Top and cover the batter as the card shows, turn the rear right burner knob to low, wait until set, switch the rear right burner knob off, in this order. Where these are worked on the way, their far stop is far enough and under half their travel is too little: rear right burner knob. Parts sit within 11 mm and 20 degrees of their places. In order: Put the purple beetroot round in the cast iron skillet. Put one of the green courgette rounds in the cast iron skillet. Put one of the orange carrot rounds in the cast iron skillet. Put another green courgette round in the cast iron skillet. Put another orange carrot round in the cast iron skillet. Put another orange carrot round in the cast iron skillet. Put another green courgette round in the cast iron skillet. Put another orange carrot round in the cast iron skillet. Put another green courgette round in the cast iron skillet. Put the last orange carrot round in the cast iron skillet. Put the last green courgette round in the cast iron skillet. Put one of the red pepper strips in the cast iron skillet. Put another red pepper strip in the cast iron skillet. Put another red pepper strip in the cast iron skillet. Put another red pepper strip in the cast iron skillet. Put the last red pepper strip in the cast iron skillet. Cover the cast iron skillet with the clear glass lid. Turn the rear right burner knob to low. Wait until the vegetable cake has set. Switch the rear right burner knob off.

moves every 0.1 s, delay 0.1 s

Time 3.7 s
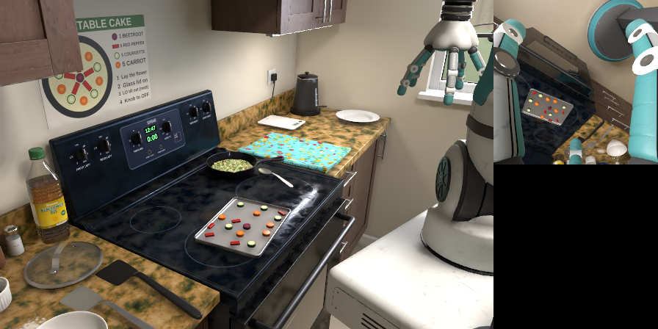C523 R612549479500600500422500437158t500410647i585472647m553573647r447573647l415472647e587472382

hold
Ri502499499l498499499
Ri510497495l490497495
Ri519494489l481494489
Ri518494489l482494489
Ri516495489l484495489
Ri512496491l488496491
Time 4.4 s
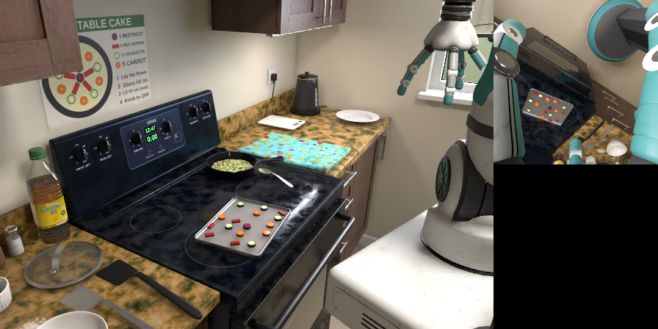C523 R612549479500600500422500437158t500410647i603466637m553573647r447573647l397466637e587472382

hold
hold
hold
R500502500
R500508500e500508500
R500516500e500517500
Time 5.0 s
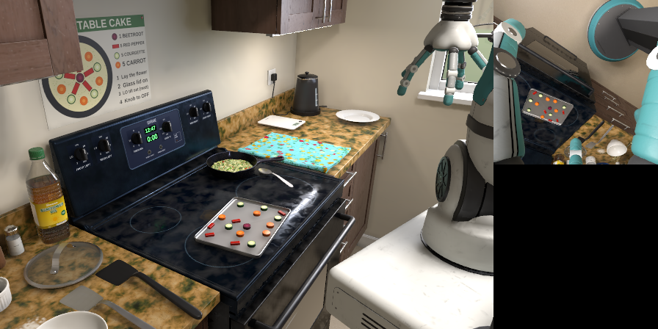C523 R612549479500600500422500437158t500410647i613463629m553573647r447573647l387463629e587472382

R501522500e500522500
R501525500e500522500
R500525499e500522500
R500523499e500522500
R500521500e500521500
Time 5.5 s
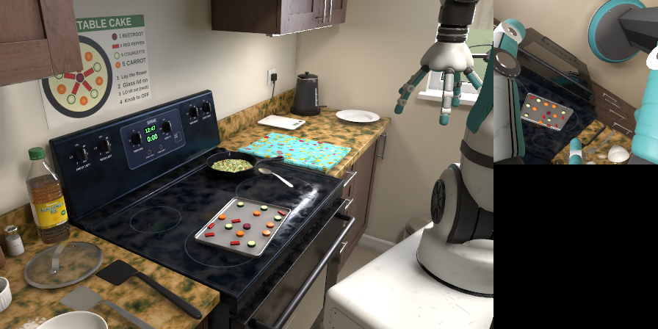C523 R612560479500600500422500437158t500410647i613463629m553573647r447573647l387463629e587482382

R500520500e500521500
R500520500e500521500
R501518500e500521500
R501514500e500521499
Re500513499
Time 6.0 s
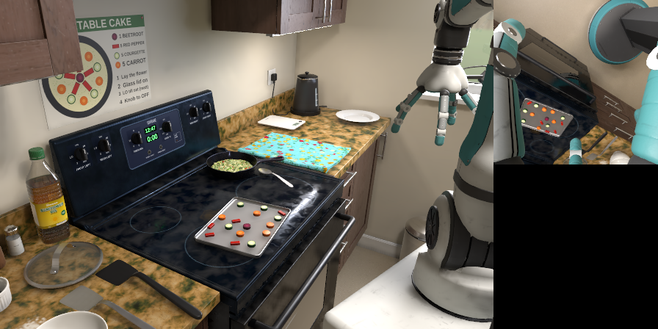C523 R612572479500600500422500437158t500410647i613463629m553573647r447573647l387463629e587493382

hold
hold
hold
hold
R500513500t500501500m499499500r501499500
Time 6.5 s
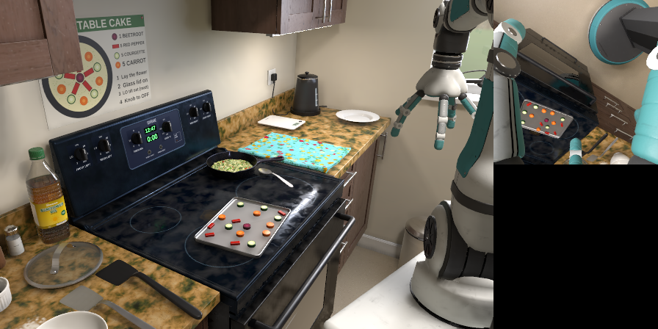C523 R612574479500600500422500437158t500410647i613463629m553573647r447573647l387463629e587497382

R500526500t500505500m497496500r503496500
R500533500t500508500m495494500r505494500
R500534499t500510500m494492500r506492500
R500528499t500510500m494492500r506492500
R500519499t500508500m494492500r506492500
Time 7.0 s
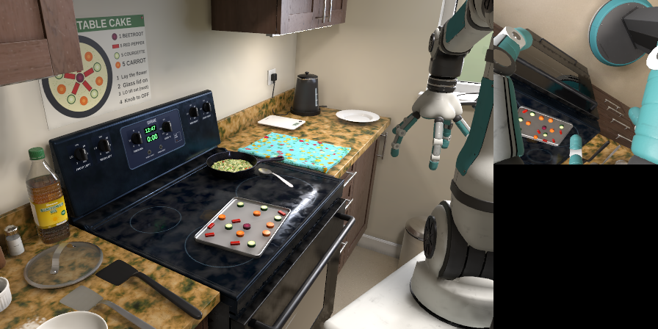C523 R612588479500600500422500437144t500420647i613463629m547565647r453565647l387463629e588497384

R500510500t500506500m494491500r506491500
Rt500505500m494491500r506491500
Rt500506500m494491500r506491500
Rt500507500m494491500r506491500
Rt500508500m493491500r507491500
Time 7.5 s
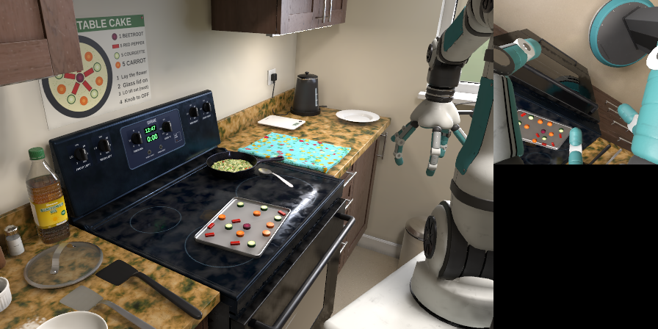C523 R612592479500600500422500437115t500431647i613463629m537551647r463551647l387463629e588497386

Rt500508500m493491500r507491500
Rt500508500m493491500r507491500
Rt500508500m493491500r507491500
Rt500508500m493490500r507490500 B502497500
Rt500509500m493490500r507490500 B504492500
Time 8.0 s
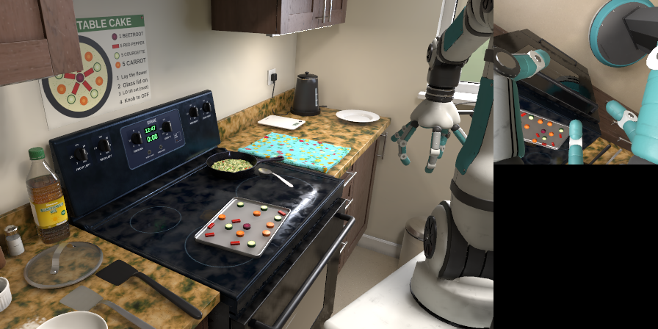C523 R612592479500600500422500437085t500444647i613463629m527538647r473538647l387463629e588497386

R501500501t500510500m493490500r507490500 B508485500
Rt500510500m493491500r507491500 B512479500
Rt500511499m496495499r504495499 B516472500
Rt500511499m497496499r503496499 B519467500
Rt500511500 B521461500
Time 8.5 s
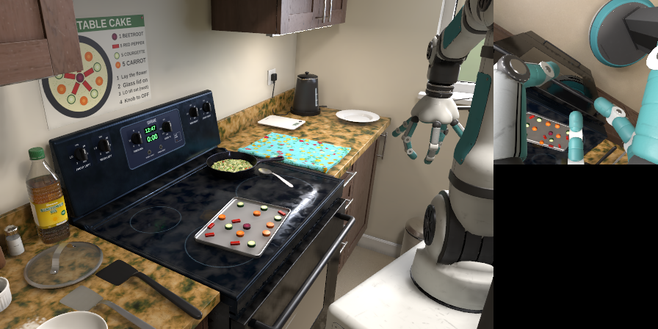C523 R616592490500600500422500437054t500459647i613463629m518526647r482526647l387463629e592497395

Rt500499500 B524456500
Rt500498500i499500501m499499500r501499500l501500501 B526452500
Rt500503500i500500499m500500501r500500501l500500499 B529448500
Rt500505500 B531444500
Rt500505500 B533441500
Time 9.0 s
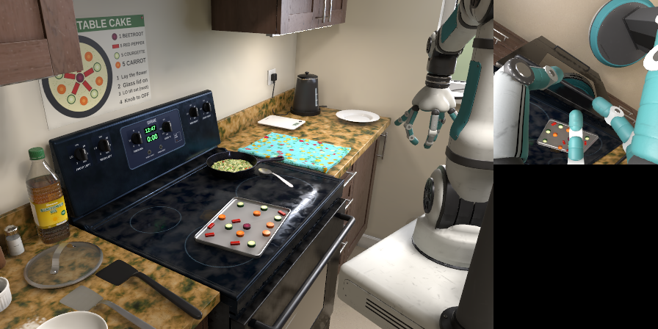C523 R627592517500600500422500437047t500465647i612464630m517524647r483524647l388464630e602497420

Rt500501500i502500498m499499499r500499499l498500498 B534439499
Rt500503500i504499496m500500499r500500499l496499496 B535437499
Rt500502500i504499496l496499496 B535436500
B535436500
B535436500
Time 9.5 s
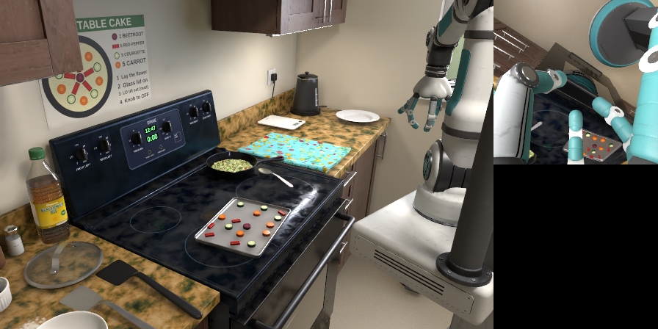C523 R641592552500600500422500437044t500470646i609465632m517524646r483524646l391465632e617497455

B535437500
B535439500
B533441500
B531443500
B529447500
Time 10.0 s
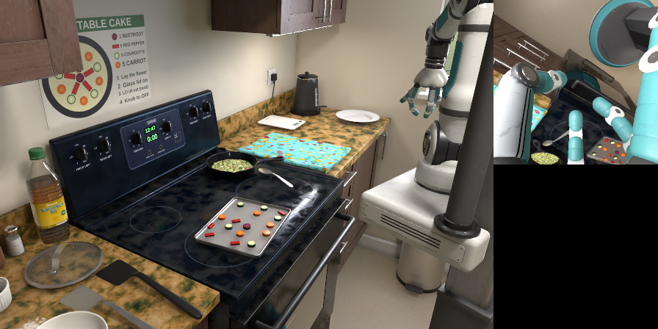C523 R656592587500600500422500437044t500470646i609465632m517525646r482524646l391465632e631497490

B528451500
B525456500
B522460500
B519466500
B516471500
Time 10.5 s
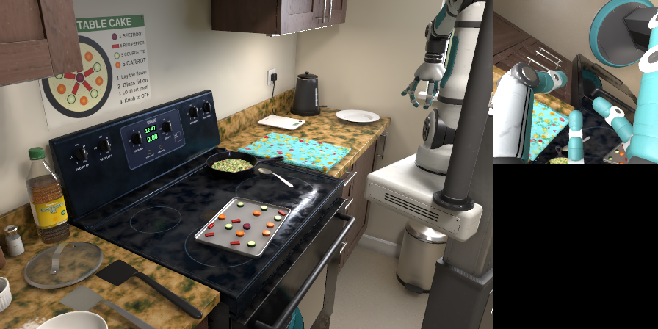C523 R666592613500600500422500437044t500470646i609465632m517525646r482524646l391465632e642497517

B512477500
B509484500
B506491500
hold
hold
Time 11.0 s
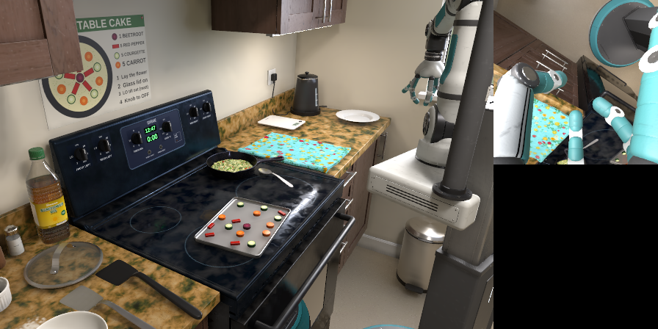C523 R670592623500600500422500437044t500470646i609465632m517525646r482524646l391465632e646497529

hold
hold
hold
R498501500i503499497l497499497
R487504499t500501500
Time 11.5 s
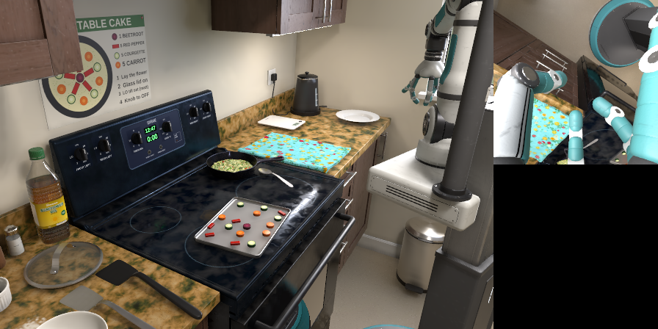C523 R670592623500600500422500437044t500470646i609465632m517525646r482524646l391465632e646497529

R473508499i502499498l498499498
R456513497i503499497l497499497
R444517495500499500500i503499497m500499500r500499500l497499497
R438517492i502499498l498499498
R436516489500498501500
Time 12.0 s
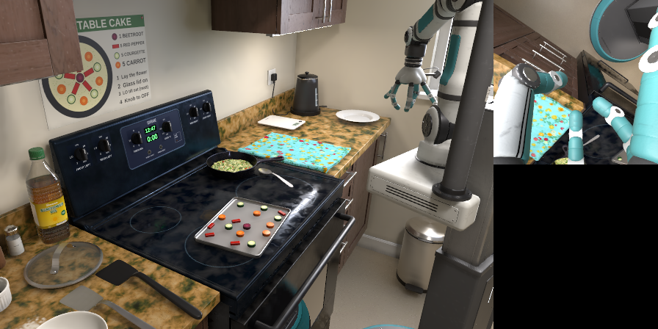C523 R649598621501600500423501437043t500471646i609465633m518524646r482524646l391465633e646497528

R436515487500497501500i504499496l496499496
R437514484500496501500i504499496l496499496
R438513482500496501500
R439513479500495501500
R440512477500495501500
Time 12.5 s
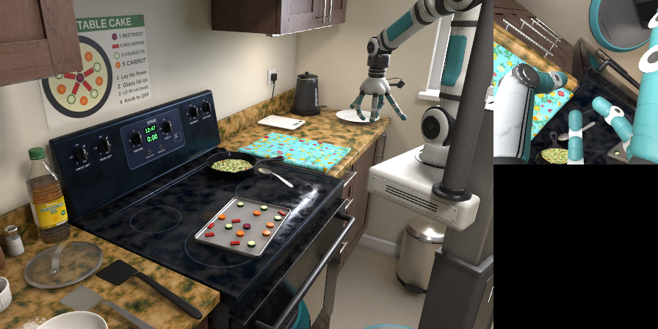C523 R619605614501600500426501433043t500471646i609465632m517524646r482524646l391465633e645497528

R440512474500495501500
R441512472500495501500
R443512469499495501500
R444511467499494502500
R445511465500494502500
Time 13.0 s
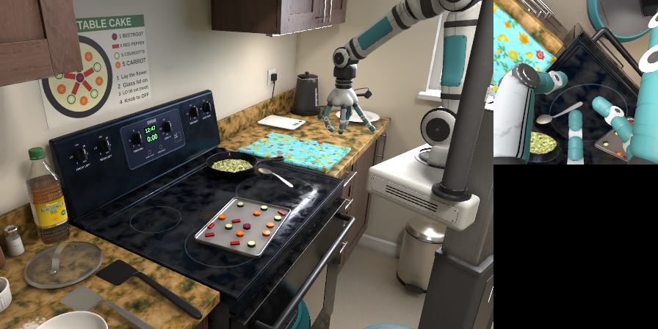C523 R587612600502600500433501426043t500471646i609465633m517524646r482524646l391465632e640497532

R447511463500494501500
R449512461499494501500
R450512459499494501500
R451512458500495501500
R452512456500495501500
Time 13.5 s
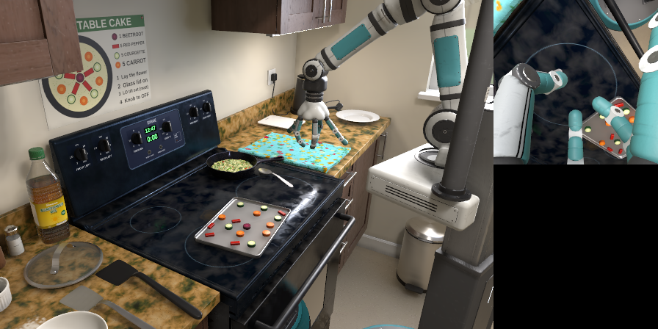C523 R555619578501600500442501419043t500471646i609465633m517524646r482524646l391465632e629499536

R454513455499495501500
R456514454499495501500
R457514453499495501500
R457515452499495501500
R458516451500496501500
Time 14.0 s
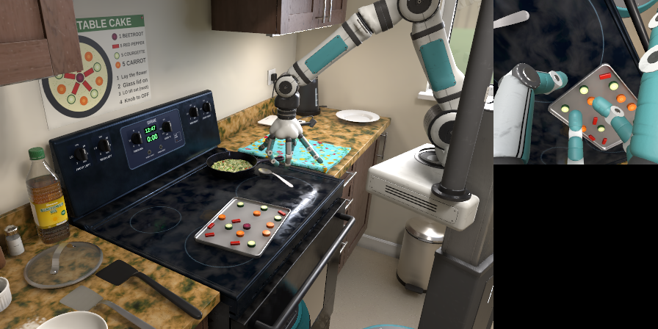C523 R533626556501600500449501414043t500471646i609465633m517524646r482524646l391465633e613504535

R460517450500497501500
R462518449499497501500
R464519450
R467520452499498501500
R474522460
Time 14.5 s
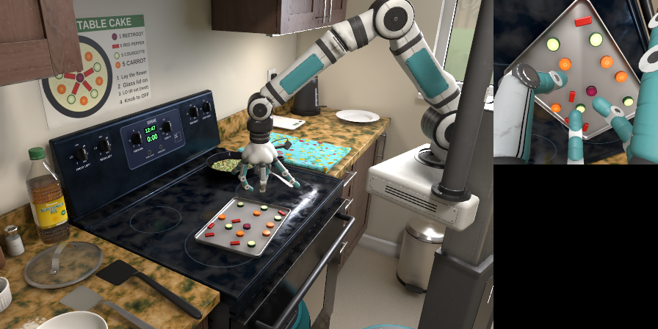C523 R510637527501600500454501411043t500471646i609465633m517524646r482524646l391465633e594513527

R481524469
R489522481
R496518491
R500509498
R501503500500500501500
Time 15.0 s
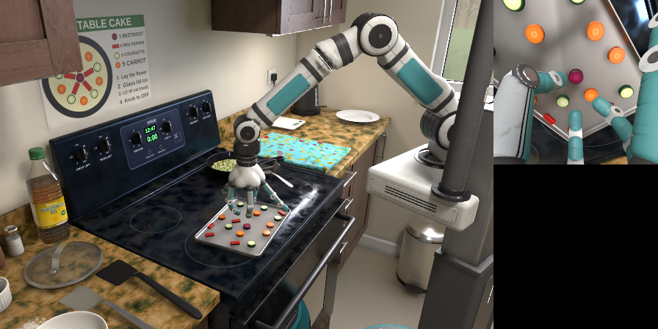C523 R502648515501600500455500411043t500471646i609465633m517524646r482524646l391465633e583523521

hold
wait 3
R502498500
R503497500
hold
hold
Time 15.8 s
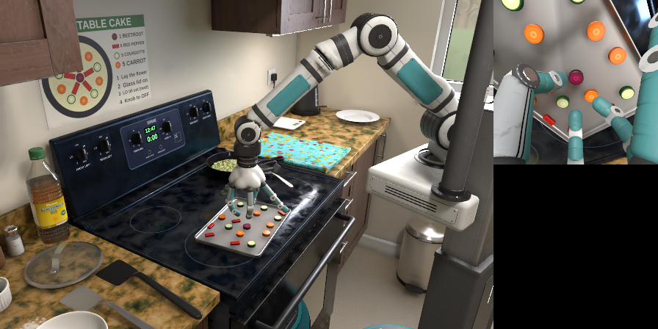C523 R502649515500600500455500411043t500471646i609465633m517524646r482524646l391465633e583523521

hold
R501508500
R501518500
R501523500
R501523500
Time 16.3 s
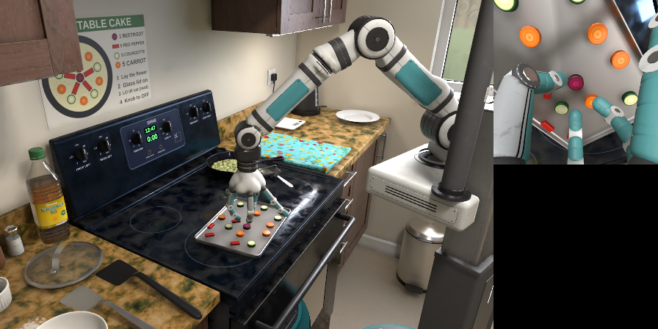C523 R502654515500600500455500411043t500471646i609465633m517524646r482524646l391465633e581525521

R501520500
R501515500
R501508500
hold
Ri503499497l497499497
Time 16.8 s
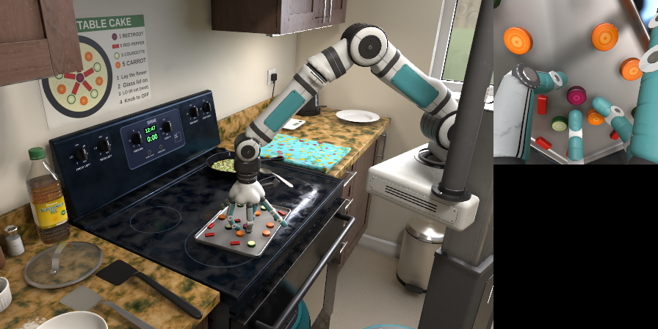C523 R502661515500600500455500411042t500471646i609465633m518524646r483523646l391465633e577529521

Ri502499498l498499498
hold
R502501499
hold
hold
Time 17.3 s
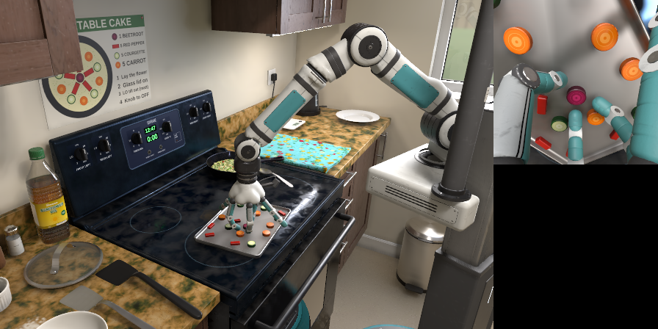C523 R502661515500600500455500411042t500471646i609464633m517523646r483523646l391464633e577529521

hold
hold
hold
hold
hold
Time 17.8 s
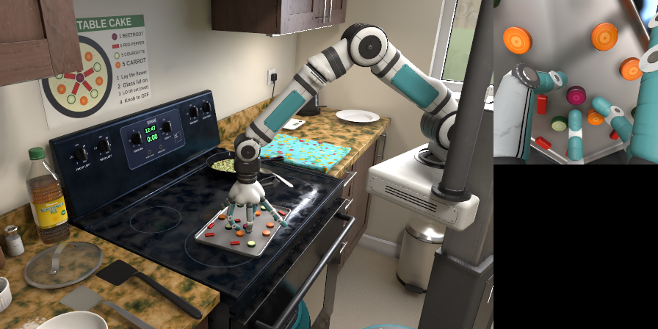C523 R502661515500600500455500411042t500471646i609464633m517523646r483523646l391464633e577529521

hold
hold
hold
hold
hold
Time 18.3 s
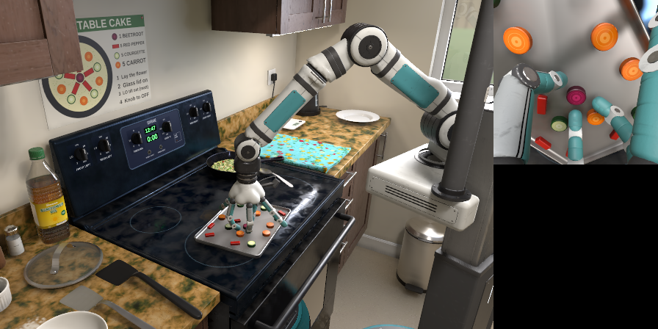C523 R502661515500600500455500411042t500471646i609464633m517523646r483523646l391464633e577529521

R502499499
R502491499
R502482500
R502478500t500501500
R502481500i504499496m499500500r501500500l496499496
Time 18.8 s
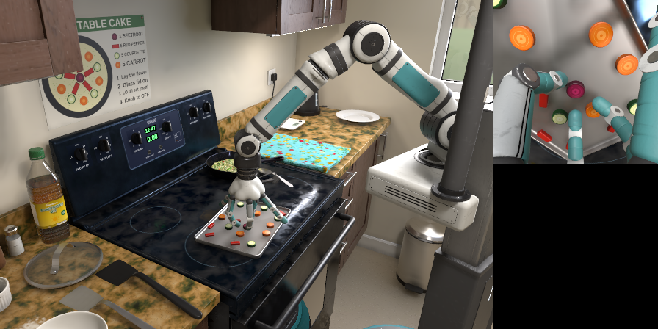C523 R502657515500600500455500411042t500471646i609464633m517523646r482523646l391464633e579527521

R501489500t500504500m497497500r503497500
Rt500504500
Rt500505500m498497500r502497500
Rt500505500m498496500r502497500
Rt500504500m498497500r502497500
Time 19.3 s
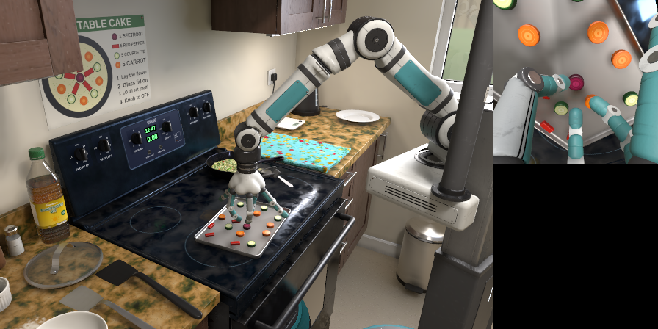C523 R502653515500600500455500411034t500476646i609465632m515520646r485520646l391465632e581525521

Rt500505500m497497500r503497500
Rt500505500m497497500r503496500
Rt500505500m497496500
Rt500505500m498496500r503496500
Rt500503500m499498500r501498500
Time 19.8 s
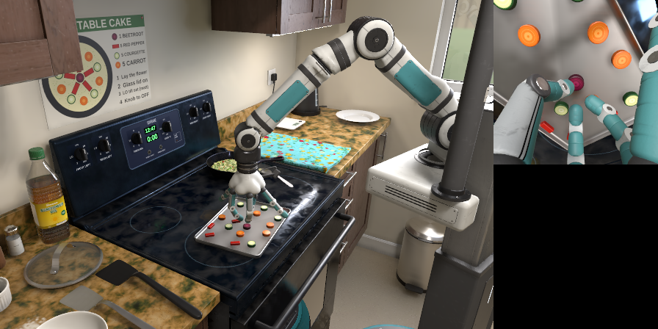C523 R502653515500600500455500411021t500484646i609465632m511516647r489516646l391465632e581525521

Rt500493500m502503500r498503500
R502497500t500488500m505507500r495507500
R501496500t500487500m506509500r494509500
R501496500r495506500
R501497500t500496500
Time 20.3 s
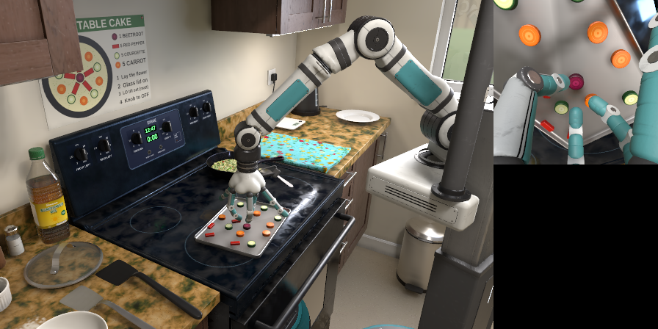C523 R502652515500600500455500411036t500473647i609465632m515521646r485521646l391465632e581525521

R502497500
hold
hold
R501500500
R501509500
R501519500
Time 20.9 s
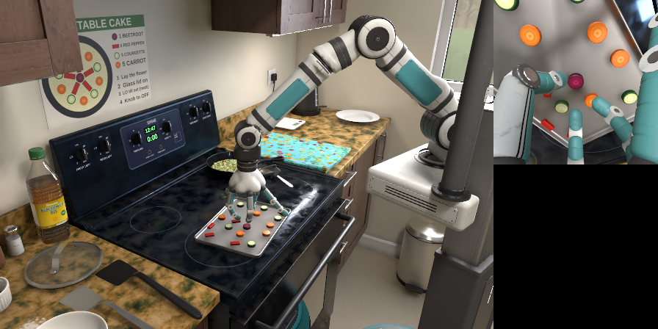C523 R502652515500600500455500411042t500471647i609465632m517524646r483523646l391465632e581524521

R501522500
R501518500
R502510500
hold
hold
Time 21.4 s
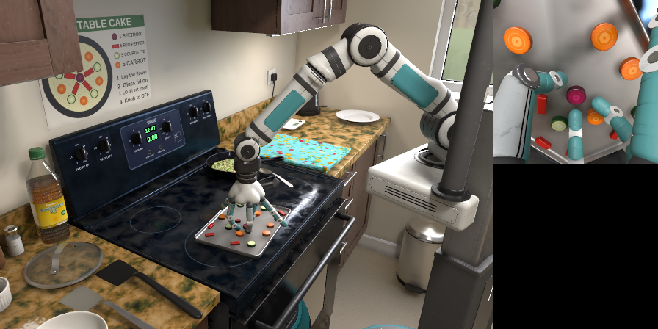C523 R502661515500600500455500411042t500471646i609465632m517523646r483523646l391465632e577529521

hold
R501500500t500501500m500499500r501499500
Rt500505500m498496500r503497500
hold
Rt500505500m497496500r503497500
Rt500505500m497496500r502496500
Rr502496500
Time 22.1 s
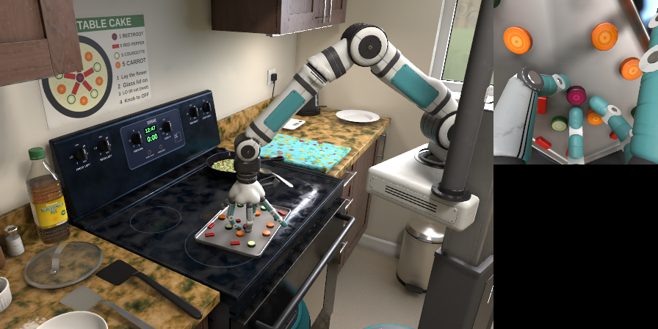C523 R502661515500600500455500411033t500476646i609465632m515520646r486520646l391465632e577529521

Rt500504500m497496500r502496500
Rt500504500m497496500r503496500
Rt500504500
Rt500501500m500501500r503496500
Rt500501499m499499499r501499499
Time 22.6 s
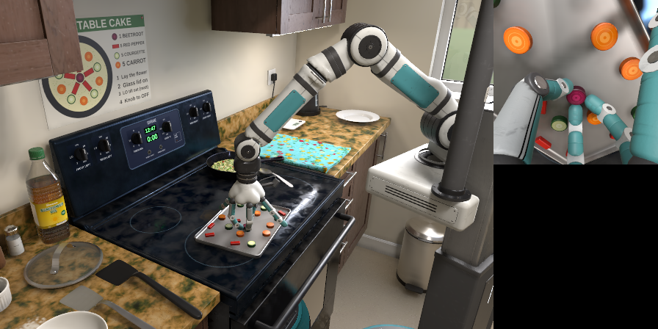C523 R502661515500600500455500411022t500482647i609465632m511516647r489515647l391465632e577529521

Rt500503498i502499498m498497498r501498498l498499498
R502501500i500500499r501499499l500500499
Rt500503499i499500500m498497499l501500500
hold
R501499500
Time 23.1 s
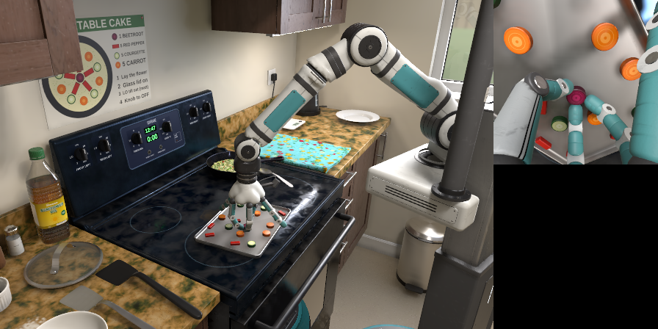C523 R502661515500600500455500411021t500482646i607465635m511515646r489515646l393465635e577529521

R502491500
R502481500i503499497m499498499l497499497
R501478500
R501482500
R501489499
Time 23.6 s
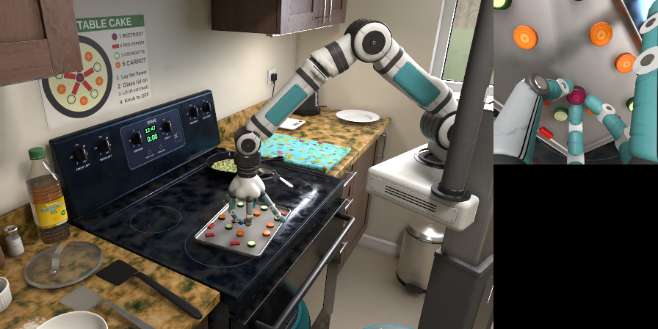C523 R502656515500600500455500411021t500482647i604466637m511515647r489515647l396466637e580526521

Rr501498499
hold
hold
R501487505
R500476513
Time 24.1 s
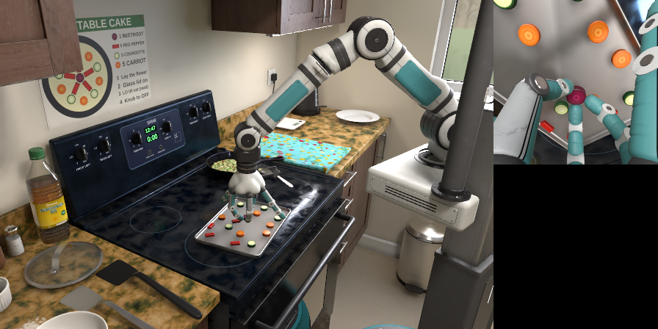C523 R502653515500600500455500411021t500482647i603466638m511516647r489515647l397466638e581525521

R497473530501495501500
R495477547501490501500
R493485558501485501500
R493493562502481501500
R492498563502478501500
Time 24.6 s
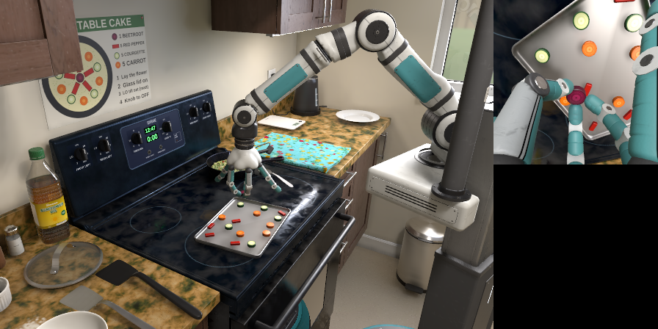C523 R499642537499600501470501404021t500482647i603466638m511516647r489515646l397466638e584521529

R493499562503476501500
R493499562503475501500
R493499562503474501500
R493499563504473501500
R493499563504474501500
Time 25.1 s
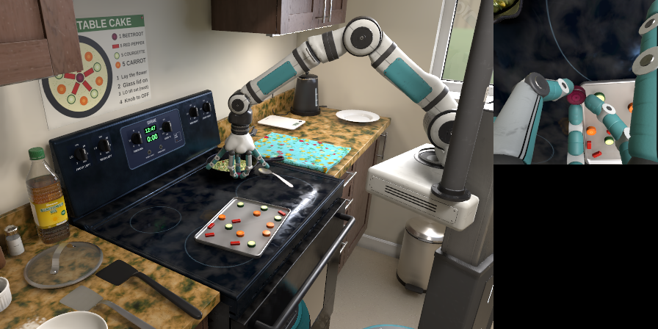C523 R494642571496600504515504401021t500482647i603466638m511516647r489515646l397466638e582526543

R493499562504475501500
R493499562504477500500
R493499560503480500500
R494499558503483500500
R495499550502488501500
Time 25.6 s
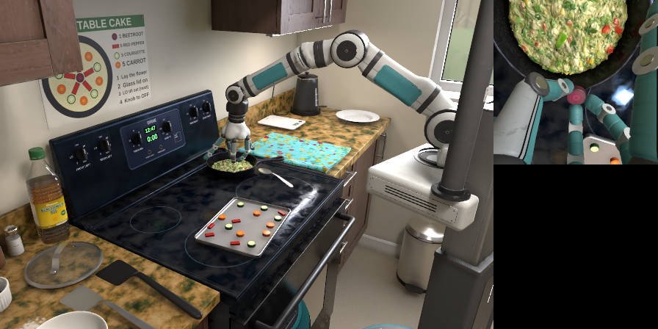C523 R490642604494600507554509417021t500482647i603466638m511516647r489515646l397466638e578537557

R496498541502493501500
R497498530501497500500
R499499521501499500500
R500499510
hold
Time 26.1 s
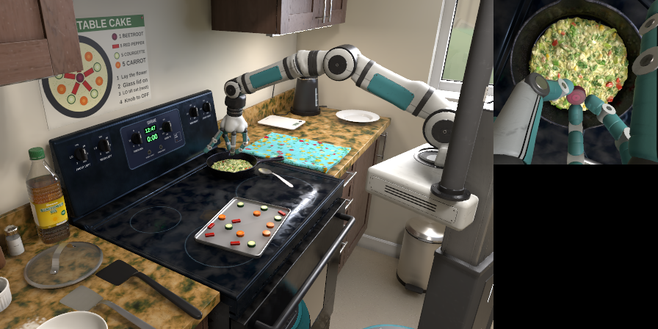C523 R488642622493599508562511422021t500482647i603466638m511515647r489515646l397466638e576548567

hold
hold
R501509500
R501520500
R502526499
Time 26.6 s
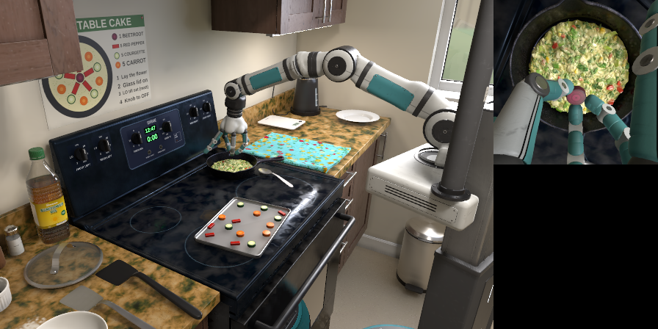C523 R488645622493599509562511422021t500482647i603466638m511516647r489515646l397466638e576549567

R502525499
R502522500
R501517500
R501509500
hold
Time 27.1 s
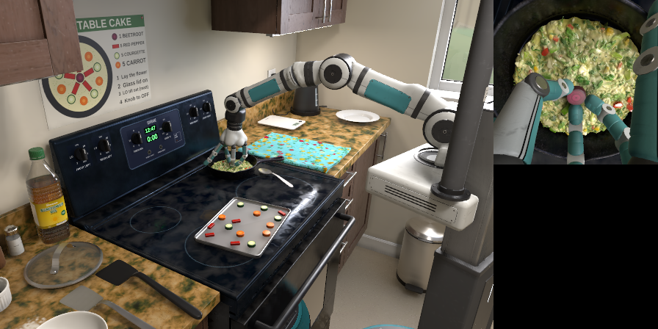C523 R487656622493599509562511422021t500482647i605466636m511516647r489515646l396466636e574555568

hold
hold
Rt500501499i500500501m499498499r501499499l500500501
R502501499t500499500i501500500m500499500r500499500l499500500
Rm500501500r500501500
R502496499i501500499m501501500r499501500l499500499
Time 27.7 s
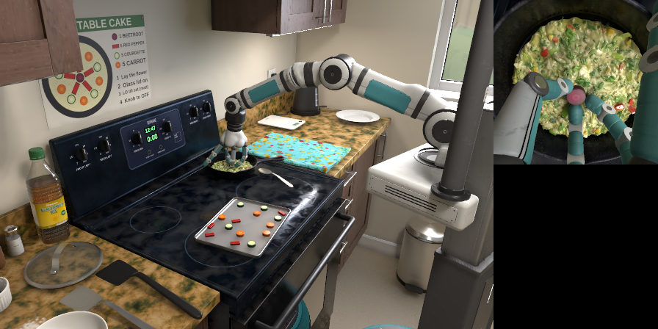C523 R487657622493599509562512422022t500481647i607465635m512515647r489515646l394465635e574555568

R502484499t500499500i499500501m501502500r499502500l501500501
R502472495r499502500
R502467476t500497500i502499499m502502500r498503500l498499499
R502471454499500500500t500497500i505499496m501502500l495499496
R501481438498500499500i506498495l494499495
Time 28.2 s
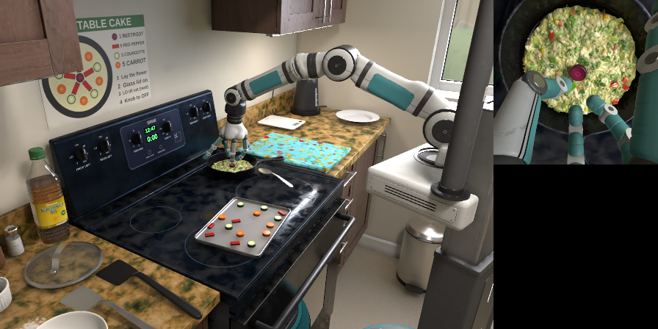C523 R488648618493599509562511422026t500479647i605465636m513517647r488517646l395465636e576548565

R501491434498500498500
R502497433i504499496l496499496
R502499434498500499500i503499497
R502499433497500498500i503499497
R502499433497500498500
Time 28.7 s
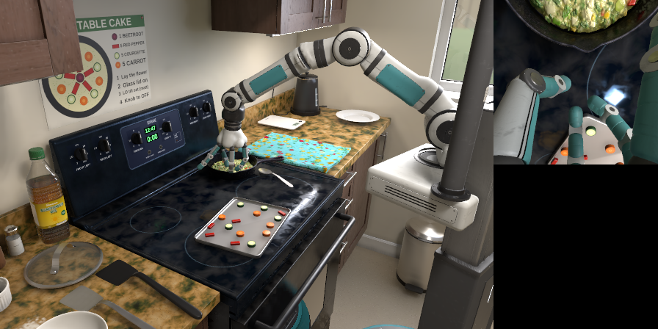C523 R488643583495600506562508422030t500477647i610464632m513519647r486519646l390465632e577534549

R502499433498500498500i504499496l498499498
R502498434498500498500
R502498434497499499500
R502499434497500499500l496499496
R502501434498500499500
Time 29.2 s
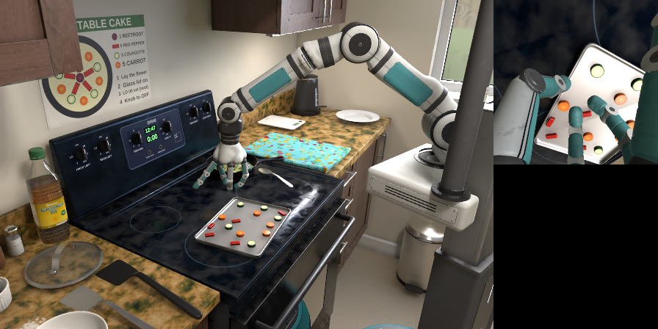C523 R488643544498600502563503422030t500477647i611464631m513519647r486519646l391465633e577529535

R502506437498500499500
R502512447
R501517460499500499500
R501518476
R502517489
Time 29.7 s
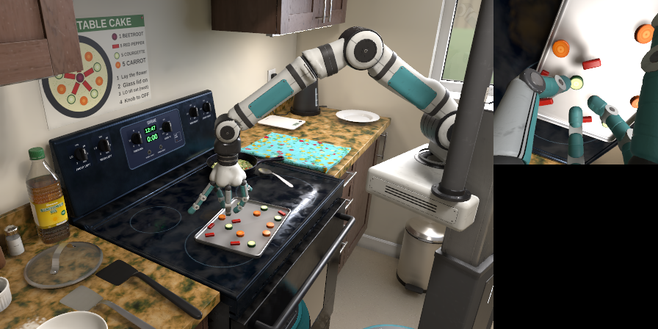C523 R488648517500600501563501422030t500477647i611464631m513519647r486519646l391465633e575531522

R502510497
hold
hold
R501498500
R501500500t500498500m501501500r499501500
R501508500
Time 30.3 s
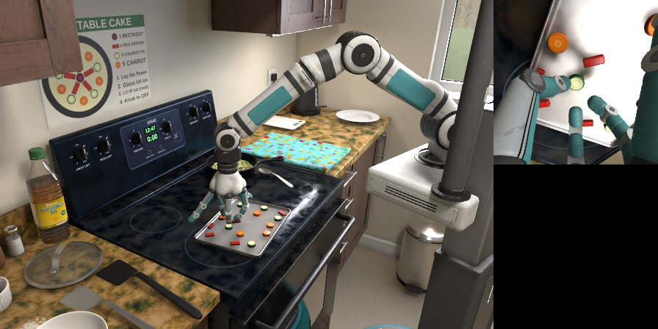C523 R488653514500600500563500422030t500477647i611464631m513519647r486519646l391465633e573534521

R501516500m501501500
R501518500
R502515500r500501500
R502507500
hold
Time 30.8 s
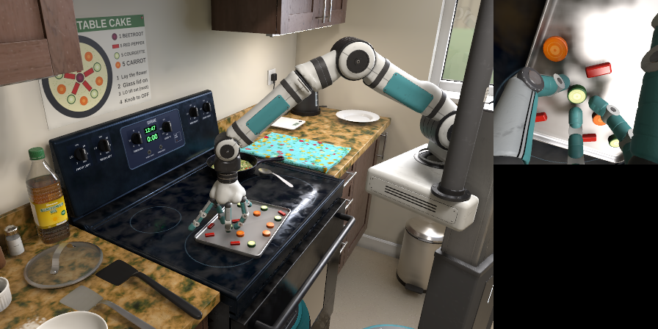C523 R488661514500600500563500422033t500475647i611464631m514520647r486520646l391465633e571538520

hold
R501500500t500502500i502499498m499499500r501499500
R501501500t500505500m497496500r503496500
hold
Rt500505500m497496500r503496500
Rt500505500m497496500r503496500
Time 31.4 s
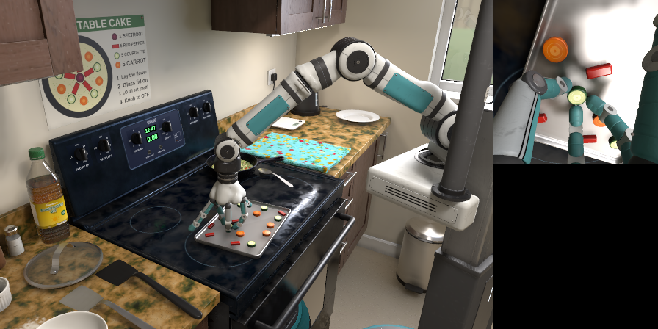C523 R488661515500600500563500422025t500480647i611464631m512517647r488517647l391465633e571538520

Rt500505500m497496500r503496500
Rt500499500m501500500r503496500
Rt500501499i501500499m499499499r500499499
Rl497499497
R502500500i500500499
R502491500l498499498
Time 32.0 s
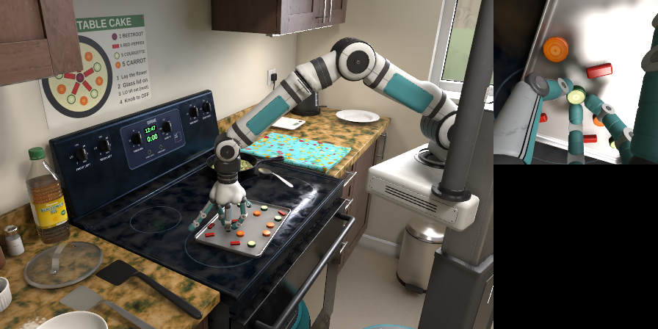C523 R488661514500600500563500422021t500481647i610464631m511515647r489515647l391465633e571538520

R502482500
R502478500i502499498m500499499
R502481500
R502489500
R501495500
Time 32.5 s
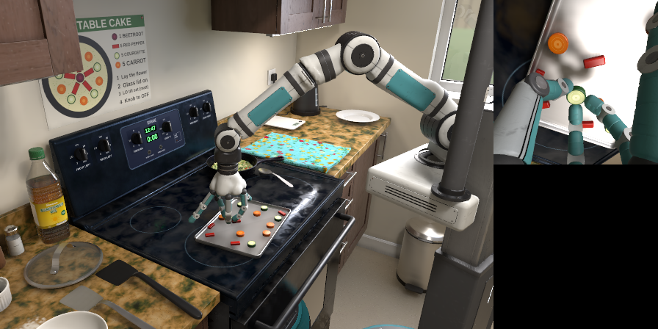C523 R488654515500600500563500422022t500481647i607465634m511516646r489515647l392465633e573534521

hold
hold
R502487505
R503476514
R505474533500501501500
R508481550500503500500
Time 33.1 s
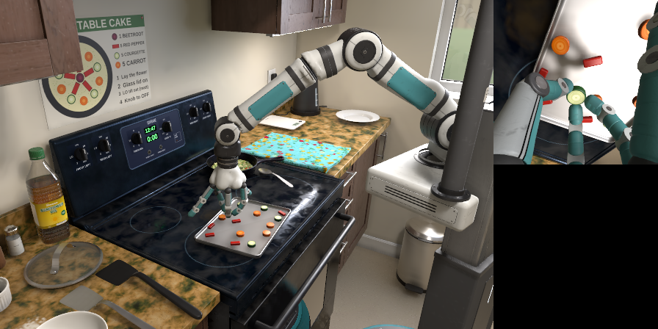C523 R488650516500600500563500422022t500481647i608465634m511516646r489515647l392465633e575531522

R508488561500505500500
R508495564500506500500
R509498564500507500500
R509499563500507500500
R509499563501508500500
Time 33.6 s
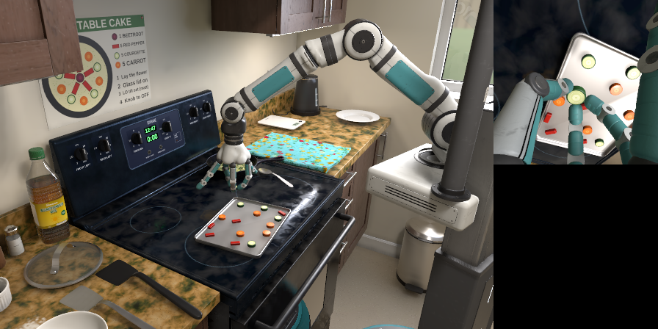C523 R492643548500600499555500417022t500481647i608465634m511516646r489515647l392465633e579527536

R509499564501508500500
R509499564500509500500
R509499564500509500500
R508499563501508500500
R508499563501508500500
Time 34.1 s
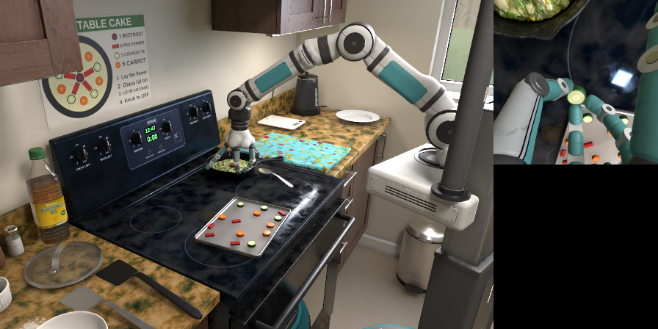C523 R496643582500600499542499409022t500481647i608465634m511516646r489515647l392465633e580531551

R509499563501508500500
R509500563501507500500
R509504562500506500500
R508510557500505501500
R506520540501504501500
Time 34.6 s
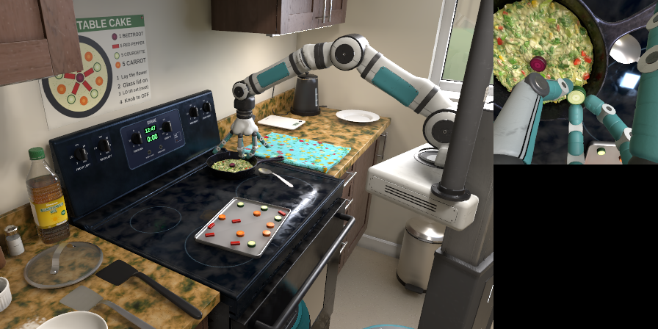C523 R500644616500600499529499404022t500481647i608465634m511516646r489515647l392465633e580542567

R504527522
R502526508
R501520502
R501510500
hold
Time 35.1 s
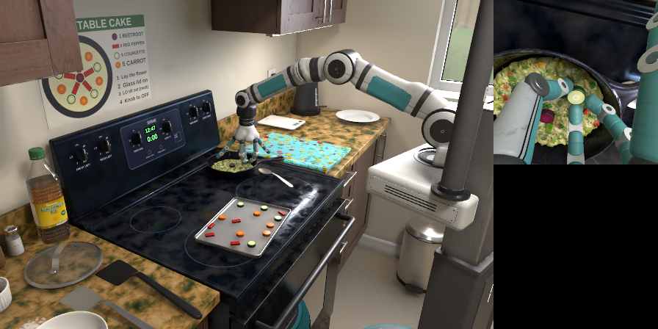C523 R501656628500600500526500403022t500481647i608465634m511516646r489515647l392465633e578553574

hold
hold
Ri504499496l496499497
Rt500500499m500499500r500501500
Rt500498499m501502500r499502500
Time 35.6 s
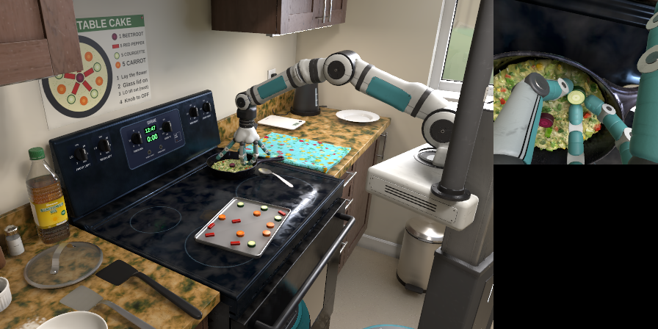C523 R501657628499600500526500403022t500481647i608465634m511516646r489515647l391465633e578553574

R502496500t500496500m502503500r498503500l498499498
R502485499t500496500m502503500r498503500
R501474496
R500468480500502500500t500499500i504499497r499501500
R500470461500505500500
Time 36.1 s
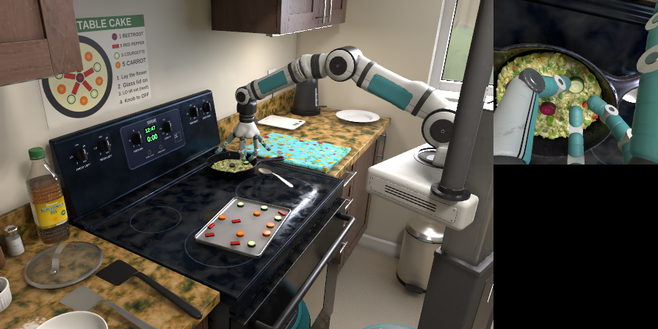C523 R501650627499600500525500403030t500477646i608465634m513519646r487518647l388463630e579550573

R500479446500508500500
R500490440499510500500i503499497
R499497438499511500500
R499498438500513500500
R500498438500514500500
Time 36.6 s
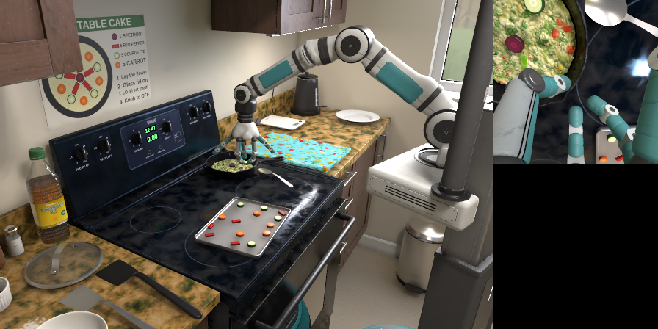C523 R500643597499600500509500400030t500477647i612464630m513519646r487518646l388463630e582533559

R500498438499515500500
R499499438499516500500
R499499438499516500500
R500499437499516500500
R499499438500516500500
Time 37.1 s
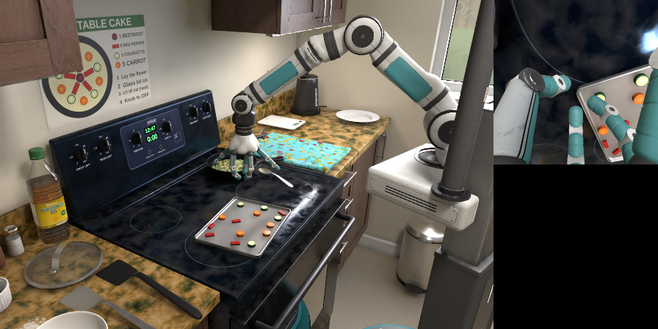C523 R499643567499600501483500401030t500477647i613464629m513519646r487518647l388463630e583525544

R499499438500515500500
R499498438499514500500
R500499438499513500500
R500500438499512500500
R499502440499510500500
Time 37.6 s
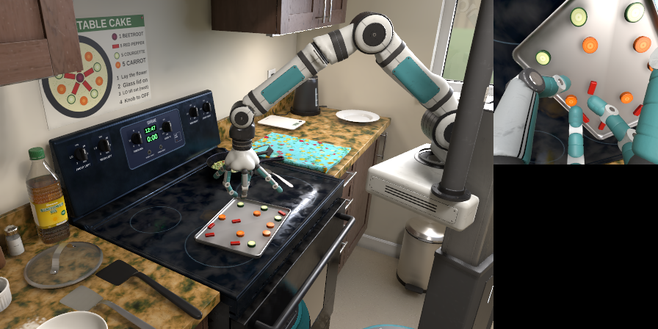C523 R498643531499600501455501411030t500477647i613464629m513519646r487518647l388463630e583523529

R499506444499509500500
R500513454
R501517466500502500500
R501518480
R501515491
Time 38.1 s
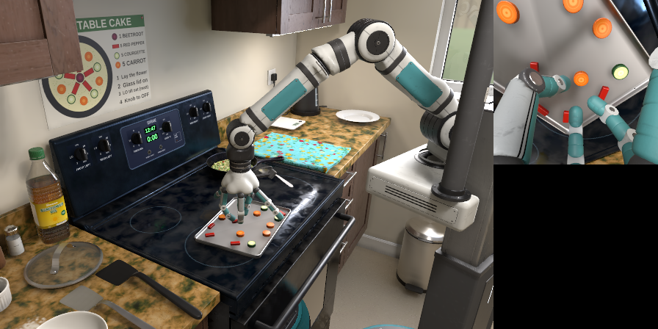C523 R497649506500600501446501416030t500477647i613464629m513519646r487518647l388463630e580526517

R501509498
R501502500
hold
hold
R502508500t500498500m501501500r499502500
R502517500
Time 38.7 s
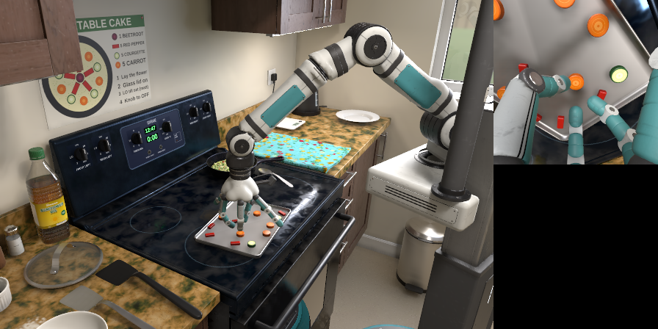C523 R497653505500600501446500416030t500477647i613464629m513519646r487518647l388463630e578529516

R502520500
R501515500m501501500
R501508500
R501502500
hold
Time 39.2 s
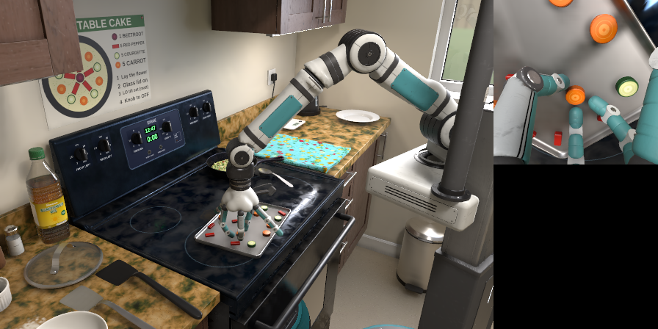C523 R497661505500600501446500416034t500475647i613464629m514520646r486520646l388463630e575533516

hold
Rt500503500m498498500r501497500
R502501500t500505500m498497500r502496500
hold
Rt500505500m498497500r503496500
Rt500504500m498497500r503496500
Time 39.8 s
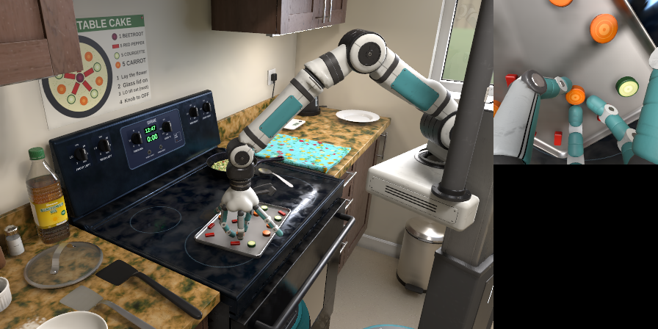C523 R497661505500600501446500416026t500480646i613464629m513517646r488517646l388463630e575533516

Rt500504500m498497500
Rt500499500m497496500r500501500
Rt500501499i499500501m500500499r500499499
Ri498500502m500501499l501500501
R502499501m501501500
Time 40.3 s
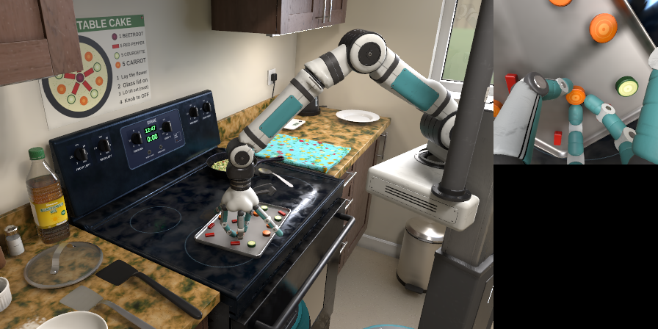C523 R497661505500600500446500416022t500481647i613463629m511515647r489515647l388463630e575533516

R502491500
R501482500
R501478500
R502482500
R501489500
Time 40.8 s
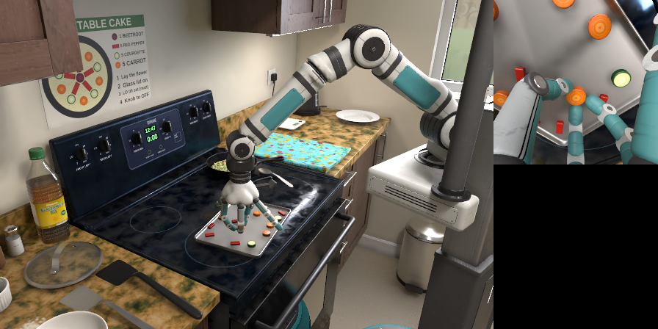C523 R497655505500600501446500416023t500481646i611464631m512516647r489515646l388463630e577530516

hold
hold
hold
R502487506
R502476514
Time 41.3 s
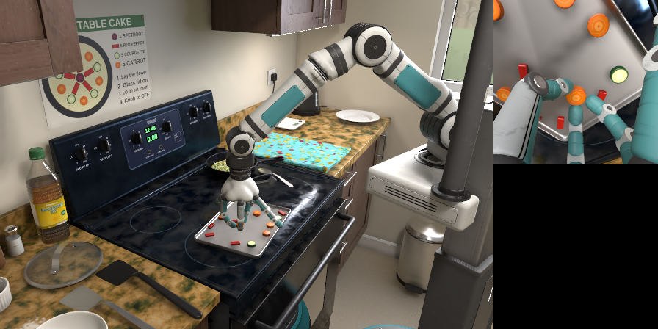C523 R497653505500600501446500416023t500481646i611464631m512516647r489515646l388463630e578529516

R503474533499501500500
R504480550
R504488561500500500500
R504495563
R504498564
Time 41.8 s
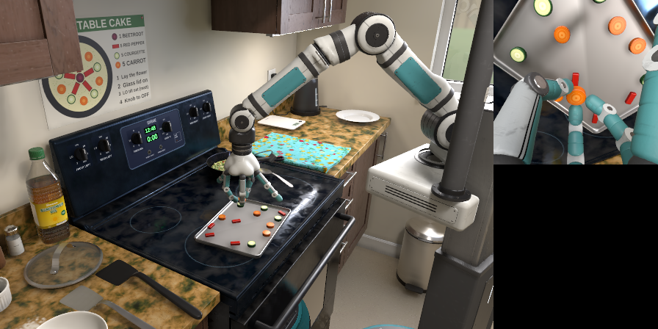C523 R498643528500600500445500416023t500481646i611464631m512516647r489515646l389463630e583523525

R504499564
R504499564
R504499564
R505499564
R504499564
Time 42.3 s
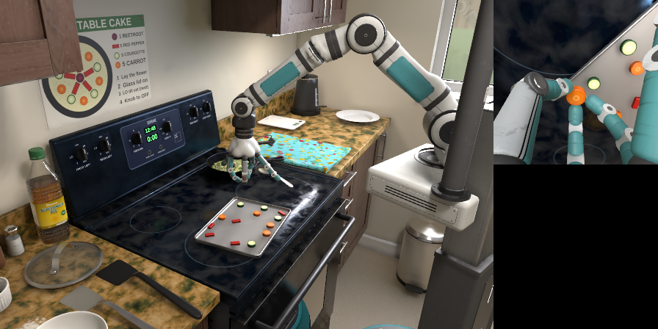C523 R500643562500600500445500416023t500481646i611464631m512516647r489515646l389463630e583524540

R504499563
R504498563
R505499564
R505500564
R504504562
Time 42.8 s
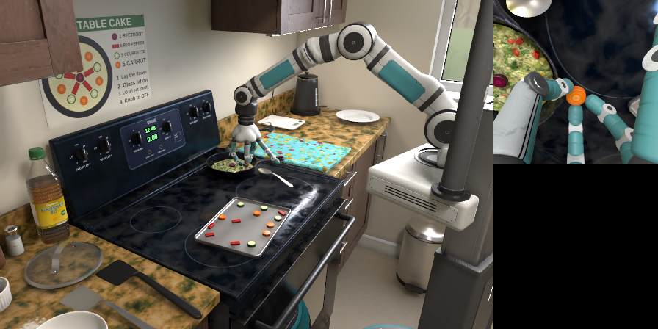C523 R502643597500600500445500416023t500481646i611464631m512516647r489515646l389463630e582531556

R504510556
R503520540
R502527522
R502526508l501501501
R502520502r501499500
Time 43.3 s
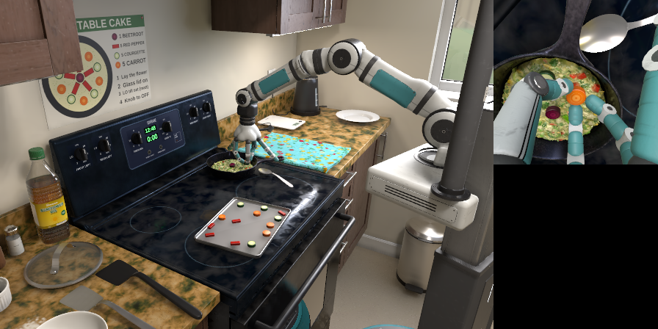C523 R503653619500600499445500416023t500481646i611464631m512516647r489515646l389464630e580544568

R502510500
hold
R501499499l501500501
R501499499
Rl501500500
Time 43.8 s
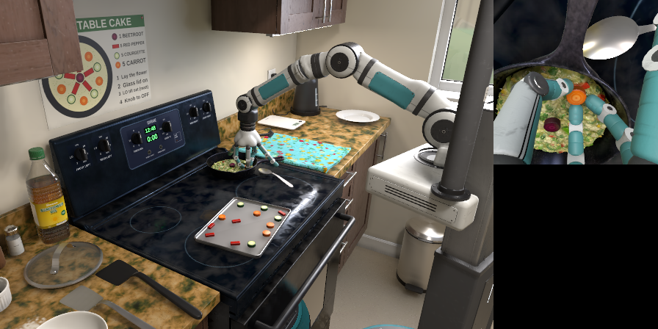C523 R503657619500600500445500416023t500482646i611464631m512516647r489516647l390464632e579547569

Rl499500499
hold
R501499500t500498500i501500499m500501500r499501500l496499496
Rt500496500i502500498m501502500r498502500
Rt500496500r498503500
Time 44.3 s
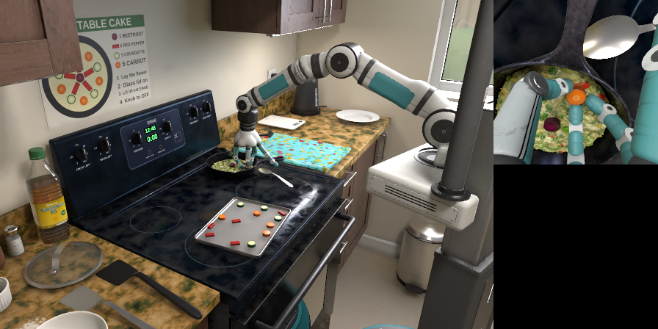C523 R503657619500600500445500416023t500481646i611464631m512516647r489516647l392465633e579547569

R502491499i503499497l498499498
R502478499m501501500
R502469488
R502468469
R502474451
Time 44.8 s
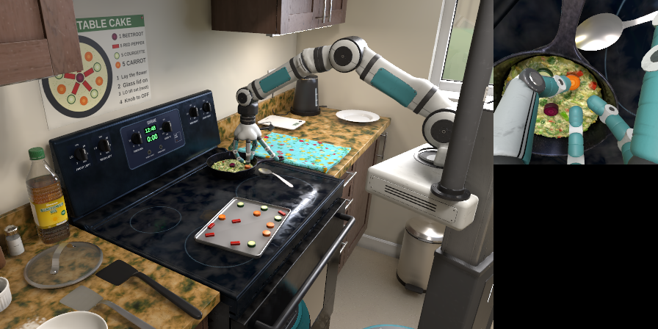C523 R503648615500600500445500416030t500477646i611464631m513518647r487519647l393465634e581542567

R503485441
R503494437
R503498436
R503499436
R503499437
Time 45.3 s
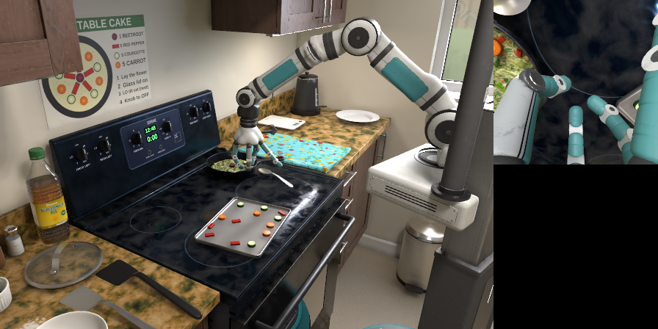C523 R503643583500600501445500416030t500477646i611464631m513518647r487519647l393465634e584527552

R503499437
R503499437499500500500
R503499436
R503499436
R504499436
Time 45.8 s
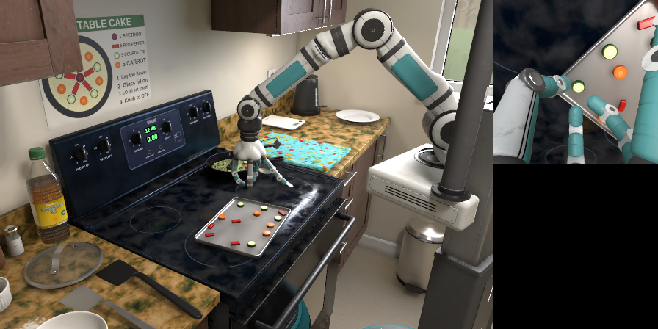C523 R504643549500600500445500416030t500477646i611464631m513518647r487519647l393465634e586521537

R503498437
R503498437
R503499437
R503501438
R503504439
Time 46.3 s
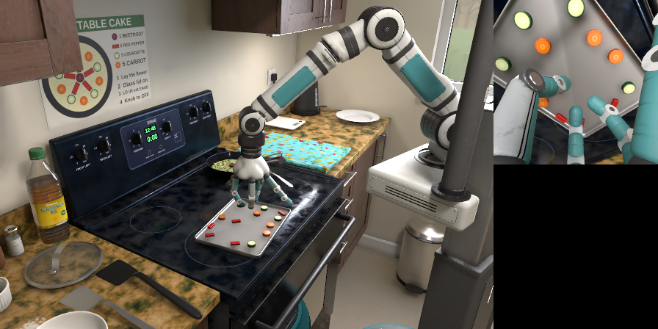C523 R505643515500600500445500416030t500477646i611464631m513518647r487519647l393465634e587519523

R503509446
R502515458
R502519473
R501518486
R501513495
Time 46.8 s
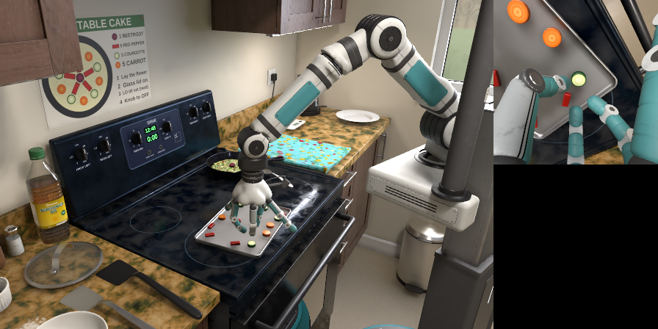C523 R505651493500600500445500416030t500477646i611464631m513518647r487519647l393465634e584523511

hold
R502500500
hold
hold
R501508500t500498500m501502500r499502500
R501517500
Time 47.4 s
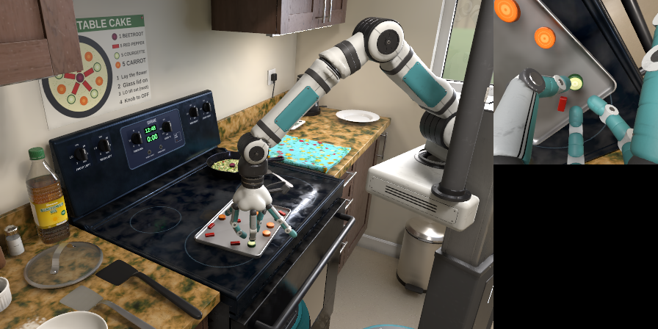C523 R505653492500600500445500416030t500477646i611464631m513518647r487519647l393465634e582525511

R501520500r499501500
R501516500
R501508501
hold
hold
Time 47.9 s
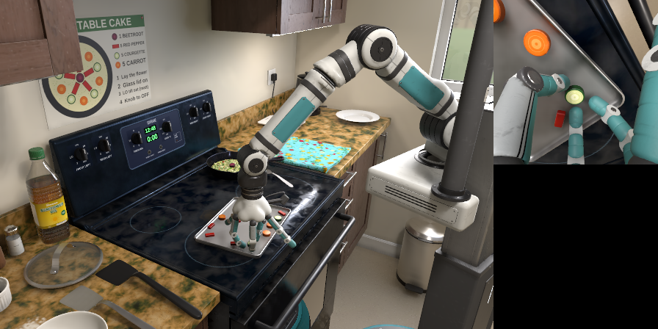C523 R505661492500600500445500416033t500475646i611464631m514520647r486520647l393465634e579529510

R502500500r499501500
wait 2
Rt500503500m499497500r502497500l495498495
R501501500t500504500m498496500
Rt500504500r503496500
Rt500504500m497496500r503496500
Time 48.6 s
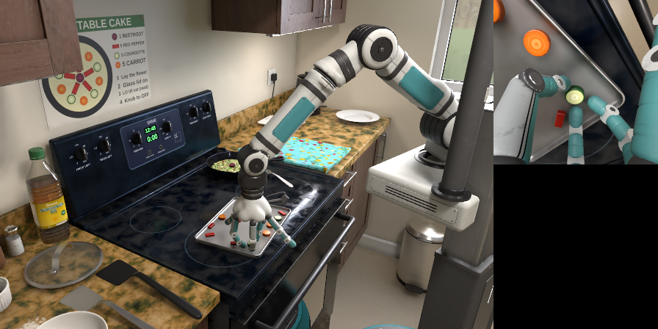C523 R505661492500600500445500416031t500477646i611464631m514519646r486519646l392465634e579529510

Rt500504500r503496500
Rt500504500m497497500r503496500
Rt500500499i501500499m499500500r500499500
Rt500500499l497499497
Ri500500499m500500499r500500499
R502499501i501500499
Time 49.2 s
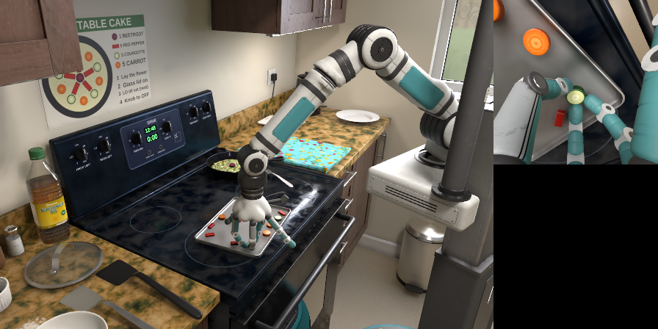C523 R505661492500600500445500416021t500481646i611464631m511515647r489515647l391464633e579529510

R502491501i501500499l497499498
R501481500
R501478500
R501482500l500501500
R501490500
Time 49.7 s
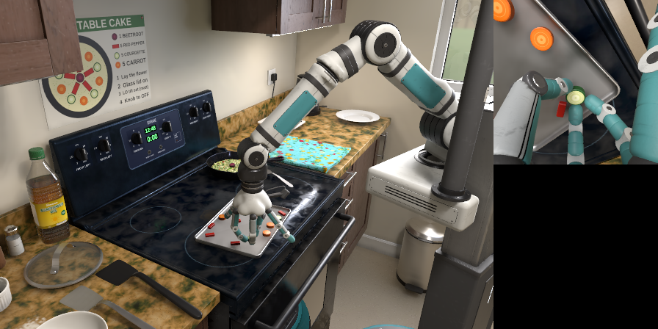C523 R505656492500600500445500416022t500481646i608465633m511515646r489515646l390464632e581526510

hold
hold
hold
R501487507
R501476516
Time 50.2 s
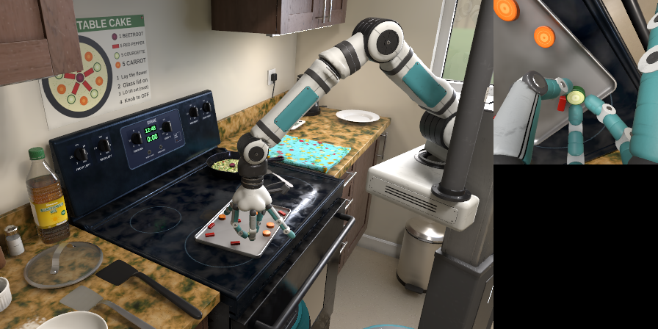C523 R505653492500600500445500416022t500481646i608465633m511515646r489515646l390465632e582525510

R499474535500502500500
R497480553500505500500
R497488563500507500500
R497495566500509500500
R497499566500510500500
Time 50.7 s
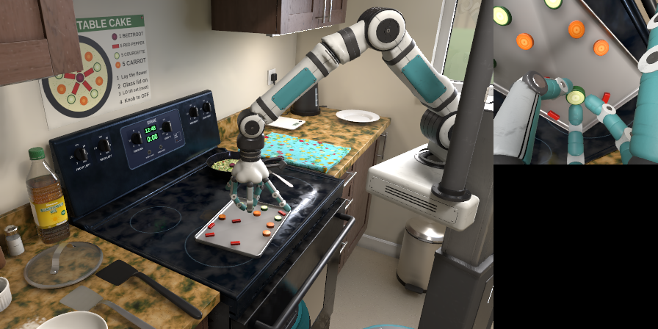C523 R504643512500600499440499420022t500481646i608465633m511515646r489515646l390465632e586520520

R497499566501511500500
R497499566501512500500
R497499566501513500500
R497499566501513500500
R497499566501513500500
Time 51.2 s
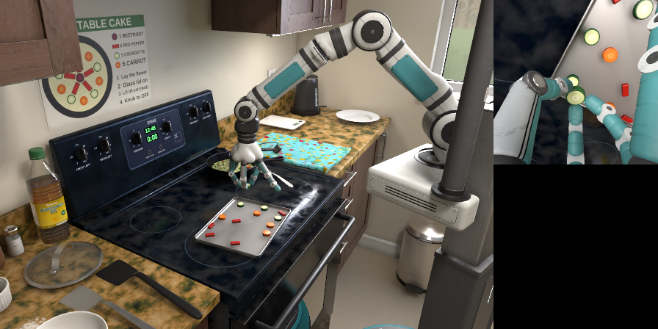C523 R502643552500600499423500436022t500481646i608465633m511515646r489515646l390465632e585522535

R497499566500513500500
R497499565500512500500
R497499565501511500500
R497500565501511501500
R497504564501510501500
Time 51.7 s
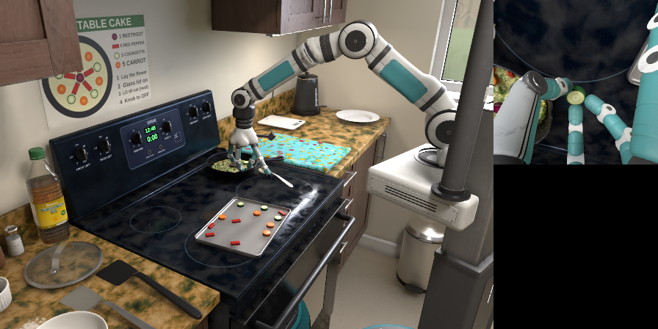C523 R500643583501600499412500453022t500481646i608465633m511515646r489515646l390465632e582529551

R498509560501508500500
R499519544501505500500
R500527525
R501527510
R501521502
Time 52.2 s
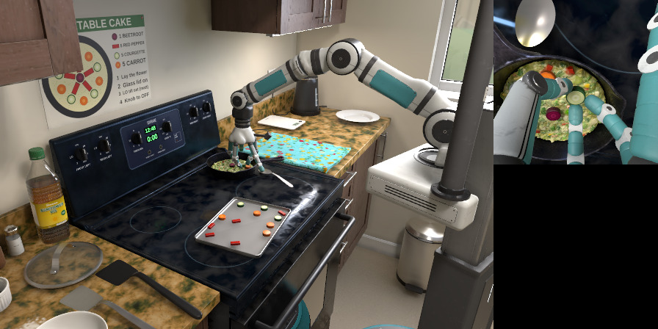C523 R498653610501600500407500464022t500481646i608465633m511515646r489515646l390465632e578543565

R501510499
hold
hold
R501499500
Ri504499497
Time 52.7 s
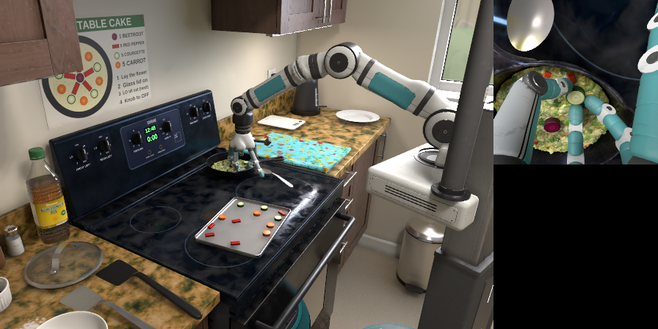C523 R498657611500600500407500464022t500481646i608465633m511515646r489515646l390465632e577546565

Rt500499500m500501500r500501500l500499500
Rt500498500i504499496m501502500r498502500l498499498
Rt500497500i502499497m502503500r498503500l497499497
R502496499
R502484499500501500500t500498501i501499499
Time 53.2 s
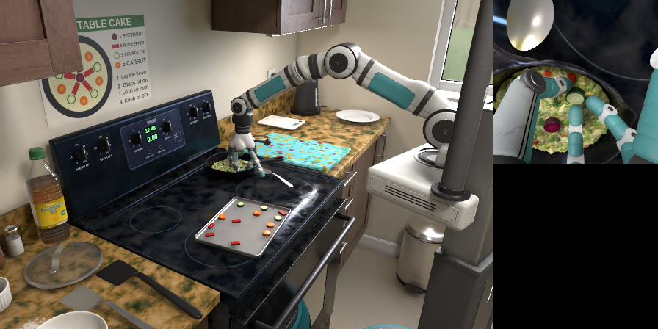C523 R498657611500600500407500464027t500478646i612464630m513517646r488517646l388464630e577546565

R502471495500502500500
R505467477500504500500
R509471456500506500500
R511481441500508500500
R512491436499510500500
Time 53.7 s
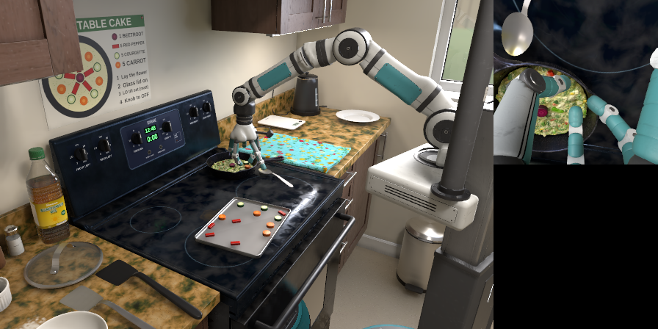C523 R500644598500600501404500471030t500477647i613463629m513518646r487518646l387464629e581535559

R512497435499511500500
R512499435500511500500
R512499434500511500500
R512499434499512500500
R512501436499511500500
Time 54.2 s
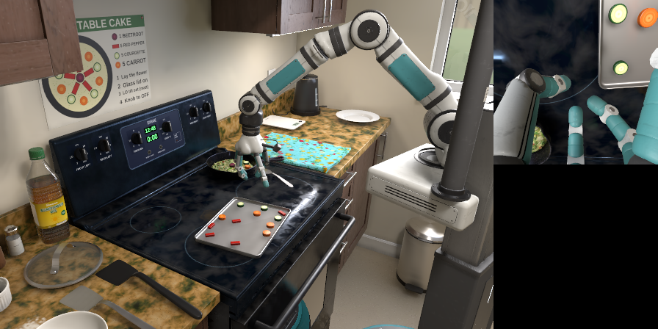C523 R506643563500600501400500491030t500477647i613463629m513518646r487518646l387464629e586522543

R512505440499509500500
R510512449499507500500
R508518461499505500500
R505519477499503500500
R503517490
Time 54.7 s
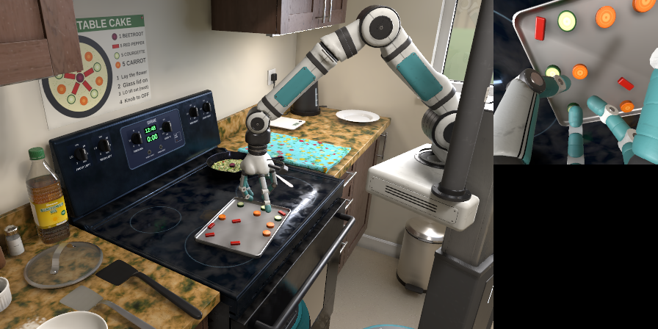C523 R510649536500600500400500505030t500477647i613463629m513518646r487518646l387464629e587519531

R502510497
R501502499500500500500
hold
R502499500
R502501500t500499499m501501500r499502500
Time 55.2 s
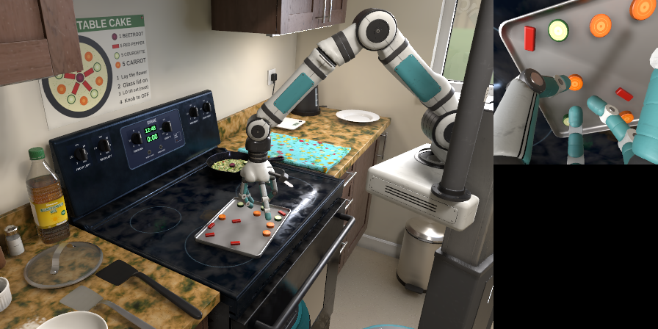C523 R510653534500600500400500506030t500477647i613463629m513518646r487518646l387464629e585521530

R501508501m501502500r498502500
R501516501t500498500
R501519500
R501515500
R502508500
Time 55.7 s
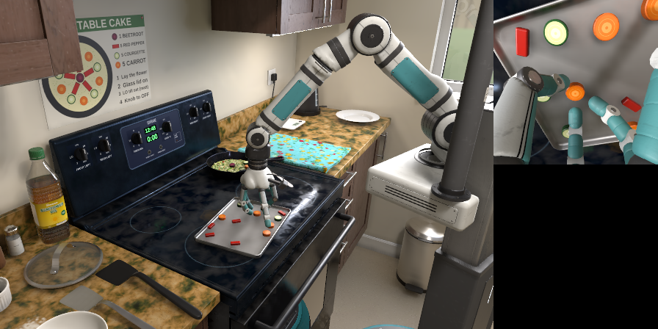C523 R510660534500600500400500506034t500475647i613463629m514520646r485520646l387464629e582524530

hold
hold
Rt500503500m499498500r502498500
R502501500t500505500m498497500r503497500
Rm498497500r503497500
Rt500504500m498496500r503496500
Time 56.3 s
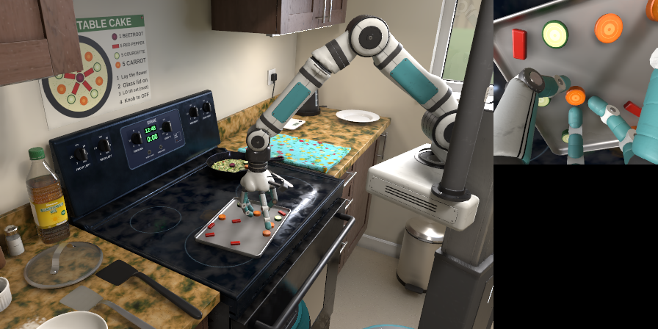C523 R510661535500600500400500506032t500477646i613463629m514520646r486519646l387464629e581525530

R501501499t500504500m498496500r502496500
Rt500504500m498497500r502496500
Rt500499500r500501500
Rt500500499i499501501m500500499r501500499l501500501
Ri498501502l502500502
R502499500m500501500l503500503
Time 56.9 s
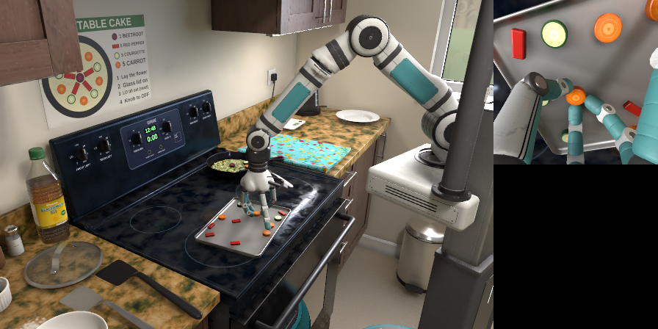C523 R510661534500600500400500506022t500481646i613463629m511515646r489515646l387464629e581525530

R502491500i498501502
R502481500l502501502
R501478500m500499500r500499500l500501500
R501482500i499500501
R501489500
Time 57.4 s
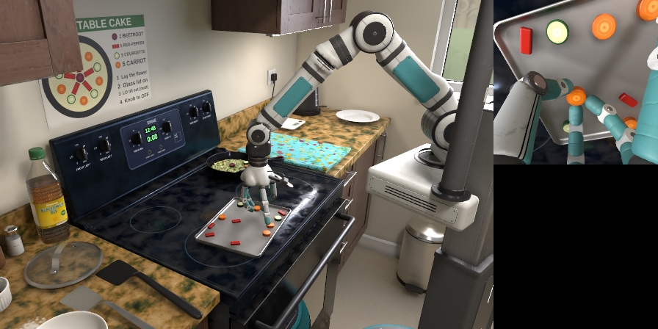C523 R510656534500600500400500506023t500481646i610465632m512517646r489516646l390464632e584522530

Rl501500501
Rl501500501
hold
R501497501
R501487506
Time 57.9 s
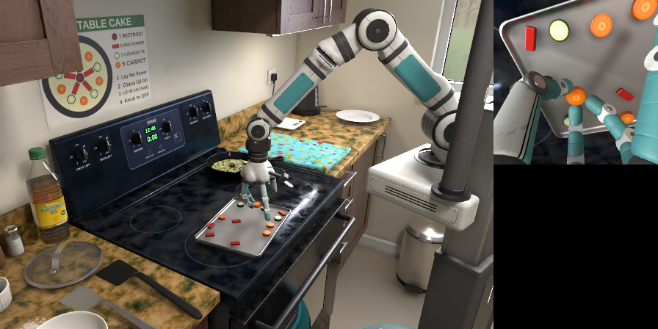C523 R510653534500600500400500506023t500481646i610465632m512516647r489516646l390465632e585521530

R499477514
R496475532
R494481550
R492489561r500499500
R491495564
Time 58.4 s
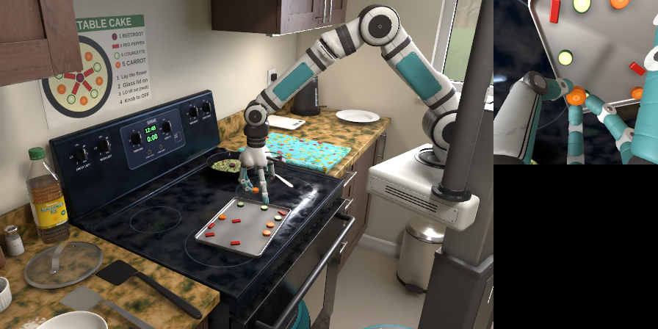C523 R508644547500600500400500506023t500481646i610465632m512516647r489516646l390465632e588518535

R491498564
R492499564
R492499564
R491499564
R491499564
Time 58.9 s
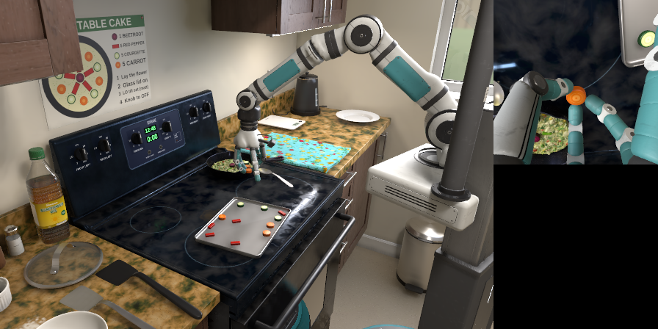C523 R503643582500600500400500506023t500481646i610465632m512516646r489515647l390465632e584526550

R492499564
R492499563
R492500562
R492503558
R493507552
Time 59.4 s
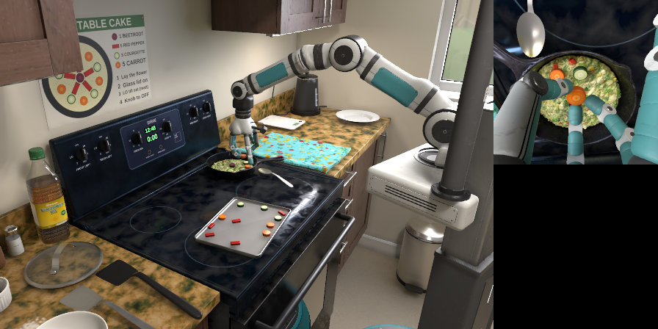C523 R498643616500600500400500506023t500481646i610465632m512516646r489515647l390465632e579543567

R495515541
R497524527
R499527513
R500523505
R501513501
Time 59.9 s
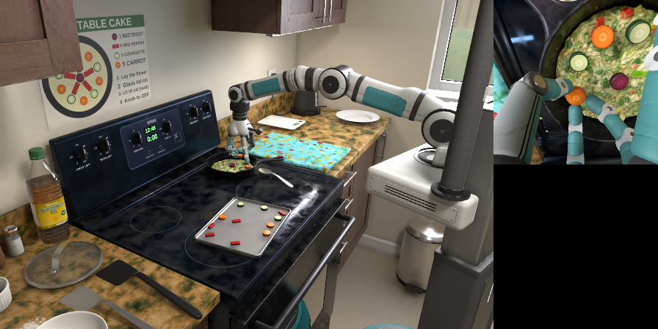C523 R495652635500600499400500506023t500481646i610465632m512516646r489515647l390465632e576566577

hold
R502500499
hold
hold
hold
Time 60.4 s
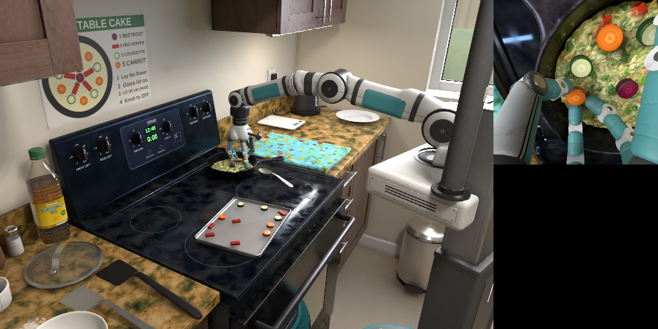C523 R495657635500600500400500506023t500481646i610465632m512516646r489515647l390465632e575569577

hold
Rt500499501i501500499m500501500r500501500l499499499
Rt500497501i502499498m501502500r499502500l498499498
R502496499t500496500i503499497r498503500l497499497
R502484499t500497500
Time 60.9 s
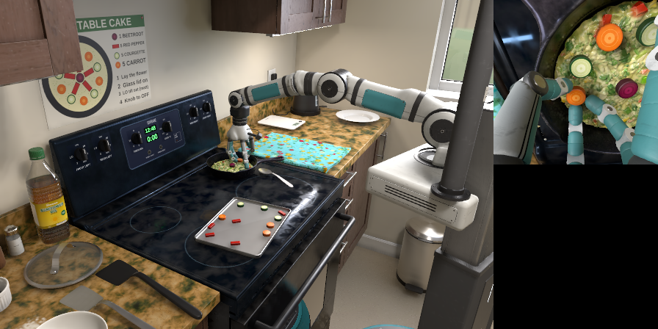C523 R495657635500600500400500506024t500480647i610464632m512517646r488516647l389464631e575569577

R502472496500499500500m501501500
R504470483500498500500l497499497
R507475469500497500500
R509480457500495500500
R511487446500492500500
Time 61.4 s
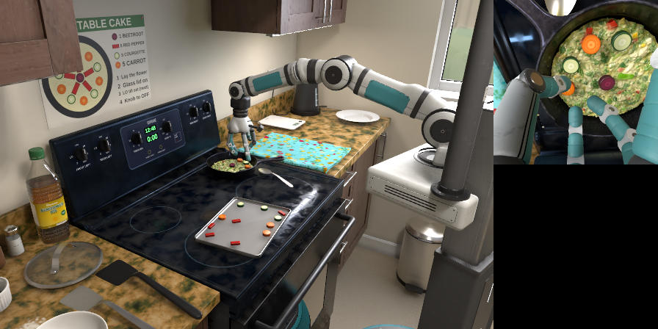C523 R496646629500600500400500503029t500477647i612464629m513518646r487518647l389464631e577554573

R512494438499490500500
R513497435499488500500
R513499436500486499500
R513499436500485499500
R513499435499485500500
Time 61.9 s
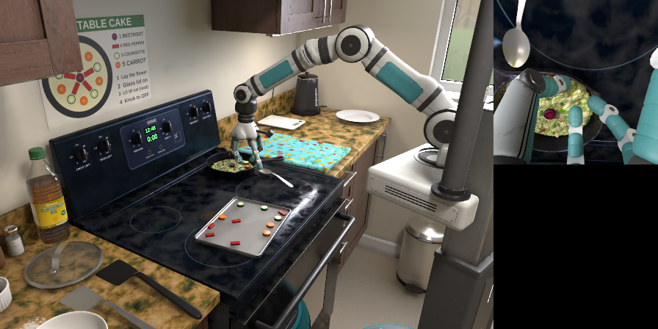C523 R501643597500600501401500484030t500477647i612464629m513518646r487518647l388464630e582531557

R512499436499485500500
R512499436499484500500
R512499436499484500500
R513498435500484500500
R513499435500485499500
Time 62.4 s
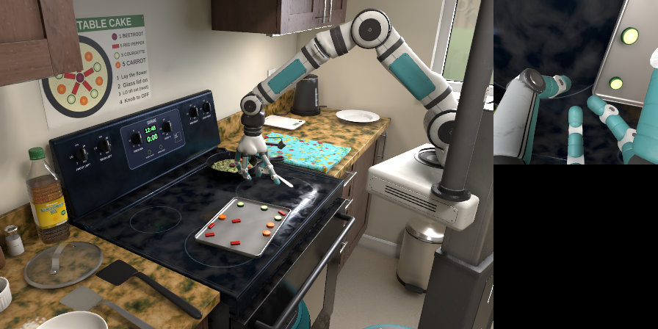C523 R507643562500600500410500456030t500477647i612464629m513518646r487518647l388464630e587520541

R512499436499486499500
R512499436499487500500
R512500437499489500500
R512502438499490500500
R511507443499492500500
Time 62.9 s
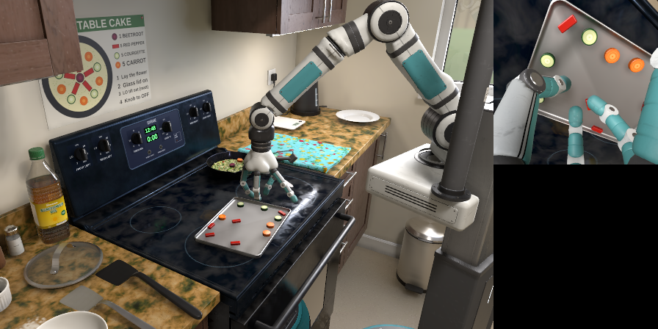C523 R513643528500600500424500435030t500477647i612464629m513518646r487518647l388464630e592515527

R510514453
R507518467500499500500
R504519482
R502515493
hold
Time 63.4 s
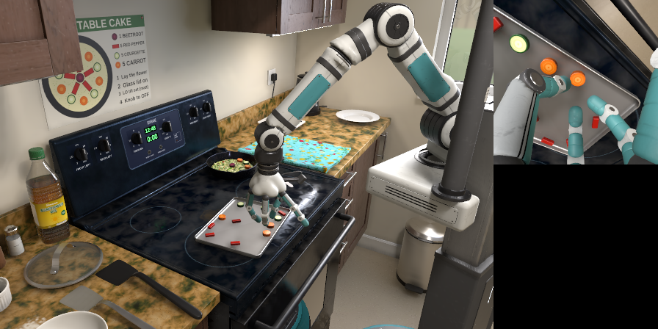C523 R517651506500600501429501430030t500477647i612464629m513518646r487518647l388464630e589517517

R501501500
hold
hold
R501508501t500498500m501502500r499502500
R501517501
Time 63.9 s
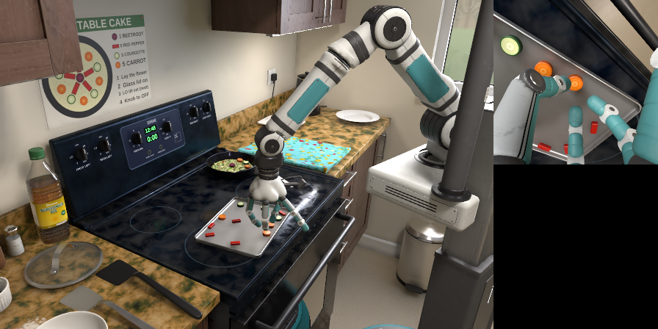C523 R517653505500600500429500430030t500477647i612464629m513518646r487518647l388464630e588518517

R501519500499499500500t500498500
R501515500
R502508501
hold
R501500500
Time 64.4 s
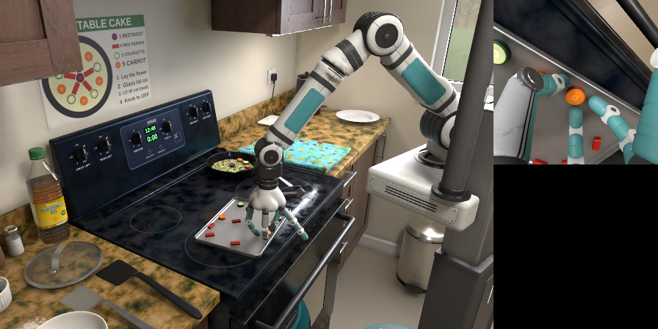C523 R517661506500600499430500429034t500475646i612464629m514520646r486520646l388464630e584522516

hold
Rt500501500m499499500r500499500l499500499
Rt500505500m497496500r502496500
R501501500
Rt500505500m497496500r503496500
Rt500504500m497496500r503496500
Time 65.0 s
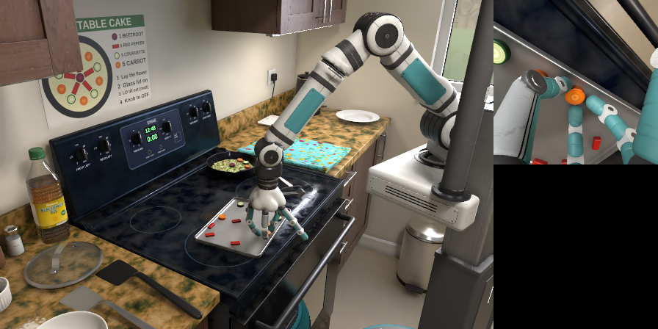C523 R517661506500600499430500429027t500479646i612464629m512517647r487517646l389464631e584522516

Rt500504500m497496500
Rt500501500m500499500r501500500
Ri499500501
Ri498501502m500500499l499499499
hold
R502499500i498501502
R502491500
R501482500
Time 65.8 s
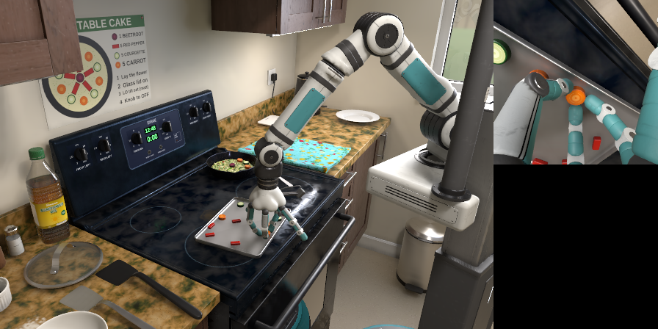C523 R517661506500600500430500429022t500482647i611464631m511516647r489516647l389464631e584522516

R501478500r500499499
R502482500
R501490500l501501500
hold
R501499500l501500500
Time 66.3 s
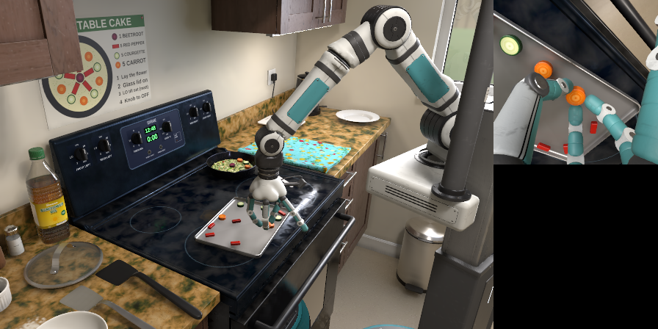C523 R517653506500600499430500429022t500481647i610465632m511516647r488516646l389464631e588518517

Rl500500501
R501497501
R500487506
R497477515500501500500
R492475533500505500500i499500500
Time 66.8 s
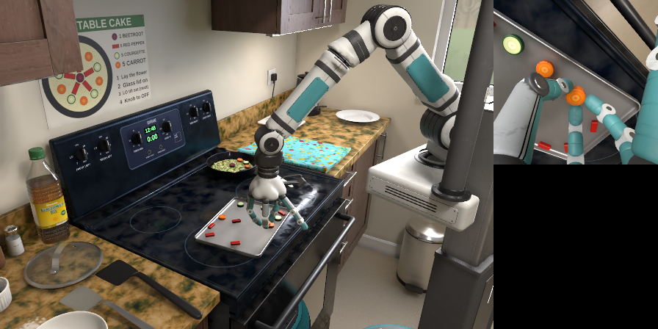C523 R516651506500600499430500429022t500481647i610465632m511516647r488516646l390464632e589517518

R487480551500510500500t500501499l499500499
R484488561500514500500
R484496564501517500500
R484499564501520500500l501500501
R484499564501522500500l501500501
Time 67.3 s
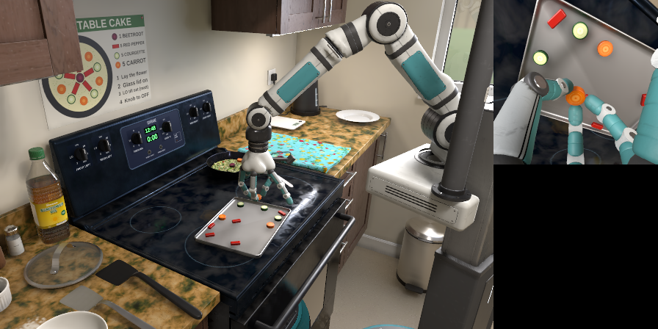C523 R509643532500600499417500444022t500481646i609465632m511516647r488516646l390464631e589517529

R484499564501523500500
R484499563501524501500l499500499
R484499563501524501500
R484499563500523500500
R484499563500522500500l501500500
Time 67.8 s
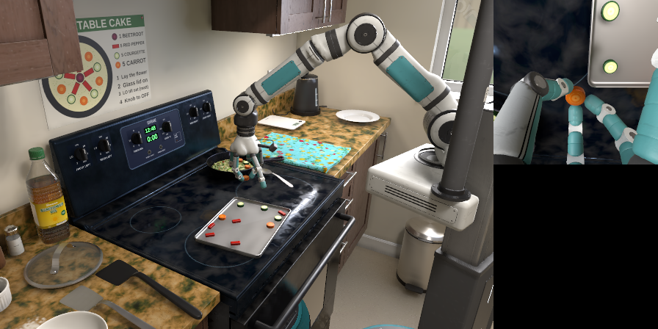C523 R500643567500600500401500484022t500481646i609465632m511516647r488516646l390464632e583525544

R484500563501521501500
R484504562501518501500l501500501
R486509558501515500500
R490519542501511500500
R495527524501507501500
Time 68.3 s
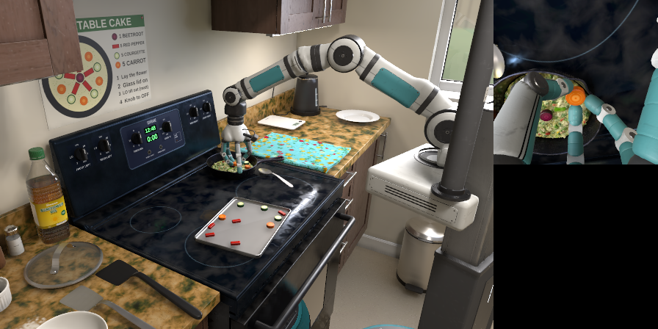C523 R491645600501600499402501520022t500481646i609465632m511516647r488516646l390464632e576542560

R498527509
R500520503
R501510500
R502502499
R502499499
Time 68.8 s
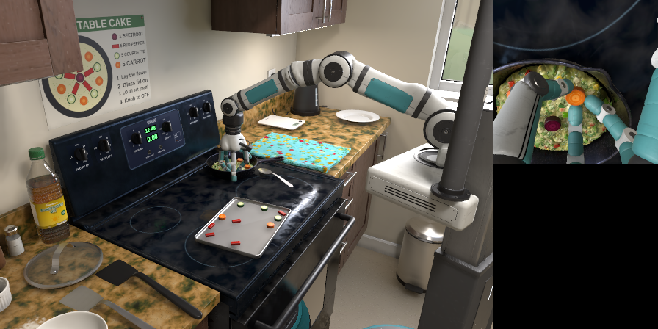C523 R489657607500600500403500526022t500481646i609465632m511516647r488516646l391464632e572553564

hold
hold
Rt500501500
R502500500t500499500m500501500r500501500
R502499500m501501500r499501500
R501496500t500499500m501501500r499501500
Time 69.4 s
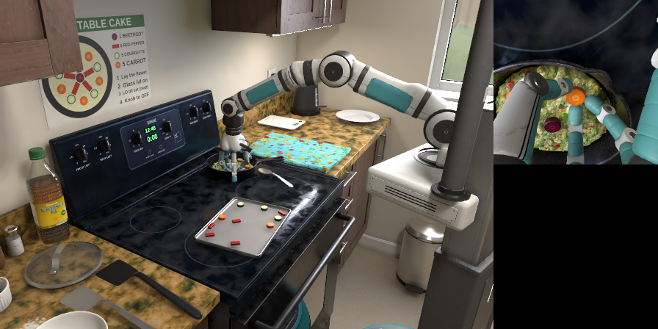C523 R489657607500600500403500526023t500481646i609465632m511516647r488516646l391464632e573552564

R501485499500501500500t500498500m501501500r499501500
R502473495t500497500i502499499m502502500r499502500l499500499
R505467479500502500500i503499498l498499498
R507470460500504500500l497499497
R508480445500506500500t500499500i501500499
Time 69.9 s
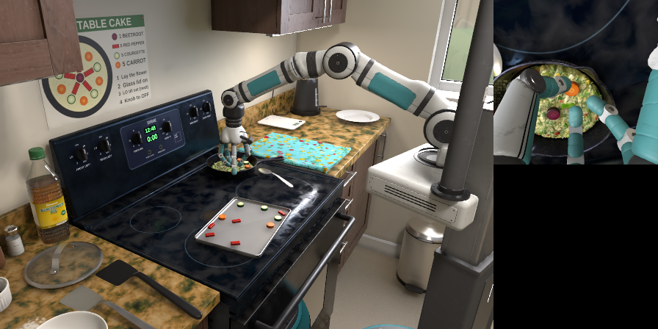C523 R490648603500600500404500527028t500478646i611464631m513518646r487518646l390464632e575546561

R509490439500506500500i501500499
R510496437499506500500
R510499438499507500500
R510502440500507500500
R509506443500506500500
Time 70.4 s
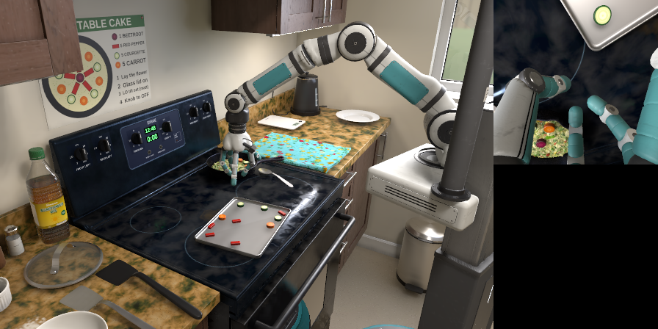C523 R494643569500600501408499540030t500477646i612464630m514518647r487518646l388463629e579530546

R508512452499505500500
R506517464499503500500
R504519479499502500500
R502516491
R502509498
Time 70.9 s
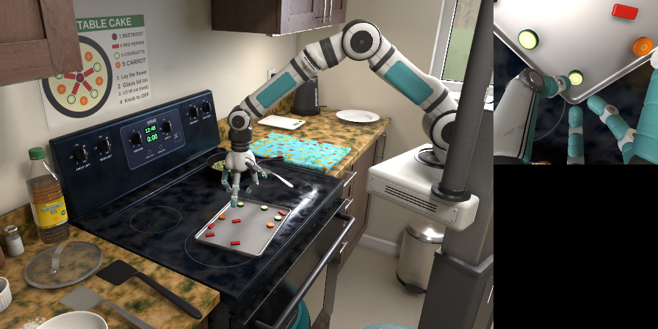C523 R497651549500600500411500546030t500477646i612464629m514518647r487518646l388463629e579528536

hold
hold
hold
R501508500t500498500m501502500r499502500
R501517500
R502519500
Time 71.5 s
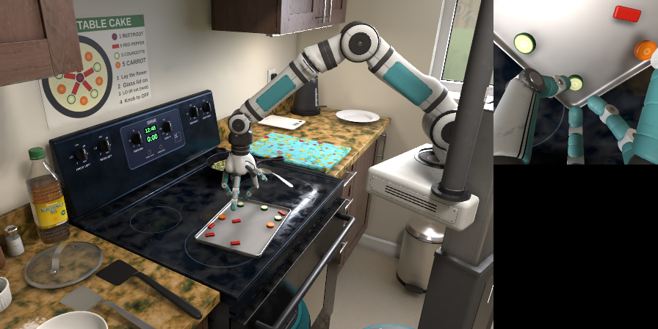C523 R497654549500600500411500546031t500477646i612464629m514519647r487519646l388463629e577530536

R502514500
R502508500
hold
hold
R501500500t500501500m499499500r500499500
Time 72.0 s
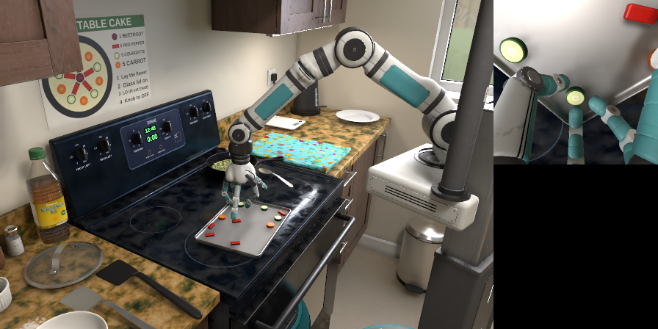C523 R497661549500600500411500546034t500475646i612464629m515520646r486520646l388463629e575533537

Rt500504500m497496500r502496500
hold
Rt500504500m497496500r503497500
Rt500504500m497496500r503497500
Rt500504500m497496500r503497500
Rt500504500m497496500r503496500
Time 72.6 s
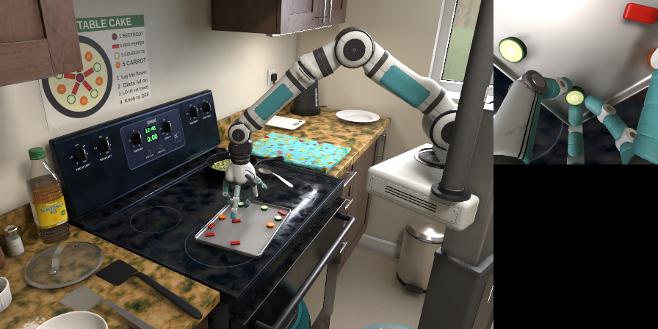C523 R497661549500600500411500546023t500480646i612464629m511515646r488516646l388463629e575533537

R502501499t500500499m500499499r500500499
Rt500500499i499500501m500500499r500500499l501501501
R502499500i498500502l502501502
R502491500i498501502l502501502
R502481500
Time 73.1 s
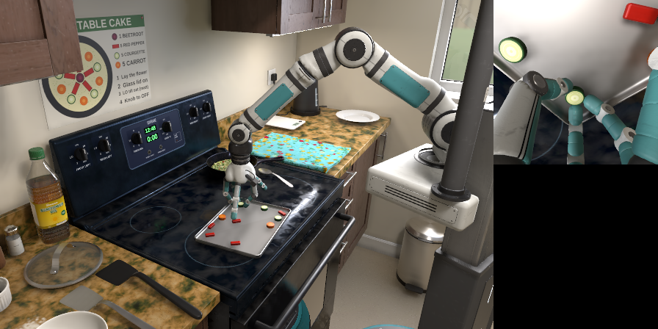C523 R497661549500600500411500546022t500481646i611464630m511515646r489516646l389464631e575533537

R502478499i498501501l501500501
R501482499l501500501
R501490500
R501495500
hold
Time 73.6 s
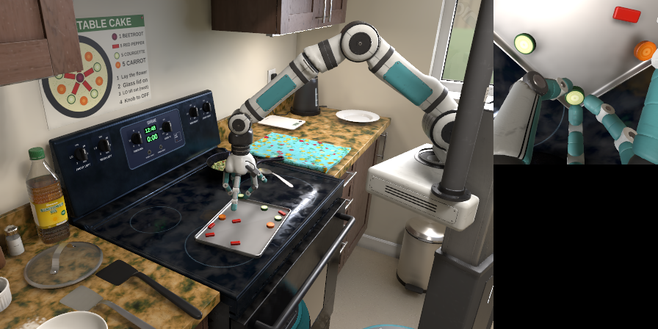C523 R497653549500600500411500546022t500481646i609465632m511515646r489516646l390464632e578529536

hold
R500487506
R497476515500501500500
R492474534500505500500
R487480550500508500500
R484489561500511500500
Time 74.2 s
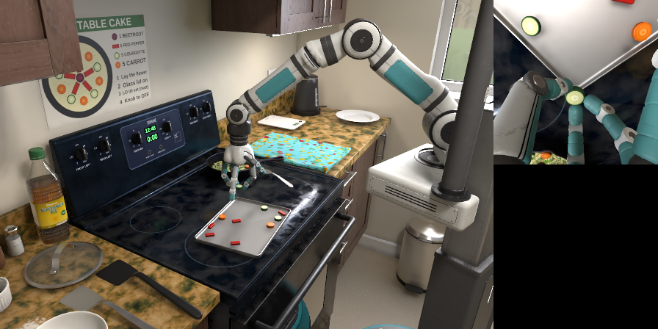C523 R495646556500600500412500548022t500481646i609465632m511515646r489516646l390464632e580528539

R483496563500512500500
R483499563501513500500
R484499563501513500500
R485503560501513500500
R486508555500511500500
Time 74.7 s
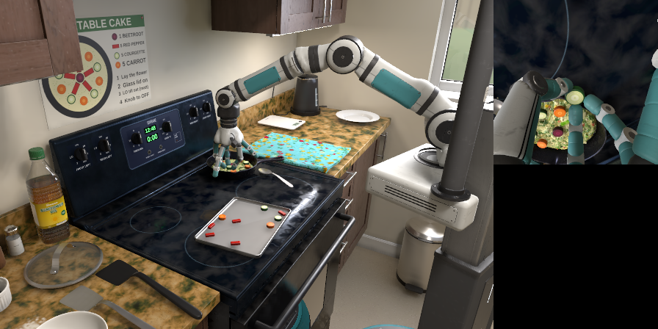C523 R485643589501600500425501566022t500481646i609465632m511515646r489516646l390464632e574542554

R489517541500509501500
R493526526501508501500
R497526512
R500522503501502501500
R501512500
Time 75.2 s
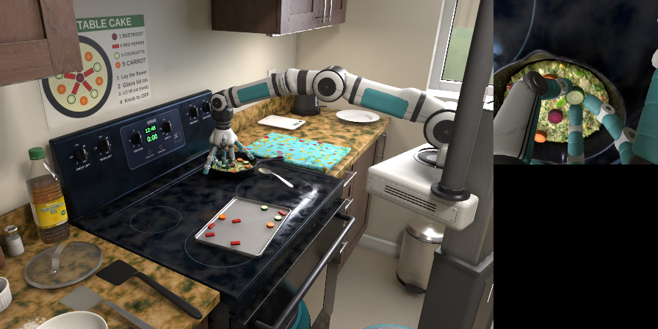C523 R480654608501600500437501577022t500481646i609465632m511515646r489516646l390464632e568565564

hold
Rm500499500
hold
hold
hold
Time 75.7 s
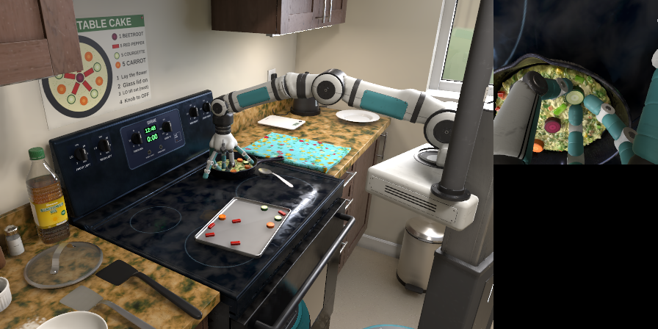C523 R480657608500600500437500578022t500481646i609465632m511515647r489516646l390464632e568566564

R502499500m500501500
Rt500498500i501499499m501502500r499502500l498499498
R502496499t500497500i504499497m502504500r498503500l497499497
R502485499t500497500m502503500l497499497
R503473496i502499499
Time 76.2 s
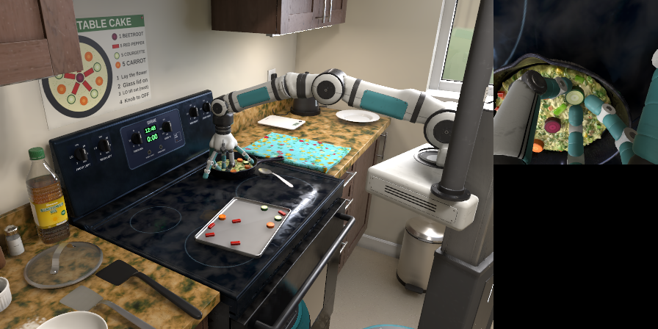C523 R480657608500600500437500578025t500479646i610464631m512516647r488517646l389464631e568566564

R508470484500501500500i501499500m501501500
R515473470500503500500
R520479458500504500500
R524487450500506500500
R526494443500507500500
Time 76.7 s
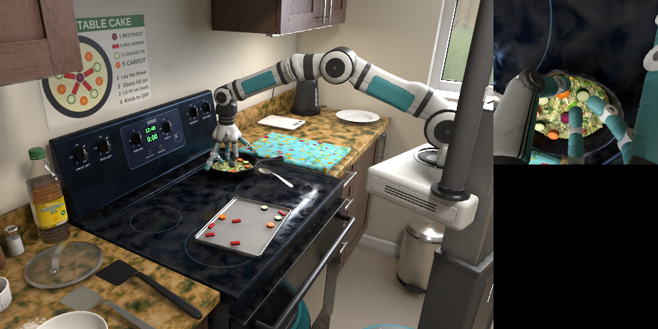C523 R485644597500600500440499580030t500477646i612463630m513518647r487519646l387463629e573546558

R527497441499508499500
R528499442499509499500
R528500442500510500500
R527499442500510500500
R527498442499509500500
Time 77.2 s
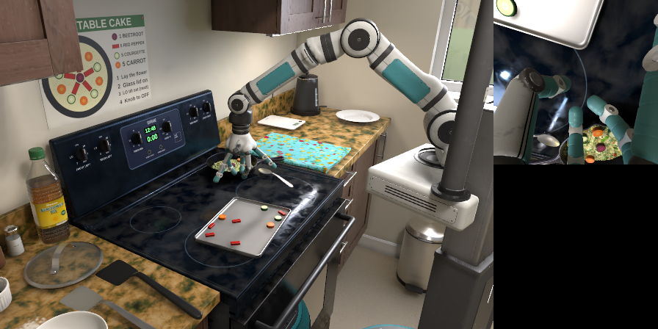C523 R498643566500600501453499588030t500477646i612463630m513518647r487519646l387463629e582526543

R527499442499509499500
R527499441499509499500
R526500442499508500500
R526503445500506500500
R523509452500505500500
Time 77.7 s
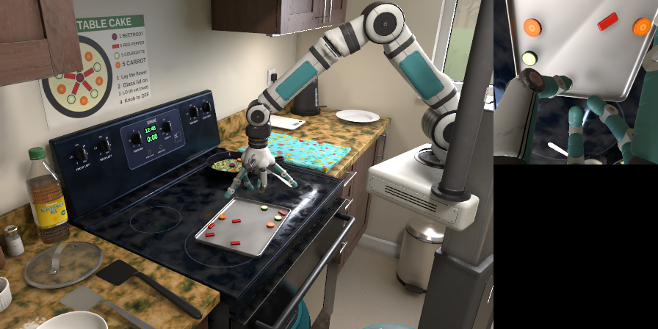C523 R512643535500600500469500595030t500477646i612463630m513518647r487519646l387463629e591516530

R518516461499504500500
R513518474
R508518487
R503513495
hold
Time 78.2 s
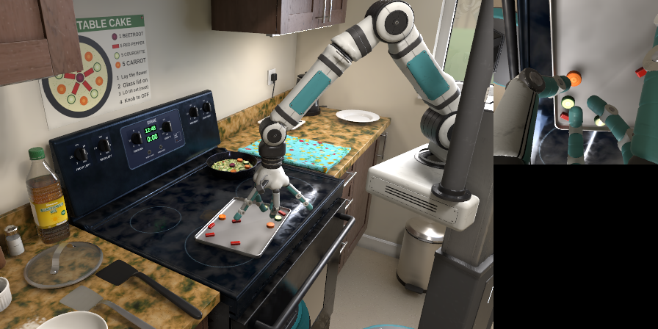C523 R520651517500600500474500597030t500477646i612463630m513518647r487519646l387463629e591515522

R501500500
hold
hold
R501508500t500498500m501502500r499502500
R501517500
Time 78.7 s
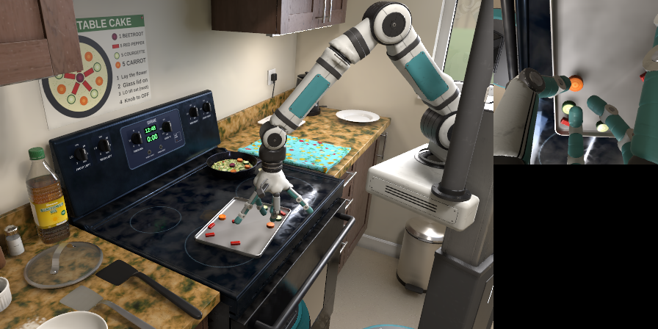C523 R520653517500600500474500597030t500477646i612463630m513518647r487519646l387463629e590516522

R501520500
R501515500m501501500
R502508500
hold
hold
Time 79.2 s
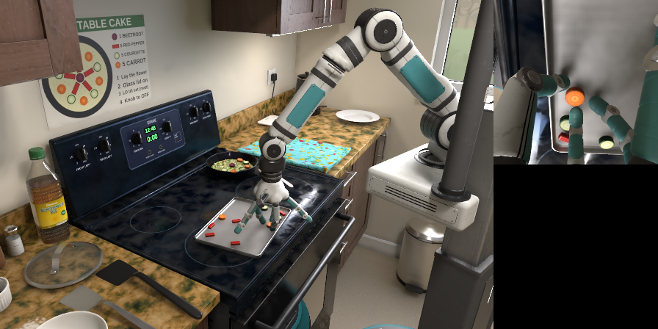C523 R520661517500600500474500597034t500475646i612463630m514520646r486520646l387463629e586520522

R501500500t500501500m499499500r500499500
R502501500t500504500m497496500r502496500
Rt500504500
Rt500504500m498496500r502496500
Rt500504500m498496500r503496500
Rt500504500m498496500
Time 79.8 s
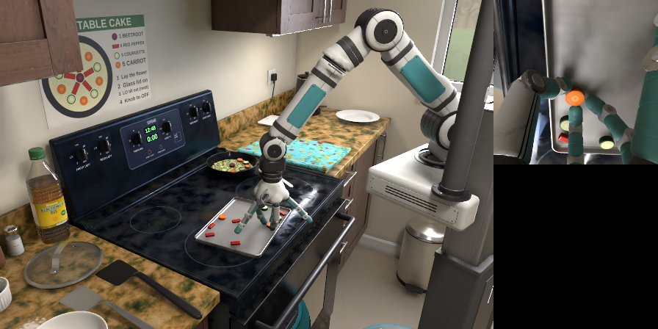C523 R520661517500600500474500597024t500480646i612463630m512516646r488516646l387463629e586520522

Rt500504500m497497500r503497500
Rt500501500i501500499m499500500r500499500l500500501
Rm500500499l502501502
R501500501t500500499i500501500
R501491501
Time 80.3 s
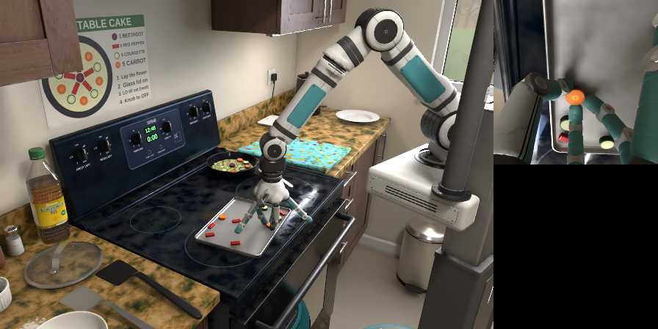C523 R520661517500600500474500597022t500481647i611464631m511515647r489515647l389464631e586520522

R501482500
R502478500i502499498r501500499
R502482500
R501490500
Ri502499498r500499500
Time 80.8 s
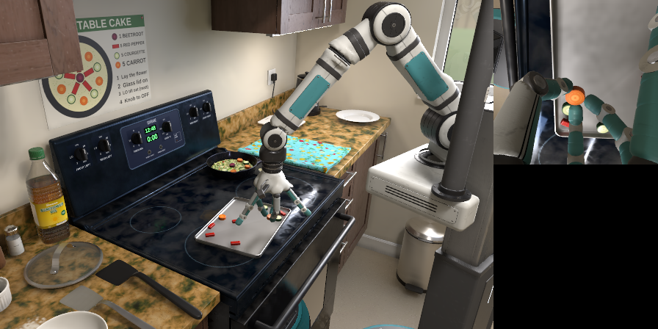C523 R520653517500600500474500597022t500481646i609465633m511515646r489516646l393465634e590516522

R501499500
hold
R501497501
R499488505
R496478511
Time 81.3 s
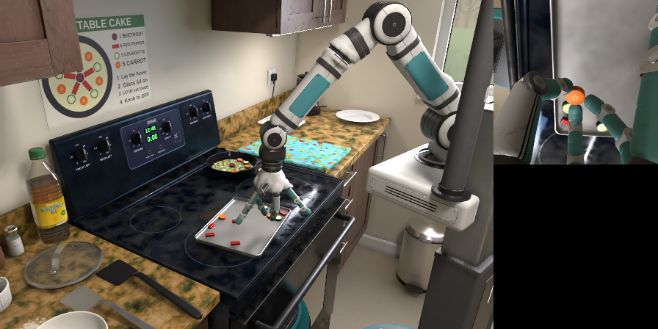C523 R520652517500600500474500597022t500481646i609465633m511515646r488515647l393465634e590516522

R489476527500501500500
R481480542501502500500
R476488552501503501500
R475494555501503501500
R476498556502503501500
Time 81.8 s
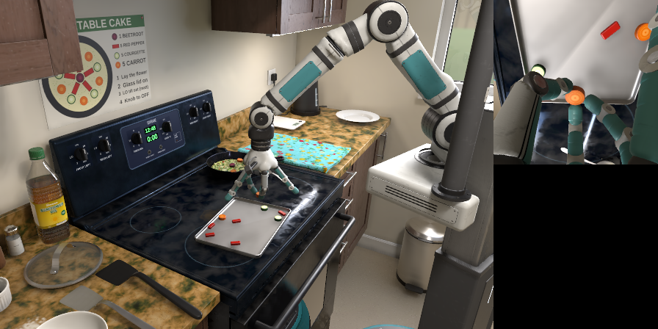C523 R511643536499600500477499597022t500481646i609465633m511515646r488515647l393465634e591515529

R475499556503503502500r501499499
R475499555502504502500
R475499555502505502500
R476499555502504502500
R475499555503504503500
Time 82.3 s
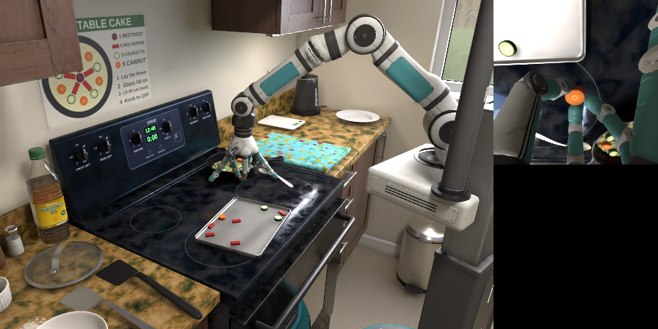C523 R497643566498600504484496599022t500481646i609465633m511515646r489515646l393465634e583525541

R475499555503504503500
R476499555502504502500
R475499555502504502500
R476500554502504502500
R479504549502503502500
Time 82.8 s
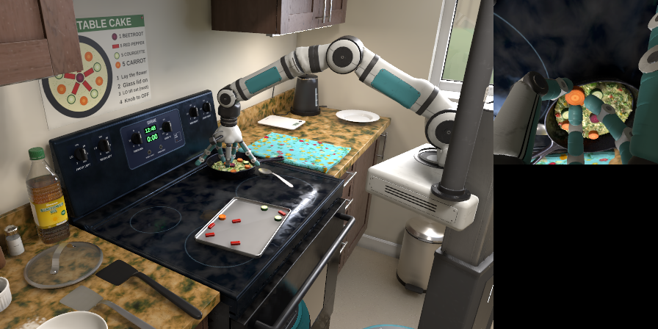C523 R484643593495600507491493599022t500481646i609465633m511515646r489515646l393465634e575540554

R481507543501502502500
R485513533
R491522521501501501500
R496526510
R499522504
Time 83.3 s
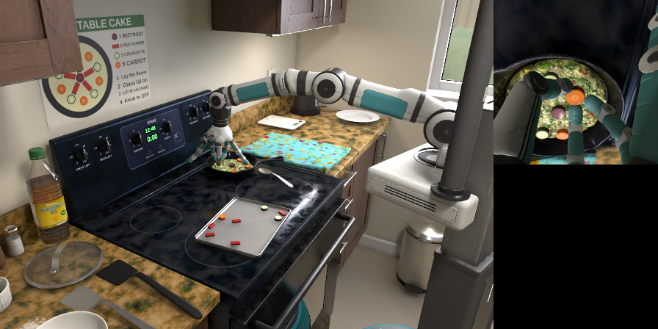C523 R474652614494600508495492600022t500481646i609465633m511515646r489515646l393465634e568565564

R501513501
R502505499501500501500
R502499499
hold
hold
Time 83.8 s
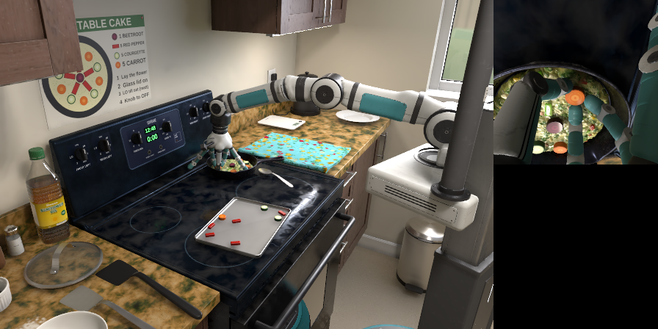C523 R474657615493599509495491599022t500481646i609465633m511515646r489515646l393465634e567570565

hold
R502499500i503499497r501500500l497499498
Rt500499500i504499496m501502500r499501500
Rt500497500m502503500r498503500l496499497
R502496499t500496500i503499498m502503500l496499496
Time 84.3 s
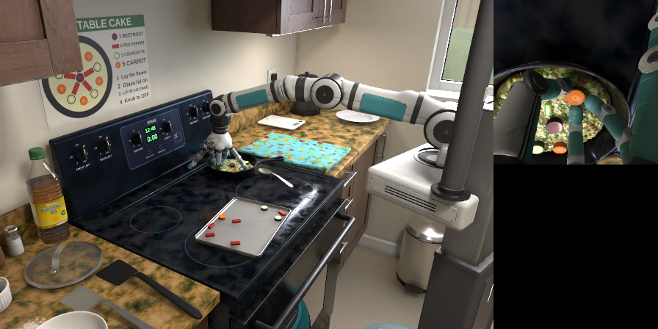C523 R474657615493599509495491599024t500480646i609465633m512516646r489516646l391465633e567570565

R502485499t500497500l497499497
R503474497500498500500i504499496
R509472487500494499500i503499497l496499496
R516476476500489498500
R521479467500485498500l497499497
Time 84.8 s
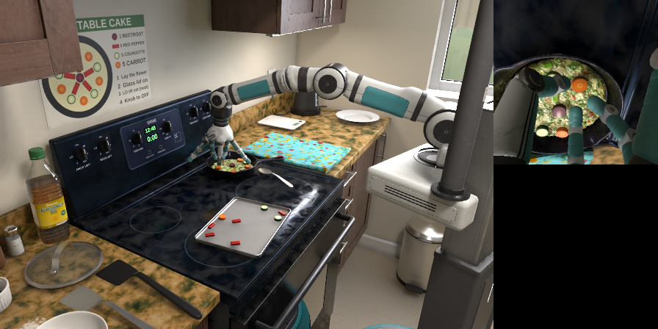C523 R476648611493599509489491599030t500477646i613464629m513518646r487518646l389464631e569562563

R526486459500480498500
R530493453499474497500
R533497448499469496500
R533498447499467495500
R533499447499465496500
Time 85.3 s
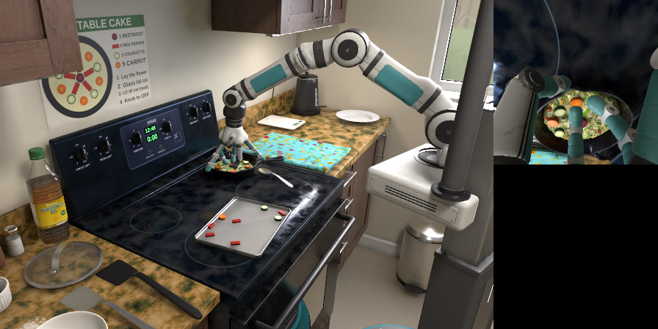C523 R490643587495600506446492584030t500477646i613464629m513518646r487518646l389464631e578535553

R533500447499464496500
R534499447498466496500
R533500447498468497500
R532503449498471498500
R530507453498475498500
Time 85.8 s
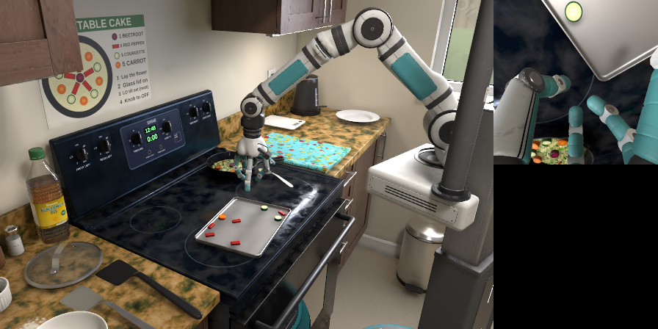C523 R505643562498600503409497541030t500477646i613464629m513518646r487518646l389464631e587520540

R524513462498481498500
R518517472499488499500
R511518484
R506515493
R503509498499500500500
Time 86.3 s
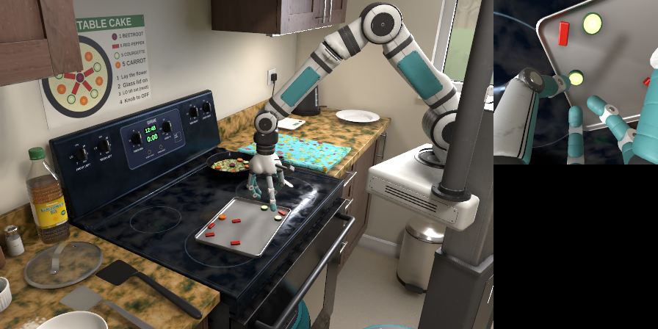C523 R516651543500600501401500512030t500477646i613464629m513518646r487518646l389464631e590517533

hold
R501499500500500500500
hold
hold
R501508500t500498500m501502500r498502500
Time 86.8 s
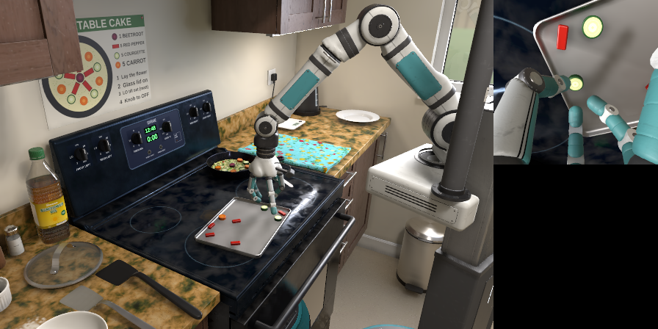C523 R517653543500600500401500512030t500477646i613464629m513518646r487518646l389464631e588518533

R502516500
R501519500
R501515500
R502508500
hold
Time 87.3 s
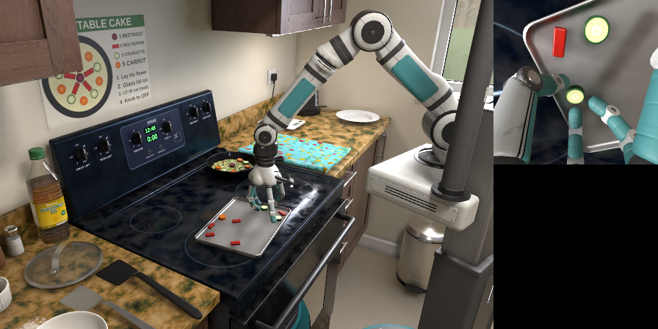C523 R517661543500600500401500512034t500475646i613464629m514520646r485520646l389464631e584522534

hold
R501500499t500503500m499498500r502498500l499499498
Rt500505500m498497500r503497500
R501500500m498497500r503497500
Rt500504500m497497500r503496500
Rt500504500m497497500r502496500
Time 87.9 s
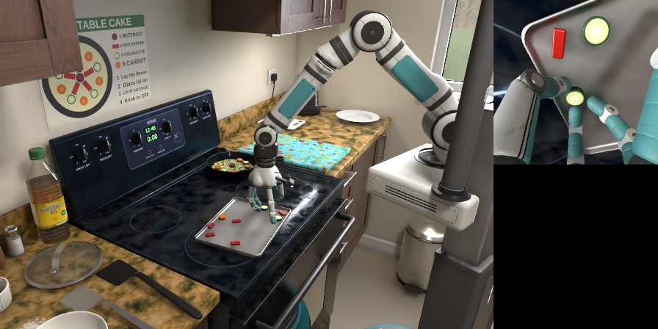C523 R517661543500600500401500512027t500479646i613464629m513518646r487518646l391464633e584522534

Rt500504500m498496500r502496500
Rt500499500m498496500r499500500
Rt500501499i499500501m500499499r500499499l496499496
Ri498500502m500500499l497499497
R502499500i497501502
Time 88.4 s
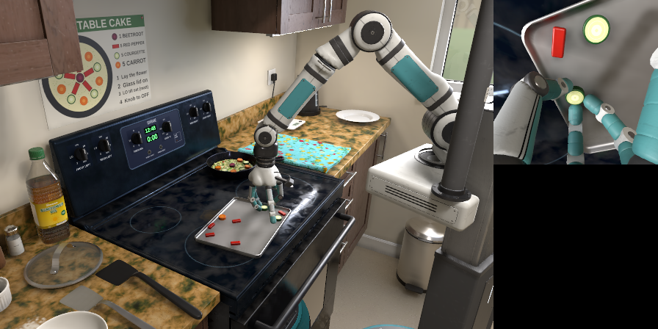C523 R516661543500600500401500512022t500481647i613464629m511514647r488515647l392465633e584522534

R502490500
R502481500
R501478500t500501500i500500501l497499498
R502483499
R501490499
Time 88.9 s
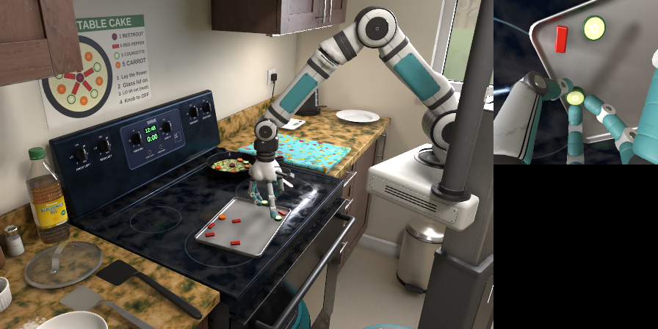C523 R517655543500600500401500512022t500481646i610464631m511515646r489515646l392465633e587519534

R501496500l499500499
Rl501500501
Ri500500499
R501497501r500499500
R499487505i499500500l499500499
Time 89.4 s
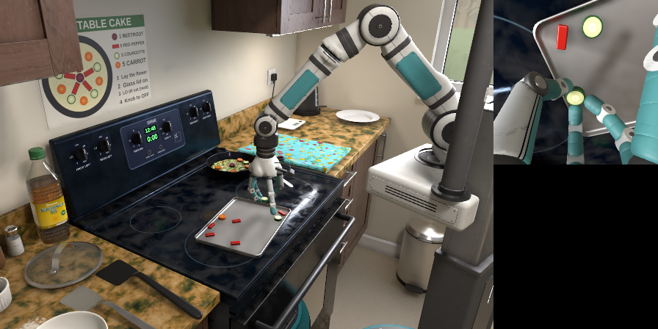C523 R517653543500600500401500512022t500481647i609465632m511515646r489515646l390464632e588518533

R494476513500501500500l499500499
R484475530501503501500
R476481547501506502500
R471489557501509503500
R470495559502511503500
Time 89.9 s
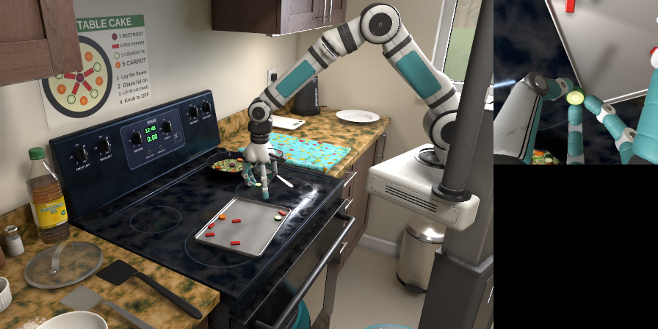C523 R510644555499600501401499516022t500481647i609465632m511515646r488515647l392465633e589518538

R470499559502513504500t500502499i501500500
R470499558502514505500
R471499558502514505500
R470499559502514505500
R470499559502514506500
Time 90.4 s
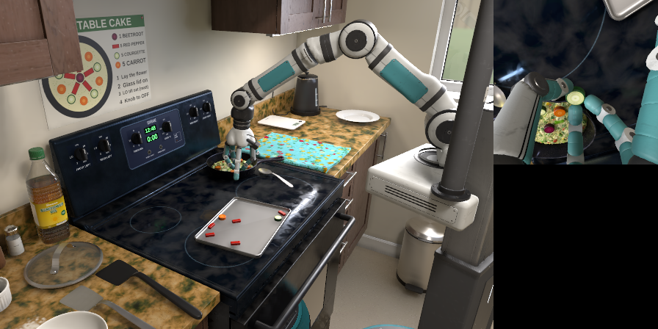C523 R495643584493600504407493536022t500481646i610464632m511515646r488515647l392465633e581530551

R471500557501513506500
R475501550501511505500
R478504543501508504500
R481507536501507503500
R486517528501505503500
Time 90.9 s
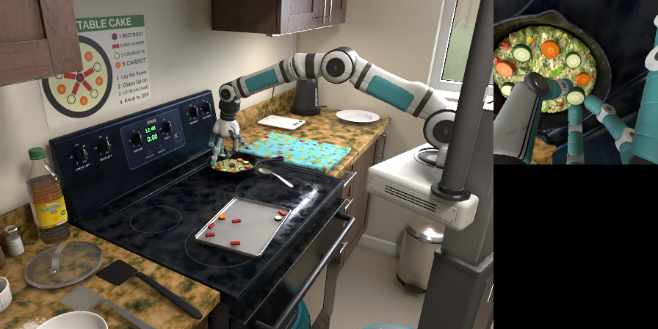C523 R478644616486599508420484557022t500482646i610465632m511515646r488515647l392465633e573552565

R490525520501504502500
R495525510
R499520502
R502509499
R502502499500500501500
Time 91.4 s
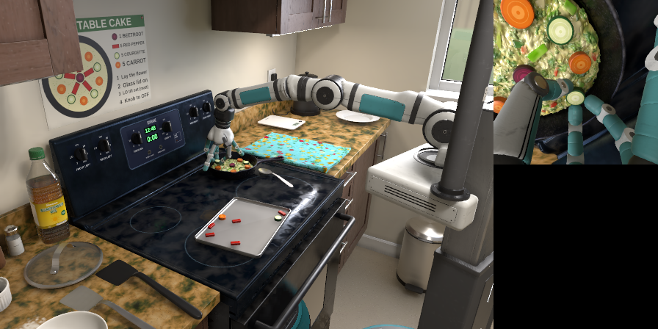C523 R473655625485598509424483562022t500482646i610465632m511515646r488515647l392465633e569572569

hold
hold
hold
hold
R503498499
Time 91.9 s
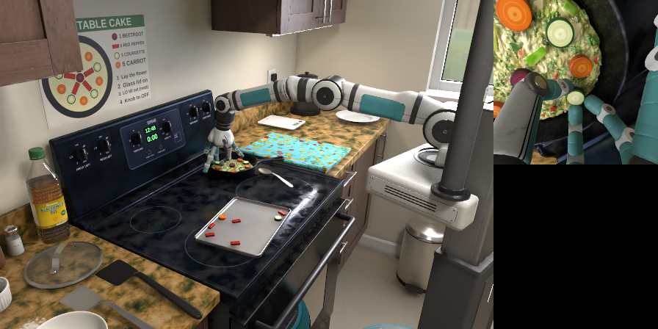C523 R473656625484598509424482562022t500482646i610465632m511515646r488515647l392465633e570572569

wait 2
R502499499
hold
Rt500501500r501499500l497499497
Rt500501500r501500500
R502499499t500498500i501499499m501501500r500501500l496499496
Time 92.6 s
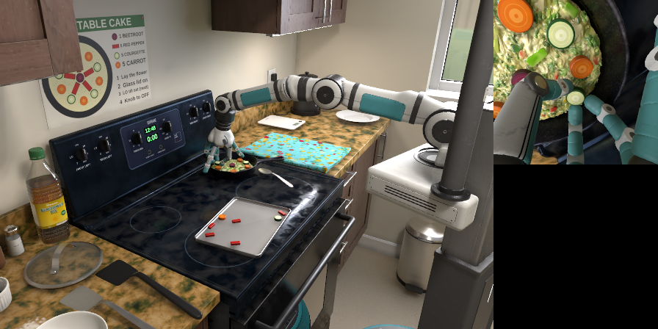C523 R473656625484598509424482562022t500482646i610465632m511515646r488516647l392465633e570571569

Rt500496500i503499497m502503501r498502500
R502498499t500496500r498503500
R502490499t500497500m502502500
R502478499t500498500
R503470487499505500500
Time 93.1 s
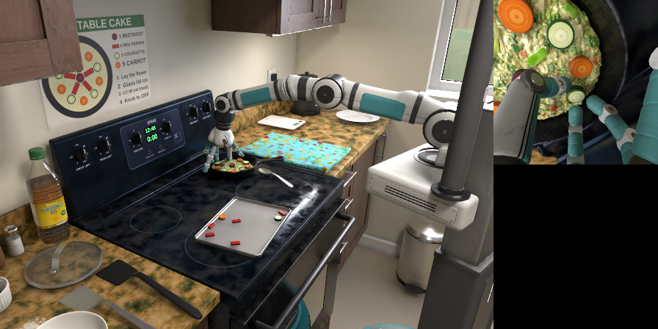C523 R473655624484598509424482562029t500478647i612464630m513518647r487518647l391465633e570571569

R505469467498512500500
R507476450496519500500
R508486441495524500500
R508495439494529499500
R508498438494533498500
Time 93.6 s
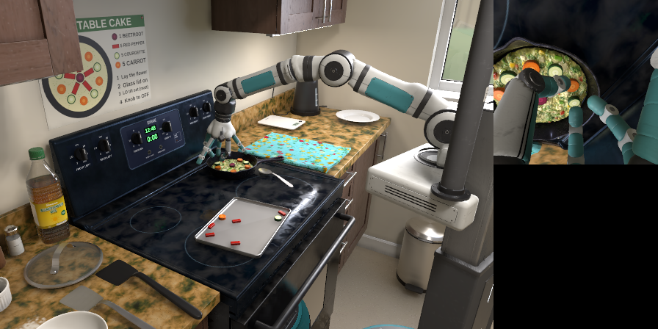C523 R475643606486599508442485580030t500477646i613463629m514518646r487519647l391465633e572549560

R508499439494535498500
R508499438494537499500
R508499438494537498500
R508498438495537498500
R507498439496536498500
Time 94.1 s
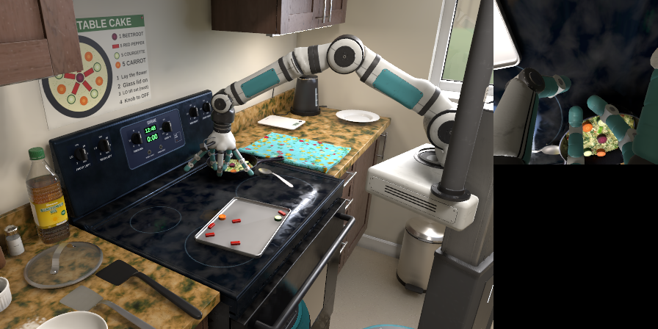C523 R478643572493600504502496600030t500477646i613463629m514518646r487519647l391465633e573538545

R507499439496534498500
R507501440496531497500
R508505442497527497500
R507510450498520498500
R505515461499513499500
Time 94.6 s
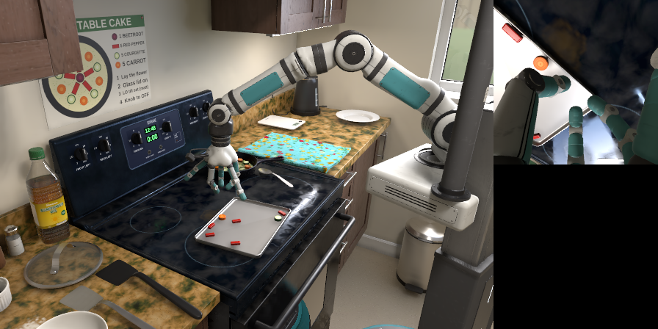C523 R482644540499600501558500582030t500477646i613463629m514518646r487519647l391465633e573535532

R504518475499507500500
R503518487
R502512495
R501504498500500500500
hold
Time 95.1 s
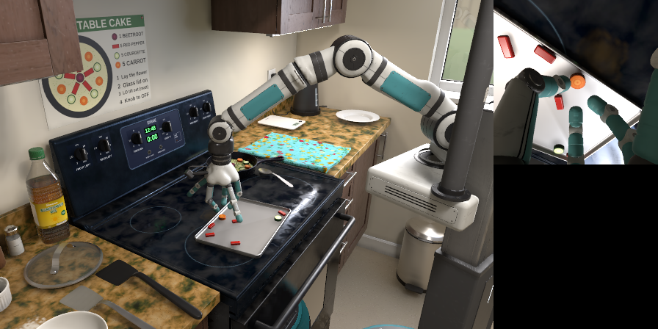C523 R483653528500600500568500574030t500477646i613463629m514518646r487519647l391465633e571538527

hold
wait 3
R502499501
hold
hold
R501500500m500501500
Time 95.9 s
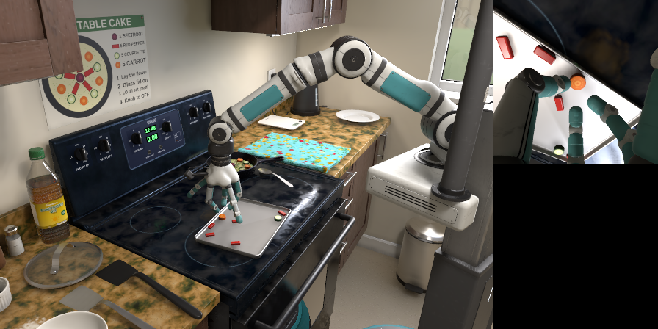C523 R483653528500600500568500573030t500477646i613463629m514518646r487519647l391465633e571538527

R501508500t500498500m501502500r499501500
R501516500
R501518500
R501515500
R502508500
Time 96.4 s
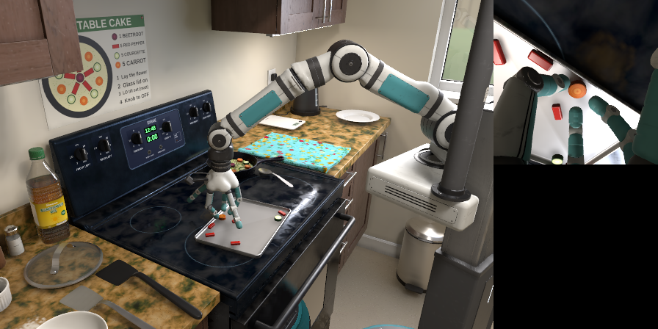C523 R483659528500600500568500573034t500475646i613463629m515520646r486520647l391465633e569541527

hold
hold
R501500500t500501500m499499500r501498500
Rt500505500m497496500r503496500
hold
Rt500505500m497496500r503496500
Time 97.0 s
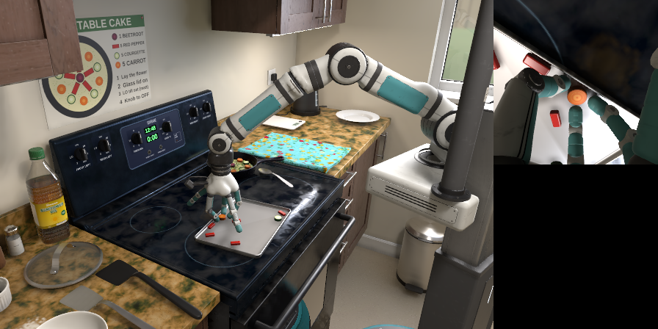C523 R483661528500600500568500573028t500478646i613463629m513518647r487517647l391465633e568542527

Rt500505500m497496500r503496500
Rt500505500m497496500r503496500
Rt500501499m500499499r501499499
Ri499500501l497499497
Ri498501502
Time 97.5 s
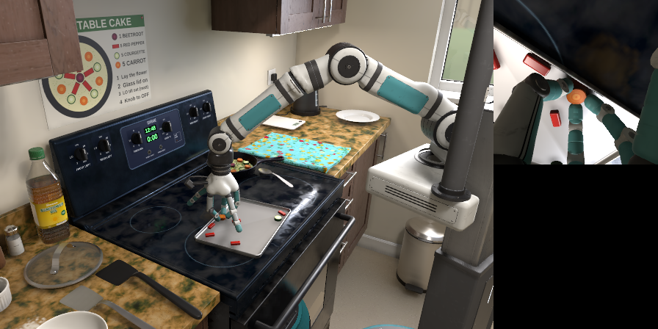C523 R482661528500600500568500573021t500481647i613463629m511515647r489514647l391465633e568542527

R502499500i497501502
R502490500i498501502l497499498
R501481500
R501477500t500501500m499500500
R502482500i499500501l500500499
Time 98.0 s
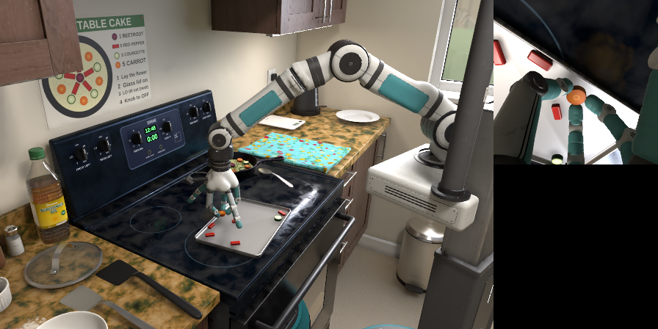C523 R482656528500600500568500573022t500481646i610464631m512516646r489515646l390464632e569540527

R501489500l501500501
Rm499499500
hold
hold
R502487506l499500499
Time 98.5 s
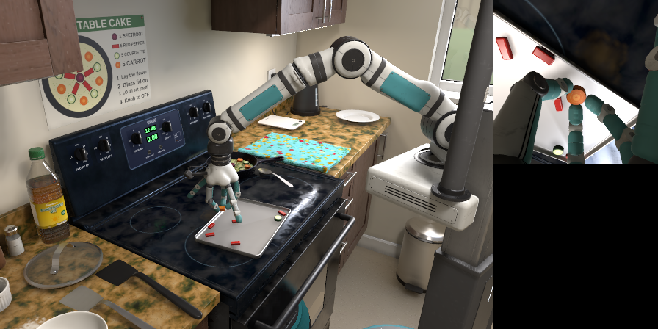C523 R482653528500600500568500573022t500481647i609464632m511516647r489515646l390464632e571538527

R501476515500501501500
R499474535500505501500
R499480553500510502500l501500500
R498489563500515503500l501500501
R498495565501518503500
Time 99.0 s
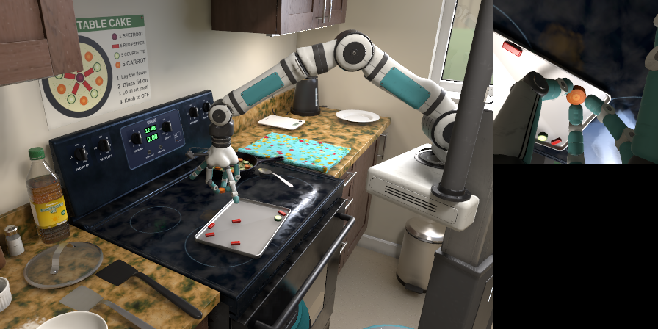C523 R482643545498600500575502566022t500481647i609464632m511516647r489515646l390464632e573534533

R499498565501520503500
R499498565500522504500
R499499566500524505500l499500499
R498499566500525505500
R498499566500525505500m500499499
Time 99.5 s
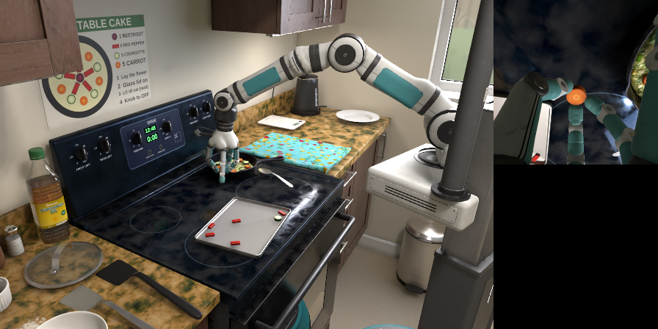C523 R480643581492600502595507531022t500481647i609464632m511516647r489515646l390464632e574538548

R498499565499524505500l501500500
R499499565499523506500l501500501
R499500565499521505500
R499503564499519505500
R499508560498516504500l500500499
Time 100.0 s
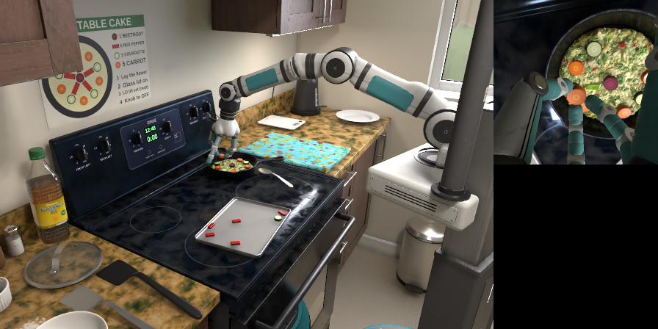C523 R478643612485599504599515493022t500481647i609464632m512516646r489515646l390464631e574550564

R499518544499511503500
R500526526500506502500l500500499
R500525510500503501500r500499500l500500501
R501519503l500500501
R502510500
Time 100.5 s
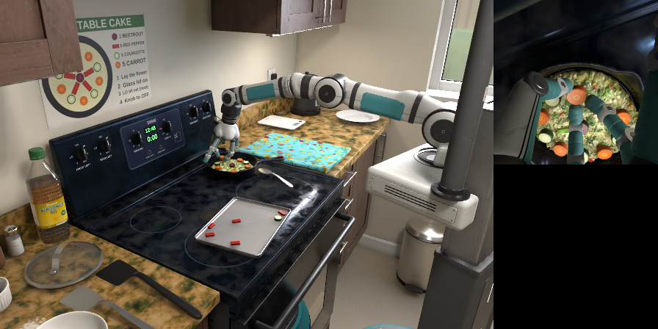C523 R477654633482598504595519474022t500481647i609464632m512516646r489515646l390464631e573572574

R502503499
R502499499l499500499
Rl499500499
Rr501500500
R502499499t500501500r501500500l499500499
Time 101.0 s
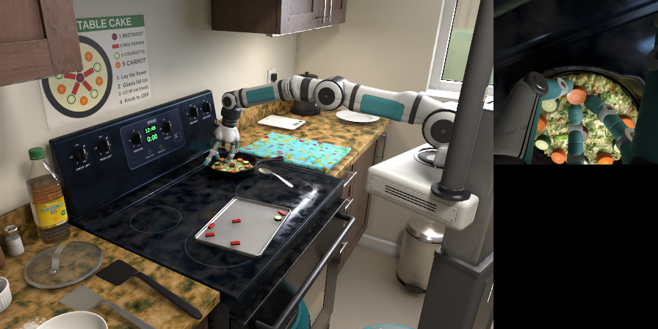C523 R477656633482598505595519474022t500481647i609464632m512516646r489515647l391465633e572574575

Rt500499500m500501500r499500500
Rm501501500r499500500l499499499
R502496499t500499500m501501500r499501500
R502484499t500498500m501501500r499502500l498499498
R503473497t500497500i501500499m502502500r498503500
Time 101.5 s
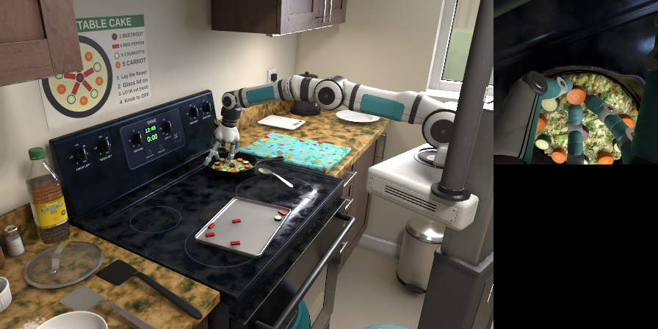C523 R477656633482598505595519474024t500480647i609464632m512516646r488515647l391464633e572574574

R507472487501497500500i502499498m501502500r498503500l497499498
R513479476501495499500l496499497
R515482471501494499500i502499498
R518487464501491498500
R522492455501487497500l499500499
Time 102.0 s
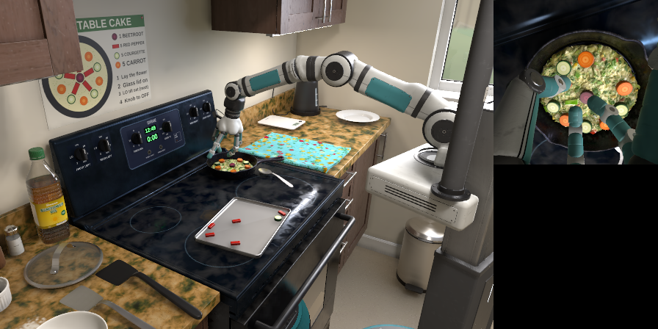C523 R482644623482598505597519482030t500477647i611464630m513518646r486518647l389464631e575553570

R525495447502483497500i501500499l498499498
R527497443502480496500
R527499441502477495500
R527500441502475495500l499500499
R528499441501474495500
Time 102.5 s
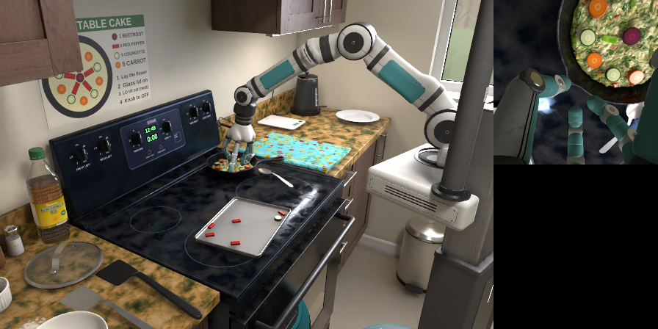C523 R494643594487599504598512518030t500477647i613463629m513518646r486518647l388463630e582531556

R528499441501474495500
R527499441501474495500l498500498
R527499441500475495500
R527499441499476495500
R528499442499478496500l497499497
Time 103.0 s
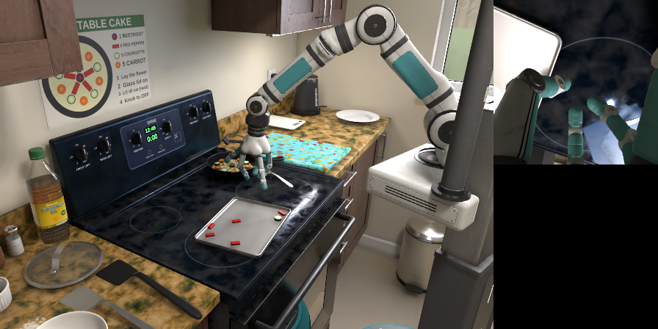C523 R507643565493600502582504558030t500477647i613463629m513518646r486518647l389464631e590518542

R527500442499480496500
R526503443499483497500
R523508449499487498500
R520514459499492498500l498499498
R514518472499496499500
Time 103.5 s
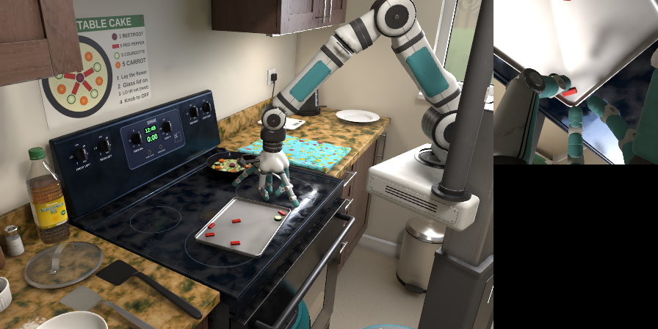C523 R522646533499600500556500583030t500477647i613463629m513518646r486518647l388464630e596512529

R508519485l499499499
R504514494
R502507498
hold
hold
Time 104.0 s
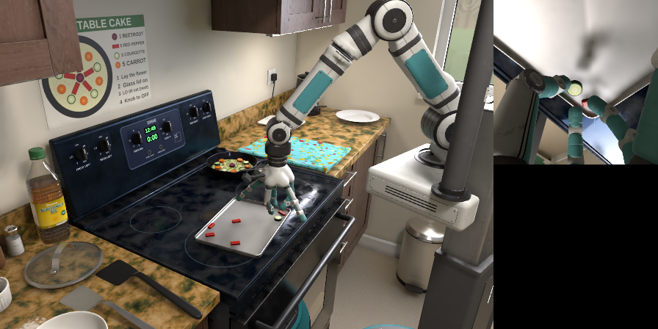C523 R524653527500600500555500584030t500477647i613463629m513518646r486518647l387463629e593514526

hold
R510499505503500498500t500498500m501502501r499502500
R519499510507500496500
R524502512508500495500
R522506511508500495500m501501500
R515511508
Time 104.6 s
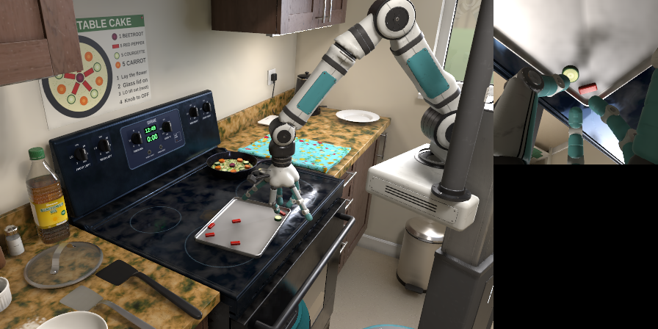C523 R530653530505600507554492583034t500475647i613463629m514520647r485520647l387463629e594513526

R506514503502500499500
R500510501
R495503499
R494499499
R494497499
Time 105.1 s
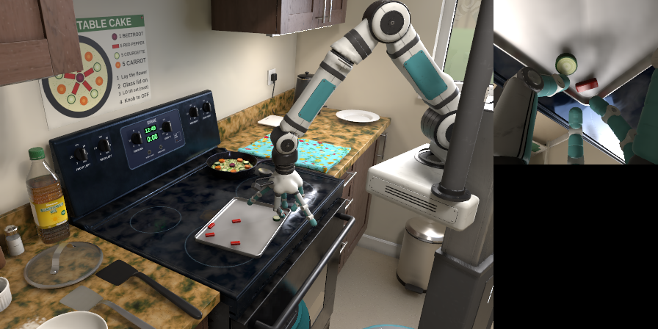C523 R533659532508599512554486583034t500475647i613463629m515521647r485520647l387463629e591516525

R497490499
R498483498498500501500
R492484493495500503500
R486491489493500505500
R486496489493500505500
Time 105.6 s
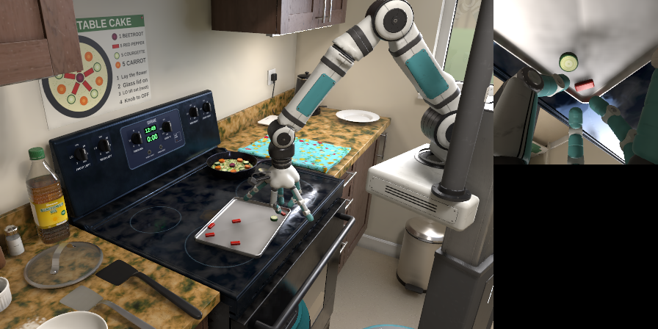C523 R530654531507599510554488583034t500475647i613463629m515521647r485520647l387463629e593514526

R489498491494500504500
R495499495
hold
hold
hold
R501508501
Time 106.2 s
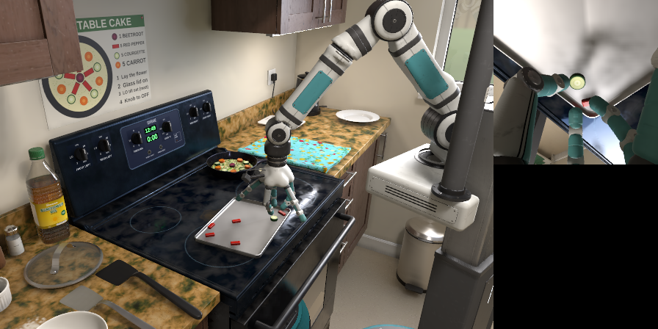C523 R524653527500600500555499584034t500475647i613463629m515521647r485520647l387463629e593514526

R500517502
R500520501
R501516500499500501500
R502508500
hold
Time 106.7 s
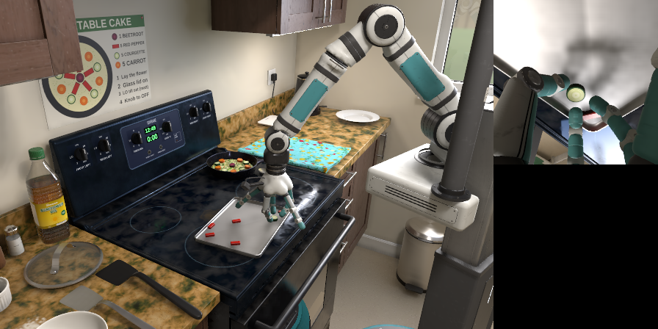C523 R524660527500600500555500584034t500475647i613463629m515521647r485520647l387463629e588518526

R501500500
hold
Rt500502500m499499500r501499500
Rt500505500m497496500r503496500
R501501500t500505500
Rt500505500m497496500r503496500
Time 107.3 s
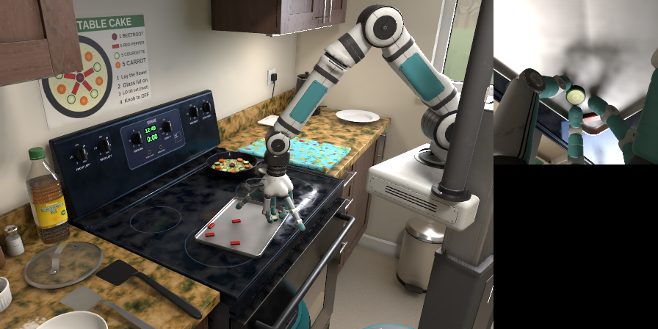C523 R524661527500600500555500584029t500478647i613463629m513518647r487518647l387463629e588518527

Rt500505500m497496500r503496500
Rt500505500m497496500r503496500
Rt500501500m500499500r501500500
Rt500501499i499500501r500500499l501501501
Ri498501502m500500499
Ri497501503l501501501
R502499500l502501502
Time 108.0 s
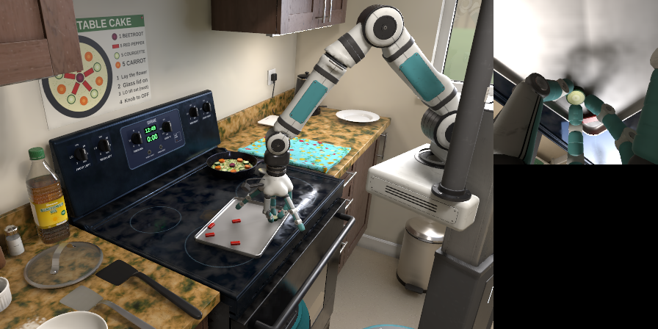C523 R524661527499600500555501584022t500482647i612464630m511516647r489515646l388464630e588518527

R502491500
R502482500l502500502
R501478500
R502482500l500499500
R501489500l499500499
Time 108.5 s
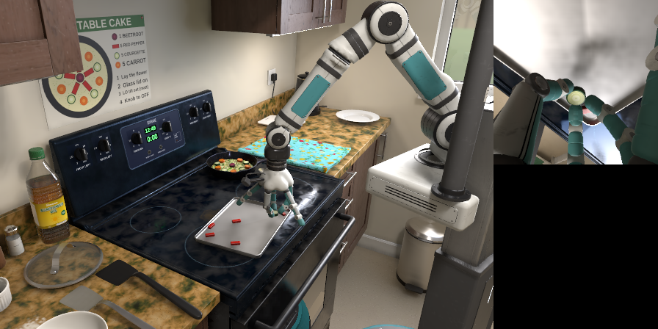C523 R524655527500600499555501584022t500482647i610464632m511516646r489516646l390464632e591515527

hold
hold
hold
R500488505
R497477514500501500500
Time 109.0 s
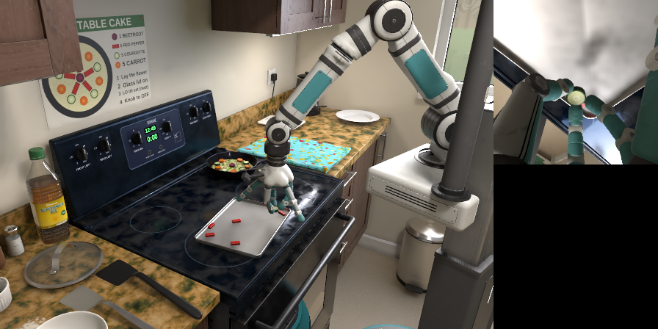C523 R524653527500600500555501584022t500482647i610464632m511516646r489516646l391465633e593514527

R490474532500504500500
R484480549501509501500
R481489559501514501500
R480496561501517501500
R479499561500520502500
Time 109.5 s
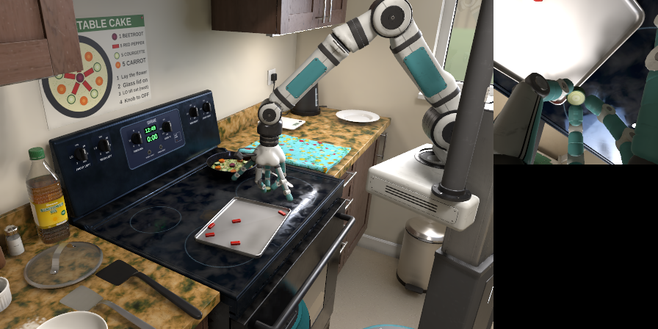C523 R517643546499600500565501576022t500482647i610464632m511516646r489516646l391465633e594513534

R480499561501523503500
R481499561501524503500
R481499561500525503500
R480499562500526503500
R480499562500526503500
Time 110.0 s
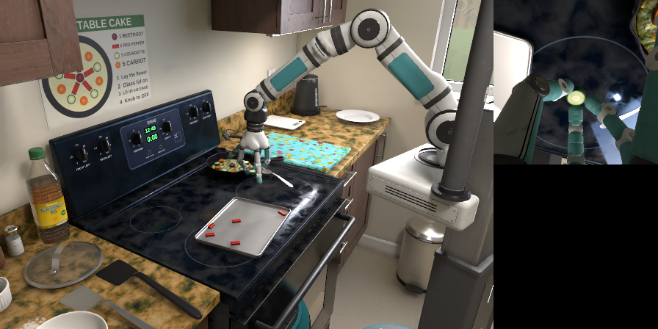C523 R506643579495600501590504543022t500482647i610464632m511516646r489516646l391465633e587522548

R480499561500526503500
R480499560500525503500
R480499561500523503500
R480499560500520503500
R483502552500516503500
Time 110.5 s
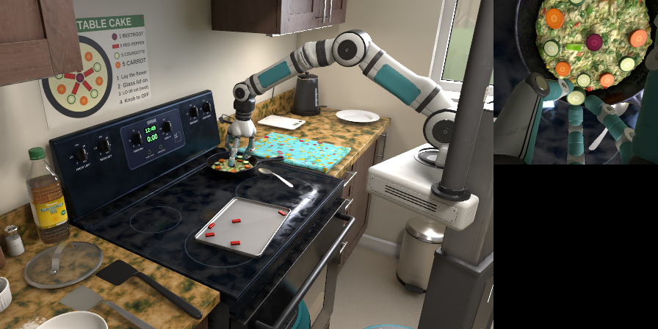C523 R494643612492600503600508498022t500482647i610464632m511516646r489516646l391465633e580539564

R486505543500512503500
R488508537500510502500
R491517528500507501500
R495526518500504501500
R498526508
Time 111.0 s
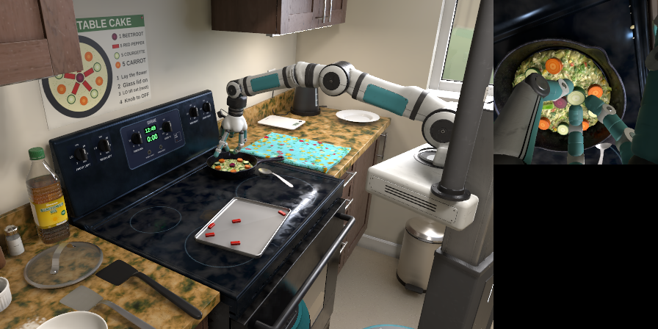C523 R487648635490599503596510476022t500482647i610464632m511516646r489516646l391465633e575565575

R500518502
R501508500501500501500
hold
R502499499
hold
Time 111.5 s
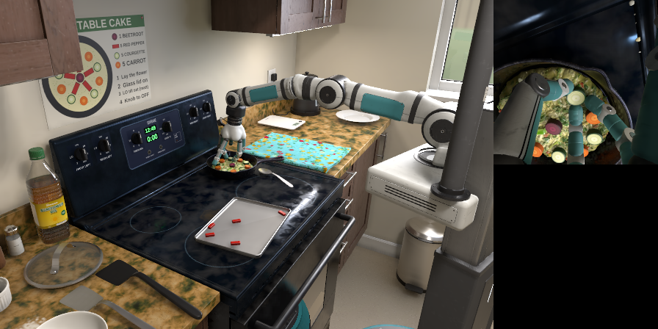C523 R486657637489599504596512474022t500482647i610464632m511516646r489516646l391465633e574573577

hold
hold
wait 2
R503498499
hold
hold
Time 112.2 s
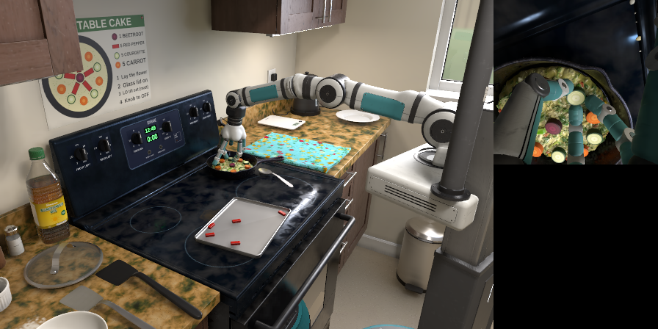C523 R486657637489599504596512474022t500482647i610464632m511516646r489516646l391465633e574573577

hold
Rl497499497
R502500499t500499500i501500499r500501500
R502499499t500497500i502499498m502502500r499502500l496499496
R502496499t500496500i503499497r498503500
R502484499t500496500m502502500
R502473496
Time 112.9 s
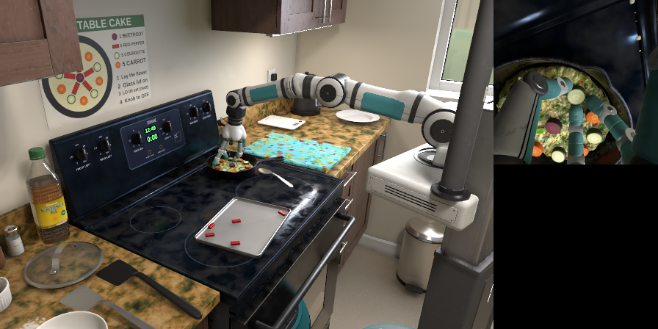C523 R486656637489599504596512474026t500479647i611464631m512517646r488517646l391465633e574572577

R502470483500497500500
R504475468500494499500
R504480456501491499500
R505488447502486499500
R505494439502480498500
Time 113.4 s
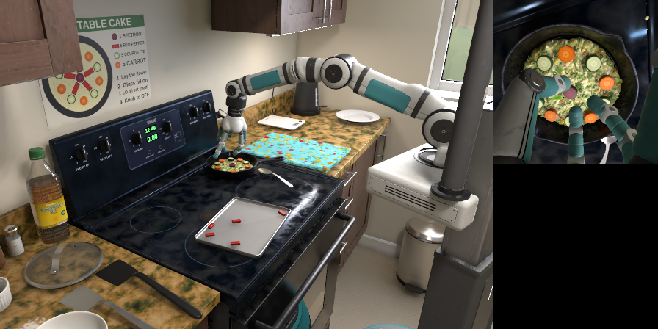C523 R486644625489599504598511482030t500477647i613463629m513518646r487519646l391465633e576553570

R506497435501476497500
R505498435501473497500
R505499435501470497500
R505499435501468497500
R506499436501467497500
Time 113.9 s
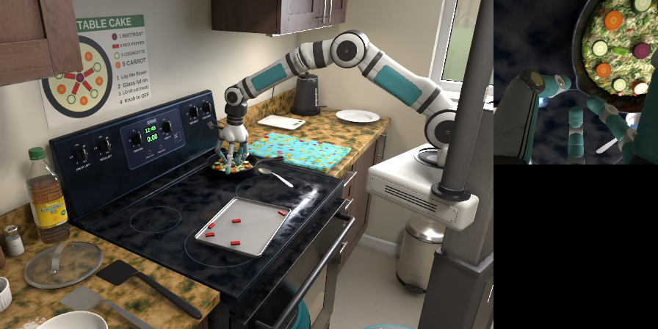C523 R488643592492600503596507527030t500477647i613463629m513518646r487519646l391465633e578535554

R505498436501467498500
R505498436501466498500
R505499435501466497500
R505499435500467497500
R505499436500468498500
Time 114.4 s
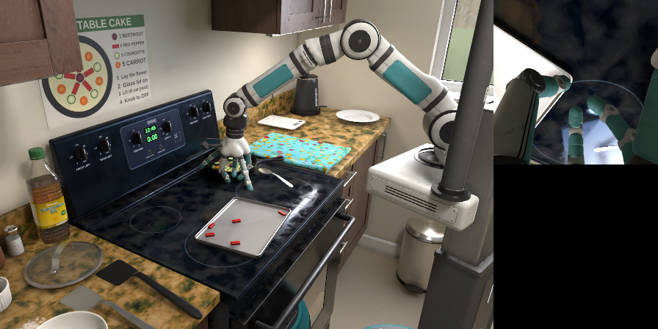C523 R490643557495600502562501579030t500477647i613463629m513518646r487519646l391465633e579528539

R505499436500469498500
R506499436499471498500
R505498436499474498500
R505499436499478498500
R505503437499481499500
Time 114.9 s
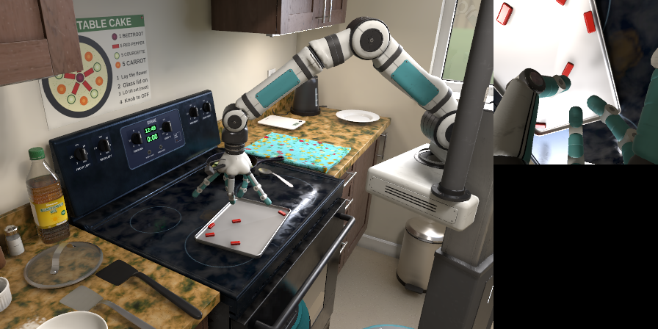C523 R492643522499600501511499599030t500477647i613463629m513518646r487519646l391465633e580526524

R505508443499486499500
R504514454499493500500
R503518468
R502518483
R502515493500500500500
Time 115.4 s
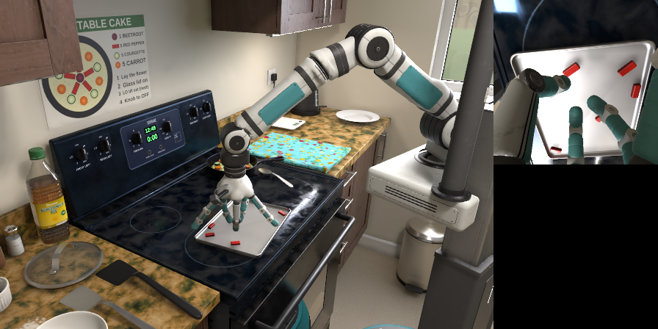C523 R494648497500600500490500599030t500477647i613463629m513518646r487519646l391465633e578530512

hold
hold
hold
R501499500
hold
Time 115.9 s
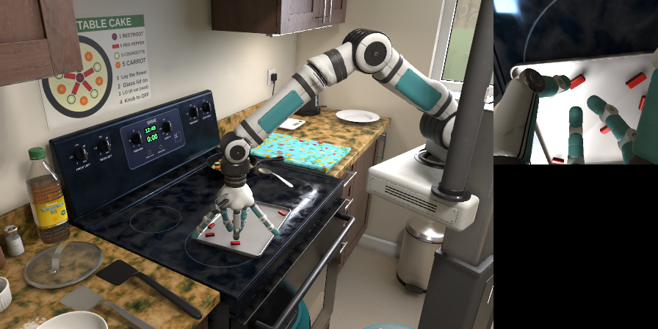C523 R494653493500600500490500599030t500477647i613463629m513518646r487519646l391465633e576532511

hold
R501499501
R500500501
hold
R501499500
hold
R502499500t500502500m499499500r500499500l496498496
R502506500
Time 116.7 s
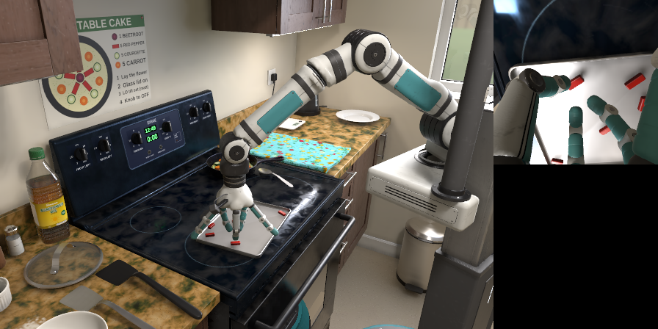C523 R494653494500600500490500599030t500477647i613463629m513518646r487519646l391465633e576532511

R502515500i498501502l497499497
R502518500i501500500r501499500l497499497
R502516500l497499497
R501509500
hold
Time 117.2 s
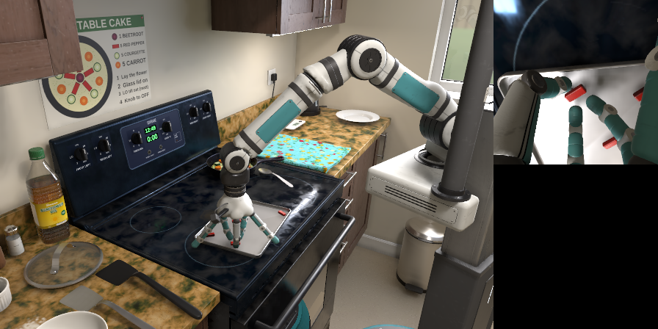C523 R494661494500600500490500599027t500479647i613464629m513517646r487518646l390464631e574535511

Rl497499497
R502500500
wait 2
Rt500503500m499498500r501498500l499499498
R502501500t500505500m497496500r503496500
hold
Rt500505500m497496500r503496500
Rt500505500m497496500r503496500
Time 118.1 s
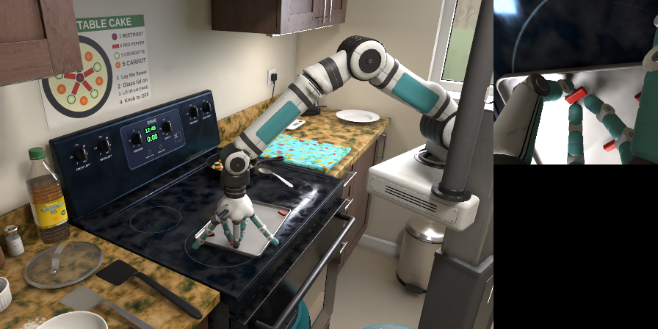C523 R494661493500600500490500599019t500484646i612464630m510514646r489514646l391464633e573536510

Rm497496500r503496500l496499496
R501502501t500501500m500499500r501500500
Ri500500499m500500499r500500499l496499497
Rt500501499l497499497
R501500500i500499500l498500498
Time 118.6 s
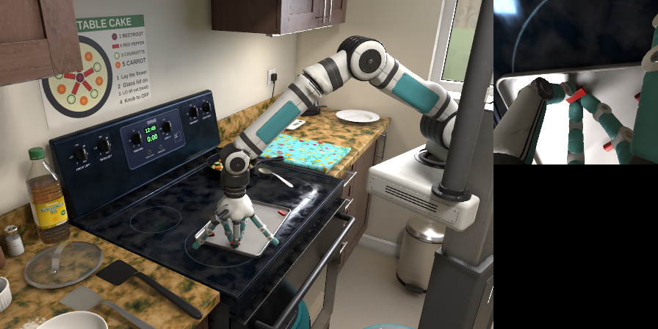C523 R494661493500600500490500599013t500487647i610464632m509512647r491512646l390464632e573536510

R502491501i502499498
R501482501i502499498m500499500l501501501
R501478500
R501481500
R502489500l501500501
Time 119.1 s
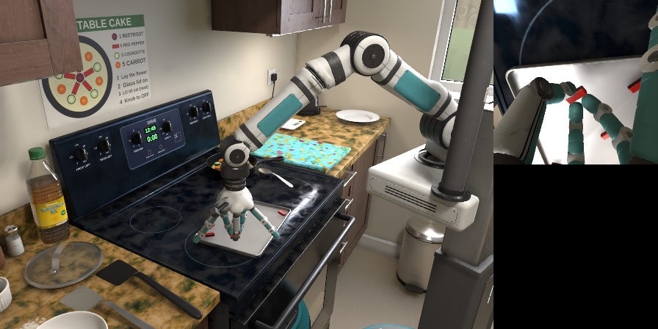C523 R494655494500600500490500599014t500487646i609464633m509513647r491513646l390464631e575533511

hold
hold
hold
R501488505
R501477513500501500500
R501474531500503500500
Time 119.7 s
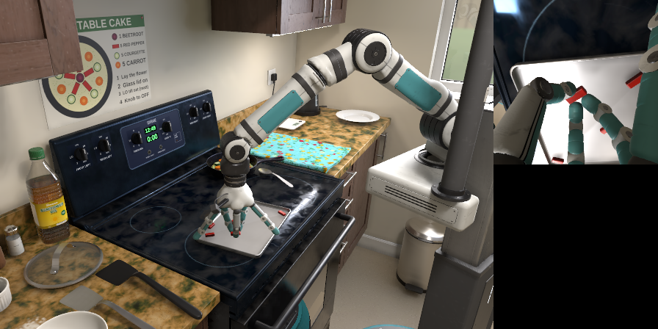C523 R494652494500600500490500599014t500487646i609464633m509512647r491513646l391464632e577531512

R501480548500506500500
R500488559500509500500
R500494561501511500500
R501498562501513500500
R501499562501515500500
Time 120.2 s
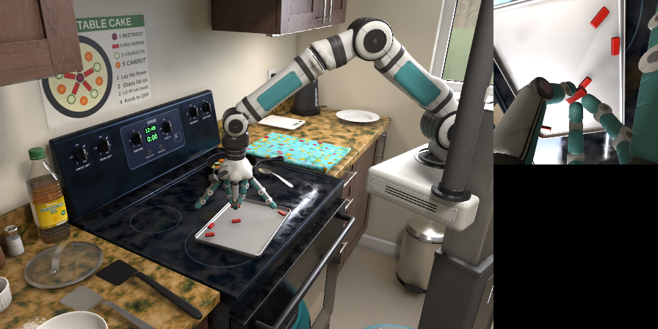C523 R494643519500600500502500600014t500487647i609464633m509512647r491513646l391464632e580526523

R501499562502516500500
R501499562502517500500
R500498561502518501500
R500499562502519501500
R501499562502519500500
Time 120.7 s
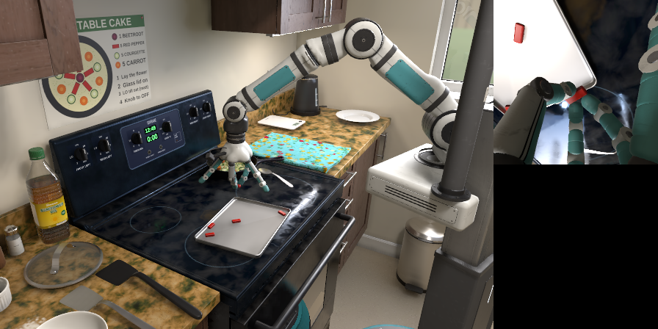C523 R493643552500600502532498595014t500487647i609464633m509512647r491513646l391464632e580527537

R501499562502518500500
R501499561502517501500
R501499561502516501500
R501499561502515501500
R500500561501514501500
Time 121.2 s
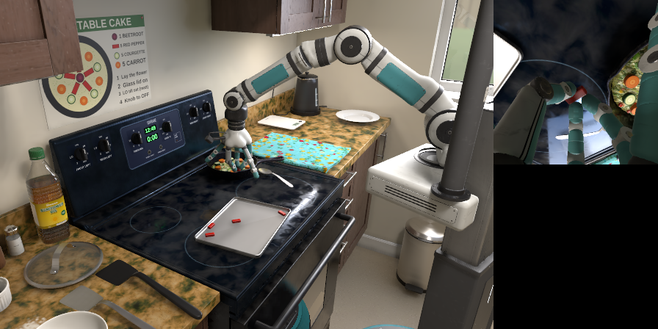C523 R493643582501600504559496581014t500487647i609464633m509512647r491513646l391464632e578534551

R501505559501512501500
R501511554501510501500
R501520538501506501500
R501526520
R501525507
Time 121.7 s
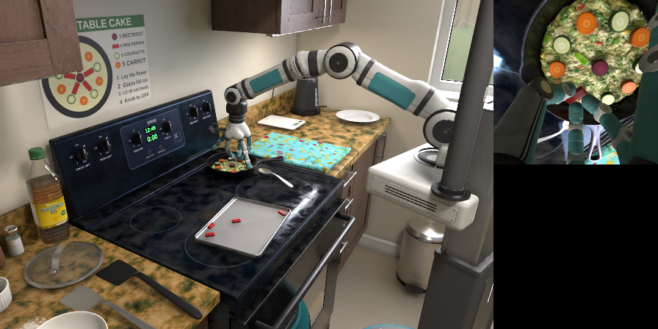C523 R493648614501600505576496565014t500487647i609464633m509512647r491513646l391464632e576547565

R501518501501500500500
R501509499
R501502499
hold
hold
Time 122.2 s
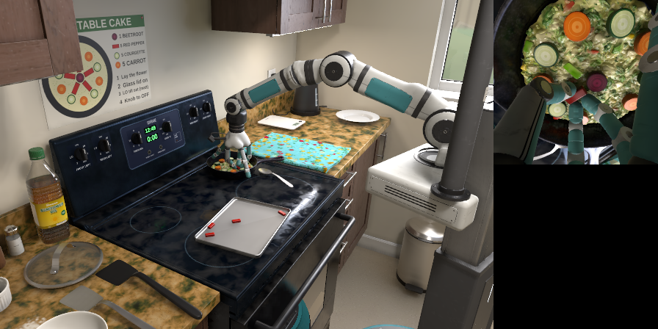C523 R493657616501600506576495565014t500487647i609464633m509512647r491513646l391464632e574553566

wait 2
R502499500i501500499
Rt500501500i501500500m500499500
Rt500499500m500501500r500501500
R501496499i501500499m501501500r499501500
R501484499t500498500i500499500m501502500r499502500
R502471495500498500500i498500502
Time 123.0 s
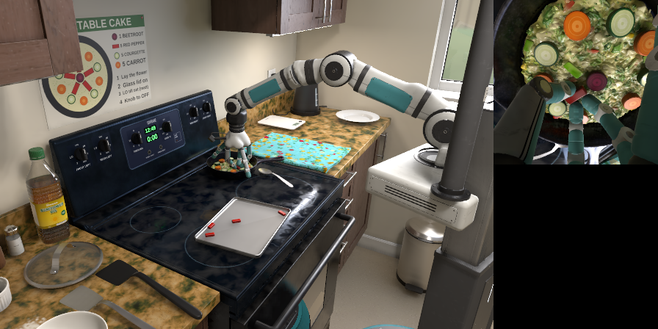C523 R493656616501600506576495565015t500486647i609465633m509513647r491513646l391464632e574553566

R502467476500493500500t500498500i501500499m501500500r499500500l499500499
R502471453499487500500i503500497l498499498
R502481439499481499500i504499496l497499497
R502491434499477499500t500499500i504499497
R502498433498474499500i506498494
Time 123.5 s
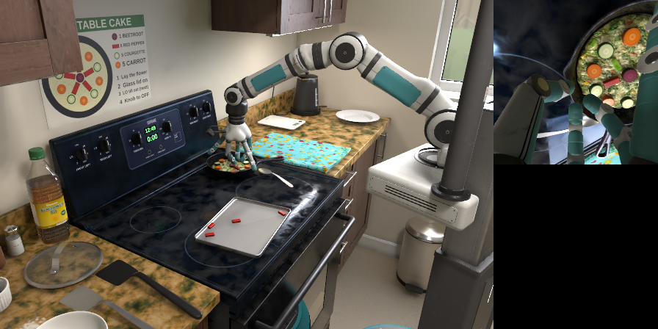C523 R493643596500600506560495580018t500484647i608465634m510514647r490514646l389464630e577538557

R503499434498472499500i504499496
R503499434498471499500i503499497
R502498433498471499500
R502499433498471499500
R502500433498473499500
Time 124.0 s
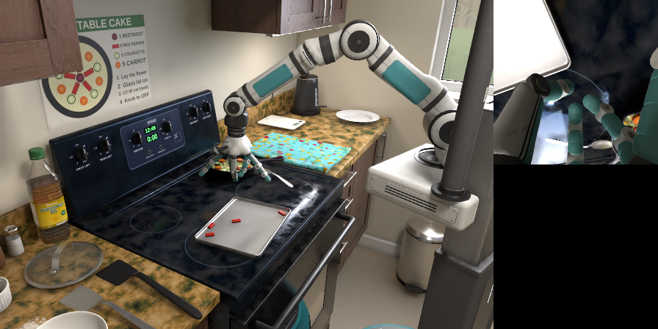C523 R493643560500600503511497599019t500483647i613463629m510514647r490514646l388463629e579528541

R502501434498476499500
R503504438498479500500
R503511448498484500500
R502517460499489500500
R501520476499495500500
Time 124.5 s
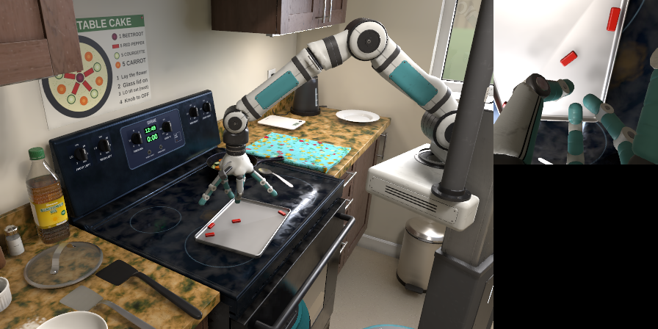C523 R494646530500600501475499597019t500483647i613463629m510514647r490514646l388463629e579527528

R501517489
R502510497
hold
hold
hold
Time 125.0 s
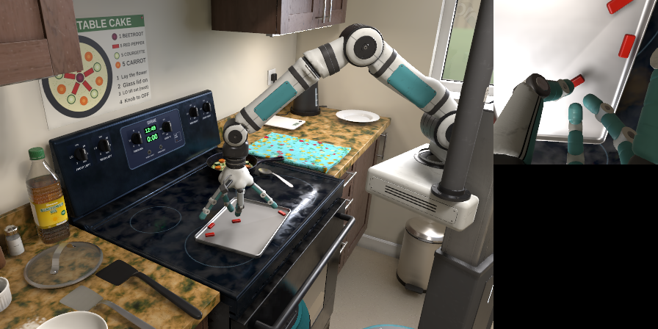C523 R494653523500600500470500595019t500483647i613463629m510514647r490514646l388463629e576530525

hold
hold
R501508500t500496500m502503500r498503500
R501517500500499500500
R501519500
R501515500
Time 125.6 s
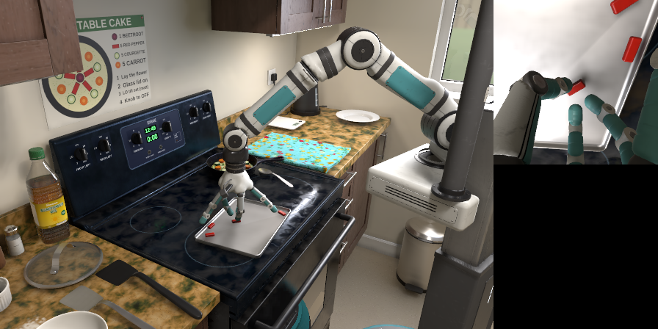C523 R494658523500600500470500595024t500479647i613463629m512516647r488516646l388463629e575532525

R502508500
hold
hold
R501500499t500503500m498498500r502498500
R501501499t500505500m497496500r503497500
Rt500505500r503497500
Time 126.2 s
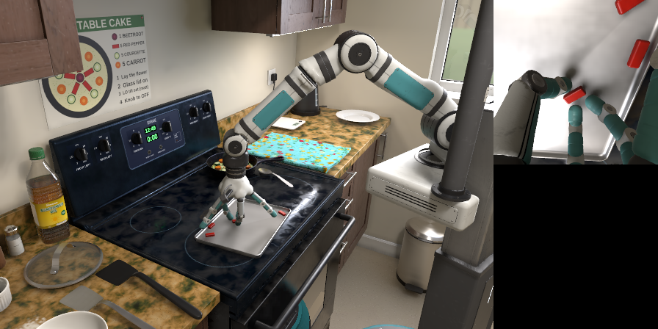C523 R494661523500600500469500595025t500479647i613463629m512516646r488517646l388463629e573534525

Rt500505500m497496500r503496500
Rt500505500m497496500r502496500
Rt500505500r502496500
Rt500501500m500499500r500499500
Rt500500499i498501502l501500501
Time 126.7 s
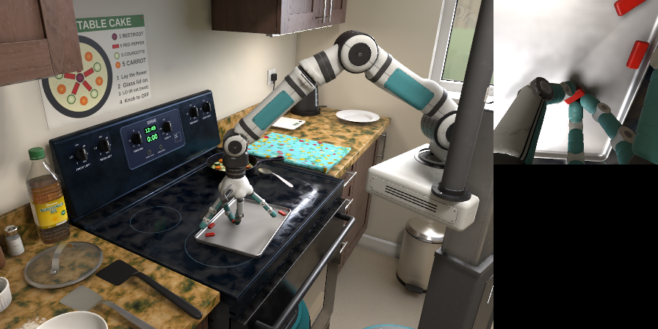C523 R493661523500600500469500595013t500486647i613463629m508511647r491512647l388463629e573534525

Ri497501503r500500499l502501502
R502500500
R502491500l502501502
R502482500
R501478500
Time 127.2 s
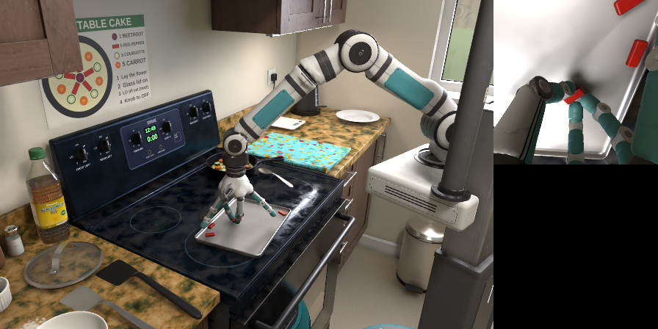C523 R493659523500600500469500595013t500486647i610464631m508511647r491512646l390464631e574534525

R502481500
R501489500
hold
hold
hold
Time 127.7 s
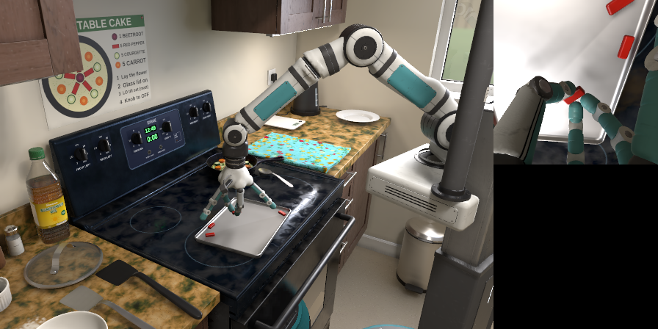C523 R493653523500600500469500595013t500486647i610464632m508511647r491512646l390465632e576530525

R501486506
R500475516500499500500
R498473535500495501500
R496481553501491500500
R494488564501488500500
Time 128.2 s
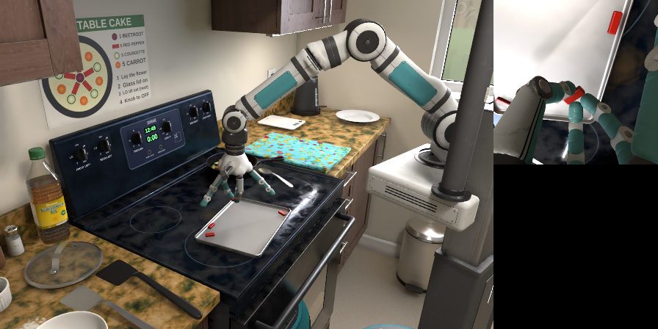C523 R493646531500600500467500594013t500486647i610464632m508511647r491512646l390465632e579527528

R494496566501486500500m499500499
R494498566502484500500
R494499566502482499500
R494499566502481499500m500499500
R495499566502481500500
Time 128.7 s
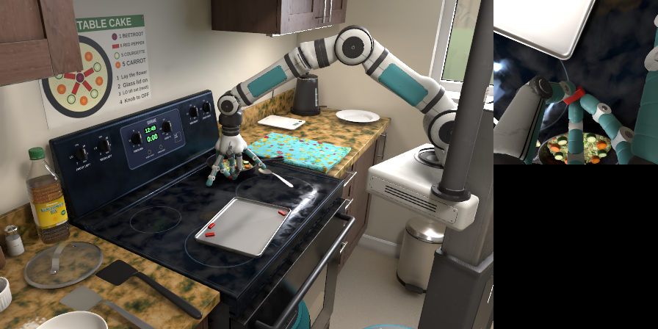C523 R489643569501600502439499580013t500486647i610464632m508512646r491512646l390465632e577532543

R495499566502482500500
R495500566502482500500
R494504565502484500500
R494508560502486500500
R497519544502490499500
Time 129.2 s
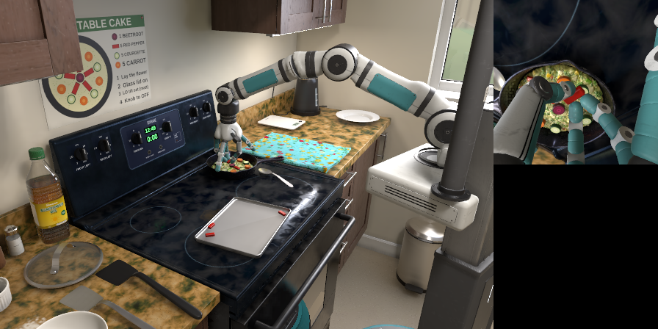C523 R485644605500600504417498556013t500486647i610464632m508512647r491512646l390465632e573547559

R499527527502494500500
R500527511501497500500
R501520503
R501510499
R501502499
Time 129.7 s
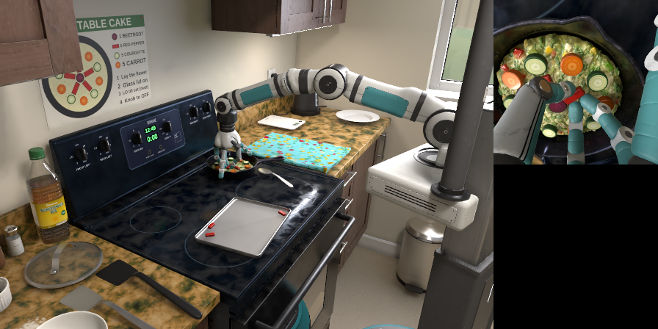C523 R484657615501600506413498549013t500486647i610464632m508512647r491512646l390465632e570563566

R502499499500500501500
R502499499
hold
hold
hold
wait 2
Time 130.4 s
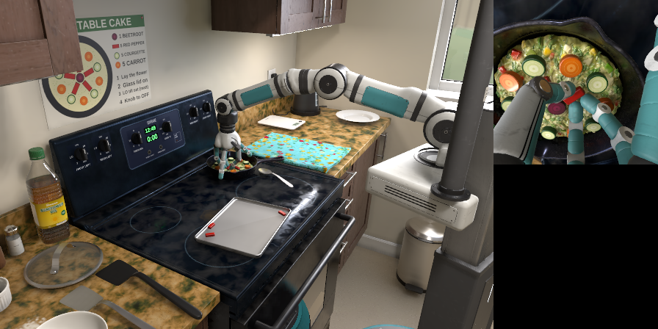C523 R484657615501600506413498549013t500486647i610464632m508512647r491512646l390465632e570562566

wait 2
R502499499t500499500i501499499m501501500r499500500l499499499
Rt500498500i502499498m502502500r499501500l497499498
R502496500t500497500i502499498l497499497
R502488500
R502478498500499500500t500499500
R501471487500495500500
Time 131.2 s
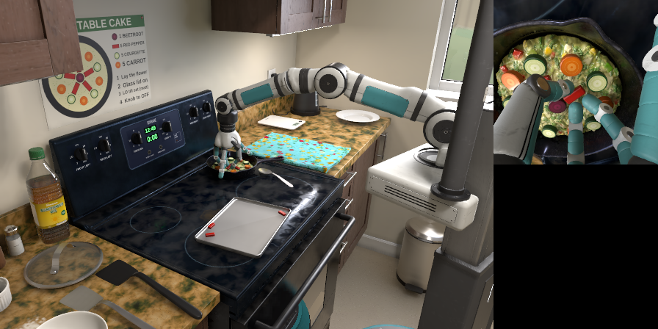C523 R484655615501600506413498549017t500483647i611464630m510513647r491513646l389464631e570561566

R500470473500490499500l498499498
R499477459500483499500
R498487451499477499500
R498494448499472498500l496499496
R498497448499468498500
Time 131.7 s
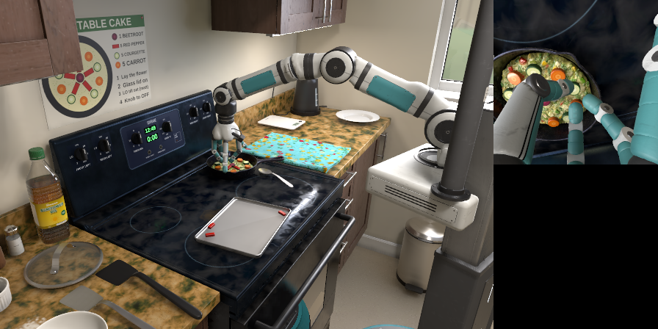C523 R483643599500600506404499527018t500483647i611464630m510514647r490513646l390464632e572547557

R497498447498465498500
R497498447498463498500
R498499447498461499500
R498499447499460499500
R498499447499459499500
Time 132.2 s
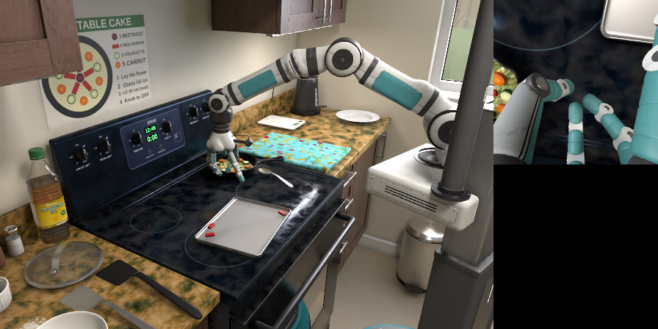C523 R481643571501600504407502463018t500483647i611464630m510514647r490513646l390464632e572540545

R498499446498459499500
R498498447498459499500
R497498447499460499500
R497499447499462500500
R498500447498465500500
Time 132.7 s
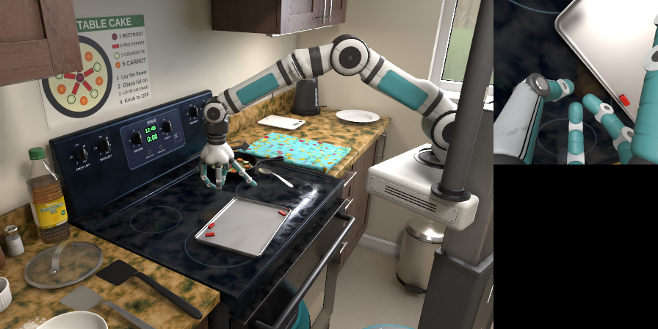C523 R478643542501600502458502409018t500483647i611464630m510514647r490513646l390464632e571538533

R498500447498468500500
R498501448499471500500
R498504452499476500500
R498508458499481500500
R499513467499489500500
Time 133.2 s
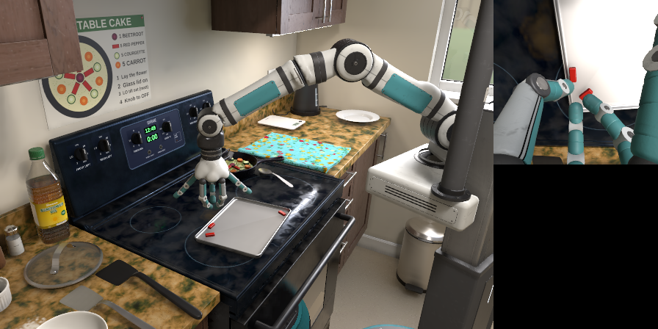C523 R476644514500600500514500401018t500483647i611464630m510514647r490513646l390464632e570540521

R500517476500496500500
R501516487
R501513494
R501506499
hold
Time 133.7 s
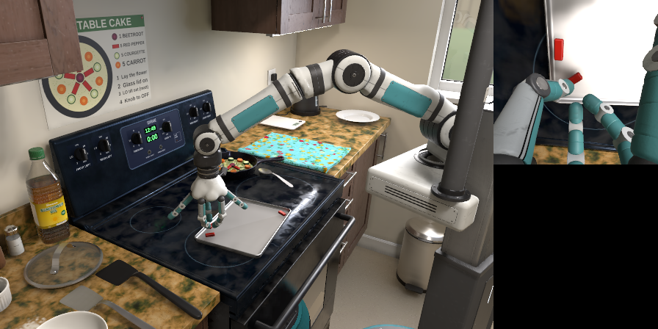C523 R475652503501600500524500403018t500483647i611464630m510514647r490513646l390464632e567545515

hold
hold
R502508500t500498500m501502500r498502500
R502517500500499501500t500496500m502503500r497504500
R501520500m502503500
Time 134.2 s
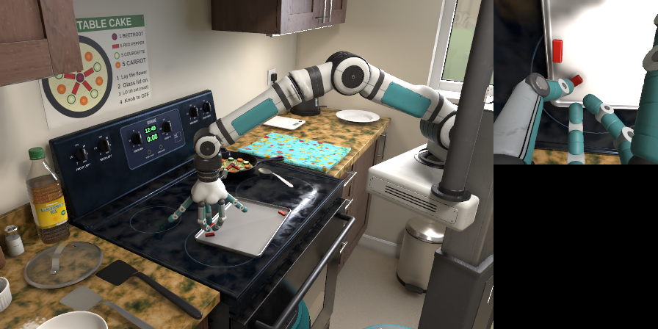C523 R476655503501600500524500403020t500482647i611464630m510514647r490514646l390464632e567546515

R501515500
R502508500
hold
hold
R501500500t500503500m498497500r502498500l497499497
Rt500505500m497496500r503496500
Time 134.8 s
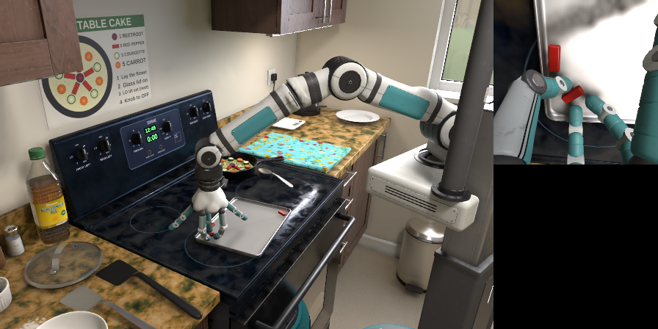C523 R476661503500600500525500403026t500479647i611464630m512516646r488517646l390464632e565549515

Rt500505500
R502501500t500505500m497496500r503496500
Rt500505500m497496500r503496500
Rt500505500m497496500r503496500
Rt500501500m500499500r500499500
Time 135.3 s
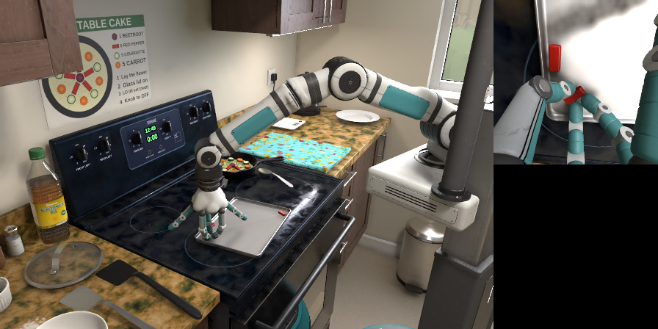C523 R475661503500600500525500403013t500486647i611464630m508511647r491512647l389464631e565550515

Rt500501499m500499499l499499499
Ri500501500l499500499
R502499500
R502491500
R502481500i501499499l501500501
R501477500
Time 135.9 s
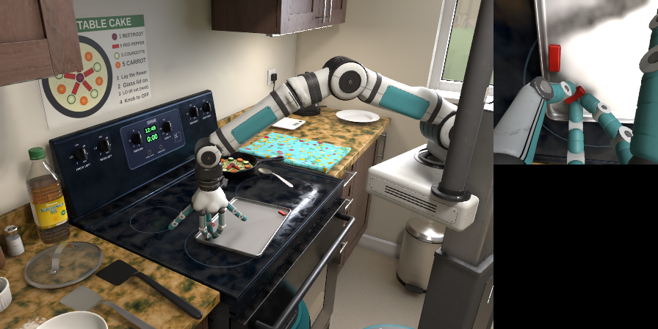C523 R476660503500600500525500403013t500486647i609465633m508511647r491512647l389464631e565549515

R501481500
R501489500
hold
R502499500
hold
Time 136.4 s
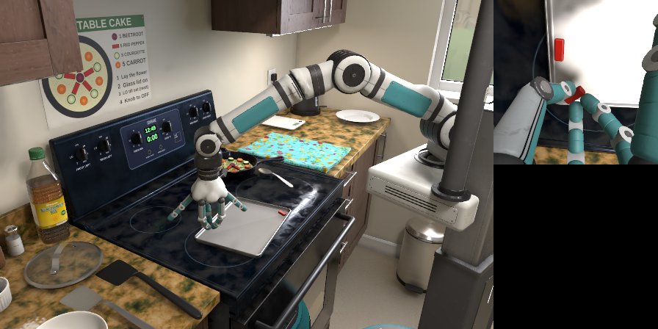C523 R475653503500600500525500403013t500486647i611464631m508511647r491512647l390464632e567545515

R502497501
R502488505
R504478513
R507476530
R510480547499499500500
R511487558499498500500
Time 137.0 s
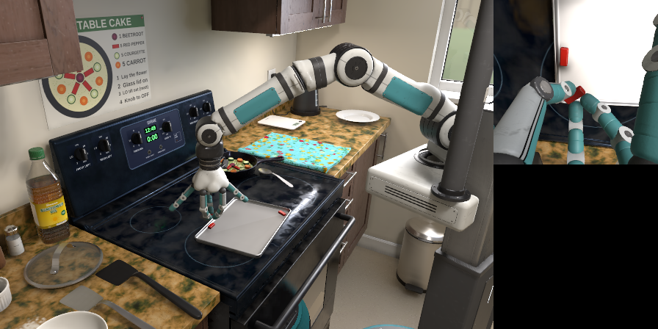C523 R477646510500600500525500403013t500486647i611464631m508511647r491512647l390464632e570540519

R511494561499498500500
R511498561500497500500
R511499561500496500500
R512499561499496500500
R511498562499496500500
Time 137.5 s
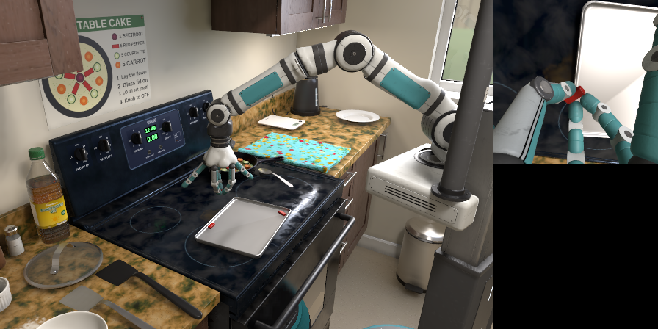C523 R482643542500600498530498405013t500486647i611464631m508511647r491512647l390464632e573535533

R511498562499496500500
R511499561499496500500
R512499561500496500500
R512499561500496500500
R511499561499496501500
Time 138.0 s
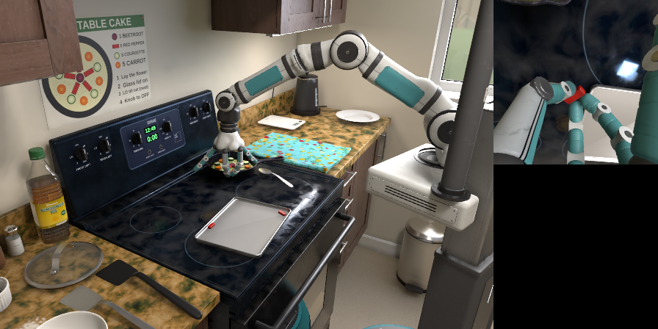C523 R487643575500600496537496407013t500486647i611464631m508511647r491512647l390464632e575536549

R511499562499497501500
R512499562500497500500
R512500560500497500500
R511505558500497501500
R510510553500498501500
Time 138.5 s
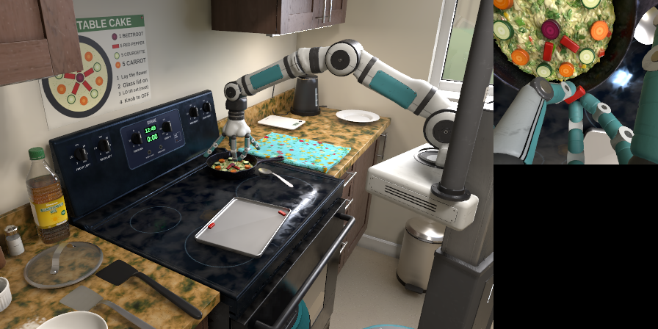C523 R493643608500600494543495410013t500486647i611464631m508511647r491512647l390464632e577545564

R508519538500499500500
R505527520
R502526507
R501518502
R502509500r501499499l499500499
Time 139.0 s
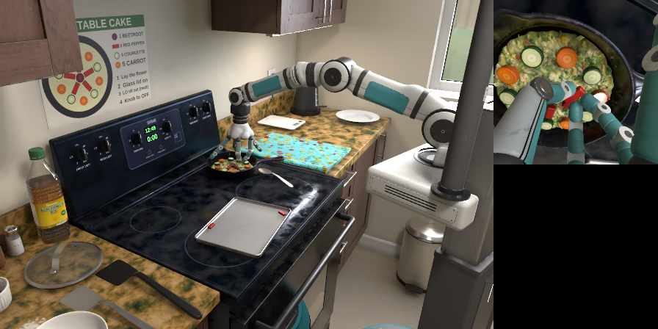C523 R496654625500600493545494411013t500486647i611464631m508511647r491512647l390464632e576559574

hold
hold
hold
R501499499t500501500m500499500l499500499
Rt500501500m499500500r500500501l499500499
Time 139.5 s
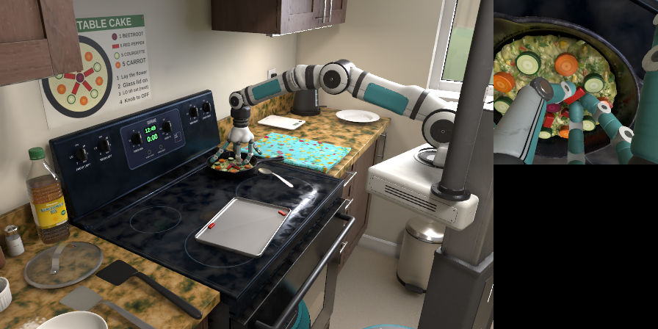C523 R496657625500600494545495411012t500486647i611464631m508511647r492512646l391465633e576560574

Rt500499500m500501500r500501500
R502496500m501501500r499501500
R502486500t500498500
R503474497500501500500t500498500m501501500r498501500
R508469481500506500500i501500499m501502500r499501500l496498496
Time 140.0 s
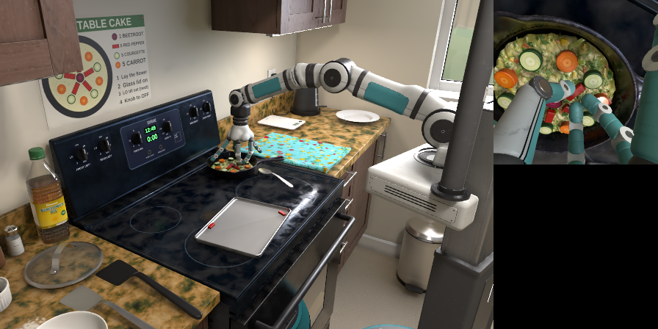C523 R496653625500600494545495411015t500484647i611464631m509512647r491513647l393466635e576559574

R515471464500513500500
R520479451501520499500i502500498
R523488445501524498500i503499497
R524496443501528498500l494498494
R524499442500531498500
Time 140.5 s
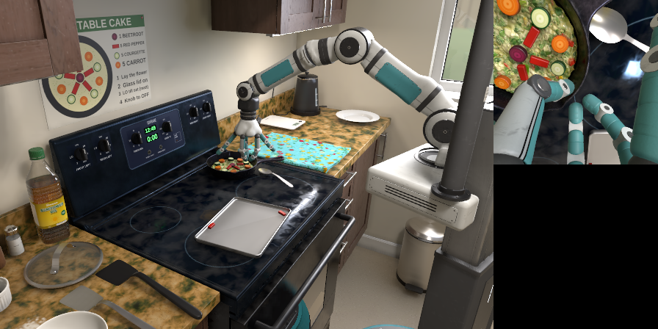C523 R504643603499600496514496401018t500483647i610464632m510514647r490514647l392465634e583535563

R524499442500533498500i503499497l495499495
R524499442501534498500l498500498
R524499442501535499500
R524499441501535499500
R524499442500533499500l498499498
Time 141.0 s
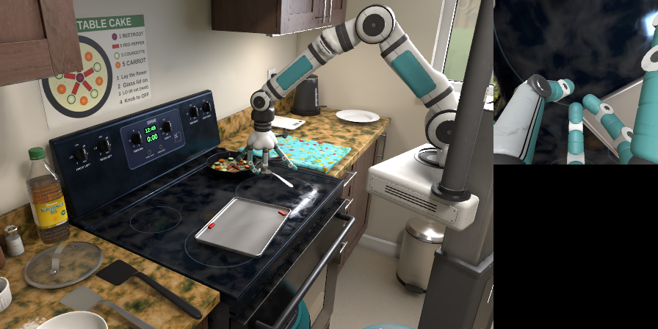C523 R516643572499600498454498411018t500483647i611464631m510514647r490514647l393465634e591518547

R523499443500531499500l497499497
R523502444500527499500
R522506447500523499500
R518512456500517500500
R514517467500511500500
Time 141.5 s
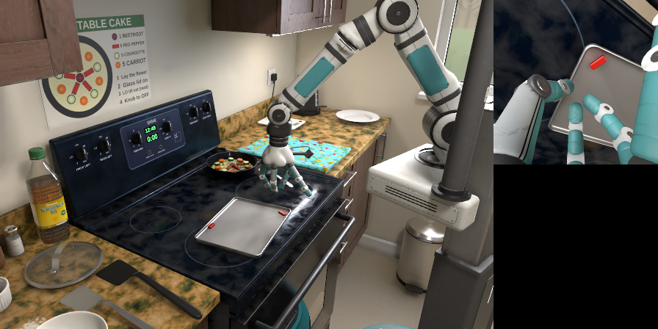C523 R527645542500600500417500445018t500483647i611464631m510514647r490514647l394466635e599510533

R509519480
R505517491
R502510498
hold
R501499500
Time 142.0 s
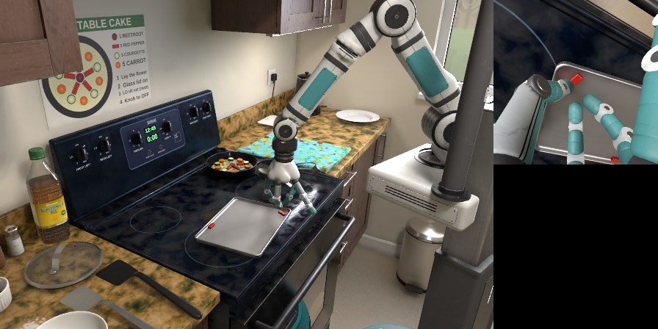C523 R530653535500600500413500450018t500483647i611464631m510514647r490514647l394466636e596512530

hold
R502500500m501500500
R502507499500498500500t500496500m503503500r497503500
R503515498500495500500
R502518498500495500500r498503500
R501516499500497501500
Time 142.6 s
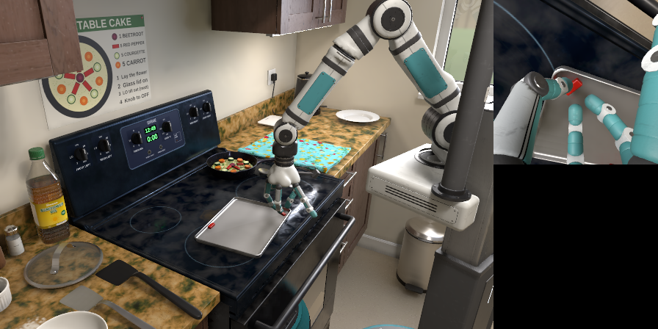C523 R531656534500600500415500447023t500480647i611464631m512516647r488515646l394466636e594514530

R501509500500498501500
R502503500
R502500500500500500500t500499500
hold
Rt500502500i502499498m499498500r501499500l493498494
Rt500505500m497496500r503496500
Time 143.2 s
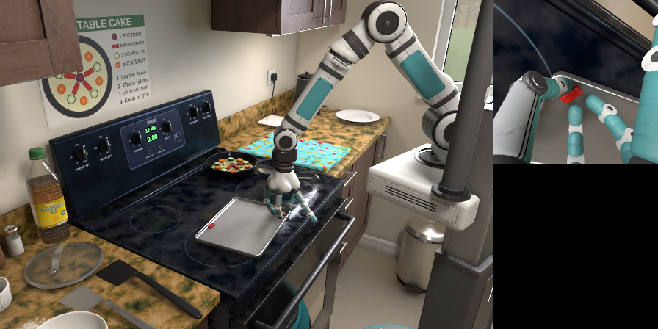C523 R530661534500600500417500444026t500480647i611464631m512517647r488517647l394466635e591516530

R502501500l494498494
Rt500505500m497496500r503496500
Rt500505500m497496500r503496500
Rt500505500m497496500r503496500
Rt500501500m499499500r501499500
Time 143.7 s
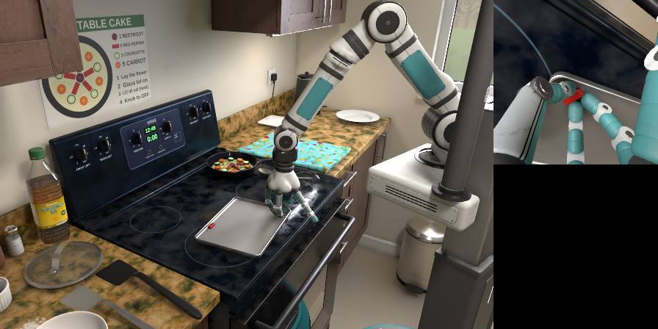C523 R531661534500600500417500444013t500486647i613463629m509512647r491512647l391465633e591516530

Rt500501499i499500501m499499499r500499499l497499497
hold
Ri499501501m500499499
R501500501i499501501l498499498
R501492501
R501482500i499500501
R502478500i498500501
R502481500i499500501
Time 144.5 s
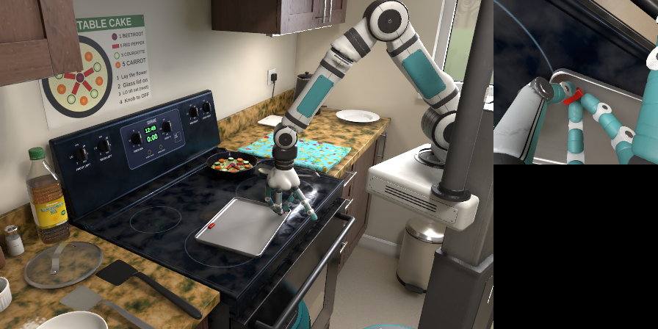C523 R530658534500600500417500444013t500486647i611464631m509512647r491512647l392465634e593514530

R501489500
hold
hold
hold
hold
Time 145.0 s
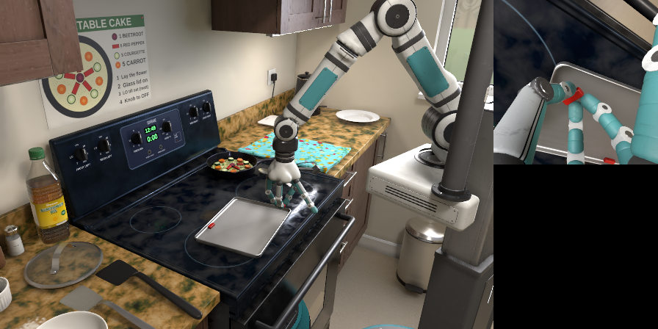C523 R530653534500600500417500444013t500486647i610464632m509512647r491512647l392465634e596512530

hold
R499487506
R495476514
R487474531500502501500
R480481548499505501500
R474489558499507501500
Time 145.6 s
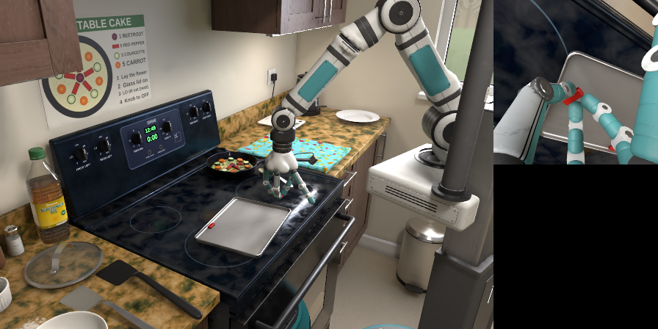C523 R528646541499600500416499445013t500486647i610464632m509512647r491512647l392465634e599510532

R473496560499508501500
R473499560499510501500
R474499560499511502500
R474499560499511502500
R474498560499512502500
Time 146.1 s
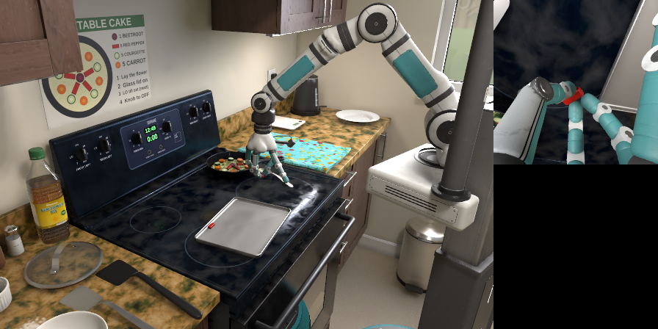C523 R513643572498600497409497460013t500486647i610464632m509512647r491512647l392465634e591519546

R474499560499512502500
R474499559499511502500
R475499558499510502500
R476499557499510502500
R479501549499508502500
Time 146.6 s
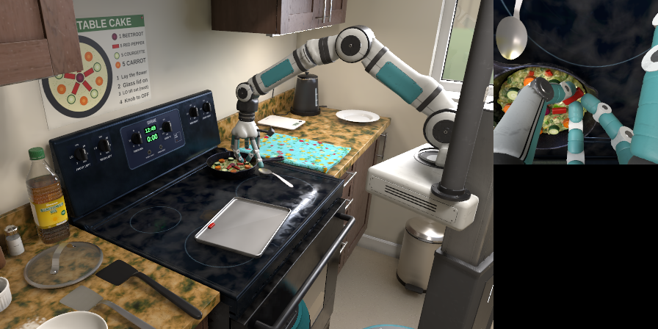C523 R498643604494600495402493479013t500486647i610464632m509512647r491512647l392465634e582536562

R482504540499506501500
R484505535500505501500
R487513529500504501500
R491523522500503501500
R496527513
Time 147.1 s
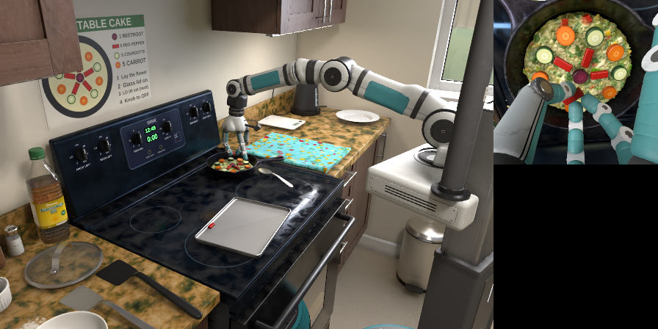C523 R488647626493600493401492491013t500486647i610464632m509512647r491512647l392465634e575561574

R499522505
R501512500
hold
R501499499500500501500
hold
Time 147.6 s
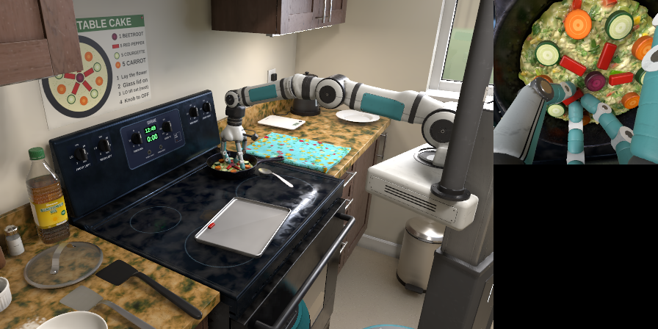C523 R487657630492599493401492492013t500486647i610464632m509512647r491512647l392465634e574573576

R502499500i501500499l497499497
Rt500501500i501500500m500499500r500499500l499500499
R502499499t500499500m500501500r500501500l499500500
R502499499
R502498499t500499500m501501500r499501500
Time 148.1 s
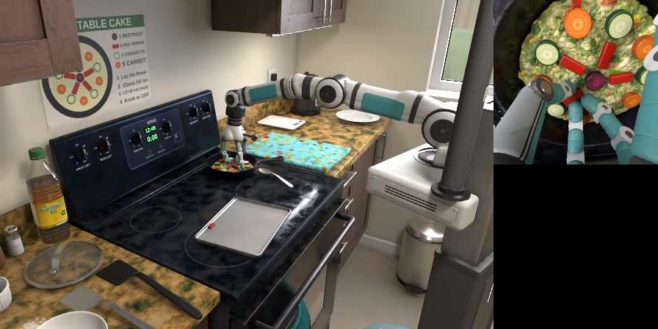C523 R487657630492599493401491492013t500486647i610464632m509512647r491512647l393465634e574573576

R502488499t500499500i499500501m501501500r499501500l500499500
R502474498t500498500i498500502m502502500r498502500l502500502
R501469485500501500500t500498500i501500500m501501500r499501500l498499499
R500473466500503499500i502499498l497499497
R498479451500504499500l496499496
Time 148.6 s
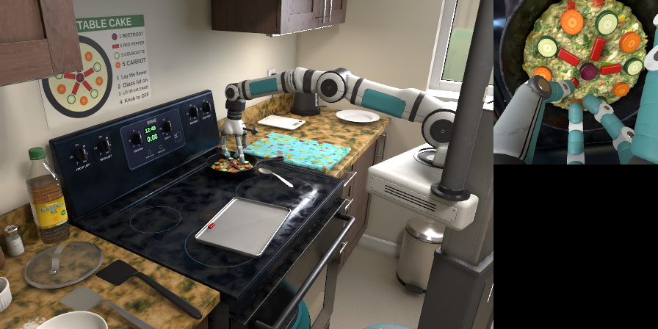C523 R487649627492599493401491493018t500484647i610464632m510514647r490514647l392465634e575565575

R497487442500506499500i502499498
R497494437500508498500i504499496
R497497434501509498500
R497498433501510498500
R497498433500511498500
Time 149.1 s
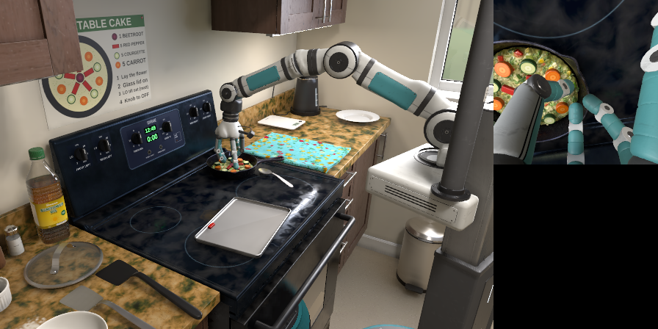C523 R484643597494600495400494505018t500483647i611464631m510514647r490514647l392465634e575544559

R497499434500512498500
R497499434500512498500
R497499434500511498500
R497498434501511498500
R497498434501511498500
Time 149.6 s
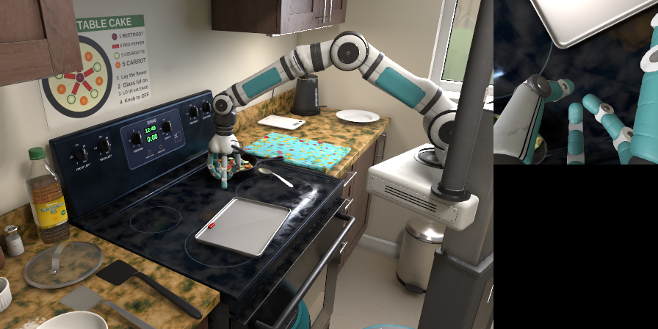C523 R482643561497600498403497526018t500483647i611464631m510514647r490514647l392465634e574536542

R497499434500510498500
R497500435500509499500
R497503436500507499500
R497507441500506499500
R498514451
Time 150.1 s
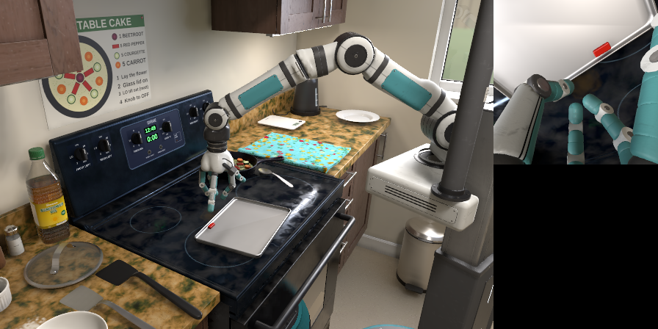C523 R479644526499600500409500542018t500483647i611464631m510514647r490514647l392465634e572536526

R499517465500502500500
R500518481
R501514492
R502508498
hold
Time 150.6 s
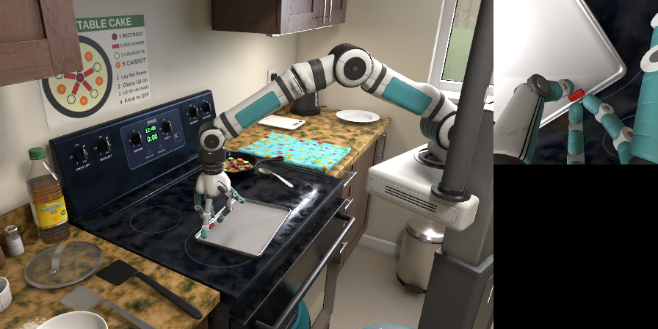C523 R478652510500600500411500546018t500483647i611464631m510514647r490514647l392465634e568542518

hold
R494498509502500504500
R487499517503499507500t500496500m502503500r498503500
R484502521504499508500
R484506519504500508500
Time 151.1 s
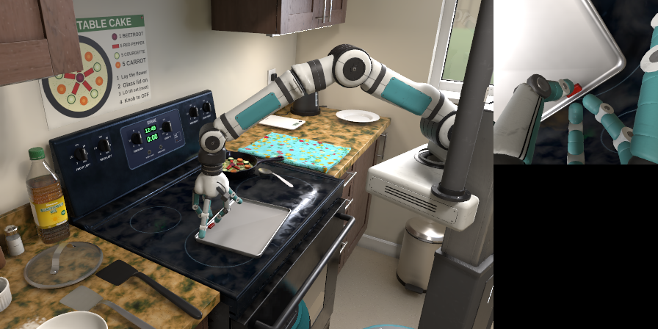C523 R475653513495600502411495546020t500482647i611464631m510514647r490515647l392465634e568542519

R490511512503500506500
R497514504
R503510497
R506503494
R507500492t500498500
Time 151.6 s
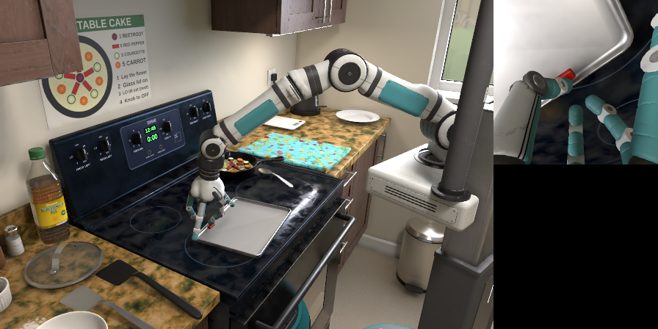C523 R470658518488599506412486545025t500481646i611464631m512517647r488517647l392465634e567545521

R507500492
R507500492t500497501
R507499492
R508499492t500496502
R507500492
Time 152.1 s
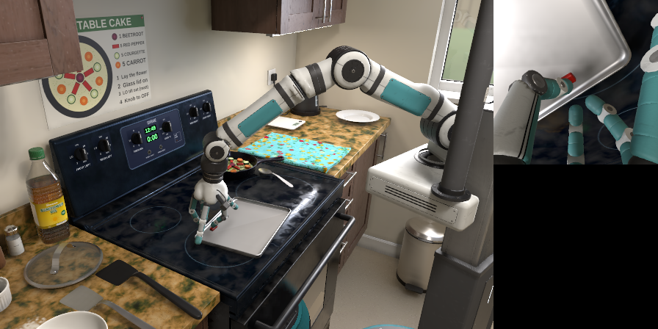C523 R473659514488599506412486545025t500481646i611464631m512517647r488517647l392465634e568543519

R507500492
R507498493t500496502
R505491495499500498500
R503483498497500495500
R505483499496500492500t500501500
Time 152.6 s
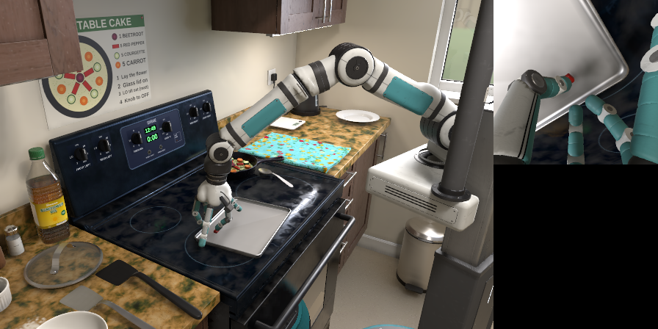C523 R476658511489599506412487545027t500477647i611464631m512517647r488517647l392465634e569541517

R509489498495500491500t500502499
R507495498497500494500t500502499
hold
hold
hold
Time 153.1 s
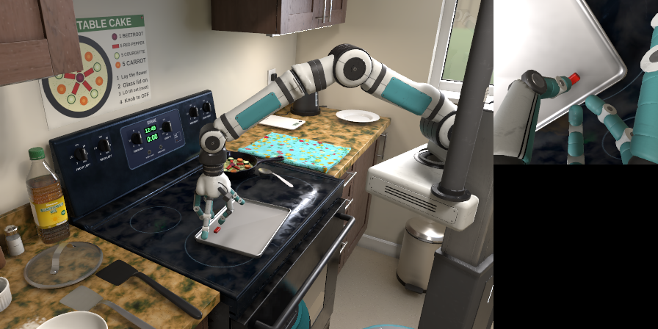C523 R478653510500600500411500545026t500478647i611464631m512517647r488517647l392465634e569542519

R502499500
R502501500500499500500
R504508500500493500500
R505515499500488500500
R505518499500490500500
R502516500500494500500
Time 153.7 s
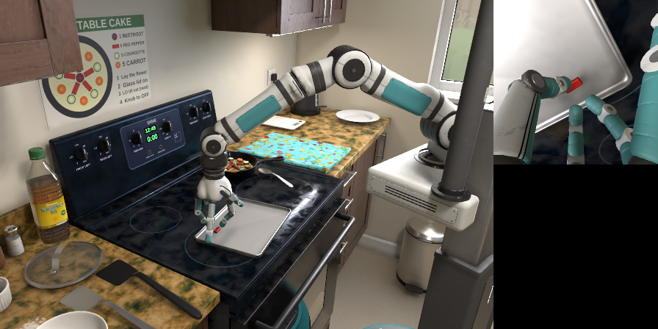C523 R479657510500600500407500537026t500478647i611464631m512517647r488517647l392465634e568543518

R501509500
hold
hold
R502501500t500502500i502499498m499499500r501498500l495499495
Rt500505500m497496500r503496500
Rr503496500
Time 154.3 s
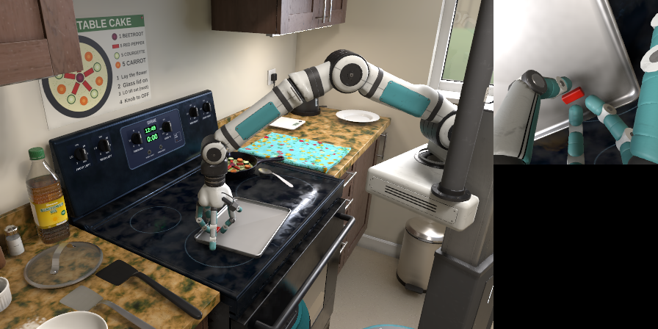C523 R479661510500600500405500532026t500479647i611464631m512517647r488517647l392465634e567546518

Rt500505500m497496500r503496500
Rt500505500m497496500r503496500
Rt500505500m497496500r503496500
Rt500499500m498498500r503496500
Rt500501499i501500499m500499499r500499499l496498496
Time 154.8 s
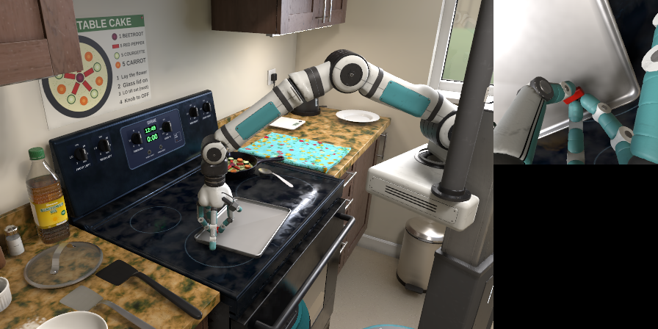C523 R479661510500600500405500532012t500486647i611464631m508511647r492511647l392465633e567546518

R502502500l497499497
R502500500
R502491500i501500499l498499498
R502482500
R502478500i501500499
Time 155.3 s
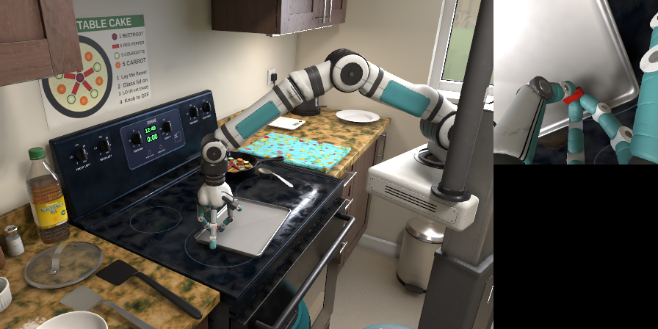C523 R479659510500600500405500532012t500486647i610464632m508511647r492511647l392465634e567545518

R502481500
R501489500
R501495500
hold
hold
R501487505
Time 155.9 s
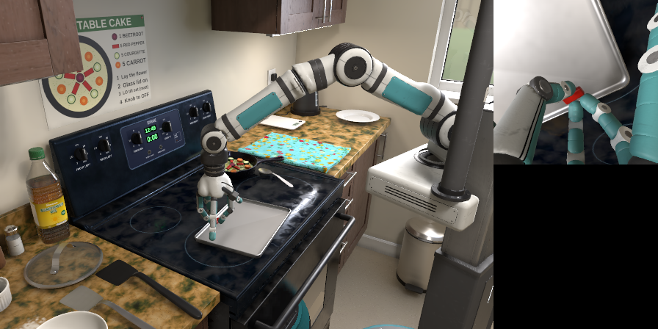C523 R479653510500600500405500532012t500486647i608465634m508511647r492511647l392465633e569541518

R501476514500501500500
R501474533500505500500
R502481550500510500500
R502489560501515500500
R502494563502519501500
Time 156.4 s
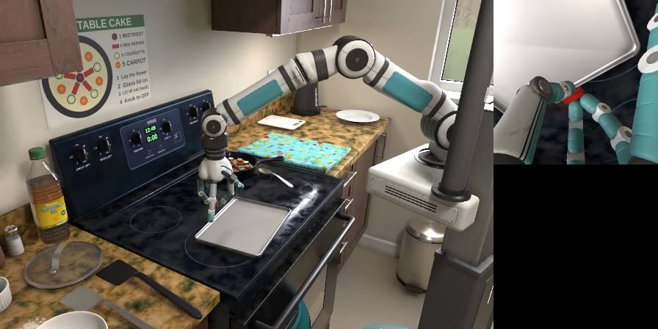C523 R479644523500600500408500539012t500486647i608465634m508511647r492511647l392465633e571537525

R501497564503523501500
R501498564503525501500
R501500563503527501500
R501499563503529502500
R502499564503529502500
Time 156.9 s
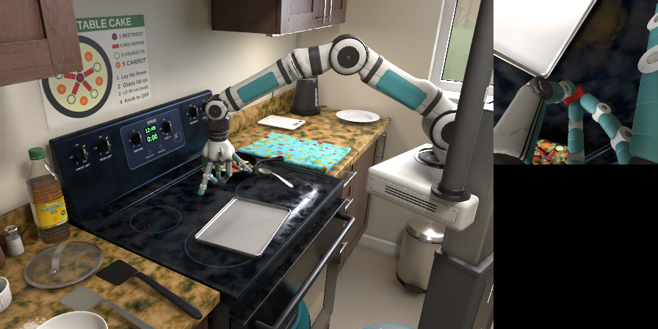C523 R479643557500600504432497574012t500486647i608465634m508511647r492511647l392465633e571538539

R502498564503529502500
R502499563503528502500
R501499563503527503500
R501499563503526503500
R501500563502524503500
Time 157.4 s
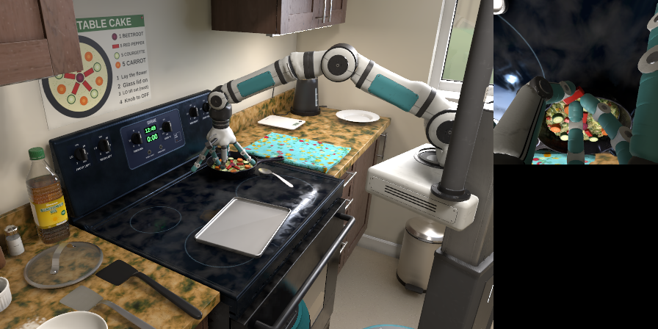C523 R479643591500600509479491597012t500486647i608465634m508511647r492511647l392465633e571547553

R501504560502520503500
R502508556502516502500
R502517541502511502500
R502526524501506501500
R501526509501502501500
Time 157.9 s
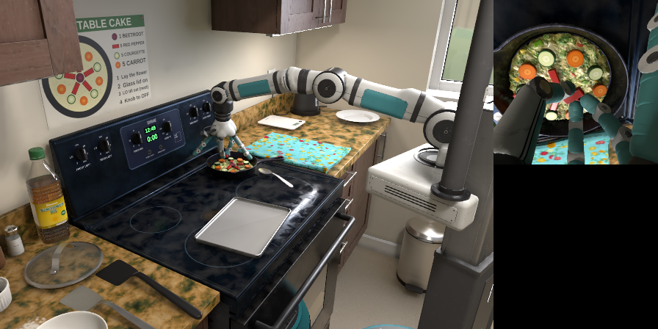C523 R479647622499599512514488598012t500486647i608465634m508511647r492511647l392465633e569567567

R501520502
R502510500
hold
hold
hold
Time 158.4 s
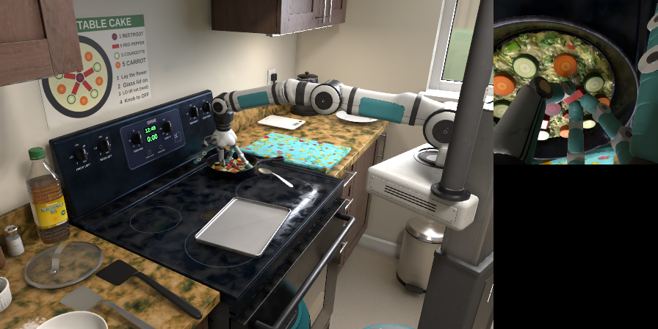C523 R479657624499599513516488598012t500486647i608465634m508511647r492511647l392465633e568575568

hold
Ri502499498l498499498
R502499499t500501500i501500499l499500499
Rt500499500i501500500m500501500r500501500l499500500
R502497499m501501500
R502494500t500499500m501501500r499501500
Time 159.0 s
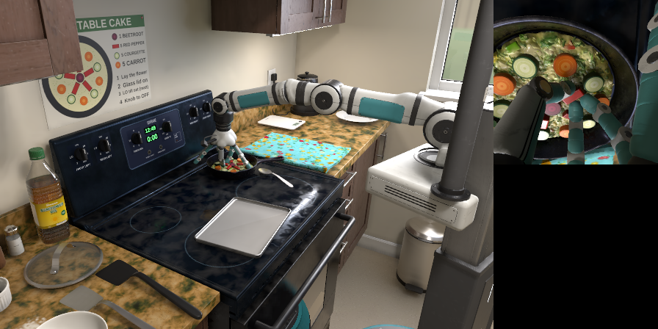C523 R479657624499599513516488598013t500485647i607465634m508512647r492512647l392465634e568576568

R502490500t500499500i500499500m501501500r499501500l500500501
R502487499t500498500i501499499m501502500r498502500l499499499
R502484499500499500500i503499497l497499498
R503481499499492499500i503499497m501501500l497499497
R503477500499483498500l496499496
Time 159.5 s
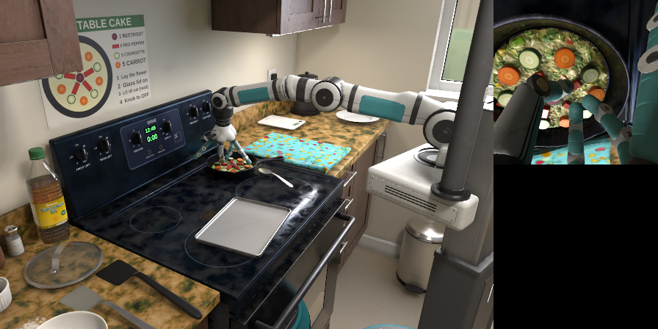C523 R479651624499599512514488598018t500483647i608465634m509513646r490514646l391464633e569573568

R503474499499475497500
R503474497498470497500
R504475495497465497500i504499496
R505476493497461496500
R506478490497459496500
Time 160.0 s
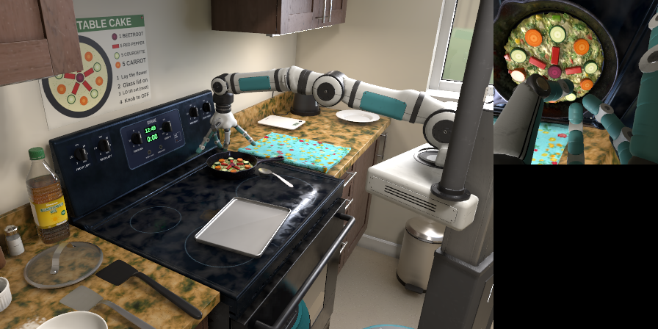C523 R479639623499600509468491594018t500483647i609464633m510514646r490514647l388464630e570569568

R506482488497458497500
R507485487497458498500
R507489486497459498500
R507492487498463499500
R506495488498467499500
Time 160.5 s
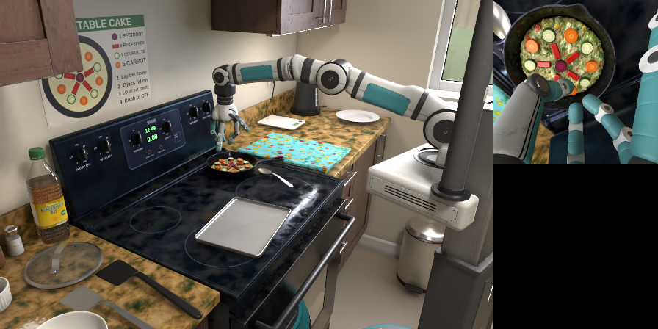C523 R482631616500600502408499540018t500483647i609465632m510514646r490514647l388464629e571559566

R506496489498472499500
R505498490498478499500
R504498493499487500500
R504499494
hold
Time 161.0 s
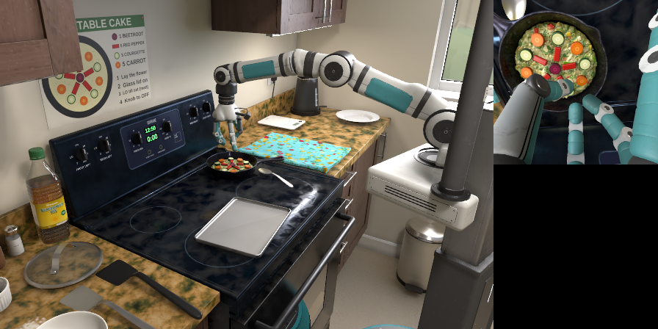C523 R483630612500600500400500502018t500483647i609465632m510514646r490514647l388464629e573552564

hold
hold
hold
B499501500
B499504500
R502498499 B497508500
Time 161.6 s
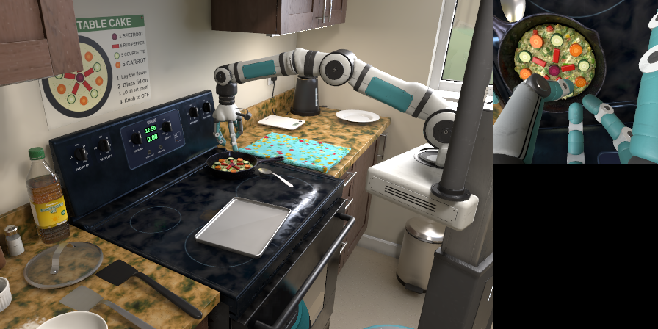C523 R484630611500600500400500502018t500483647i609465632m510514646r490514647l388464629e573551564

B496513500
B494517500
B493521500
B491524500
B490528500
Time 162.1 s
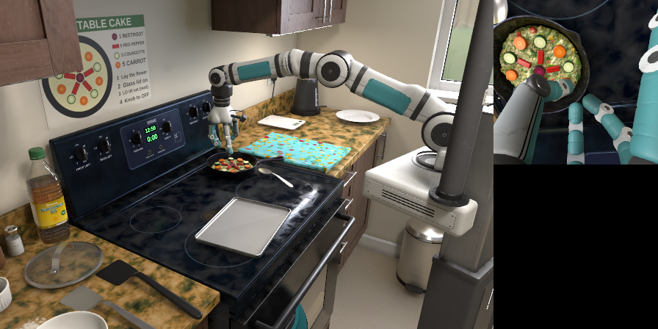C523 R479630603500600500400500502018t500483647i609465632m510514646r490514647l388464629e569551557

B488532500
B487536499
B486539499
B486542500
B485545500
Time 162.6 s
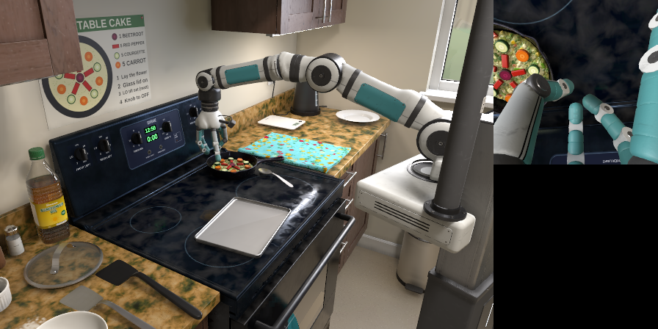C523 R469630587500600500400500502018t500483647i609465632m510514646r490514647l388464629e559551541

B483547500
B482549500
B481552500
B481554499
B481555499
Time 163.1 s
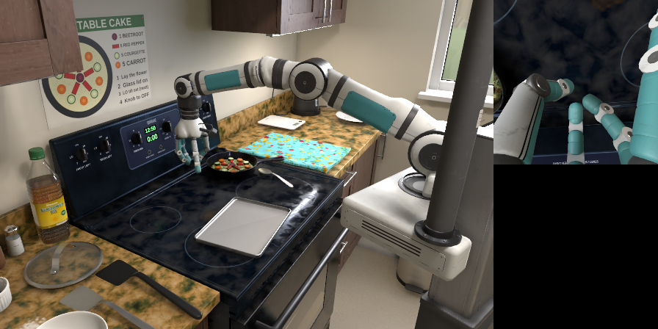C523 R454630563500600500400500502018t500483647i609465632m510514646r490514647l388464629e545551518

B481556500
B480557500
B479557500
B479557500
B480557500
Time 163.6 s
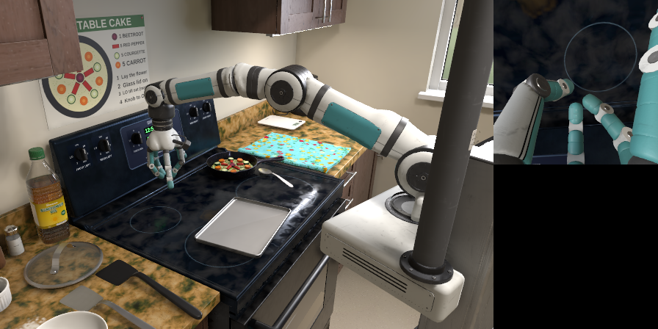C523 R437630536500600500400500502018t500483647i609465632m510514646r490514647l388464629e528551492

B480557499
B480556499
B480555500
B481554500
B482552500
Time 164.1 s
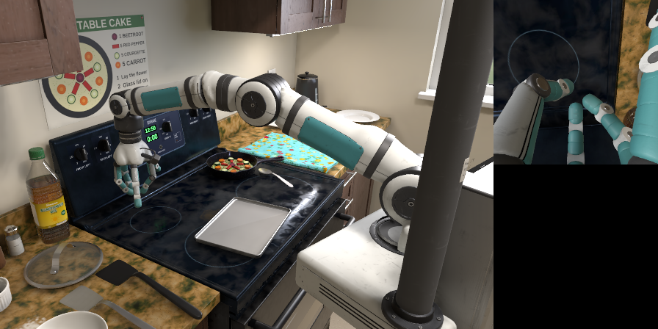C523 R421630509500600500400500502018t500483647i609465632m510514646r490514647l388464629e512551464

B483550500
B483547500
B484545499
B485542499
B486540500
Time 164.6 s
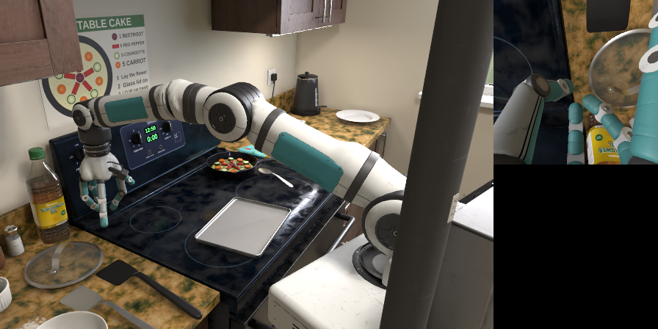C523 R406630486500600500400500503018t500483647i609465632m510514646r490514647l388464629e497551441

B487536500
B489533500
B490529500
B491525500
B492521500
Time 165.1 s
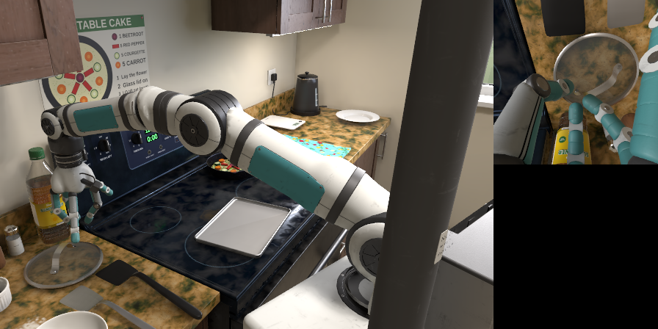C523 R397630472500600500400500503018t500483647i609465632m510514646r490514647l388464629e486551424

B494517500
B496513500
B497508500
B498504500
hold
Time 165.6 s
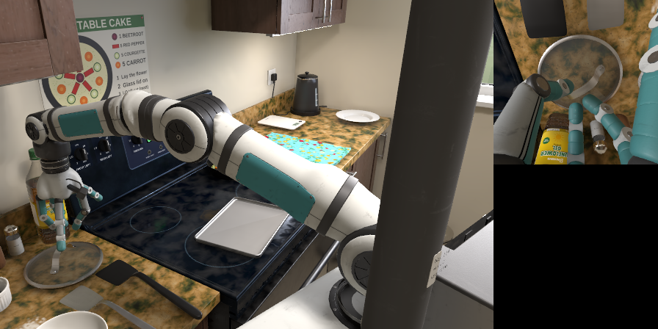C523 R392630464500600500400500503018t500483647i609465632m510514646r490514647l388464629e482551417

hold
hold
hold
hold
hold
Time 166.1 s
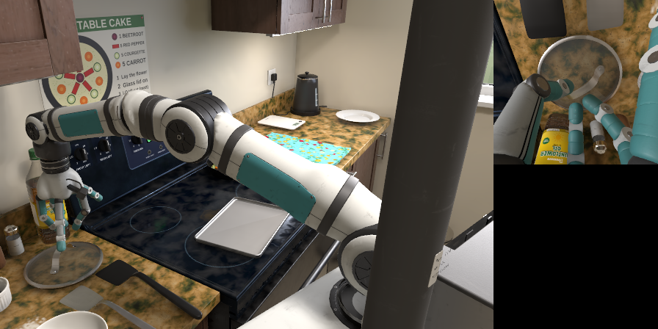C523 R392630464500600500400500503018t500483647i609465632m510514646r490514647l388464629e481551416

hold
R492499504501500502500t500498500m501502500r499501500
R482500509502500503500t500495500m503505500r497504500
R480510510502499504500t500492500m505507500r495507500
R484519508502499504500t500493499m505506500r495506500
R491525505502500504500
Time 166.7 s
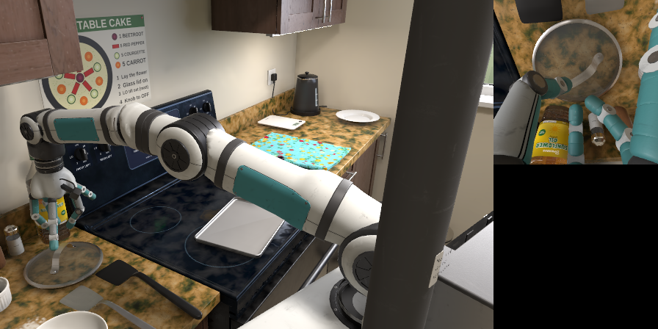C523 R386631467497600502400497502027t500478647i609465632m512517646r488517646l388464629e478562418

R497528502502500503500t500498500
R501530500r499501500
R501530499
R501525500500500501500
R502518500
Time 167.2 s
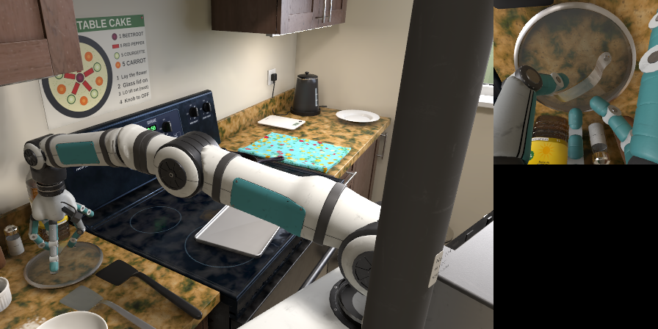C523 R383645468493600504400493502037t500473647i609465632m516521646r484521646l388464629e476570418

R503508500
R503502499
hold
hold
Rt500504500m498498500r502498500
Rt500505500m497497500r503496500
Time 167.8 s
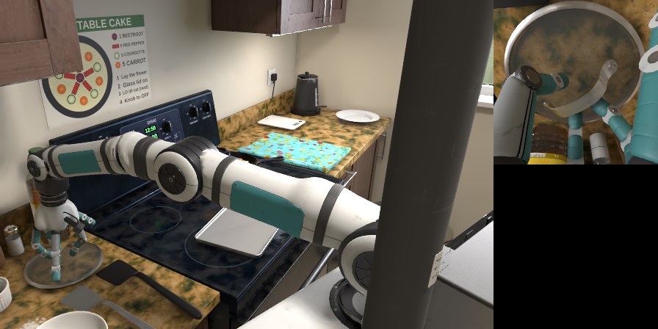C523 R382652468493600504400492502037t500473647i609465632m516521646r484521646l388464629e476571419

Rt500505500m497496500
Rt500505500m497496500r503496500
Rt500505500m497496500r503496500
Rt500505500m497496500r503496500
Rt500505500m497496500r503496500
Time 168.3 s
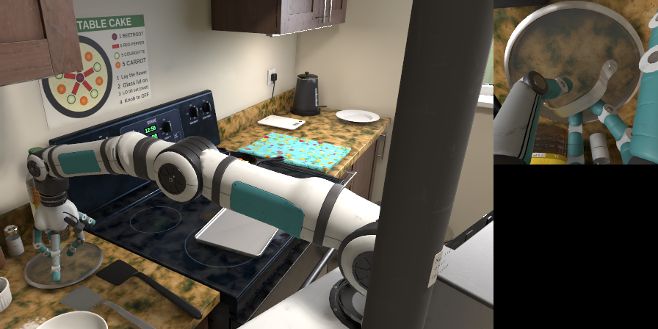C523 R382652468493600504400492502024t500481647i609465632m512517647r488516647l388464629e476571419

Rt500505500m497496500r503496500
Rt500505500m497496500r503496500
Rt500505500m497496500r503496500
Rt500505500m497495500r503495500
Rt500505500m497495500r503495500
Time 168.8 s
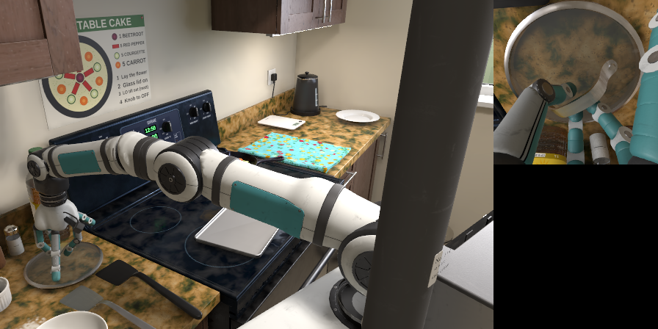C523 R382652468493600504400492502010t500489647i609465632m508511647r492511647l388464629e476571419

Rt500506499m496495499r501499499
Rt500504497i503499497m497496497r503496497
Rt500509493i501500499m494492493r507492493l504501504
Rt500514490i497501502m491488490r510488491l506502505
Rt500514491i495502504m491489491r510488491l506502505
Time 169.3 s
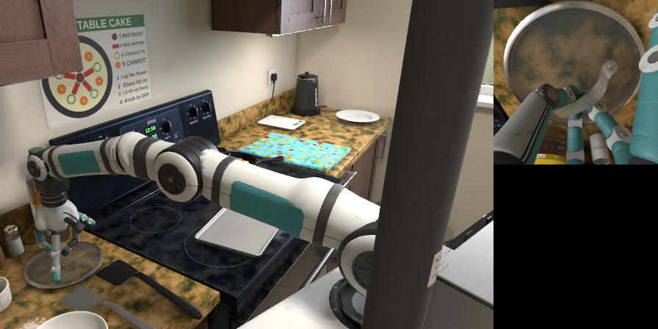C523 R383653468493600504400493502002t500493646i609465633m506507647r493508647l388464630e476571419

Ri495501504l506502505
Ri497501502l506502505
Rl506502504
Ri499500501l506502504
Ri497501502l506502504
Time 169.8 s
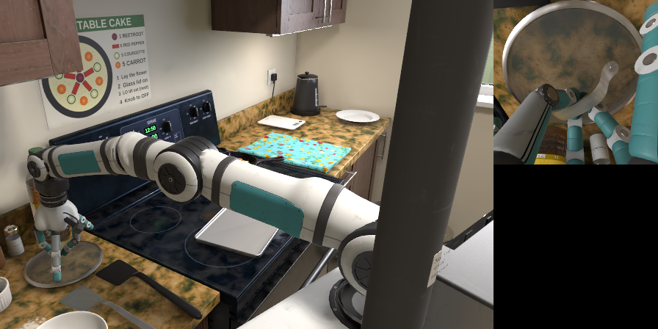C523 R382652468493600504400493502000t500495645i600467640m506506646r494506646l398467638e476571419

Ri496501502l507502504
R503496499i498501501l506502504
Ri497501501l505502502
Ri496501502l503501502
Ri495502503l502501501
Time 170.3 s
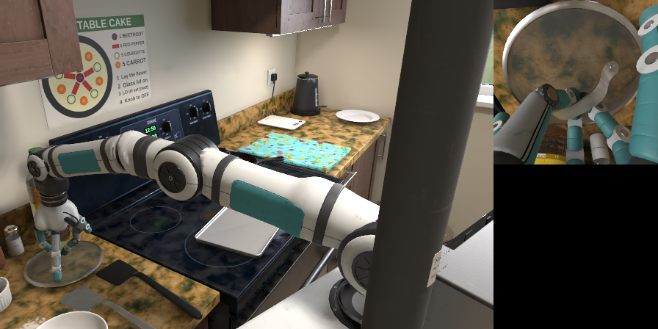C523 R383652468493600504400493502000t500495645i597469641m506506646r494506646l406469643e476570418

Ri495502503l503501501
R502497500l501500500
R502496500l502500500
R502494500i499500500l501500500
R502492499
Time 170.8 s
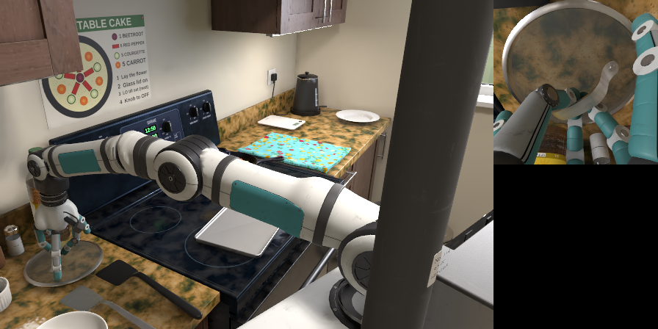C523 R383652468493600504400493502000t500495645i591471645m506506646r494506646l410471645e476571419

R503490499t500512492i499500500
R503488499
R502487500t500498501i523492484m499501500r501501500l476493484
R502487499t500504498i520493487m496497497r504496497l479494487
R503486499500499500500t500510494i510497494m492492494r508492494l490497494
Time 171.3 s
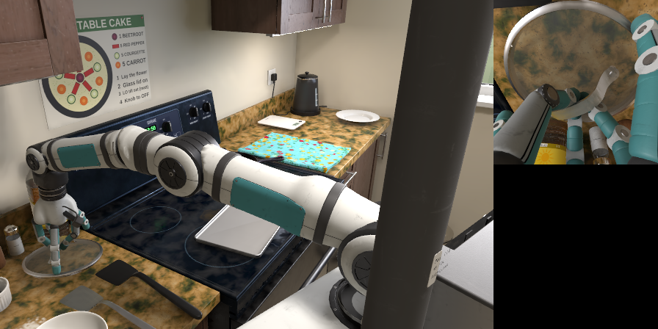C523 R383648468492600504400492502000t500495645i594469643m506506646r494506646l406469642e477568418

R502483499500495500500t500514490i494502504m490490491r509489491l505502504
R503482500501490499500t500513491i494502505m491490492l506502505
R504482500501485499500i494502504m491490492r509490492l506502504
R504482501501482499500i494502504l507502504
R506482502501480498500l507502504
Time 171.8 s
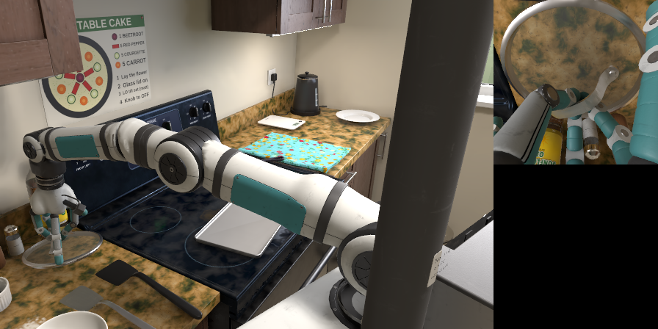C523 R383640468493600504401493488000t500496644i601467639m506505645r494506646l399467639e477566418

R508482503501478498500i494502503l507502504
R510483504501476498500i495502503l507502504
R512484505500474498500i496502502
R513487507500473498500i496502502
R514490508501473499500i497501501
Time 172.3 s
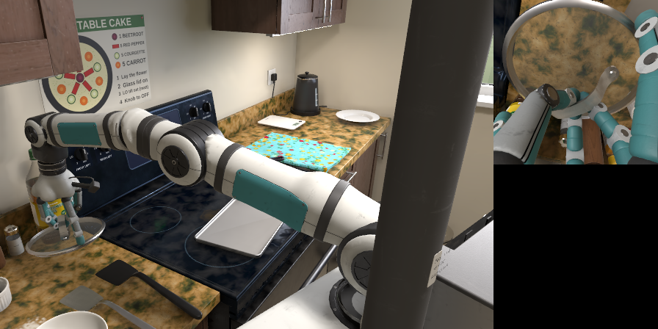C523 R386632471495600503415497448000t500496644i593470643m506505645r494506646l409471644e479563419

R516492508501472499500i497501501l501500500
R516492508501471498500
R516495509500472498500
R516498509500473498500
R516498509500474499500
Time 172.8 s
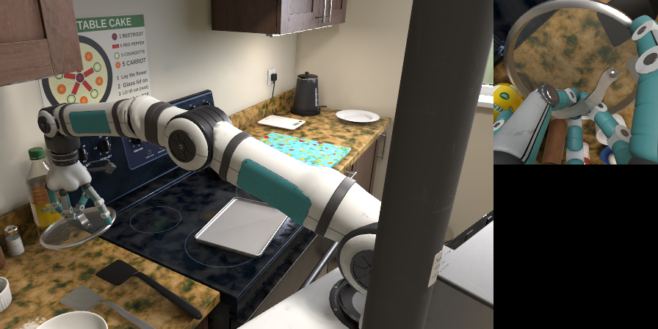C523 R393629475497600501451500413000t500496644i589471645m506505645r494506646l411471645e482557421

R515497508500475499500
R514497507500477499500
R512497507500479499500
R511497506500482499500
R510498505500485499500
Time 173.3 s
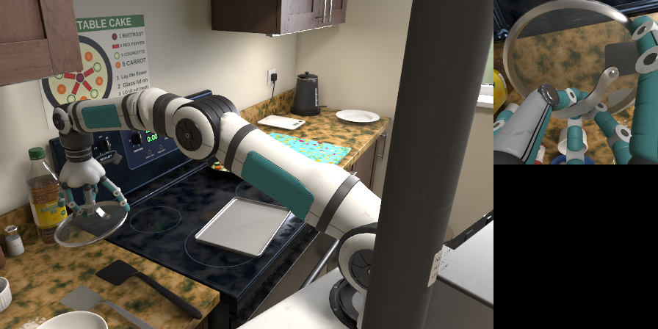C523 R400629480499600500494500400000t500496644i589471645m506505645r494506646l411471645e485553423

R509498504500489500500
R508498504500494500500
R507497503
R505497502
hold
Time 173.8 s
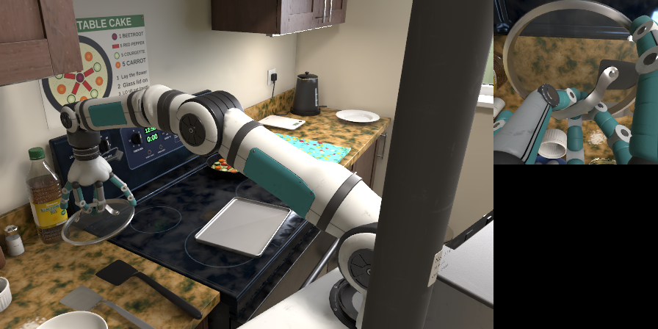C523 R403629482500600500511500401000t500496644i589471645m506505645r494506646l411471645e487551424

hold
hold
hold
hold
R502499500
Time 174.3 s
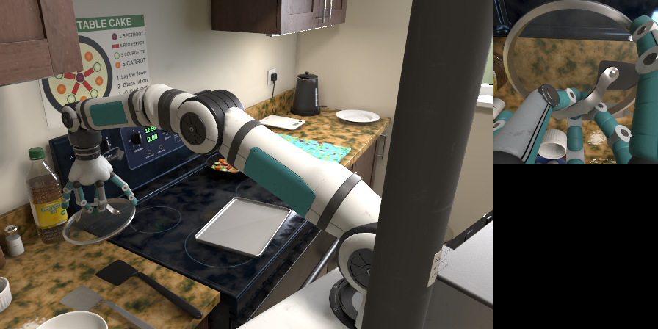C523 R404629483500600500511500401000t500496644i589471645m506505645r494506646l411471645e487551424

R502499500500499500500
hold
hold
hold
B501497500
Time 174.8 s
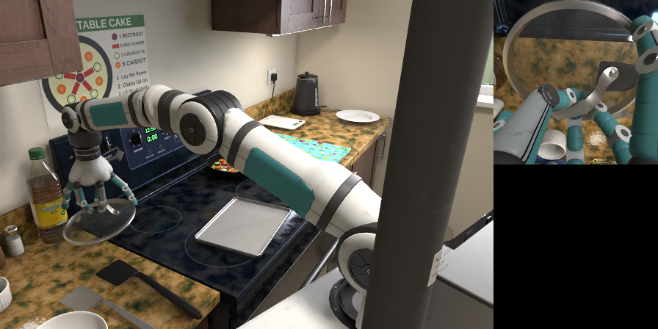C523 R404630483500600500512500401000t500496644i589471645m506505645r494506646l411471645e487551425

B503491500
B506484500
B508477500
B510470501
B513464501
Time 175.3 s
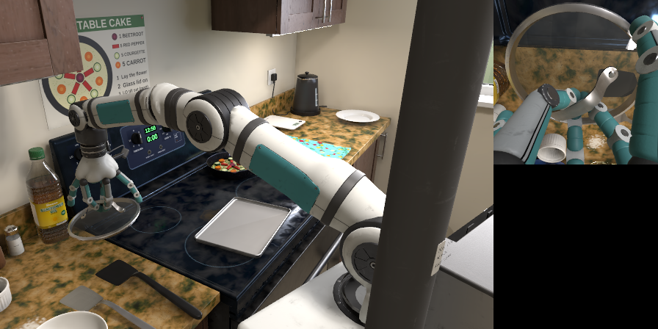C523 R406630487500600500512500401000t500496644i589471645m506505645r494506646l411471645e490551430

B515459501
B516454500
B518449500
B520445501
B521441501
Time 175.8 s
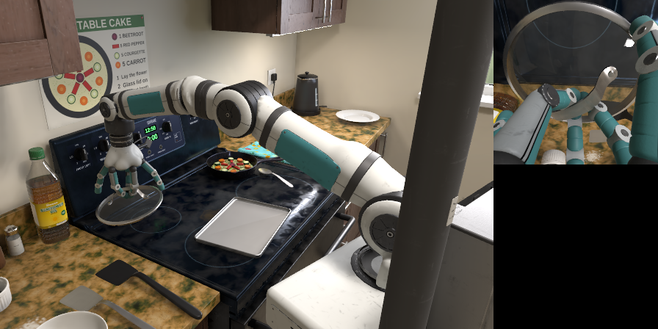C523 R420630508500600500512500401000t500496644i589471645m506505645r494506646l411471645e503551450

B522438501
B523435501
B524433501
B524431501
B524430501
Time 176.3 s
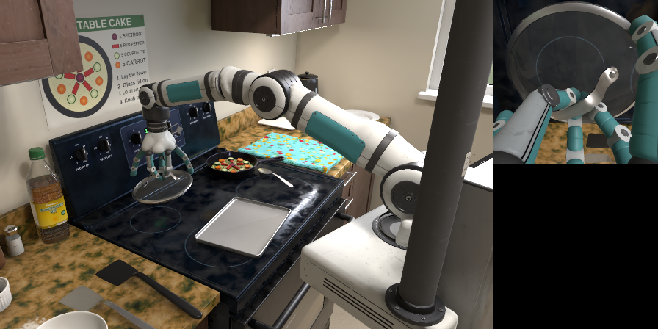C523 R438630538500600500512500401000t500496644i589471645m506505645r494506646l411471645e521551480

B524430501
B524431501
B524432501
B524434501
B523436501
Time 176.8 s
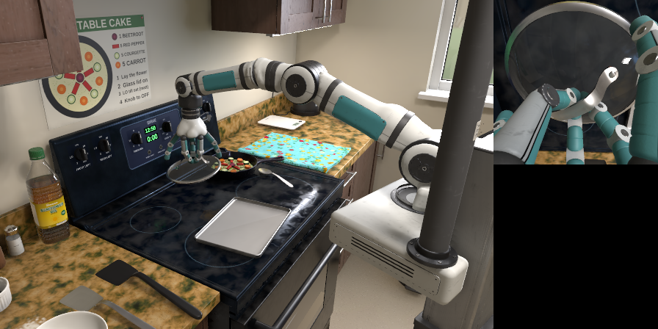C523 R456630567500600500513500401000t500496644i589471645m506505645r494506646l411471645e542551513

B521439501
B520443500
B519448500
B517452501
B515457501
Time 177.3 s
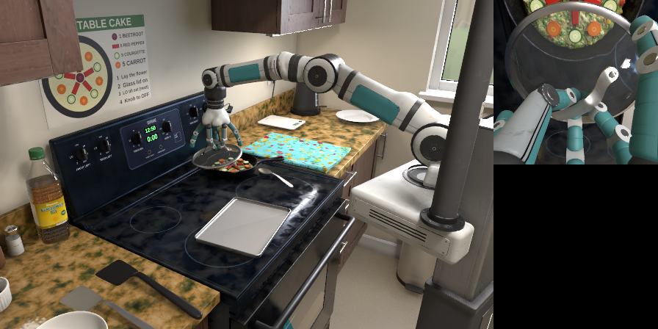C523 R476630599500600500513500401000t500496644i589471645m506505645r494506646l411471645e559551542

B513462500
B511468500
B509475501
B507482501
R501498498 B504488500
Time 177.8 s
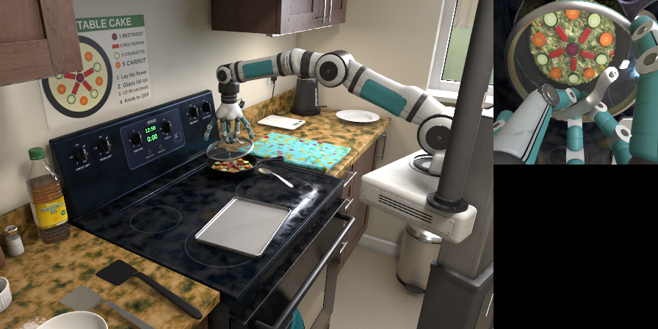C523 R486630616500600500513500401000t500496644i589471645m506505645r494506646l411471645e569551559

B502494500
hold
hold
hold
hold
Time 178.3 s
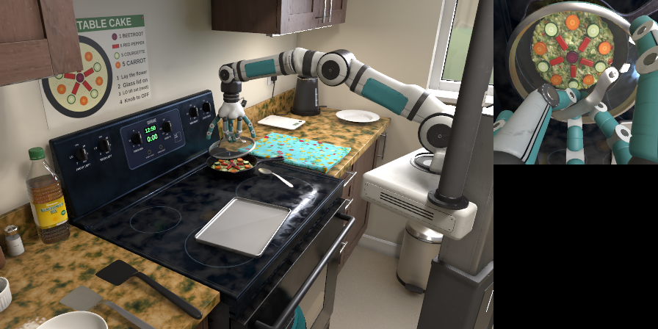C523 R487630618500600500513500401000t500496644i589471645m506505645r494506646l411471645e571551562

hold
R505502505499500502500
R507507510498501505500
R507513509497501506500
R505517505498501507500
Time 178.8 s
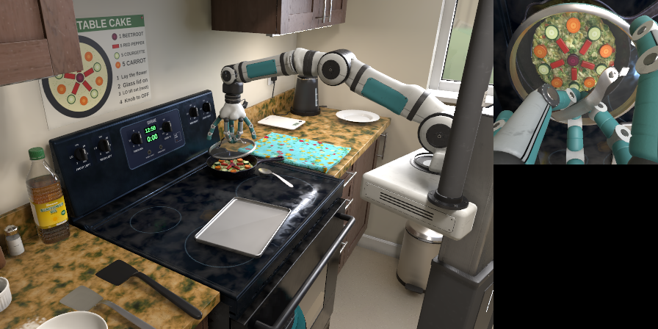C523 R488632621497600498513499401000t500496644i589471645m506505645r494506646l411471645e572551563

R503521501498501505500
R502521500499501503500
R501519500
R502515500500500501500
R502510500
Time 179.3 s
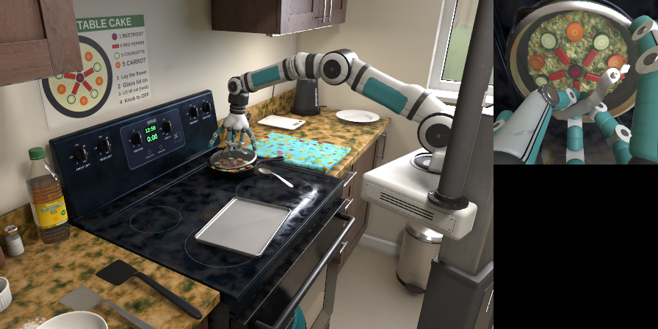C523 R489643622490599495511497401000t500496644i589471645m506505645r494506646l411471645e574552565

R503507500
R503504501
R503502501
hold
R503499500
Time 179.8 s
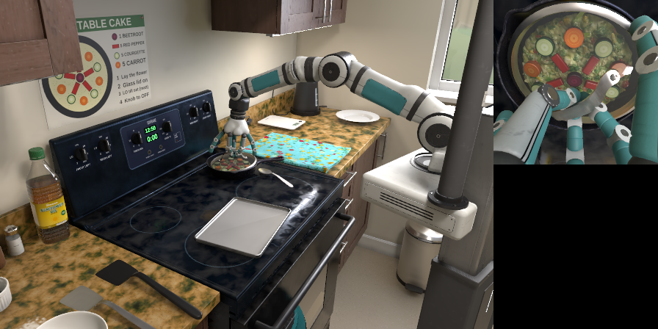C523 R489647622490599495512497401000t500496644i589471645m506505645r494506646l411471645e573553566

hold
R502499500
R502500500t500511492
Rt500498501m498501500r501501500l501500501
Rt500471509i499500501m513521508r487521508l502501501
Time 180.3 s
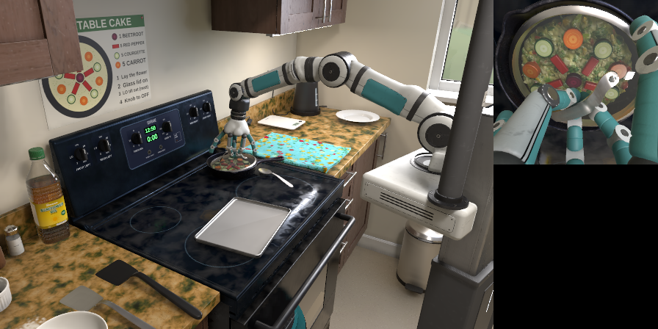C523 R489648622490599495512497401000t500496644i589471645m506505645r494506646l411471645e573553566

Rt500438509i497501502m536552507r464552507l503501502
Rt500430502m539555503r461556502l503501501
Rt500445494m537551498r466547494
Rt500477494i499500500m529538493r481526492
Rt500489496m520525491
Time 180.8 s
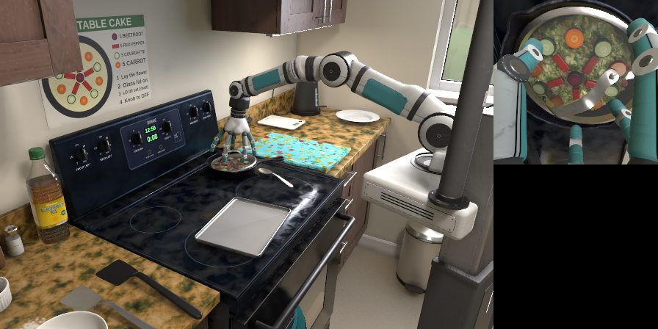C523 R490647622490599495512496401128t500423651i586472647m537553653r456560652l414472647e573553566

Rt500494498m510513494
Rt500496499i499500500m503503498
Rt500497499m498498501
R501499500500497500500
R500499499501491498500
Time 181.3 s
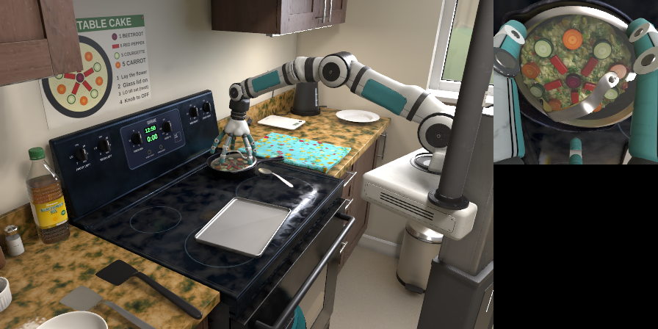C523 R490648622490599495512497401158t500411647i586472646m554574646r447572647l414472646e573553566

R500500498503484497500
R499500497504479496500
R500500497503479495500
R500500498503481496500
R500501499502486497500
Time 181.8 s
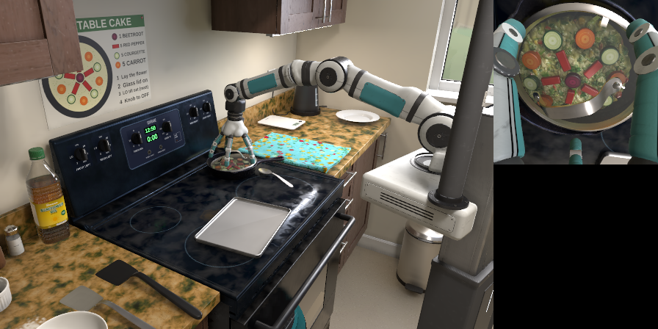C523 R489648622497600498539499408158t500410647i586472646m553573647r447573647l414472646e571558565

R500503499501493498500
R499505500
R499505500
R500505500
R500505500m499498501
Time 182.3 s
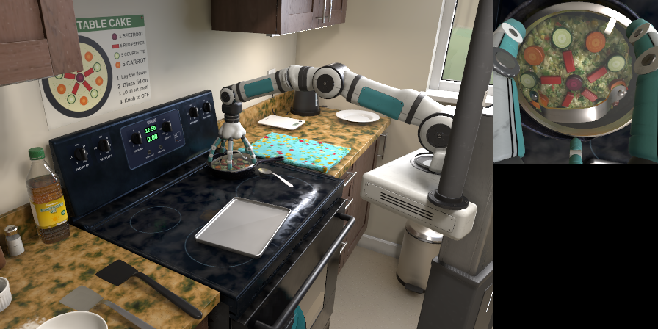C523 R488650622501600500551499414158t500410647i586472646m554574646r447573647l414472646e569562565

R500505500
Rm498496502
Rm497496502
Rm496495502
Rm496495503
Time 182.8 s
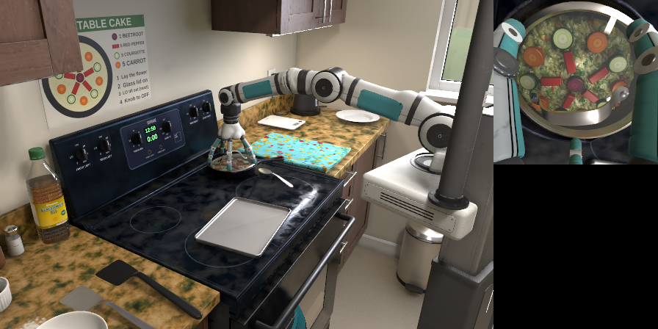C523 R488651622502600499551498414158t500410647i586472646m555575645r447572647l414472646e568565565

R501500500m496495503
R501495500m495494503
R502492500m495494503
R504492500
R505496500
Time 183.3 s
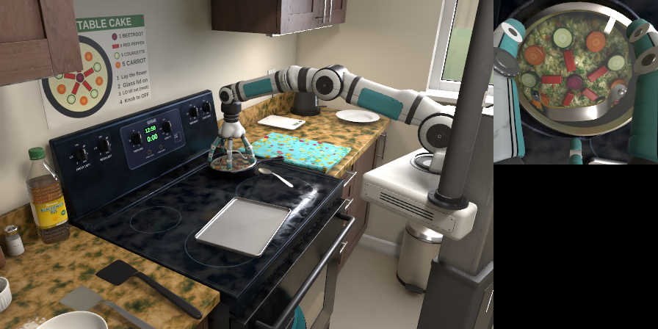C523 R488649622501600499551499414158t500410647i586472646m551570648r447572647l414472646e569563565

R502501500m502502499
R500505500m503503498
R499506500
R500505500m501502499
R500505500
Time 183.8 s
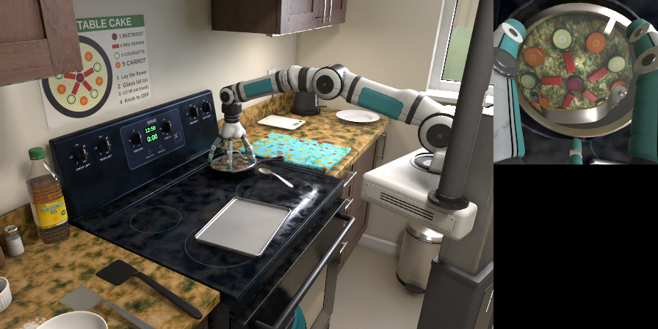C523 R488650622501600500551499414158t500410647i586472646m553572646r447572647l414472646e569563565

R501505500m500501500
Rm499500501
hold
hold
R501497500m498498502
R502492499m497497502
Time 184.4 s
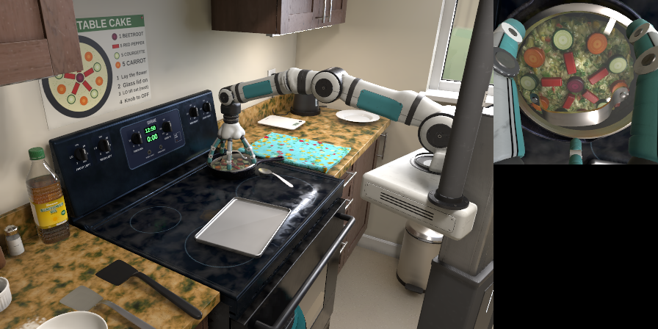C523 R488651622502600499551498414158t500410646i586472646m555575645r447573647l414472646e568565565

R504492499m497497502
R505494499501500502500m498498501
R504500499m500499500
R501504500m501500499
R499506501
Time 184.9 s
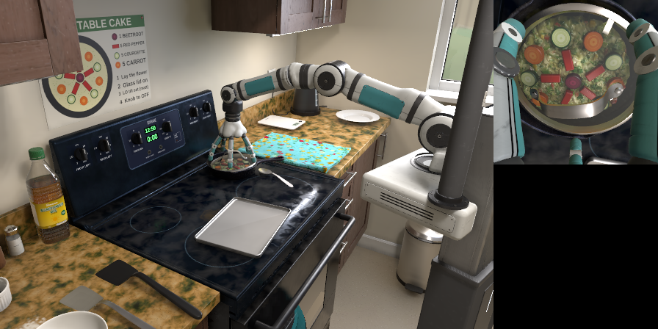C523 R489649622500600500551500414158t500410647i586472646m552572647r447573647l414472646e569560565

R499505501
R500505500
R500504500
R501504500m498497502
hold
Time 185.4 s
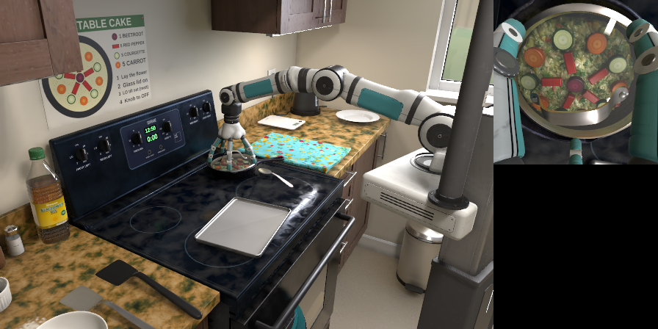C523 R488651622501600500551499414158t500410647i586472646m555575645r447573647l414472646e568564565

Rm497496503
Rm496495503
R501502500
R501496500m496495503
R501488500501501502500m496495503
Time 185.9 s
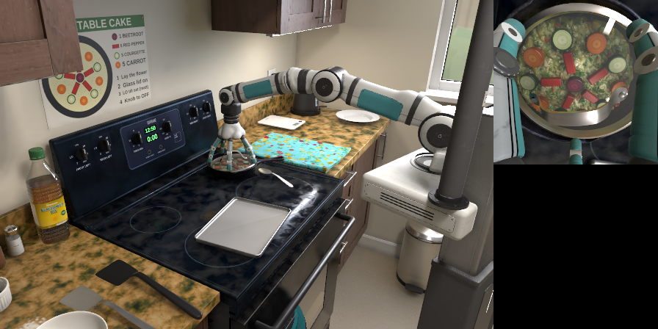C523 R488651622502600499551498414158t500410646i586472646m554575646r447573647l414472646e568565565

R500484500501507502500m496495503
R501484500500513502500m499499500
R502486499500519501500m502502499
R502486500500522500500m502503498
R501488500500520500500
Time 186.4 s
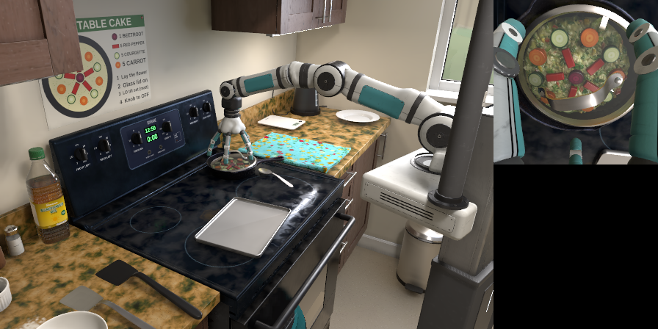C523 R488645622500600500535500406158t500410647i586472646m551570648r447573647l414472646e570560565

R501490500500516500500m501501499
R502494499500510500500
R502497499
hold
hold
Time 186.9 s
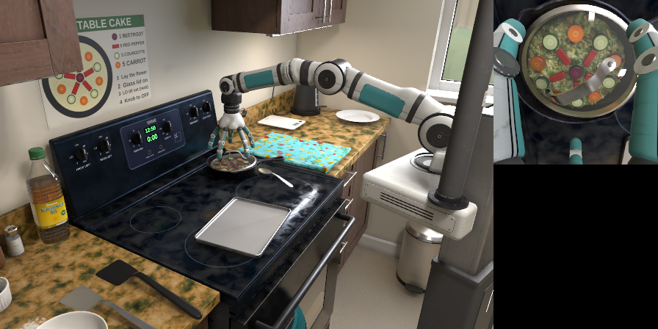C523 R487641622500600500511500401158t500410647i586472646m553573647r447573647l414472646e570558564

Ri501499500l499500499
Ri509497496l491497496
Ri516495491l484495491
Ri518494490l481494489
Ri516495489l484495489
Ri513496490l487496490
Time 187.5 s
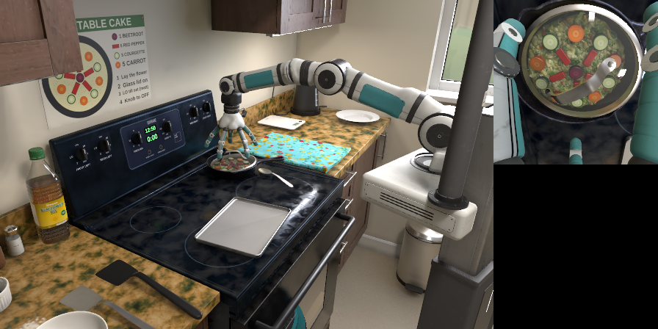C523 R487641622500600500511500401158t500410647i603467638m553573647r447573647l397467637e570559564

hold
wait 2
Rt500504500m498497500r502497500
Rt500507500m496494500r504495500
Rt500510500m494492500r506493500
Rt500510500m494492500r506492500
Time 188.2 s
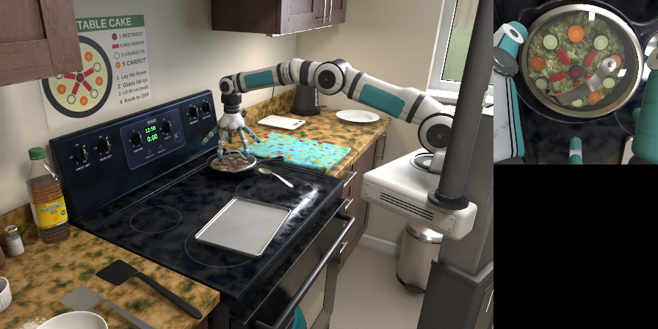C523 R487641622500600500511500401156t500414647i612463630m550569647r449569647l388464629e570559564

Rt500509500m494492500r506492500
Rt500507500m494492500r506492500
Rt500505500m493491500r506492500
Rt500505500m493491500r506492500
Rt500506500m493491500r506492500
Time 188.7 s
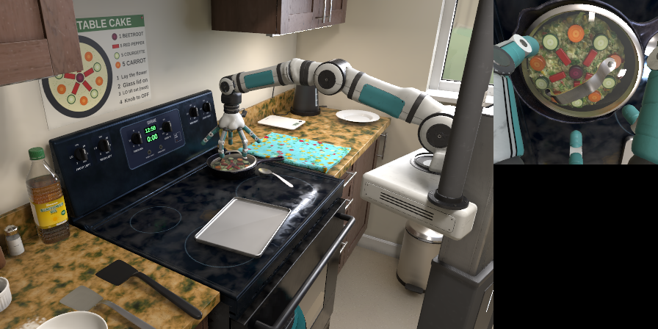C523 R487641622500600500511500401126t500428647i612463630m541556647r459557647l388464629e570559564

Rt500507500m494491500r506491500
Rt500508500m494491500r506491500
Rt500508500m493491500r506491500
Rt500508500m493490500r506491500
Rt500508500m493490500r507491500
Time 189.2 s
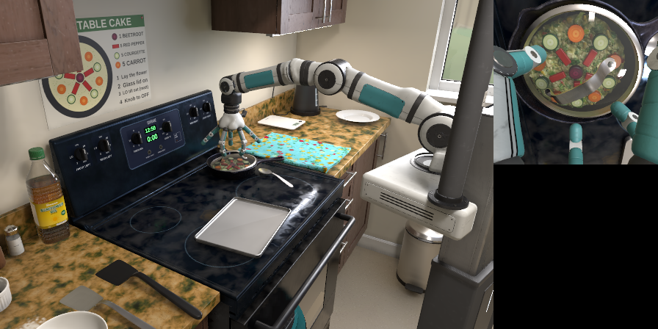C523 R487641622500600500511500401100t500437647i612463630m532544647r467546647l388464629e570559564

Rt500508500m493490500r507491500
Rt500509500m493490500r507490500
Rt500510500m493491500r507490500
Rt500511499m493491499r507490499
Rt500511499m496495499r504495499
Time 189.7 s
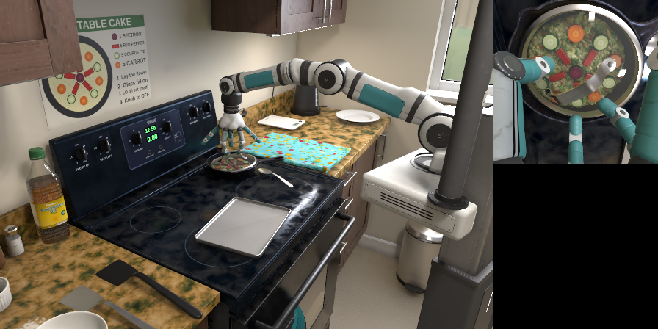C523 R487641622500600500511500401065t500452647i612463630m521528647r478531647l388464629e570559564

Rt500511500m497496500r504495500
Rt500511500r503496500
Rt500511500m499498500
Rt500503498i499500500m497496498r503496498l501500501
Rt500501500i500500499m500499500r501499500l499500500
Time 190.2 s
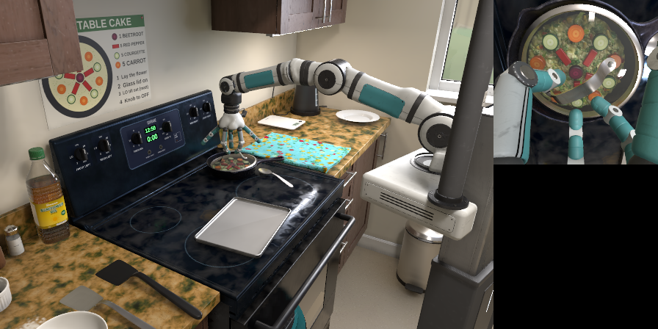C523 R487641622500600500511500401041t500469647i612463630m516522647r484522647l388464629e570559564

Rt500502500i501500499
Rt500504499i501500500m499498499r502498499l501500501
Rt500510496i498501502m494493496r506492496l503501503
Rt500501501i500500501m500501500r499500500l499500499
Rt500500501i499500501m499499500r500499500l499500499
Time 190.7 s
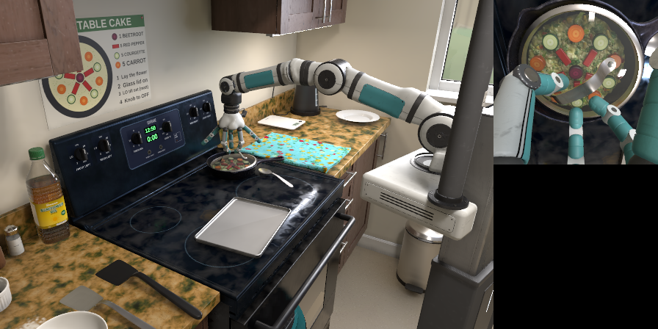C523 R487641622500600500511500401031t500475644i612464630m514518645r487519645l389464631e570559564

Rt500496502i502499498m503504502r497504502l498499498
Rt500498501r498503501
hold
hold
R501504500
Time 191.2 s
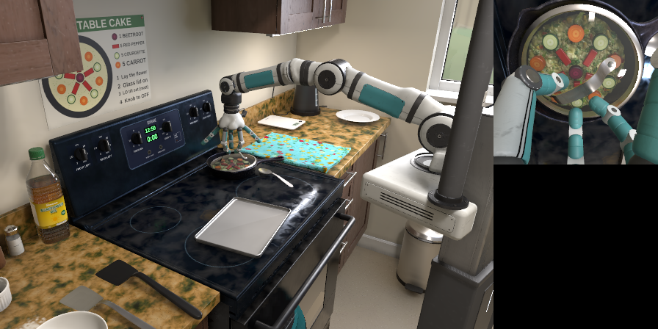C523 R487641622500600500511500401035t500474646i613463629m515520646r485520646l388464630e570559564

R501510500
R501513499
R501510499
R501505499
hold
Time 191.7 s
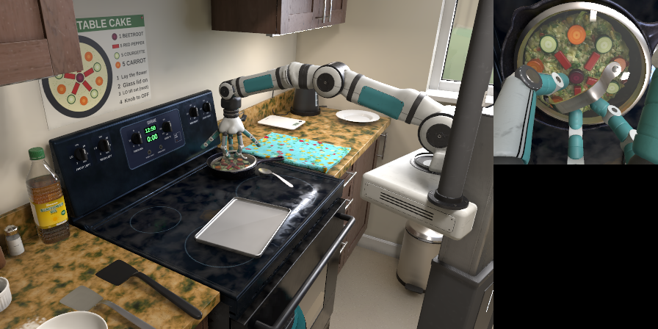C523 R487646622500600500511500401037t500473647i613463629m515521646r484521646l387463629e569561565

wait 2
Rt500503500m499498500r502498500
Rt500505500m498497500r503497500
Rt500505500r503496500
Rt500505500m498497500r503496500
Rt500505500m498497500r503496500
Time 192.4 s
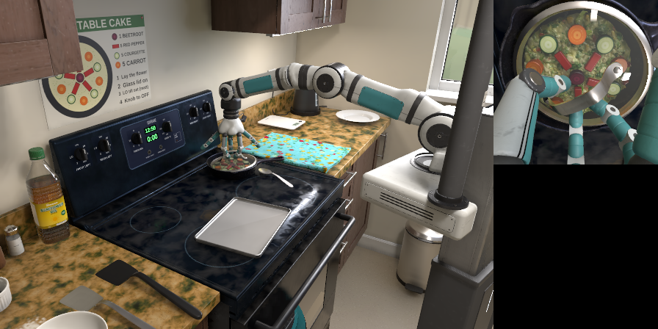C523 R487646622500600500511500401031t500477647i613463629m514519646r486519646l387463629e569561565

Rt500505500m498497500r503496500
Rt500505500m497497500r503496500
Rt500505500m497497500r503496500
Rt500505500m497496500r503496500
Rt500505500m498496500r503496500
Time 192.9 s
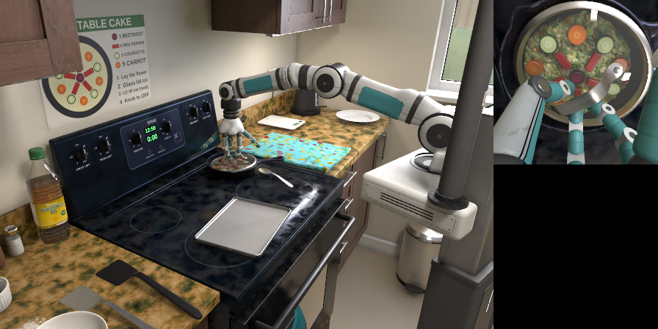C523 R487646622500600500511500401017t500485647i613463629m510515646r491513647l387463629e569561565

Rt500505500m498496500r503495500
Rt500505500m497496500r503495500
Rt500500499m497496500r503495499
Rt500499499m497496500r505494502
Rm496495499r504496501
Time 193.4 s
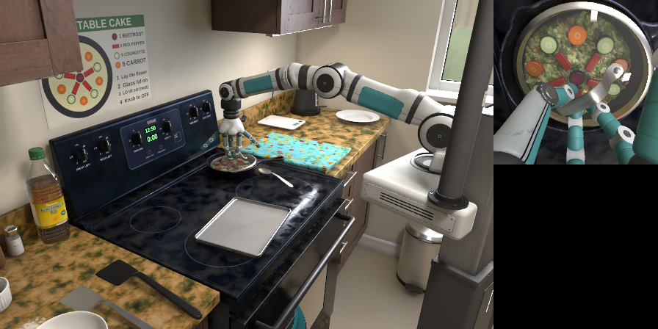C523 R487646622500600500511500401005t500490648i613463629m508509647r494508648l387463629e569562565

Rm495494502r502499498
Rt500504498i499500501m495495500r506492495
Rt500510495i496501504m493494493r509488492l503501502
Rt500515491i494502505m489487485r512485490l506502505
R502493501t500516490i494502505m489487485r513486489l506502505
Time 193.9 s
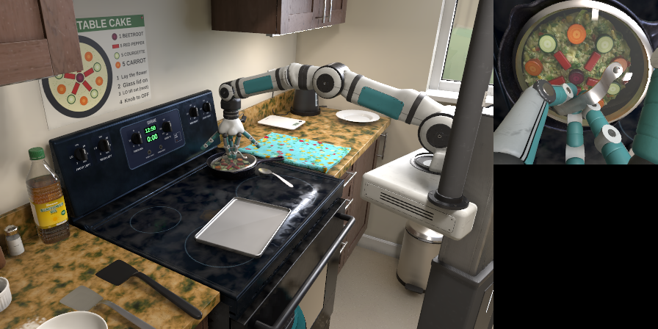C523 R487647622500600500511500401002t500490646i612463630m506507651r495504650l388464630e569561565

R502483500i494502505r514485490l506502505
R502476499i494502505m490491491l506502505
R502476499t500513492i494502505l506502505
R502481500i494502504r514484488l506502504
R501490500i494502504l506502504
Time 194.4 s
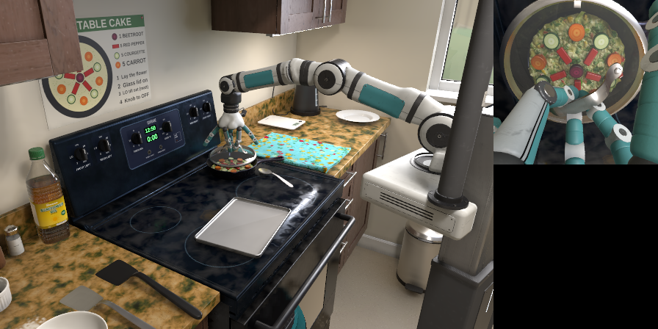C523 R487641622500600500511500401000t500492645i604466637m506502645r495503650l396466637e570558564

Ri495502503l505502503
R502498499i494502503l505502503
Rl505502503
Ri495502502l504501502
R503500497499500500500i495502502l503501502
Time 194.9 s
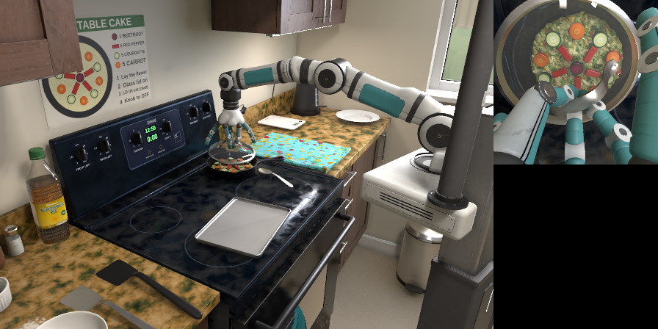C523 R487637622500600500511500401000t500492645i594469643m507502645r496502649l405469643e570558564

R504503493497500500500
R504507493495500499500
R503512496495500499500
R502515499496500499500t500513492l499500499
R502513500
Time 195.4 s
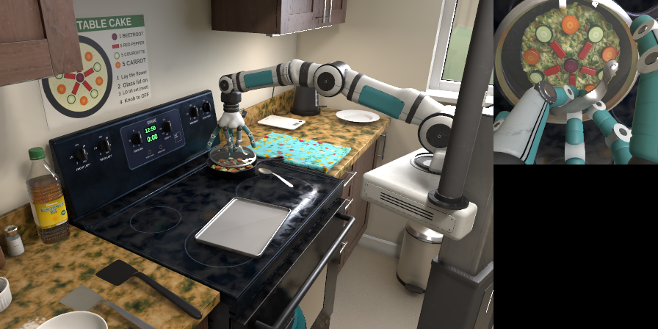C523 R488641619501600494511493401000t500492645i589471645m507502645r496502649l408470645e569561565

R502509500
R502506499r512484489l502500501
R502503500
R502502501
R502501503
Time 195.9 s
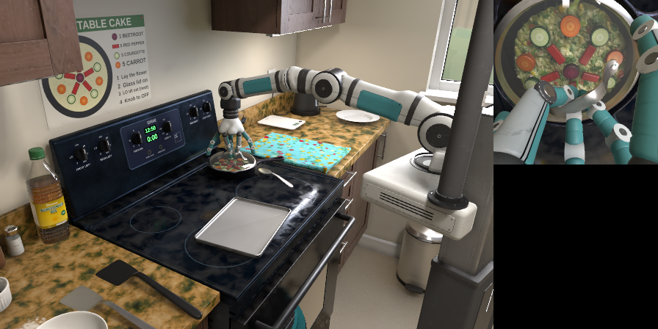C523 R487647620502600492511492401000t500492645i589471645m506502645r495502649l409470644e568566566

R501500503
R502499502500500501500r513485488
R502498502t500512493r513484488
hold
Rt500514491
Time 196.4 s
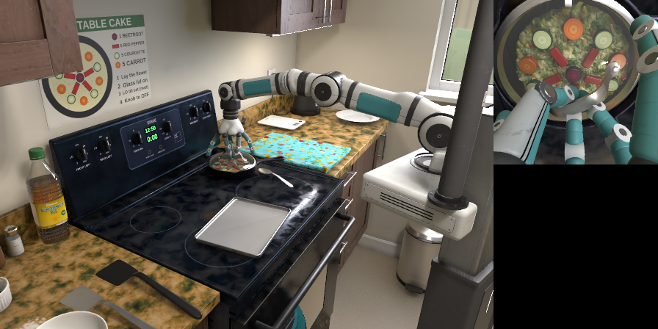C523 R487647621501600492512492401000t500492645i589471645m506502645r495502650l410470645e568569567

hold
hold
R502499500t500513492
R502500500r514483487
hold
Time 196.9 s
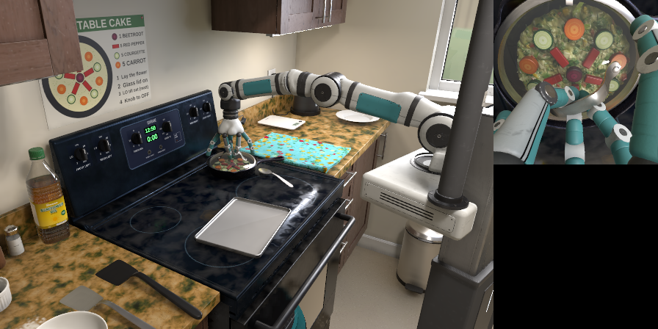C523 R487648621501600492512492401000t500493645i589471645m506503645r495503650l410470645e568569567

R503499501501500500500
R503499502
Rr514482487
hold
R502499501
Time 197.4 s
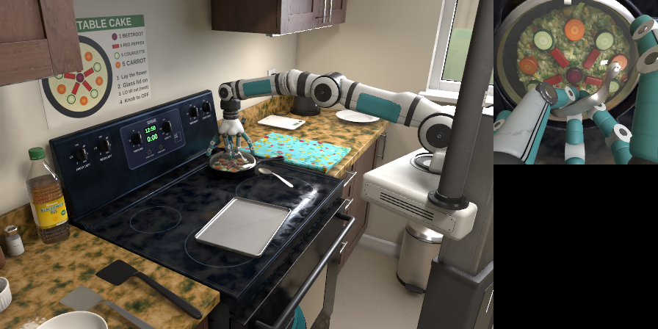C523 R487648621501600493512493401000t500493645i589471645m506503645r495503650l410470645e568569567

hold
hold
hold
R503496499
R503494499
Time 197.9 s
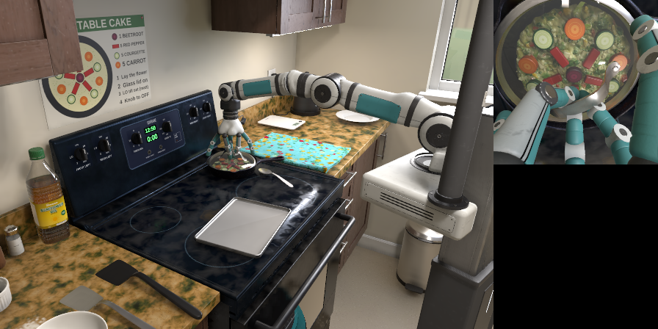C523 R487648622501600493512493401000t500493645i589471645m506503645r496503650l410470645e568570567

R503491498
R502491496
hold
R502496498
Rr513482487
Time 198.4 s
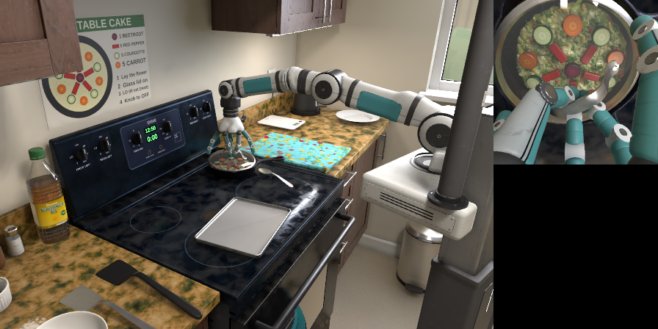C523 R487646621501600493512493401000t500493645i589471645m506503645r495503650l410470645e569567567

hold
hold
R504497498
R506497497
R505497497
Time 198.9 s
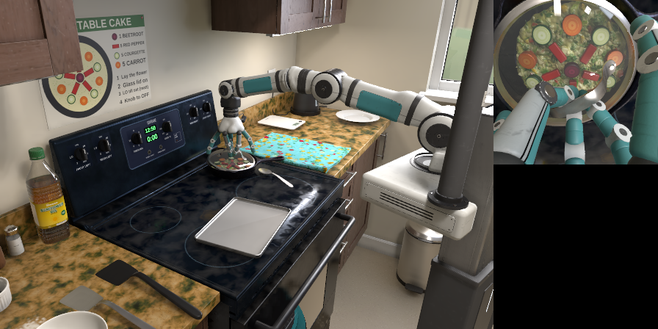C523 R487646621501600493512492401000t500492645i589471645m506502645r495502649l410470645e569566566

R504498498
R502501499
R501502500
R501503500
R502503500
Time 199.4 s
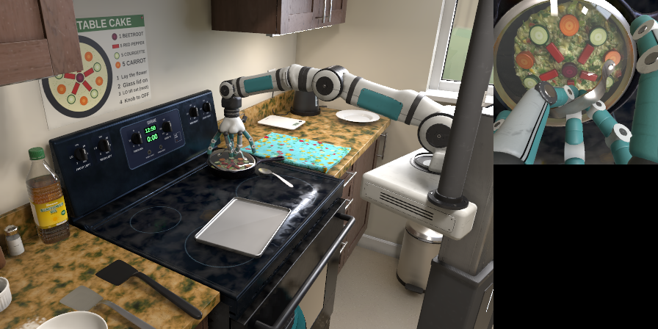C523 R488646620501600493512493401000t500492646i589471645m506502645r495502649l410470645e569564566

R501503500
R501502500
R501502500r513484488
hold
R502500500
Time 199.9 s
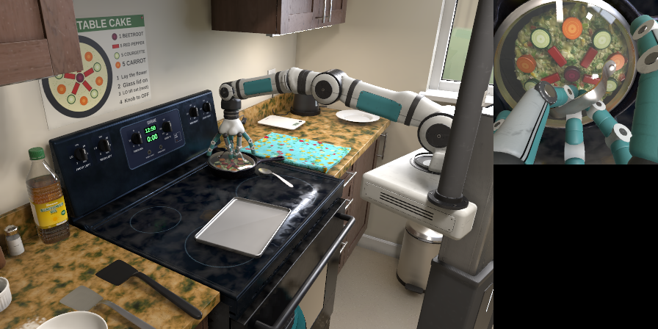C523 R487648621501600493512492401000t500492646i589471645m507502645r496502649l410470645e569567567

hold
hold
R502499499
hold
hold
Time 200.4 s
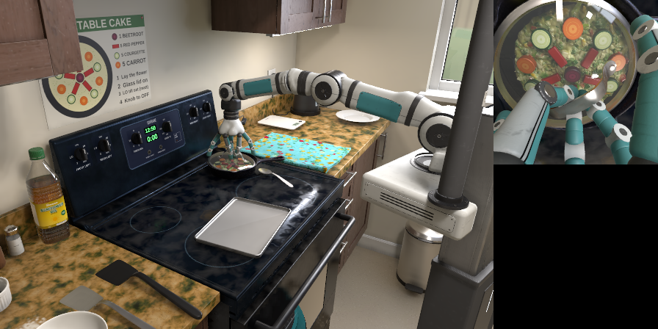C523 R487648621501600493512493401000t500492646i589471645m507502645r496502649l410470645e569568567

hold
Rt500515490r512484488
hold
hold
hold
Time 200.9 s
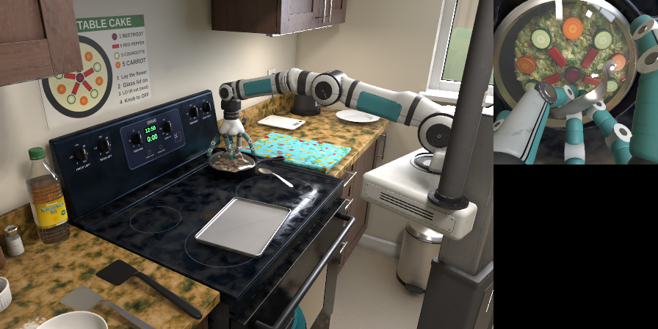C523 R487648621501600493512493401000t500492645i589471645m507502645r496502649l410470645e569568567

hold
hold
hold
hold
hold
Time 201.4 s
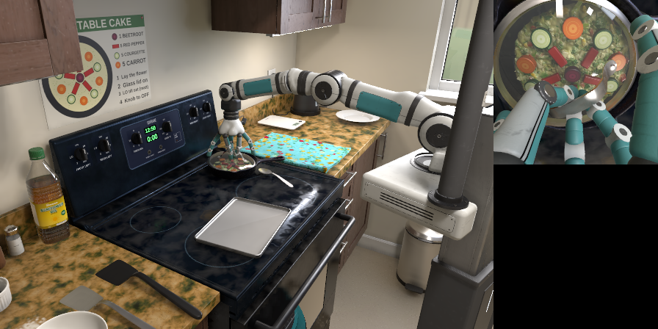C523 R487648621501600493512493401000t500492645i589471645m507502645r496502649l410470645e569568567

hold
hold
hold
hold
hold
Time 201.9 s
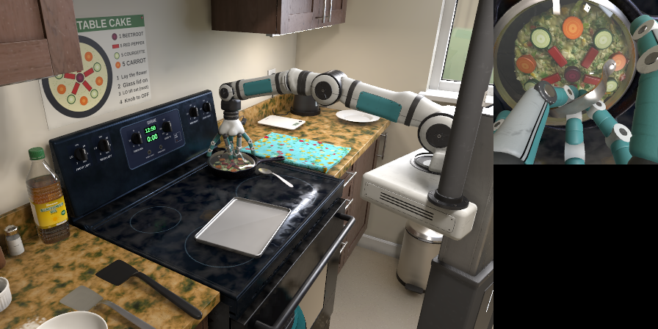C523 R487648621501600493512493401000t500492645i589471645m507502645r496502649l410470645e568568567

hold
Rr511483489
hold
R502495500
R502490500
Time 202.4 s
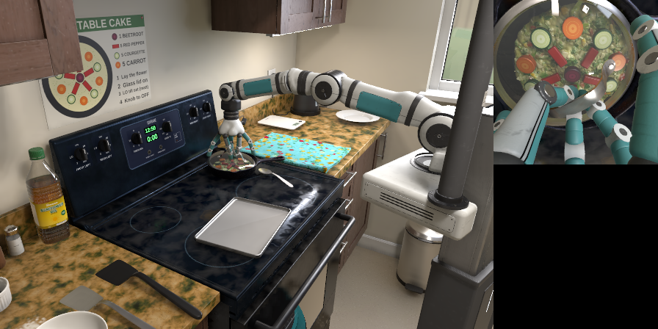C523 R487648621501600493512493401000t500492645i589471645m507502645r496502649l410470645e569568567

R502485500500500501500t501515491
R502483499t501515491
R502485499500504500500t501515491
R502491499501511499500t501515490
R502495500502517499500t501515490
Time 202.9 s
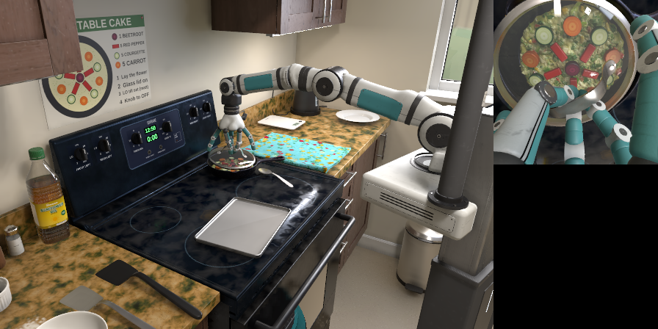C523 R488643621501600493511493401000t500492645i589471645m506502645r495502649l410470645e569565567

R502496500502522500500t501515490r511484489
R502496500503525500500
R503496500503528500500t501515491
R502496500503532500500t501515491
R502496500503534500500t501515491
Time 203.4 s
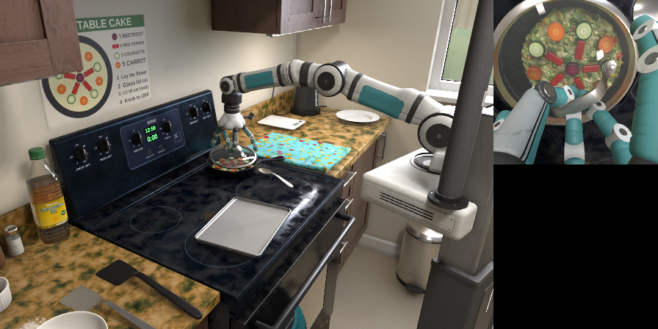C523 R487641622499600497469497405000t500492645i589471645m506502645r495502649l410470645e570559565

R502496500503536501500t501515490
R503496500503538501500
R503495500503540502500
R502496500503541502500
R502496500502542503500
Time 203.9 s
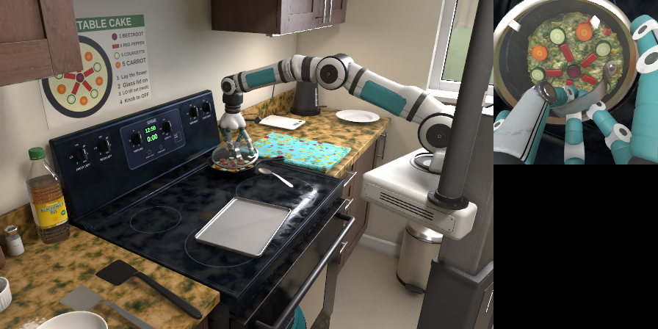C523 R488641622498600503416500446000t500492645i589471645m506502645r495502649l410470645e571554563

R502497500502542504500
R502496500502542505500
R502495500502542505500
R502496500502541505500
R502496500502540505500
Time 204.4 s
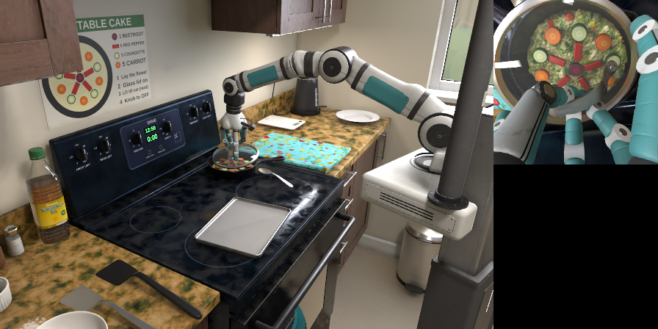C523 R488640623495599510402494520000t500492645i589471645m506502645r495502649l410470645e572548561

R502497501501539506500
R502498501501537506500
R502497502501535507500
R503497501501532507500
R503497501500530506500
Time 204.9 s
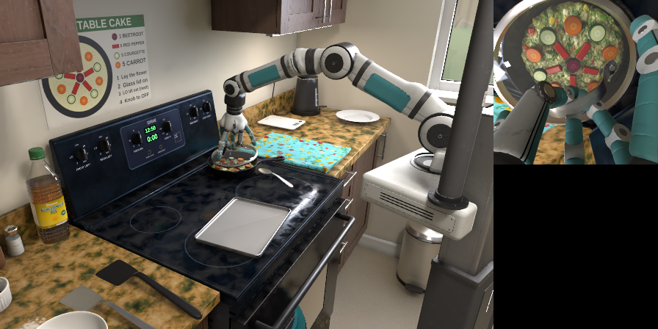C523 R488639623494599516439484578000t500492645i589471645m506502645r495502649l410470645e573545560

R502498501500527506500
R501498501500523505500
R502498501500520505500
R503498500500514504500
hold
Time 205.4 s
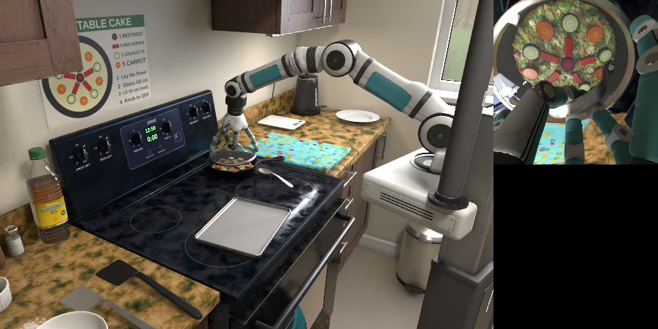C523 R488639624492598520483479596000t500492645i589471645m506502645r495502649l410470645e574543559

R502497500500501500500
hold
R501498500500500500500
hold
R502500499500500501500
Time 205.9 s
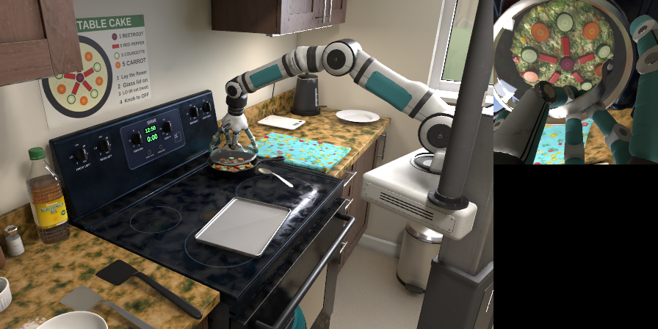C523 R488639624492598520489479597000t500492645i589471645m506502645r495502649l410470645e574543559

R502503500499500503500
R502506500499500504500
R502507501499499504500
R502506500
R502506500500500502500
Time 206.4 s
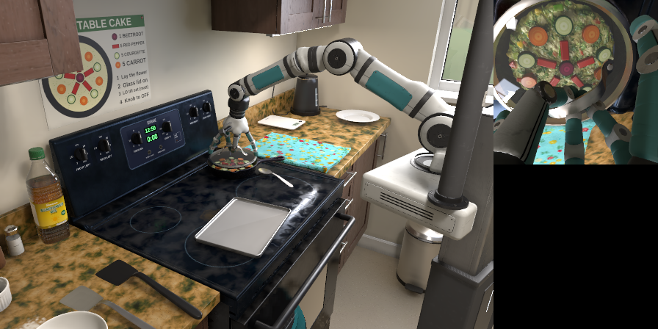C523 R488643624487597519490479597000t500492645i589471645m506502645r495502649l410470645e575542559

R501504500500500501500
hold
hold
R502498499
hold
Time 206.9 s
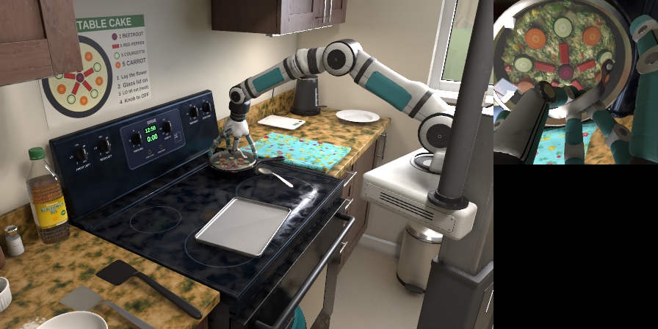C523 R488645625486597519490479597000t500492645i589471645m506502645r495502649l410470645e575543560

R502499499
R502501500
R502503500
R501503500
R501503499t501515491
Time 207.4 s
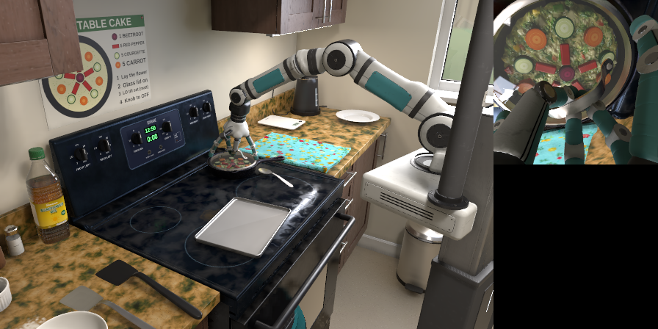C523 R488646625486597519490479597000t500492645i589471645m506502645r495502649l410470645e574544560

R501502498t501515491
R502501498t501515491
Rt501515490
Rt501515490
Rt501515490
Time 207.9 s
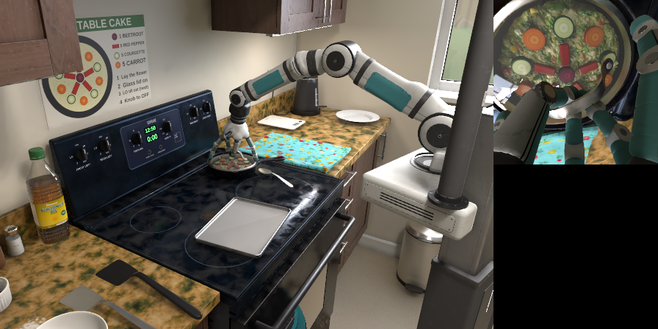C523 R488648625486597519490479597000t500492645i589471645m506502645r495502649l409470645e574544560

Rt501515490
R501500498t500508495m495496496r506492495
Rt500499500m500499500r500500501
R502500498m500501500
Rr497504501
Rt500500499m500501499r499502497
Rt500499500i502499499m500501499r498503498l499499499
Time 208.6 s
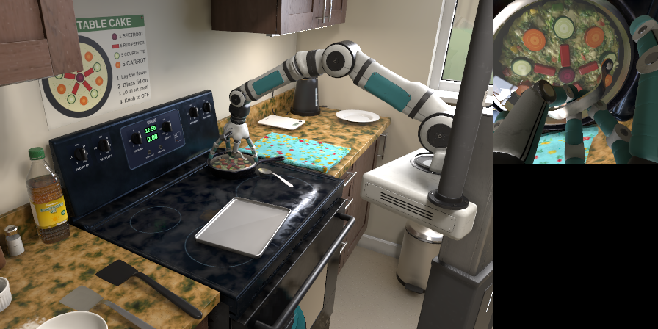C523 R488648625486597519490480597000t500491646i589471645m508503646r495503650l409470645e574544560

Rt500495500i503499499m502504500r497505497l497499499
Rt500491501i513496493m504509501r494511498l489496493
Rt500488501i516495490m506514501r494512499l488496492
Rt500485501i515495490m506513501r493512500l481494486
Rt500481502i512496491m506511501r493511501
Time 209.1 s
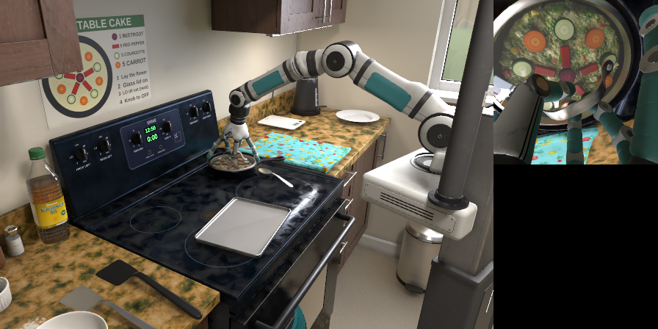C523 R488648624486597519490480597012t500485645i597469641m510509646r491510646l403469642e574544560

Rt500478501m506510500r493511500
Rt500479501i504498496m505508500
Rt500482502i502499498
hold
Rt500490503i501500499
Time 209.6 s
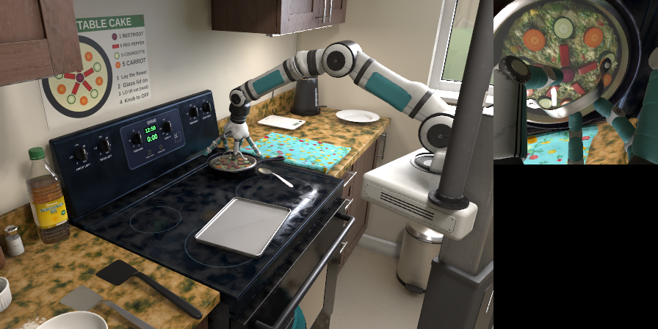C523 R488647625486597519490480597051t500463644i612464630m519526646r481525646l389464631e574544560

Rt500492503
Rt500493503
Rt500495503
Rt500496503
Rt500497503
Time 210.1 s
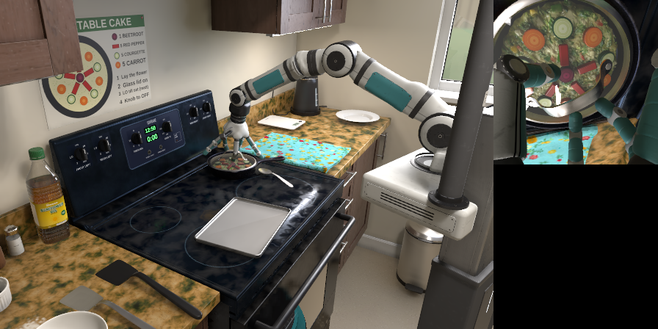C523 R488647625486597519490480597055t500460645i612463629m520527646r481526646l389464631e574544560

Rt500498503
hold
Rt500499502
Rt500499501
Rt500500501
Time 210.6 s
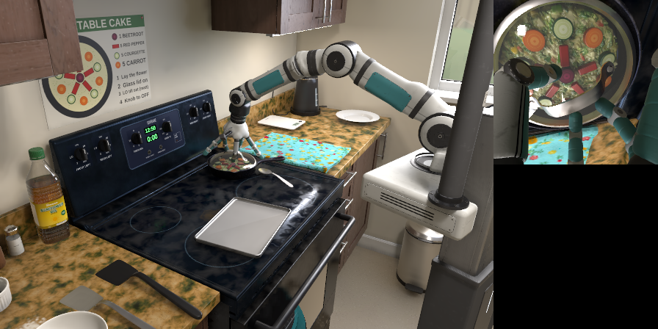C523 R488647625486597518490480597054t500461648i612463629m520527646r481526646l389464631e574545560

hold
Rt500501500
Rt500501499
hold
R501499500t500501499
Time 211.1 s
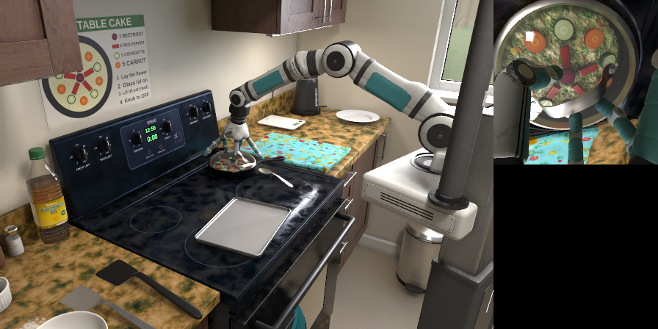C523 R488648624486597519490480597053t500463648i612463629m520527646r481526646l389464631e574544560

R501498500
Rt500501499
R502497499t500502499
hold
Rt500502500
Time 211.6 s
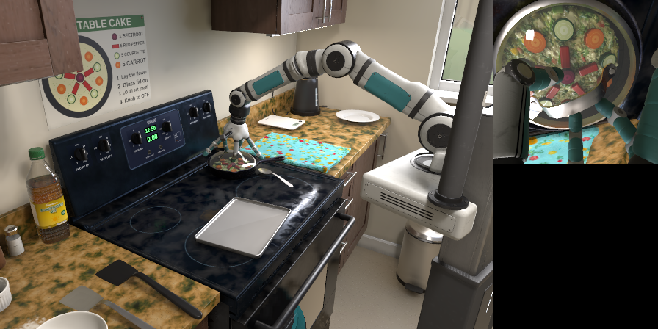C523 R488648624486597519490480597051t500465647i612463629m520527646r481526646l389464631e574544560

R501497499
R501496499
R502493499
R503491498
R503487497
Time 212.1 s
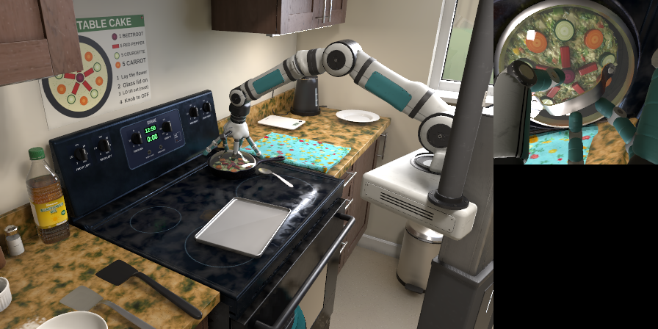C523 R488646624486597519490480597050t500467647i612463629m520527646r481526646l389464631e574543560

R504485497
R503484498497500498500
R500486500492500494500
R498490501488500491500
R497493501488500491500
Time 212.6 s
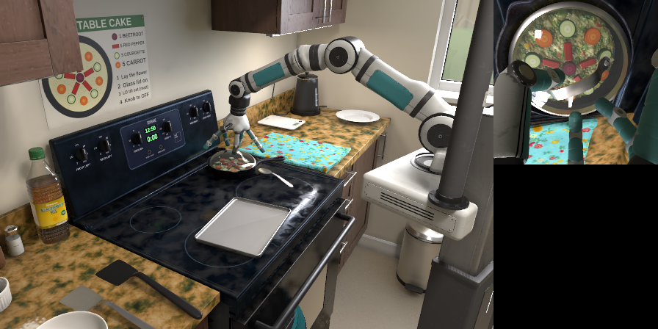C523 R489639623490598514489485598050t500467647i612463629m520527646r481526646l389464631e575543560

R499495500490500493500
R501497499494500496500
R502498499
hold
hold
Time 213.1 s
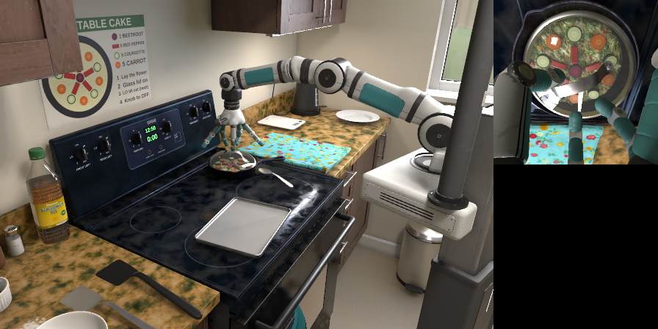C523 R488637623500600500488500599050t500467647i612463629m520527646r481526646l388464631e570558565

Rt500499501m500501501r499501501
Rt500489504i495502505m506509504r493510504l504501503
Rt500472505i486504511m518524505r482525505l513504509
Rt500455501i478507515m527537501r473538501l521507513
Rt500459497i478507513m527536496r474536496l519506510
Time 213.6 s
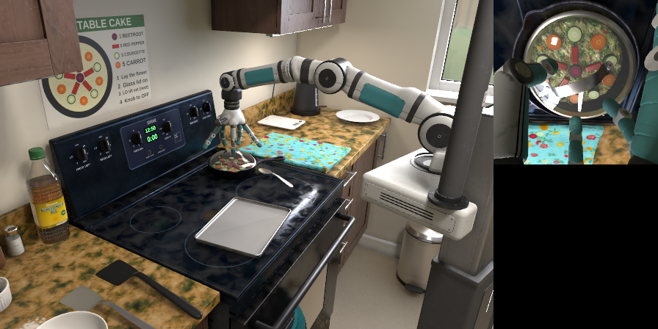C523 R488638623500600500488500599089t500447652i604466636m530542652r469542652l399467639e570558565

Rt500474496m518524495r482524495
Rt500485496
Rr497504498
hold
R502501500500502500500t500500499
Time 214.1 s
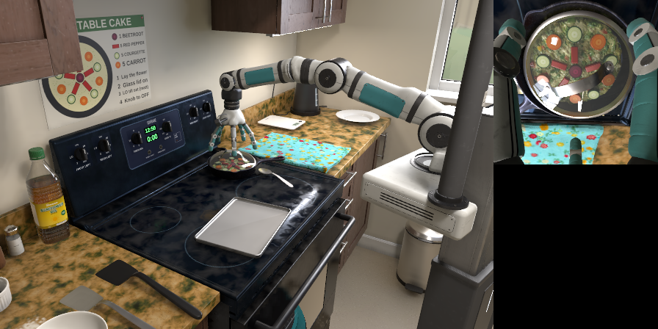C523 R488638623500600500488500599158t500409647i586472646m553572647r447572647l414472646e570558565

R502507501500507500500t500501500
R502514502500512500500
R502516502500516500500
R501516502500517501500
R502516502500516501500
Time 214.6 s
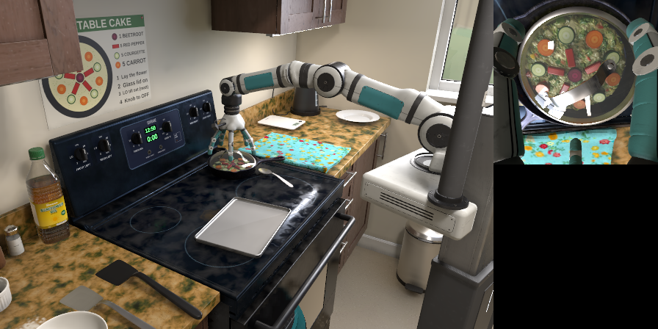C523 R488644623501600500508500600158t500410646i586472646m553572647r447572646l414472646e570561565

R502515501500513500500
R502511499
R502508497
R502505497
R503505497500500500500
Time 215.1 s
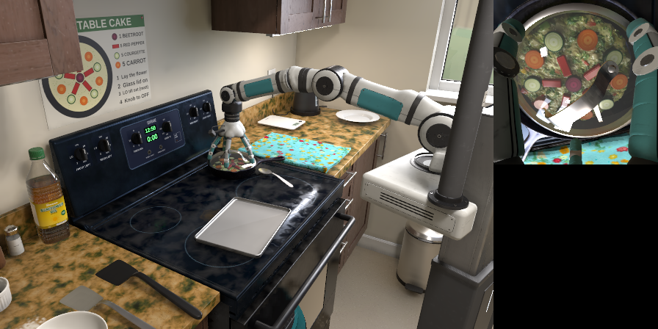C523 R488650623500600500522500598158t500410646i586472646m554574647r447572646l414472646e569564566

R503505498m499499500
hold
R502503499m498498501
Rm498497501
hold
R503502499
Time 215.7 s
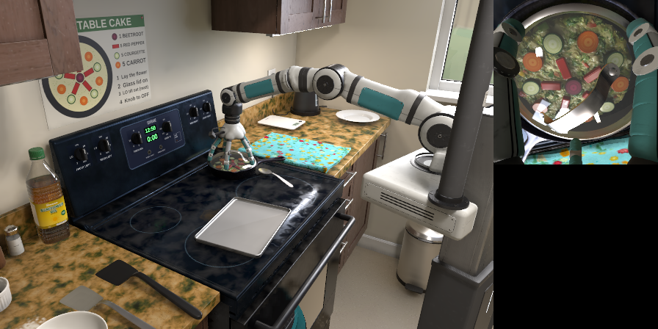C523 R488651623500600501522499597158t500410646i586472646m553575646r447572646l414472646e569563565

hold
Rm499497502
Rm499497502
hold
Rm499497502
hold
hold
Rm499497501
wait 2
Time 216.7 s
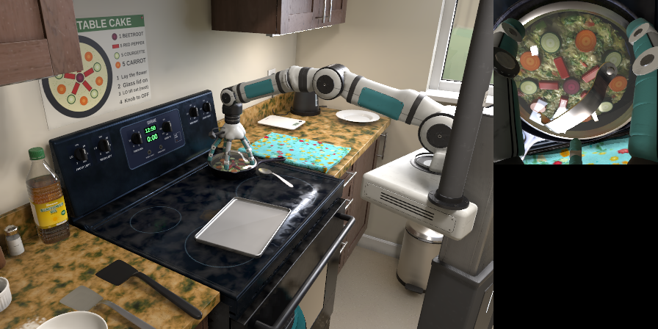C523 R488651623500600501522499597158t500410646i586472646m552572647r447572646l414472646e569563565

hold
hold
hold
Rm500499500
hold
Rm501499500
Rm501500500
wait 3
Rm502501499
hold
hold
R502496500m502502499
R502492499
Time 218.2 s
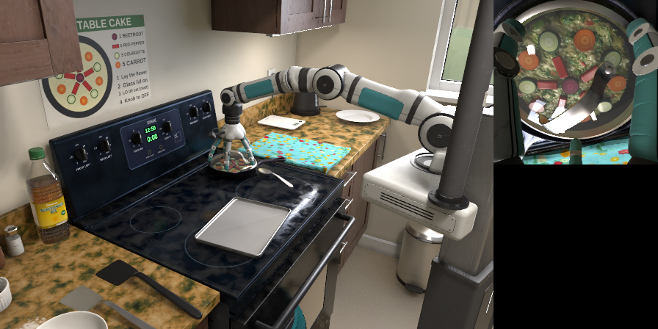C523 R488652623500600501522499597158t500410647i586472646m552571647r447573646l414472646e569563565

R503492496
R505495493m499500500
R504499494
R503502497
R501504500
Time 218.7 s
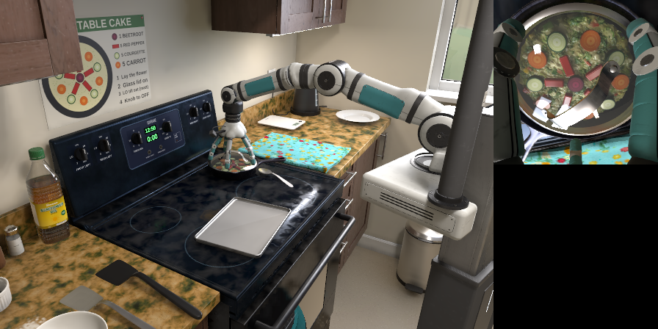C523 R489650621500600500522500597158t500410647i586472646m553573646r447573646l414472646e569559565

R501503500
R502502500
R502502499
hold
R502501500m500500501
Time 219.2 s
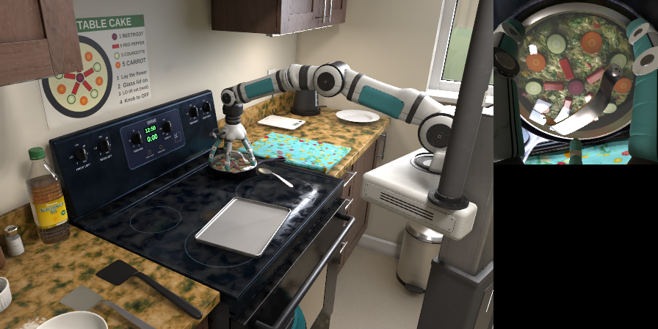C523 R489652621500600500522500598158t500410647i586472646m553573646r447573646l414472646e569560565

hold
hold
R502499499
Rm500499500
R502497499t500502500i498501500m499498500r501498500l503501500
R502489500t500506500i494502500m497495500r503495500l506502500
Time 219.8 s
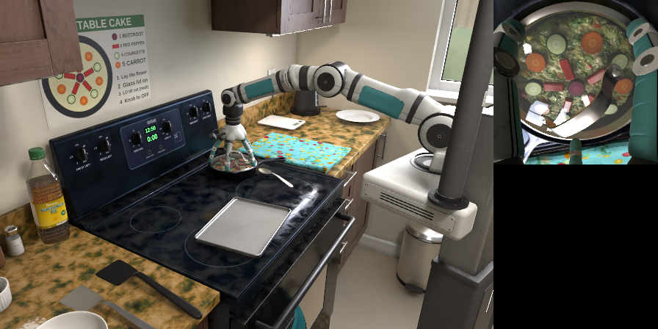C523 R489652621500600500522500598158t500410647i586472646m553574647r447573646l414472646e569561565

R501478500t500509500i492503500m495493500r505493500l509503500
R501468500t500510500i491503500m494492500r506492500l509503500
R502465499501499501500t500509500i491503500m494492499r506492500l510503500
R502470499502492503500t500507500i490503500m494492499r506492500l510503500
R502475499504483505500t500506500i490503500m494492500r507491500l510503500
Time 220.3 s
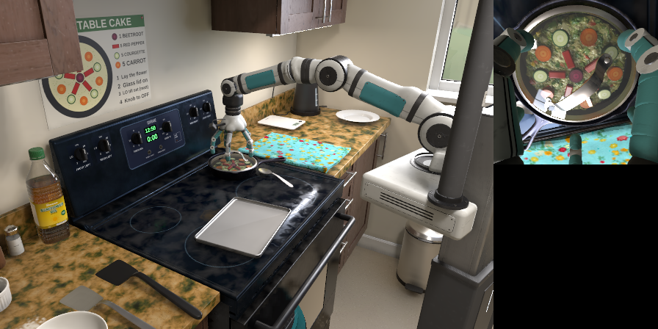C523 R489641621500600500522500598139t500422647i574476647m546563647r454562647l426476646e571555564

R503477500507477507500t500506500i489503500m494491500r507491500l510503500
R503476499509475508500t500506500i489504500m493491500r507491500l511504500
R503476499511472508500t500507500i489504500m493491500r507491500l511504500
R502477499513469508500t500508500i489504500m493491500r507491500l511504500
R502477499515468507500t500508500i489503500m493491500r507490500l511504500
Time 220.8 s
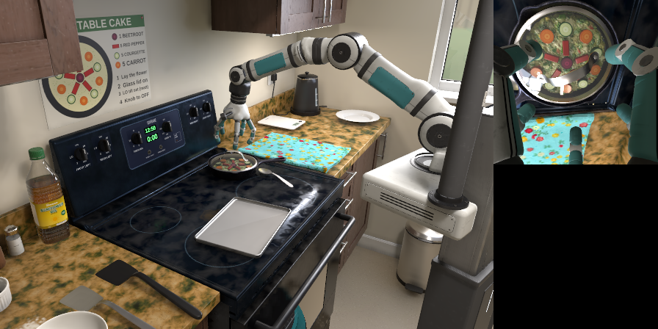C523 R489628621485598511482486597111t500432647i558481647m536550647r464549647l442481646e578536558

R501476500517467506500t500509500i489503500m493490500r507490500l511504500
R500476501520465505500t500509500i489503500m493490500r507490500l511503500
R498478502522464505500t500509500i489504500m493490500r507491500l511503500
R496479503525464503500t500509500i489504500m493490500r507491500l511503500
R494481505528465502500t500510500i489504500m494491500r504494500l510503500
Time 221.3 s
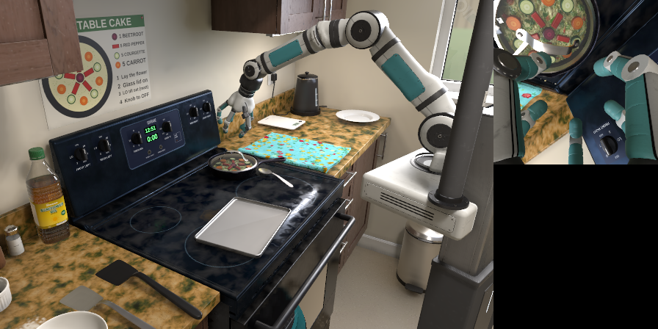C523 R487616622463589526433455559078t500446647i542486647m526536647r475535647l458486647e588522551

R490483506530466501500t500511500i495502500m497496500r503495500l505502500
R488486508532468500500t500511500i496501500m498497500r502496500l504501500
R486489510535469499500t500511500l502501500
R486493510534472498500t500506498i490503497m494492497r506492497l509503497
R491497507524482498500t500516493i476508489m485480489r515480489l524508489
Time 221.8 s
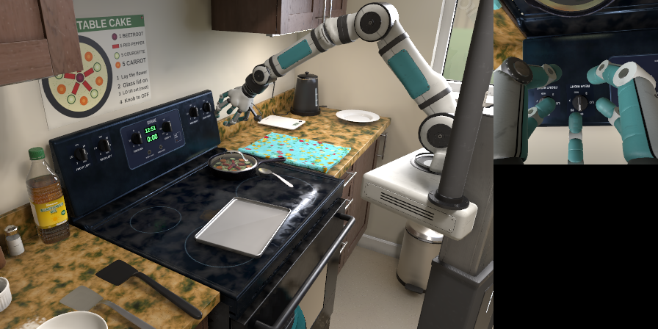C523 R481608626441569542420444480055t500463647i533489647m520528647r480527647l468489647e592517548

R496498504513491499500t500502500i501500500m500501500r499501500l499500500
R499498502507495500500t500506499i496501499m497496499r503497499l504501499
R499499501505496500500t500494503i513496505m508511505r492511505l487496505
R499499501505497500500t500496502l492497503
R499499502505498499500
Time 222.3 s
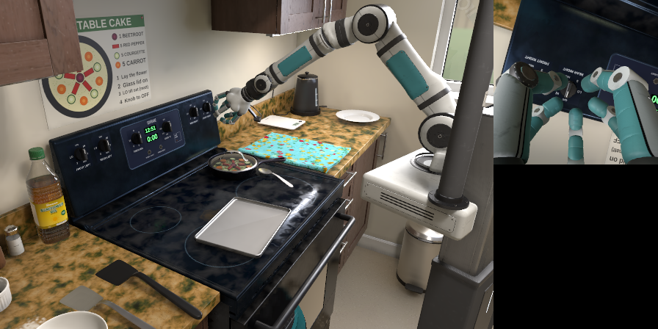C523 R477607628433558546426455450036t500471645i524492644m514520644r486520644l476492644e591519549

R500499503506498499500
R499499502506497499500
R499499501506497499500
R499498501506497500500
R499499502506497500500
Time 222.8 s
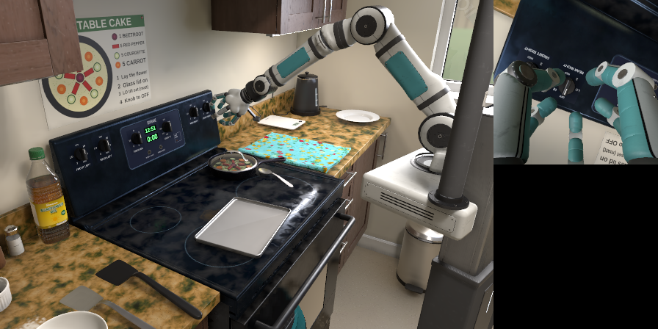C523 R475607629431555548429462441050t500467647i531490646m519527646r481526646l469490646e590520550

R499498502506497499500
R499498502505497499500
R497499502510495499500
R492501506521490497500
R487503509531485495500
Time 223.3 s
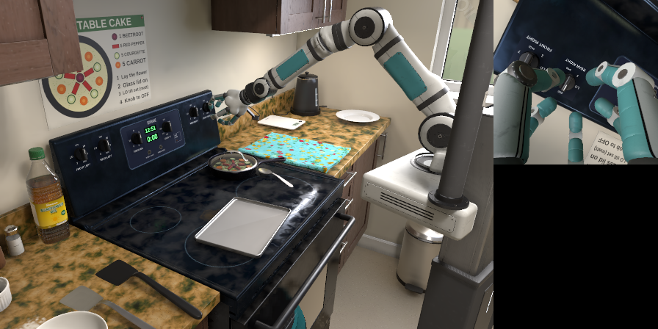C523 R473607631429549550432471432050t500467647i531490646m519527646r481526646l469490646e589521550

R484503511536484495500
R485503510536486495500
R487502509535488495500
R489501508534490494500
R491501507529492491500
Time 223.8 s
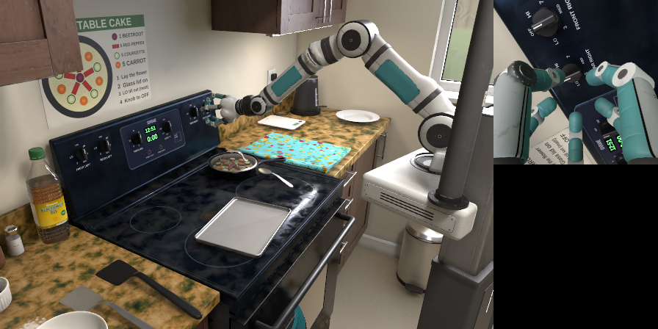C523 R465608636419525553453526416050t500467647i531490646m519527646r481526646l469490646e582530556

R493500506524493488500
R495499504520494488500
R497499503516496490500
R499499502509498495500
hold
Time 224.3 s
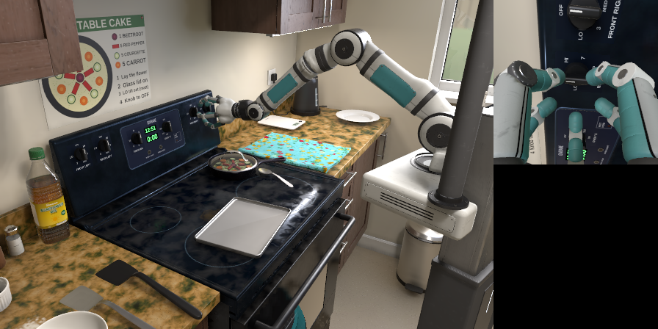C523 R460609639417518552472567432050t500467647i531490646m519527646r481526646l469490646e579536559

hold
R501499500500500500500
R494500505
R486502510
R484503512
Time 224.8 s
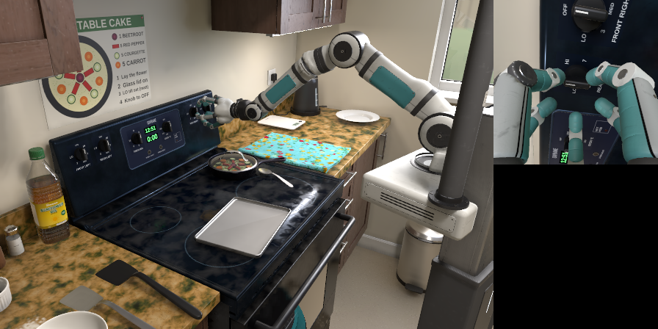C523 R458609641416518552473570433050t500467647i531490646m519527646r481526646l469490646e578537559

R487503510
R493501505
hold
hold
hold
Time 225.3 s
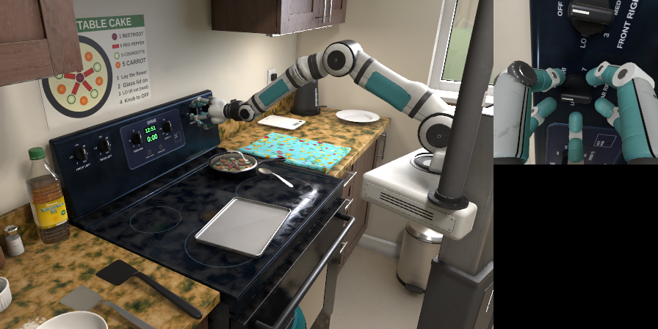C523 R452611644416518552473570433050t500467647i531490646m519527646r481526646l469490646e575544561

R500498501t500502500i499500500m500499500r501499500l501501500
R499498503t500505500i496501500m498497500r502497500l504502500
R499499502t500505500
Rt500505500i496501500m498497500r502497500l504501500
Rt500505500i496502500m498497500r502497500l504501500
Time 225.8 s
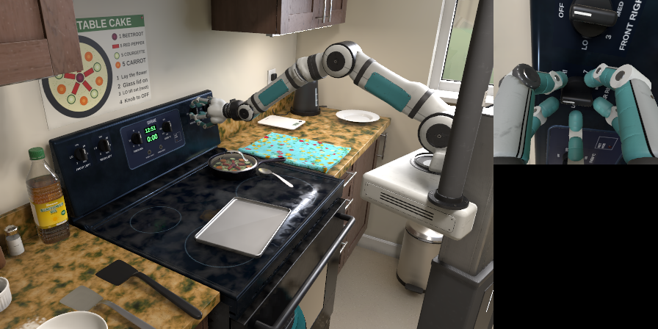C523 R451611645416518552473570433043t500472647i528491646m518524646r483524646l472491646e575545562

Rt500505500i496502500m498497500r502497500l504501500
Rt500505500i495502500m498497500r503497500l504501500
Rt500505500i495501500m497497500r503497500l505501500
Rt500505500i495501500m500501500r503496500l505501500
Rt500505500i495501500r502496500l500500499
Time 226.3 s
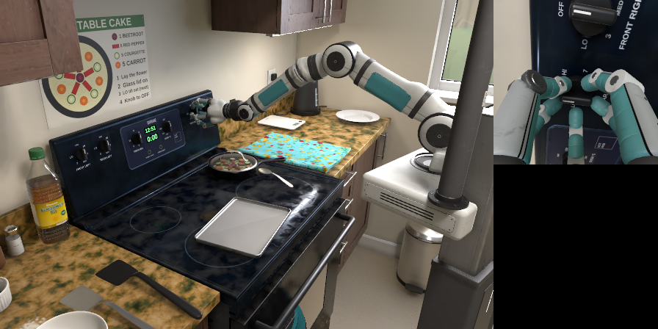C523 R451611645416518552473570433032t500479647i522493647m516522647r486520646l477492647e575545562

Rt500505500i495502500r502496500l499500499
Rt500501500i495502500r503496500
Ri495502500r503496500
Ri495502500r503496500
Ri495502500r503496500
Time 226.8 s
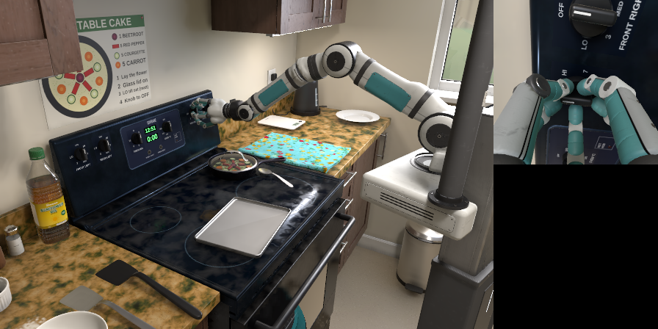C523 R452611645416518552473570433027t500482647i515495647m516523647r490514647l476493647e575545562

Ri494502500r503496500
R502498500499500501500i499500499r503496500
R501498500491502506500r503496500
R501498500482504512500t500505497i491503495m497495497r504494496l506501497
R501498500471506518500t500516491i476508485m488482489r512483485l521506489
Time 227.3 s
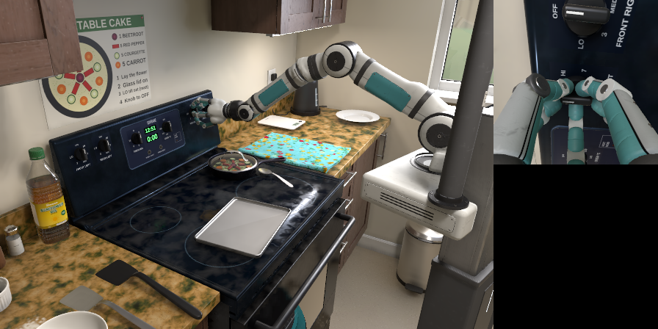C523 R452611645416518552468562428023t500482647i513495647m516523646r493510647l475493647e575545562

R502498500462508523500t500524485i465513472m480473480r518474473l533510479
R502498500458509526500t500523484i462516466m480472478r520471468l538508473
R502499499457509527500t500519487i466516470m492484490r516471472l533502478
R502500499457509527500t500520485i464518467m491482488r516470471l536500475
R502500499457509527500i464518466m491483488l536500475
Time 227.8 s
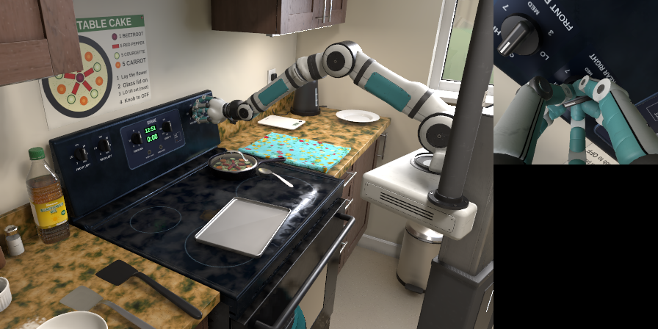C523 R452610645417518552445484418009t500489644i510492647m508513641r497510645l478498645e575545562

R502499499457509527500i464519466r515469471l536500475
R502499499458509527500l536499475
R502499499458509527500
R501499499458509527500
R501498498457509527500i464520465m492483489r514468470l537499474
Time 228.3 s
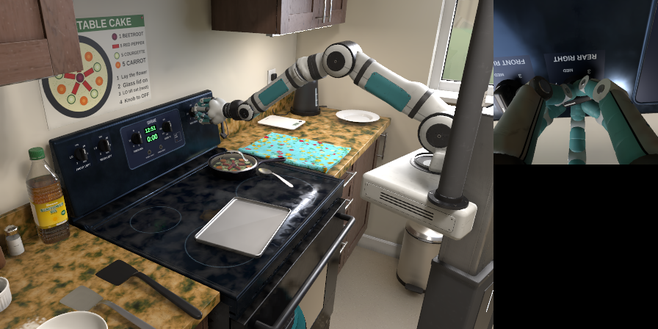C523 R452611645417518552462412471008t500489644i510492647m507513641r497509645l478497645e575545562

R501498498457510527500
R501498498458510527500
R501497498458509527500i464521465m494483490r513468470l537499474
R501497499457509527500
R501497499457510527500t499521484i464521464r513467469
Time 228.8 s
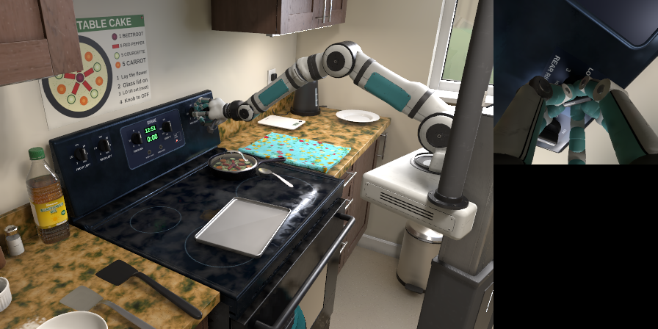C523 R452611645416518552510413547008t500489644i510492647m507514641r496509645l479496645e575545562

R501497499458510527500
R501496499458509527500t499518487i466521468m498486494r510469473l534499477
R501496499457509527500t499521485i464521464m496483491r512467470l537501473
R502496499457509527500t499519486i465521466m499485493r511467471l535501475
R502496500457510527500t499514491i472520475m505491499r507472479l528500483
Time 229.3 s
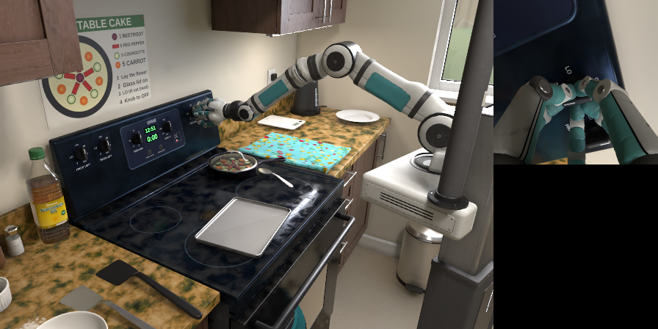C523 R452611645416518552550485586009t500489644i510493647m506514641r496509645l479493645e575545562

R502496500457510526500t499514491r506472480
R502496500458509526500t499514491m506491499r506472479l528502483
R502497500459509526500t499514490i470520473m506490498r506471478l528502482
R502497501466507522500t499514491m507490498l528503482
R502497501475505516500t499514490
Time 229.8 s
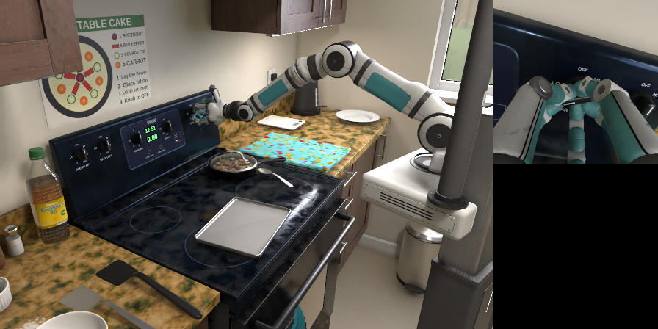C523 R451611644416518552549568555009t500489644i511494647m506515642r495509646l479492645e575545562

R502497501487503508500t499515489i469520471m507488497r507470476l530504480
R502497501495501503500t498518487i467521467m505485495r509467472l532506477
Rt498520486i464521464m503482493r511465469l535507474
Rt498521484i463521461m502481491r512464466l536507471
R503498501499500501500t498521484
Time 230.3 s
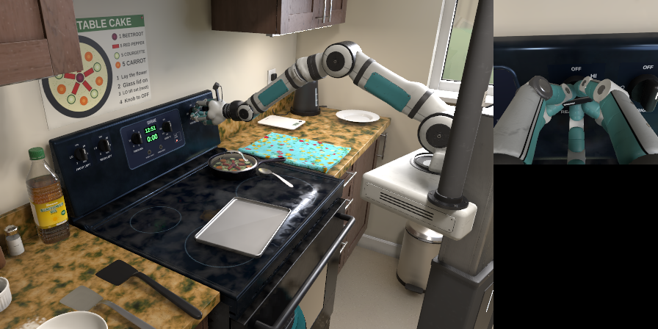C523 R451611644416518552543581541009t500489644i510494647m506515642r495509646l479493645e575545562

R503498501488503508500t498521484m503481492r511464467l536508471
R503497501476505515500t498521484m504481492l536508472
R503498501480504512500t498521485i463522461m505481493
R503498501491502505500t498521485r510464467
Rt498521484l537506471
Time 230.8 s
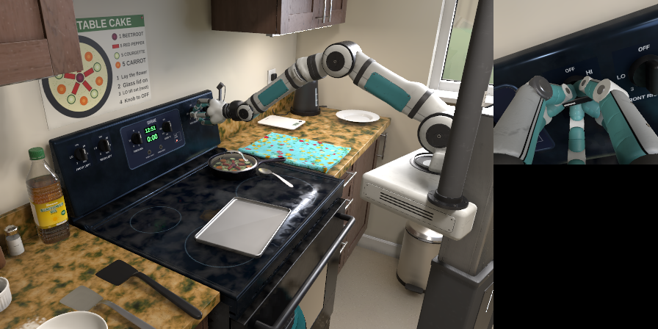C523 R451611644416518552531593518009t500489643i510493647m507514642r495509645l479494645e575545562

R503498501500500501500t498521485i463523460r509463467
Rt498521485m505482493
Rt498521485
Rt498521485
Rt498521484i463524459r508462466
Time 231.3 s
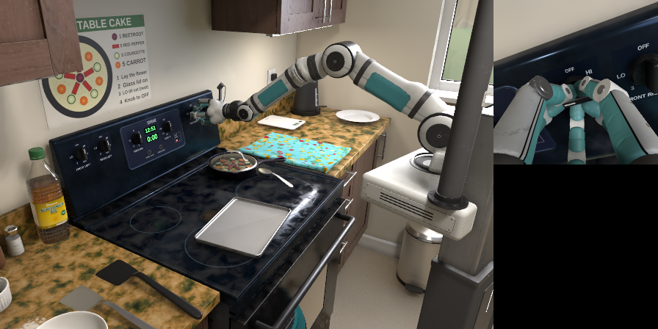C523 R451611644417518552530594517009t500489644i510493647m507514642r496509645l479495645e575545562

Rt498521484
Rt498521484
Rt498521485
Rt497521484l538505470
Rt497521484i463524458
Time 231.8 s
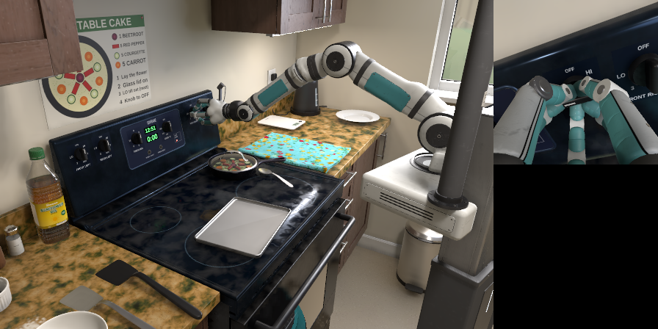C523 R451611644417518552530594517009t500489644i510493647m507514642r495509645l479495645e575545562

Rt497521484
Rt497521485
Rt497520485i463525458
Rt497520485
Rt497520485
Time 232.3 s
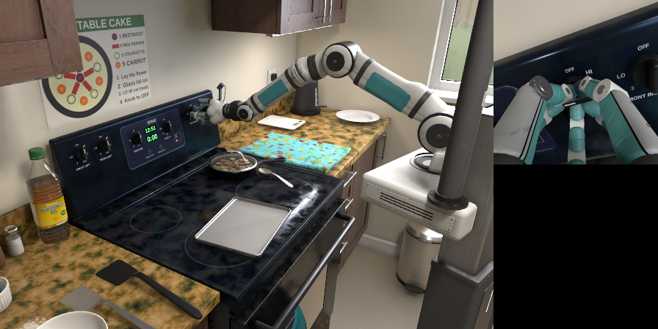C523 R451611644417518552530594517009t500489644i510493647m507514642r495509645l479495645e575545562

Rt497520485i463525457l538504470
Rt497520485
Rt497520485
Rt497520485
Rt497520485
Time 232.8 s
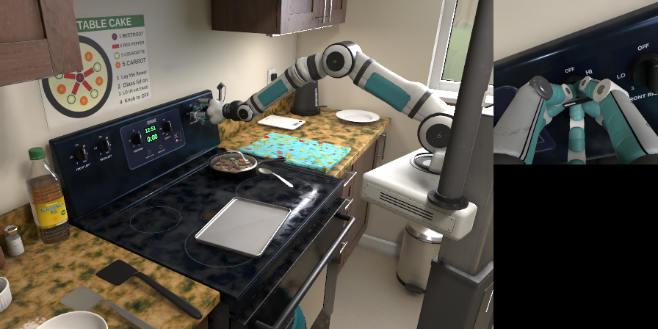C523 R451611644417518552530594517009t500489644i510493647m507514642r495509645l479495645e575545562

Rt497520485m505481493
Rt497520485i463526456
Rt497520485
Rt497520485
Rt497520485
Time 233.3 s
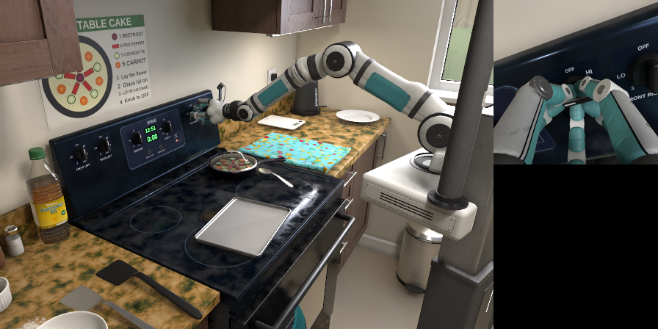C523 R451611644417518552530594517009t500489644i510493647m507514642r495509645l479495645e575545562

Rt496520485
Rt496520485
Rt496520485
Rt496520486l538503470
Rt496519486
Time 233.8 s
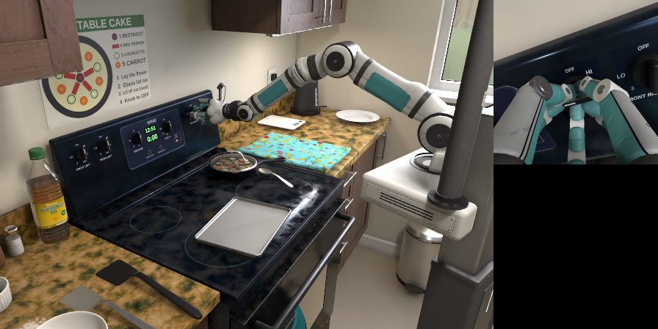C523 R451611644417518552530594517009t500489644i510493647m507514642r495509645l479495645e575545562

Rt496519486
Rt496519486
Rt496519486
Rt496519486
Rt496519486
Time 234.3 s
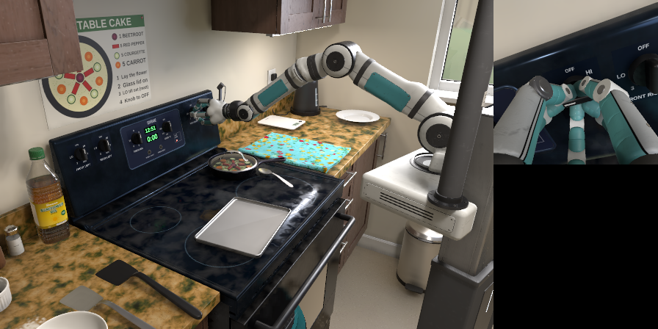C523 R451611644417518552530594517009t500489644i510493647m507514642r495509645l479494645e575545562

Rt496519486
Rt496519486
Rt496519486
Rt496519486
Rt496519486
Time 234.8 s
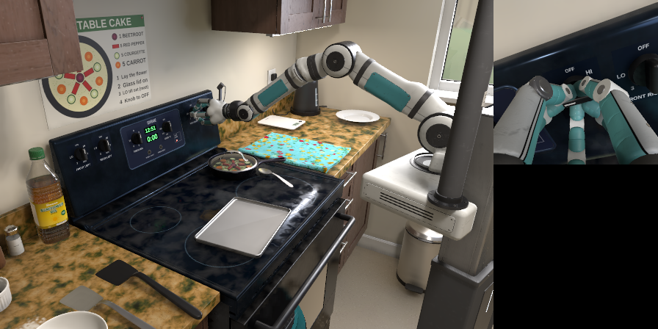C523 R451611644417518552530594517009t500489644i510493647m507514642r495509645l479494645e575545562

Rt496519486
Rt496519486
Rt496519486
Rt495519486
Rt495519486
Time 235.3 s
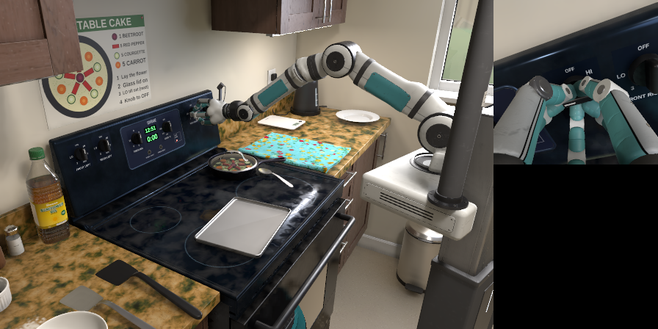C523 R451611644417518552530594517009t500489644i510493647m507514642r495509645l479494645e575545562

Rt495519486
Rt495519486
Rt495519486
Rt495519486
Rt495519486
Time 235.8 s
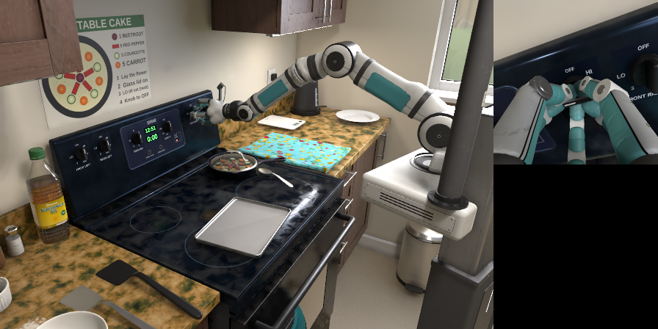C523 R451611644417518552530594517009t500489644i510493647m507514642r495509645l479494645e575545562

Rt495519486
Rt495519486l539503469
Rt495519486
Rt495519486
Rt495519486l538503470
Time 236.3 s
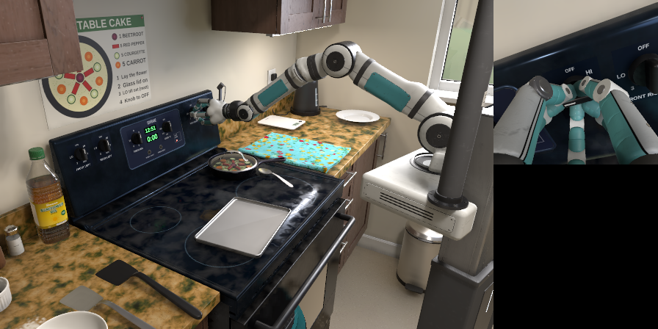C523 R451611644417518552530594517009t500489644i510493647m507514642r495509645l479494645e575545562

Rt495519486m506482493
Rt495519486
Rt495519486l539503469
Rt495519486
Rt495519486
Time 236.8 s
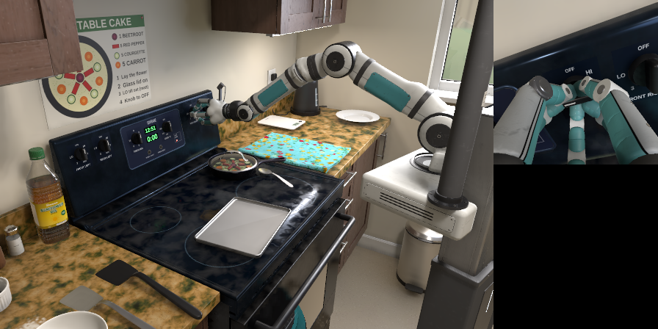C523 R451611644417518552530594517009t500489644i510493647m508514642r495509645l479494645e575545562

Rt495519486
Rt495519486
Rt495519486
Rt495519486
Rt495519486
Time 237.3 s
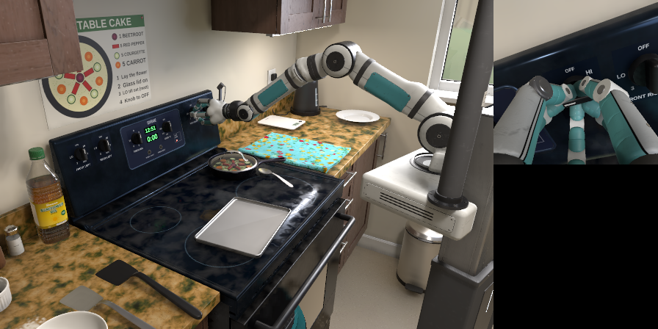C523 R451611644417518552530594517009t500489644i510493647m508514642r495509645l479494645e575545562

Rt495519486
Rt495519486
Rt495519486
Rt495519486
Rt495519486
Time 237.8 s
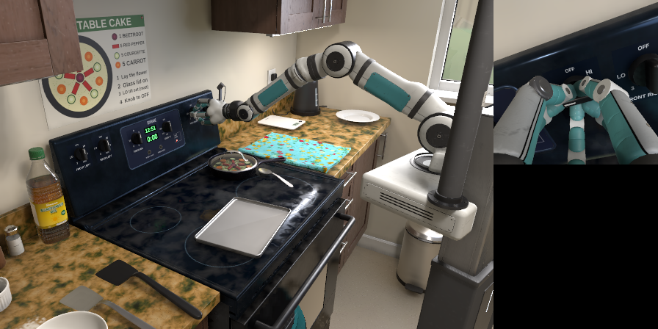C523 R451611644417518552530594517009t500489644i510493647m508514642r495509645l479494645e575545562

Rt495519486
Rt495519486
Rt495519486
Rt495519486l539502469
Rt495519487m506482494
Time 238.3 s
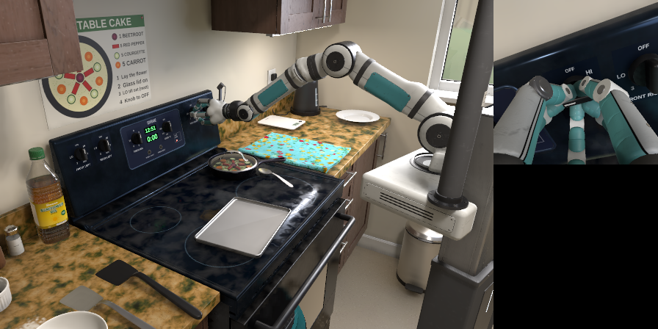C523 R451611644417518552530594517009t500489644i510493647m508514642r495509645l479494645e575545562

Rt495519486
Rt495519486
Rt495519486l538503469
Rt495519486
Rt495519486
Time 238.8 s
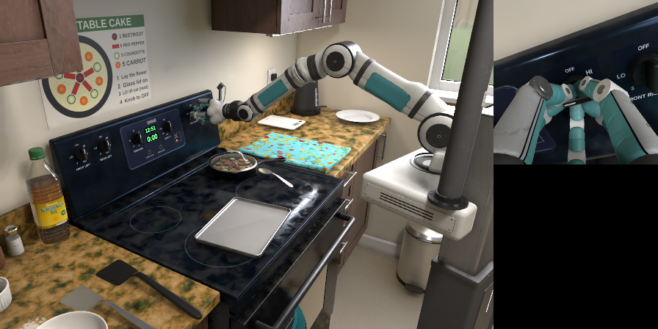C523 R451611644417518552530594517009t500489644i510493647m508514642r495509645l479494644e575545562

Rt495519486l538503470
Rt495519486
Rt495519486
Rt495519486l538504470
Rt495519487
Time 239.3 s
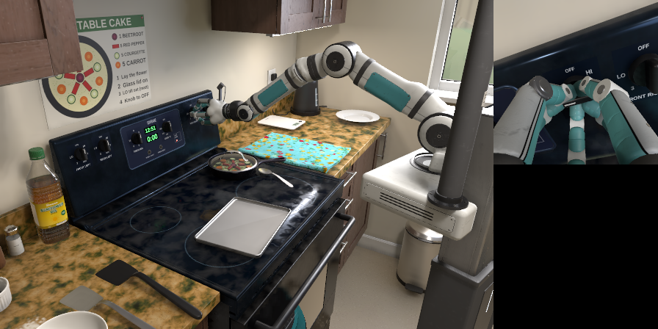C523 R451611644417518552530594517009t500489644i510493647m508514642r495509645l479494644e575545562

Rt495519486
Rt495519486
Rt495519487
Rt495519487
Rt495519487
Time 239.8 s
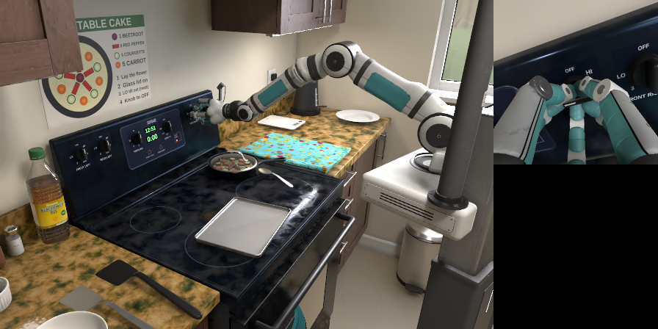C523 R451611644417518552530594517009t500489644i510493647m508514642r495509645l479494644e575545562

Rt495519487
Rt495519487
Rt495519487
Rt495519486m506481493
Rt495519486
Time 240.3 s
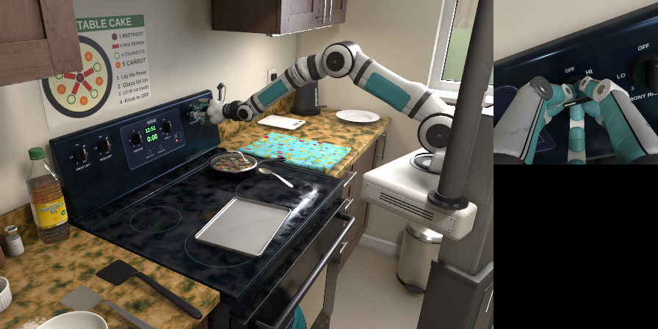C523 R451611644417518552530594517009t500489644i510493647m508514642r495509645l479494644e575545562

Rt495519486
Rt495519486
Rt495519486
Rt495519486
Rt495519486
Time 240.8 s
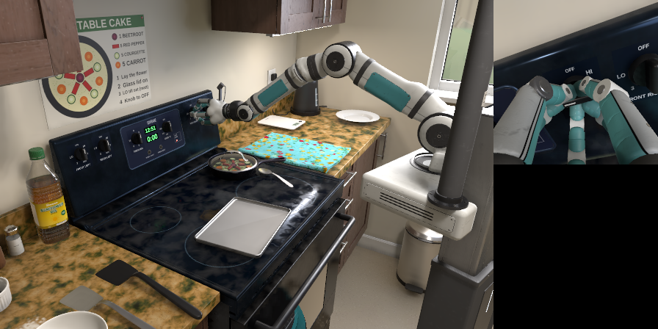C523 R451611644417518552530594517009t500489644i510493647m508514642r495509645l479494644e575545562

Rt495519486
Rt495519486l538505469
Rt495518486
Rt495518487l537505470
Rt495518487
Rt495518487
Rt495518487
Rt495518487l538505469
Rt495518487
Rt495518487l537505470
Rt495518487
Rt495518487
Rt495518487l538505469
Rt495518487
Rt495518487
Rt495518487l537505470
Rt495518487
Rt495518487
Rt495518487l538505469
Rt495518487
Rt495518487
Rt495518487l537505470
Rt495518487
Rt495518487
Rt495518487l538506469
Rt495518487
Rt495518487
Rt495518487l537505470
Rt495518487
Rt495518487l537506469
Rt495518487l538506469
Rt495518487
Rt495518487l537505470
Rt495518487
Rt495518487
Rt495518487l537506469
Rt495518487
Rt495518487
Rt495518487l537506470
Rt495518487
Rt495518487
Rt495518487
Rt495518487
Rt495518487
Rt495518487
Rt495518487
Rt495518487
Rt495518487
Rt495518487l537506469
Rt495518487
Rt495518487
Rt495518487
Rt495518487
Rt495518487
Rt495518487
Rt495518487
Rt495518487
Rt495518487
Rt495518487
Rt495518487
Rt495518487
Rt495518487
Rt495518487
Rt495518487
Rt495518487
Rt495518487
Rt495518487
Rt495518487
Rt495518487
Rt495518487
Rt495518487
Rt495518487
Rt495518487
Rt495518487
Rt495518487
Rt495518487
Rt495518487
Rt495518487
Rt495518487
Rt495518487
Rt495518487
Rt495518487
Rt495518487
Rt495518487
Rt495518487
Rt495518487
Rt495518487
Rt495518487
Rt495518487
Rt495518487
Rt495518487
Rt495518487
Rt495518487
Rt495518487
Rt495518488
Rt495518488
Rt495518487
Rt495518487
Rt495518487
Rt495518487
Rt495518487
Rt495518487
Rt495518487l537507469
Rt495518487
Rt495518487
Rt495518487
Rt495518487
Rt495518487
Rt495518487
Rt495518487
Rt495518487
Rt495518487
Rt495518487
Rt495518487
Rt495518487
Rt495518487
Rt495518487
Rt495518487
Rt495518487
Rt495518487
Rt495518487
Rt495518487
Rt495518487
Rt495518487
Rt495518487
Rt495518487
Rt495518487
Rt495518487
Rt495518487
Rt495518487
Rt495518487
Rt495518487
Rt495518487
Rt495518487l538506468
Rt495518487
Rt495518487
Rt495518487
Rt495518487
Rt495518487
Rt495518487
Rt495518487
Rt495518487
Rt495518487
Rt495518487
Rt495518487
Rt495518487
Rt495518487
Rt495518487r508462467
Rt495518487
Rt495518487
Rt495518487
Rt495518487
Rt495518487
Rt495518487
Rt495518487
Rt495518487
Rt495518487
Rt495518487
Rt495518487
Rt495518487
Rt495518487
Rt495518487
Rt495518487
Rt495518487
Rt495518487
Rt495518487
Rt495518487
Rt495518487
Rt495518487
Rt495518487
Rt495518487
Rt495518487
Rt495518487
Rt495518487
Rt495518487
Rt495518487
Rt495518487
Rt495518487
Rt495518487
Rt495518487
Rt495518487l538507468
Rt495518487
Rt495518487
Rt495518487
Rt495518487
Rt495518487
Rt495518487
Rt495518487
Rt495518487
Rt495518487
Rt495518487
Rt495518487
Rt495518487
Rt495518487
Rt495518487
Rt495518487
Rt495518487
Rt495518487
Rt495518487
Rt495518487
Rt495518487
Rt495518487
Rt495518487
Rt495518487
Rt495518487
Rt495518487
Rt495518487
Rt495518487
Rt495518487
Rt495518487
Rt495518487
Rt495518487
Rt495518487
Rt495518487
Rt495518487
Rt495518487
Rt495518487
Rt495518487l538506467
Rt495518487
Rt495518487
Rt495518487
Rt495518487
Rt495518487
Rt495518487
Rt495518487
Rt495518487
Rt495518487
Rt495518487l538507467
Rt495518487
Rt495518487
Rt495518487
Rt495518487
Rt495518487
Rt495518487
Rt495518487
Rt495518487
Rt495518487
Rt495518487
Rt495518487
Rt495518487
Rt495518487
Rt495518487
Rt495518487
Rt495518487
Rt495518487
Rt495518487
Rt495518487
Rt495518487
Rt495518487
Rt495518487
Rt495518487
Rt495518487
Rt495518487
Rt495518487
Rt495518487
Rt495518487
Rt495518487
Rt495518487
Rt495518487
Rt495518487
Rt495518487
Rt495518487
Rt495518487
Rt495518487
Rt495518487
Rt495518487
Rt495518487
Rt495518487
Rt495518487
Rt495518487
Rt495518487
Rt495518487
Rt495518487
Rt495518487
Rt495518487
Rt495518487
Rt495518487
Rt495518487
Rt495518487
Rt495518487
Rt495518487
Rt495518487
Rt495518487
Rt495518487
Rt495518487
Rt495518487
Rt495518487
Rt495518487
Rt495518487
Rt495518487
Rt495518487
Rt495518487
Rt495518487
Rt495518487i463526457
Rt495518487
Rt495518487
Rt495518487r508463467
Rt495518487
Rt495518487
Rt495518487
Rt495518487
Rt495518487
Rt495518487
Rt495518487
Rt495518487
Rt495518487
Rt495518487
Rt495518487
Rt495518487
Rt495518487
Rt495518487
Rt495518487
Rt495518487
Rt495518487
Rt495518487
Rt495518487
Rt495518487
Rt495518487
Rt495518487
Rt495518487
Rt495518487
Rt495518487
Rt495518487
Rt495518487
Rt495518487
Rt495518487
Rt495518487
Rt495518487
Rt495518487
Rt495518487
Rt495518487
Rt495518487
Rt495518487
Rt495518487
Rt495518487
Rt495518487
Rt495518487
Rt495518487
Rt495518487
Rt495518487
Rt495518487
Rt495518487
Rt495518487
Rt495518487
Rt495518487
Rt495518487
Rt495518487
Rt495518487
Rt495518487
Rt495518487
Rt495518487
Rt495518487
Rt495518487
Rt495518487
Rt495518487
Rt495518487
Rt495518487
Rt495518487
Rt495518487
Rt495518487
Rt495518487
Rt495518487
Rt495518487
Rt495518487
Rt495518487
Rt495518487
Rt495518487
Rt495518487
Rt495518487
Rt495518487
Rt495518487
Rt495518487
Rt495518487
Rt495518487
Rt495518487
Rt495518487
Rt495518487
Rt495518487
Rt495518487
Rt495518487
Rt495518487
Rt495518487
Rt495518487
Rt495518487
Rt495518487
Rt495518487
Rt495518487
Rt495518487
Rt495518487
Rt495518487
Rt495518487
Rt495518487
Rt495518487
Rt495518487
Rt495518487
Rt495518487
Rt495518487
Rt495518487
Rt495518487
Rt495518487
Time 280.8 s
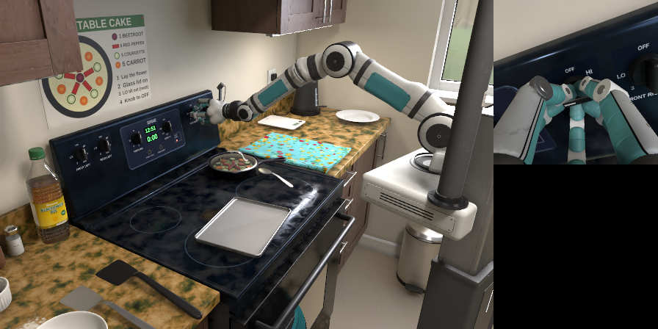C523 R451611644417518552530594517009t500489644i510493647m508514642r496509645l479494644e575545561

Rt495518487
Rt495518487
Rt495518487
Rt495518487
Rt495518487
Rt495518487
Rt495518487
Rt495518487
Rt495518487
Rt495518487
Rt495518487
Rt495518487
Rt495518487
Rt495518487
Rt495518487
Rt495518487
Rt495518487
Rt495518487
Rt495518487
Rt495518487
Rt495518487
Rt495518487
Rt495518487
Rt495518487
Rt495518487
Rt495518487
Rt495518487
Rt495518487
Rt495518487
Rt495518487
Rt495518487
Rt495518487
Rt495518487
Rt495518487
Rt495518487
Rt495518487
Rt495518487
Rt495518487
Rt495518487
Rt495518487
Rt495518487
Rt495518487
Rt495518487
Rt495518487
Rt495518487
Rt495518487
Rt495518487
Rt495518487
Rt495518487
Rt495518487
Rt495518487
Rt495518487
Rt495518487
Rt495518487
Rt495518487
Rt495518487
Rt495518487
Rt495518487
Rt495518487
Rt495518487
Rt495518487
Rt495518487
Rt495518487
Rt495518487
Rt495518487
Rt495518487
Rt495518487
Rt495518487
Rt495518487
Rt495518487
Rt495518487
Rt495518487
Rt495518487
Rt495518487
Rt495518487
Rt495518487
Rt495518487
Rt495518487
Rt495518487
Rt495518487
Rt495518487
Rt495518487
Rt495518487
Rt495518487
Rt495518487
Rt495518487
Rt495518487
Rt495518487
Rt495518487
Rt495518487
Rt495518487
Rt495518487
Rt495518487
Rt495518487
Rt495518487
Rt495518487
Rt495518487
Rt495518487
Rt495518487
Rt495518487
Rt495518487
Rt495518487
Rt495518487
Rt495518487
Rt495518487
Rt495518487
Rt495518487
Rt495518487
Rt495518487
Rt495518487
Rt495518487
Rt495518487
Rt495518487
Rt495518487
Rt495518487
Rt495518487
Rt495518487
Rt495518487
Rt495518487
Rt495518487
Rt495518487
Rt495518487
Rt495518487
Rt495518487
Rt495518487
Rt495518487
Rt495518487
Rt495518487
Rt495518487
Rt495518487
Rt495518487
Rt495518487
Rt495518487
Rt495518487
Rt495518487
Rt495518487
Rt495518487
Rt495518487
Rt495518487
Rt495518487
Rt495518487
Rt495518487
Rt495518487
Rt495518487
Rt495518487
Rt495518487
Rt495518487
Rt495518487
Rt495518487
Rt495518487
Rt495518487
Rt495518487
Rt495518487
Rt495518487
Rt495518487
Rt495518487
Rt495518487
Rt495518487
Rt495518487
Rt495518487
Rt495518487
Rt495518487
Rt495518487
Rt495518487
Rt495518487
Rt495518487
Rt495518487
Rt495518487
Rt495518487
Rt495518487
Rt495518487
Rt495518487
Rt495518487
Rt495518487
Rt495518487
Rt495518487
Rt495518487
Rt495518487
Rt495518487
Rt495518487
Rt495518487
Rt495518487
Rt495518487
Rt495518487
Rt495518487
Rt495518487
Rt495518487
Rt495518487
Rt495518487
Rt495518487
Rt495518487
Rt495518487
Rt495518487
Rt495518487
Rt495518487
Rt495518487
Rt495518487
Rt495518487
Rt495518487
Rt495518487
Rt495518487
Rt495518487
Rt495518487
Rt495518487
Rt495518487
Rt495518487
Rt495518487
Rt495518487
Rt495518487
Rt495518487
Rt495518487
Rt495518487
Rt495518487
Rt495518487
Rt495518487
Rt495518487
Rt495518487
Rt495518487
Rt495518487
Rt495518487
Rt495518487
Rt495518487
Rt495518487
Rt495518487
Rt495518487
Rt495518487
Rt495518487
Rt495518487
Rt495518487
Rt495518487
Rt495518487
Rt495518487
Rt495518487
Rt495518487
Rt495518487
Rt495518487
Rt495518487
Rt495518487
Rt495518487
Rt495518487
Rt495518487
Rt495518487
Rt495518487
Rt495518487
Rt495518487
Rt495518487
Rt495518487
Rt495518487
Rt495518487
Rt495518487
Rt495518487
Rt495518487
Rt495518487
Rt495518487
Rt495518487
Rt495518487
Rt495518487
Rt495518487
Rt495518487
Rt495518487
Rt495518487
Rt495518487
Rt495518487
Rt495518487
Rt495518487
Rt495518487
Rt495518487
Rt495518487
Rt495518487
Rt495518487
Rt495518487
Rt495518487
Rt495518487
Rt495518487
Rt495518487
Rt495518487
Rt495518487
Rt495518487
Rt495518487
Rt495518487
Rt495518487
Rt495518487
Rt495518487
Rt495518487
Rt495518487
Rt495518487
Rt495518487
Rt495518487
Rt495518487
Rt495518487
Rt495518487
Rt495518487
Rt495518487
Rt495518487
Rt495518487
Rt495518487
Rt495518487
Rt495518487
Rt495518487
Rt495518487
Rt495518487
Rt495518487
Rt495518487
Rt495518487
Rt495518487
Rt495518487
Rt495518487
Rt495518487
Rt495518487
Rt495518487
Rt495518487
Rt495518487
Rt495518487
Rt495518487
Rt495518487
Rt495518487
Rt495518487
Rt495518487
Rt495518487
Rt495518487
Rt495518487
Rt495518487
Rt495518487
Rt495518487
Rt495518487
Rt495518487
Rt495518487
Rt495518487
Rt495518487
Rt495518487
Rt495518487
Rt495518487
Rt495518487
Rt495518487
Rt495518487
Rt495518487
Rt495518487
Rt495518487
Rt495518487
Rt495518487
Rt495518487
Rt495518487
Rt495518487
Rt495518487
Rt495518487
Rt495518487
Rt495518487
Rt495518487
Rt495518487
Rt495518487
Rt495518487
Rt495518487
Rt495518487
Rt495518487
Rt495518487
Rt495518487
Rt495518487
Rt495518487
Rt495518487
Rt495518487
Rt495518487
Rt495518487
Rt495518487
Rt495518487
Rt495518487
Rt495518487
Rt495518487
Rt495518487
Rt495518487
Rt495518487
Rt495518487
Rt495518487
Rt495518487
Rt495518487
Rt495518487
Rt495518487
Rt495518487
Rt495518487
Rt495518487
Rt495518487
Rt495518487
Rt495518487
Rt495518487
Rt495518487
Rt495518487
Rt495518487
Rt495518487
Rt495518487
Rt495518487
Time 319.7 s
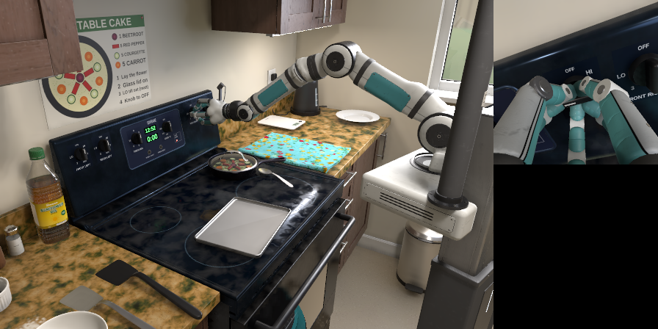C523 R451611644417518552530594517009t500489644i510493647m508514642r496509645l479494644e575545561

Rt495518487
Rt495518487
Rt495518487
Rt495518487
Rt495518487
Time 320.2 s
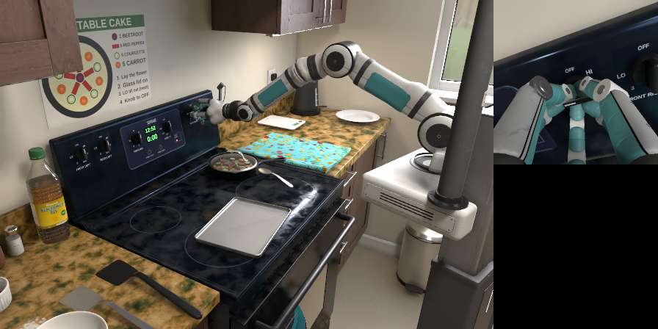C523 R451611644417518552530594517009t500489644i510493647m508514642r496509645l479494644e575545561

Rt495518487
Rt495518487
Rt495518487
Rt495518487
Rt495518487
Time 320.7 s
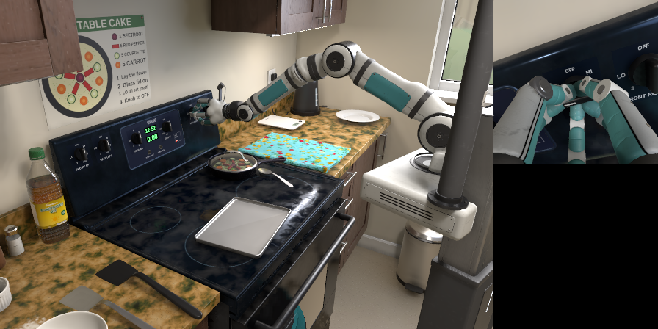C523 R451611644417518552530594517009t500489644i510493647m508514642r496509645l479494644e575545561

Rt495518487
Rt495518487
Rt495518487
Rt495518487
Rt495518487
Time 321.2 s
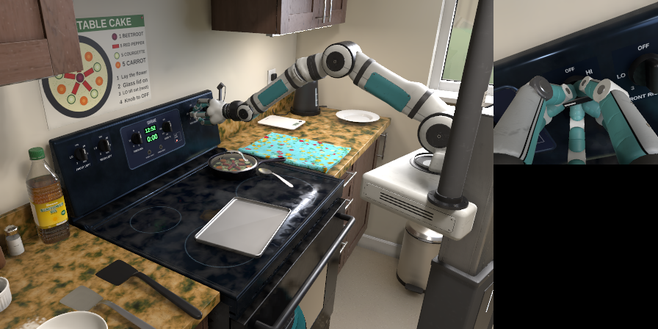C523 R451611644417518552530594517009t500489644i510493647m508514642r496509645l479494644e575545561

Rt495518487
Rt495518487
Rt495518487
Rt495518487
Rt495518487
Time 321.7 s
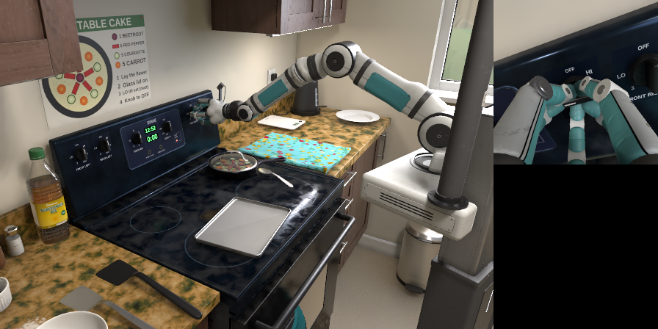C523 R451611644417518552530594517009t500489644i510493647m508514642r496509645l479494644e575545561

Rt495518487
Rt495518487
Rt495518487
Rt495518487
Rt495518487
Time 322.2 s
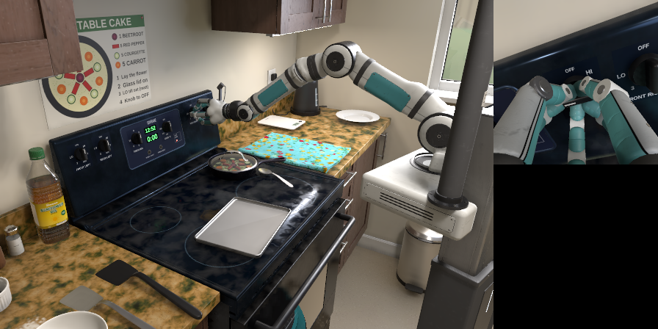C523 R451611644417518552530594517009t500489644i510493647m508514642r496509645l479494644e575545561

Rt495518487
Rt495518487
Rt495518487
Rt495518487
Rt495518487
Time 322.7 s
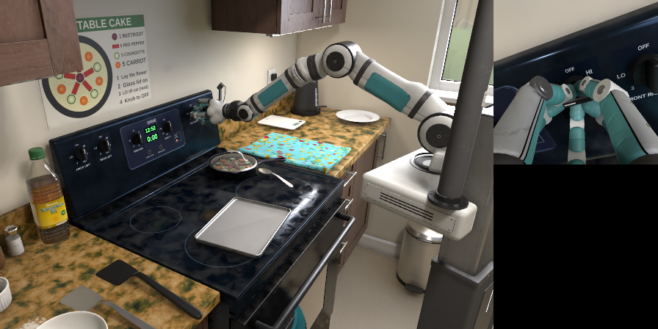C523 R451611644417518552530594517009t500489644i510493647m508514642r496509645l479494644e575545561

Rt495518487
Rt495518487
Rt495518487
Rt495518487
Rt495518487
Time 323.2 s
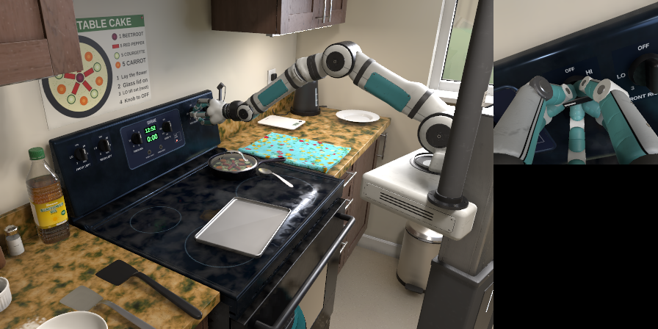C523 R451611644417518552530594517009t500489644i510493647m508514642r496509645l479494644e575545561

Rt495518487
Rt495518487
Rt495518487
Rt495518487
Rt495518487
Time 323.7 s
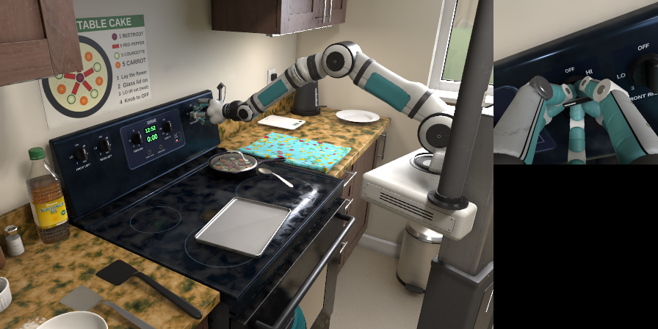C523 R451611644417518552530594517009t500489644i510493647m508514642r496509645l479494644e575545561

Rt495518487
Rt495518487
Rt495518487
Rt495518487
Rt495518487
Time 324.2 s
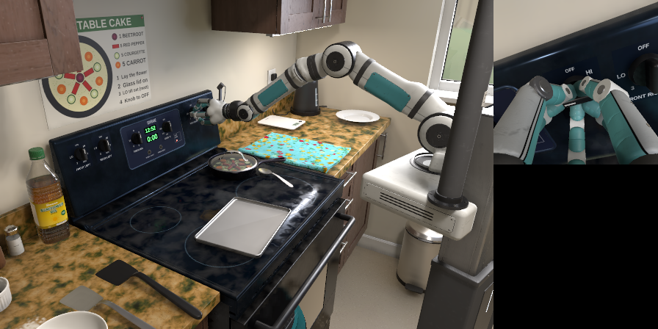C523 R451611644417518552530594517009t500489644i510493647m508514642r496509645l479494644e575545561

Rt495518487
Rt495518487
Rt495518487
Rt495518487
Rt495518487
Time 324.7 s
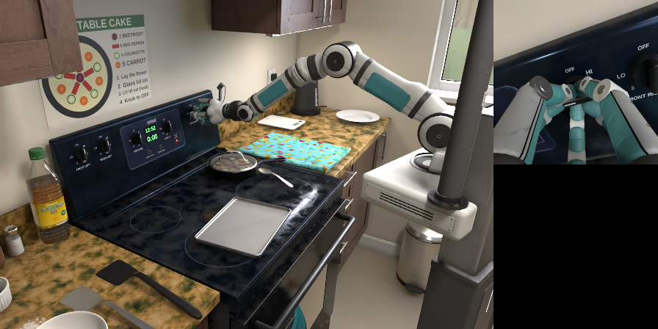C523 R451611644417518552530594517009t500489644i510493647m508514642r496509645l479494644e575545561

Rt495518487
Rt495518487
Rt495518487
Rt495518487
Rt495518487
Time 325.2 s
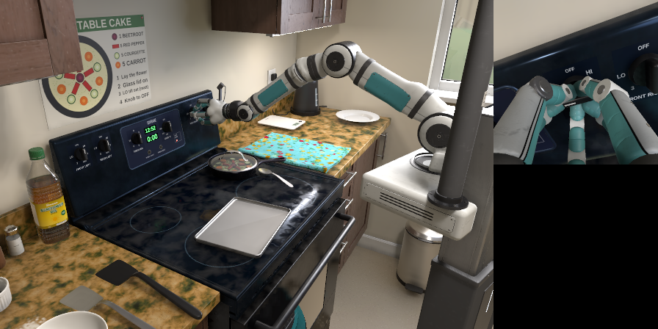C523 R451611644417518552530594517009t500489644i510493647m508514642r496509645l479494644e575545561

Rt495518487
Rt495518487
Rt495518487
Rt495518487
Rt495518487
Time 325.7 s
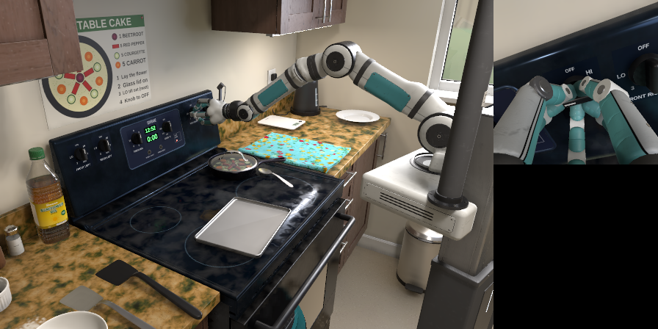C523 R451611644417518552530594517009t500489644i510493647m508514642r496509645l479494644e575545561

Rt495518487
Rt495518487
Rt495518487
Rt495518487
Rt495518487
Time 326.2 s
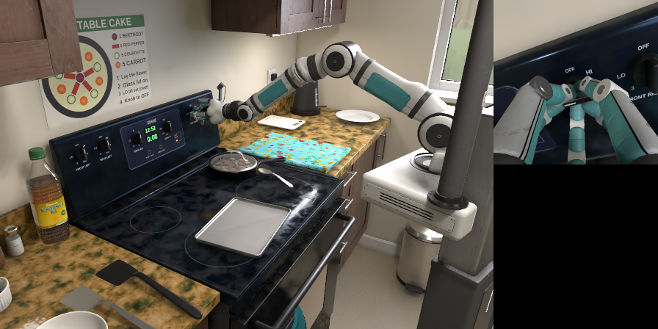C523 R451611644417518552530594517009t500489644i510493647m508514642r496509645l479494644e575545561

Rt495518487
Rt495518487
Rt495518487
Rt495518487
Rt495518487
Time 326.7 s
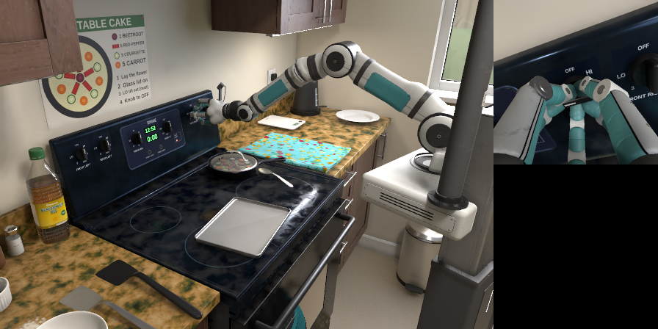C523 R451611644417518552530594517009t500489644i510493647m508514642r496509645l479494644e575545561

Rt495518487
Rt495518487
Rt495518487
Rt495518487
Rt495518487
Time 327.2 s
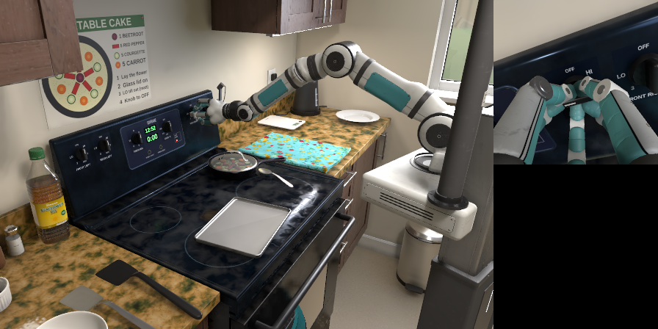C523 R451611644417518552530594517009t500489644i510493647m508514642r496509645l479494644e575545561

Rt495518487
Rt495518487
Rt495518487
Rt495518487
Rt495518487
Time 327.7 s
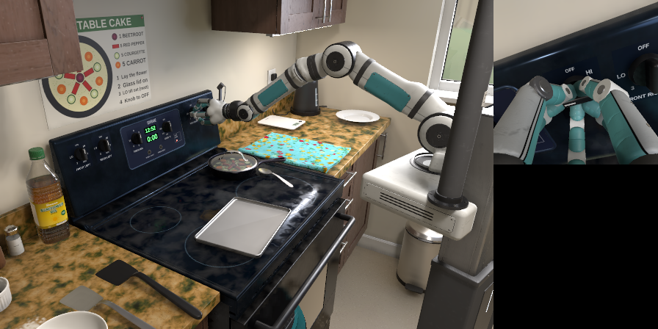C523 R451611644417518552530594517009t500489644i510493647m508514642r496509645l479494644e575545561

Rt495518487
Rt495518487
Rt495518487
Rt495518487
Rt495518487
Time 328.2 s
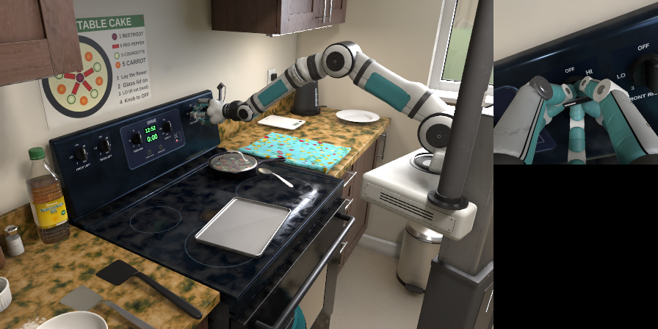C523 R451611644417518552530594517009t500489644i510493647m508514642r496509645l479494644e575545561

Rt495518487
Rt495518487
Rt495518487
Rt495518487
Rt495518487
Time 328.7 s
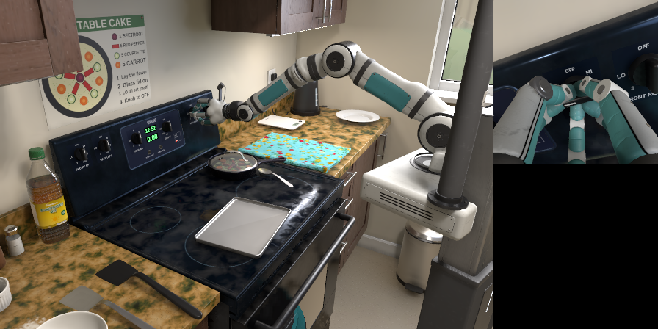C523 R451611644417518552530594517009t500489644i510493647m508514642r496509645l479494644e575545561

Rt495518487
Rt495518487
Rt495518487
Rt495518487
Rt495518487
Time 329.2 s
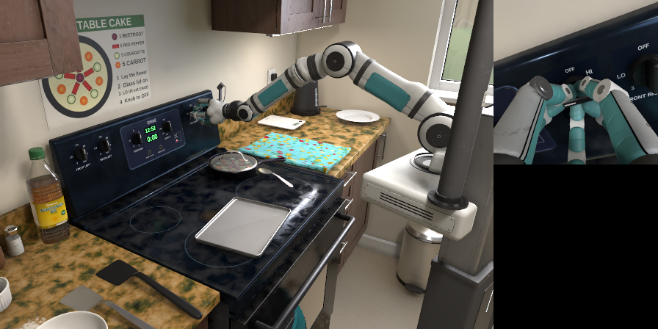C523 R451611644417518552530594517009t500489644i510493647m508514642r496509645l479494644e575545561

Rt495518487
Rt495518487
Rt495518487
Rt495518487
Rt495518487
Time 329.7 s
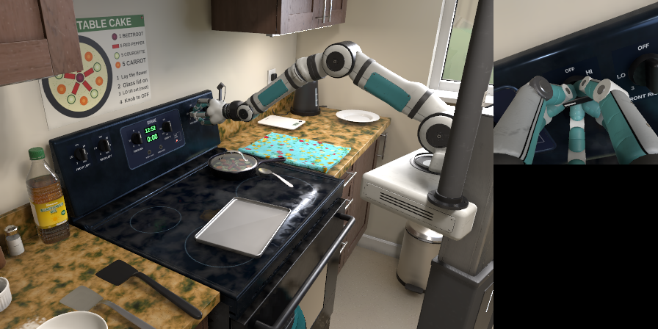C523 R451611644417518552530594517009t500489644i510493647m508514642r496509645l479494644e575545561

Rt495518487
Rt495518487
Rt495518487
Rt495518487
Rt495518487
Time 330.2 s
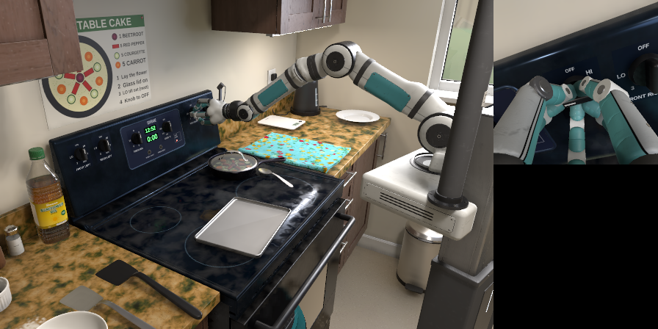C523 R451611644417518552530594517009t500489644i510493647m508514642r496509645l479494644e575545561

Rt495518487
Rt495518487
Rt495518487
Rt495518487
Rt495518487
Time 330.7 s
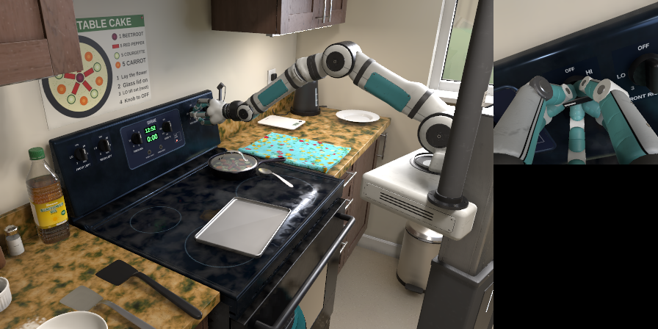C523 R451611644417518552530594517009t500489644i510493647m508514642r496509645l479494644e575545561

Rt495518487
Rt495518487
Rt495518487
Rt495518487
Rt495518487
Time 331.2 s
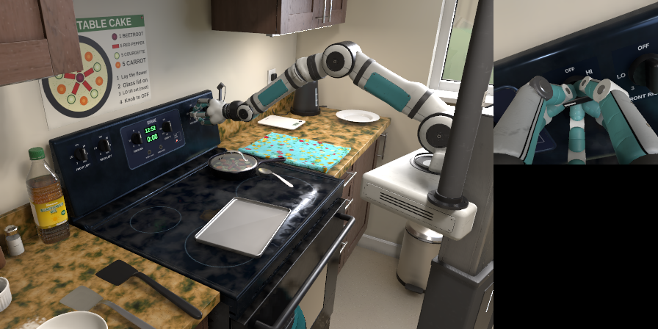C523 R451611644417518552530594517009t500489644i510493647m508514642r496509645l479494644e575545561

Rt495518487
Rt495518487
Rt495518487
Rt495518487
Rt495518487
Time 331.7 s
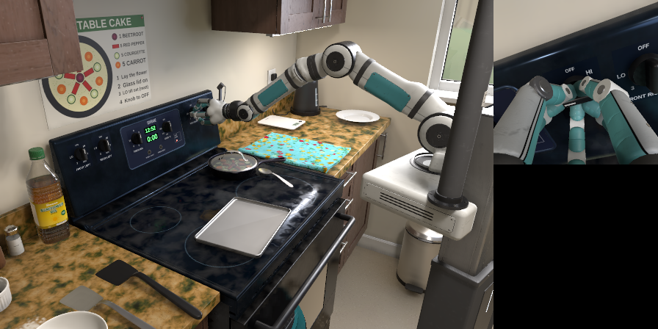C523 R451611644417518552530594517009t500489644i510493647m508514642r496509645l479494644e575545561

Rt495518487
Rt495518487
Rt495518487
Rt495518487
Rt495518487
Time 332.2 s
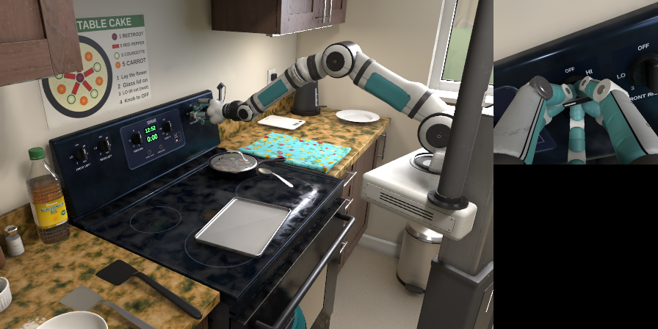C523 R451611644417518552530594517009t500489644i510493647m508514642r496509645l479494644e575545561

Rt495518487
Rt495518487
Rt495518487
Rt495518487
Rt495518487
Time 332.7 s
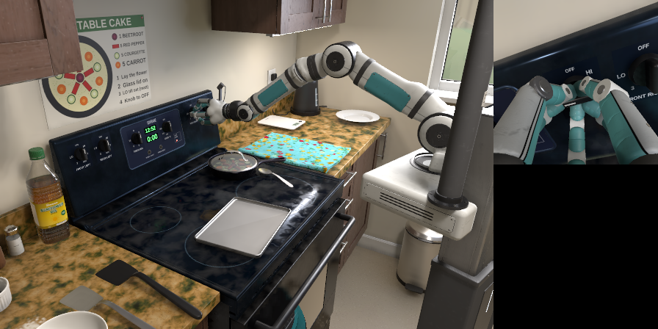C523 R451611644417518552530594517009t500489644i510493647m508514642r496509645l479494644e575545561

Rt495518487
Rt495518487
Rt495518487
Rt495518487
Rt495518487
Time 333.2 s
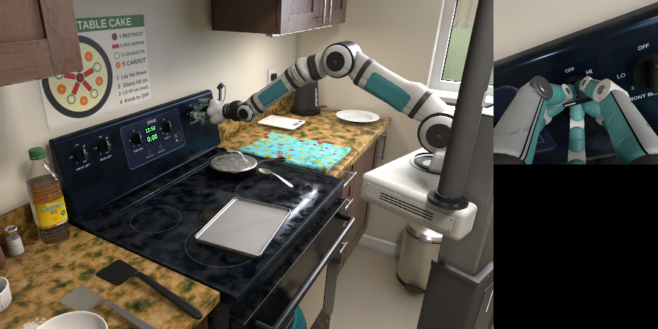C523 R451611644417518552530594517009t500489644i510493647m508514642r496509645l479494644e575545561

Rt495518487
Rt495518487
Rt495518487
Rt495518487
Rt495518487
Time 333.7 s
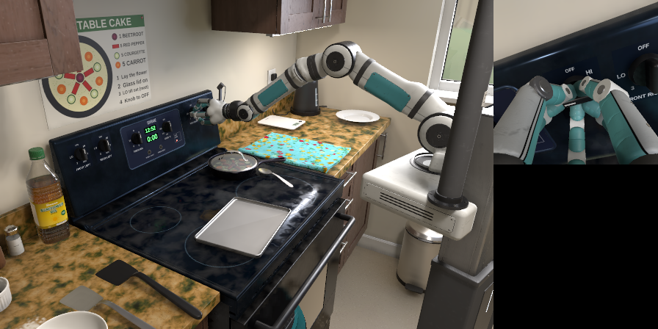C523 R451611644417518552530594517009t500489644i510493647m508514642r496509645l479494644e575545561

Rt495518487
Rt495518487
Rt495518487
Rt495518487
Rt495518487
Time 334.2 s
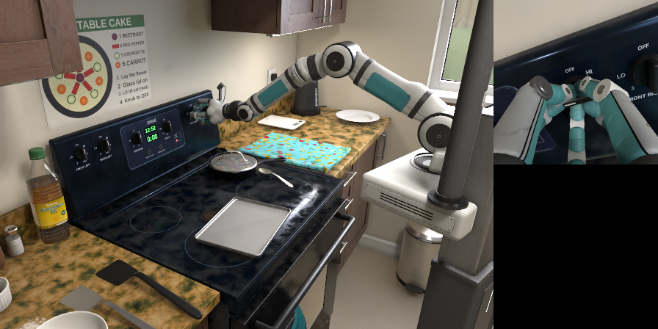C523 R451611644417518552530594517009t500489644i510493647m508514642r496509645l479494644e575545561

Rt495518487
Rt495518487
Rt495518487
Rt495518487
Rt495518487
Rt495518487
Rt495518487
Rt495518487
Rt495518487
Rt495518487
Rt495518487
Rt495518487
Rt495518487
Rt495518487
Rt495518487
Rt495518487
Rt495518487
Rt495518487
Rt495518487
Rt495518487
Rt495518487
Rt495518487
Rt495518487
Rt495518487
Rt495518487
Rt495518487
Rt495518487
Rt495518487
Rt495518487
Rt495518487
Rt495518487
Rt495518487
Rt495518487
Rt495518487
Rt495518487
Rt495518487
Rt495518487
Rt495518487
Rt495518487
Rt495518487
Rt495518487
Rt495518487
Rt495518487
Rt495518487
Rt495518487
Rt495518487
Rt495518487
Rt495518487
Rt495518487
Rt495518487
Rt495518487
Rt495518487
Rt495518487
Rt495518487
Rt495518487
Rt495518487
Rt495518487
Rt495518487
Rt495518487m505481493
Rt495518487
Rt495518487
Rt495518487
Rt495518487
Rt495518487
Rt495518487
Rt495518487
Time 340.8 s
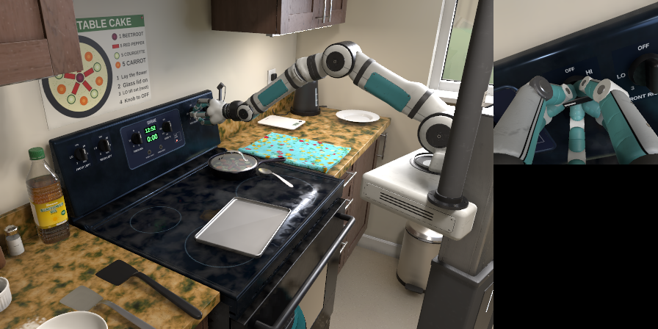C523 R451611644417518552530594517009t500489644i510493647m508514642r496509645l479494644e575545561

Rt495518487
Rt495518487
Rt495518487
Rt495518487
Rt495518487
Rt495518487
Rt495518487
Rt495518487
Rt495518487
Rt495518487
Rt495518487
Rt495518487
Rt495518487
Rt495518487
Rt495518487
Rt495518487
Rt495518487
Rt495518487
Rt495518487
Rt495518487
Rt495518487
Rt495518487
Rt495518487
Rt495518487
Rt495518487
Rt495518487
Rt495518487
Rt495518487
Rt495518487
Rt495518487
Rt495518487
Rt495518487
Rt495518487
Rt495518487
Rt495518487
Rt495518487
Rt495518487
Rt495518487
Rt495518487
Rt495518487
Rt495518487
Rt495518487
Rt495518487
Rt495518487
Rt495518487
Rt495518487
Rt495518487
Rt495518487
Rt495518487
Rt495518487
Rt495518487
Rt495518487
Rt495518487
Rt495518487
Rt495518487
Rt495518487
Rt495518487
Rt495518487
Rt495518487
Rt495518487
Rt495518487
Rt495518487
Rt495518487
Rt495518487
Rt495518487
Rt495518487
Rt495518487
Rt495518487
Rt495518487
Rt495518487
Rt495518487
Rt495518487
Rt495518487
Rt495518487
Rt495518487
Rt495518487
Rt495518487
Rt495518487
Rt495518487
Rt495518487
Rt495518487
Rt495518487
Rt495518487
Rt495518487
Rt495518487
Rt495518487
Rt495518487
Rt495518487
Rt495518487
Rt495518487
Rt495518487
Rt495518487
Rt495518487
Rt495518487
Rt495518487
Rt495518487
Rt495518487
Rt495518487
Rt495518487
Rt495518487
Rt495518487
Rt495518487
Rt495518487
Rt495518487
Rt495518487
Rt495518487
Rt495518487
Rt495518487
Rt495518487
Rt495518487
Rt495518487
Rt495518487
Rt495518487
Rt495518487
Rt495518487
Rt495518487
Rt495518487
Rt495518487
Rt495518487
Rt495518487
Rt495518487
Rt495518487
Rt495518487
Rt495518487
Rt495518487
Rt495518487
Rt495518487
Rt495518487
Rt495518487
Rt495518487
Rt495518487
Rt495518487
Rt495518487
Rt495518487
Rt495518487
Rt495518487
Rt495518487
Rt495518487
Rt495518487
Rt495518487
Rt495518487
Rt495518487
Rt495518487
Rt495518487
Rt495518487
Rt495518487
Rt495518487
Rt495518487
Rt495518487
Rt495518487
Rt495518487
Rt495518487
Rt495518487
Rt495518487
Rt495518487
Rt495518487
Rt495518487
Rt495518487
Rt495518487
Rt495518487
Rt495518487
Rt495518487
Rt495518487
Rt495518487
Rt495518487
Rt495518487
Rt495518487
Rt495518487
Rt495518487
Rt495518487
Rt495518487
Rt495518487
Rt495518487
Rt495518487
Rt495518487
Rt495518487
Rt495518487
Rt495518487
Rt495518487
Rt495518487
Rt495518487
Rt495518487
Rt495518487
Rt495518487
Rt495518487
Rt495518487
Rt495518487
Rt495518487
Rt495518487
Rt495518487
Rt495518487
Rt495518487
Rt495518487
Rt495518487
Rt495518487
Rt495518487
Rt495518487
Rt495518487
Rt495518487
Rt495518487
Rt495518487
Rt495518487
Rt495518487
Rt495518487
Rt495518487
Rt495518487
Rt495518487
Rt495518487
Rt495518487
Rt495518487
Rt495518487
Rt495518487
Rt495518487
Rt495518487
Rt495518487
Rt495518487
Rt495518487
Rt495518487
Rt495518487
Rt495518487
Rt495518487
Rt495518487
Rt495518487
Rt495518487
Rt495518487
Rt495518487
Rt495518487
Rt495518487
Rt495518487
Rt495518487
Rt495518487
Rt495518487
Rt495518487
Rt495518487
Rt495518487
Rt495518487
Rt495518487
Rt495518487
Rt495518487
Rt495518487
Rt495518487
Rt495518487
Rt495518487
Rt495518487
Rt495518487
Rt495518487
Rt495518487
Rt495518487
Rt495518487
Rt495518487
Rt495518487
Rt495518487
Rt495518487
Rt495518487
Rt495518487
Rt495518487
Rt495518487
Rt495518487
Rt495518487
Rt495518487
Rt495518487
Rt495518487
Rt495518487
Rt495518487
Rt495518487
Rt495518487
Rt495518487
Rt495518487
Rt495518487
Rt495518487
Rt495518487
Rt495518487
Rt495518487
Rt495518487
Rt495518487
Rt495518487
Rt495518487
Rt495518487
Rt495518487
Rt495518487
Rt495518487
Rt495518487
Rt495518487
Rt495518487
Rt495518487
Rt495518487
Rt495518487
Rt495518487
Rt495518487
Rt495518487
Rt495518487
Rt495518487
Rt495518487
Rt495518487
Rt495518487
Rt495518487
Rt495518487
Rt495518487
Rt495518487
Rt495518487
Rt495518487
Rt495518487
Rt495518487
Rt495518487
Rt495518487
Rt495518487
Rt495518487
Rt495518487
Rt495518487
Rt495518487
Rt495518487
Rt495518487
Rt495518487
Rt495518487
Rt495518487
Rt495518487
Rt495518487
Rt495518487
Rt495518487
Rt495518487
Rt495518487
Rt495518487
Rt495518487
Rt495518487
Rt495518487
Rt495518487
Rt495518487
Rt495518487
Rt495518487
Rt495518487
Rt495518487
Rt495518487
Rt495518487
Rt495518487
Rt495518487
Rt495518487
Rt495518487
Rt495518487
Rt495518487
Rt495518487
Rt495518487
Rt495518487
Rt495518487
Rt495518487
Rt495518487
Rt495518487
Rt495518487
Rt495518487
Rt495518487
Rt495518487
Rt495518487
Rt495518487
Rt495518487
Rt495518487
Rt495518487
Rt495518487
Rt495518487
Rt495518487
Rt495518487
Rt495518487
Rt495518487
Rt495518487
Rt495518487
Rt495518487
Rt495518487
Rt495518487
Rt495518487
Rt495518487
Rt495518487
Rt495518487
Rt495518487
Rt495518487
Rt495518487
Rt495518487
Rt495518487
Rt495518487
Rt495518487
Rt495518487
Rt495518487
Rt495518487
Rt495518487
Rt495518487
Rt495518487
Rt495518487
Rt495518487
Rt495518487
Rt495518487
Rt495518487
Rt495518487
Rt495518487
Rt495518487
Rt495518487
Rt495518487
Rt495518487
Rt495518487
Rt495518487
Rt495518487
Rt495518487
Rt495518487
Rt495518487
Rt495518487
Rt495518487
Rt495518487
Rt495518487
Rt495518487
Rt495518487
Rt495518487
Rt495518487
Rt495518487
Rt495518487
Rt495518487
Rt495518487
Rt495518487
Rt495518487
Rt495518487
Rt495518487
Rt495518487
Rt495518487
Rt495518487
Rt495518487
Rt495518487
Rt495518487
Rt495518487
Rt495518487
Rt495518487
Rt495518487
Rt495518487
Rt495518487
Rt495518487
Rt495518487
Rt495518487
Rt495518487
Rt495518487
Rt495518487
Rt495518487
Rt495518487
Rt495518487
Rt495518487
Rt495518487
Rt495518487
Rt495518487
Rt495518487
Rt495518487
Rt495518487
Rt495518487
Rt495518487
Rt495518487
Rt495518487
Rt495518487
Rt495518487
Rt495518487
Rt495518487
Rt495518487
Rt495518487
Rt495518487
Rt495518487
Rt495518487
Rt495518487
Rt495518487
Rt495518487
Rt495518487
Rt495518487
Rt495518487
Rt495518487
Rt495518487
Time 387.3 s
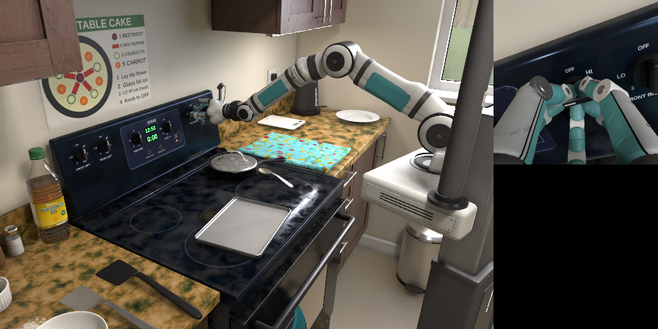C523 R451611644417518552530594517009t500489644i510493647m508514642r496509645l479494644e575545561

Rt495518487
Rt495518487
Rt495518487
Rt495518487
Rt495518487
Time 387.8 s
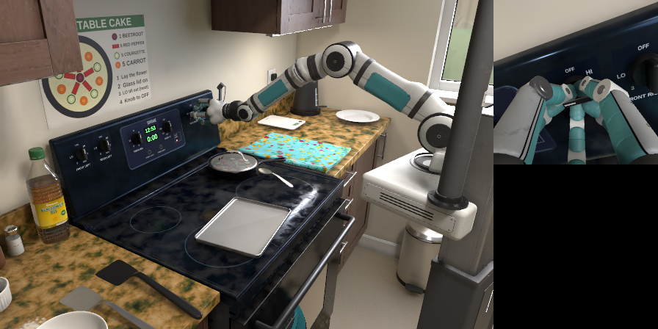C523 R451611644417518552530594517009t500489644i510493647m508514642r496509645l479494644e575545561

Rt495518487
Rt495518487
Rt495518487
Rt495518487
Rt495518487
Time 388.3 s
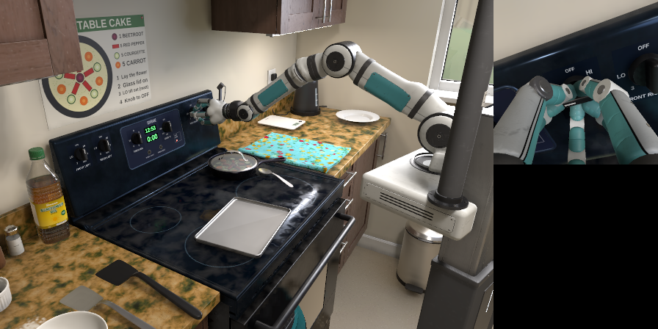C523 R451611644417518552530594517009t500489644i510493647m508514642r496509645l479494644e575545561

Rt495518487
Rt495518487
Rt495518487
Rt495518487
Rt495518487
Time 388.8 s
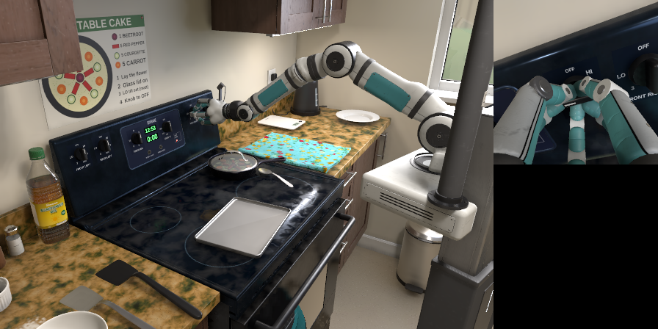C523 R451611644417518552530594517009t500489644i510493647m508514642r496509645l479494644e575545561

Rt495518487
Rt495518487
Rt495518487
Rt495518487
Rt495518487
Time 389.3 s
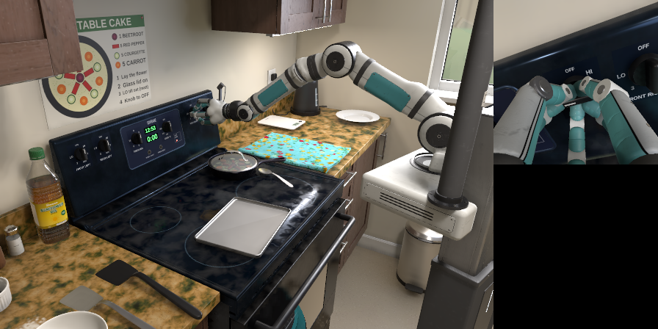C523 R451611644417518552530594517009t500489644i510493647m508514642r496509645l479494644e575545561

Rt495518487
Rt495518487
Rt495518487
Rt495518487
Rt495518487
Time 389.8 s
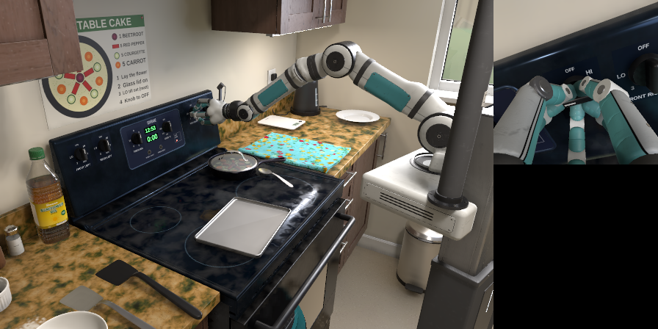C523 R451611644417518552530594517009t500489644i510493647m508514642r496509645l479494644e575545561

Rt495518487
Rt495518487
Rt495518487
Rt495518487
Rt495518487
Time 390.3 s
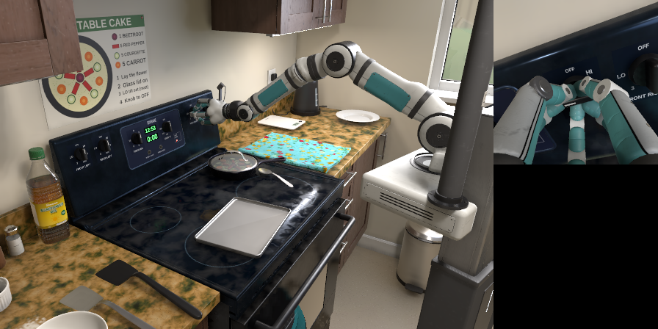C523 R451611644417518552530594517009t500489644i510493647m508514642r496509645l479494644e575545561

Rt495518487
Rt495518487
Rt495518487
Rt495518487
Rt495518487
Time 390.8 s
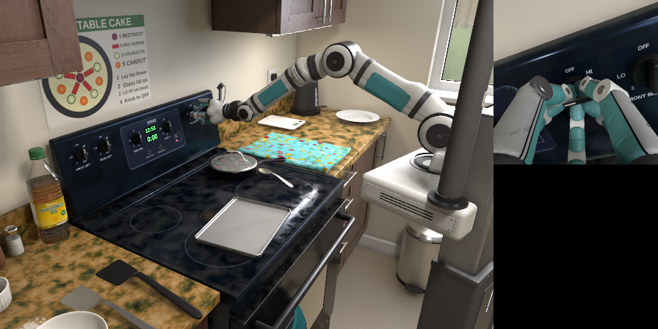C523 R451611644417518552530594517009t500489644i510493647m508514642r496509645l479494644e575545561

Rt495518487
Rt495518487
Rt495518487
Rt495518487
Rt495518487
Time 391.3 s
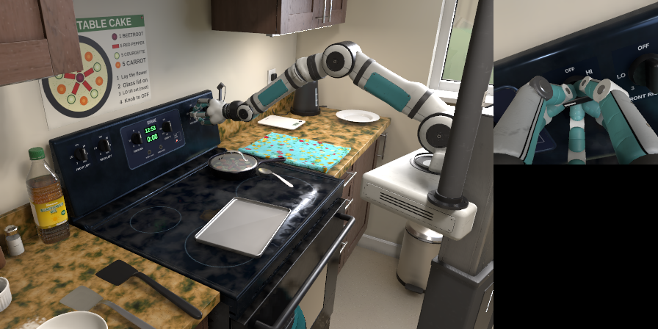C523 R451611644417518552530594517009t500489644i510493647m508514642r496509645l479494644e575545561

Rt495518487
Rt495518487
Rt495518487
Rt495518487
Rt495518487
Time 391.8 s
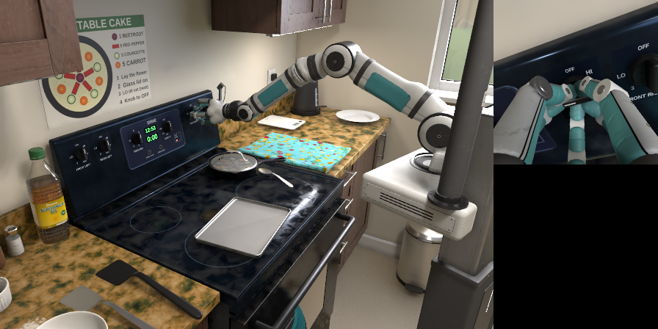C523 R451611644417518552530594517009t500489644i510493647m508514642r496509645l479494644e575545561

Rt495518487
Rt495518487
Rt495518487
Rt495518487
Rt495518487
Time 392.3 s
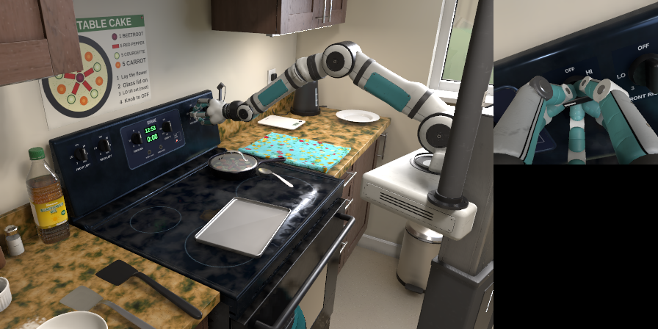C523 R451611644417518552530594517009t500489644i510493647m508514642r496509645l479494644e575545561

Rt495518487
Rt495518487
Rt495518487
Rt495518487
Rt495518487
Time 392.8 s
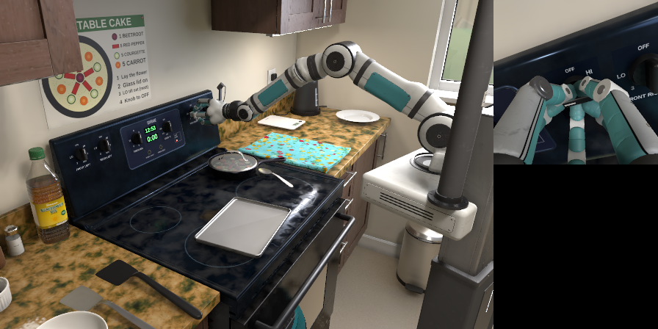C523 R451611644417518552530594517009t500489644i510493647m508514642r496509645l479494644e575545561

Rt495518487
Rt495518487
Rt495518487
Rt495518487
Rt495518487
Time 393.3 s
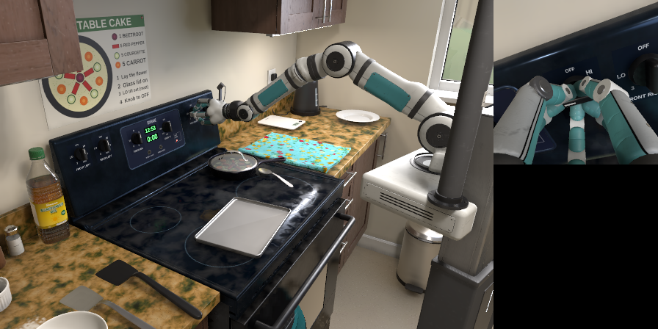C523 R451611644417518552530594517009t500489644i510493647m508514642r496509645l479494644e575545561

Rt495518487
Rt495518487
Rt495518487
Rt495518487
Rt495518487
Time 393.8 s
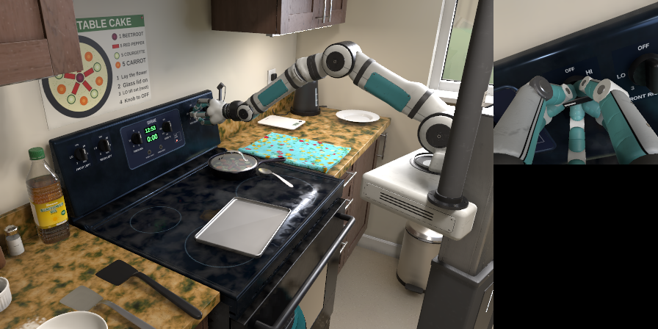C523 R451611644417518552530594517009t500489644i510493647m508514642r496509645l479494644e575545561

Rt495518487
Rt495518487
Rt495518487
Rt495518487
Rt495518487
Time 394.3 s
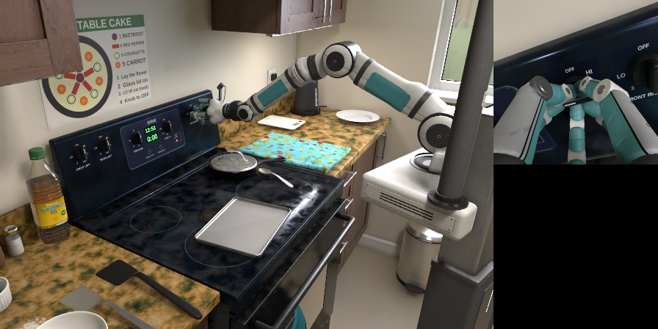C523 R451611644417518552530594517009t500489644i510493647m508514642r496509645l479494644e575545561

Rt495518487
Rt495518487
Rt495518487
Rt495518487
Rt495518487
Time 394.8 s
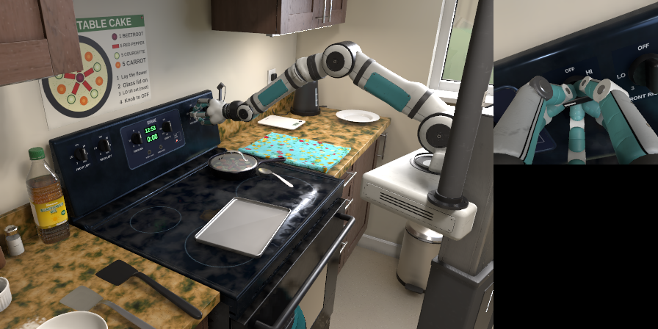C523 R451611644417518552530594517009t500489644i510493647m508514642r496509645l479494644e575545561

Rt495518487
Rt495518487
Rt495518487
Rt495518487
Rt495518487
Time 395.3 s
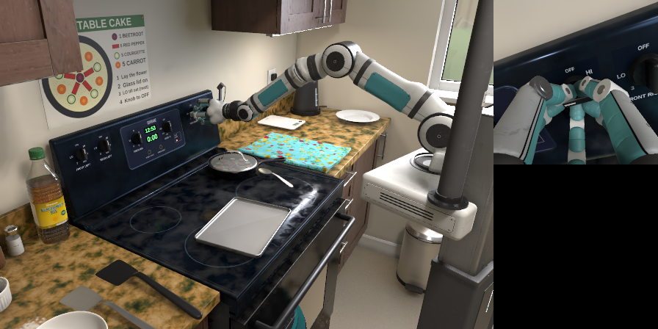C523 R451611644417518552530594517009t500489644i510493647m508514642r496509645l479494644e575545561

Rt495518487
Rt495518487
Rt495518487
Rt495518487
Rt495518487
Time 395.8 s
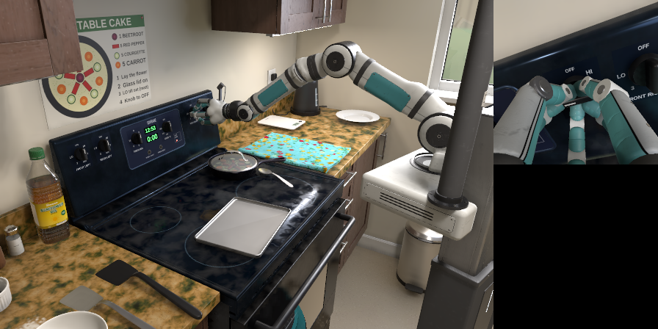C523 R451611644417518552530594517009t500489644i510493647m508514642r496509645l479494644e575545561

Rt495518487
Rt495518487
Rt495518487
Rt495518487
Rt495518487
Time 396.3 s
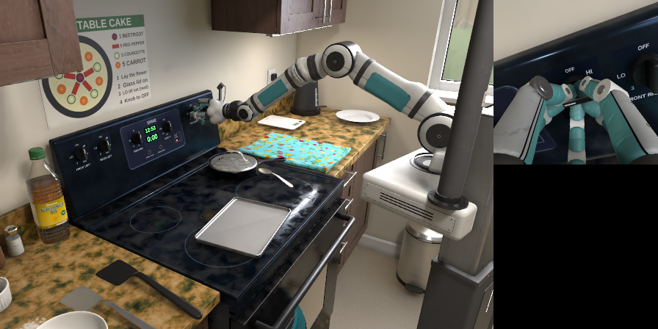C523 R451611644417518552530594517009t500489644i510493647m508514642r496509645l479494644e575545561

Rt495518487
Rt495518487
Rt495518487
Rt495518487
Rt495518487
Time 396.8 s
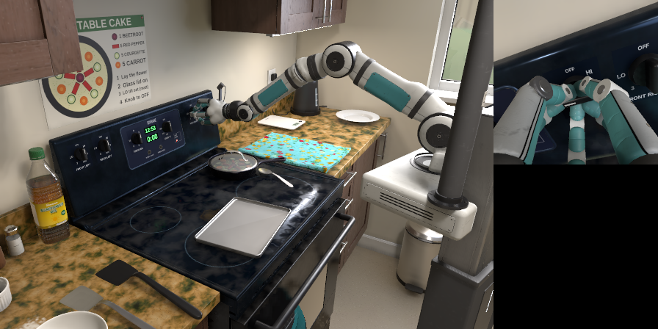C523 R451611644417518552530594517009t500489644i510493647m508514642r496509645l479494644e575545561

Rt495518487
Rt495518487
Rt495518487
Rt495518487
Rt495518487
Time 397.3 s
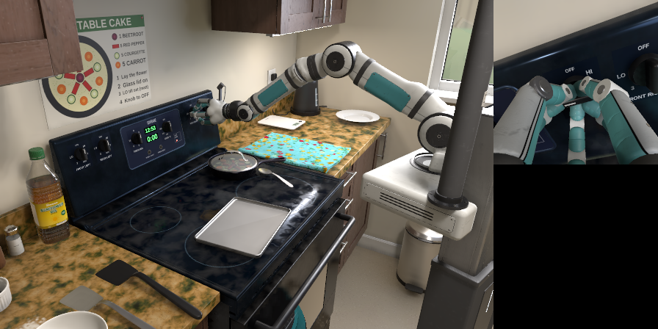C523 R451611644417518552530594517009t500489644i510493647m508514642r496509645l479494644e575545561

Rt495518487
Rt495518487
Rt495518487
Rt495518487
Rt495518487
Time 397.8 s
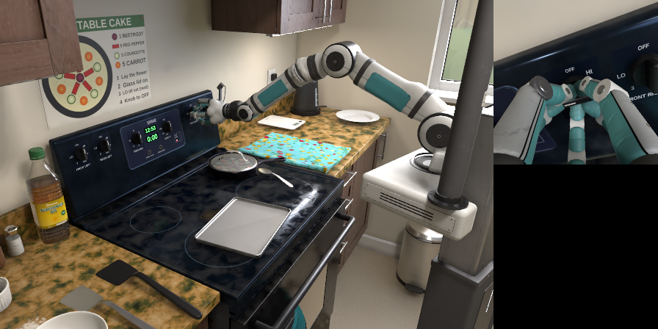C523 R451611644417518552530594517009t500489644i510493647m508514642r496509645l479494644e575545561

Rt495518487
Rt495518487
Rt495518487
Rt495518487
Rt495518487
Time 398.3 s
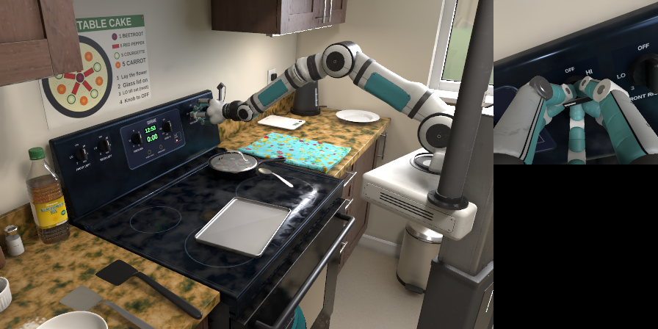C523 R451611644417518552530594517009t500489644i510493647m508514642r496509645l479494644e575545561

Rt495518487
Rt495518487
Rt495518487
Rt495518487
Rt495518487
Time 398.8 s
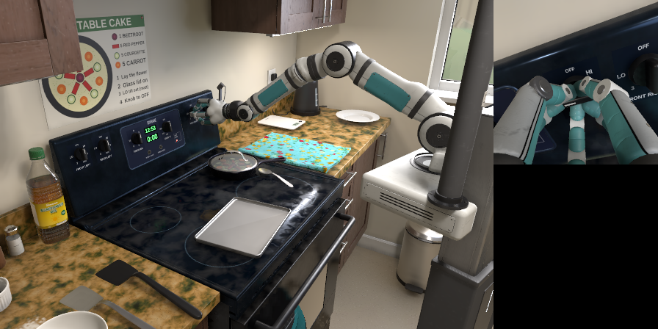C523 R451611644417518552530594517009t500489644i510493647m508514642r496509645l479494644e575545561

Rt495518487
Rt495518487
Rt495518487
Rt495518487
Rt495518487
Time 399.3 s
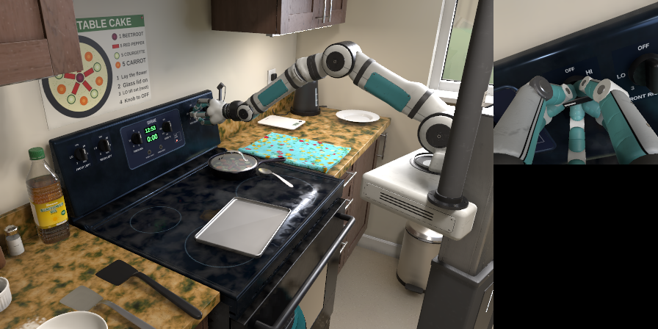C523 R451611644417518552530594517009t500489644i510493647m508514642r496509645l479494644e575545561

Rt495518487
Rt495518487
Rt495518487
Rt495518487
Rt495518487
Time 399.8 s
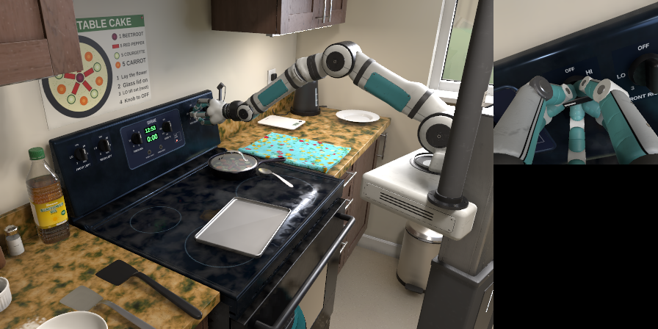C523 R451611644417518552530594517009t500489644i510493647m508514642r496509645l479494644e575545561

Rt495518487
Rt495518487
Rt495518487
Rt495518487
Rt495518487
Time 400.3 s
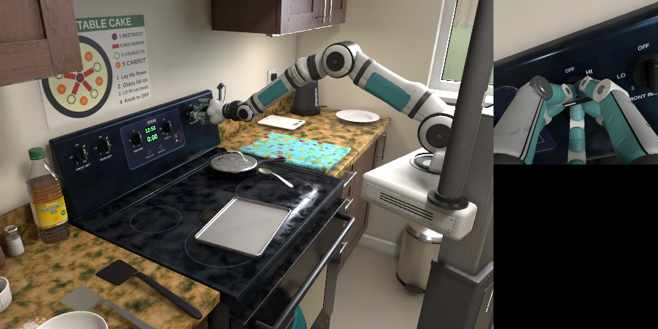C523 R451611644417518552530594517009t500489644i510493647m508514642r496509645l479494644e575545561

Rt495518487
Rt495518487
Rt495518487
Rt495518487
Rt495518487
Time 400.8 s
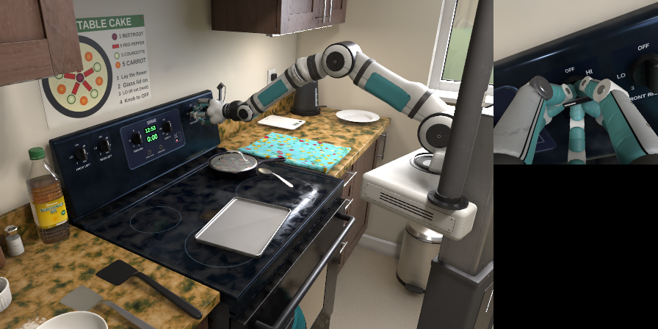C523 R451611644417518552530594517009t500489644i510493647m508514642r496509645l479494644e575545561

Rt495518487
Rt495518487
Rt495518487
Rt495518487
Rt495518487
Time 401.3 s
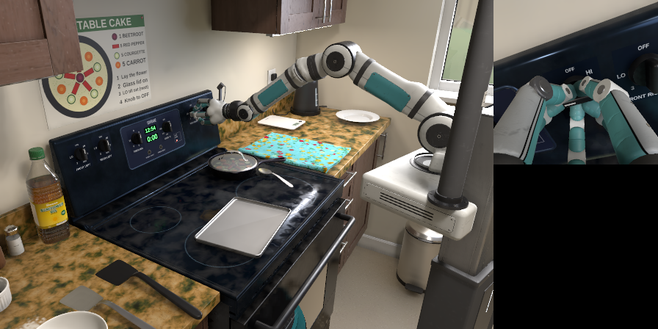C523 R451611644417518552530594517009t500489644i510493647m508514642r496509645l479494644e575545561

Rt495518487
Rt495518487
Rt495518487
Rt495518487
Rt495518487
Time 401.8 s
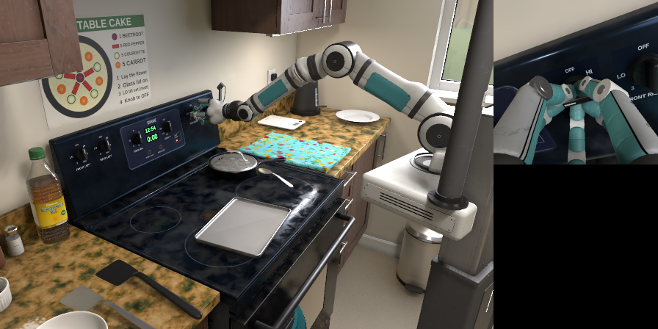C523 R451611644417518552530594517009t500489644i510493647m508514642r496509645l479494644e575545561

Rt495518487
Rt495518487
Rt495518487
Rt495518487
Rt495518487
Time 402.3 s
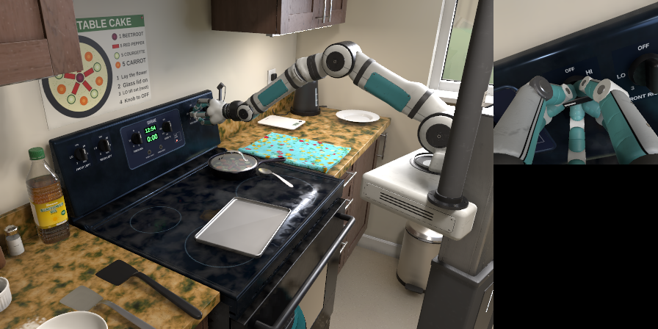C523 R451611644417518552530594517009t500489644i510493647m508514642r496509645l479494644e575545561

Rt495518487
Rt495518487
Rt495518487
Rt495518487
Rt495518487
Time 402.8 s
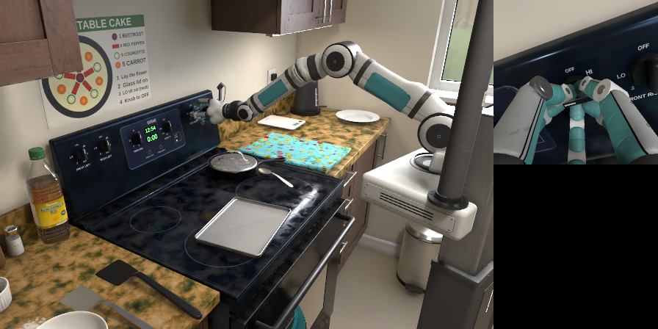C523 R451611644417518552530594517009t500489644i510493647m508514642r496509645l479494644e575545561

Rt495518487
Rt495518487
Rt495518487
Rt495518487
Rt495518487
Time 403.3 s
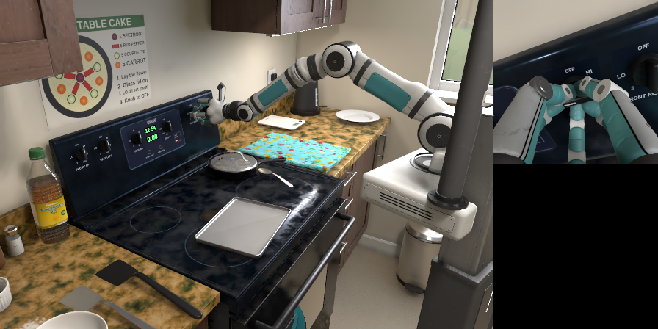C523 R451611644417518552530594517009t500489644i510493647m508514642r496509645l479494644e575545561

Rt495518487
Rt495518487
Rt495518487
Rt495518487
Rt495518487
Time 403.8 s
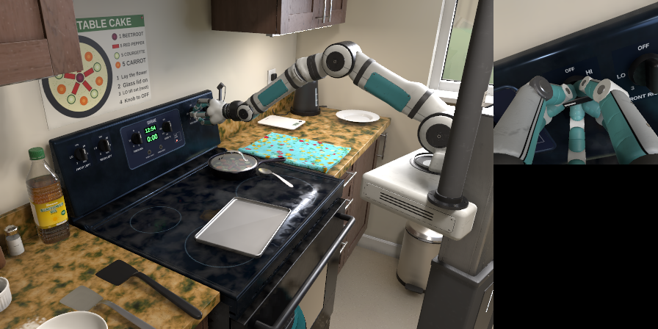C523 R451611644417518552530594517009t500489644i510493647m508514642r496509645l479494644e575545561

Rt495518487
Rt495518487
Rt495518487
Rt495518487
Rt495518487
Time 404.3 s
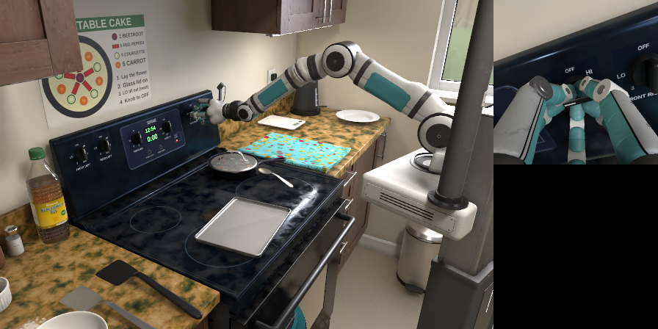C523 R451611644417518552530594517009t500489644i510493647m508514642r496509645l479494644e575545561

Rt495518487
Rt495518487
Rt495518487
Rt495518487
Rt495518487
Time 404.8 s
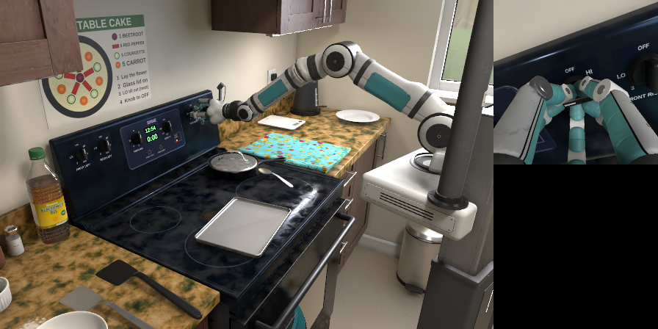C523 R451611644417518552530594517009t500489644i510493647m508514642r496509645l479494644e575545561

Rt495518487
Rt495518487
Rt495518487
Rt495518487
Rt495518487
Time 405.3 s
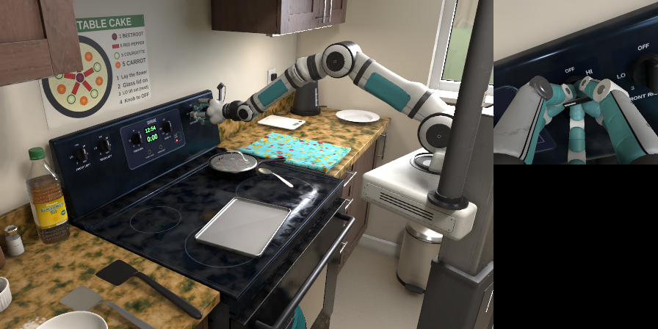C523 R451611644417518552530594517009t500489644i510493647m508514642r496509645l479494644e575545561

Rt495518487
Rt495518487
Rt495518487
Rt495518487
Rt495518487
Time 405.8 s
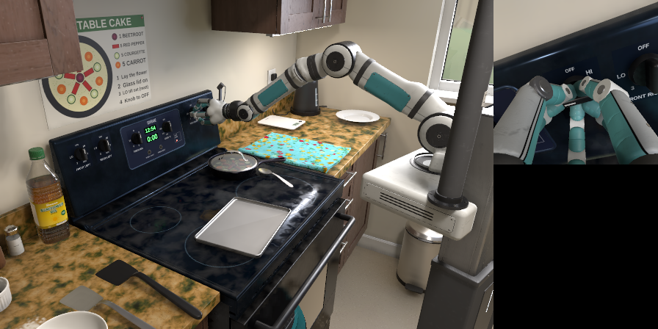C523 R451611644417518552530594517009t500489644i510493647m508514642r496509645l479494644e575545561

Rt495518487
Rt495518487
Rt495518487
Rt495518487
Rt495518487
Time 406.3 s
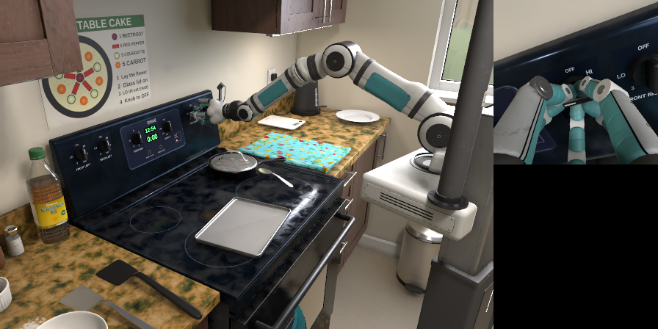C523 R451611644417518552530594517009t500489644i510493647m508514642r496509645l479494644e575545561

Rt495518487
Rt495518487
Rt495518487
Rt495518487
Rt495518487
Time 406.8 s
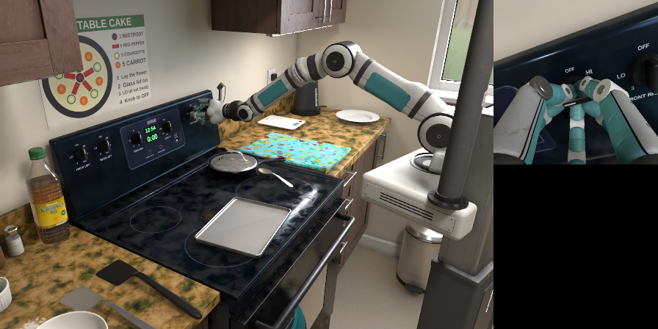C523 R451611644417518552530594517009t500489644i510493647m508514642r496509645l479494644e575545561

Rt495518487
Rt495518487
Rt495518487
Rt495518487
Rt495518487
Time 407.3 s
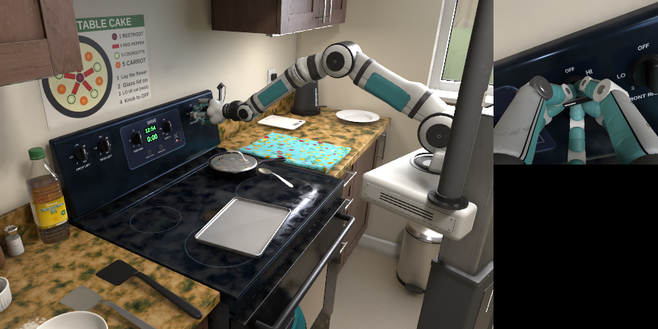C523 R451611644417518552530594517009t500489644i510493647m508514642r496509645l479494644e575545561

Rt495518487
Rt495518487
Rt495518487
Rt495518487
Rt495518487
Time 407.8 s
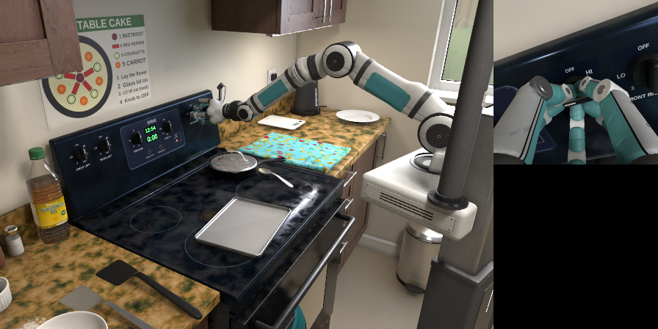C523 R451611644417518552530594517009t500489644i510493647m508514642r496509645l479494644e575545561

Rt495518487
Rt495518487
Rt495518487
Rt495518487
Rt495518487
Rt495518487
Rt495518487
Rt495518487
Rt495518487
Rt495518487
Rt495518487
Rt495518487
Rt495518487
Rt495518487
Rt495518487
Rt495518487
Rt495518487
Rt495518487
Rt495518487
Rt495518487
Rt495518487
Rt495518487
Rt495518487
Rt495518487
Rt495518487
Rt495518487
Rt495518487
Rt495518487
Rt495518487
Rt495518487
Rt495518487
Rt495518487
Rt495518487
Rt495518487
Rt495518487
Rt495518487
Rt495518487
Rt495518487
Rt495518487
Rt495518487
Rt495518487
Rt495518487
Rt495518487
Rt495518487
Rt495518487
Rt495518487
Rt495518487
Rt495518487
Rt495518487
Rt495518487
Rt495518487
Rt495518487
Rt495518487
Rt495518487
Rt495518487
Rt495518487
Rt495518487
Rt495518487
Rt495518487
Rt495518487
Rt495518487
Rt495518487
Rt495518487
Rt495518487
Rt495518487
Rt495518487
Rt495518487
Rt495518487
Rt495518487
Rt495518487
Rt495518487
Rt495518487
Rt495518487
Rt495518487
Rt495518487
Rt495518487
Rt495518487
Rt495518487
Rt495518487
Rt495518487
Rt495518487
Rt495518487
Rt495518487
Rt495518487
Rt495518487
Rt495518487
Rt495518487
Rt495518487
Rt495518487
Rt495518487
Rt495518487
Rt495518487
Rt495518487
R503498502501499499500t495518487
R503498502509498495500t495518487
R503498501519496489500t495518487l538508466
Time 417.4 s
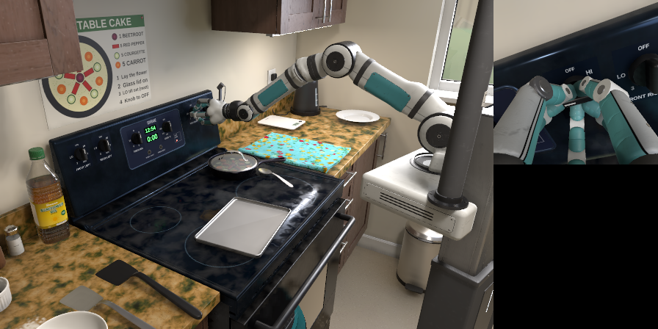C523 R451611644417518552531594517009t500489644i510493647m508514642r495509645l479494644e575545562

R503498501530493481500t495518488m506480493
R503498501539491476500t495518487m507479492l537511466
R503498501543490473500t495518487
R503498501544490473500t495518487l536513466
R503497501545490473500t495518488l536513467
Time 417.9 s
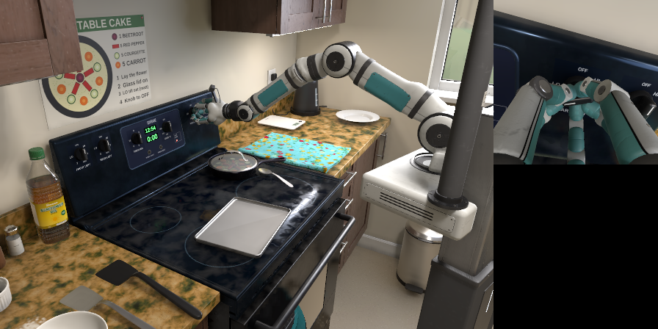C523 R451611644417518552553555565009t500489644i510495647m506515642r494509646l480492644e575545562

R503497501545490472500t495518488i463524457m507478492
R503497501545490472500t495518488
R503496501545490473500t495518487l536513467
R502496501544490473500t495518487l536514467
R502496501544491472500t495518488
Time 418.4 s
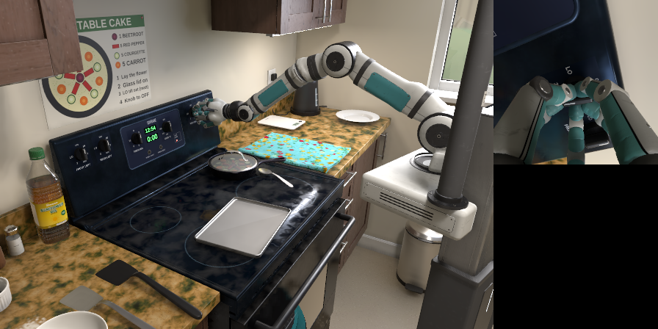C523 R451611645416518552544465583009t500489644i510494647m506515642r494509646l480492644e575545562

R502496500545491472500t495518488
R502496500544490473500t495518488i462523457
R502496500543491473500t495518488m508478492l536515467
R502496499544491473500t495516489i464523461m508480493r508465471l534514470
R501496499544491473500t495517488i463523460r509465470
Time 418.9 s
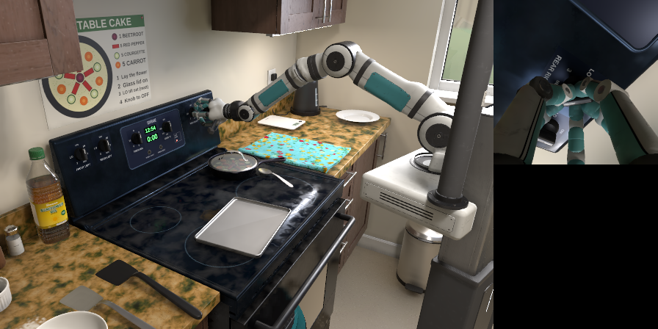C523 R452611645416518552498404530009t500489644i510494647m506515642r494509645l480492644e575545562

R501497499544491473500t495518487i462523458m507478492r510464468l535515468
R501497499544491473500t495518487r510463467
R501497499544491473500t495518487i462523457m507478491r510464468
R501498499544491473500t495518487l535515468
R501498498544492473500t495518487
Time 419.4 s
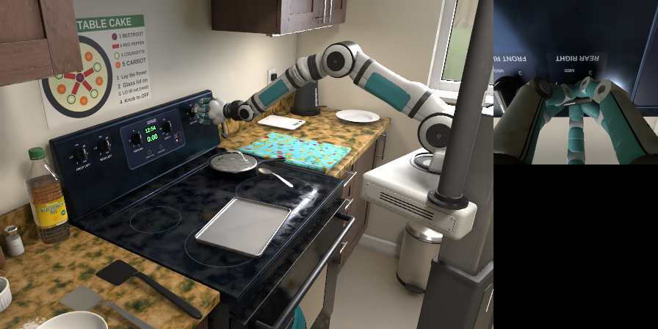C523 R452611645416518552454426451009t500489644i510494647m506515642r495509645l480493644e575545562

R501498498544492473500t495518487r509463467
R501499498544491473500t495518487l535516468
R502499499543491473500t495518487
R502499499543491473500t495518487
R502500499544491474500t495516489i464522460m507479492r508465470l533515470
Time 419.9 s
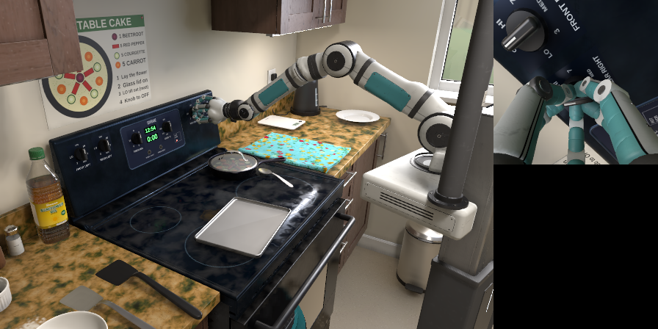C523 R452610645416518552449511414009t500489644i510494647m507515642r495509646l479494644e575545562

R502500499544491474500t496512492i468520469m508485495r506470477l528512478
R502500499544491473500t496514491i465520465m509480494r508468474l530515475
R502499498544491473500t496517489i463517462m511475491r514465467l532521470
R501499497536492478500t495518487i463514460m514470489r521467464l532527467
R501500496526494484500t495516488i464510461m520467489r527473466l529531468
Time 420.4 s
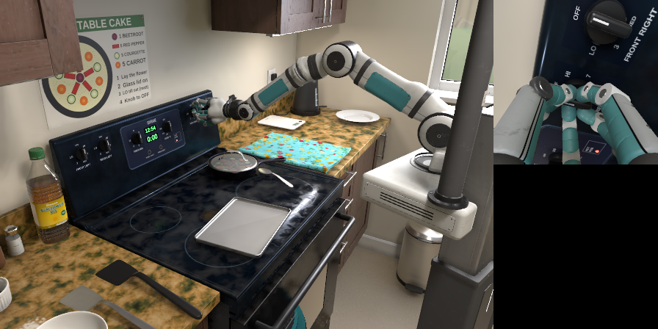C523 R452610646417518553486585449016t500490643i507502644m494521640r484502645l482486644e575545562

R501501494515496490500t500517487i469504473m507474489r532481472l528520478
Ri471502474m511484497
hold
hold
R501503492t500512490i475502478m511487500r532487477l522519482
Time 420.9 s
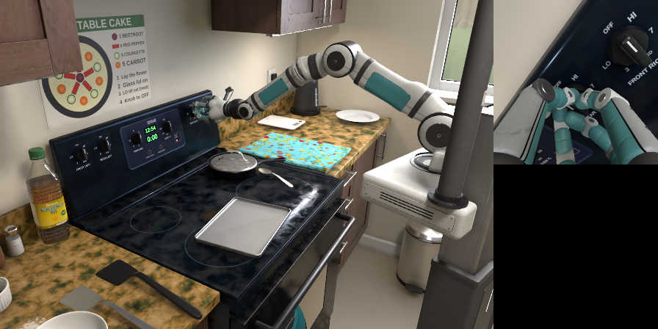C523 R452609647417517553502596471015t500494641i504506642m485512630r480495642l487485642e575545562

Rt500498498i492496492m518496507r522499490l510513492
Rt500481504i517488503m527509514r506516501l492506502
Rt500478505i527485505m533517516r497529505l482503505
R501502492t500473506i530486506m537521517r495533506l480504505
R502502495501499499500t500478502i518492503m539521514r494522504l483505503
R512501498t500492501i507497501m533521511r501511502l494502501
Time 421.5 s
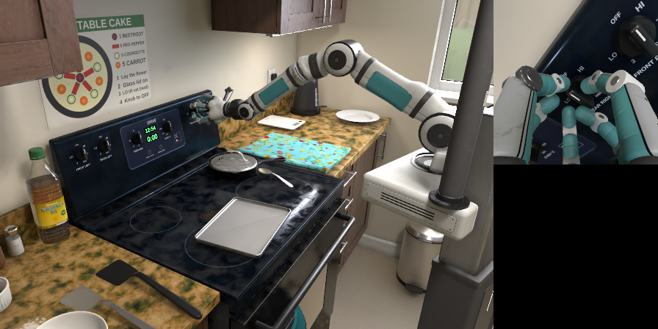C523 R452609643416518552502596471033t500472646i526493646m500518638r479518645l473487646e575544561

R523497494t500501500m532519509r503503501l499501500
R532491488m519507504r503501500
R536486479m495494499
R536486477m488490498l501500500
R533488479m489492498
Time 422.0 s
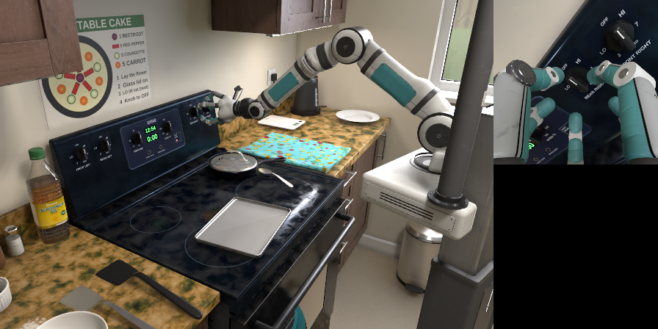C523 R463606638417518552503596472062t500465647i533490647m532536649r480527647l467489647e581532558

R526491484m494495498
R518494489m497498499
R510497494
hold
hold
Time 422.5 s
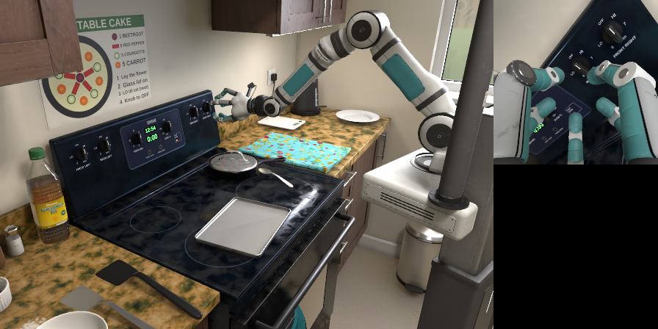C523 R475602630417518552503596472053t500465647i533490647m520528647r480527646l467489647e588522553

hold
hold
hold
hold
hold
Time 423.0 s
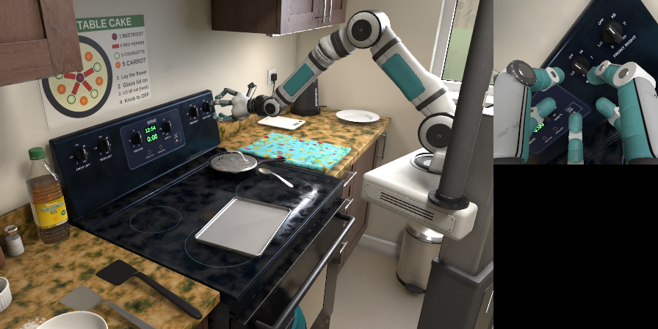C523 R475602630417518552503596472053t500465647i533490647m520528647r480527646l467489647e589522553

hold
hold
hold
hold
hold
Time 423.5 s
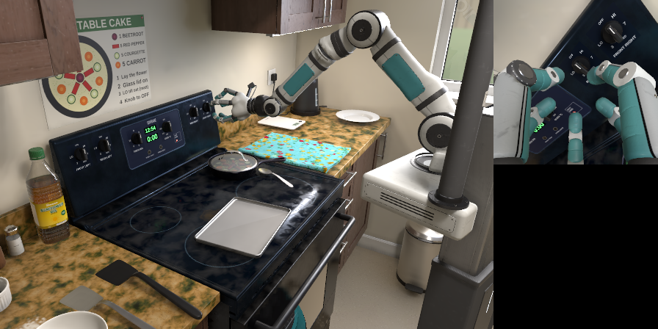C523 R474602630417518552503596472053t500465647i533490647m520528647r480527646l467489647e589522553

hold
hold
hold
hold
hold
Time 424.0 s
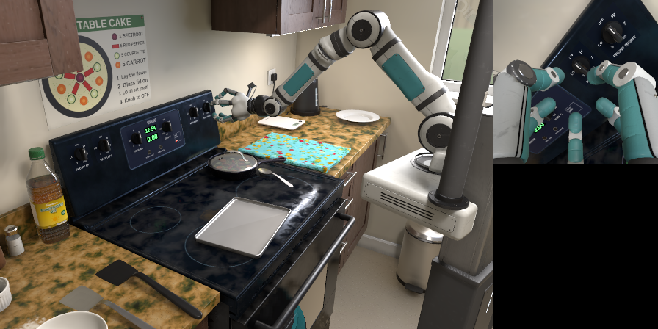C523 R474602630417518552503596472053t500465647i533490647m520528647r480527646l467489647e589522553

done
